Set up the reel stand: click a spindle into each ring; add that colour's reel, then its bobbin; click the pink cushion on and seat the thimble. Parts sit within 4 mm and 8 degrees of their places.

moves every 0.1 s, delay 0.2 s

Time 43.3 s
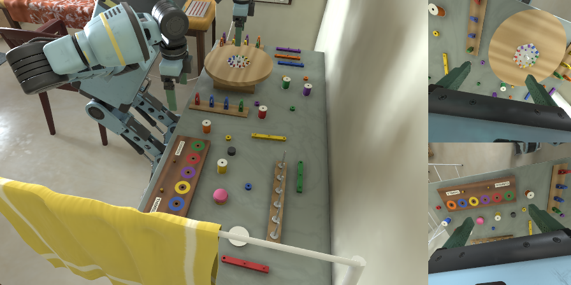C548 R475636415500600500516500599110e404597388 L523640506500600499516501599110e522599582

hold
R500497500e505509493 L500497500e504507498
R500489501e513517485 L499489500e509515494
R500482500e515512484 L500481499500500499500e509516491
R500479499500500500500e511500490 L500478499e506510490
R500480500e508493494 L500481500e504507490
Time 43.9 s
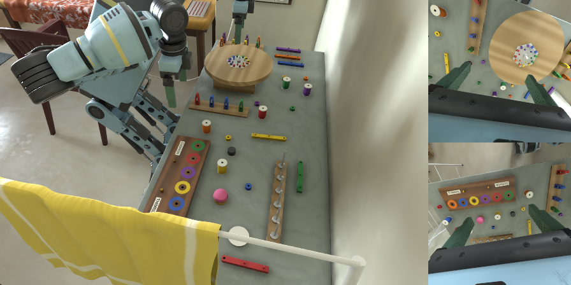C548 R475632415500600500516500599110e409601383 L523635505500600499516501599110e524603580

R500487501e506492496 L500488501e503510491
R501496500e504498497 L500497500500500501500e503514492
Re503503498 Le503511495
hold
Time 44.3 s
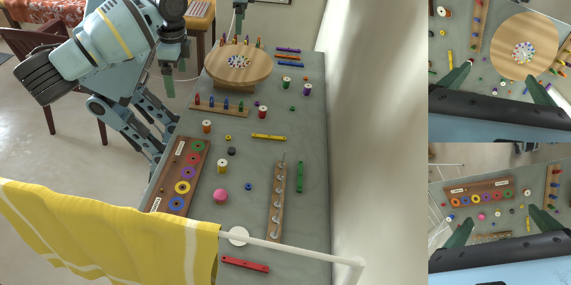C548 R475626415500600500516500599110e411599381 L523630506500600499516501599110e526607576

hold
hold
hold
hold
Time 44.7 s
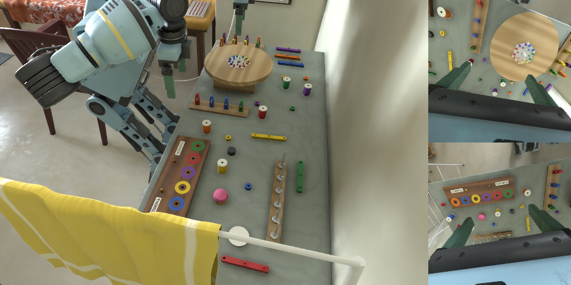C548 R475626415500600500516500599110e412600381 L523630506500600499516501599110e526609576

R501501499
R501502497501501500500e498501500 L500500500
R501503495502502500500e497505499
R502503494502502499500e498508498
R502505494502502499500e497508498
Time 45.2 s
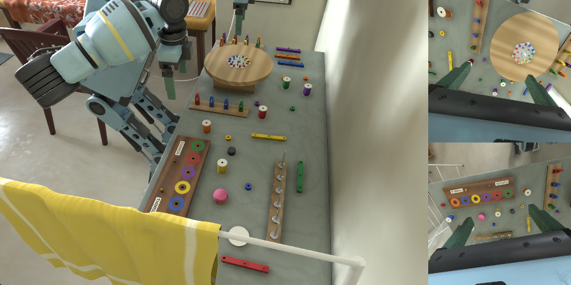C548 R476627414500600501518499598110e411601381 L523630506500600499516501599110e526609576

R503506493503503499500e497509498
R504507492503503499500e499513497
R505508491503503499500e500513497
R506510491504503499500e500514497
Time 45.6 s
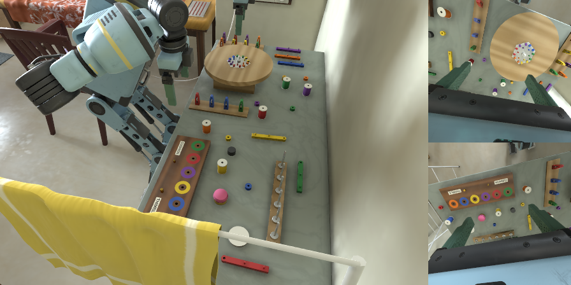C548 R477629410502600505522494597110e411605380 L523630506500600499516501599110e526609576

R507511492504503498500e500516497
R508512493503502499500e503516497
R510512493503501499500e506515497
R511513494503501499500e507515497
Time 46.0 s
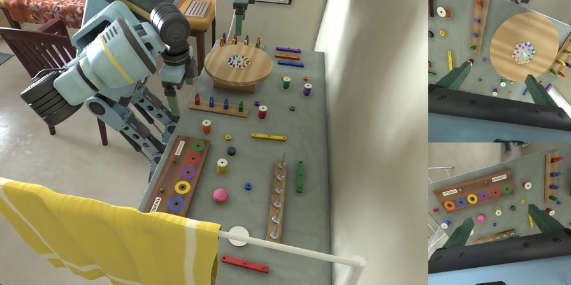C548 R480634407505599511525488596110e411612379 L523630505500600499516501599110e526609576

R513513496503501499500e509515497
R514514497503500500500
R515514498
R515513499501499500500e515512498
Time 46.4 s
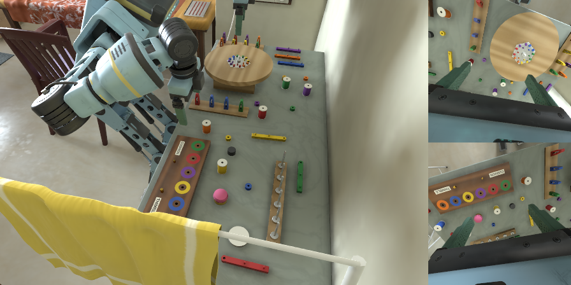C548 R486640405505599516526483595110e415619377 L523630506500600499516501599110e526609576

R516512501
R517512502500498501500e520512499
R518512502499498501500e518504499
R518508502498498500500e514494500 Le501501500
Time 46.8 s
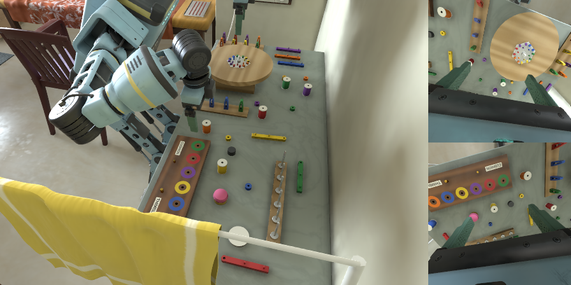C548 R494646405504598517524482595110e423625377 L523630505500600499516501599110e526608576

R516507502497497501500e515495500
R515506502496497501500e516496500
R515506502496498501500e514497500
R514504501496498500500e513497501
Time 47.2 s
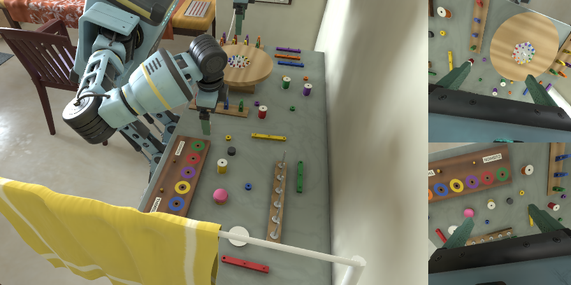C548 R500649406502599513521486597110e430623377 L523630506500600499516501599110e526609576

R512503500496498500500e514496502
R511502500496498501500e511494501
R510501500496499501500e512494502
R508501499496499500500e508494501
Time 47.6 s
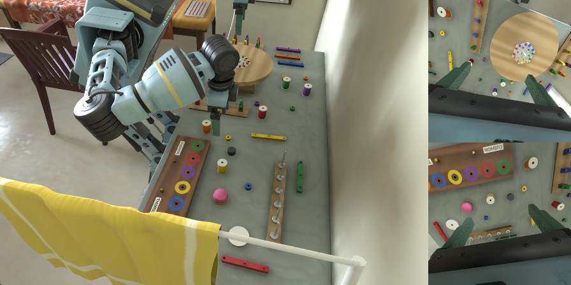C548 R506651406501600508518492598110e436621378 L523629505500600499516501599110e526609576

R507501499496499500500e506495501
R506499499497499500500e506496501
R504499499497499500500e505495501
R503500499e502496500
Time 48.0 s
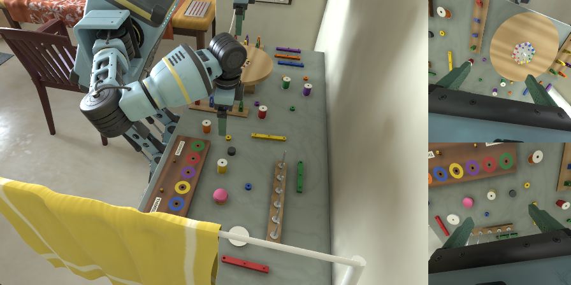C548 R509651406500600502517498599110e440619379 L523630506500600499516501599110e526609576

hold
hold
R501500500500501500460
R508504499500503501460
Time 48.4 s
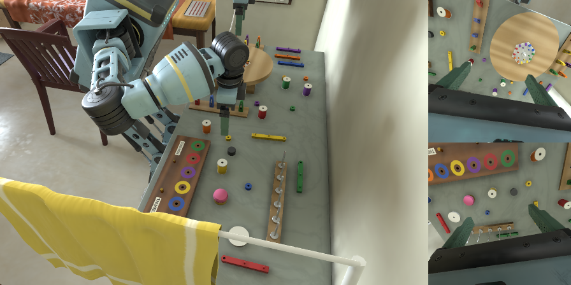C548 R510651405500600500516500599110e441618379 L523630506500600499516501599110e526609576

R517508498500505501460
R530514496500506500460
R539518495499506499460
R543521495499506500467
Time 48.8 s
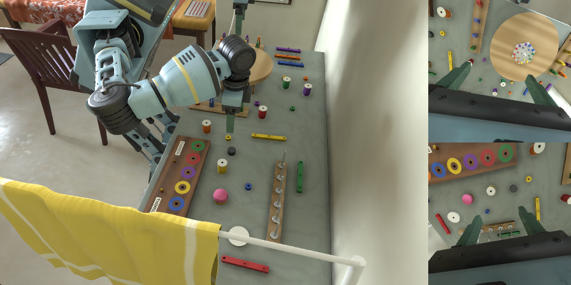C548 R517654404500600500523500597059e447619380 L523630506500600499516501599110e526609576

R545521495500506500500
R546522494500506499500
R545522494499506499500e535503519
R544522494499506499500e537502522
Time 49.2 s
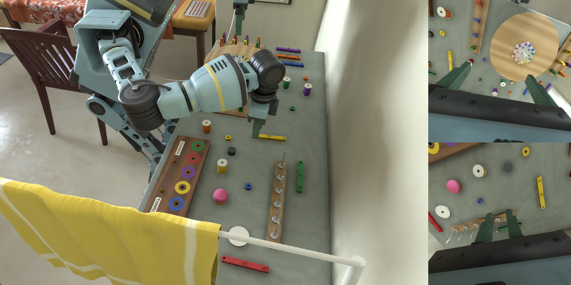C548 R537663402499600501532500595026e462621387 L523630506500600499516501599110e526609576

R541522495499506499500
R530520496500506500500
R519515497500504500500
R510508499499502499500
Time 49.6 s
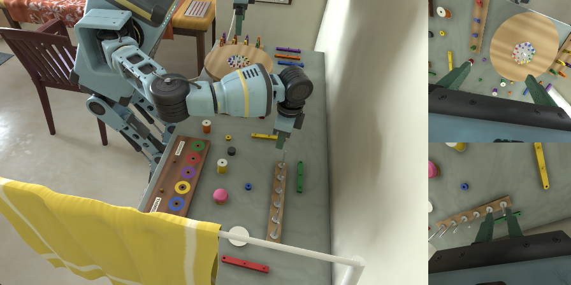C548 R553673400499600500540500592026e477623396 L523630506500600499516501599110e526609576

R503502500
hold
hold
R500512501
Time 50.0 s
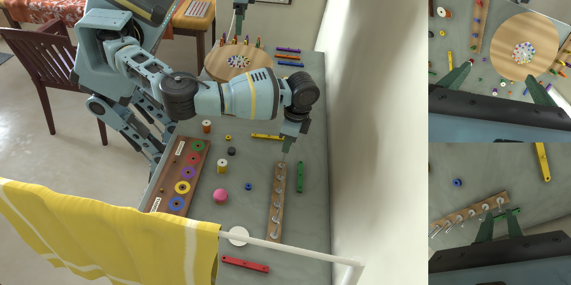C548 R556675400499600500542501591026e479624398 L523630506500600499516501599110e526609576

R499525502
R499537501
R500543500
R500538500501500500500
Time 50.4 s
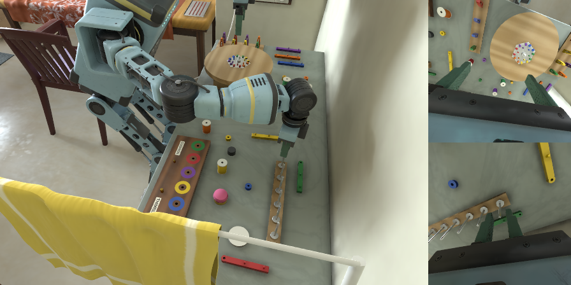C548 R555685400499600499542501591026e479628398 L523630506500600499516501599110e526609576

R500526500
R500512500
hold
hold
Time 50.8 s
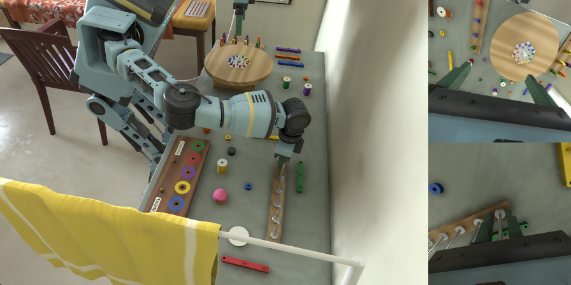C548 R555697400499600500542500591026e479633399 L523630505500600499516501599110e526609576

R500500500500500500474
hold
hold
hold
R500498500
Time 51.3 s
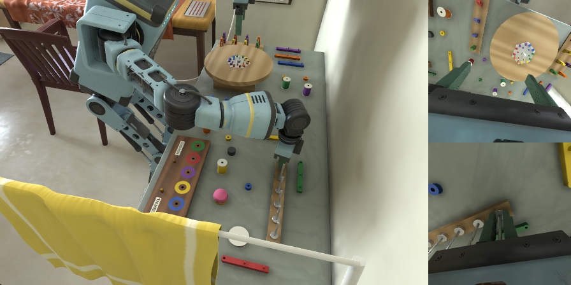C548 R555697400499600500542500591005e479633399 L523630506500600499516501599110e526609576

R500489500
R500478500
R500464501
R498454501
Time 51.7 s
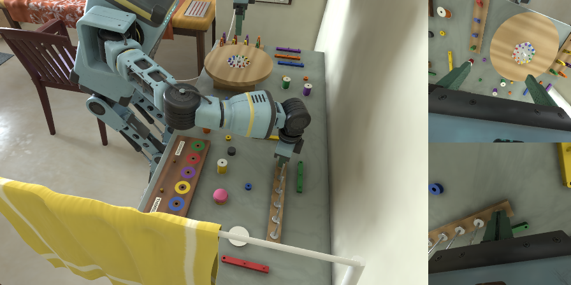C548 R555694400499600500542500591005e479631398 L523630505500600499516501599110e526609576

R492450502
R483454505
R469469510
R457484515
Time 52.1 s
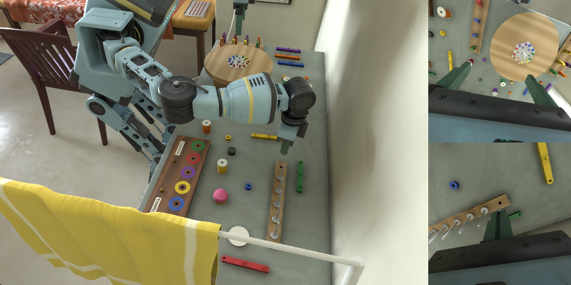C548 R553674401500600500542500591005e475623395 L523630506500600499516501599110e526609576

R451494516e461497476
R449499517
R449501517
R448501517
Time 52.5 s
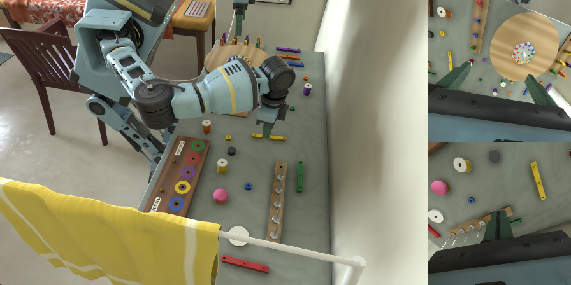C548 R534667407500600499542500591005e459622385 L523630505500600499516501599110e526609576

R448501517501500501500
R449501517
R448501518
R449503518
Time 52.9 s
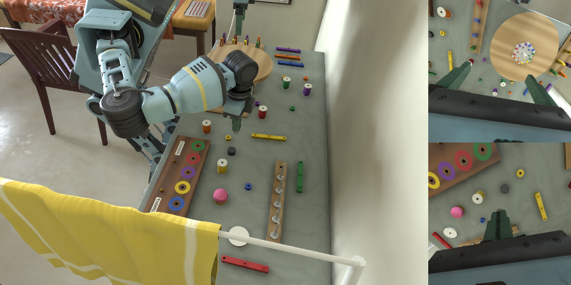C548 R512667414500600499542500591005e442623379 L523630505500600499516501599110e526609576

R452511516
R458522514
R473535509
R486544505
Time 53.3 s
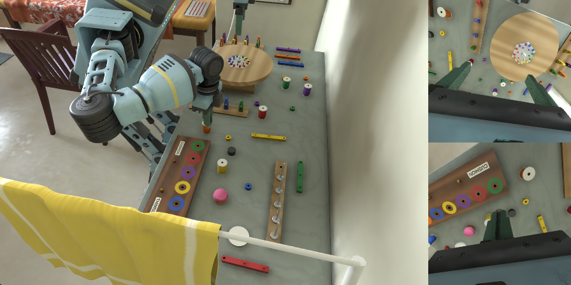C548 R491670421500600499542501591005e427623377 L523630506500600499516501599110e526609576

R495539502501500500500
R499527501
R500514500
hold
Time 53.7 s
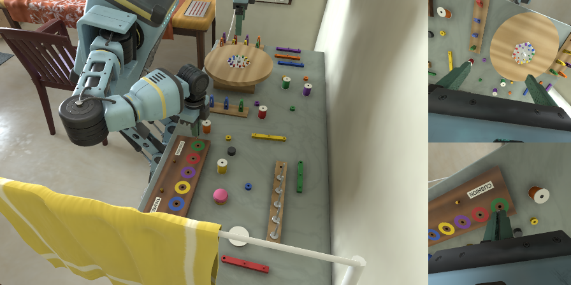C548 R485687423500600500542500591005e424626377 L523630505500600499516501599110e526609576

hold
hold
R502506499
R503513497
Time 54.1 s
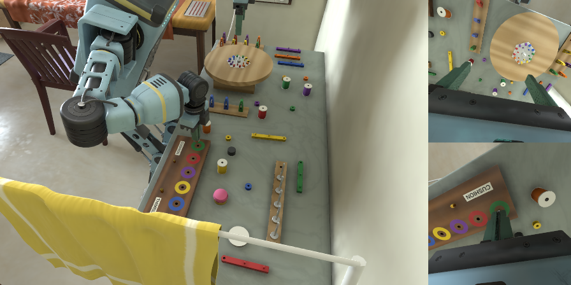C548 R485689423500600500542500591005e424626377 L523630506500600499516501599110e526609576

R502515498
R500515500
R500514500
R500513500
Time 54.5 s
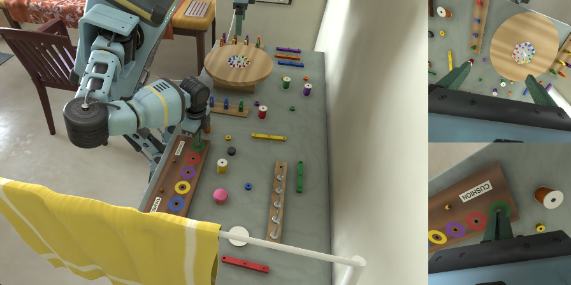C548 R486695423500600500542500591005e425628377 L523630505500600499516501599110e526609576

R499512500
hold
hold
R499513500
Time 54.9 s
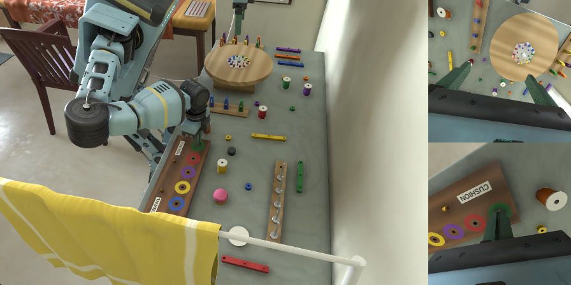C548 R486696423500600499542500591005e425628377 L523630506500600499516501599110e526609576

R499511500
R500505500
R500499500
R500498500
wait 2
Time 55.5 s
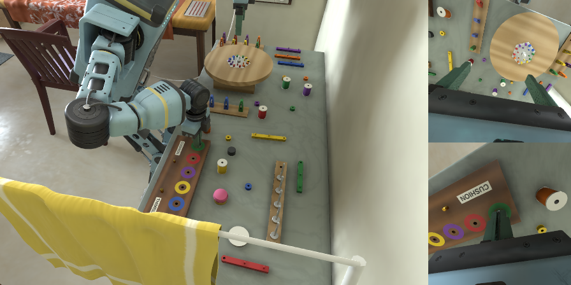C548 R486696423500600500542500591005e425628377 L523630505500600499516501599110e526609576

hold
R500500500500500500500
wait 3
R500500500500500500513
hold
hold
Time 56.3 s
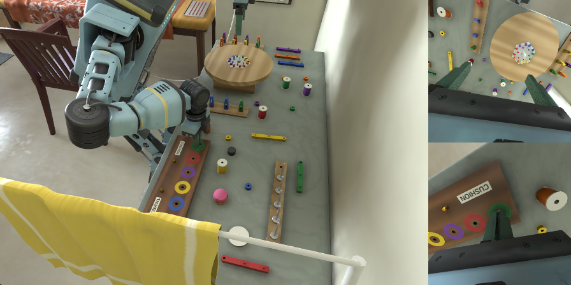C548 R486696423500600500542500591007e425628377 L523630505500600499516501599110e526609576

hold
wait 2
R500488500
R500475499
R501462499501501500500
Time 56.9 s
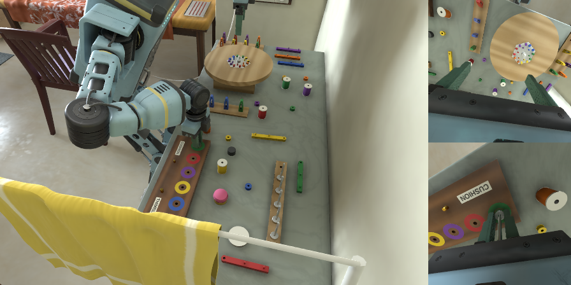C548 R486695423500600500542500591018e425627377 L523630505500600499516501599110e526609576

R505454498501502500508
R519459491500502501500
R534472483499502501500
R544486478
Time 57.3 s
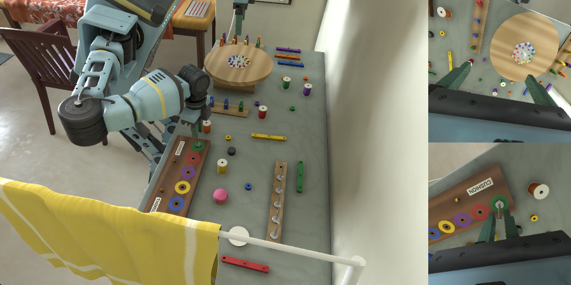C548 R488678421501600500544499590026e426625377 L523629506500600499516501599110e526609576

R547496476500501500500
R548500474500502500500e532501505 L500500500
R549501474
R550501474499502499500
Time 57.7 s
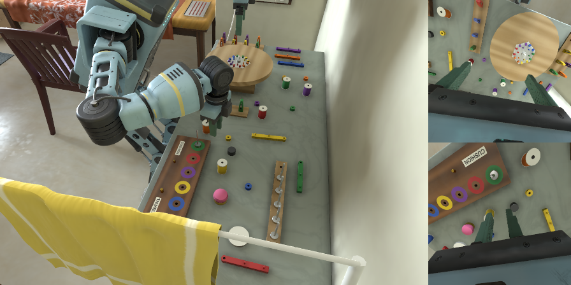C548 R507672412499600501546500589026e440626378 L523630505500600499516501599110e526609575

R549501475
R549501475499502499500
R550501474
R548503475499501499500
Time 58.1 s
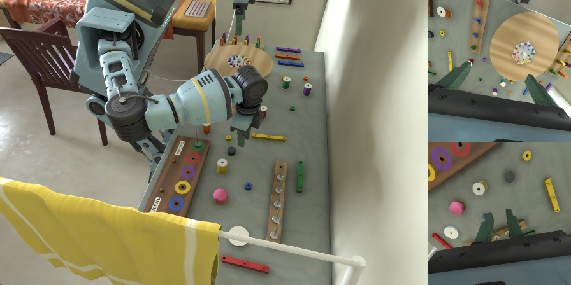C548 R528672401499600501548499588026e456627383 L523630506500600499516501599110e526609575

R545504476498502499500
R536507480
R524510487
R512507493
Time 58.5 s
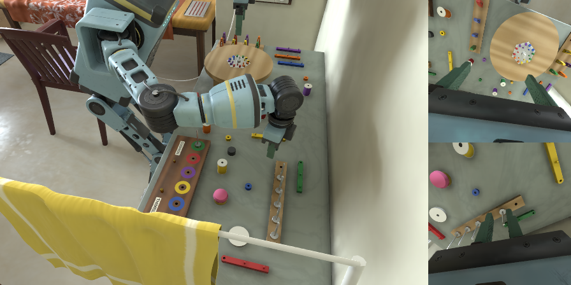C548 R548673391499600501550499586026e473627393 L523630506500600499516501599110e526609575

R504503497
hold
hold
R500512500
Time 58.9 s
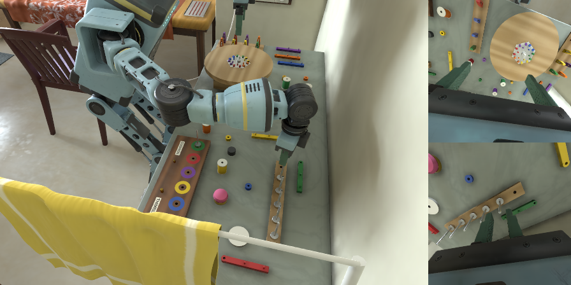C548 R553676388500600500550500586026e476627395 L523630506500600499516501599110e526609575

R501524500
R501536500
R500542500
R499537500
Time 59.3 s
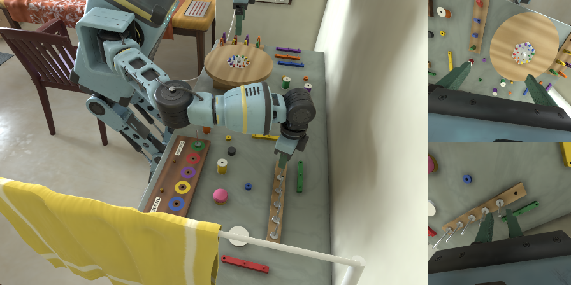C548 R553682388500600500550500586026e476631396 L523630506500600499516501599110e526609575

R500524500
R500511500
hold
hold
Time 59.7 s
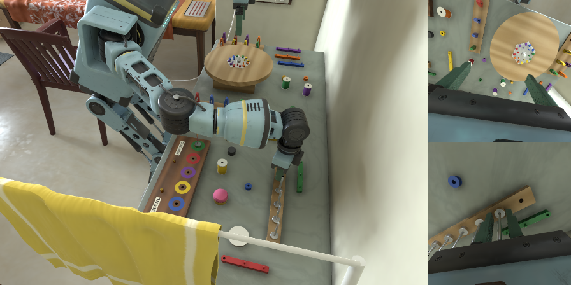C548 R553696388500600500551500586026e476636397 L523630506500600499516501599110e526609575

R500500500500500500474
hold
hold
hold
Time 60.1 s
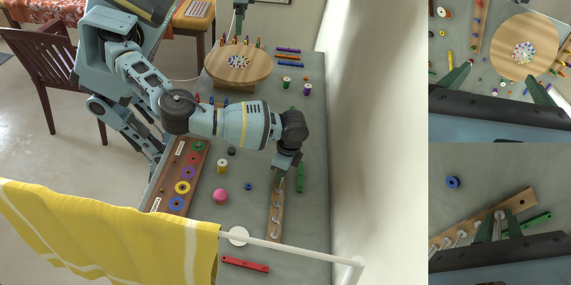C548 R553697388500600500551500586012e476636397 L523630506500600499516501599110e526609575

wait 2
R500498500
R500489500
R500478500e500487498
R500465500
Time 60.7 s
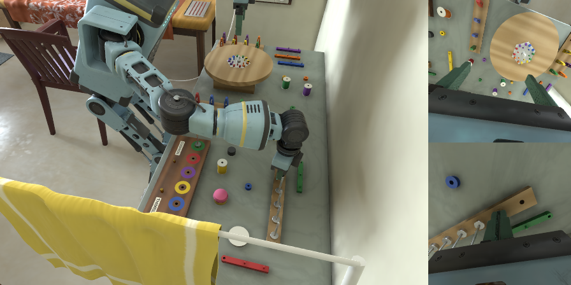C548 R553696388500600500550500586005e476635396 L523630506500600499516501599110e526609575

R499454500
R493451502
R484454505
R469469509
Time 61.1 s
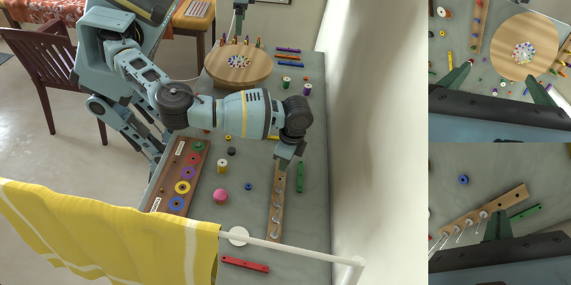C548 R552679388500600500550500586005e475627394 L523630506500600499516501599110e526609576

R457483512501500501500
R451494513
R449499515
R449501515
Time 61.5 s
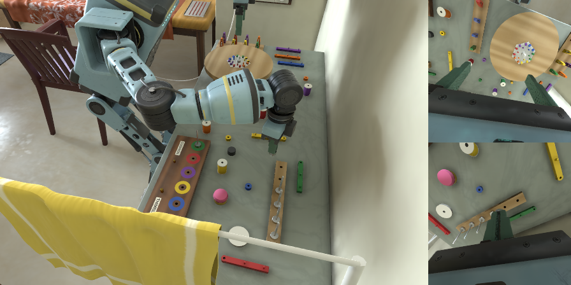C548 R538667393500600500550500586005e459624385 L523630506500600499516501599110e526609576

R449501515
R449501515
R449501515
R449501515
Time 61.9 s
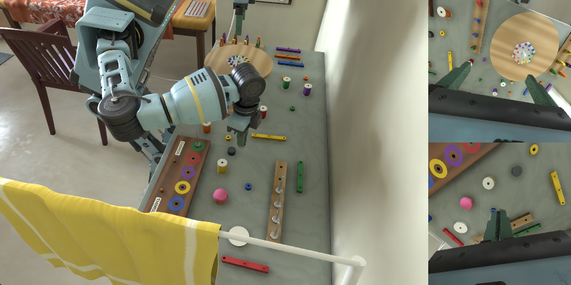C548 R515667399500600499550501586005e439625378 L523630506500600499516501599110e526609576

R449503515
R452511514
R457521512
R472535508502500500500
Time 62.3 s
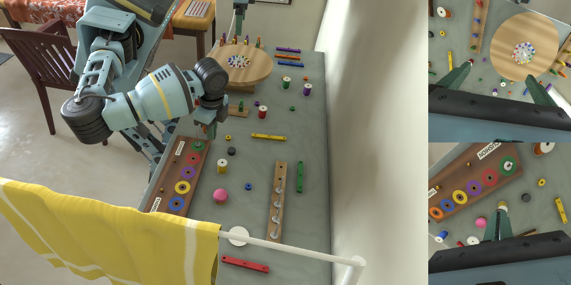C548 R493668405500600499550501586005e420623377 L523630506500600499516501599110e526609576

R487543504
R495538502
R499527501
R500513500
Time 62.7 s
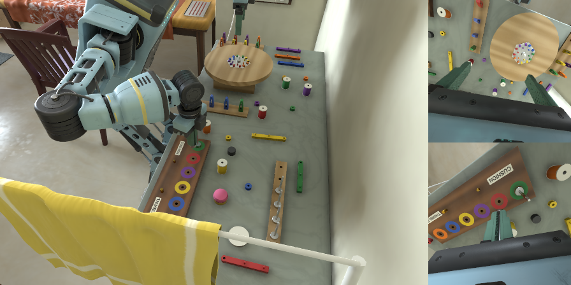C548 R483685408500600500550500586005e412622378 L523630505500600499516501599110e526609576

R500504500
hold
hold
hold
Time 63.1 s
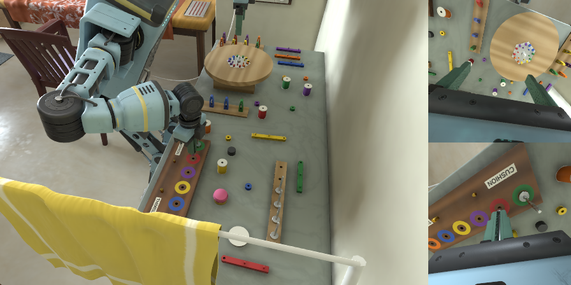C548 R483689408500600500550500586005e412623378 L523630506500600499516501599110e526609576

hold
R500507500
R500514499
R500516499
R500515500
R499515500
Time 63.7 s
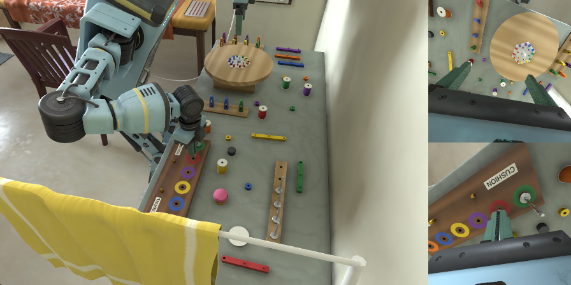C548 R483693408500600500550500586005e413623377 L523630506500600499516501599110e526609576

R500513500
R500513500
R499513500501500501500
hold
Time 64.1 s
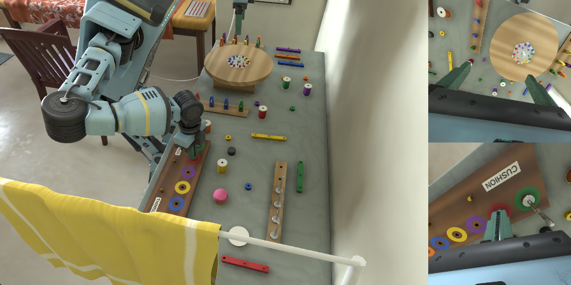C548 R483695408501600499550500586005e414624377 L522629506500600499516501599110e526609576

hold
R500506500
R500500500
R500498500
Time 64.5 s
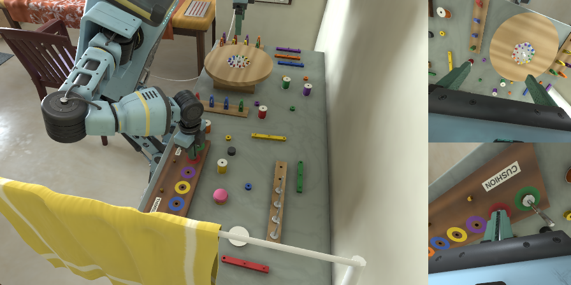C548 R483695408501600499550500586005e414624377 L523630506500600499516501599110e526609576

hold
hold
hold
R500500500500500500500
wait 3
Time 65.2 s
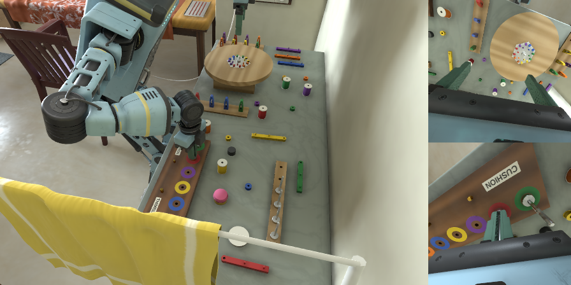C548 R483695408501600499550500586005e414624377 L523630506500600499516501599110e526609576

R500500500500500500513
hold
hold
hold
hold
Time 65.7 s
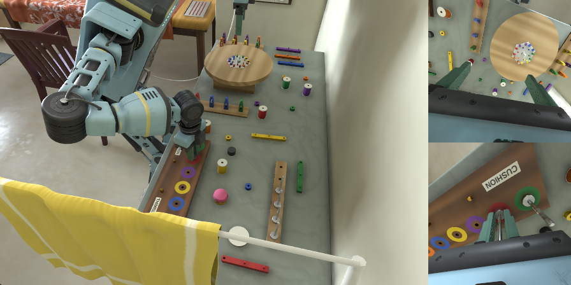C548 R483695408501600499550500586018e414624377 L523630506500600499516501599110e526609576

hold
R500489500501501501500
R500475500
R501462499500501500500
R505455497500501500508
R519460491500502500500
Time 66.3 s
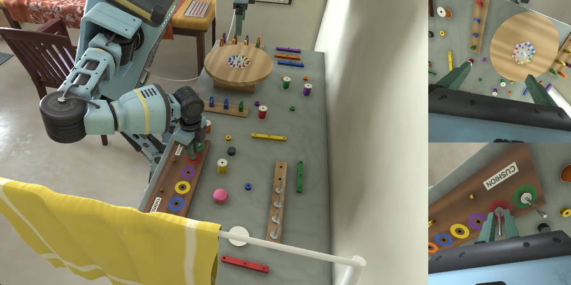C548 R483688408500600500551500586018e412622378 L523630506500600499516501599110e526609576

R534472484
R544486480500502501500
R548496478
R549500477499502500500
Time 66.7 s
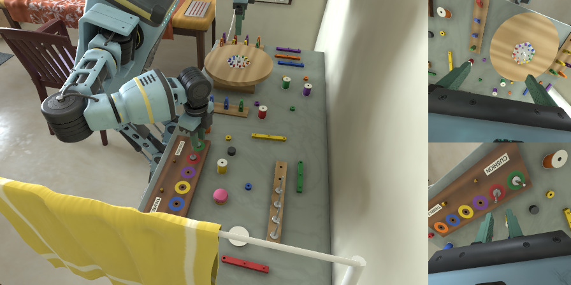C548 R495672402500600501554500584026e423624377 L523630506500600499516501599110e526609576

R550501476e542506505
R550501476499501499500
R550500476499502499500
R550501476
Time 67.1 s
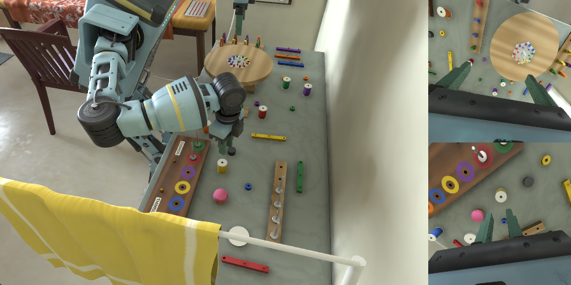C548 R514672393499600501555500583026e442628379 L523630506500600499516501599110e526609576

R550501476499502499500
R547502477
R544504478498501499500
R535506482498501500500
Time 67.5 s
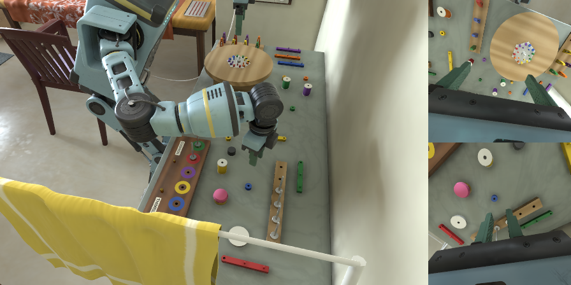C548 R536672383500600502558499582026e462629387 L523630505500600499516501599110e526609576

R525508487
R515507492499501499500
R506504496
hold
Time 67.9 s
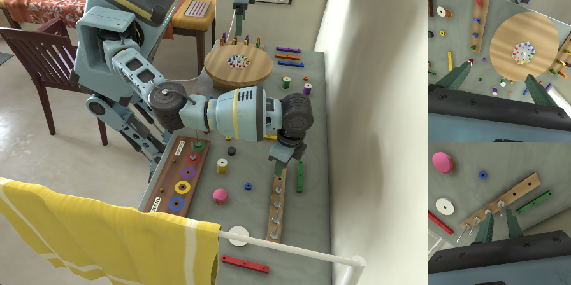C548 R549675377499600501559499581026e476628395 L523630506500600499516501599110e526609576

R500501499499500500500
hold
R500508501
R499519501
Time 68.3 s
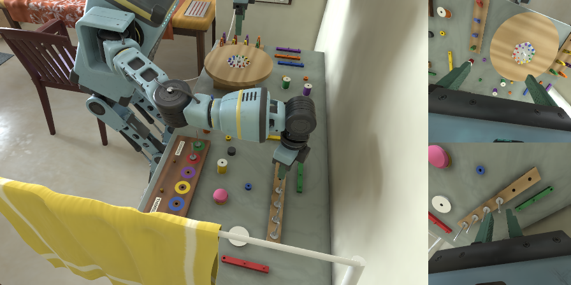C548 R550676376500600500559500581026e476628396 L523630506500600499516501599110e526609576

R499532500
R500542500
R501540501
R500528500
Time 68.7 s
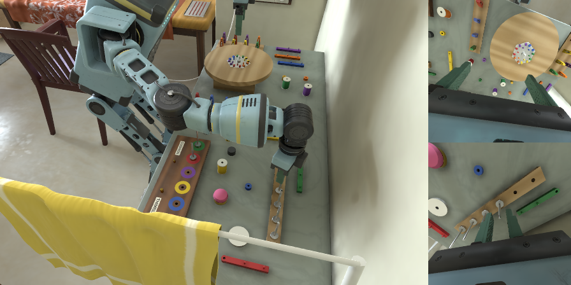C548 R550686376499600500559500581026e475634396 L523630506500600499516501599110e526609576

R500514500
R500506500
hold
hold
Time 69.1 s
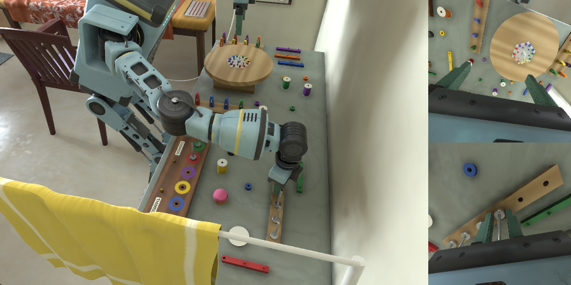C548 R550697376500600500559500581026e476637397 L523630506500600499516501599110e526609576

R500499500500500500474
hold
hold
R500500500
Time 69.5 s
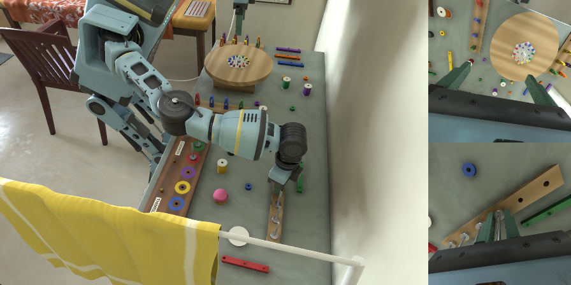C548 R550697376500600500559500581005e476637397 L523630506500600499516501599110e526609576

hold
R500493500
R500483500
R500468500
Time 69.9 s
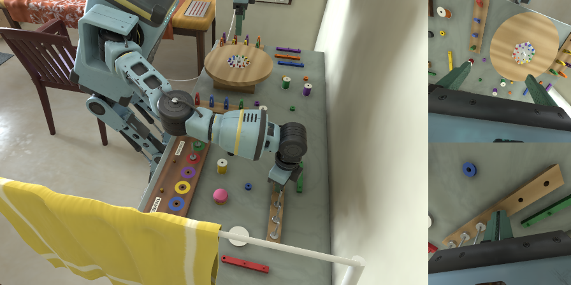C548 R550696376500600500559500581005e476637397 L523630506500600499516501599110e526609576

R500456500
R495450501
R487452504
R474465506
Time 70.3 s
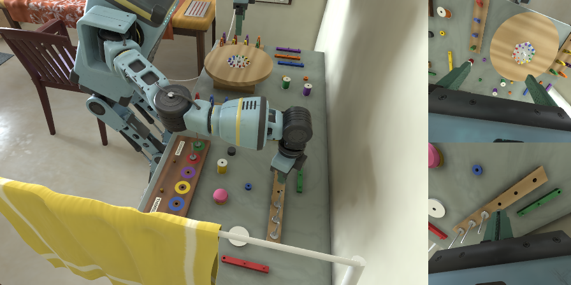C548 R548675377500600500559500581005e474629394 L523630506500600499516501599110e526609576

R462480509
R453492511
R449498513
R448501513
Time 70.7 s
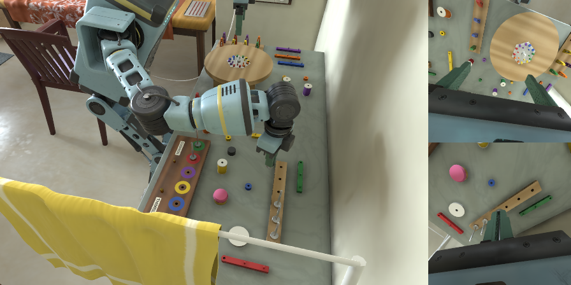C548 R534667380500600499559501581005e458627384 L523630505500600499516501599110e526609576

R449502513
R449502513
R449501513
R448501513
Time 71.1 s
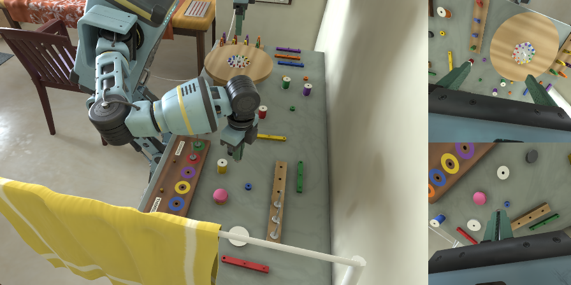C548 R511667385500600499559501581005e436626378 L523630506500600499516501599110e526609576

R448501513502500501500
R450507513
R454516512
R466529509501500500500e465492506
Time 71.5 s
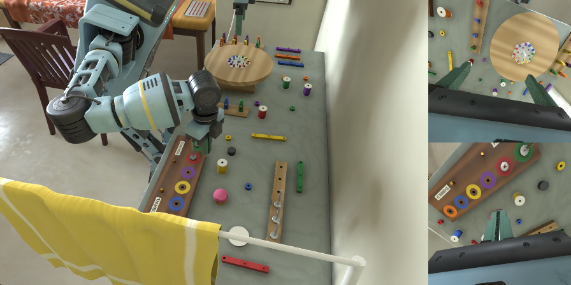C548 R487669392500600499559501581005e414621377 L523630506500600499516501599110e526609576

R481541505e483498504
R493541502e496501501
R498532500e501504499
R500518500e502501500
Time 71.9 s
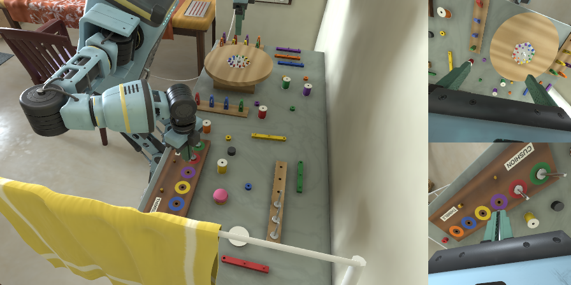C548 R479684394500600500559500581005e404619379 L523630506500600499516501599110e526609576

R500507500e502499500
Re500501500
hold
hold
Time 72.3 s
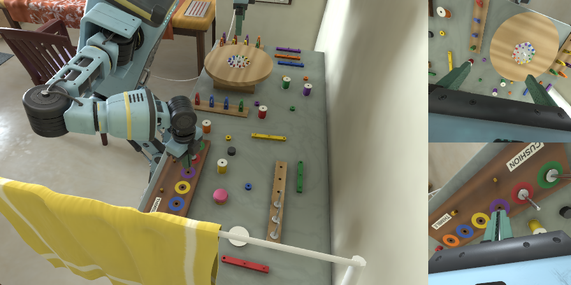C548 R479689393500600500559500581005e405620379 L523630506500600499516501599110e526609576

R500501500
R500507500
R500513500
R500515500
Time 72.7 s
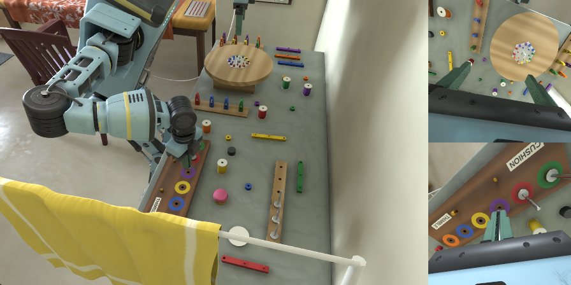C548 R479690393500600500559500581005e405620379 L523630506500600499516501599110e526609576

R500515500
R500514500
R500513500
R500513500
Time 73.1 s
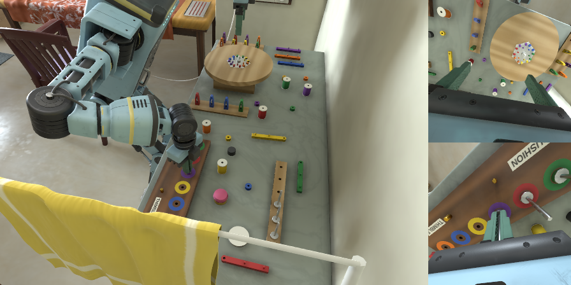C548 R479695393500600499559500581005e406621379 L523629506500600499516501599110e526609575

hold
hold
hold
R500506500
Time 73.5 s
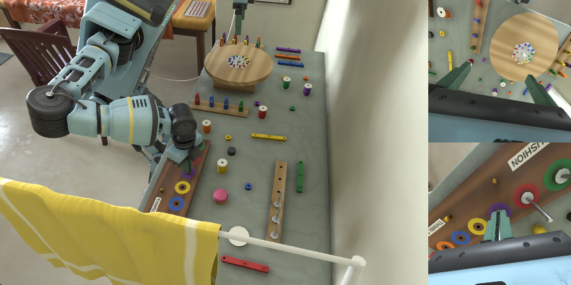C548 R479695393500600499559500581005e406621379 L523630506500600499516501599110e526609576

R500499500
R500498500
hold
hold
hold
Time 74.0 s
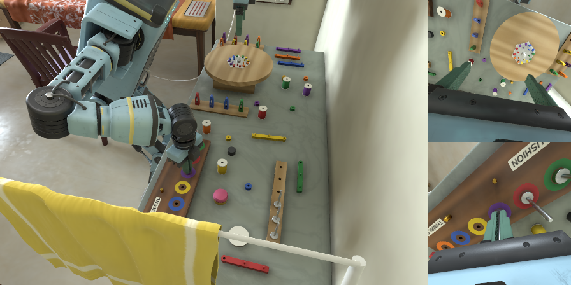C548 R479695393500600499559500581005e406621379 L523630505500600499516501599110e526609576

R500500500500500500500
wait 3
R500500500500500500513
hold
hold
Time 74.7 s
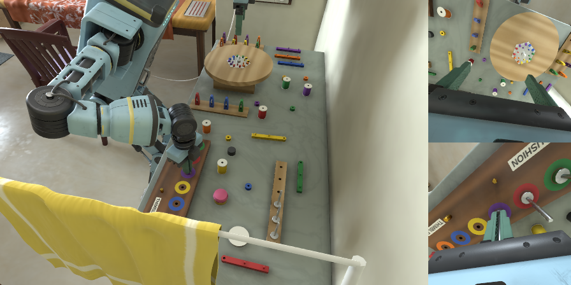C548 R479695393500600499559500581007e406621379 L523630506500600499516501599110e526609576

hold
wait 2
R500488500
R500473500
R501459500
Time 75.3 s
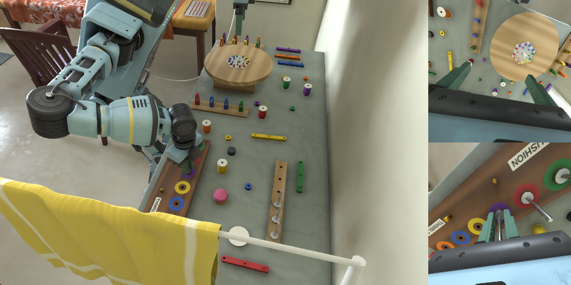C548 R479695393500600499559500581018e405620379 L523630506500600499516501599110e526609576

R501452500
R500458500
R499470500
R500485499
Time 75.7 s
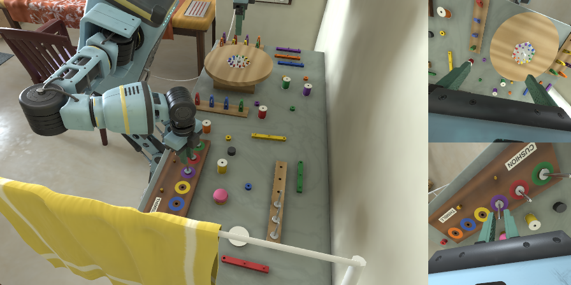C548 R479676393501600499559500581018e403619380 L523630506500600499516501599110e526609576

hold
R501500500
R500500500
hold
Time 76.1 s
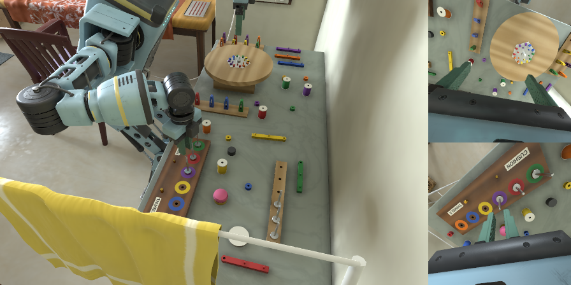C548 R479671393500600500559500581018e403618379 L523630506500600499516501599110e526609576

B501496499
B502490497
B503484495
B504477494
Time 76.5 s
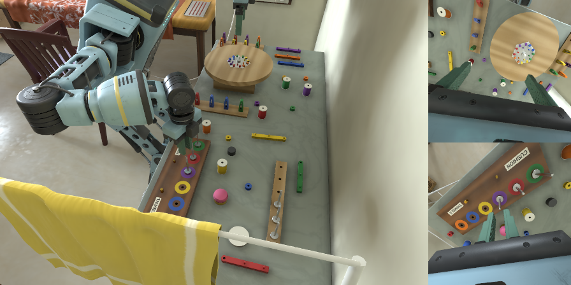C548 R479670392500600499559500581018e403618378 L523630505500600499516501599110e526609573

B505472493
B506469491
B506467491
B506467491
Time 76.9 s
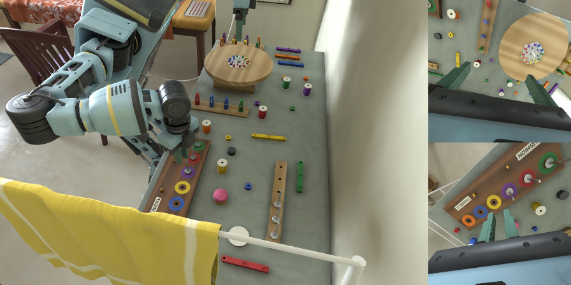C548 R476671380500600499561500579018e400618366 L523630492500600499518501598110e527609559

B506468491
B505470491
B504474493
B504480494
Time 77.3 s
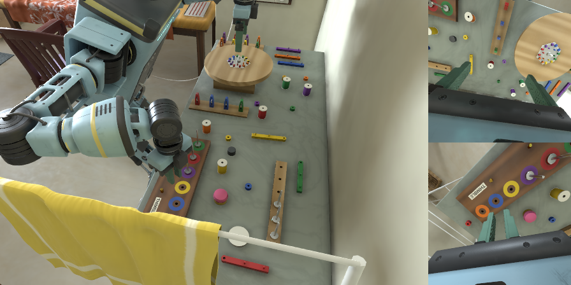C548 R472671364500600500563500578018e395618352 L522630474500600499521501598110e528609541

B503486496
B501493498
hold
L500500502500500500500
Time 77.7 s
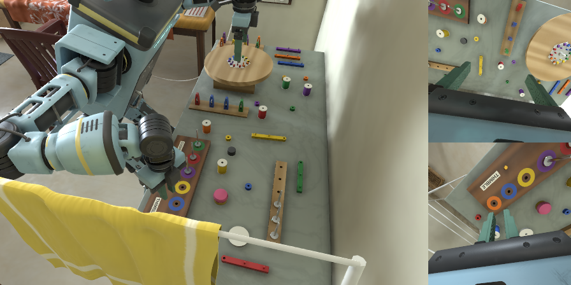C548 R470671354500600500564500577018e393618346 L521630463500600499523501597110e528609533

L500500501
hold
hold
hold
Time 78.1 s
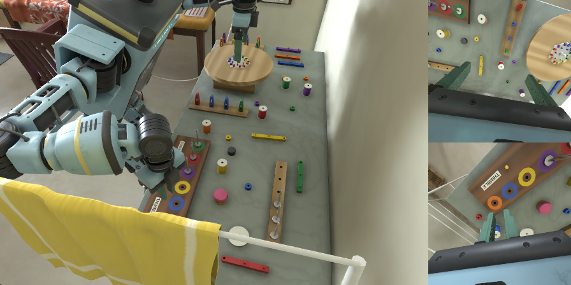C548 R470671355500600500564500577018e393618346 L521630464500600499523501597110e528609533

hold
R510500501500500500508
R522501502
R535501504
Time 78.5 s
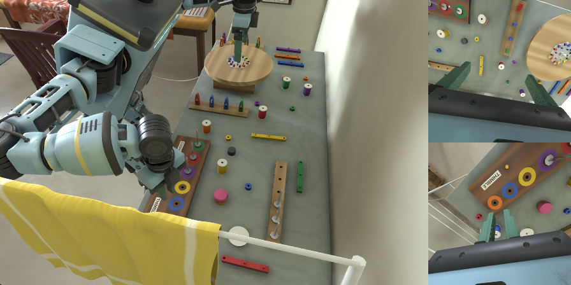C548 R471671355500600500564500577023e395619345 L521630464500600499523501597110e528609533

R545501506
R550501506
R552501506
R552501506
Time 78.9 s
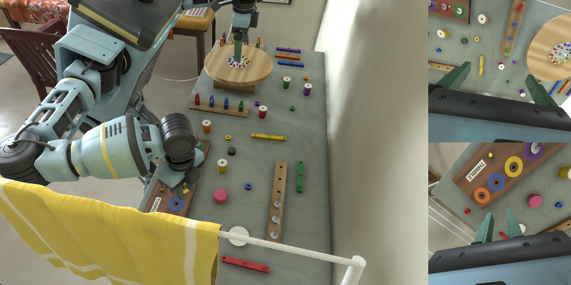C548 R487671357500600500564500577026e415625342 L521630464500600499523501597110e528609533

R552501506e553509506
R552500506
R551500506
R551501506
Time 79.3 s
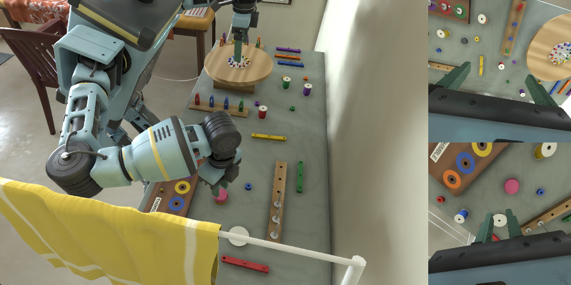C548 R510672359500600500564500577026e438630344 L521630464500600499523501597110e528609533

R552502506
R551503506499500499500
R548505505
R536508503
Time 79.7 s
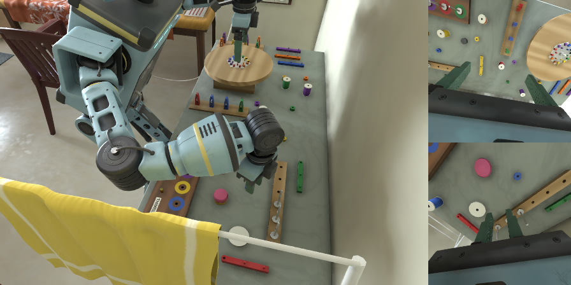C548 R533672362499600501564500577026e460632353 L521630464500600499523501597110e528609533

R524509501
R511506500
hold
R500500499
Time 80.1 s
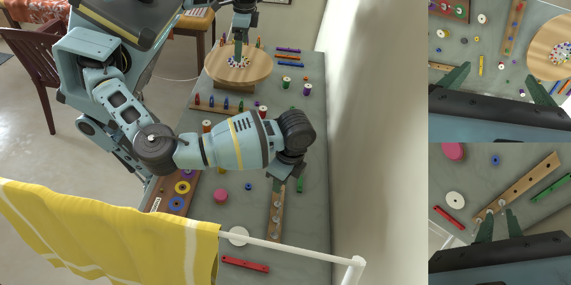C548 R546676364499600501564500577026e471632360 L521630464500600499523501597110e528609533

hold
R500502500
R500511500
R501522500
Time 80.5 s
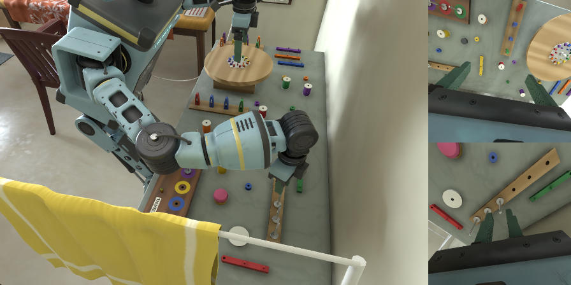C548 R547676364500600500564500577026e470632360 L521630464500600499523501597110e528609533

R501535500
R501542501
R500537500
R500524500
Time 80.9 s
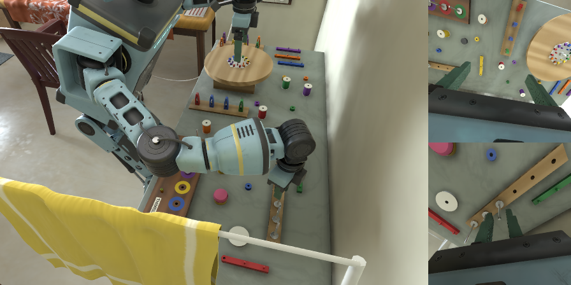C548 R547687364500600500564500577026e470638361 L521630464500600499523501597110e528609533

R499512500
hold
R500500500
hold
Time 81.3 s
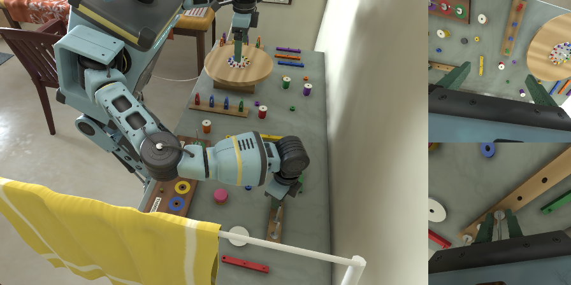C548 R547697364500600500564500576026e470641361 L521630464500600499523501597110e528609533

hold
hold
R500500500500500500474
hold
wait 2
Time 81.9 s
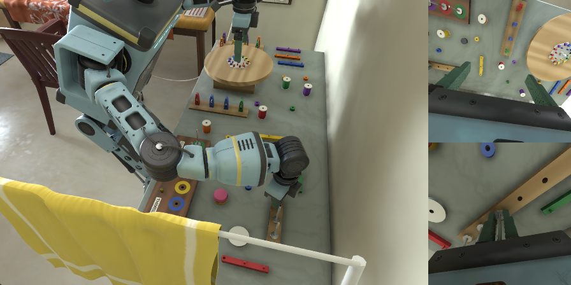C548 R547697364500600500564500576006e470641361 L521630464500600499523501597110e528609533

R500494500
R500485500
R500471500
R500458500
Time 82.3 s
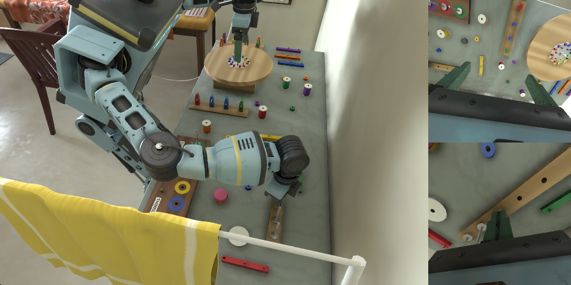C548 R547694364500600500564500577005e470640361 L521630464500600499523501597110e528609533

R496451500
R489451502
R476461505
R462476508
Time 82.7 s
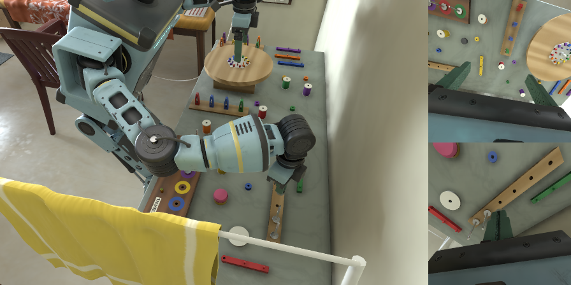C548 R545674364500600500564500577005e469632359 L521630464500600499523501597110e528609533

R452489510
R448498511
R447501511
R447501512
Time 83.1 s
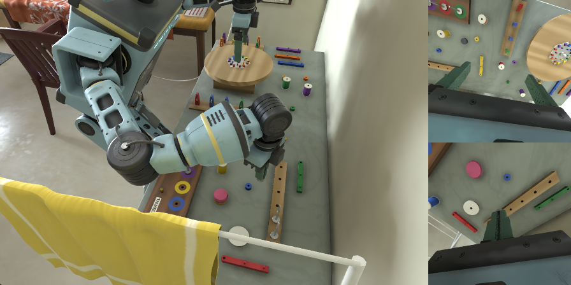C548 R526667368501600499564500577005e453631349 L521630464500600499523501597110e528609533

R447501512e455493486
R447501511
R448501511
R448501511501500501500
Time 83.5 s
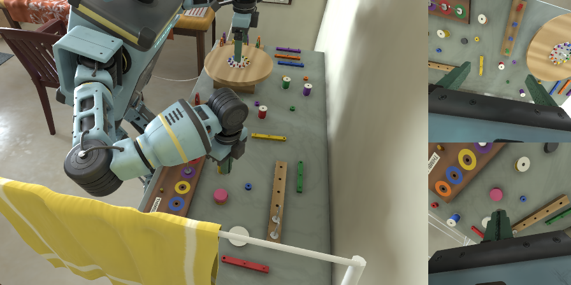C548 R503667373501600499564500577005e433628343 L521630464500600499523501597110e528609533

R450506511
R452515511501500501500
R462528509
R479541505
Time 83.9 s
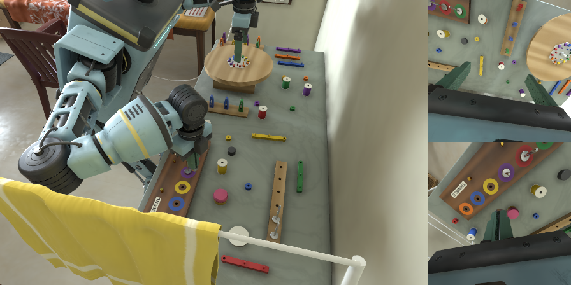C548 R481670378501600499564500577005e413625342 L521630464500600499523501597110e528609533

R492542502
R498532500
R499520500
hold
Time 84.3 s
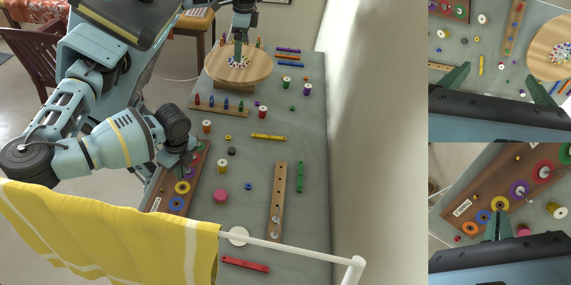C548 R475686379500600499564501577005e408625342 L521630464500600499523501597110e528609533

R500501500
hold
hold
R501507500
R501515500
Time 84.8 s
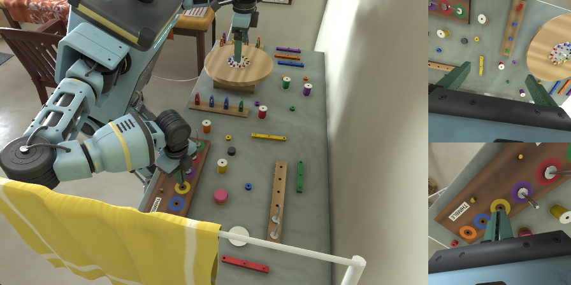C548 R475688379500600499564500577005e408625343 L521630464500600499523501597110e528609533

R501517500501500500500
R501515500
R500515500
R500513500
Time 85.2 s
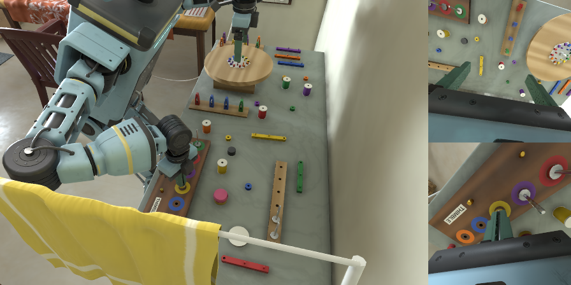C548 R476694379500600500564500577005e409627342 L521630464500600499523501597110e528609533

R500513500
hold
hold
hold
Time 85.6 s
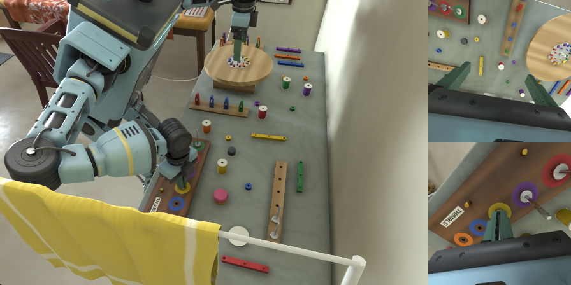C548 R476696379501600499564500577005e409627342 L521630464500600499523501597110e528609533

R500505500
R500499500
R500498500
hold
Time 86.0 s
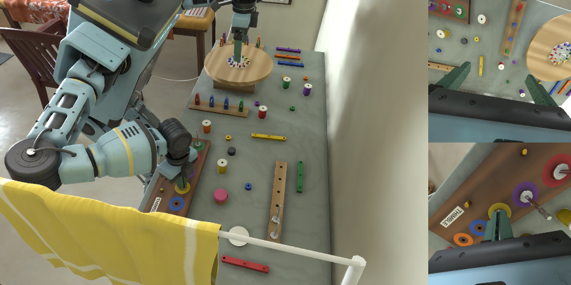C548 R476696379500600499564500577005e409627342 L521630464500600499523501597110e528609533

hold
hold
R500500500500500500500
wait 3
R500500500500500500513
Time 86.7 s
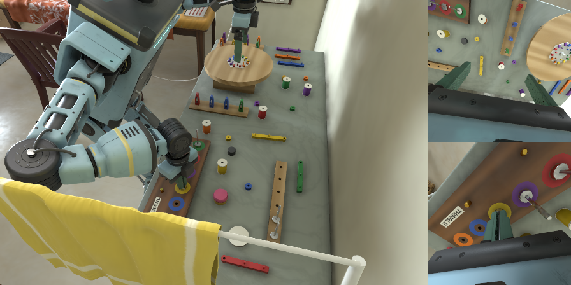C548 R476696379500600499564500577005e409627342 L521630464500600499523501597110e528609533

hold
hold
hold
hold
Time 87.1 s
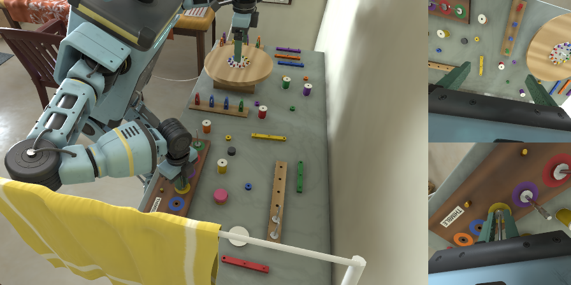C548 R476696379500600499564500577018e409627342 L521630464500600499523501597110e528609533

hold
R500489500
R500475500
R501462500
R504455498501500501508
R518460492
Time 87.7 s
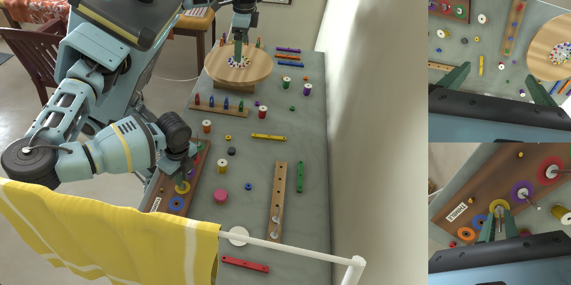C548 R476685379501600499564500577018e408625342 L521630464500600499523501597110e528609533

R534472487500500500500
R545486483
R549496481
R550500480e543512504
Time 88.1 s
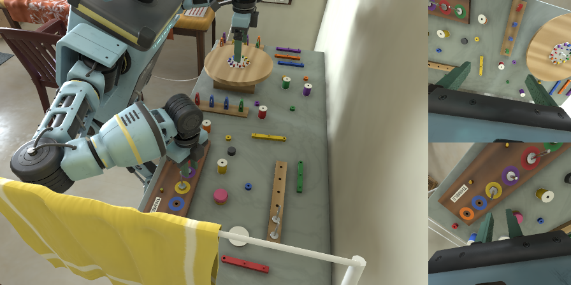C548 R489672374500600500564500577026e419628342 L521630464500600499523501597110e528609533

R551500479499500500500e543508506
R551500479
R550501480
R550502480
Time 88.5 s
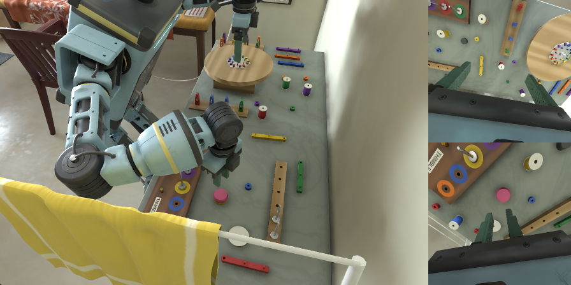C548 R511672365499600501564500577026e438632344 L521630464500600499523501597110e528609533

R551502479
R551503479498500499500
R548504480
R537507485
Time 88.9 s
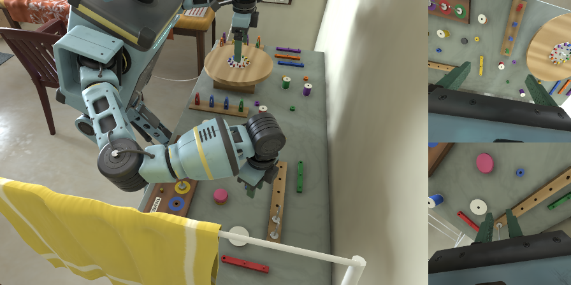C548 R532673356499600501564500577026e457633352 L521630464500600499523501597110e528609533

R524509490
R511506493
R503502497
hold
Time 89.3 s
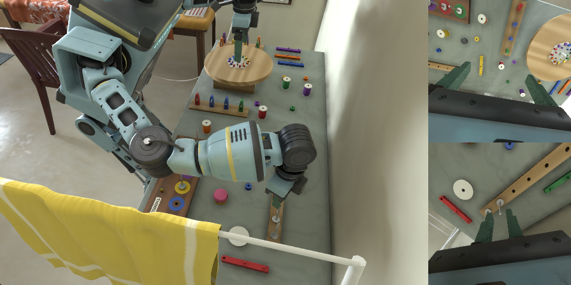C548 R544676352499600500564500577026e468633359 L521630464500600499523501597110e528609533

hold
R501511500
R501524501
R500537501
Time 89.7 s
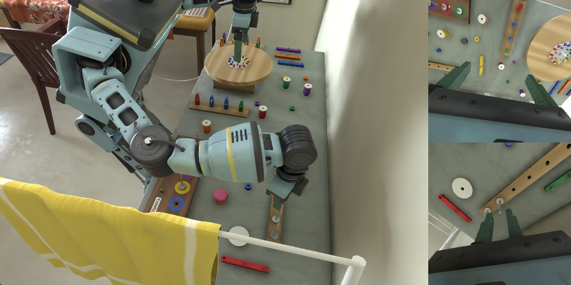C548 R544677352500600500564500577026e468633359 L521630464500600499523501597110e528609533

R500543500
R500537500
R500524500
R500512500
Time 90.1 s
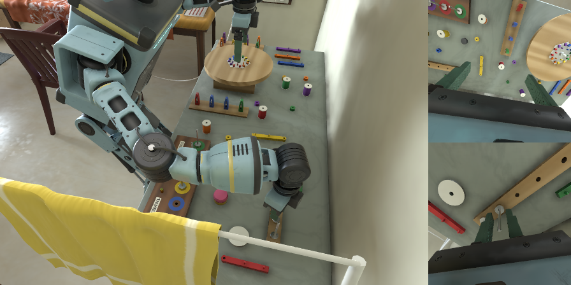C548 R544694352500600500564500577026e467640359 L521630464500600499523501597110e528609533

hold
hold
hold
R500500500500500500474
hold
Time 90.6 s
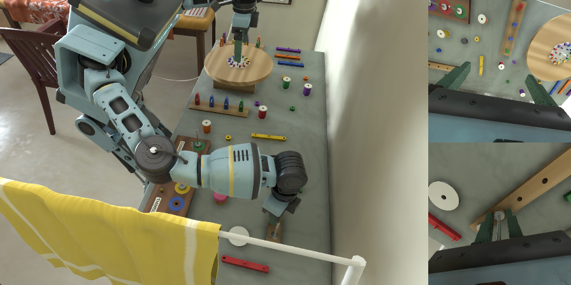C548 R544697352500600500564500577026e467641360 L521630464500600499523501597110e528609533

hold
hold
R500499500
hold
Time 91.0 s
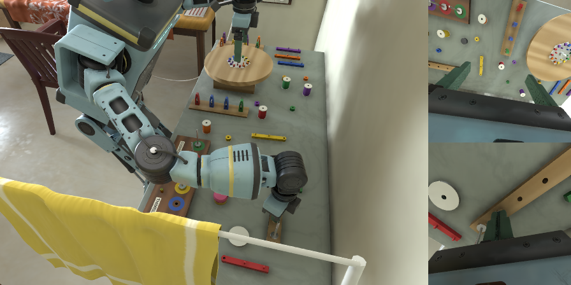C548 R544697352500600500564500577005e467641360 L521630464500600499523501597110e528609533

R500494500
R500485500
R500471500
R500458500
R496452501
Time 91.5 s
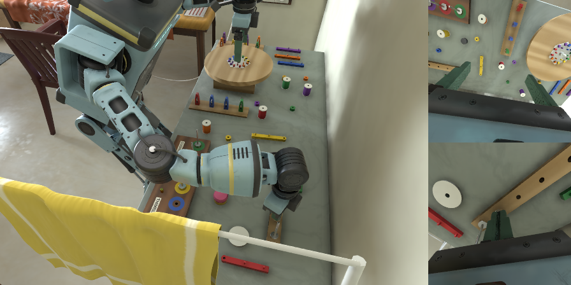C548 R544690352500600500564500577005e467639359 L521630464500600499523501597110e528609533

R489452502
R476461504
R461476507
R451490508
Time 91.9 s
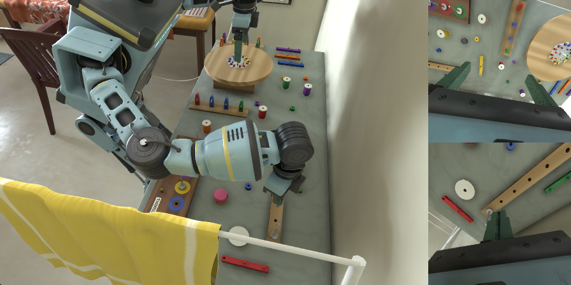C548 R539670353500600499564500577005e463631355 L521630464500600499523501597110e528609533

R448498509
R448501509502500501500
R447501510
R447501510
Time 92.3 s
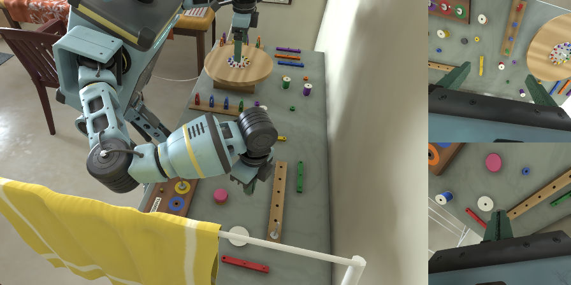C548 R517667356501600499564500577005e443631346 L521630464500600499523501597110e528609533

R447501510
R448501509
R447501509
R449506509
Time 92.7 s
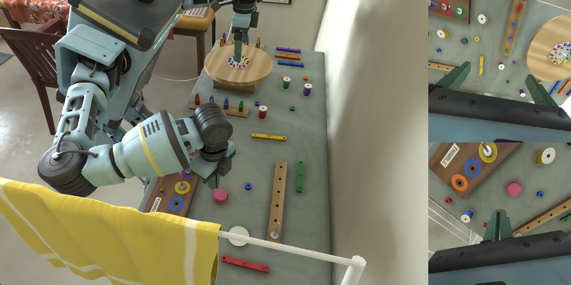C548 R494667360501600499564500577005e421627342 L521630464500600499523501597110e528609533

R453515509
R464528507
R479541504
R491542502
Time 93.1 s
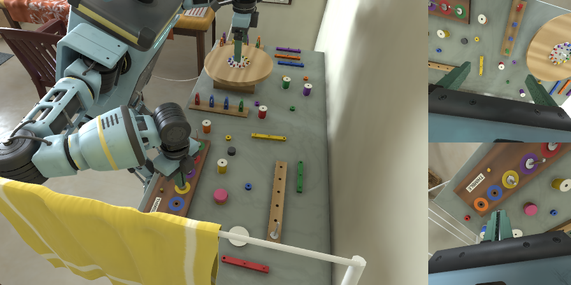C548 R474674364500600499564500577005e400620344 L521630464500600499523501597110e528609533

R497533501
R500520500
hold
R500501500
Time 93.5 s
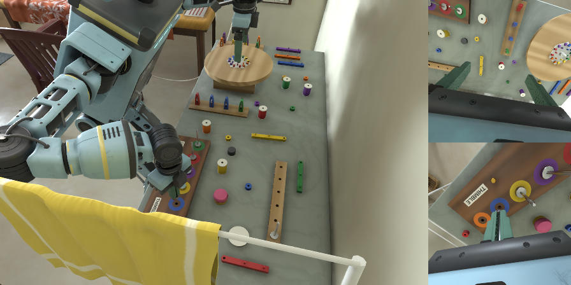C548 R472688364500600499564500577005e399620344 L521630464500600499523501597110e528609533

hold
hold
R500507500
R500514500
R500516500
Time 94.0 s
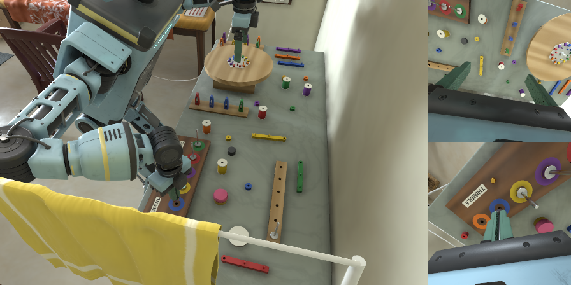C548 R472689364500600499564500577005e399620344 L521630464500600499523501597110e528609533

R500515500
R500515500
R500513500
R500513500
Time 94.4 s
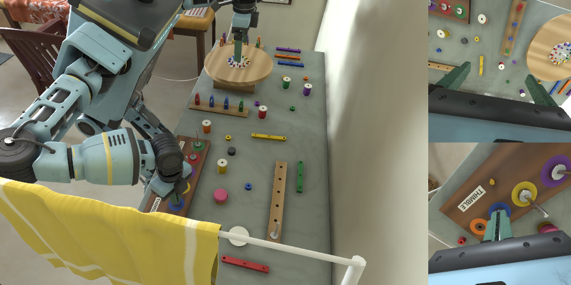C548 R472695364500600499564500577005e400621344 L521630464500600499523501597110e528609533

hold
R500513500501500500500
hold
hold
R500506500
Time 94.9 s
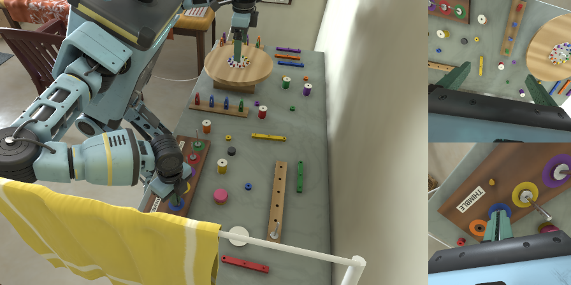C548 R472696364501600499564500577005e400621344 L521630464500600499523501597110e528609533

R500499500
R500498500
hold
hold
hold
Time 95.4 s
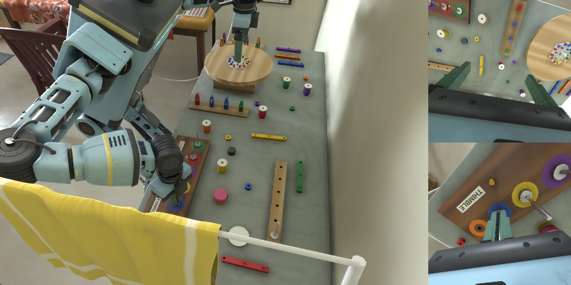C548 R472696364500600499564500577005e400621344 L521630464500600499523501597110e528609533

R500500500500500500500
hold
hold
hold
R500500500500500500513
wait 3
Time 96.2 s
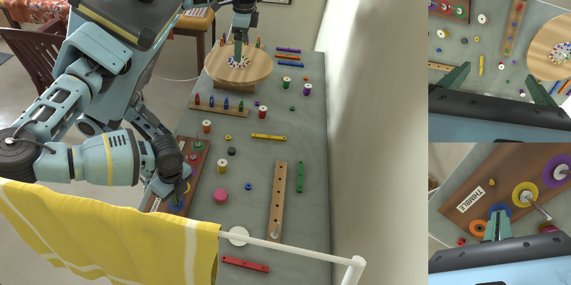C548 R472696364500600499564500577012e400621344 L521630464500600499523501597110e528609533

hold
hold
R500489500
R500475500501500500500
R501462500
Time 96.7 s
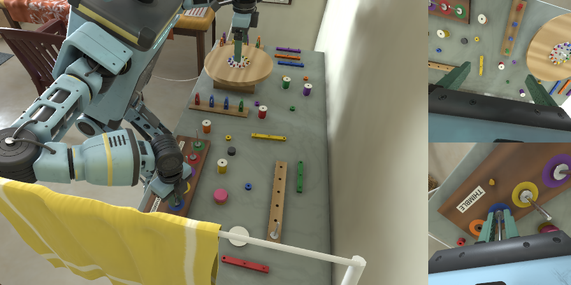C548 R472694364500600499564500577018e400620344 L521630464500600499523501597110e528609533

R505455499500500501508
R519460494
R534472488500500500500
R545485484
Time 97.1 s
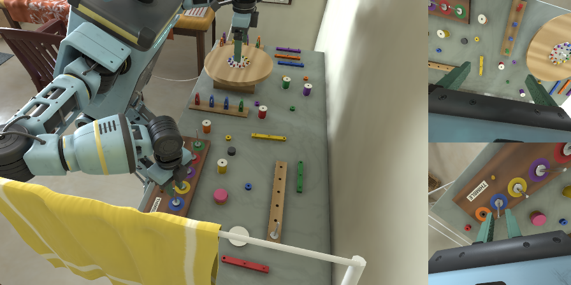C548 R476676363500600500564500577026e401620344 L521629464500600499523501597110e528609533

R549496482
R551500482
R551500482499500500500e549516503
R551500481e551513507
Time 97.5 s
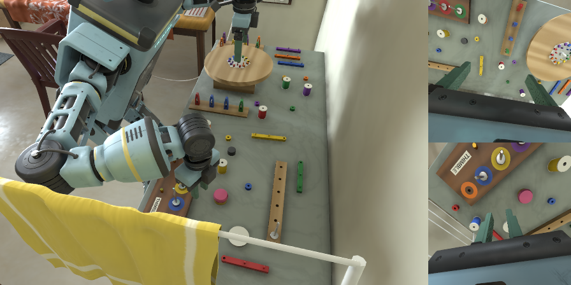C548 R499672355500600501564499577026e421630342 L521630464500600499523501597110e528609533

R551500481e549510510
R551502482
R552502481
R550503481498500499500
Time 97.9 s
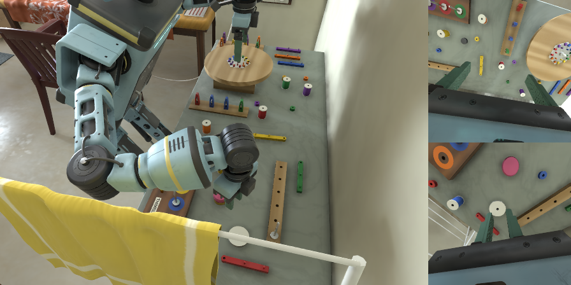C548 R518672348500600501564499577026e444635346 L521630464500600499523501597110e528609533

R547504482
R537506486
R525509490
R512507493
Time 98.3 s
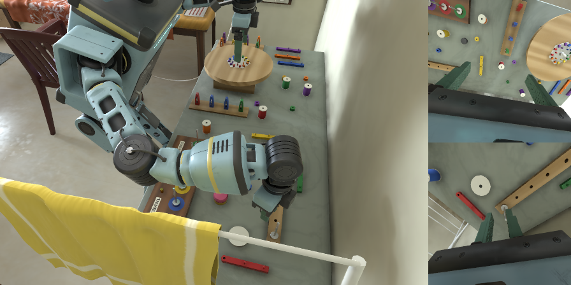C548 R538674341500600501564499577026e464633356 L521630464500600499523501597110e528609533

R504502497
hold
hold
hold
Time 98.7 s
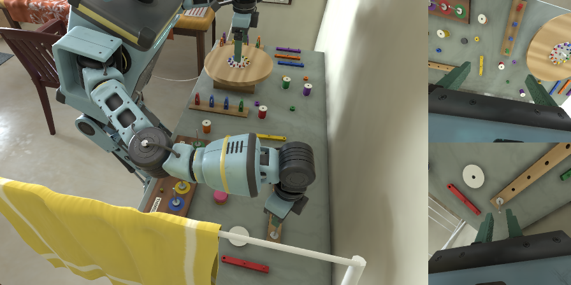C548 R541675340500600500564500577026e467633358 L521630464500600499523501597110e528609533

hold
R500511500
R500524500
R500536500
R500543500
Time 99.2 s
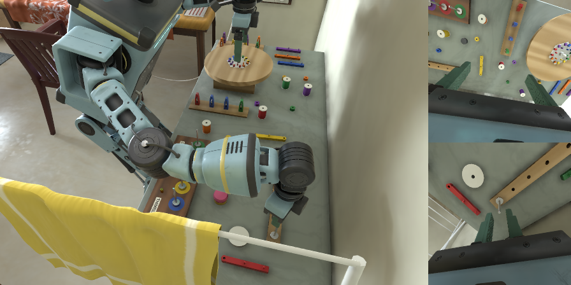C548 R541679340500600500564500577026e467635358 L521630464500600499523501597110e528609533

R500536501
R500523501
R500511500
R500504500
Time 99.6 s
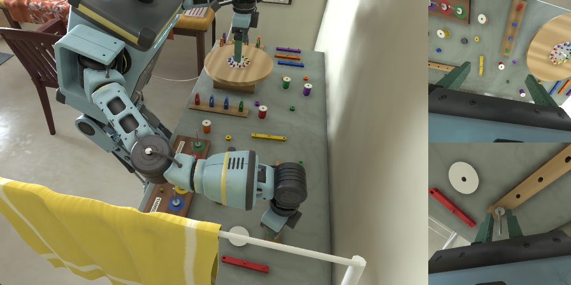C548 R541695340500600500564500577026e466641359 L521630464500600499523501597110e528609533

hold
hold
R500500500500500500474
hold
hold
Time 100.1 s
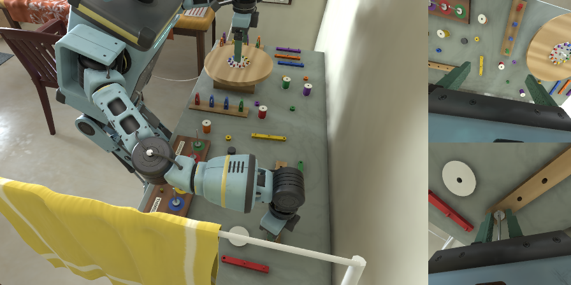C548 R541697340500600500564500577026e466642359 L521630464500600499523501597110e528609533

hold
R500499500
hold
R500494500
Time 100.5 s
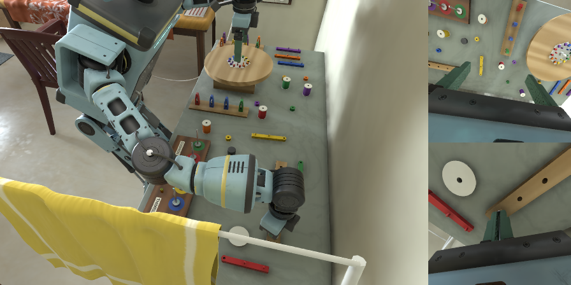C548 R541697340500600500564500577005e466642359 L521630464500600499523501597110e528609533

R500485500
R500471500
R500459500
R496451501
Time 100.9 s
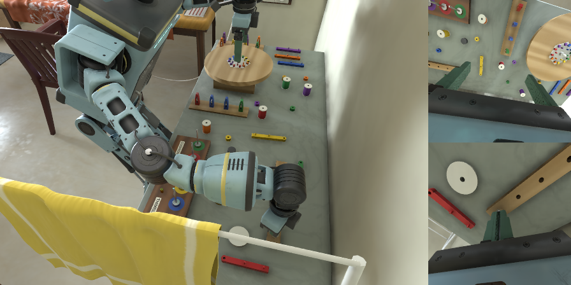C548 R541690340500600500564500577005e466639358 L521630464500600499523501597110e528609533

R489451501
R476461503
R461476506
R451490506501500501500
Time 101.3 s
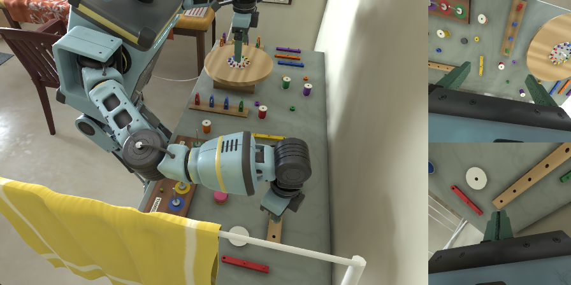C548 R536670341501600499564500577005e461632354 L521630464500600499523501597110e528609533

R447498507
R447501508
R447502508
R447501508
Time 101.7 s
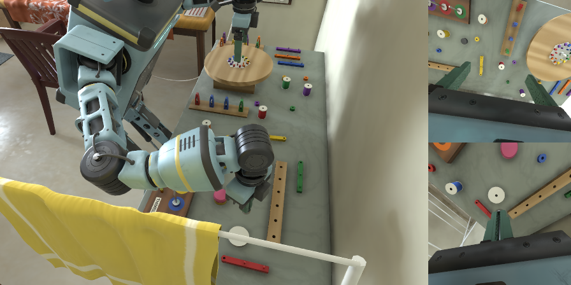C548 R514667343500600499564500577005e439632345 L521630464500600499523501597110e528609533

R447501508
R447501507
R447501507
R449506508
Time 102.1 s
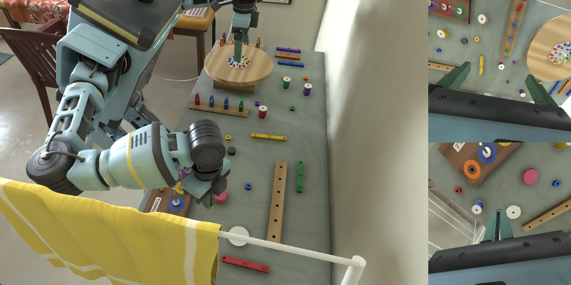C548 R491667347500600499564501577005e415626342 L521630464500600499523501597110e528609533

R452515507
R462528505502500500500
R479540503e482493506
R492541501
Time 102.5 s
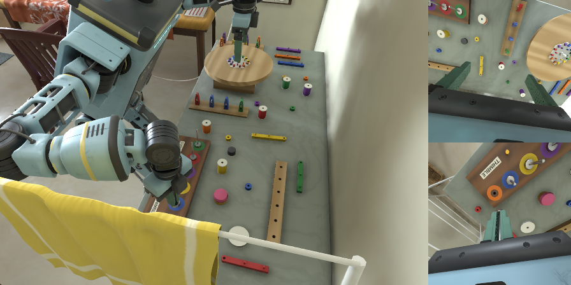C548 R471674349500600500564500577005e394615346 L521630464500600499523501597110e528609533

R498533500
R499520500
R500508501
R500501500
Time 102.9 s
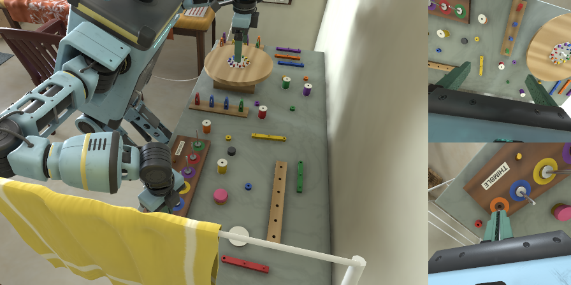C548 R469688350500600500564500577005e393616346 L521630464500600499523501597110e528609533

hold
hold
hold
R500507500
R500514500
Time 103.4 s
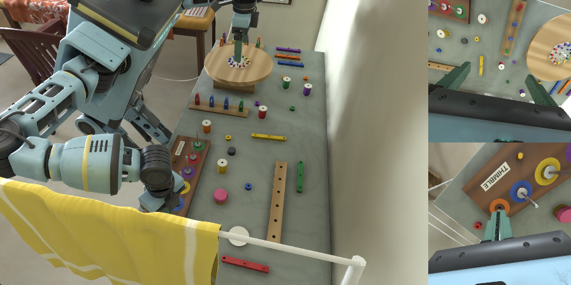C548 R469688350500600500564500577005e393616346 L521630464500600499523501597110e528609533

R500517500
R500516500
R500514500
R500513500
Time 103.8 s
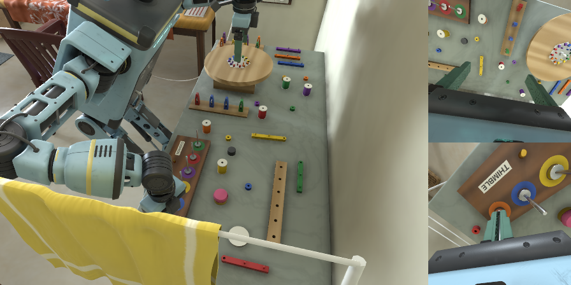C548 R469695350500600500564500577005e395617345 L521630464500600499523501597110e528609533

R500514500
hold
R500514500501500501500
hold
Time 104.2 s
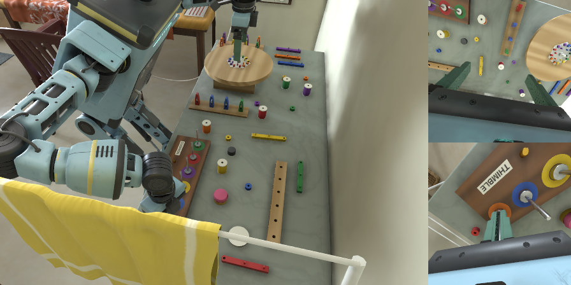C548 R469695350501600499564500577005e395617345 L521630464500600499523501597110e528609533

R500512500
R500506500
R500500500
R500498500
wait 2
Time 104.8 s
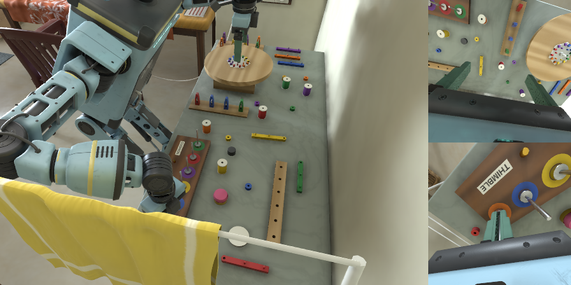C548 R469695350501600499564500577005e395617345 L521630464500600499523501597110e528609533

hold
R500500500500500500500
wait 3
R500500500500500500513
hold
hold
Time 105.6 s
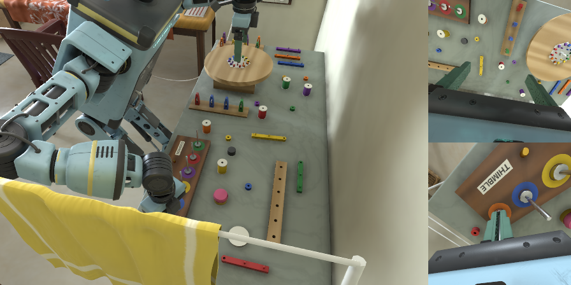C548 R469695350501600499564500577009e395617345 L521630464500600499523501597110e528609533

hold
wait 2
R500490500501500501500
R500478500
R501465501
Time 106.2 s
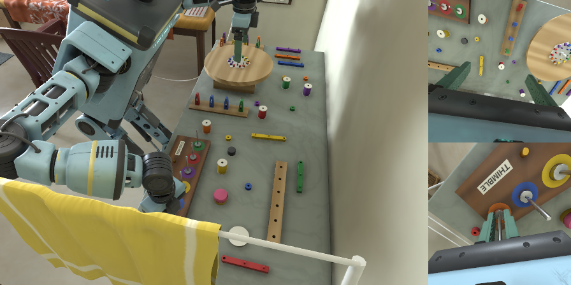C548 R469694350500600500564500577018e395616346 L521630464500600499523501597110e528609533

R502458504500500500532
R510460513
R519469523
R526482532
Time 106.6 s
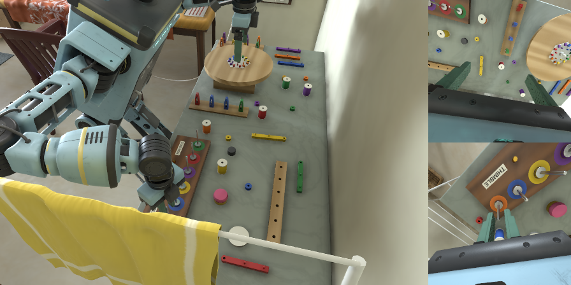C548 R470677352500600500564500577035e394615346 L521630464500600499523501597110e528609533

R530494538
R531500540
R531501541
R531501540e551521500
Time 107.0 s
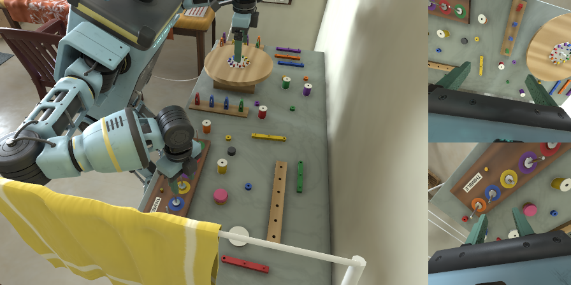C548 R483672368500600500564500577050e411624342 L521630464500600499523501597110e528609533

R531502539
R531504540
R530509539
R527517535
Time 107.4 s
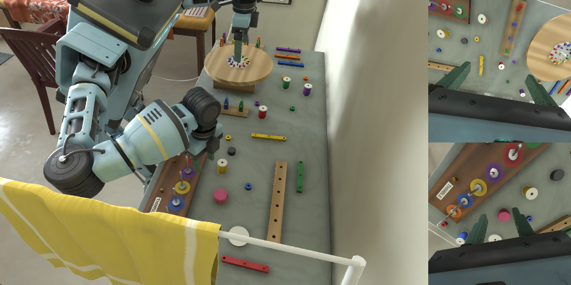C548 R497673386500600500564500577050e434634344 L521630464500600499523501597110e528609533

R523524530
R514525519
R506521508
R501512502
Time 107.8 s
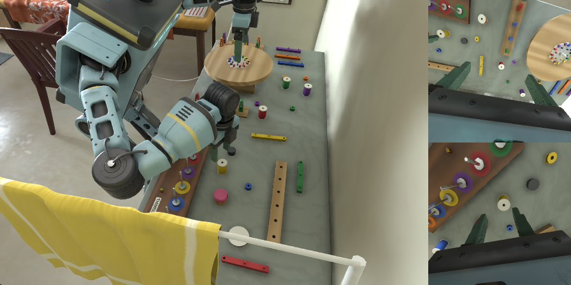C548 R507683399499600500564500576050e449642350 L521630464500600499523501597110e528609533

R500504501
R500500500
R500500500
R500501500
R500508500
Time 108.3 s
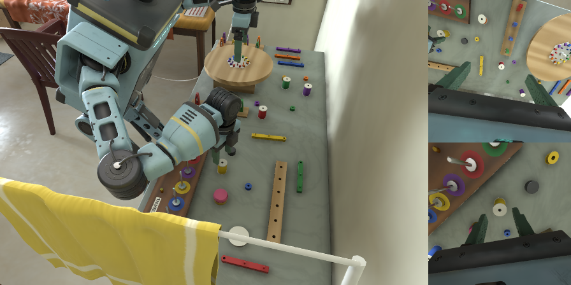C548 R507685399500600500564500577050e449643350 L521630464500600499523501597110e528609533

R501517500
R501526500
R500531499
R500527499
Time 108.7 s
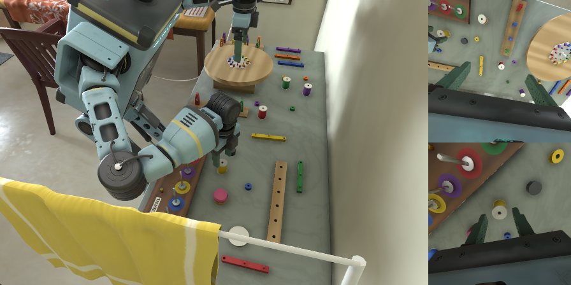C548 R507692399500600500564500577050e448646350 L521630464500600499523501597110e528609533

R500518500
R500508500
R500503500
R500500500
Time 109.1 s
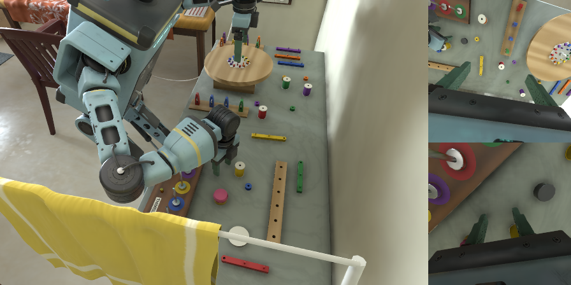C548 R507701399500600500564500577050e447649351 L521630464500600499523501597110e528609533

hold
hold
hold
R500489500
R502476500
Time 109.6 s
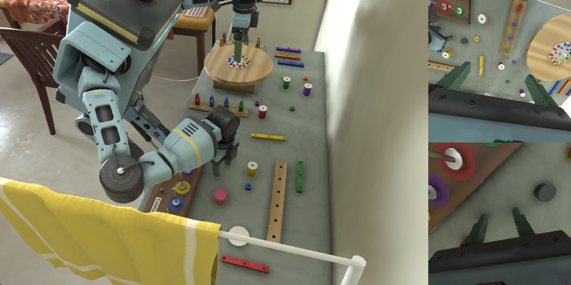C548 R507701399500600500564500577050e447649351 L521630464500600499523501597110e528609533

R512466498
R524464497
R539476496
R549491496
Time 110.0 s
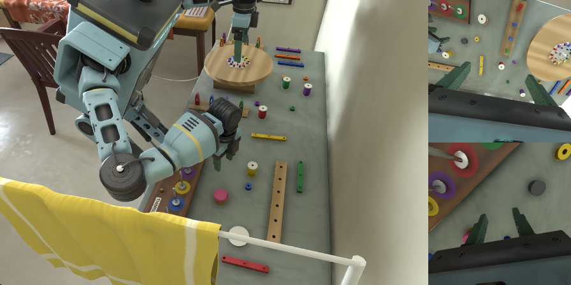C548 R511690398500600500564500576050e452645352 L521630464500600499523501597110e528609533

R543499496499500500500
R530501497
R515501498
hold
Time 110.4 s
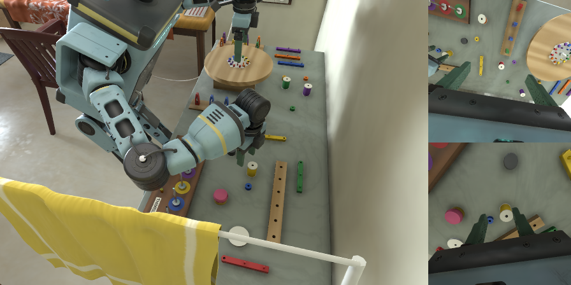C548 R529685397499600500564500576050e464644359 L521630464500600499523501597110e528609533

hold
R500501500
hold
hold
R500508499
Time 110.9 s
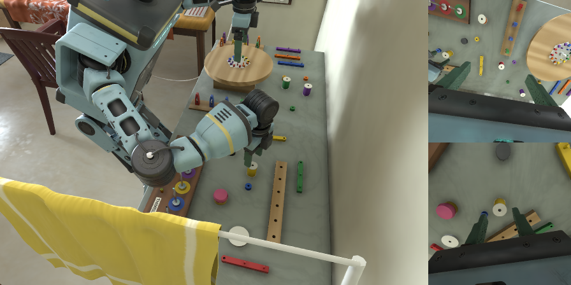C548 R531686396500600500564500576050e465644359 L521630464500600499523501597110e528609533

R501517499
R501526499
R500531500
R499527500
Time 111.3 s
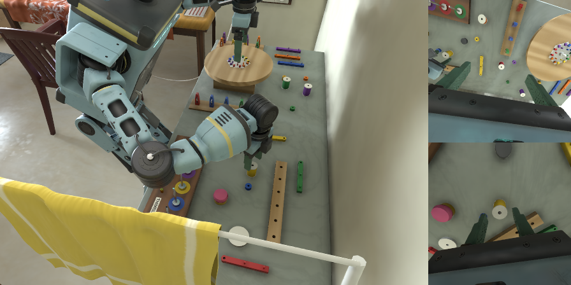C548 R531692396500600500565500576050e464647360 L521630464500600499523501597110e528609533

R500518500
R500508500
hold
R500500500
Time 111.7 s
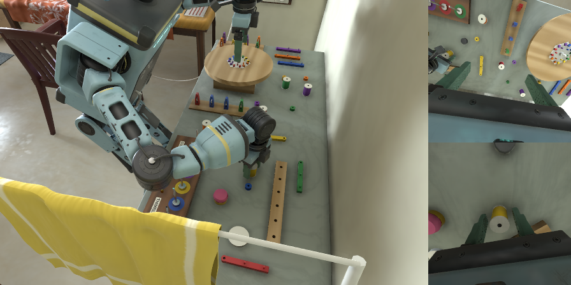C548 R531701396500600500564500576050e463650360 L521630464500600499523501597110e528609533

hold
R500500500500500500476
hold
hold
hold
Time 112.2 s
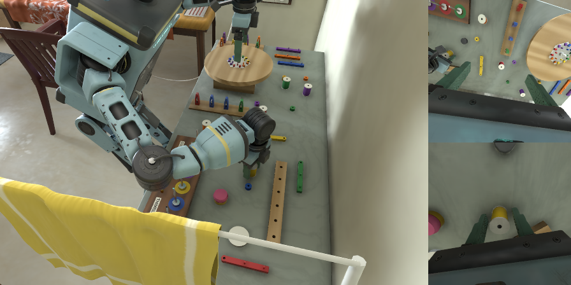C548 R531701396500600500564500576034e463650360 L521630464500600499523501597110e528609533

R500499500
R500490500
R499479500
R497466499
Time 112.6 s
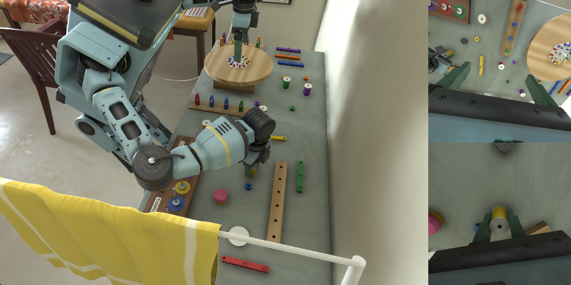C548 R531699396500600500564500576031e463650360 L521630464500600499523501597110e528609533

R493456497
R485454494
R476458491e485473483
R467466488e475472479
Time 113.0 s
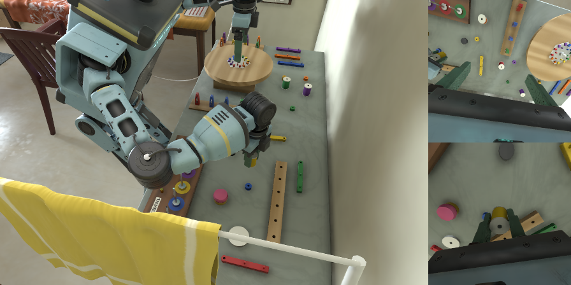C548 R528682395500600500564500576031e462643357 L521630464500600499523501597110e528609533

R460474486e466480479
R455484485
R452492484
R451497483501500501500
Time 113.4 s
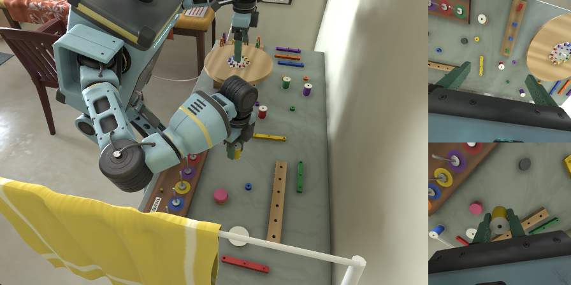C548 R511670389501600499564500577031e448633348 L521630464500600499523501597110e528609533

R451498482
R453499483
R455499484
R463499487
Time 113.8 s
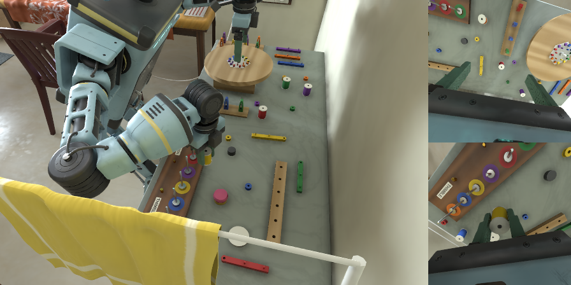C548 R487668380500600500564500577031e425628342 L521630464500600499523501597110e528609533

R475499491
R488500496
R497500499
hold
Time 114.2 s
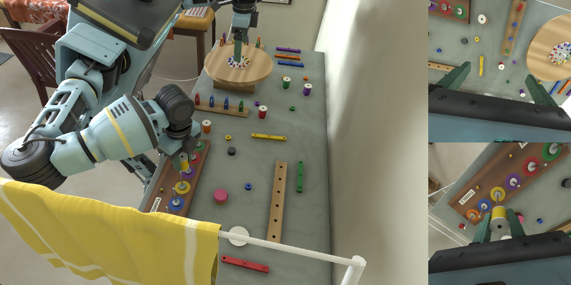C548 R478668377500600500564500577031e410623342 L521630464500600499523501597110e528609533

hold
R496507503
R493514506
R495517505
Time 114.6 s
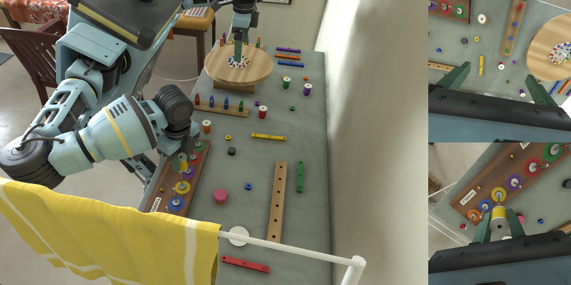C548 R477669378500600500564500577031e409623342 L521630464500600499523501597110e528609533

R497517502
R499520501
R499525501
R500532501
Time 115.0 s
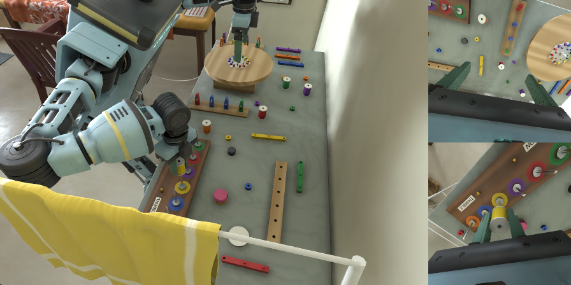C548 R476677379500600499564500577031e408623343 L521630464500600499523501597110e528609533

R500535501501500500500
R499528501
R499518501
R499509501
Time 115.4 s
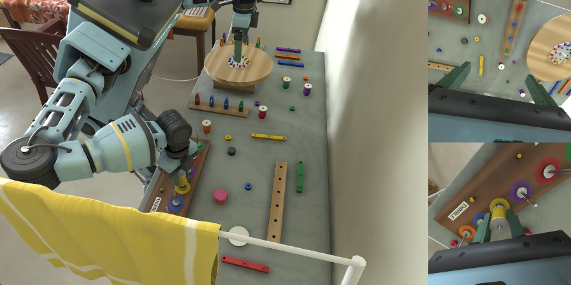C548 R476691379500600500564500576031e408625342 L521630464500600499523501597110e528609533

hold
hold
hold
R500500500
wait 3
R500500500500500500510
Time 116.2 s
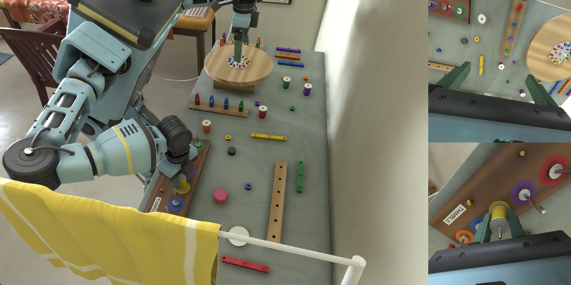C548 R476693379500600500564500576031e409626342 L521630464500600499523501597110e528609533

R500500500500500500509
hold
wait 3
R500490501
R500479501500499500500
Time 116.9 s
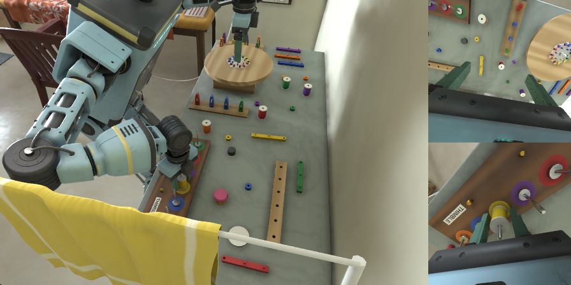C548 R476693379500600500564500576040e409626342 L521630464500600499523501597110e528609533

R500467499
R501459494500499500510
R504463479
R508475465500499500500
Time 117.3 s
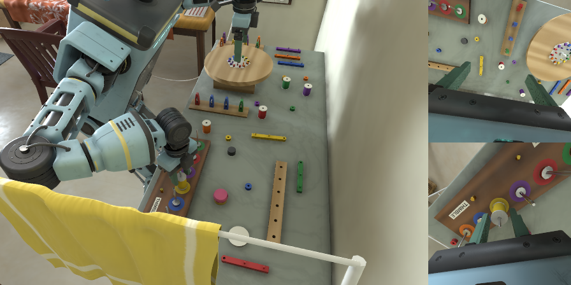C548 R476682379500600500563500577040e407623343 L521630464500600499523501597110e528609533

R510488455500499500500
R511497451500499500500
R511501450499498500500
R512502451
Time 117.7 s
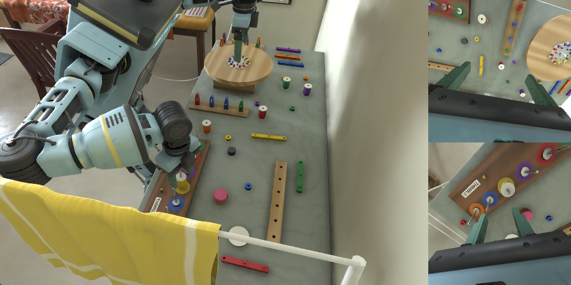C548 R479672363500600501562499578050e404621343 L521630464500600499523501597110e528609533

R512504450499499500500
R511509451
R510517455499499500500
R509525463499498500500
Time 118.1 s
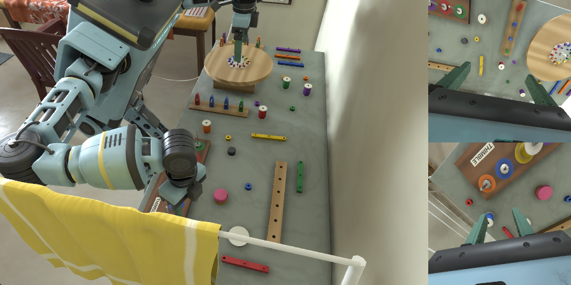C548 R484674338500600501561499579050e407623343 L521630464500600499523501597110e528609533

R505526477
R502522489
R501513497
hold
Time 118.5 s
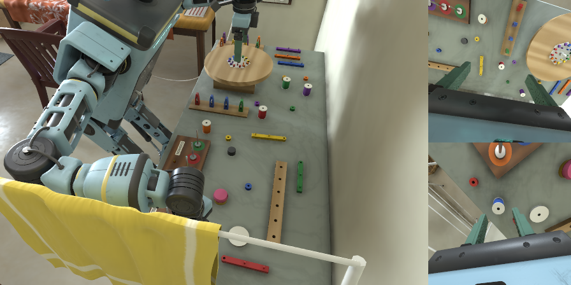C548 R487683327500600500559500580050e411626342 L521630464500600499523501597110e528609533

hold
hold
R500508500
R500517501
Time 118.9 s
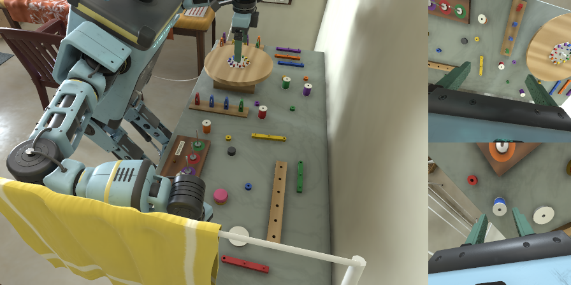C548 R487685327500600500559500580050e411626342 L521630464500600499523501597110e528609533

R500526501
R500531500
R499526500
R500517500
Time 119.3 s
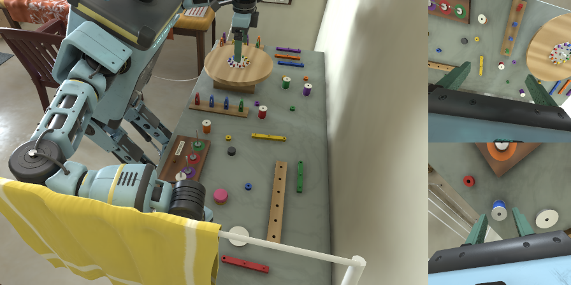C548 R487694327500600500559500580050e412629342 L521630464500600499523501597110e528609533

R500508500
R500503500
hold
hold
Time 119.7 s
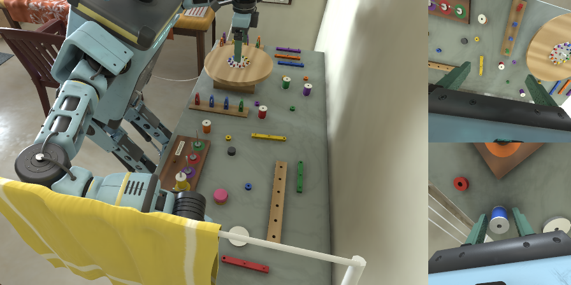C548 R487700327500600500559500580050e413630342 L521630464500600499523501597110e528609533

R500500500500500500476
hold
hold
hold
hold
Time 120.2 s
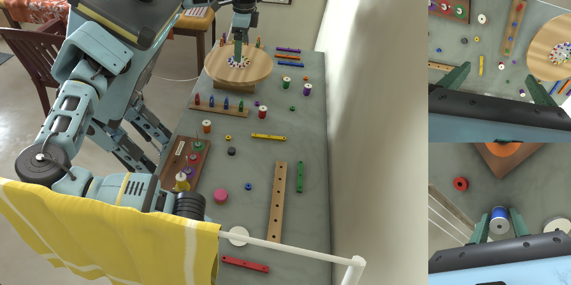C548 R487701327500600500559500580031e413630342 L521630464500600499523501597110e528609533

hold
R500494500
R500484501
R499471503500501500500
R498458506500504500500
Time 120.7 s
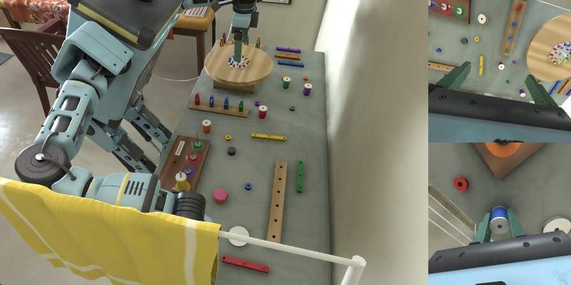C548 R487697327500600500559500580031e412629342 L521630464500600499523501597110e528609533

R495452513500505500500
R492454523501505500500
R488462533501506500500
R485471541500506501500
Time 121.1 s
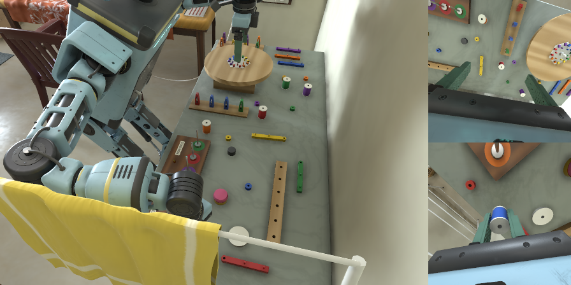C548 R485681332501600499564500577031e408624342 L521630464500600499523501597110e528609533

R483481546501505501500
R482490549501505500500e485493502
R483495544501505500500e488497502
R488498534501505500500
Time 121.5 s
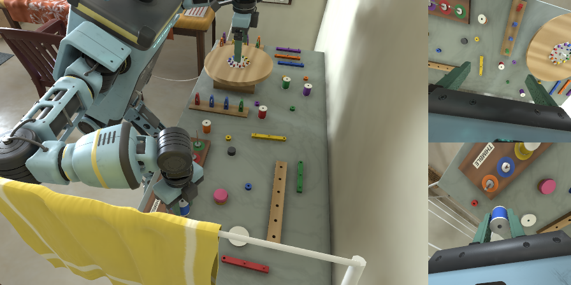C548 R479669350500600499570500572031e401619344 L521630464500600499523501597110e528609533

R493500520
R497501509
hold
hold
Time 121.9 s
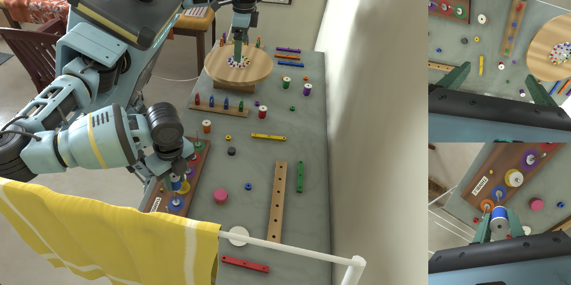C548 R474668362500600500574500568031e399619344 L521630464500600499523501597110e528609533

hold
R497507503
R494514506
R495516505
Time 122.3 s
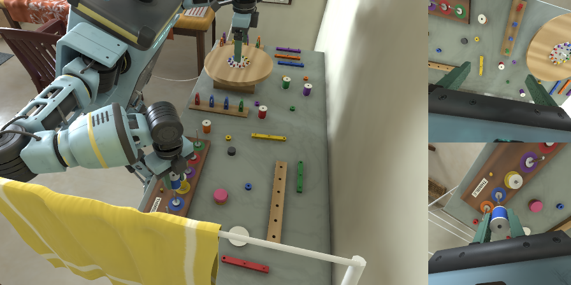C548 R474669363500600500574500568031e399618344 L521630464500600499523501597110e528609533

R498517503
R499521501
R499526500
R500531500
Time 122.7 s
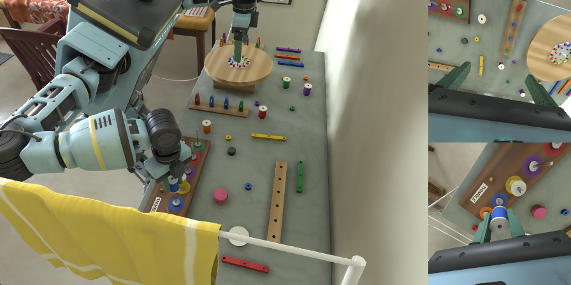C548 R472678364500600500574500568031e398618345 L521630464500600499523501597110e528609533

R500533500
R500527500
R500517501
R500508501
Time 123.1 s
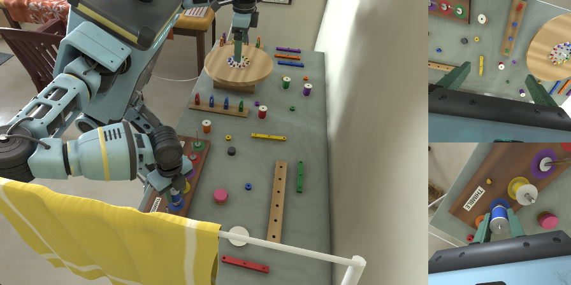C548 R472691364500600500574500568031e400620344 L521630464500600499523501597110e528609533

hold
hold
R500500500501500500510
R500500500501500500509
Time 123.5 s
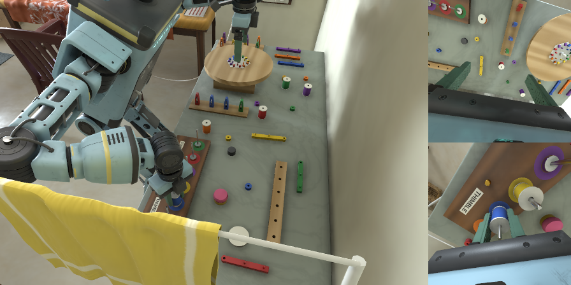C548 R472693364500600500574500568031e400620344 L521630464500600499523501597110e528609533

hold
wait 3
R500489500 L504507503e501498507
R500476500 L508515507e502496516
R502463503e497497501 L514524513e502494524
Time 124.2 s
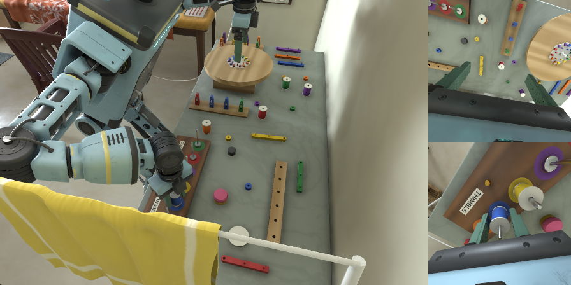C548 R472692364500600500574500568040e399620344 L521630464500600499523501597110e529608534

R505455509499500500510 L518531516e502493529
R512464524500499500500 L521535518500500500500e501494529
R519480538500498501500 L522537519e502503526
R523492547500498501500 L522537518
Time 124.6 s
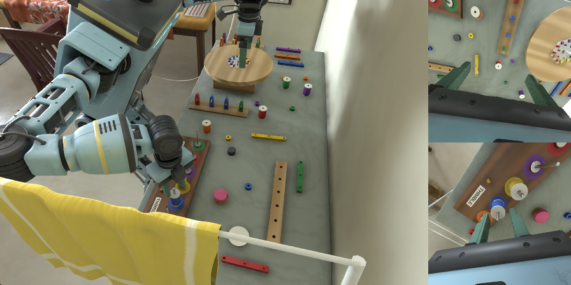C548 R474676367501600500574500568050e402619344 L528641469500600499523501597110e529606546

R523498549 L520534516501500500500
R521499551500499500500 L515526513
R517501552500498500500e560520508 L510518509
R513500553500498500500 L505508504
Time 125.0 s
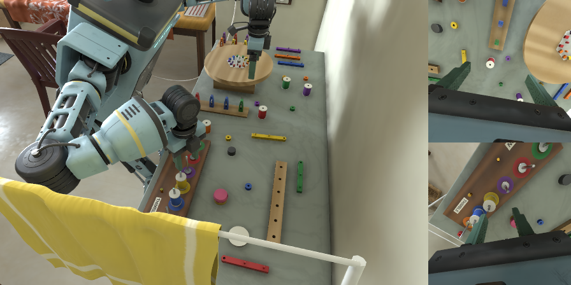C548 R485672391500600500572500570050e426631343 L537658477500600500523500597110e530613554

R511500554500498500500
R509501554501498500500e556503521 L500500500
R507501554501498500500e554490524
R506502554e553491529
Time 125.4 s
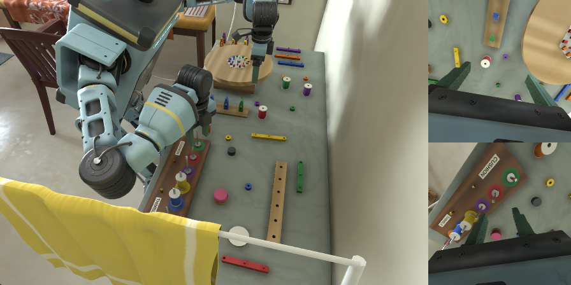C548 R489672412500600500570500572050e452636350 L539660478500600500523500597110e530614555

R505507554500499500500e551492533
R505516549500498500500e543500534
R504523543e534511533
R502526528501499500500
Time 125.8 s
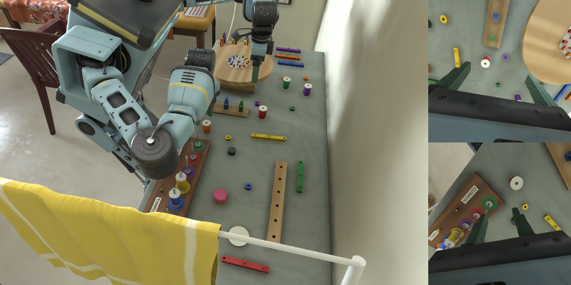C548 R492675435500600499568500573050e475633364 L539660478500600500523500597110e530614555

R501524513501499500500
R500514503
R500504500
hold
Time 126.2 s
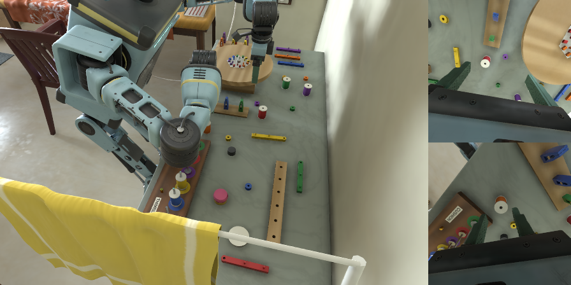C548 R493685446500600500567501574050e480639371 L539660478500600500523500597110e530614555

hold
R501508501
R501517501
R501526501
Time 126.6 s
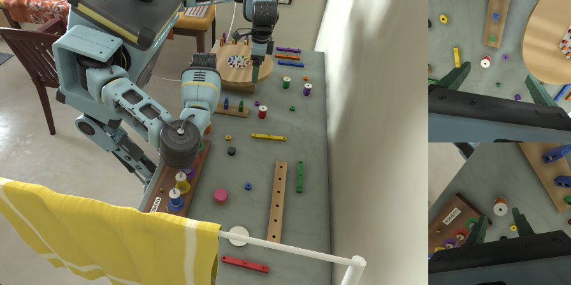C548 R493687446500600500567500574050e479640371 L539660478500600500523500597110e530614555

R501531500
R500526500
R500518500
R500509500
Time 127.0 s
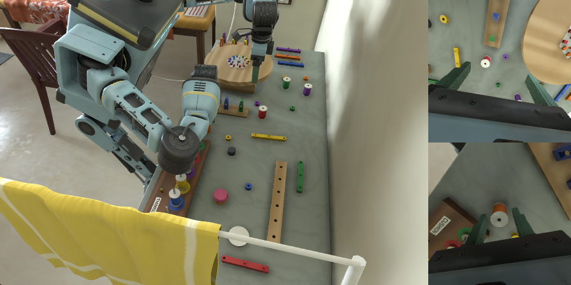C548 R494699446500600500567500574050e477647371 L539660478500600500523500597110e530614555

hold
hold
hold
R500500500500500500476
hold
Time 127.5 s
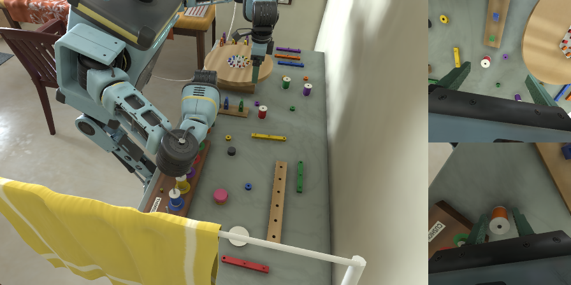C548 R494701446500600500567500574050e477648371 L539660478500600500523500597110e530614555

hold
hold
hold
hold
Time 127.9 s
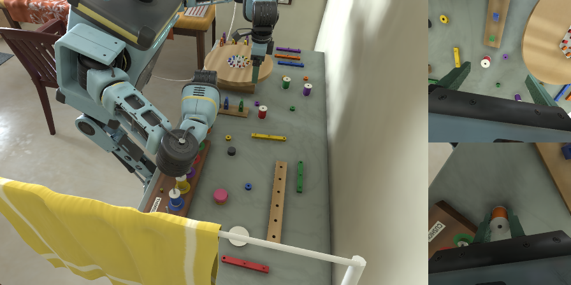C548 R494701446500600500567500574030e477648371 L539660478500600500523500597110e530614555

R500494500
R500485500
R500472499
R501459497500501500500
R501452492e503470494
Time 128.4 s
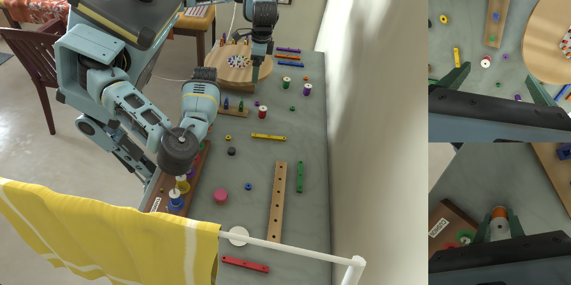C548 R494694446500600500567500574030e478645371 L539660478500600500523500597110e530614555

R501451486500501500500
R501459476500501500500
R502472463
R500484454500502501500
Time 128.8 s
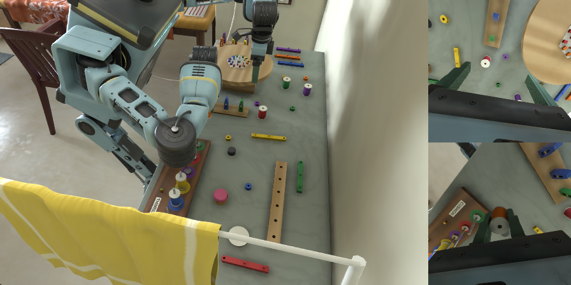C548 R494674440501600500568499573030e476633365 L539660478500600500523500597110e530614555

R496494450
R492499449500501500500
R490499449499501500500
R488499449499501500500
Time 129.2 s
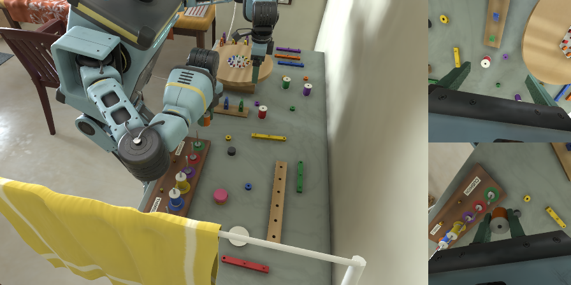C548 R492670418500600501570499572030e456630351 L539660478500600500523500597110e530614555

R487499450500502500500
R486499450
R485499450
R484499451499501500500
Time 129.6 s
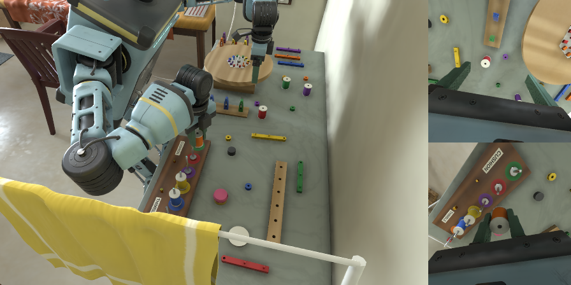C548 R487669395500600501571500570030e431627343 L539660478500600500523500597110e530614555

R484499451499502500500
R485499450
R484500450500501500500
R484499450
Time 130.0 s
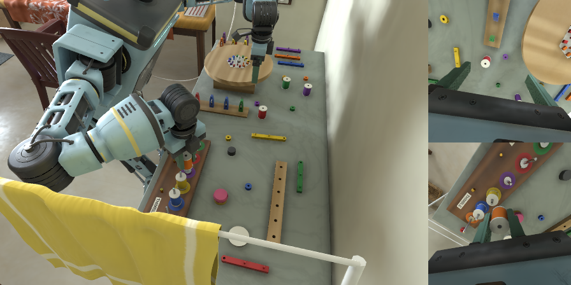C548 R479669374500600500572500569030e409623342 L539660478500600500523500597110e530614555

R484499451499501500500e469494506
R486499458499501500500e477498505
R489499469500501500500
R494499481
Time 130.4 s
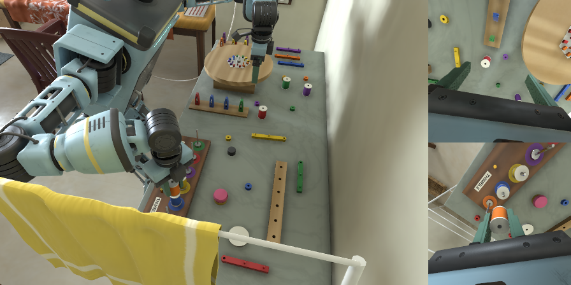C548 R472668353500600500573500568030e396620345 L539660478500600500523500597110e530614555

R497501492
hold
hold
hold
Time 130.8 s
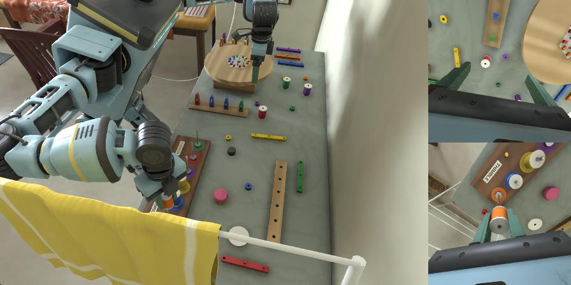C548 R471668348500600500574500568030e394619346 L539660478500600500523500597110e530614555

R497507504
R495514507
R495517505
R497517503
R499521501
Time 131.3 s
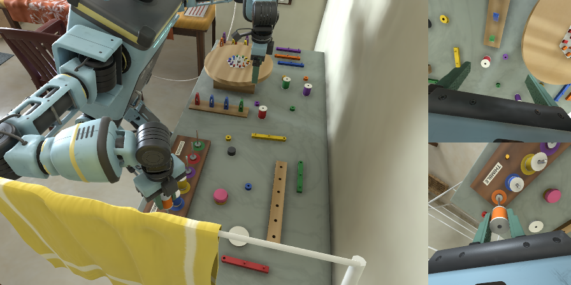C548 R469672349500600500574500568030e392619346 L539660478500600500523500597110e530614555

R500525500
R500531500
R500534500
R500527500
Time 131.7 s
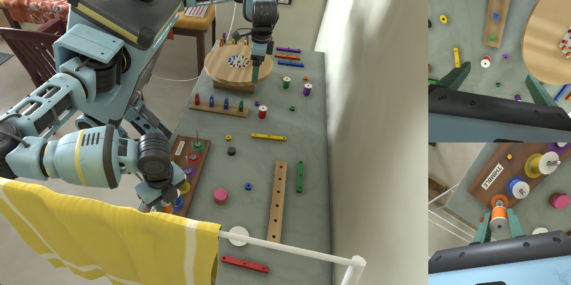C548 R469682350500600500574500568030e392619346 L539660478500600500523500597110e530614555

R500517501
R500508501
hold
hold
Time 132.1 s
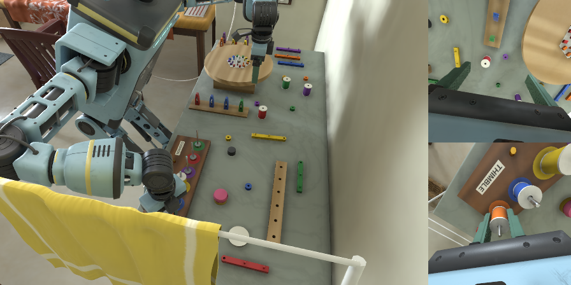C548 R469693350500600500574500568030e394619346 L539660478500600500523500597110e530614555

hold
R499500500500500500510
hold
hold
hold
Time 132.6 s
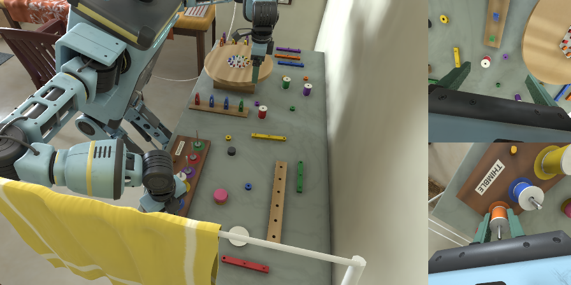C548 R469693350500600500574500568038e394619346 L539660478500600500523500597110e530614555

hold
hold
R501489500
R501477501
R501464503
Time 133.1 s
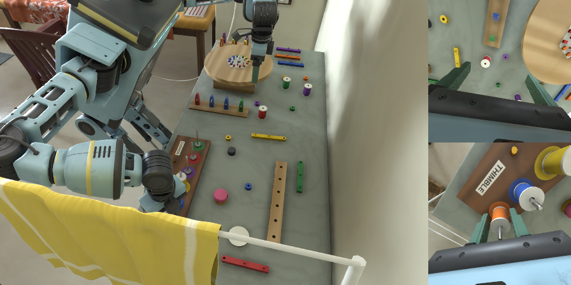C548 R469691350500600500574500568040e394619346 L539660478500600500523500597110e530614555

R503455507e498502500
R508463523
R513477539
R515489548
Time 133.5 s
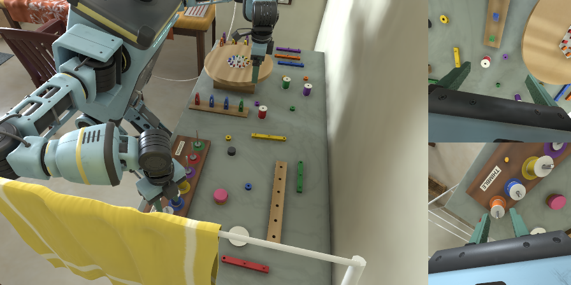C548 R470674355501600500574500568040e394619346 L539660478500600500523500597110e530614555

R517495551
R517498551
R516499549
R512499539
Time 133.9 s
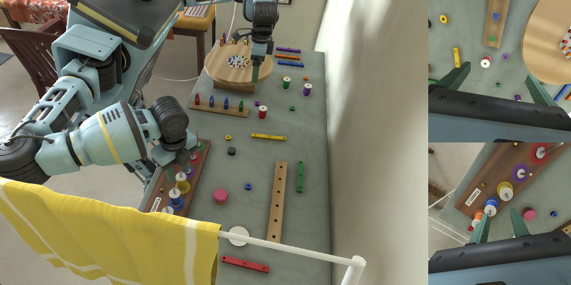C548 R478671376500600500574500568040e409622342 L539660478500600500523500597110e530614555

R508499527
R504499514
hold
hold
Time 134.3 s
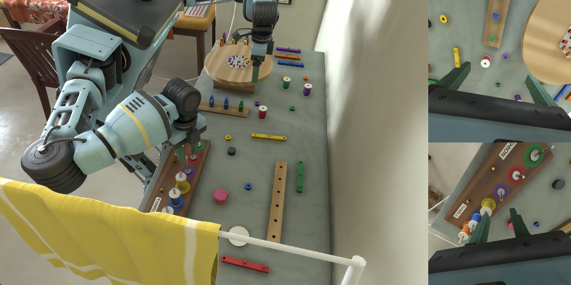C548 R482671389500600500574500567040e421625342 L539660478500600500523500597110e530614555

hold
B500499497
B500497489
B499493477
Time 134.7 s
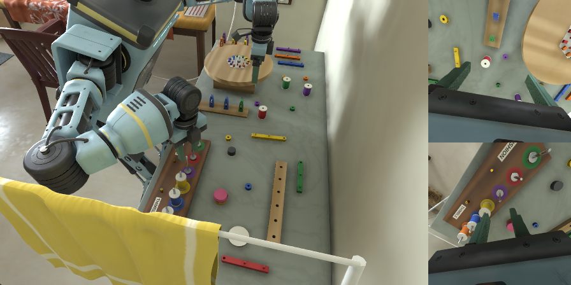C548 R481671389500600500574500567040e421625342 L539660478500600500523500597110e530614554

B498489464
B497485454
B497483444
B497481437
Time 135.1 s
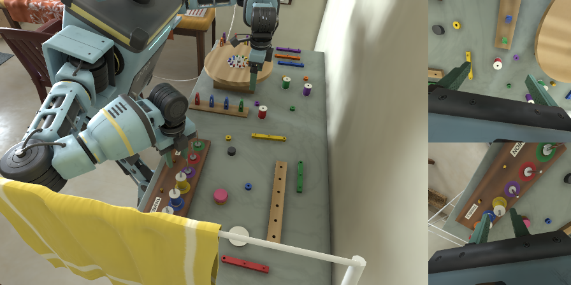C548 R469671379500600500580500559040e404625338 L535660462500600500533500595110e534614538

B496479430
B495477426
B495477425
B496477425
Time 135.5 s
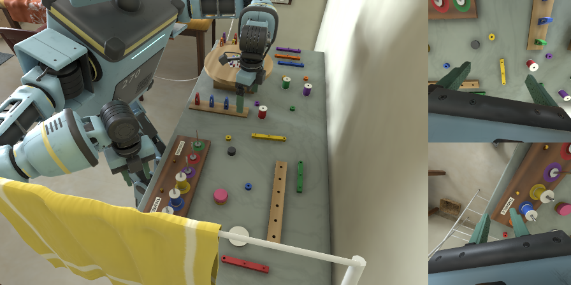C548 R441671362500600500591500541040e368625336 L522660429500600500552500586110e538614505

B496478427
B496479431
B496481437
B497483446
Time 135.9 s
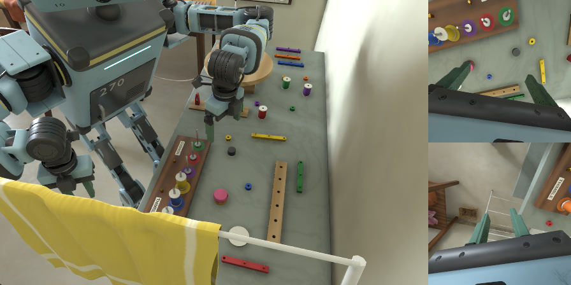C548 R407671351500600500598500520040e330625342 L501660398500600500569500572110e533614468

B498486454
B498490465
B499493477
B499496489
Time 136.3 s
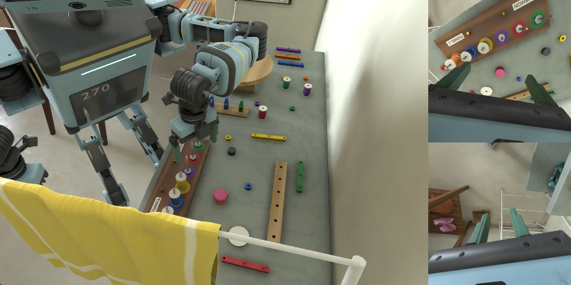C548 R382671348500600500600500505040e307625350 L483660380500600500580500560110e526614446

R501500500
hold
hold
hold
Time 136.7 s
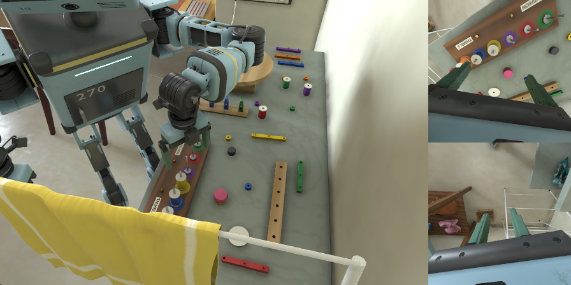C548 R381671348500600500600500504040e304625351 L482660379500600500580500560110e525614443

hold
L506501508500500500460
L513502518500500500460
L521502529500500500460
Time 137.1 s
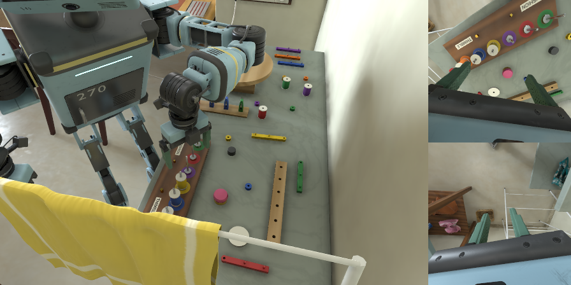C548 R380671348500600500600500504040e304625351 L483660380500600500580500560102e526614444

L527503538500500500463
L530504542
L531504543e519504549
L530504543e515501550
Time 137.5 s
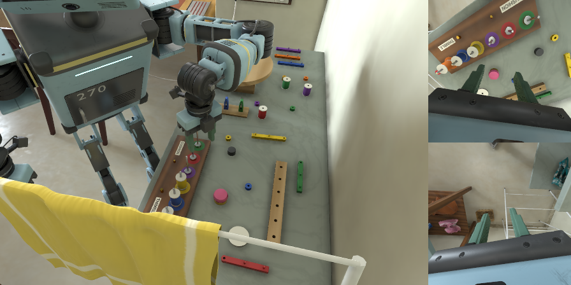C548 R381671348500600500600500504040e304625351 L494662396500600499580500560050e535616461

L530503542
L530503542
L531504543501500501500
L531504543
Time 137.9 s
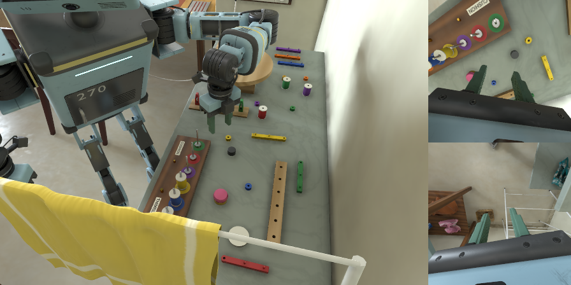C548 R381671348500600500600500504040e304625351 L509664417500600499580500560050e540618484

L530504543
L530504542
L530504542
L530504542
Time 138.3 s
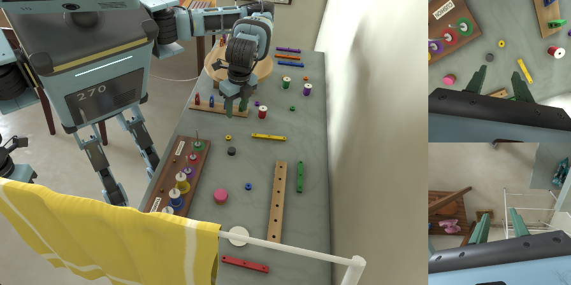C548 R381671348500600500600500504040e304625351 L521665433500600500580500560050e539620508

L531504543
L531503542
L531503542
L530504542
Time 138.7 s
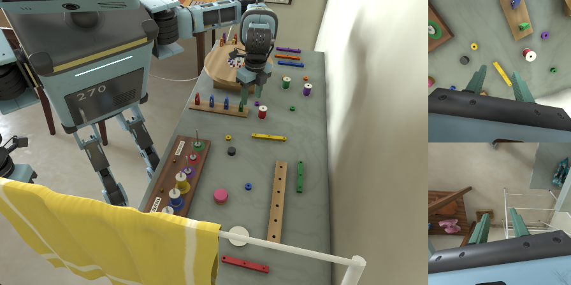C548 R381671348500600500600500504040e304625351 L535667452500600500580500560050e532621529

L530504543
L530504542e481502528
L531504542500500500500e482503524
L530504542e483503520
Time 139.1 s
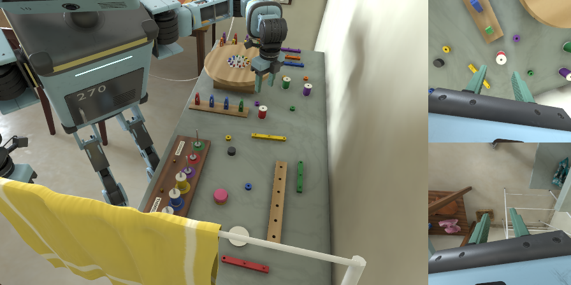C548 R381671348500600500600500504040e304625351 L549669471500600500580500560050e523622543

L530504543
L530504543
L530504542
L530505541
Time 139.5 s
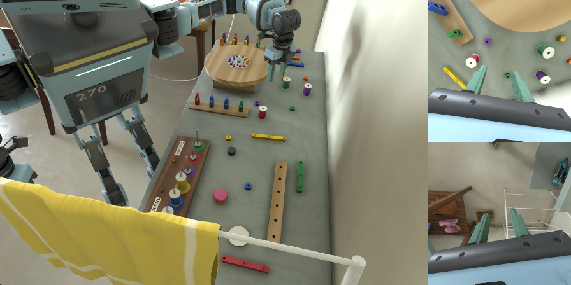C548 R381671348500600500600500504040e304625351 L562670490500600500580500560050e516622551

L530508540e495502505
L526519536500500500500e498504502
L521529529
L512530518
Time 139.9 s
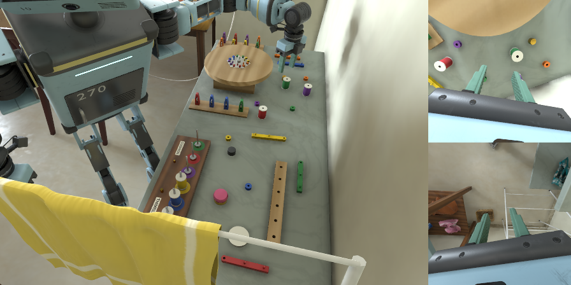C548 R381671348500600500600500504040e304625351 L576677509500600499580501560050e513622553

L505524507
L501514501
hold
hold
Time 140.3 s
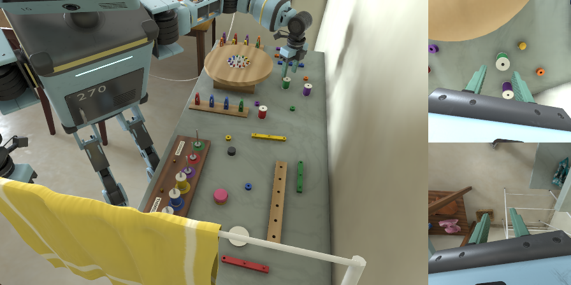C548 R381671348500600500600500504040e304625351 L579685512500600499580500560050e514623553

hold
L500507503
L500515507
L500525506
L500531503
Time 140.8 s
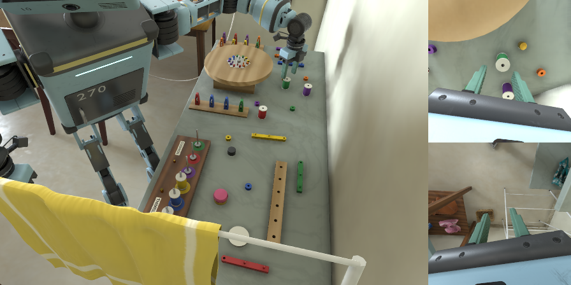C548 R381671348500600500600500504040e304625351 L579688513500600500580500560050e513622553

L500527500501500500500
L500518500
L500509500
hold
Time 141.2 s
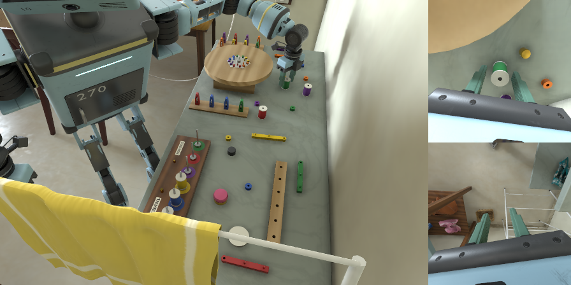C548 R381671348500600500600500504040e304625351 L579699514500600500580500560050e515623551

hold
hold
L500500500500500500476
hold
hold
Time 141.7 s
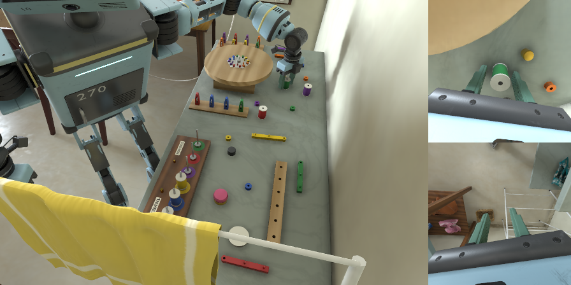C548 R381671348500600500600500504040e304625351 L579701514500600500580500560050e515623551

hold
hold
hold
L500494500
L500484500
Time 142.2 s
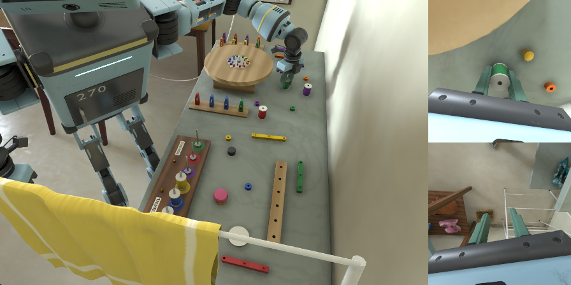C548 R381671348500600500600500504040e304625351 L579701514500600500580500560031e515623551

L498471498e494502506
L495459495
L490453489
L483455482
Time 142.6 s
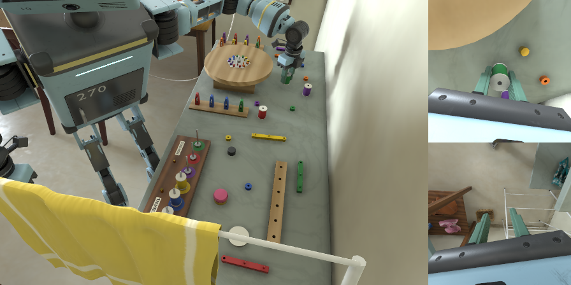C548 R381671348500600500600500504040e304625351 L578688513500600500580500560031e513623554

L477463475
L471473469e499502501
L466482464e501502499
L464491462e503502498
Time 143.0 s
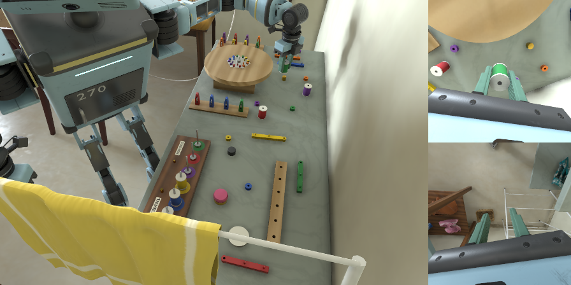C548 R381671348500600500600500504040e304625351 L568672502500600501580499560031e511622555

L463497461
L463499461
L463501461
L463500460
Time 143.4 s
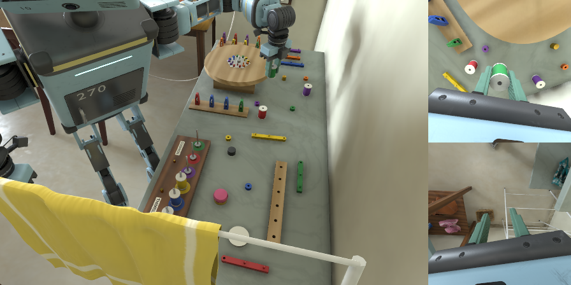C548 R381671348500600500600500504040e304625351 L552669486500600501580499560031e514622553

L463499461499500500500
L463499461
L463500461
L463500461
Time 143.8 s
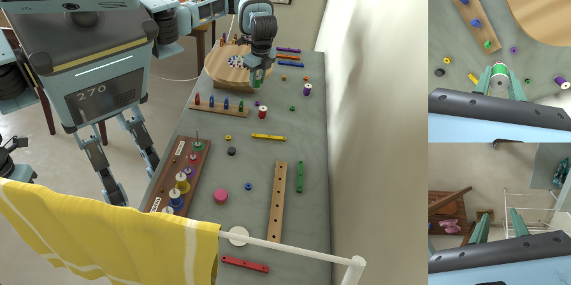C548 R381671348500600500600500504040e304625351 L535669469500600500580499560031e522621544

L463499461
L463499461
L464499461e523498450
L464499461e520494447
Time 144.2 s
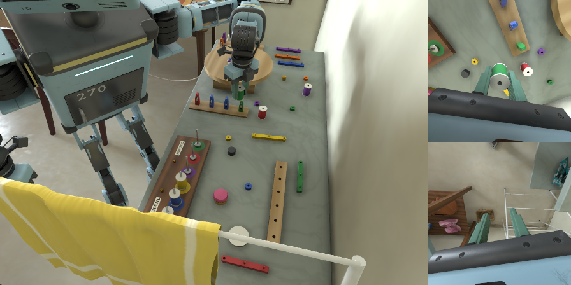C548 R381671348500600500600500504040e304625351 L516669449500600500580500560031e533622527

L463499462
L463500462500500500500
L463499461
L463499461
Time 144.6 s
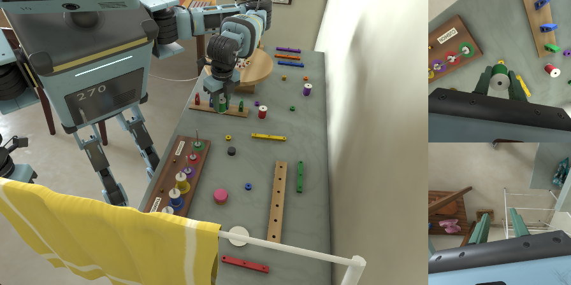C548 R381671348500600500600500504040e304625351 L502668435500600501580500560031e540620501

L468500467499500500500e497495447
L476500475
L486499485
hold
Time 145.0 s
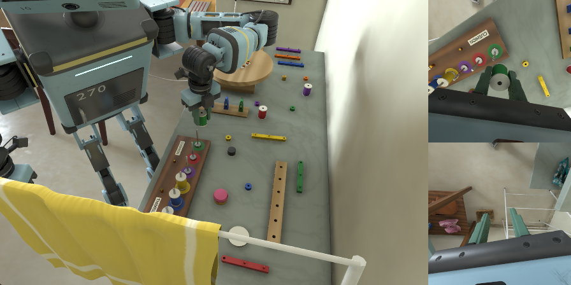C548 R381671348500600500600500504040e304624351 L488668420500600500580500560031e539618478

L499500499
hold
L500500500
L499503503
L498510509
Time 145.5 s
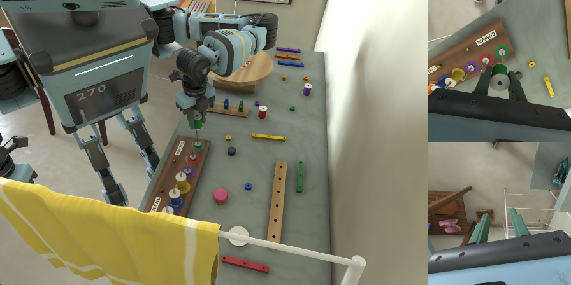C548 R381671348500600500600500504040e304625351 L486668419500600500580500560031e539619475

L497515510
L498517507
L499519503
L499523501
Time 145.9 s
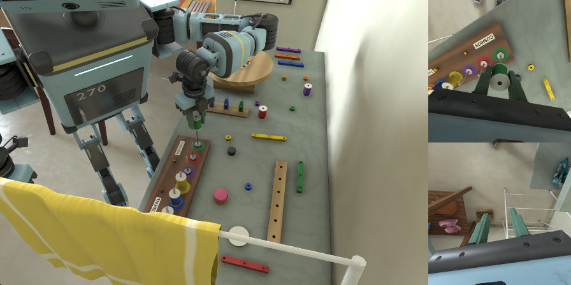C548 R381671348500600500600500504040e304625351 L485673422500600500580500560031e539622477

L499528501
L499534500
L499533500
L499524501e499510500
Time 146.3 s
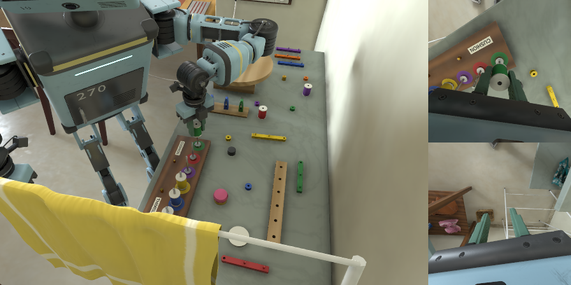C548 R381671348500600500600500504040e304625351 L485684422500600500580500560031e539628478

L499513500
L499506500
hold
hold
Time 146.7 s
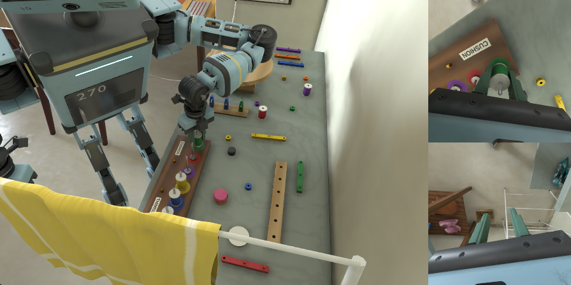C548 R381671348500600500600500504040e304625351 L485693422500600500580500560031e539631478

L500500500
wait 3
L500500500500500500510
L500500500500500500509
hold
hold
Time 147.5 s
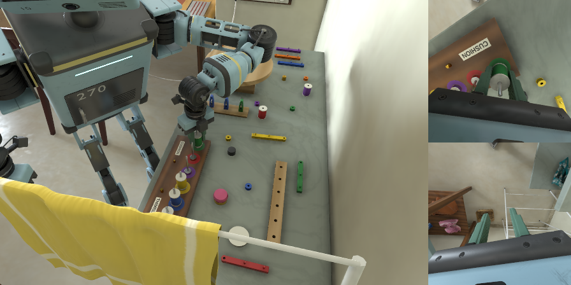C548 R381671348500600500600500504040e304625351 L485693422500600500580500560039e539631478

hold
hold
L500491500
L500480500
L501467501
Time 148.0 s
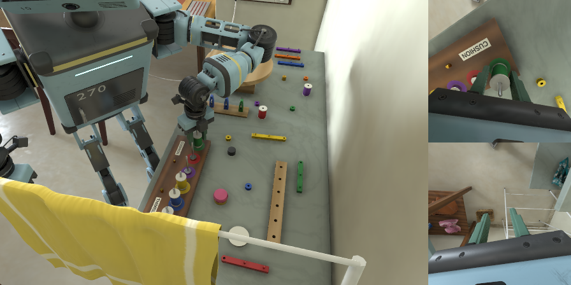C548 R381671348500600500600500504040e304625351 L485691422500600500580500560040e539631478

L504459503500500500510
L515463511
L528473520
L537486526
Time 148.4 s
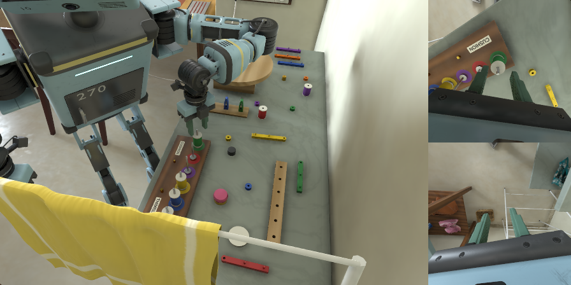C548 R381671348500600500600500504040e304625351 L488676425500600500580500560050e540623482

L540496528e498495556
L542500529501500500500
L541500528
L542501529
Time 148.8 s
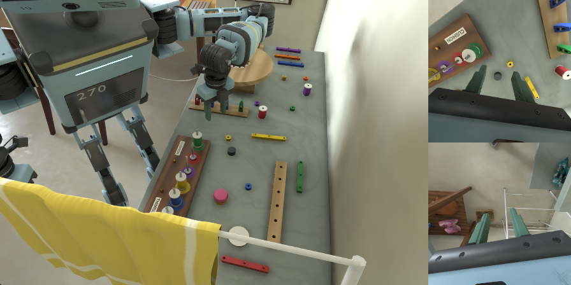C548 R381671348500600500600500504040e304624351 L506672436500600500580500560050e539621506

L542501529
L542501529
L541501528
L540504528
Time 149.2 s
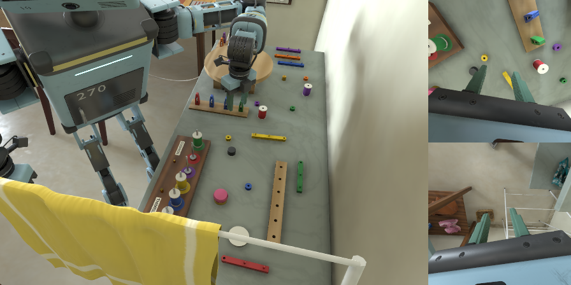C548 R381671348500600500600500504040e304625351 L524672449500600500580500560050e533622526

L540509528
L537517525
L531524521500500500500
L519525514
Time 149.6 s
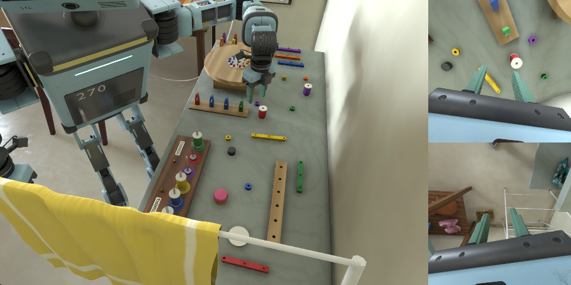C548 R381671348500600500600500504040e304624351 L542677461500600500580500560050e527622537

L509521506
L502512502
L500504500
hold
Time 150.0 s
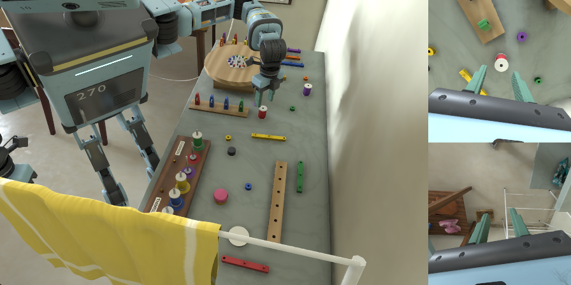C548 R381671348500600500600500504040e304625351 L547685465500600500580500560050e526622539

hold
L500507502
L500517503
L501526503
L501531501
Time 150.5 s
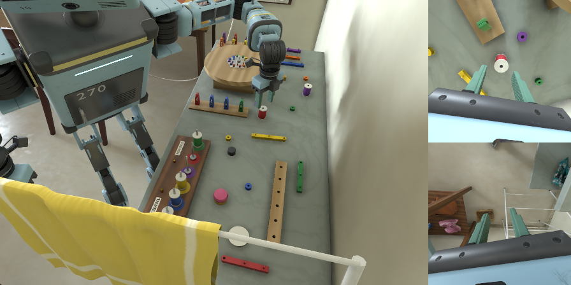C548 R381671348500600500600500504040e304625351 L547689465500600500580500560050e526622539

L500527501
L499518500
L499508500
L500502500
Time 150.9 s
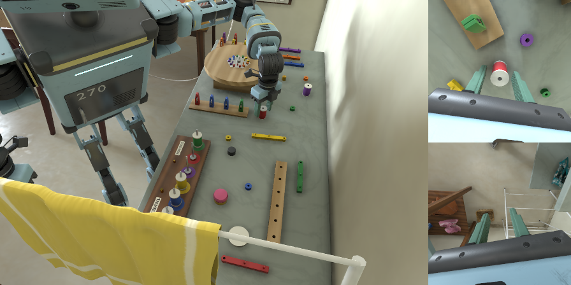C548 R381671348500600500600500504040e304625351 L547699466500600500580500560050e527624537

hold
hold
L500500500500500500476
hold
hold
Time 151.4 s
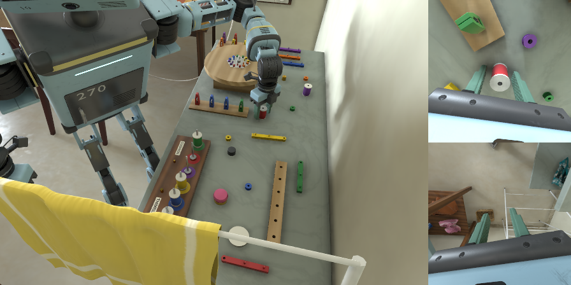C548 R381671348500600500600500504040e304625351 L547701466500600500580500560050e527624537

hold
hold
hold
L500494500
L500483500
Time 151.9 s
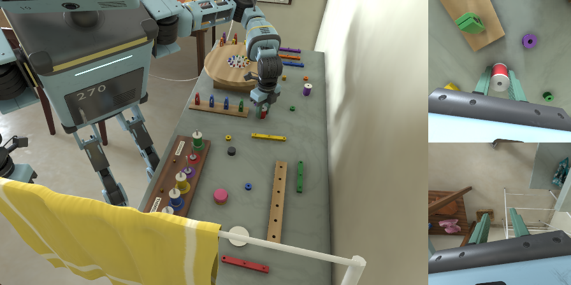C548 R381671348500600500600500504040e304625351 L547701466500600500580500560031e527624537

L498470498
L495457494
L489452489
L481454482
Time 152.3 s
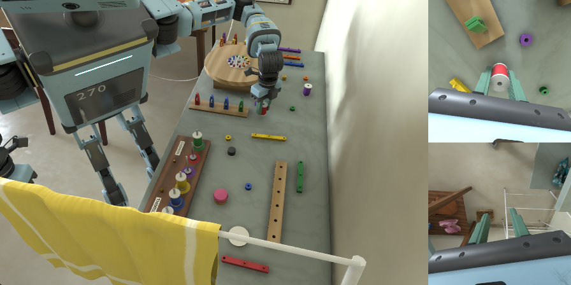C548 R381671348500600500600500504040e304625351 L546688465500600499580500560031e526622539

L474463474
L468474468
Re500500499 L463484464e518498466
L460491462e519495460
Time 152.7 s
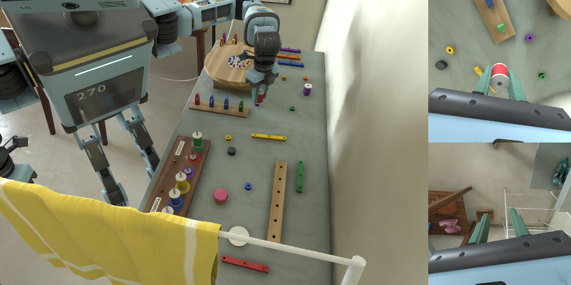C548 R381671348500600500600500504040e304625351 L537673456500600500580500560031e531622531

L461496462
L460499463
L460499462500500500500
L460499462
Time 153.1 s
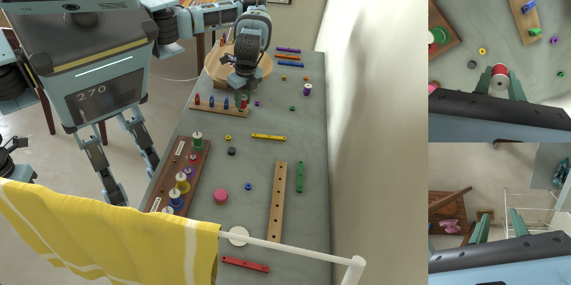C548 R381671348500600500600500504040e304625351 L520669440500600500580500560031e538621512

L460499462
L460499461
L460499462499500500500e496497442
L461499463e491494444
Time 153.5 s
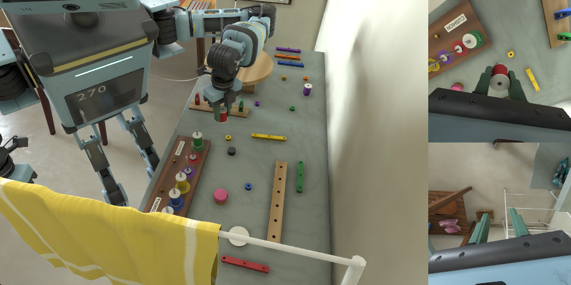C548 R381671348500600500600500504040e304625351 L502669423500600501580499560031e541620486

L466499467
L474500475
L484500485
hold
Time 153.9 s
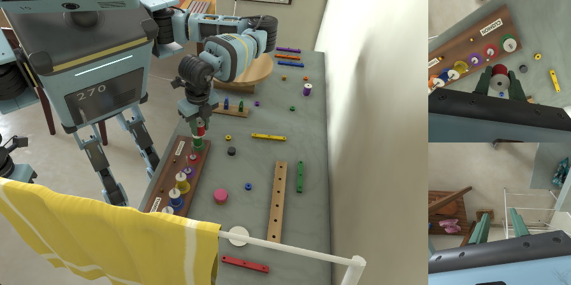C548 R381671348500600500600500504040e304624351 L486668408500600501580499560031e536619464

hold
hold
L500500500
L499504502
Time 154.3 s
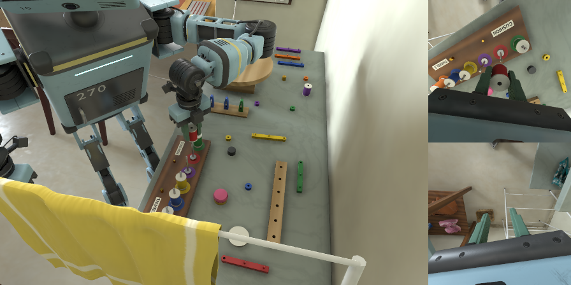C548 R381671348500600500600500504040e304624351 L483668406500600500580500560031e535619462

L497511506
L497516507
L498517505
L499519502
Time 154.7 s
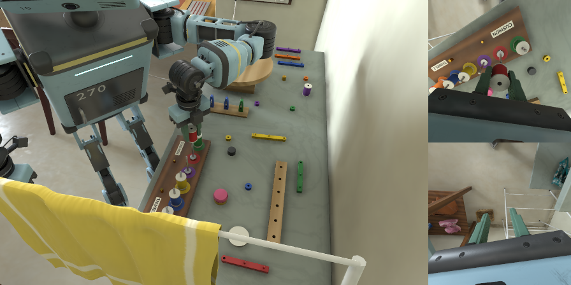C548 R381671348500600500600500504040e304624351 L482671407500600500580500560031e536621463

L499522501
L500528501
L500534500e500515501
L500532500e499513500
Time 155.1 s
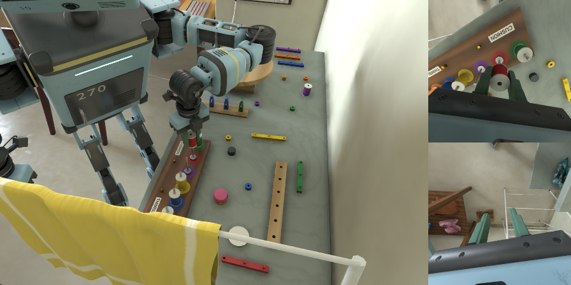C548 R381671348500600500600500504040e304624351 L482680408500600500580500560031e536627463

L500522500
L500513500
hold
hold
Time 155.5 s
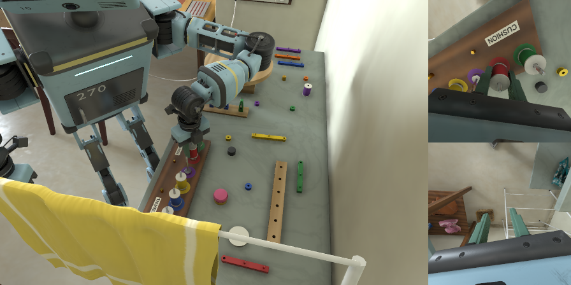C548 R381671348500600500600500504040e304625351 L482693408500600500580500560031e535631463

L500500500500500500510
L500500500500500500509
hold
hold
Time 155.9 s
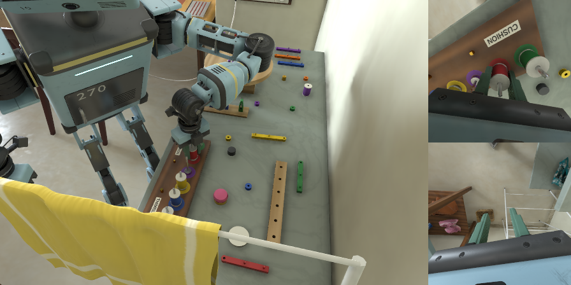C548 R381671348500600500600500504040e304625351 L482693408500600500580500560041e535631463

L500500500
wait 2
L500490500
L500478500
L502464501500499500500
L506457505500498500510
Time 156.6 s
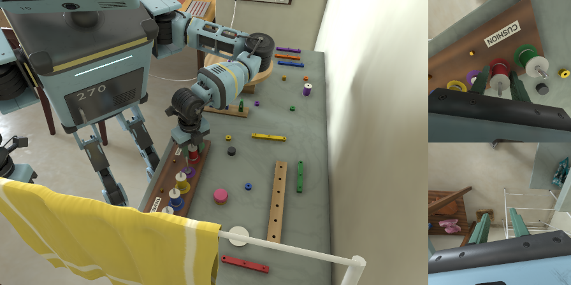C548 R381671348500600500600500504040e304625351 L482690408500600500580500560040e536629464

L517464514500496500500
L530476524500495500500e510485539
L538488531500495500500e510491551
L540496533501495500500e508498556
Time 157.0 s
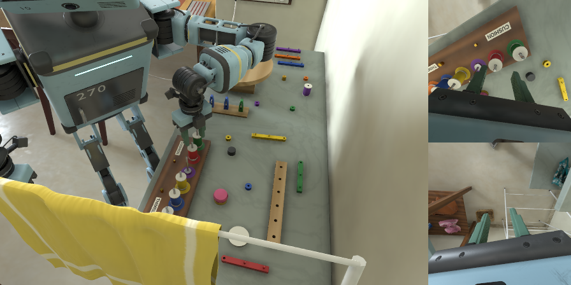C548 R380671348500600500600500504040e304625351 L487674412500600500578500563050e539621474

L540500533501495500500e503502554
L541501533500495500500e499503556
L541500533500495500500e495502553
L541500533501495500500e492500549
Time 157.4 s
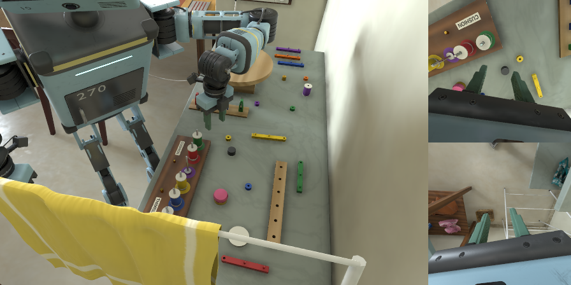C548 R381671348500600500600500504040e304625351 L505672426500600500573500569050e540621498

L541501532501495500500e490500546
L541500533500495500500e487499543
L541500533500495500500
L541500533500495499500
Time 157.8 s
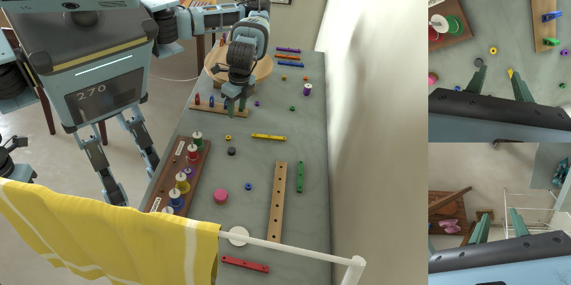C548 R381671348500600500600500504040e304625351 L523672441499600500567500574050e536622519

L540501533501495499500
L541500533501495500500
L541499532500495500500
L541500532500495500500
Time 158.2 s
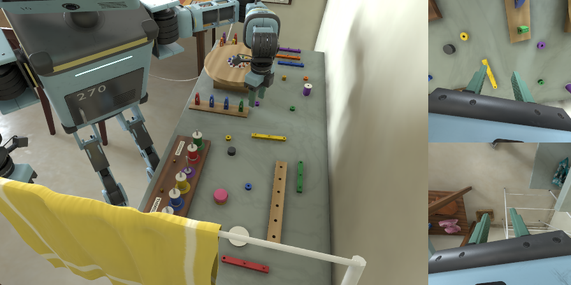C548 R381671348500600500600500504040e304625351 L542672455500600500561500579050e530622533

L541501533500495500500
L541500533500495499500
L541500532500495499500
L541500532501495500500
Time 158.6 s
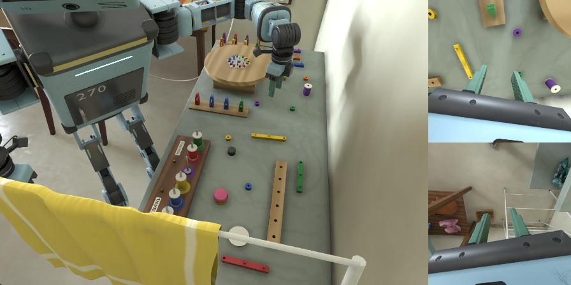C548 R381671348500600500600500504040e304625351 L560672470499600500555501584050e525622540

L541500533501495500500
L540501532500495499500
L540504532500494499500
L540508531500495499500
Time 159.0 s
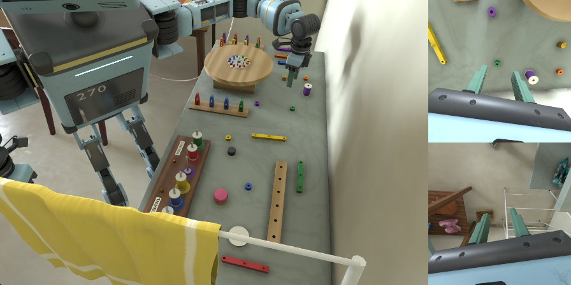C548 R381671348500600500600500504040e304625351 L578672484499600500548501588050e525622540

L537516529
L532523525
L521525516501500500500
L510523507
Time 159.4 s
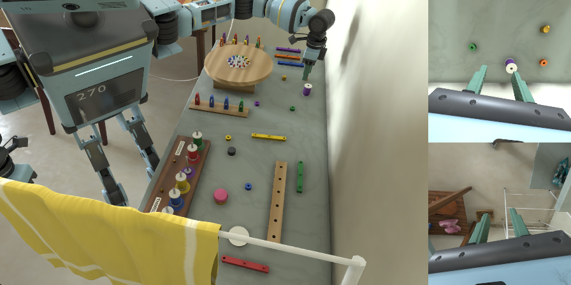C548 R381671348500600500600500504040e304625351 L595678498500600499543501590050e528623535

L503514501
hold
hold
hold
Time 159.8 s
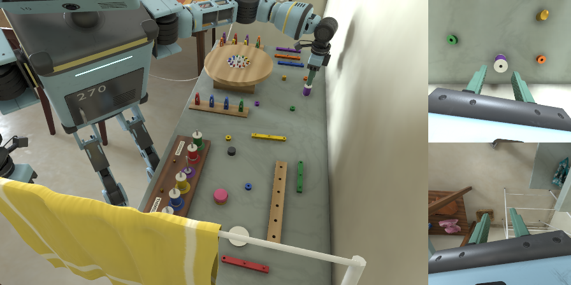C548 R381671348500600500600500504040e304625351 L600685501499600500543500590050e530624533

L500508502
L500517503
L500526503
L500531501
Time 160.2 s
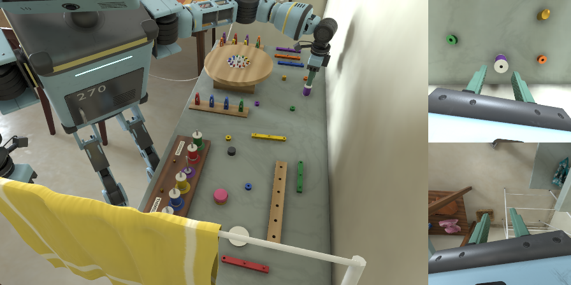C548 R381671348500600500600500504040e304625351 L599688501500600500543500590050e530624533

L500527500
L500518500
L500509500
hold
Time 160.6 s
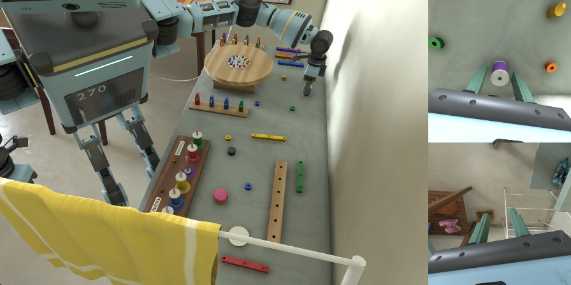C548 R381671348500600500600500504040e304625351 L599699502499600500543500590050e531626531

hold
hold
L500499500500500500476
hold
hold
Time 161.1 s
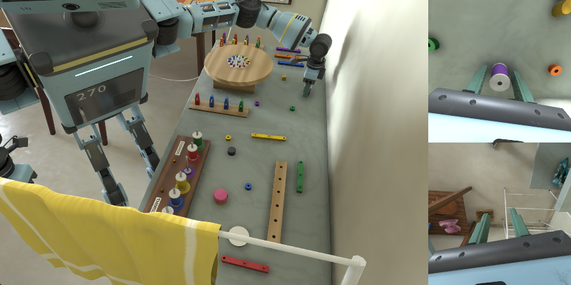C548 R381671348500600500600500504040e304625351 L599701502500600500543500590050e531626531

hold
hold
hold
L500494500
L499484500
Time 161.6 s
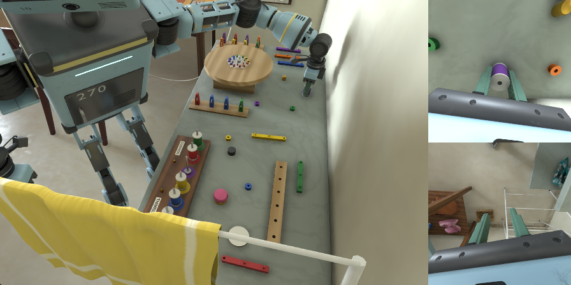C548 R381671348500600500600500504040e304625351 L599701502500600500543500590030e531626531

L497470498
L494456494
L489452489
L481454482
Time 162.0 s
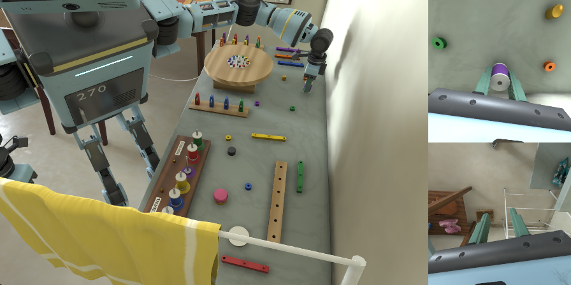C548 R381671348500600500600500504040e304625351 L599691501500600500543500590030e529624534

L473464474500501500500
L466475468500502500500
L462485464500503501500
L460493463500504501500
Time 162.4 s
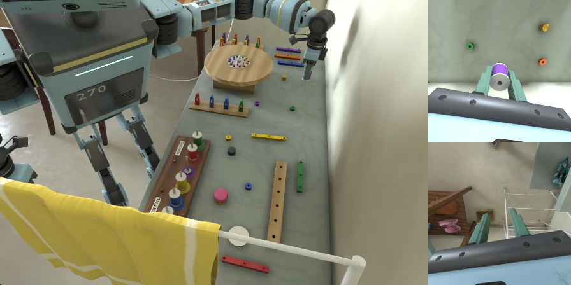C548 R381671348500600500600500504040e304625351 L589673492501600500544499590030e526621538

L459498461499505501500
L459500461499505501500
L459501461500504501500
L459501461500504500500
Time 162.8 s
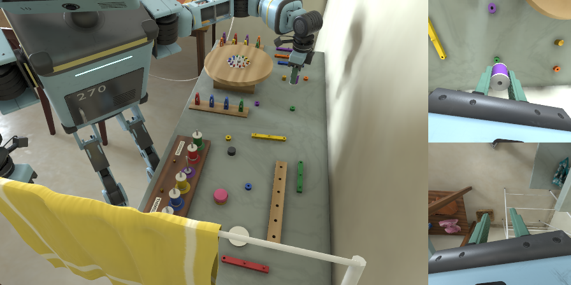C548 R381671348500600500600500504040e304625351 L571669476500600500550500587030e526621538

L459500461499505500500
L460500462499505501500
L460500462500504501500e514502476
L460500462500504500500e515499471
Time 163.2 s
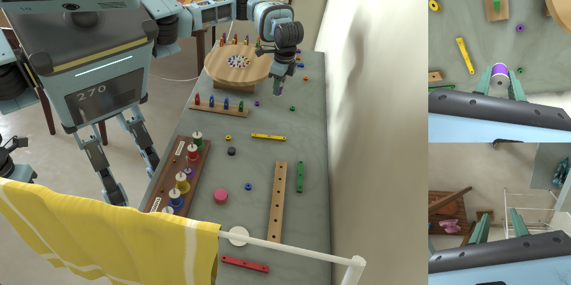C548 R381671348500600500600500504040e304625351 L553669459501600500556500583030e531623531

L459499461500505500500e514502468
L459499462500505501500e514504463
L459499462500504501500
L460500462500504500500
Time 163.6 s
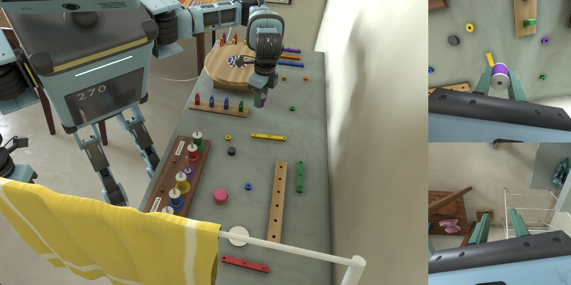C548 R381671348500600500600500504040e304625351 L535669442500600500561500579030e537623517

L461499462499505500500
L460499462499505500500
L459500462500504500500e502500446
L460500462500504500500e499498447
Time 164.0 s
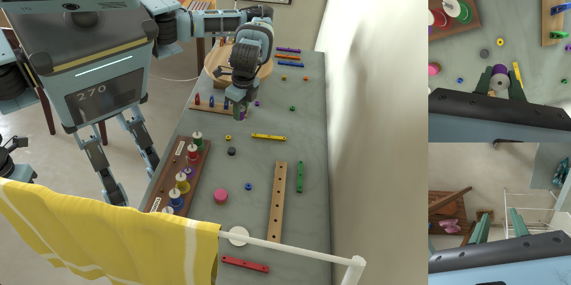C548 R381671348500600500600500504040e304625351 L517669426500600500566500575030e541625495

L460499461499504500500e494499445
L459500462500505501500e490500445
L460499463500505501500
L461499462499504500500
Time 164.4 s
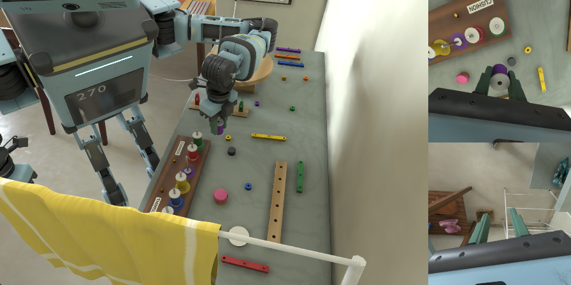C548 R381671348500600500600500504040e304625351 L499669409500600500571500571030e538625471

L465499467499503500500
L474500476
L484500485
L494500494
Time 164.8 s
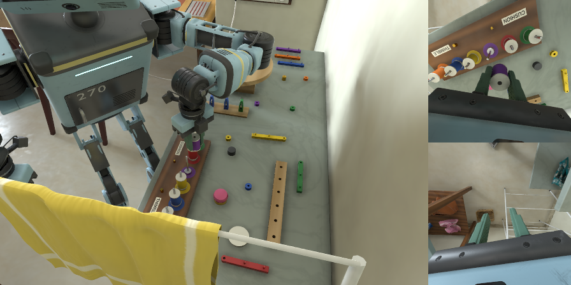C548 R381671348500600500600500504040e304625351 L482668394500600500575500566030e531625452

L499500499
hold
hold
L498507504
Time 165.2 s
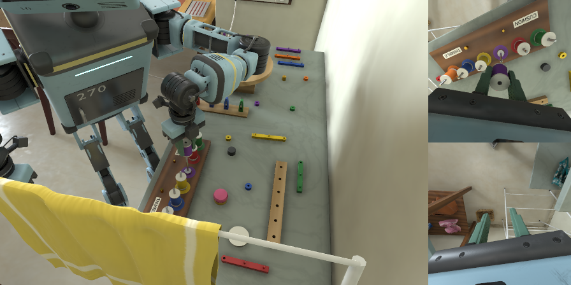C548 R381671348500600500600500504040e304625351 L480669391500600500575500566030e529625450

L496514507
L497516506
L499516503
L500521501500501500500e500507501
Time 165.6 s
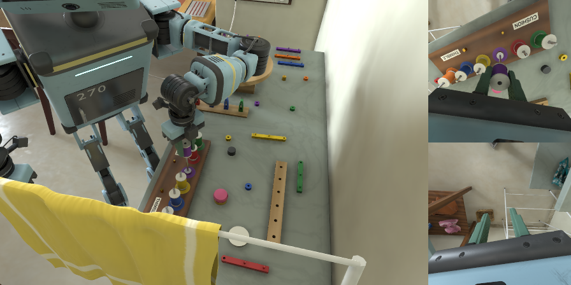C548 R381671348500600500600500504040e304625351 L479673393500600500575500566030e530628451

L500526500
L500531500
L500533500
L500527501
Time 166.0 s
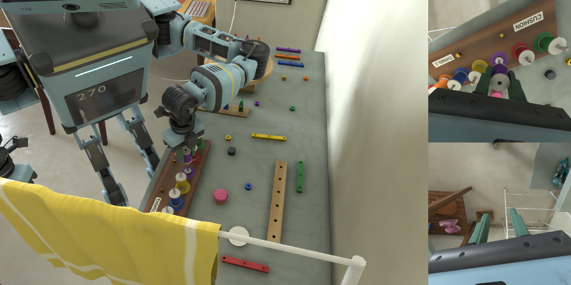C548 R381671348500600500600500504040e304625351 L478682393500600500575500566030e530633451

L500518501
hold
L500502501
hold
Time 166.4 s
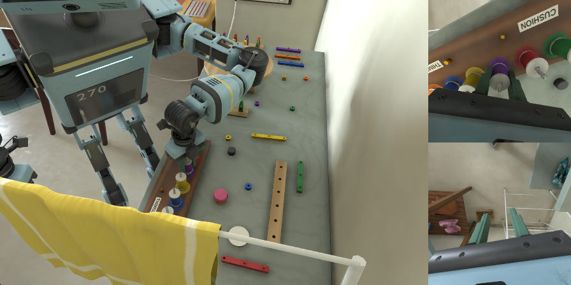C548 R381671348500600500600500504040e304625351 L479693393500600500575500566030e529637452

hold
L500501501500500500510
hold
hold
hold
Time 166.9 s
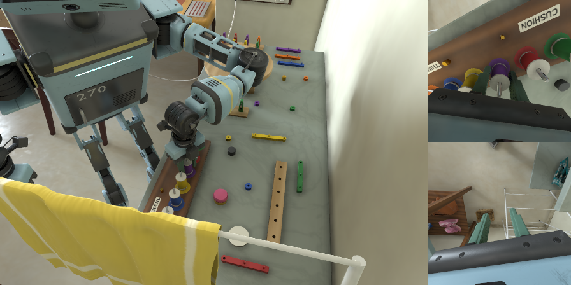C548 R381671348500600500600500504040e304625351 L479693394500600500575500566040e529638452

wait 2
L500489499
L500476500
L502461502e503477500
L508455506
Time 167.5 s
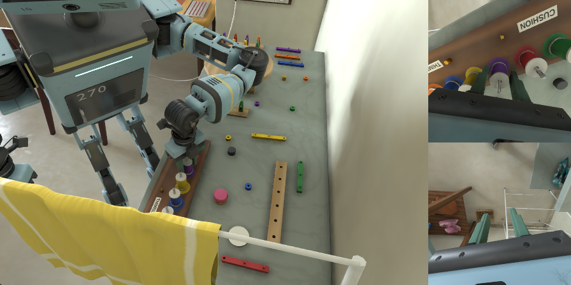C548 R381671348500600500600500504040e304625351 L479688394500600500575500566040e530635452

L521464517
L534480528
L541491534
L542498535
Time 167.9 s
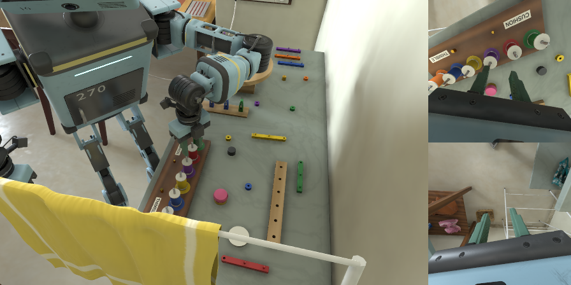C548 R381671348500600500600500504040e304625351 L487673401500600500575500566040e535627462

L542500535
L542500535e507495552
L542500536e503494552
L542500536e499497550
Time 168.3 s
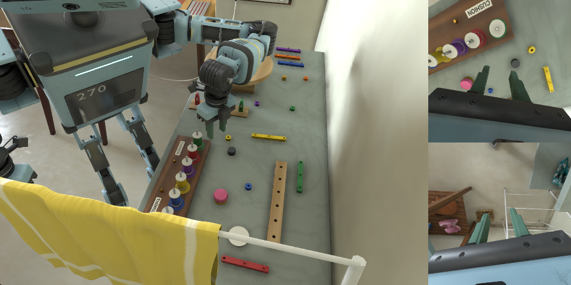C548 R381671348500600500600500504040e304625351 L506672416500600499575501566040e540626485

L542500535e496497548
L543501535501499500500e494497547
L543500535e491497543
L542500535
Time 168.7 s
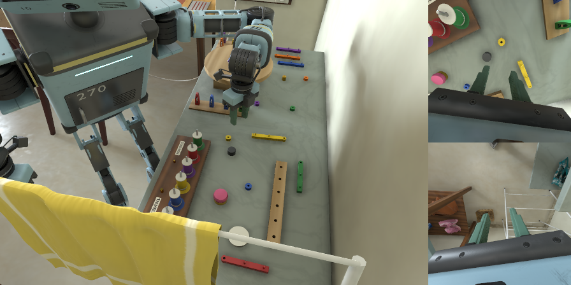C548 R381671348500600500600500504040e304625351 L525672432500600500575500566040e539625508

L542500535
L542501536
L543500536
L543500535
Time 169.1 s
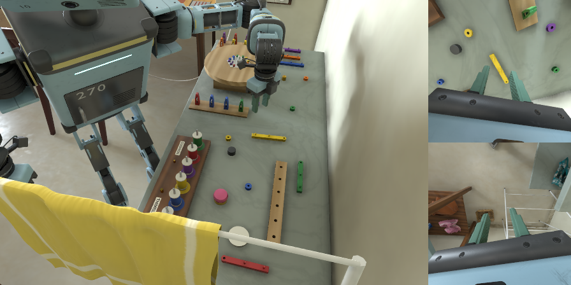C548 R381671348500600500600500504040e304624351 L544672447500600500575500566040e534623524

L542501535
L542503535
L542508534500500500500
L540515533
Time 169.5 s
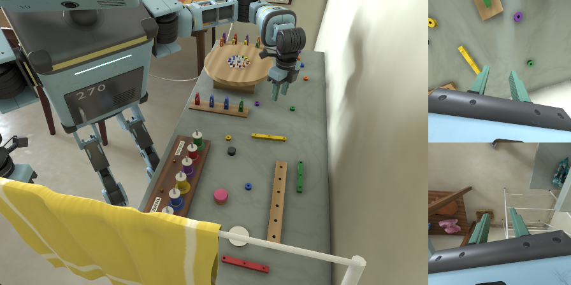C548 R381671348500600500600500504040e304624351 L563673463500600500575500566040e530622533

L533526528
L526536522
L515535513
L506527505
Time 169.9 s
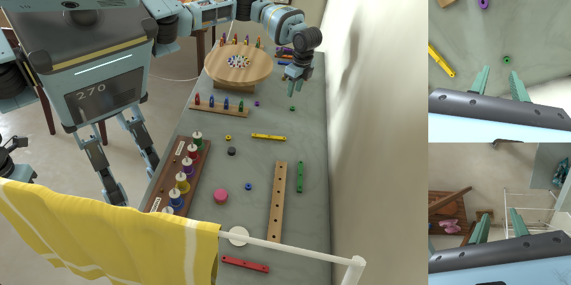C548 R381671348500600500600500504040e304624351 L578684475500600500575501566040e529622534

L501515501
hold
hold
hold
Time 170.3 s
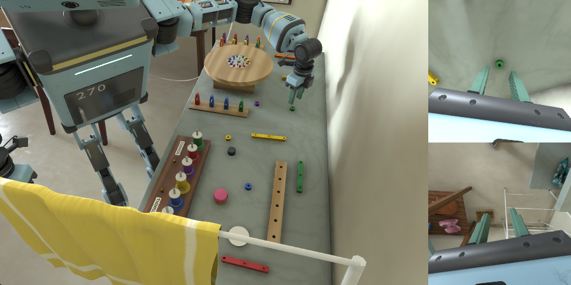C548 R381671348500600500600500504040e304624351 L580691477500600500575500566040e529623534

Re501506499 L500506500e500507500
L500513500
L500519500
L500520500
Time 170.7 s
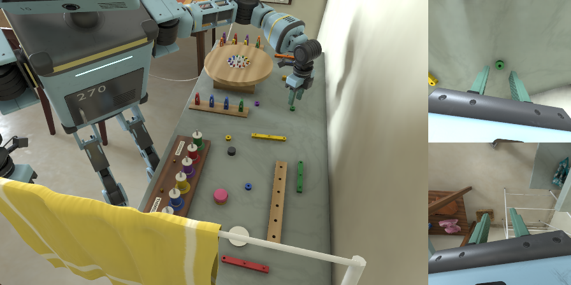C548 R381671348500600500600500504040e304626351 L580695477500600500575500566040e529626534

L500520500
L500514500
L500507500500501500500
hold
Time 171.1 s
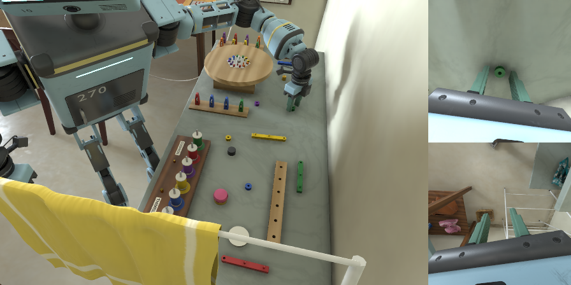C548 R381671348500600500600500504040e304625351 L580703476500600500575500566040e530627532

hold
L500500501500500500476
hold
L500500500
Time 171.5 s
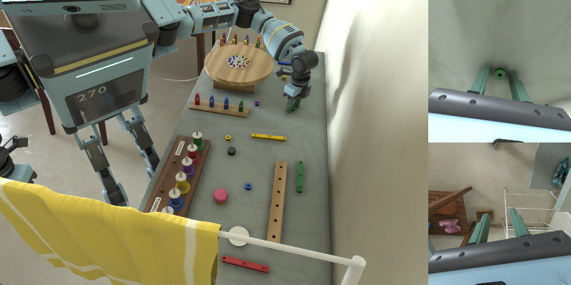C548 R381671348500600500600500504040e304625351 L580703477500600500575500566038e530627532

hold
L500498500
L500489500
L499478499
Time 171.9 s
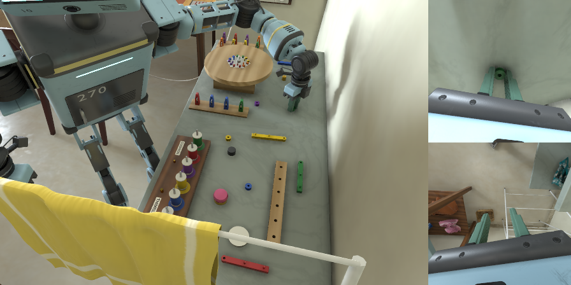C548 R381671348500600500600500504040e304625351 L580702477500600500575500566020e530627532

L496465497
L491455494
L483454490
L475459484
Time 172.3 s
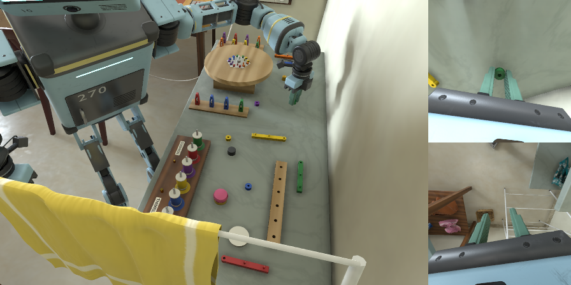C548 R381671348500600500600500504040e304625351 L577685475500600500575500566020e529624535

L467469479
L460479475
L457488473
L455495472
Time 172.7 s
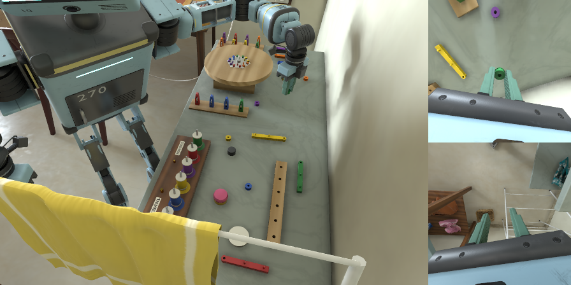C548 R381671348500600500600500504040e304625351 L564674467501600500575500566020e528623536

L454499472
L454501472
L455500471
L455500472e512504476
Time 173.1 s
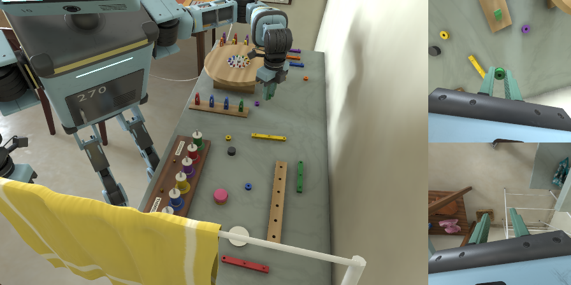C548 R381671348500600500600500504040e304625351 L543672455500600500575500566020e531624531

L455501472500499500500e512504472
L455500472e513505467
L455501472
L455500472
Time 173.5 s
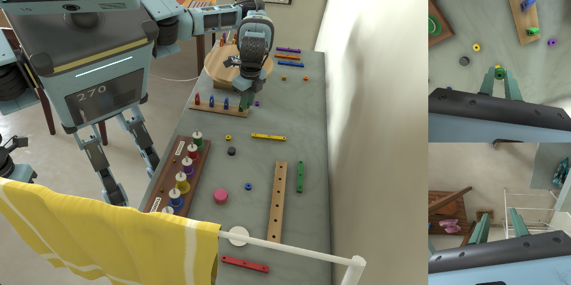C548 R381671348500600500600500504040e304625351 L521673441500600500575499566020e536627518

L455499472
L455500472
L455500472
L457501474
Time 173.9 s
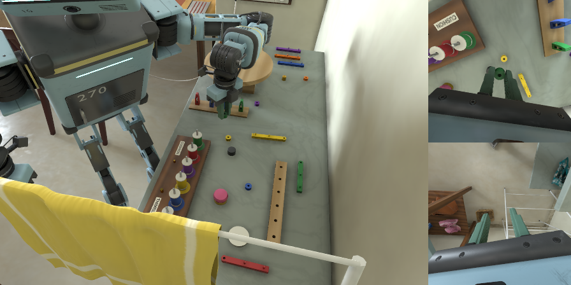C548 R381671348500600500600500504040e304626351 L503672430500600500575500566020e540631497

L465501479e496502456
L477500485499500500500
L489499492
hold
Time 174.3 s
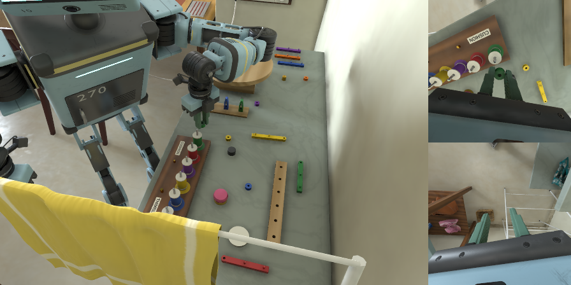C548 R381671348500600500600500504040e304625351 L488672421500600500575500566020e539632477

L500500501
hold
L500501501
L498507503
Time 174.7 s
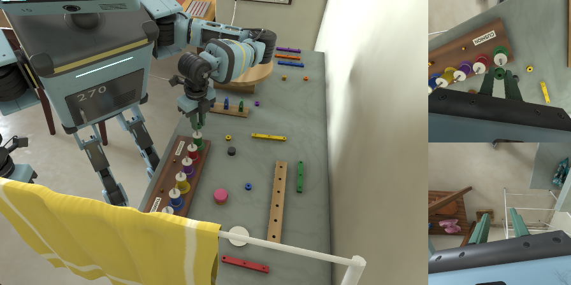C548 R381671348500600500600500504040e304625351 L487672421500600500575500566020e539632476

L495514507
L496517506
L499517502
L500517500
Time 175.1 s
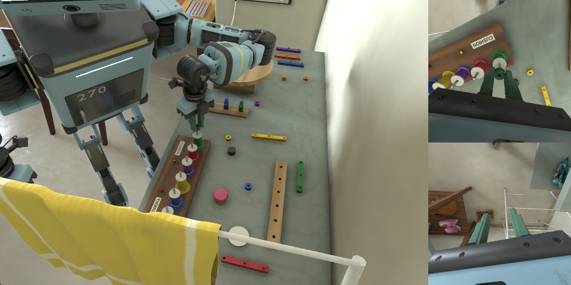C548 R381671348500600500600500504040e304625351 L486677423500600500575500566020e539635478

L500516500
L500510500
hold
hold
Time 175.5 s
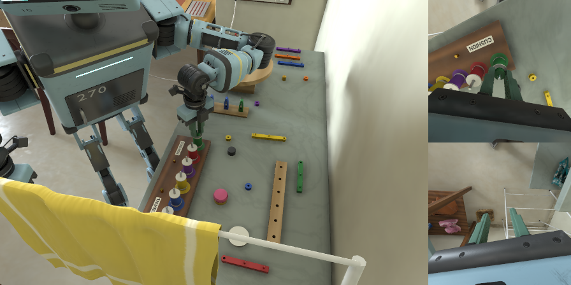C548 R381671348500600500600500504040e304625351 L486683423500600500575500566020e538638479

L500500500
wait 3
L500500500500500500510
L500500500500500500509
hold
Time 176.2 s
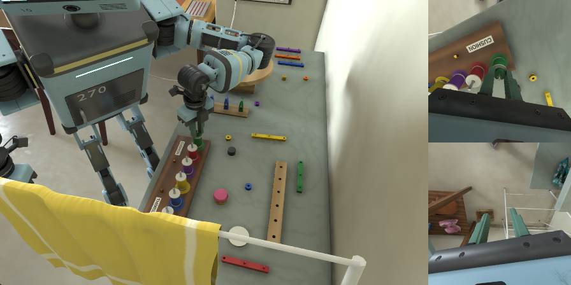C548 R381671348500600500600500504040e304625351 L486683423500600500575500566020e538638479

hold
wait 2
L501489500500501500500
L504478502500501500510
L516474510500501500500
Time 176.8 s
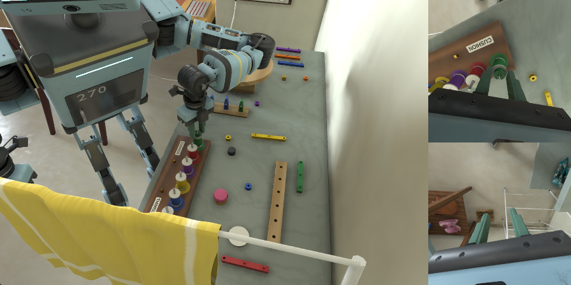C548 R381671348500600500600500504040e304625351 L486683423500600500575500566029e539637478

L530477520501502500500
L540486527
L544495531500501500500
L544500535500501500500
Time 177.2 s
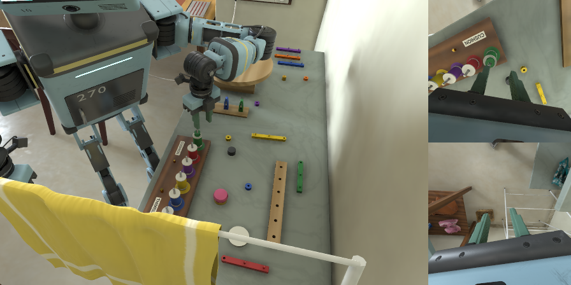C548 R381671348500600500600500504040e304625351 L495673429500600500577500564039e540631493

L541500538500502500500
L538500540
L537500542501501500500
L535500543501501500500
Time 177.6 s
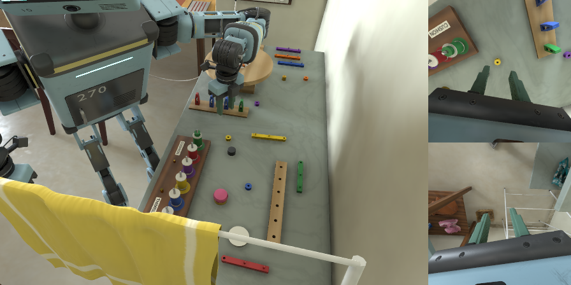C548 R381671348500600500600500504040e304625351 L516672447500600500578500563039e535627521

L534500544500502500500
L532500545
L532501545500501500500e470488537
L532503545501502500500e472492531
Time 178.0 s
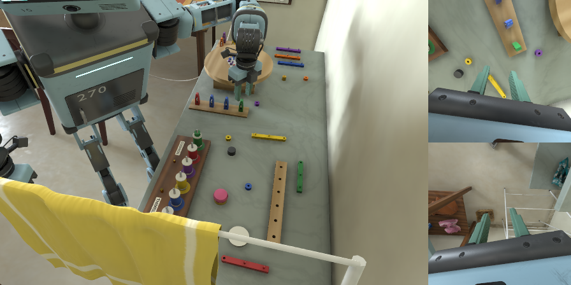C548 R381671348500600500600500504040e304625351 L529672463500600500579500561039e523619543

L530509542
L521527530500501500500
L511542516500502500500
L505539506
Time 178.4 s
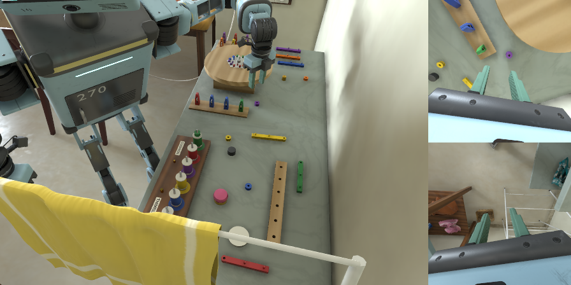C548 R381671348500600500600500504040e304625351 L543676482500600500580500560039e513616553

L501529501
L500515500500500499500
L500505500
hold
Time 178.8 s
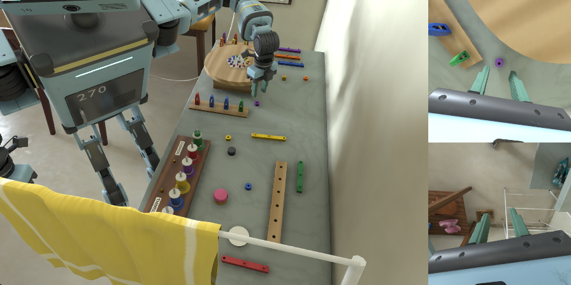C548 R381671348500600500600500504040e304625351 L545691484499600500581500558039e514616552

hold
L499506500
L499512500
L500519500
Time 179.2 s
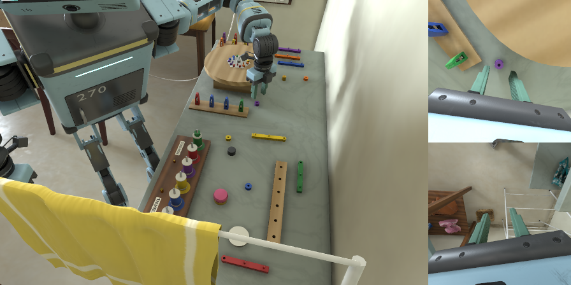C548 R381671348500600500600500504040e304625351 L545692484500600500581500558039e514616552

L500523500
L499520500
L500513500
L500507500
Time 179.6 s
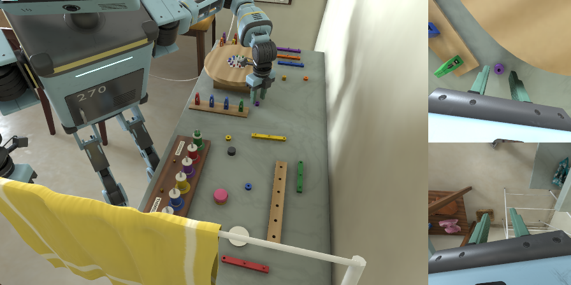C548 R381671348500600500600500504040e304625351 L544700484500600500581500558039e516616550

hold
hold
hold
L500499500500500500476
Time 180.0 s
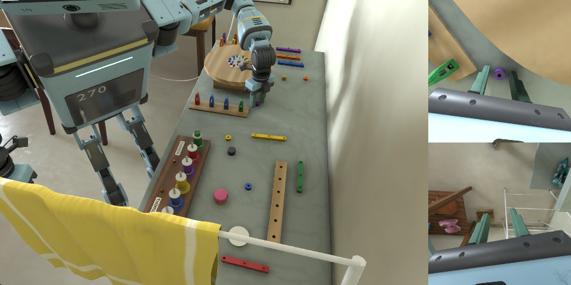C548 R381671348500600500600500504040e304625351 L544703484500600500581500558039e517617550

hold
hold
hold
hold
hold
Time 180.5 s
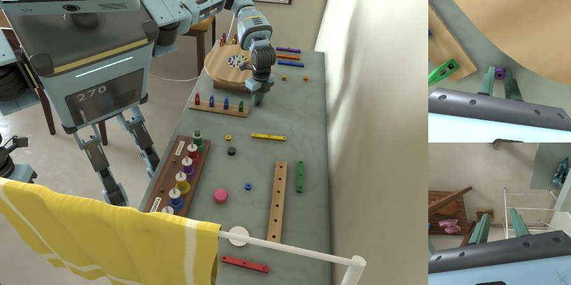C548 R381671348500600500600500504040e304625351 L544703484500600500581500558020e517617550

L500494499e498504502
L500484499
L498470497
L496457494
L491452487
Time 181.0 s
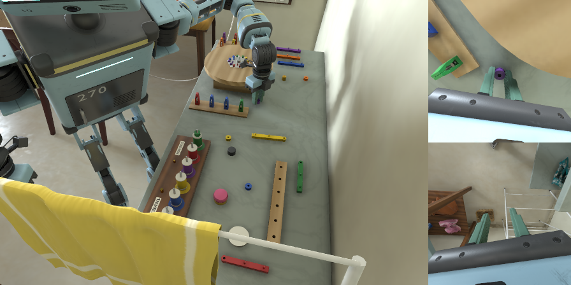C548 R381671348500600500600500504040e304625351 L544695484500600500581500558020e515617551

L484455477
L479464468
L474475460
L471486456
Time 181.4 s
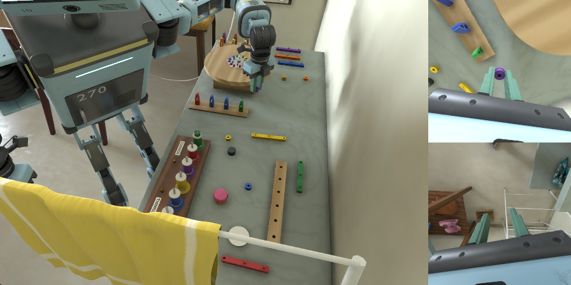C548 R381671348500600500600500504040e304625351 L536675473500600500581500558020e517617549

L469494454
L468499454
L468500454e528515449
L469500454e524512443
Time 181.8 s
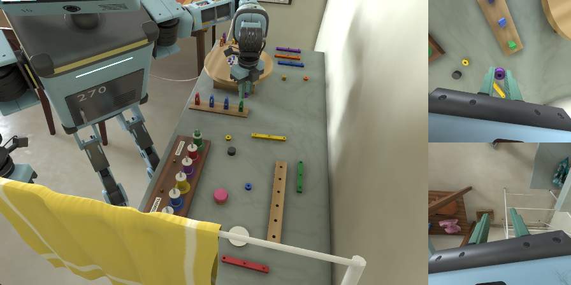C548 R381671348500600500600500504040e304625351 L524672455500600500581500558020e530624532

L469500455e520511442
L468501455
L469501454
L469500453
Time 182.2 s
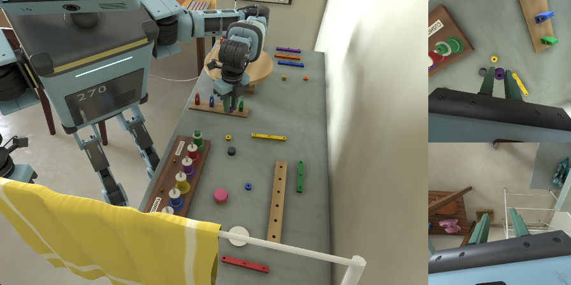C548 R381671348500600500600500504040e304625351 L510672435500600501581500558020e539629506

L469500455499500499500
L468500454e494503438
L469501454e489501440
L469500455e486499445
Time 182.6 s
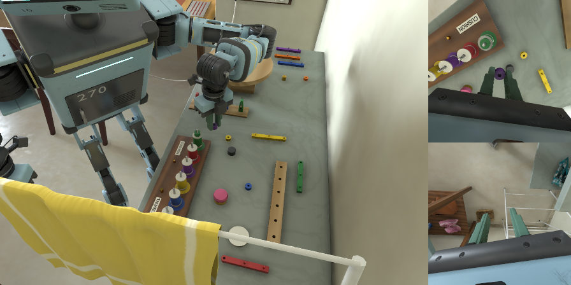C548 R381671348500600500600500504040e304625351 L496672415500600500581500558020e539633477

L469500456e483490448
L473500461e483489456
L480500470e485495468
L488500482e490499481
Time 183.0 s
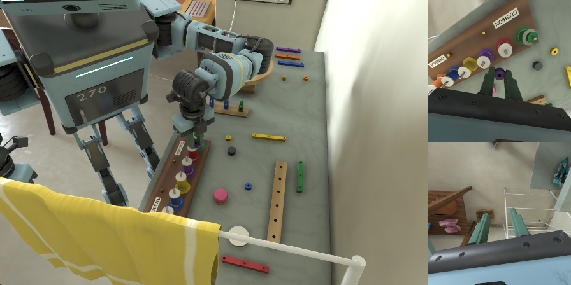C548 R381671348500600500600500504040e304625351 L483672396500600500581499558020e532630454

L495500493
hold
hold
hold
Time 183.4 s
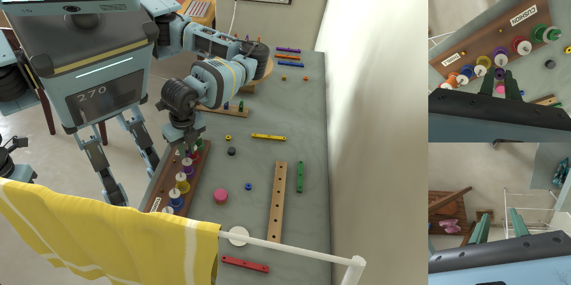C548 R381671348500600500600500504040e304625351 L479673391500600500581500558020e529629449

L498507504
L496513507
L497517506
L499517503
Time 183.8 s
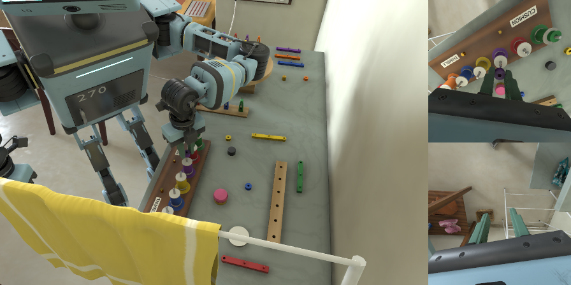C548 R381671348500600500600500504040e304625351 L479675393500600500581500558020e530631450

L500517501
L500516500
L500510500
hold
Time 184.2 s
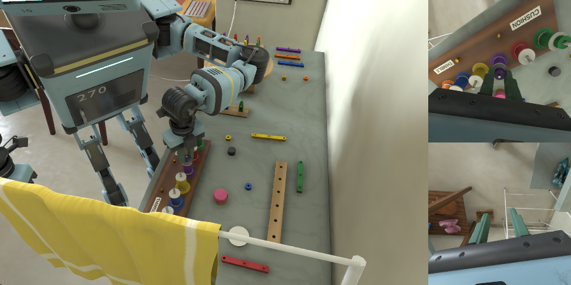C548 R381671348500600500600500504040e304625351 L478683394500600500581500558020e530635451

hold
L500500500
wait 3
L500500500500500500510
L500500500500500500509
hold
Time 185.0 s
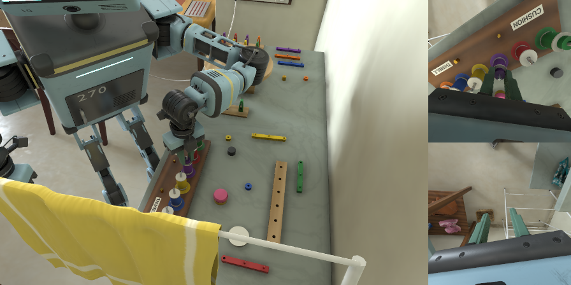C548 R381671348500600500600500504040e304625351 L478683394500600500581500558020e530636451

hold
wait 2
L501490501
L504479504500500500510
L513474515
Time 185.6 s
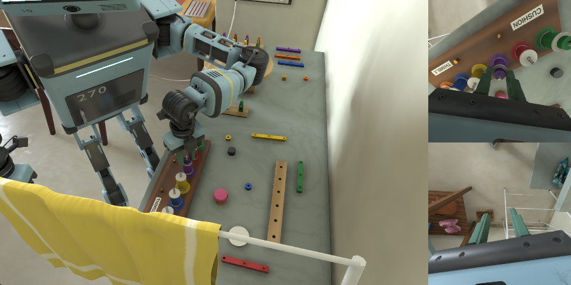C548 R381671348500600500600500504040e304625351 L478683394500600500581500558029e530635451

L523476528
L531485538
L534496542
L535501543501500500500
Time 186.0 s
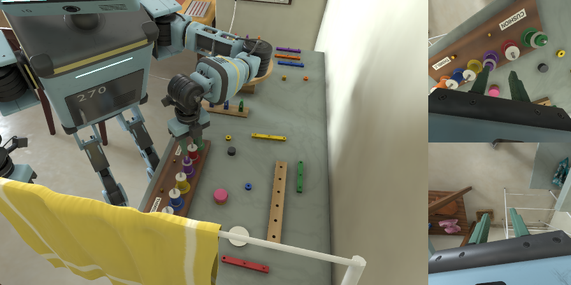C548 R381671348500600500600500504040e304625351 L486672402500600499581500558039e536630464

L535503542e510496559
L534508541e505496559
L532515540
L527527534
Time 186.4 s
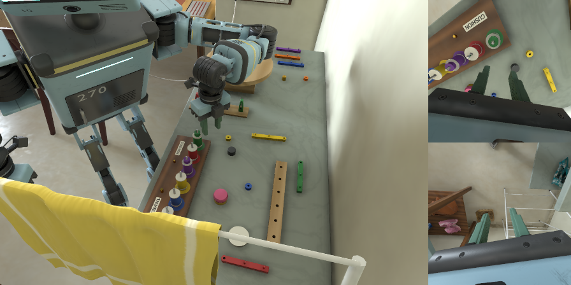C548 R381671348500600500600500504040e304625351 L501673421500600500581500558039e541630490

L521536526
L513535515
L505527506
L501514501
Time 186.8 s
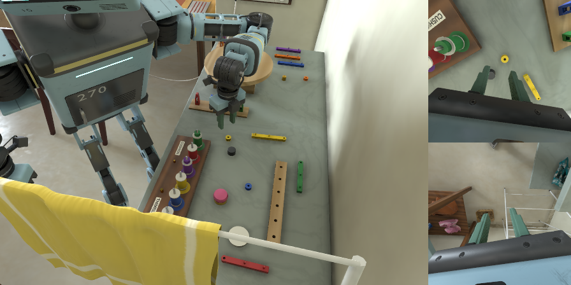C548 R381671348500600500600500504040e304625351 L512686434500600500581500558039e539633507

L500504500
hold
L500500500
L500501500
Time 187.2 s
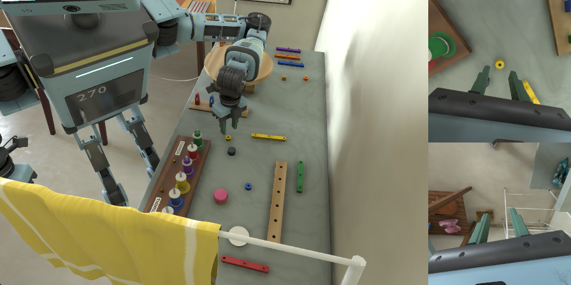C548 R381671348500600500600500504040e304625351 L513691435500600500581500558039e538634508

L500506500
L500513500
L500519501
L500522501
L500519500
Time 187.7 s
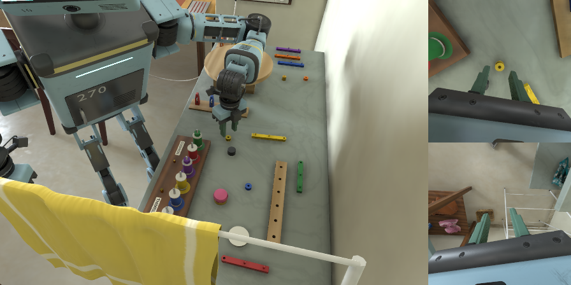C548 R381671348500600500600500504040e304625351 L513696435500600500581500558039e538636508

L499514500
L500507500
hold
hold
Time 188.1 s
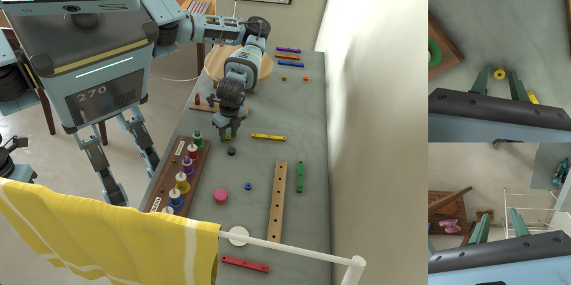C548 R381671348500600500600500504040e304625351 L513703435500600500581500558039e538638508

hold
L500499500500500501477
hold
L500500500500500500500
hold
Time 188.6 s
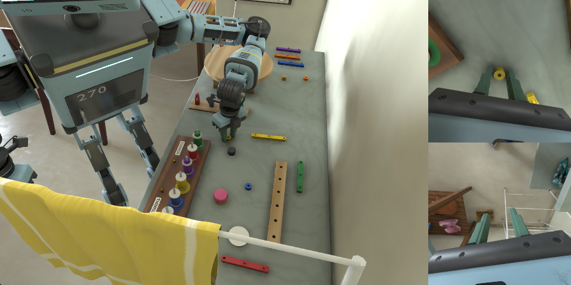C548 R381671348500600500600500504040e304625351 L513703435499600500581500558020e538638508

L499495500
L500486500
L499473498e502488498
L497461494
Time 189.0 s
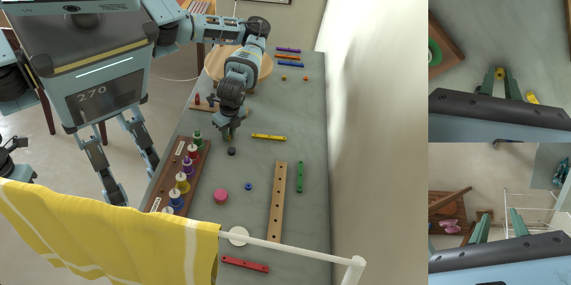C548 R381671348500600500600500504040e304625351 L513700435500600500581500558020e538637508

L493455488
L488456481
L483463473
L479473465e503493451
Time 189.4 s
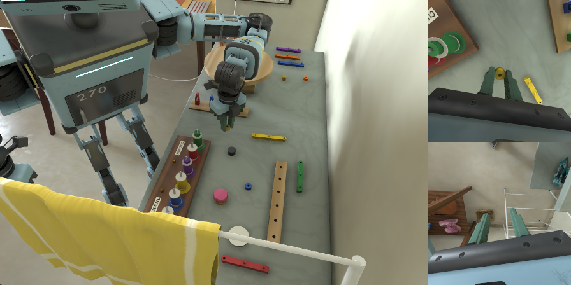C548 R381671348500600500600500504040e304625351 L510681430500600500581500558020e540632501

L476483460
L474491458
L473496456
L473499456
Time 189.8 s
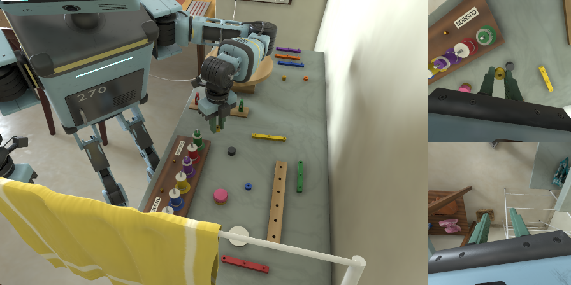C548 R381671348500600500600500504040e304625351 L499673414500600501581500558020e540630478

L473500457e484499450
L473501456e480497450
L473501456e478498454
L474500458
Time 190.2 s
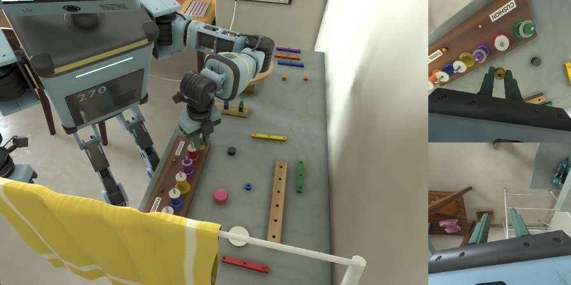C548 R381671348500600500600500504040e304625351 L487672394500600501581500558020e532630455

L477500464
L483500473499500499500
L490500483
hold
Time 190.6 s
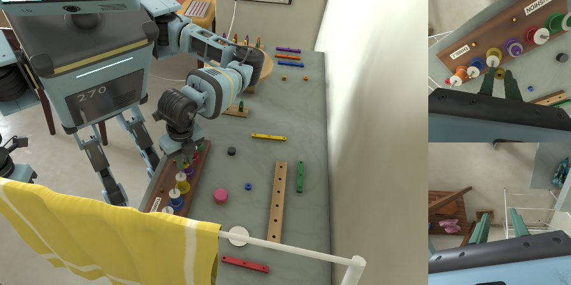C548 R381671348500600500600500504040e304625351 L477672378500600501581500558020e523630439

L500500499
hold
hold
L498507504
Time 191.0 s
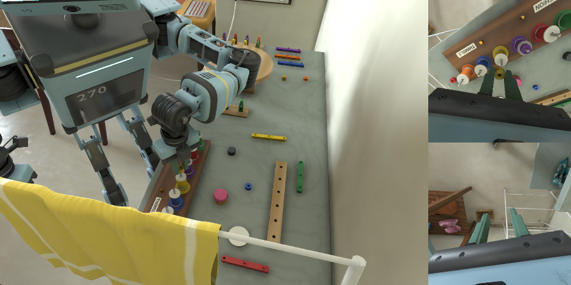C548 R381671348500600500600500504040e304625351 L476672377500600500581500558020e521630438

L497513508
L498517506
L499517502
L500517501
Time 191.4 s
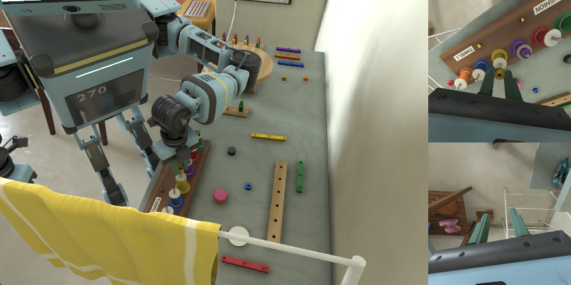C548 R381671348500600500600500504040e304625351 L475677379500600500581500558020e522632439

L500516500
L500509500
L500503500
hold
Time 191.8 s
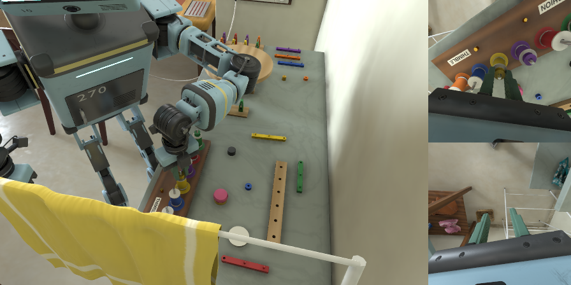C548 R381671348500600500600500504040e304625351 L475683379500600500581500558020e522636440

hold
L500501500500500500510
L500501500500500500509
hold
hold
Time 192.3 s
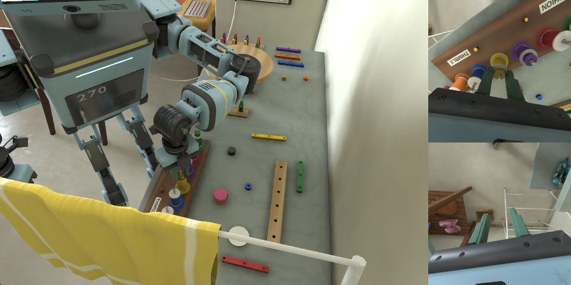C548 R381671348500600500600500504040e304625351 L475683379500600500581500558029e522636440

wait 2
L501489500
L505479500500500500510e503486501
L519474501e508482507
L535476502
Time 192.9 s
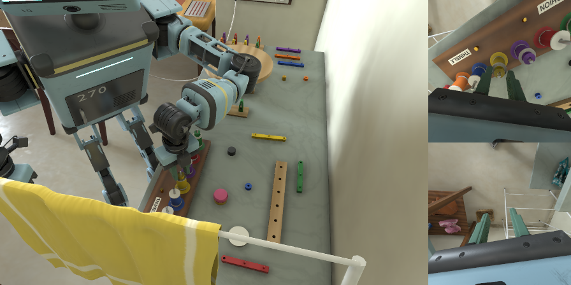C548 R381671348500600500600500504040e304625351 L476679379500600500581500558030e523633440

L546486502
L552495503
L553501503501500500500
L553503503
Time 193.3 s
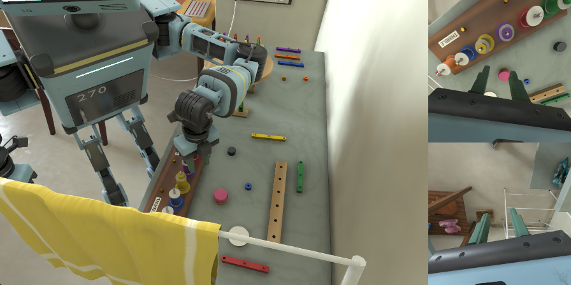C548 R381671348500600500600500504040e304625351 L495672380500600500581500558039e529629448

L551509502500500500500
L549516502e507503515
L540528502e505506512
L531536502e502513508
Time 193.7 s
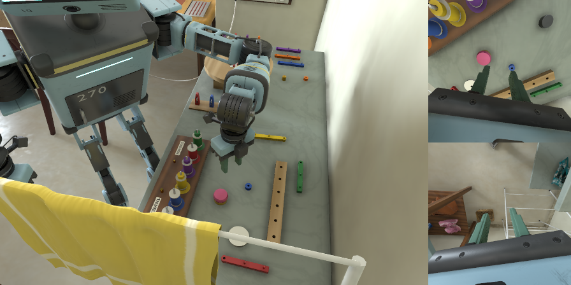C548 R381671348500600500600500504040e304625351 L517676381499600500581500558039e533630456

L517534501
L507526500
L501515500
hold
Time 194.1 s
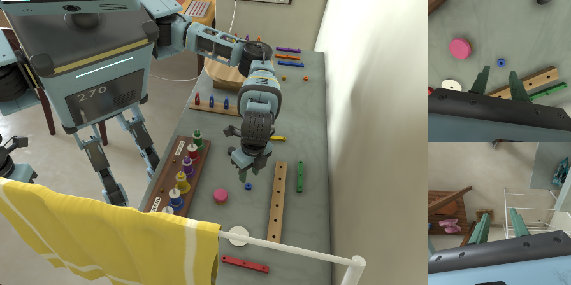C548 R381671348500600500600500504040e304625351 L526690381500600500581500558039e533636458

L499500500
hold
L500501501
L501506501
L502512501
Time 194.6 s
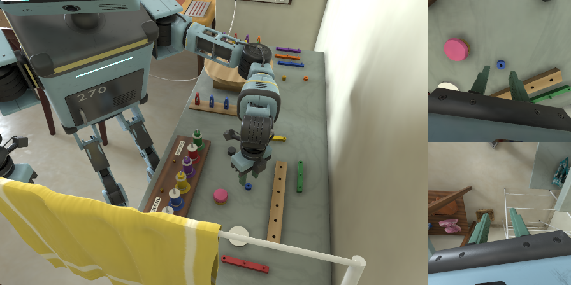C548 R381671348500600500600500504040e304625351 L526691381500600500581500558039e533636458

L502519501
L501522501
L500519501
L500513500
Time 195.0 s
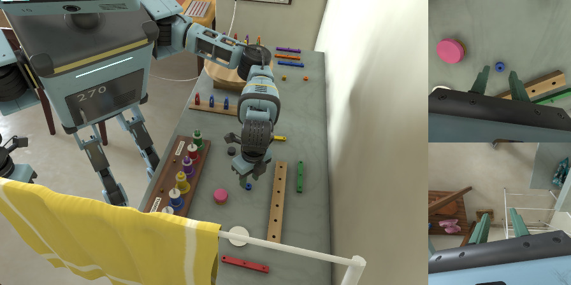C548 R381671348500600500600500504040e304625351 L527698381500600500581500558039e532640459

L500507500
hold
L500500500
hold
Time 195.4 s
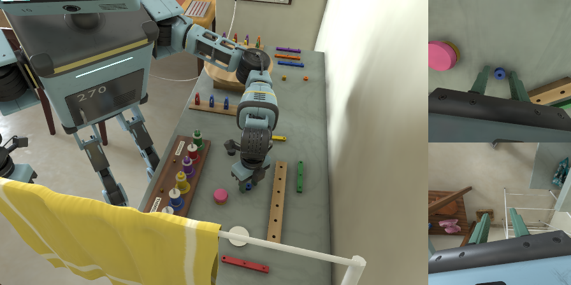C548 R381671348500600500600500504040e304625351 L527703382500600500581500558039e532642459

L500500500500500500477
hold
hold
hold
L500498500
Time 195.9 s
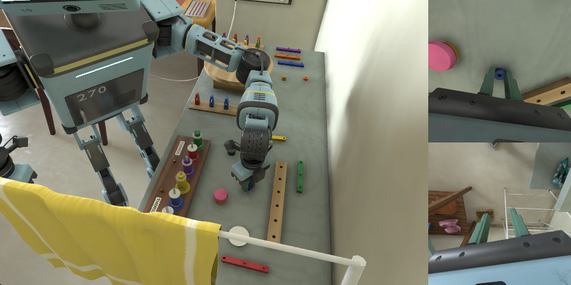C548 R381671348500600500600500504040e304625351 L527703382500600500581500558019e532642459

L500490500
L499479499
L496466498e503482498
L492456497e503477496
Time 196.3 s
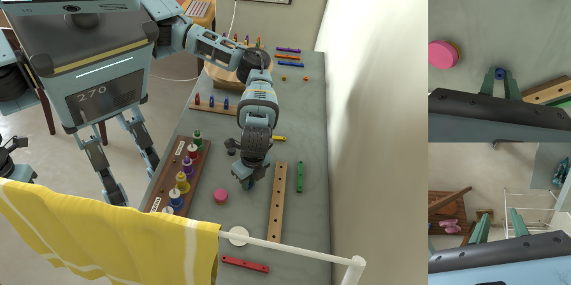C548 R381671348500600500600500504040e304625351 L527698381500600500581500558019e532640459

L483454494
L474459490
L465468486
L459478485
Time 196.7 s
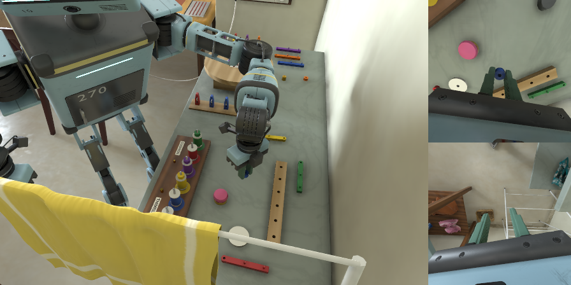C548 R381671348500600500600500504040e304626351 L519679379500600500581500558019e532631455

L455487484e486493475
L453493483e483495473
L451498482e480499471
L451501482e478500471
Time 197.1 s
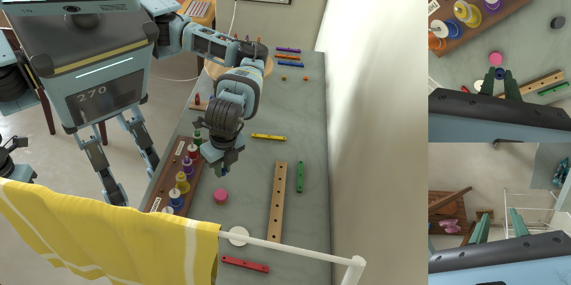C548 R381671348500600500600500504040e304625351 L500672372500600500581500558019e526628444

L453501482
L455499483
L464500487
L476500491
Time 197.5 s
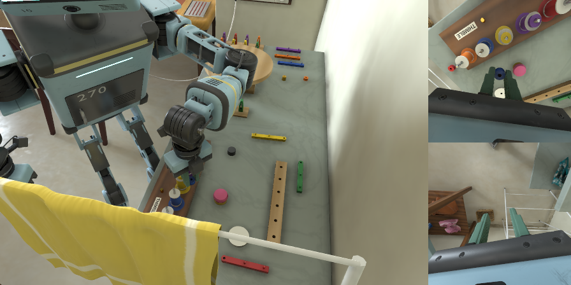C548 R381671348500600500600500504040e304625351 L477672364500600501581500558019e515628432

L488500495
hold
L500500500
hold
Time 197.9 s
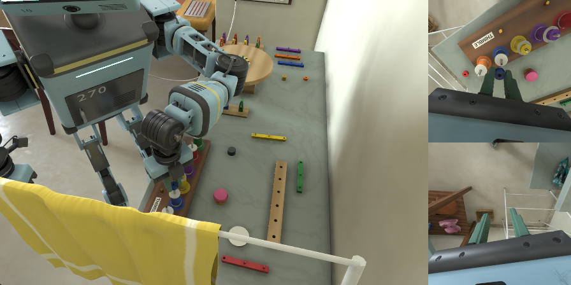C548 R381671348500600500600500504040e304625351 L472672362500600500581500558019e511628428

L500502501
L498508504
L497514507
L498517506
L500517503
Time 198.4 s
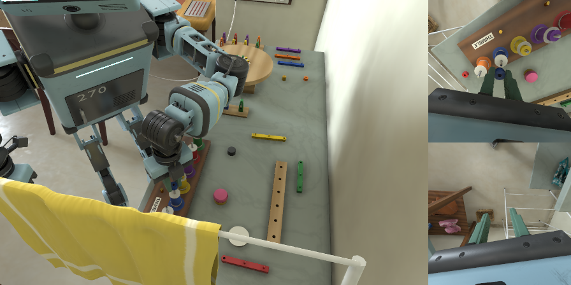C548 R381671348500600500600500504040e304625351 L472675363500600500581500558019e512630429

L500518501e501506502
L500516500
L501509500
hold
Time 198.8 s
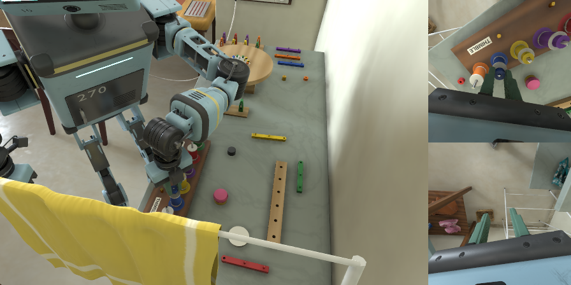C548 R381671348500600500600500504040e304625351 L471682364500600500581500558019e513634430

L500501500
hold
L500501500500500500510
hold
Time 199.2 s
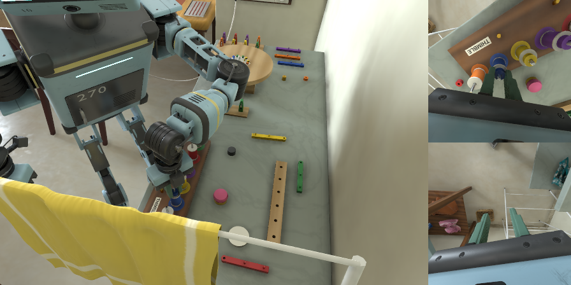C548 R381671348500600500600500504040e304625351 L472683364500600500581500558019e513634430

hold
hold
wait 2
L500489501500499500500
L503478504500498500510
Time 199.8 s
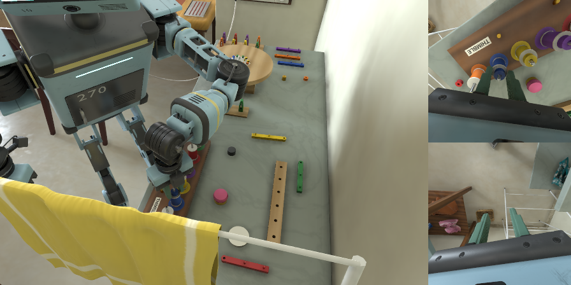C548 R381671348500600500600500504040e304625351 L472684364500600500581500558029e513634430

L513473515500497500500
L523476528500497500500
L530486537500497500500
L533495541500497500500e532498541
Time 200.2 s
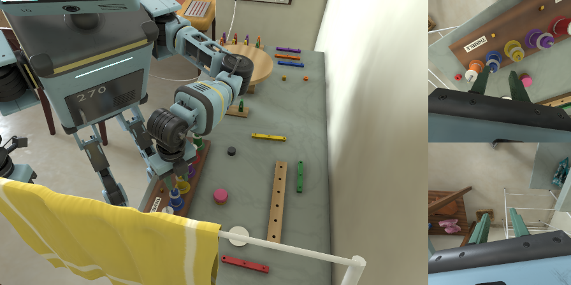C548 R381671348500600500600500504040e304625351 L477673371500600500579500561039e519630435

L534500543500497500500e531499546
L534500543501497500500e526500546
L534500543501497500500e522502547
L535500542501497500500e520500550
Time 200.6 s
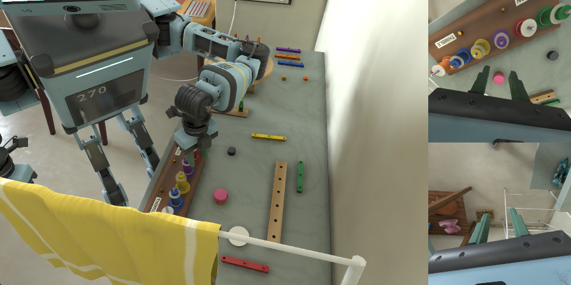C548 R381671348500600500600500504040e304625351 L492672389500600500576500565039e532630455

L535501543501497500500e516499551
L534500543500497500500e512498553
L534500543500497500500e509498556
L534500543501497500500e505497555
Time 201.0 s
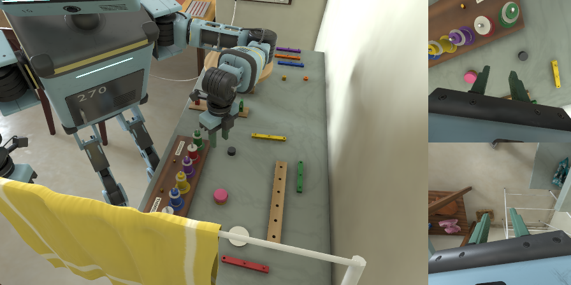C548 R381671348500600500600500504040e304625351 L507672408500600499573500568039e540630478

L534500542501497500500
L534500542501497500500
L535500543500497500500
L534500543500497500500
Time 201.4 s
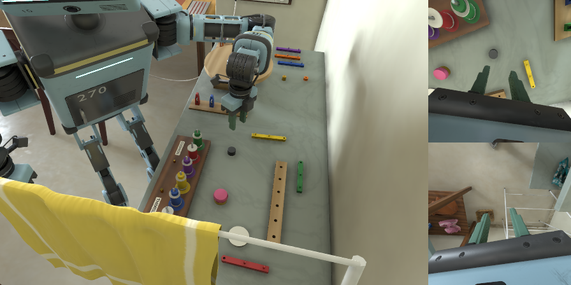C548 R381671348500600500600500504040e304626351 L523672427500600500570500572039e540628502

L534500543501497500500
L535500542501497500500
L534500542500497500500
L535500543500497500500
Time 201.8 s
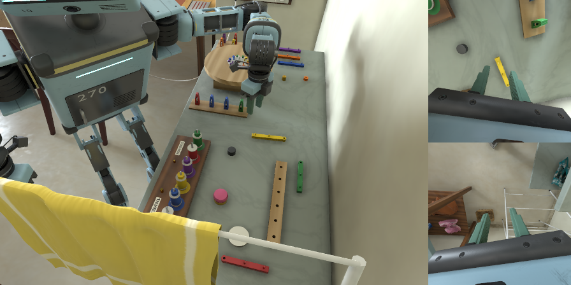C548 R381671348500600500600500504040e304626351 L538672446500600500567500575039e535626523

L534500543500497500500
L534500543500497500500
L534500543501497500500
L535500543501497500500
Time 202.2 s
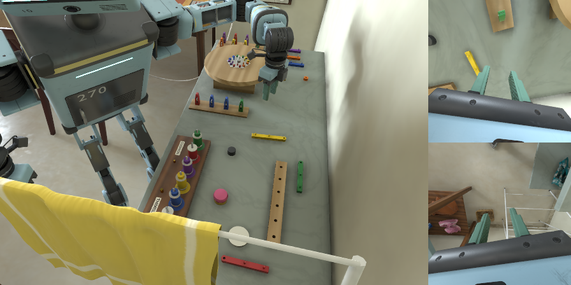C548 R381671348500600500600500504040e304626351 L553672465500600499563501578039e527622537

L535500542500497500500
L534500543500497500500e490500514
L534500543500497499500
L534500542500496499500
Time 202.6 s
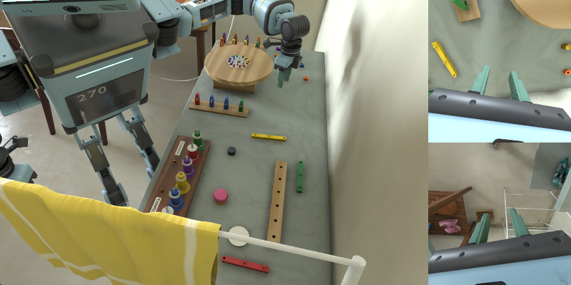C548 R381671348500600500600500504040e304625351 L569672484499600500560501580039e521620545

L534500542501496500500
L535499542501497500500
L534501542500497500500
L534503542500497499500
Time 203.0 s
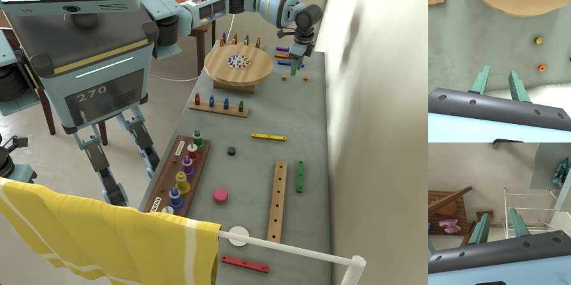C548 R381671348500600500600500504040e304625351 L584672502499600500555500583039e521620546

L534508541
L532515539501499500500
L528527533501499500500
L522536525
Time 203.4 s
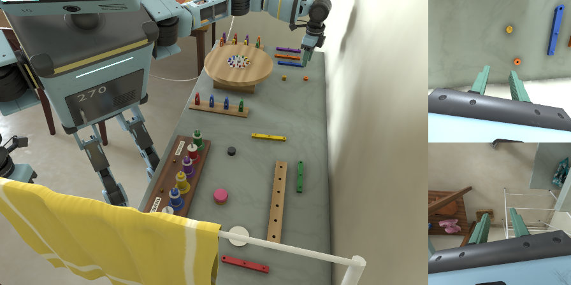C548 R381671348500600500600500504040e304625351 L599676521499600500553501585039e525621541

L513535515
L505527506
L501515500
hold
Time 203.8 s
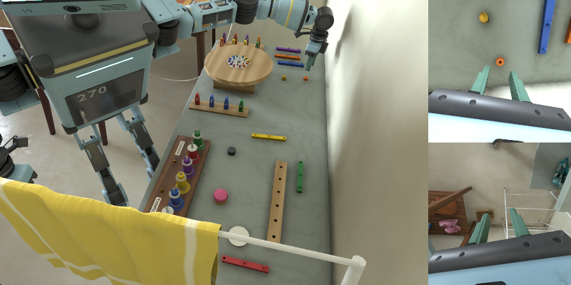C548 R381671348500600500600500504040e304625351 L605690529499600500552500585039e529625534

L500501499
hold
L500501500
L499506500
L499513501
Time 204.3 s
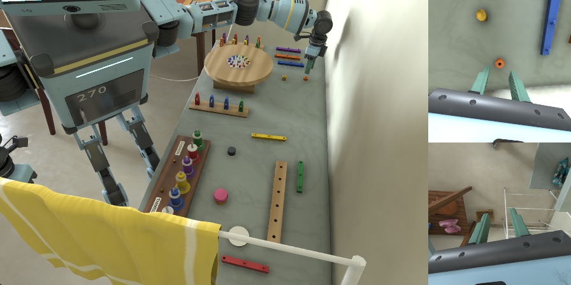C548 R381671348500600500600500504040e304625351 L605691528500600500552500585039e529626534

L499519501
L499523501
L500520500
L500513500
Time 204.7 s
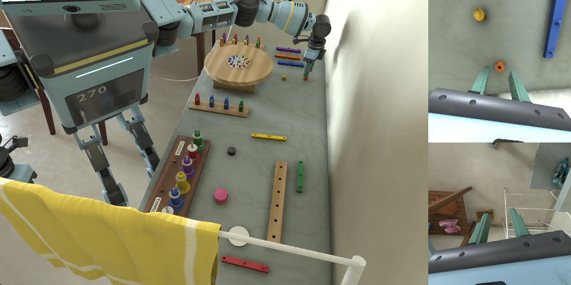C548 R381671348500600500600500504040e304625351 L605698529500600500552500585039e530627533

L500506500
L500502500
hold
hold
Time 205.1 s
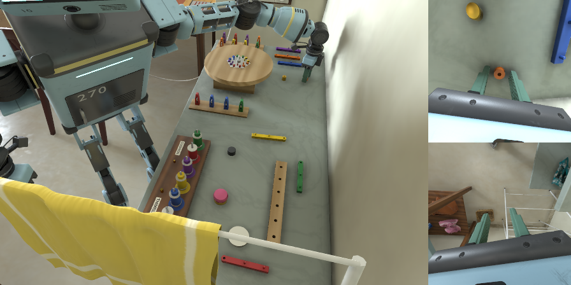C548 R381671348500600500600500504040e304625351 L605703529500600500552500585039e530629532

L500500500500500500477
hold
hold
hold
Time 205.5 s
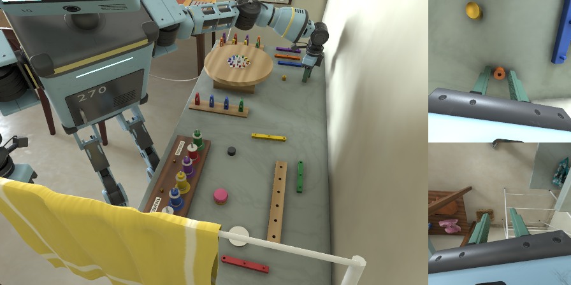C548 R381671348500600500600500504040e304625351 L605703529500600500552500585021e530629531

L500498500
L500489500
L499478499
L497465496
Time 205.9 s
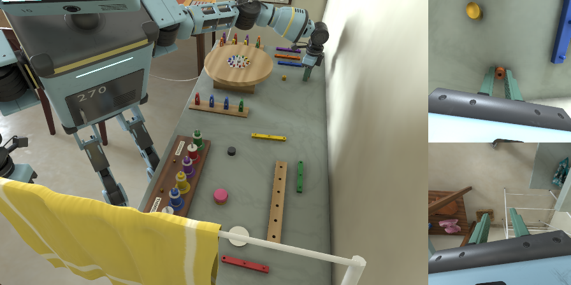C548 R381671348500600500600500504040e304625351 L605701529500600500552500585020e530628532

L494455492
L489454485
L483459477
L477468468e489495516
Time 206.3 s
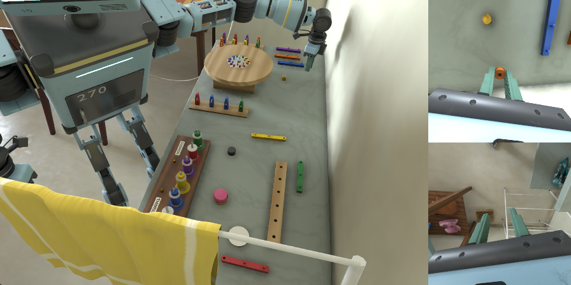C548 R381671348500600500600500504040e304625351 L602683525500600500552500585020e526622539

L473478462e490498513
L470488459e492498510
L469496458e494498507
L468500457
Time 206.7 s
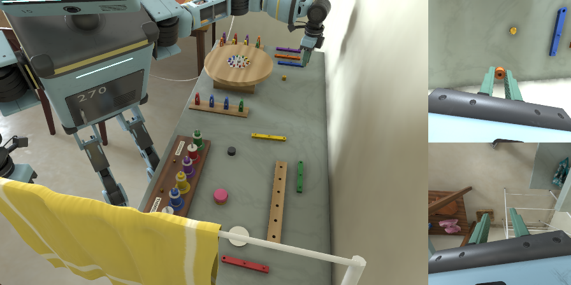C548 R381671348500600500600500504040e304625351 L591672509501600501552499585020e522620545

L468501456
L468501456
L468501456
L468501457
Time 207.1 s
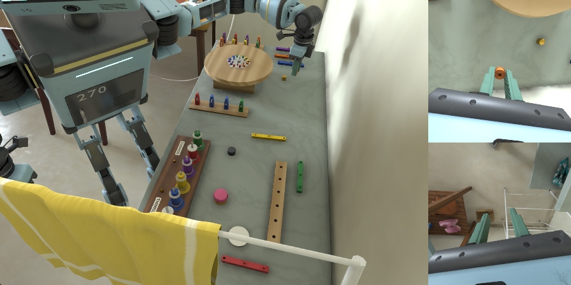C548 R381671348500600500600500504040e304625351 L576672491500600501552499585020e521620545

L469500457499500500500
L469500457
L468500457
L468501457
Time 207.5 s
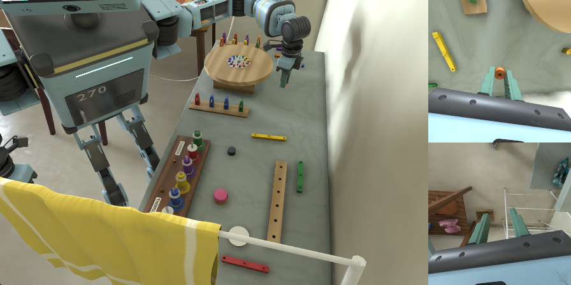C548 R381671348500600500600500504040e304625351 L562672472500600500552500585020e525621540

L469501457
L469500458500500500500
L469500457
L469500457e516504462
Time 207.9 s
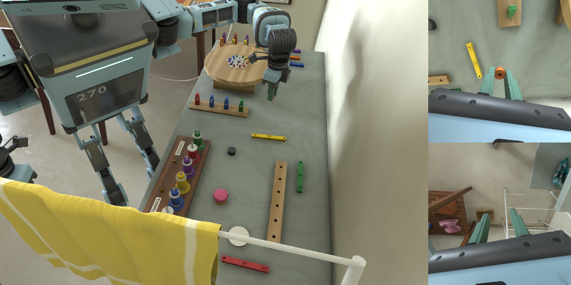C548 R381671348500600500600500504040e304625351 L548672453500600500552500585020e532625528

L468500457e514503461
L468499457
L468501457
L469501457
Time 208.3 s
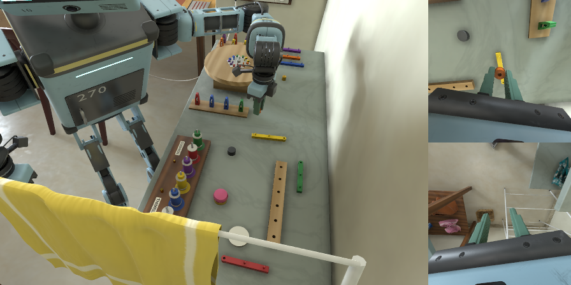C548 R381671348500600500600500504040e304625351 L534672434500600500552500585020e538627511

L469500457
L469499457e502501451
L468500457
L468500457
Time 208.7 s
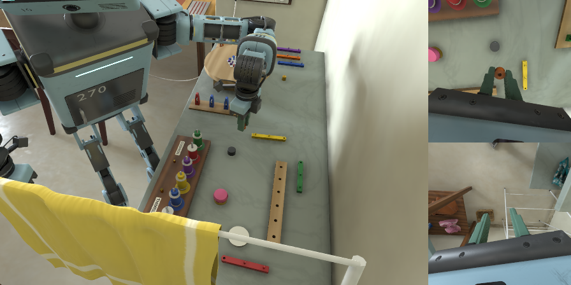C548 R381671348500600500600500504040e304625351 L518672413500600500552500585020e541629488

L469500457
L469500458
L468500458499500499500
L468500457e481497453
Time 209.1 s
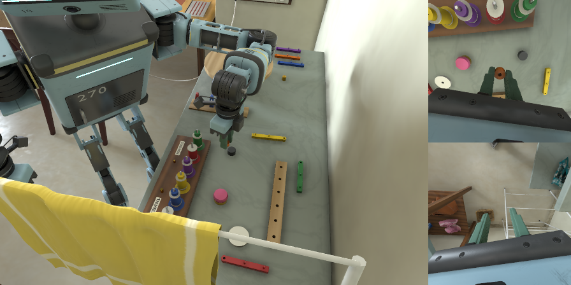C548 R381671348500600500600500504040e304626351 L505672396499600501552500585020e537631466

L469500457e478497455
L469500457e474497455
L469501458e472497458
L468500457
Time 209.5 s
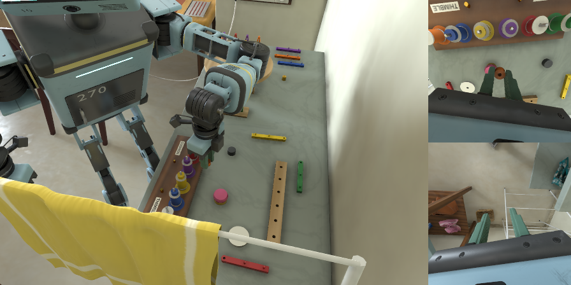C548 R381671348500600500600500504040e304625351 L491672377500600500552500585020e527630445

L468500457
L469499457
L470500459
L476500468
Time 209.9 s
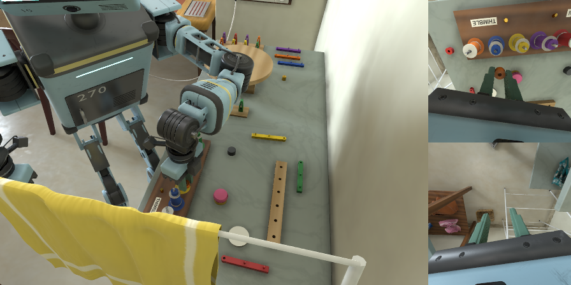C548 R381671348500600500600500504040e304625351 L477672359500600501552500585020e511628427

L484500478
L493500489
hold
hold
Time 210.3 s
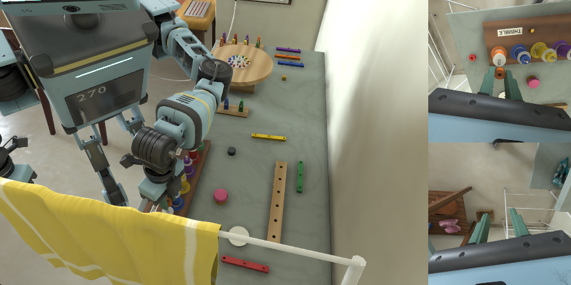C548 R381671348500600500600500504040e304625351 L469672348500600500552500585020e499627419

hold
L498507502
L496514504e503505502
L497517504
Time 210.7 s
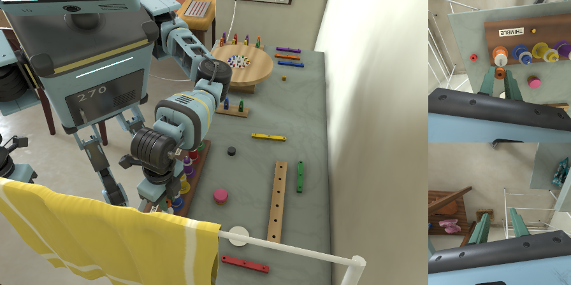C548 R381671348500600500600500504040e304625351 L469673349500600500552500585020e499628419

L499517502
L500518501
L500516500
L500509500
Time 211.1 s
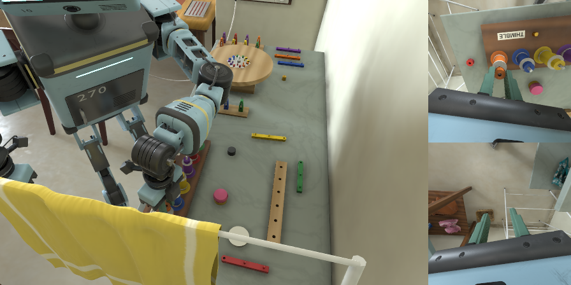C548 R381671348500600500600500504040e304625351 L468681350500600500552500585020e500632420

hold
hold
L500500500500500500510
L500500500500500500509
hold
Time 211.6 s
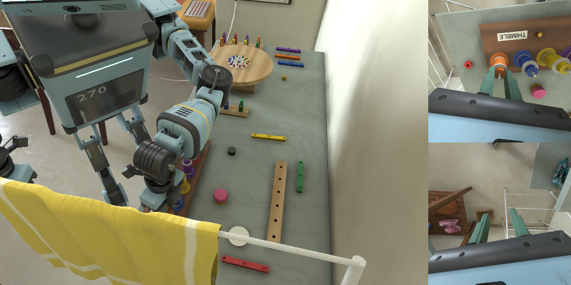C548 R381671348500600500600500504040e304625351 L468683350500600500552500585020e500633420

hold
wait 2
R511500497 L501491500
R523500494 L504482501
R537501491 L515475504
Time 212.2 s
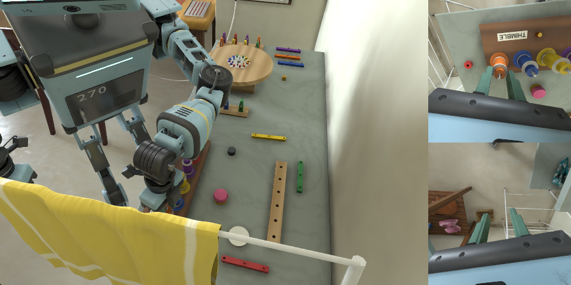C548 R381671348500600500600500504040e306626350 L468683350500600500552500585029e500632420

R548501488 L526473508
R553501487 L537481511e522489514
R553501487 L544491513e525493518
R553501486 L547496514e525496520
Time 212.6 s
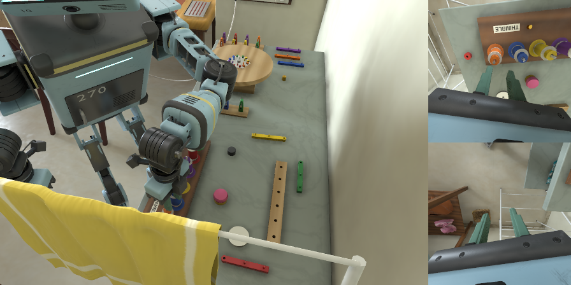C548 R402671343500600501600500504040e326630339 L479672353500600500552500585029e507627424

R553501486499500500500 L546497514
R553501486 L546497514
R553501486e551497496 L547497515
R553501486 L547496514
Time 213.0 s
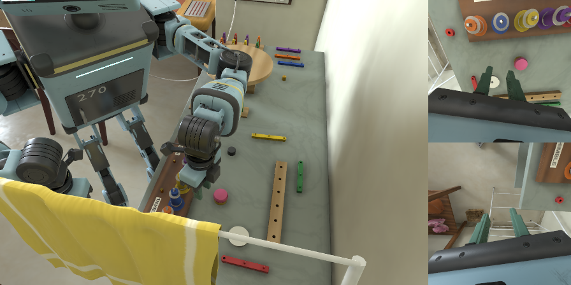C548 R422672337500600500600500504040e350632333 L497670358500600499552501585029e518626434

R553503486 L546496514
R551509486 L545497514
R549516486 L543498513501500500500e510494514
R542527488 L534498510
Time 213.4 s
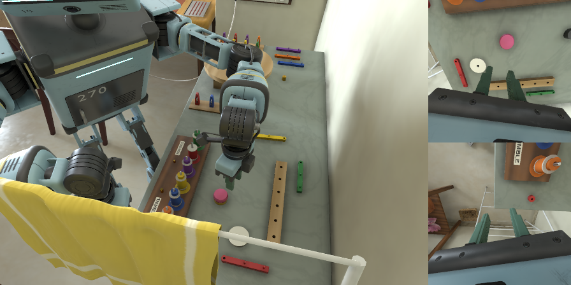C548 R446673331499600501600501504040e373631335 L518669364500600499552501585029e524626442

R532536491 L523497507
R518535494 L511499503
R507528497
R501516498 L500500500
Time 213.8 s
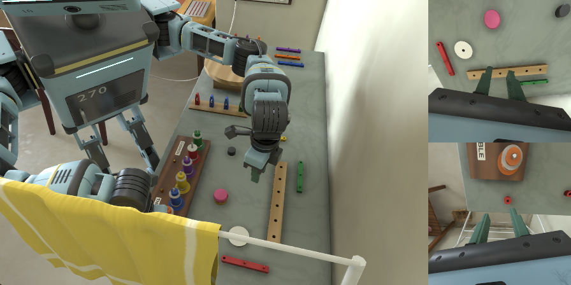C548 R462685328499600501600501504040e387635340 L531668368500600500552500585029e527624444

hold
hold
hold
R503506501
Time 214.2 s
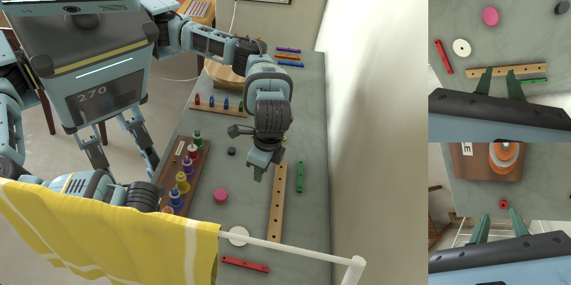C548 R463691327500600501600500504040e387637340 L531668368500600500552500585029e527624444

R506512503
R506520503
R504524502499500500500
R501521501
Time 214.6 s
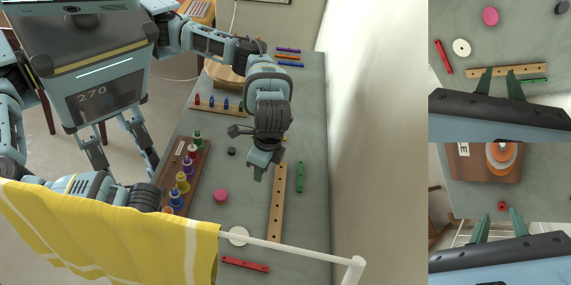C548 R465695328500600500600500504040e389640341 L531668368500600500552500585029e527624444

R500514500
R500508500
hold
hold
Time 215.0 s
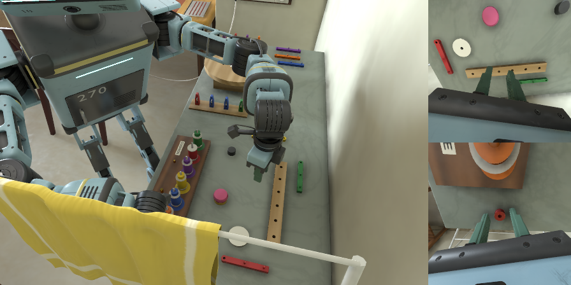C548 R465703328500600500600500504040e390643342 L531668368500600500552500585029e527624444

hold
R500499500500500500476
hold
R500500500
hold
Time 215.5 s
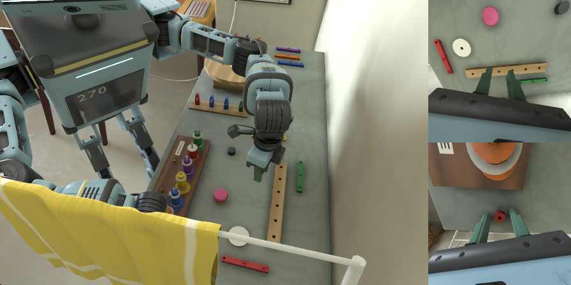C548 R465703328500600500600500504028e390643342 L531668368500600500552500585029e527624444

hold
hold
R500495500 L503500499
R500486500 L510500499
R500473502500499500500 L515500498
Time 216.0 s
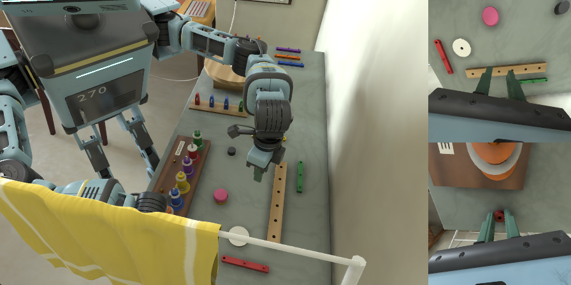C548 R465702328500600500600500504020e390642342 L532668368500600500552500585029e526624444

R501461505500497500500 L516500498
R503454511500496500500 L512499498
R504456521500496500500
R506463531500496500500
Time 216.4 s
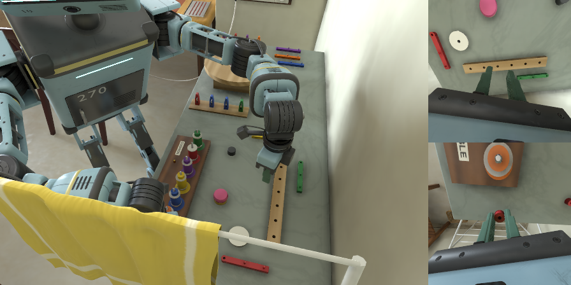C548 R466686330500600499600500507020e389635341 L538668367500600500552500585029e525623443

R509471539501495501500
R510481544501495501500
R511490548500496500500
R511496549500496500500
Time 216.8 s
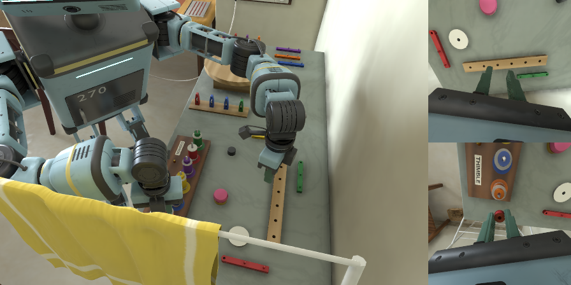C548 R470673347500600500599500514020e393630342 L538668367500600500552500585029e525623442

R511499550501495500500
R511500550501495500500
R511501550500496500500
R511501549500496500500
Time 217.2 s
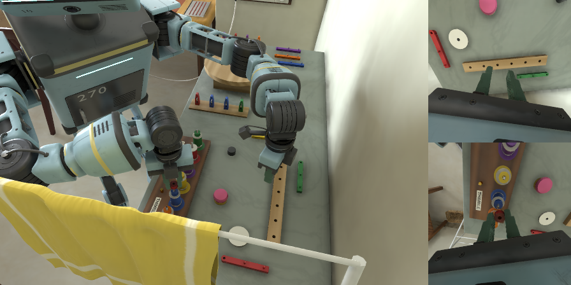C548 R475672371500600500598500522020e402630347 L538668367500600500552500585029e525623443

R511500550500495500500
R511500550500495500500
R511500548500496500500
R509500541501497500500
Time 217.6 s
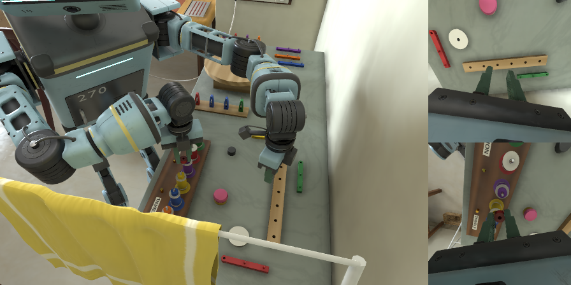C548 R479672391500600499596500528020e413630355 L538668367500600500552500585029e525623443

R507500531501497500500e513491514
R504501518e508487508
R501500507
L500501500
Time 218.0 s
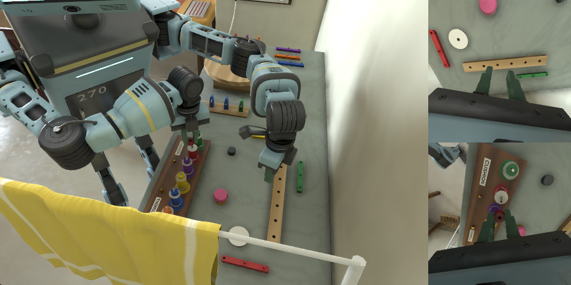C548 R483672405500600500595500532020e419627362 L538667367500600500552500585029e525623443

R500500500
hold
R500503504
R500508509
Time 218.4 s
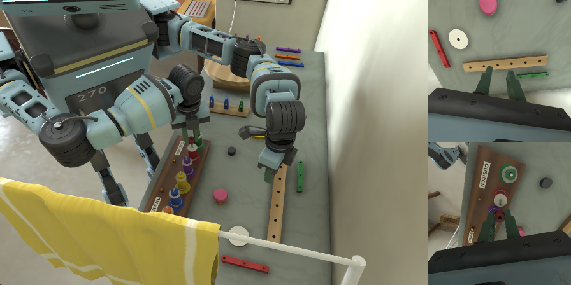C548 R483672405500600500595500532020e419627362 L538668367500600500552500585029e525623443

R500514510
R500516506
R500517502
R500518501
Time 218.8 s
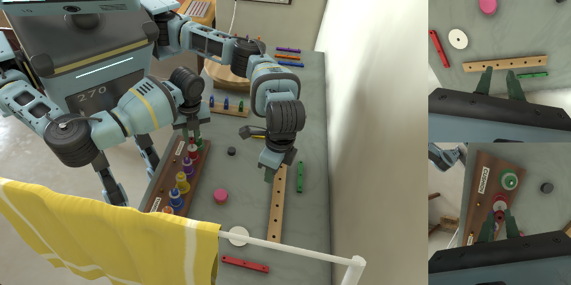C548 R483678409500600500595500532020e420629363 L538668367500600500552500585029e525623443

R500513500
R500506500
hold
hold
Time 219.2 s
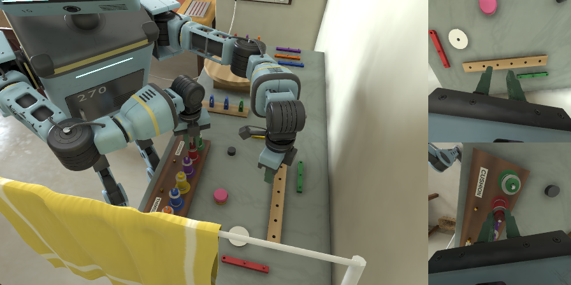C548 R483683409500600500595500532020e420632364 L538668367500600500552500585029e525623443

hold
R500500500500500500510
R500500500500500500509
hold
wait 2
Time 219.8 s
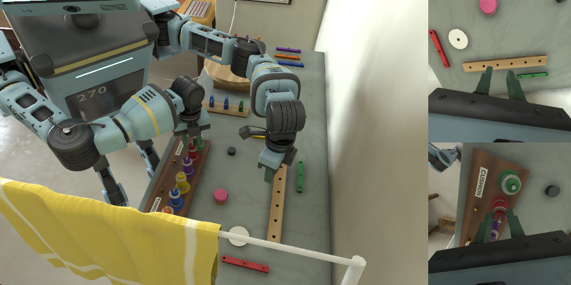C548 R483683409500600500595500532029e420632364 L538668367500600500552500585029e525623443

hold
R499490499
R498480496
R494474484
R488474470
R484483460
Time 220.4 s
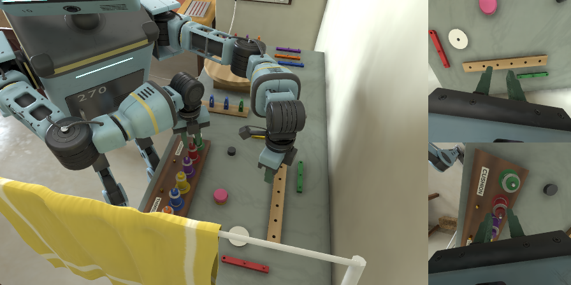C548 R482677407500600500595500532029e419629361 L538668367500600500552500585029e525623443

R482492454 L498500500500500500535
R481496452 L490502501
R481497453 L480503502
R480497453 L467505503
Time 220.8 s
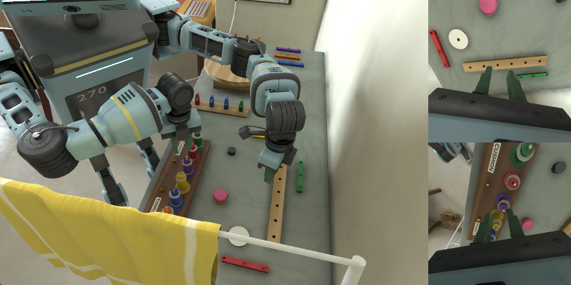C548 R475671389500600500595500532029e406626350 L537668367500600500552500585044e526624443

R480497452 L456508504
R481497453 L452514505e502509504
R481497453 L454519505
R481496453 L460527505
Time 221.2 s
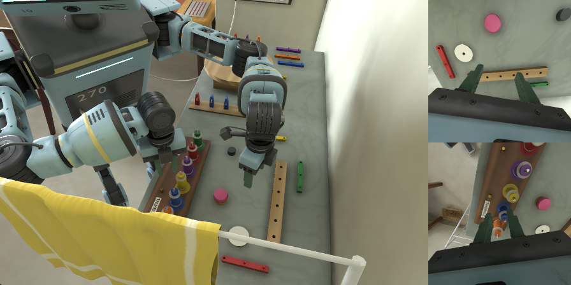C548 R465669365500600500595500532029e392626341 L519672369500600500552500585064e527627445

R482497455 L468533504
R487497465 L480530502
R491498476 L492524501
R496499488 L498513501
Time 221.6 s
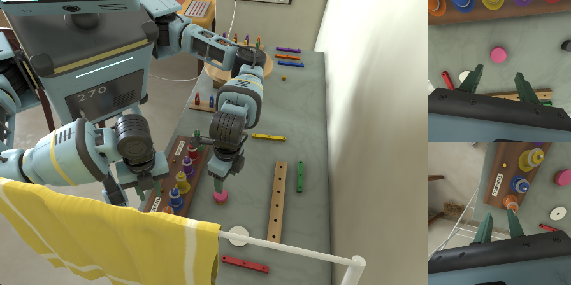C548 R458668348500600500595500532029e382625337 L505683371500600500552500585064e526635445

hold
R500500500
hold
L501501499
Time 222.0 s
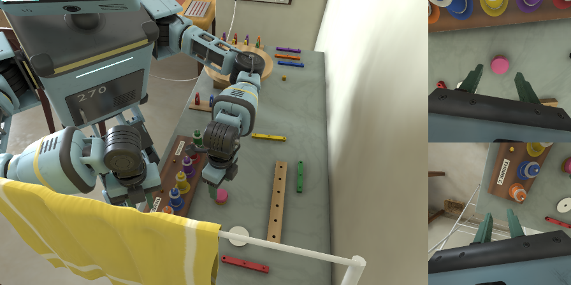C548 R456668343500600500595500532029e380625336 L504688371500600500552500585064e526637445

L502507500
L501514501
L501522501e500507502
L501527500
L501523500
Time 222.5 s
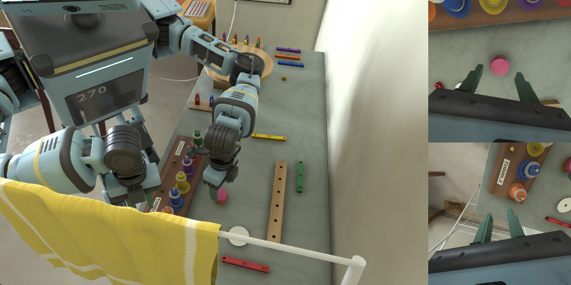C548 R456668343500600500595500532029e380625336 L505694371500600500552500585064e526639446

L500515500
L499507500
hold
L500500500
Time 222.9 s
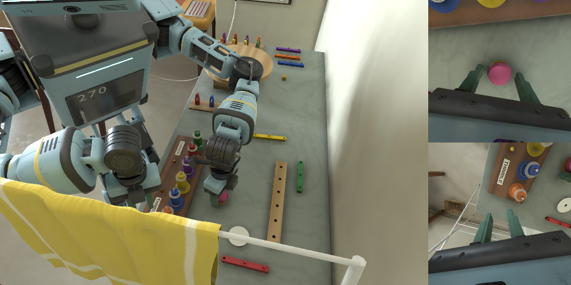C548 R456668343500600500595500532029e380625336 L505701371500600500552500585064e525642446

hold
L500500500500500500460
L500500500500500500460
L500500500500500500460
L500500500500500500460
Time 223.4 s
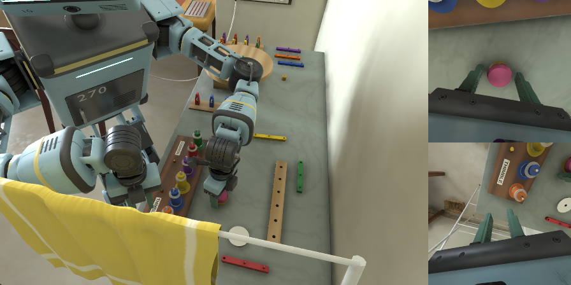C548 R456668343500600500595500532029e380625336 L505701371500600500552500585051e525642446

L500498500500500500490
L500490500500500500490
L500478500500500500490
L497464502
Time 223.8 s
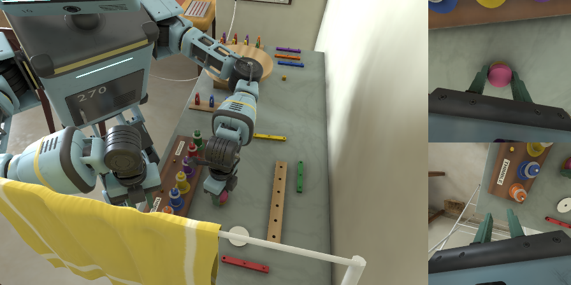C548 R456668343500600500595500532029e380625336 L505700371500600500552500585044e525642446

L494455505
L487453511e506477504
L480457517500500500500e507479507
L472467524e506486507
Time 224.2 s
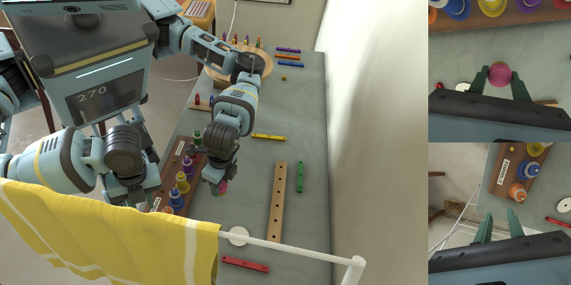C548 R456668343500600500595500532029e380625336 L503684373500600500552500585044e527634447

L466478530e505493507
L462488533e505497508
L461496534
L460501534
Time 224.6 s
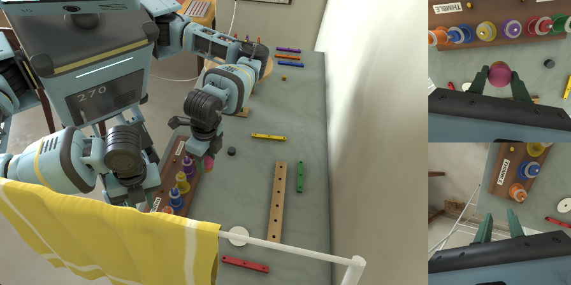C548 R456668343500600500595500532029e380625336 L490671384500600499552500585044e530629450

L461506533e500498500
L469520526e500498499
L480533517e500509501
L490535509
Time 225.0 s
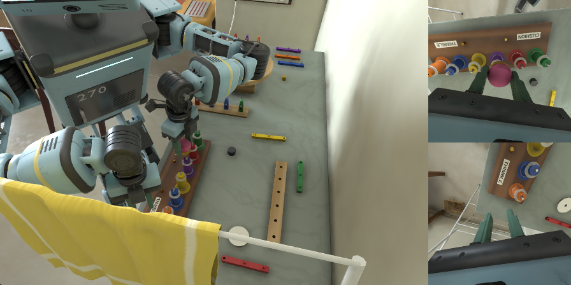C548 R456668343500600500595500532029e380625336 L473672399501600500552500585044e530629450

L497526503
L500515501
hold
hold
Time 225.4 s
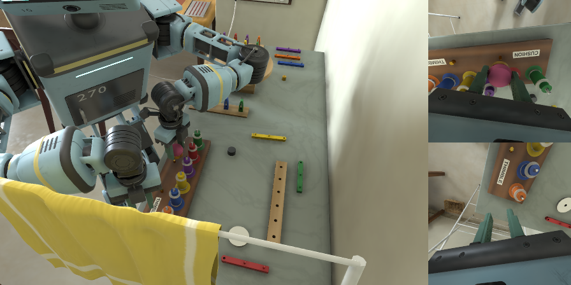C548 R456668343500600500595500532029e380625336 L469685402500600500552500585044e530635451

hold
L496507502
L492514504
L493516504
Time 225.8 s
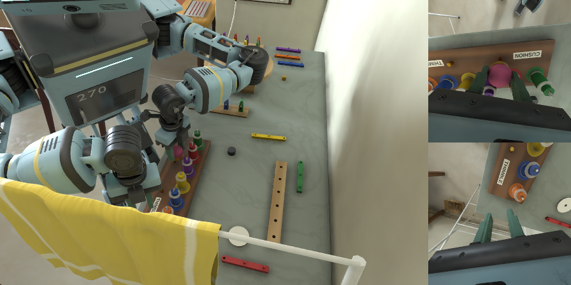C548 R456668343500600500595500532029e380625336 L469687403500600500552500585044e529636451

L495515502
L498515501
L500514501
L500512500
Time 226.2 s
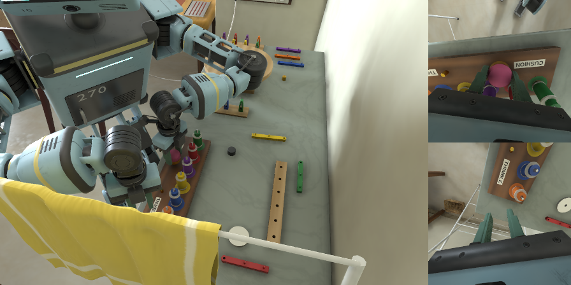C548 R456668343500600500595500532029e380625336 L467694404500600500552500585044e528640451

L500511500
L500511500499500500500
hold
hold
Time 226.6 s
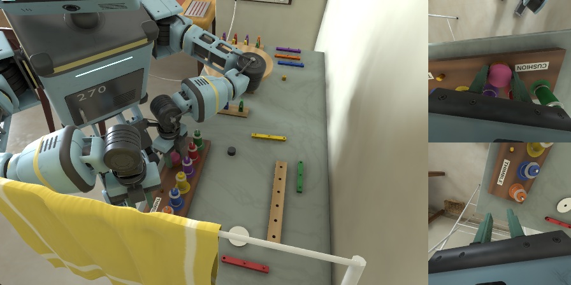C548 R456668344500600500595500532029e380625336 L467696404501600500552500585044e528641451

hold
L500505500
L500499500
L500498500
hold
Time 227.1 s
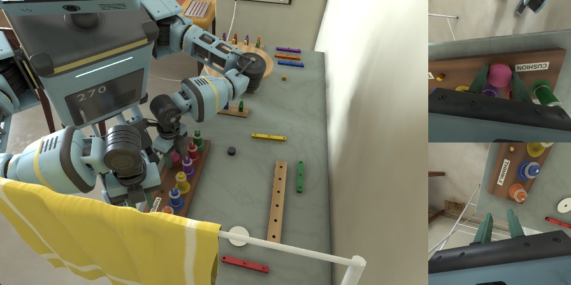C548 R456668343500600500595500532029e380625336 L467696404500600500552500585044e528641451

hold
hold
L500500500
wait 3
L500500500500500500510
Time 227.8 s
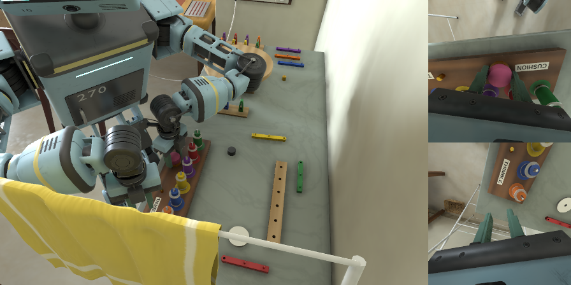C548 R456668343500600500595500532029e380625336 L467696404500600500552500585044e528642451

hold
hold
hold
hold
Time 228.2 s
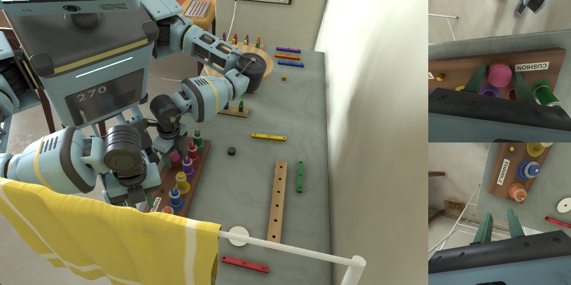C548 R456668343500600500595500532029e380625336 L467696404500600500552500585054e528641451

hold
L500489500
L500475500
L501462500
L503454503500499500482
L514459513
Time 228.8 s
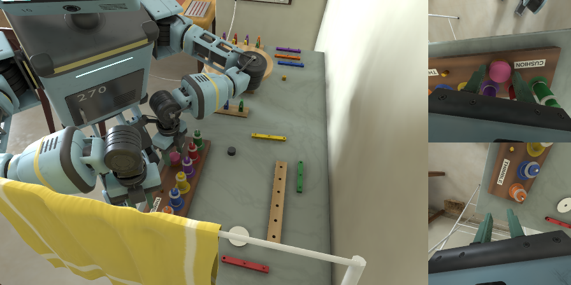C548 R456668343500600500595500532029e380625336 L467686404500600499552500585054e529637450

L527471523
L536485531501499501500e521489547
L540495534e520493556
L540500535500499500500
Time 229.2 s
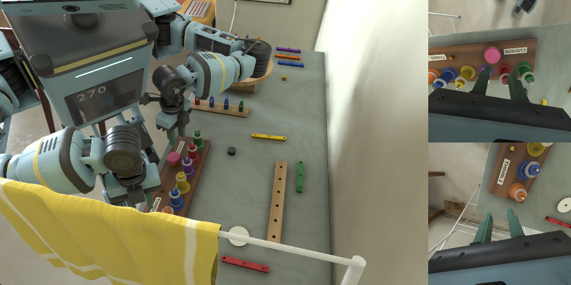C548 R456668343500600500595500532029e380625336 L477672413500600500551500586036e536629463

L540501536
L539500536501499500500
L538500537
L538500537
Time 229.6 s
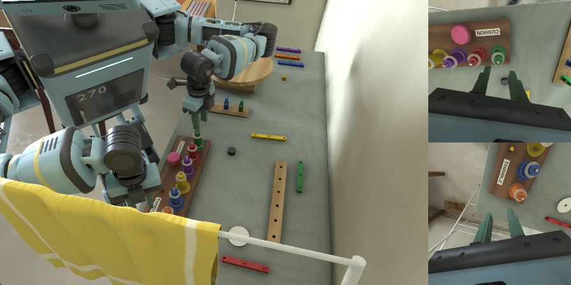C548 R456668343500600500595500532029e380625336 L493672426500600499550501587036e541628490

L538500538500499500500
L537500539
L536500540
L536500540501499500500
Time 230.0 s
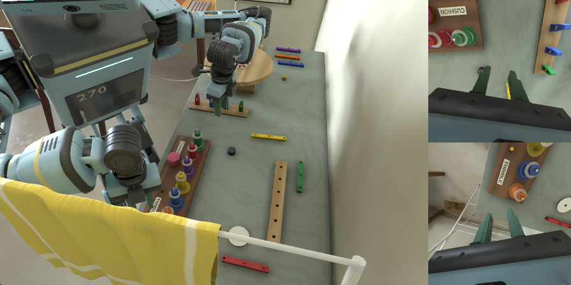C548 R456668343500600500595500532029e380625336 L510672443499600499549501587036e536626518

L535500540
L534500541500499499500
L534500541500499499500e472492539
L534500542501499500500e473495533
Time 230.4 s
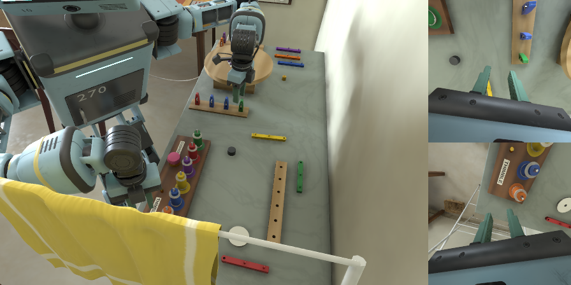C548 R456668343500600500595500532029e380625336 L526672461499600500548501588036e525621540

L533500541e475496527
L533500541500499500500e477496522
L533500542
L532500542
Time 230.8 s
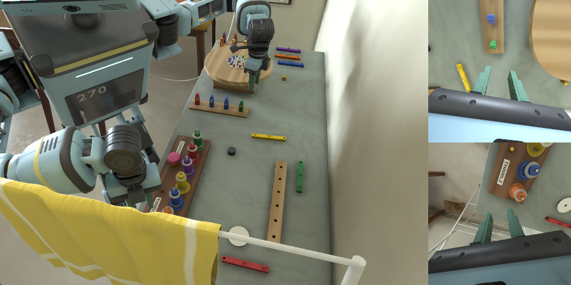C548 R456668343500600500595500532029e380625336 L541672479500600500547500588036e513619553

L533501542501499500500
L533500542
L533500542e492501506
L533500542500499499500e495503504
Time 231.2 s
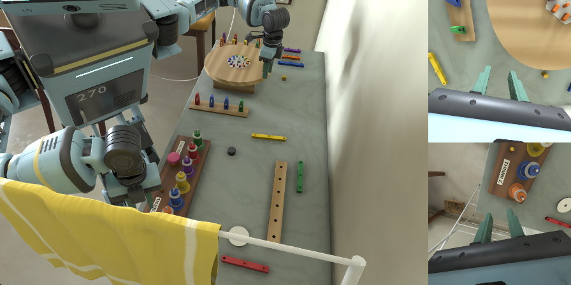C548 R456668343500600500595500532029e380625336 L556672497499600500546501589036e507617558

L533501542e499501501
L532505541500499500500e503501498
L530512539
L524526530
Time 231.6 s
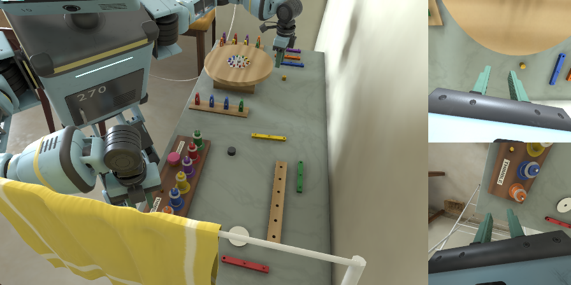C548 R456668343500600500595500532029e380625336 L570672516500600499545501590036e506618559

L517537521501499499500
L509536510
L502527503
L500515500
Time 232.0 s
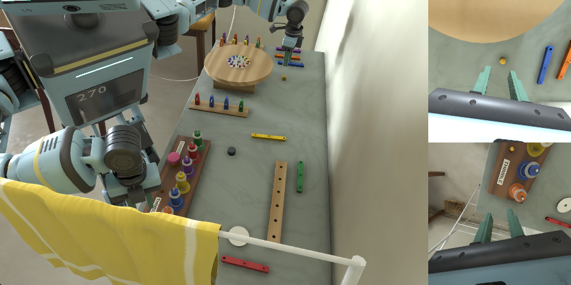C548 R456668343500600500595500532029e380625336 L580685528500600500543500590036e509619557

hold
hold
hold
hold
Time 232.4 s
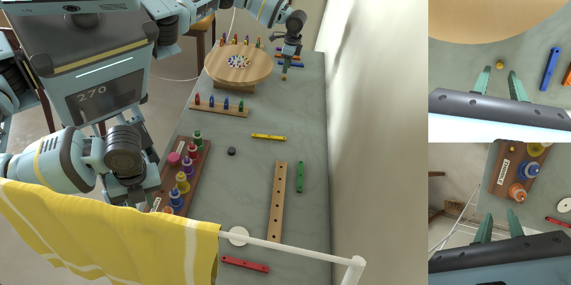C548 R456668343500600500595500532029e380625336 L580690528500600500543500590036e510619556

L500506500
L500514500
L500521500
L501524501
L500520501
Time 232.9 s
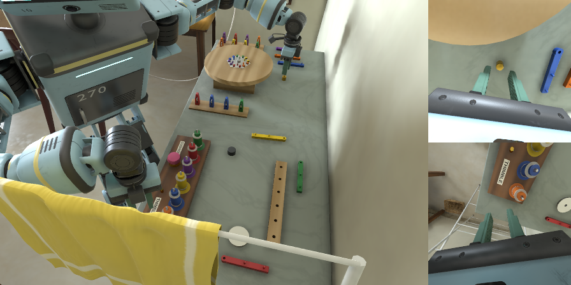C548 R456668343500600500595500532029e380625336 L580694528500600500543500590036e511619555

L500514500e503505498
L500507500
L500502500
hold
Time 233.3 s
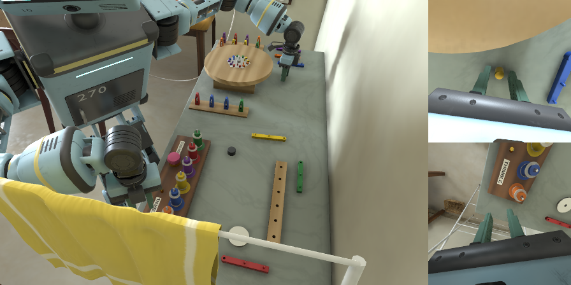C548 R456668343500600500595500532029e380625336 L580702529500600500543500590036e512621554

L500500500
L500500500500500500478
hold
hold
hold
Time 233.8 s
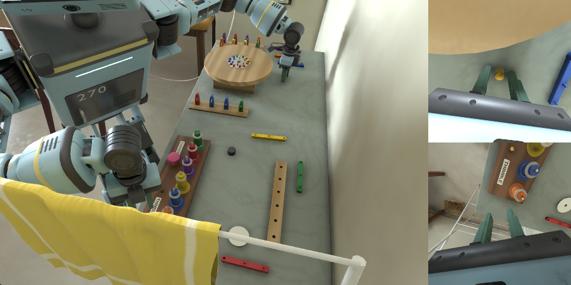C548 R456668343500600500595500532029e380625336 L580702529500600500543500590017e512621554

R498500500 L500498500
R489500503 L500489500
R478500505 L499478499
R464500508 L497463496
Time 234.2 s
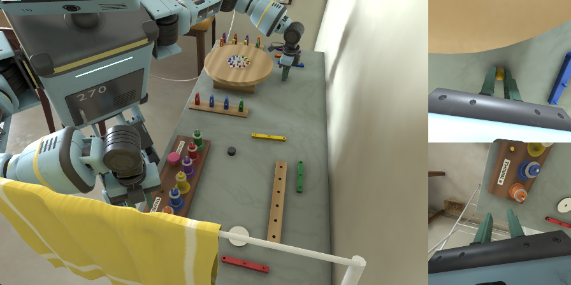C548 R454668344500600500595500532029e378625336 L580701529500600500543500590017e512620555

R452500510 L494453491
R447500510 L488452484e491498507
R446500509 L482458476
R446500508 L476469467
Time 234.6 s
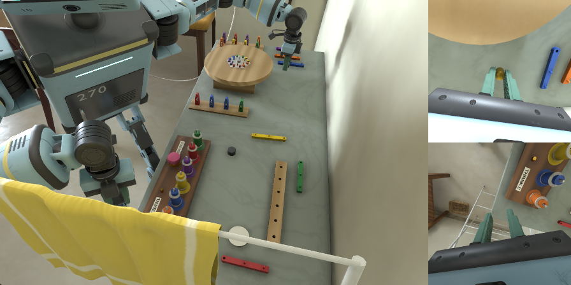C548 R435668348500600499595500532029e361626333 L577682525501600500543500590017e507618558

R445500506 L471479461
R446500504 L468489458
R446500503501500500500 L467496457
R445500502 L467499456e507504495
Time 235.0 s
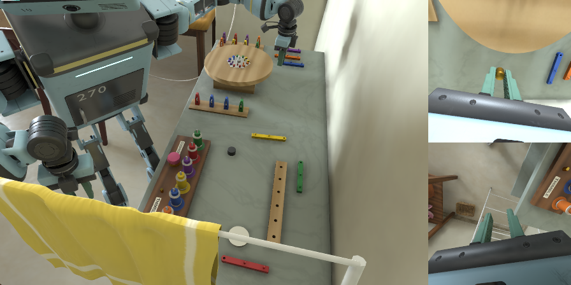C548 R411668350500600499595500532029e337627335 L565672509501600500543499590017e506617559

R446500500 L467500456e511506492
R447500499 L468500456
R449500497 L468500456
R459500497 L467501456
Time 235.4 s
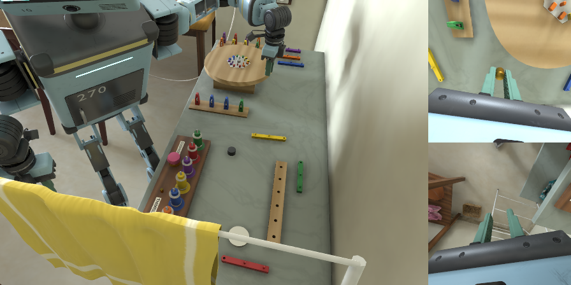C548 R387668351501600499595500532029e311625346 L550671489500600500543500590017e510618556

R472500497 L467500456
R486500498 L468500456
L468501456500500500500
L468500456
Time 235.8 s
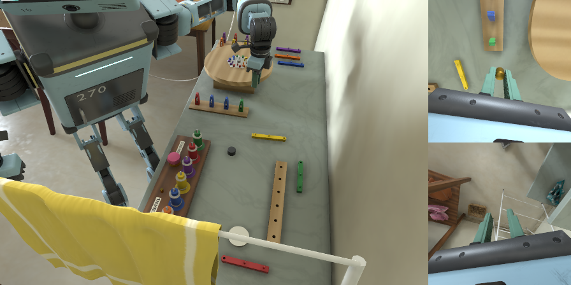C548 R374668350500600500595500532029e297623357 L535671470500600500543500590017e520620546

L467500456
L467500456
L467500456e525508448
L468500456
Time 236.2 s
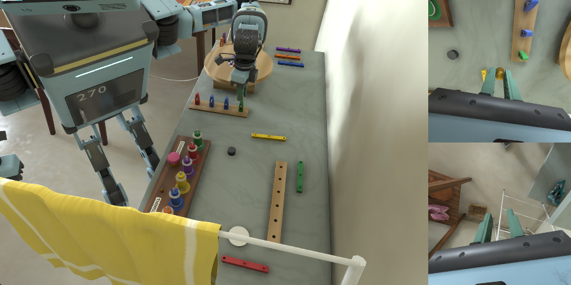C548 R374668350500600500595500532029e298623357 L520671451500600500544500590017e533624527

L468499456
L467500456499500500500
L467501456
L467500456
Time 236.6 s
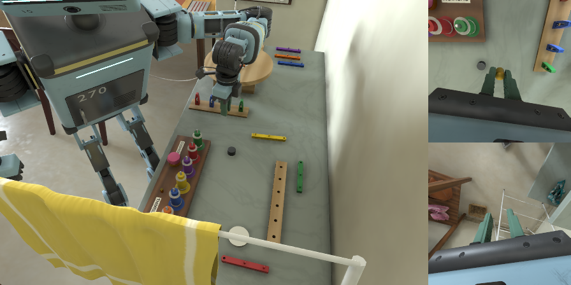C548 R374668349500600500595500532029e298623356 L504671429500600500543500590017e540627500

L467500456
L467500456e490500440
L468500456
L467500456
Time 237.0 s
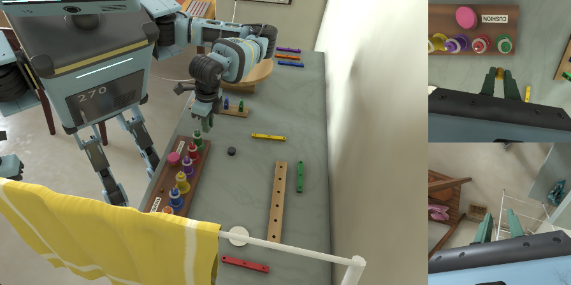C548 R374668349500600500595500532029e298623356 L491671412500600500543500590017e538629472

L467501457
L467500457
L468500457
L468502456499500499500e469496456
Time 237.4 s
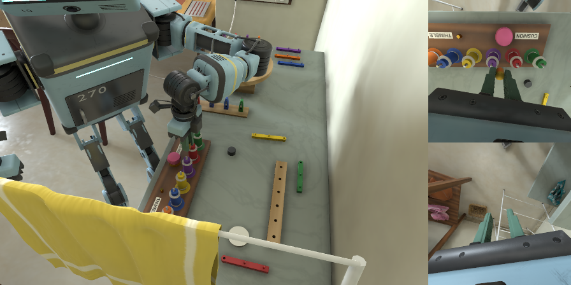C548 R374668349500600500595500532029e298623356 L476671393499600501543500590017e529629448

L469506459e469497462
L476521469e475508474
L486537480e484518486
L495538491
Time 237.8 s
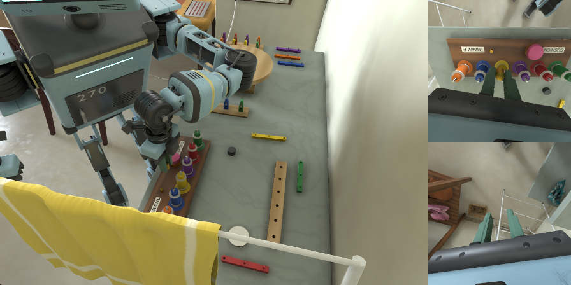C548 R374668349500600500595500532029e298623356 L463676376500600500543499590017e516630432

L499529498
L500515501
hold
hold
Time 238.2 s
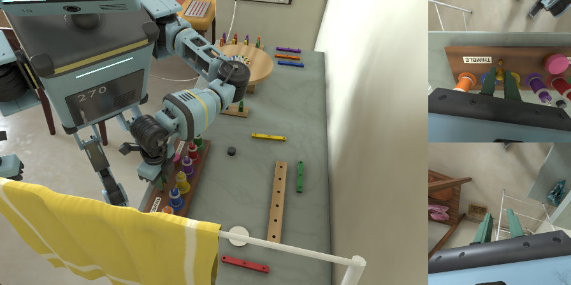C548 R374668349500600500595500532029e298623356 L461688374500600500543500590017e513636431

hold
L498506501
L495512503
L495514503
L498513501
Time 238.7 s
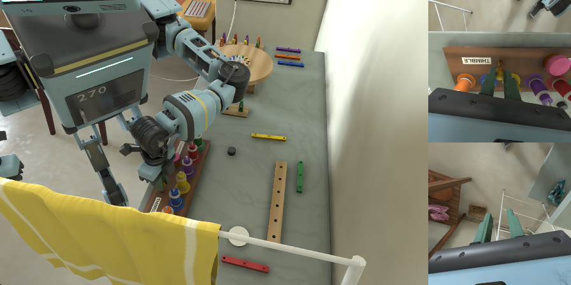C548 R374668349500600500595500532029e298623356 L461690374500600500543500590017e513638431

L499513500
L500512500
L500507500
hold
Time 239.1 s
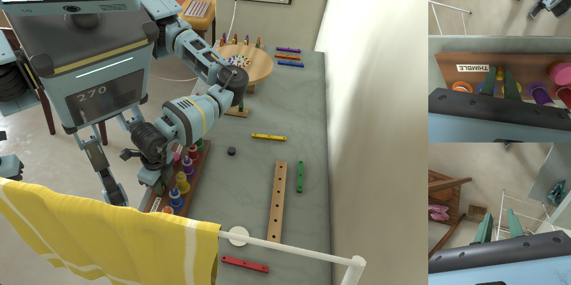C548 R374668349500600500595500532029e298623356 L460696375500600500543500590017e513641431

hold
L500500500500500500510
hold
hold
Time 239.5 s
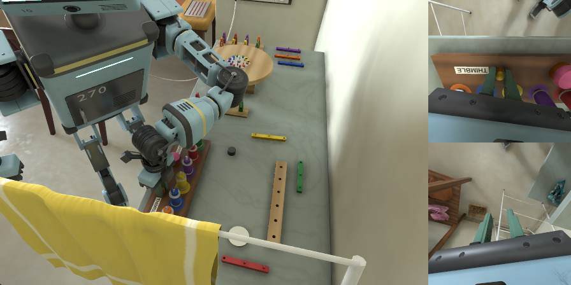C548 R374668349500600500595500532029e298623356 L460697375500600500543500590022e513641431

hold
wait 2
L500490500
L500477500
L500463500e502478497
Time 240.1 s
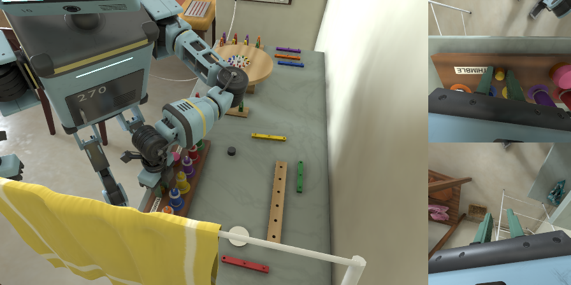C548 R374668349500600500595500532029e298623356 L460695375500600500543500590027e513641431

L500452500e502471496
L497447500
L492449501501500500523
L481455504e491468491
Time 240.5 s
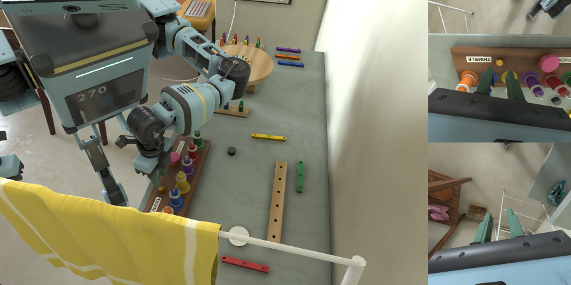C548 R374668350500600500595500532029e298623356 L459676375500600499543500590027e513630430

L471465507500500500500e488467490
L470479507e485478489
L475492506e487490491
L486498503e493498495
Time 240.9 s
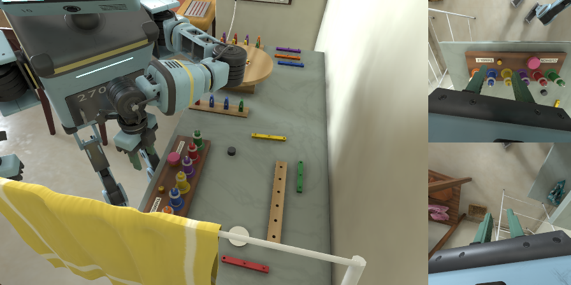C548 R374668350500600500595500532029e298623356 L449660377500600500544500590050e508618425

hold
hold
hold
hold
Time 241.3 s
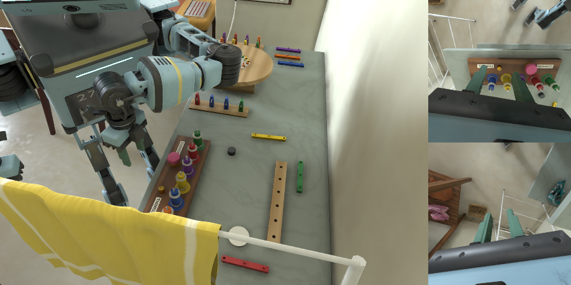C548 R374668349500600500595500532029e298623357 L445660378500600500543500590050e506617424

hold
hold
hold
hold
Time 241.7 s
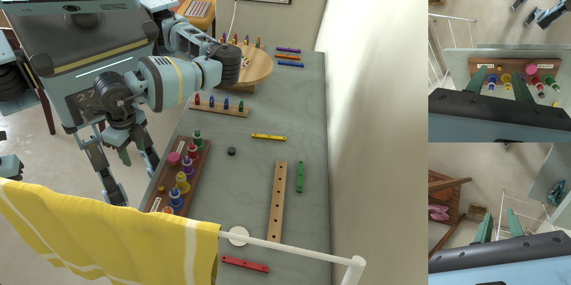C548 R374668349500600500595500532029e298623357 L445660378500600500543500590050e506617424

hold
hold
hold
hold
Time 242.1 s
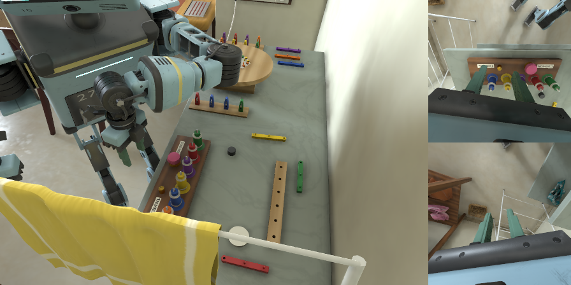C548 R374668349500600500595500532029e298623357 L445660378500600500543500590050e506617424

done
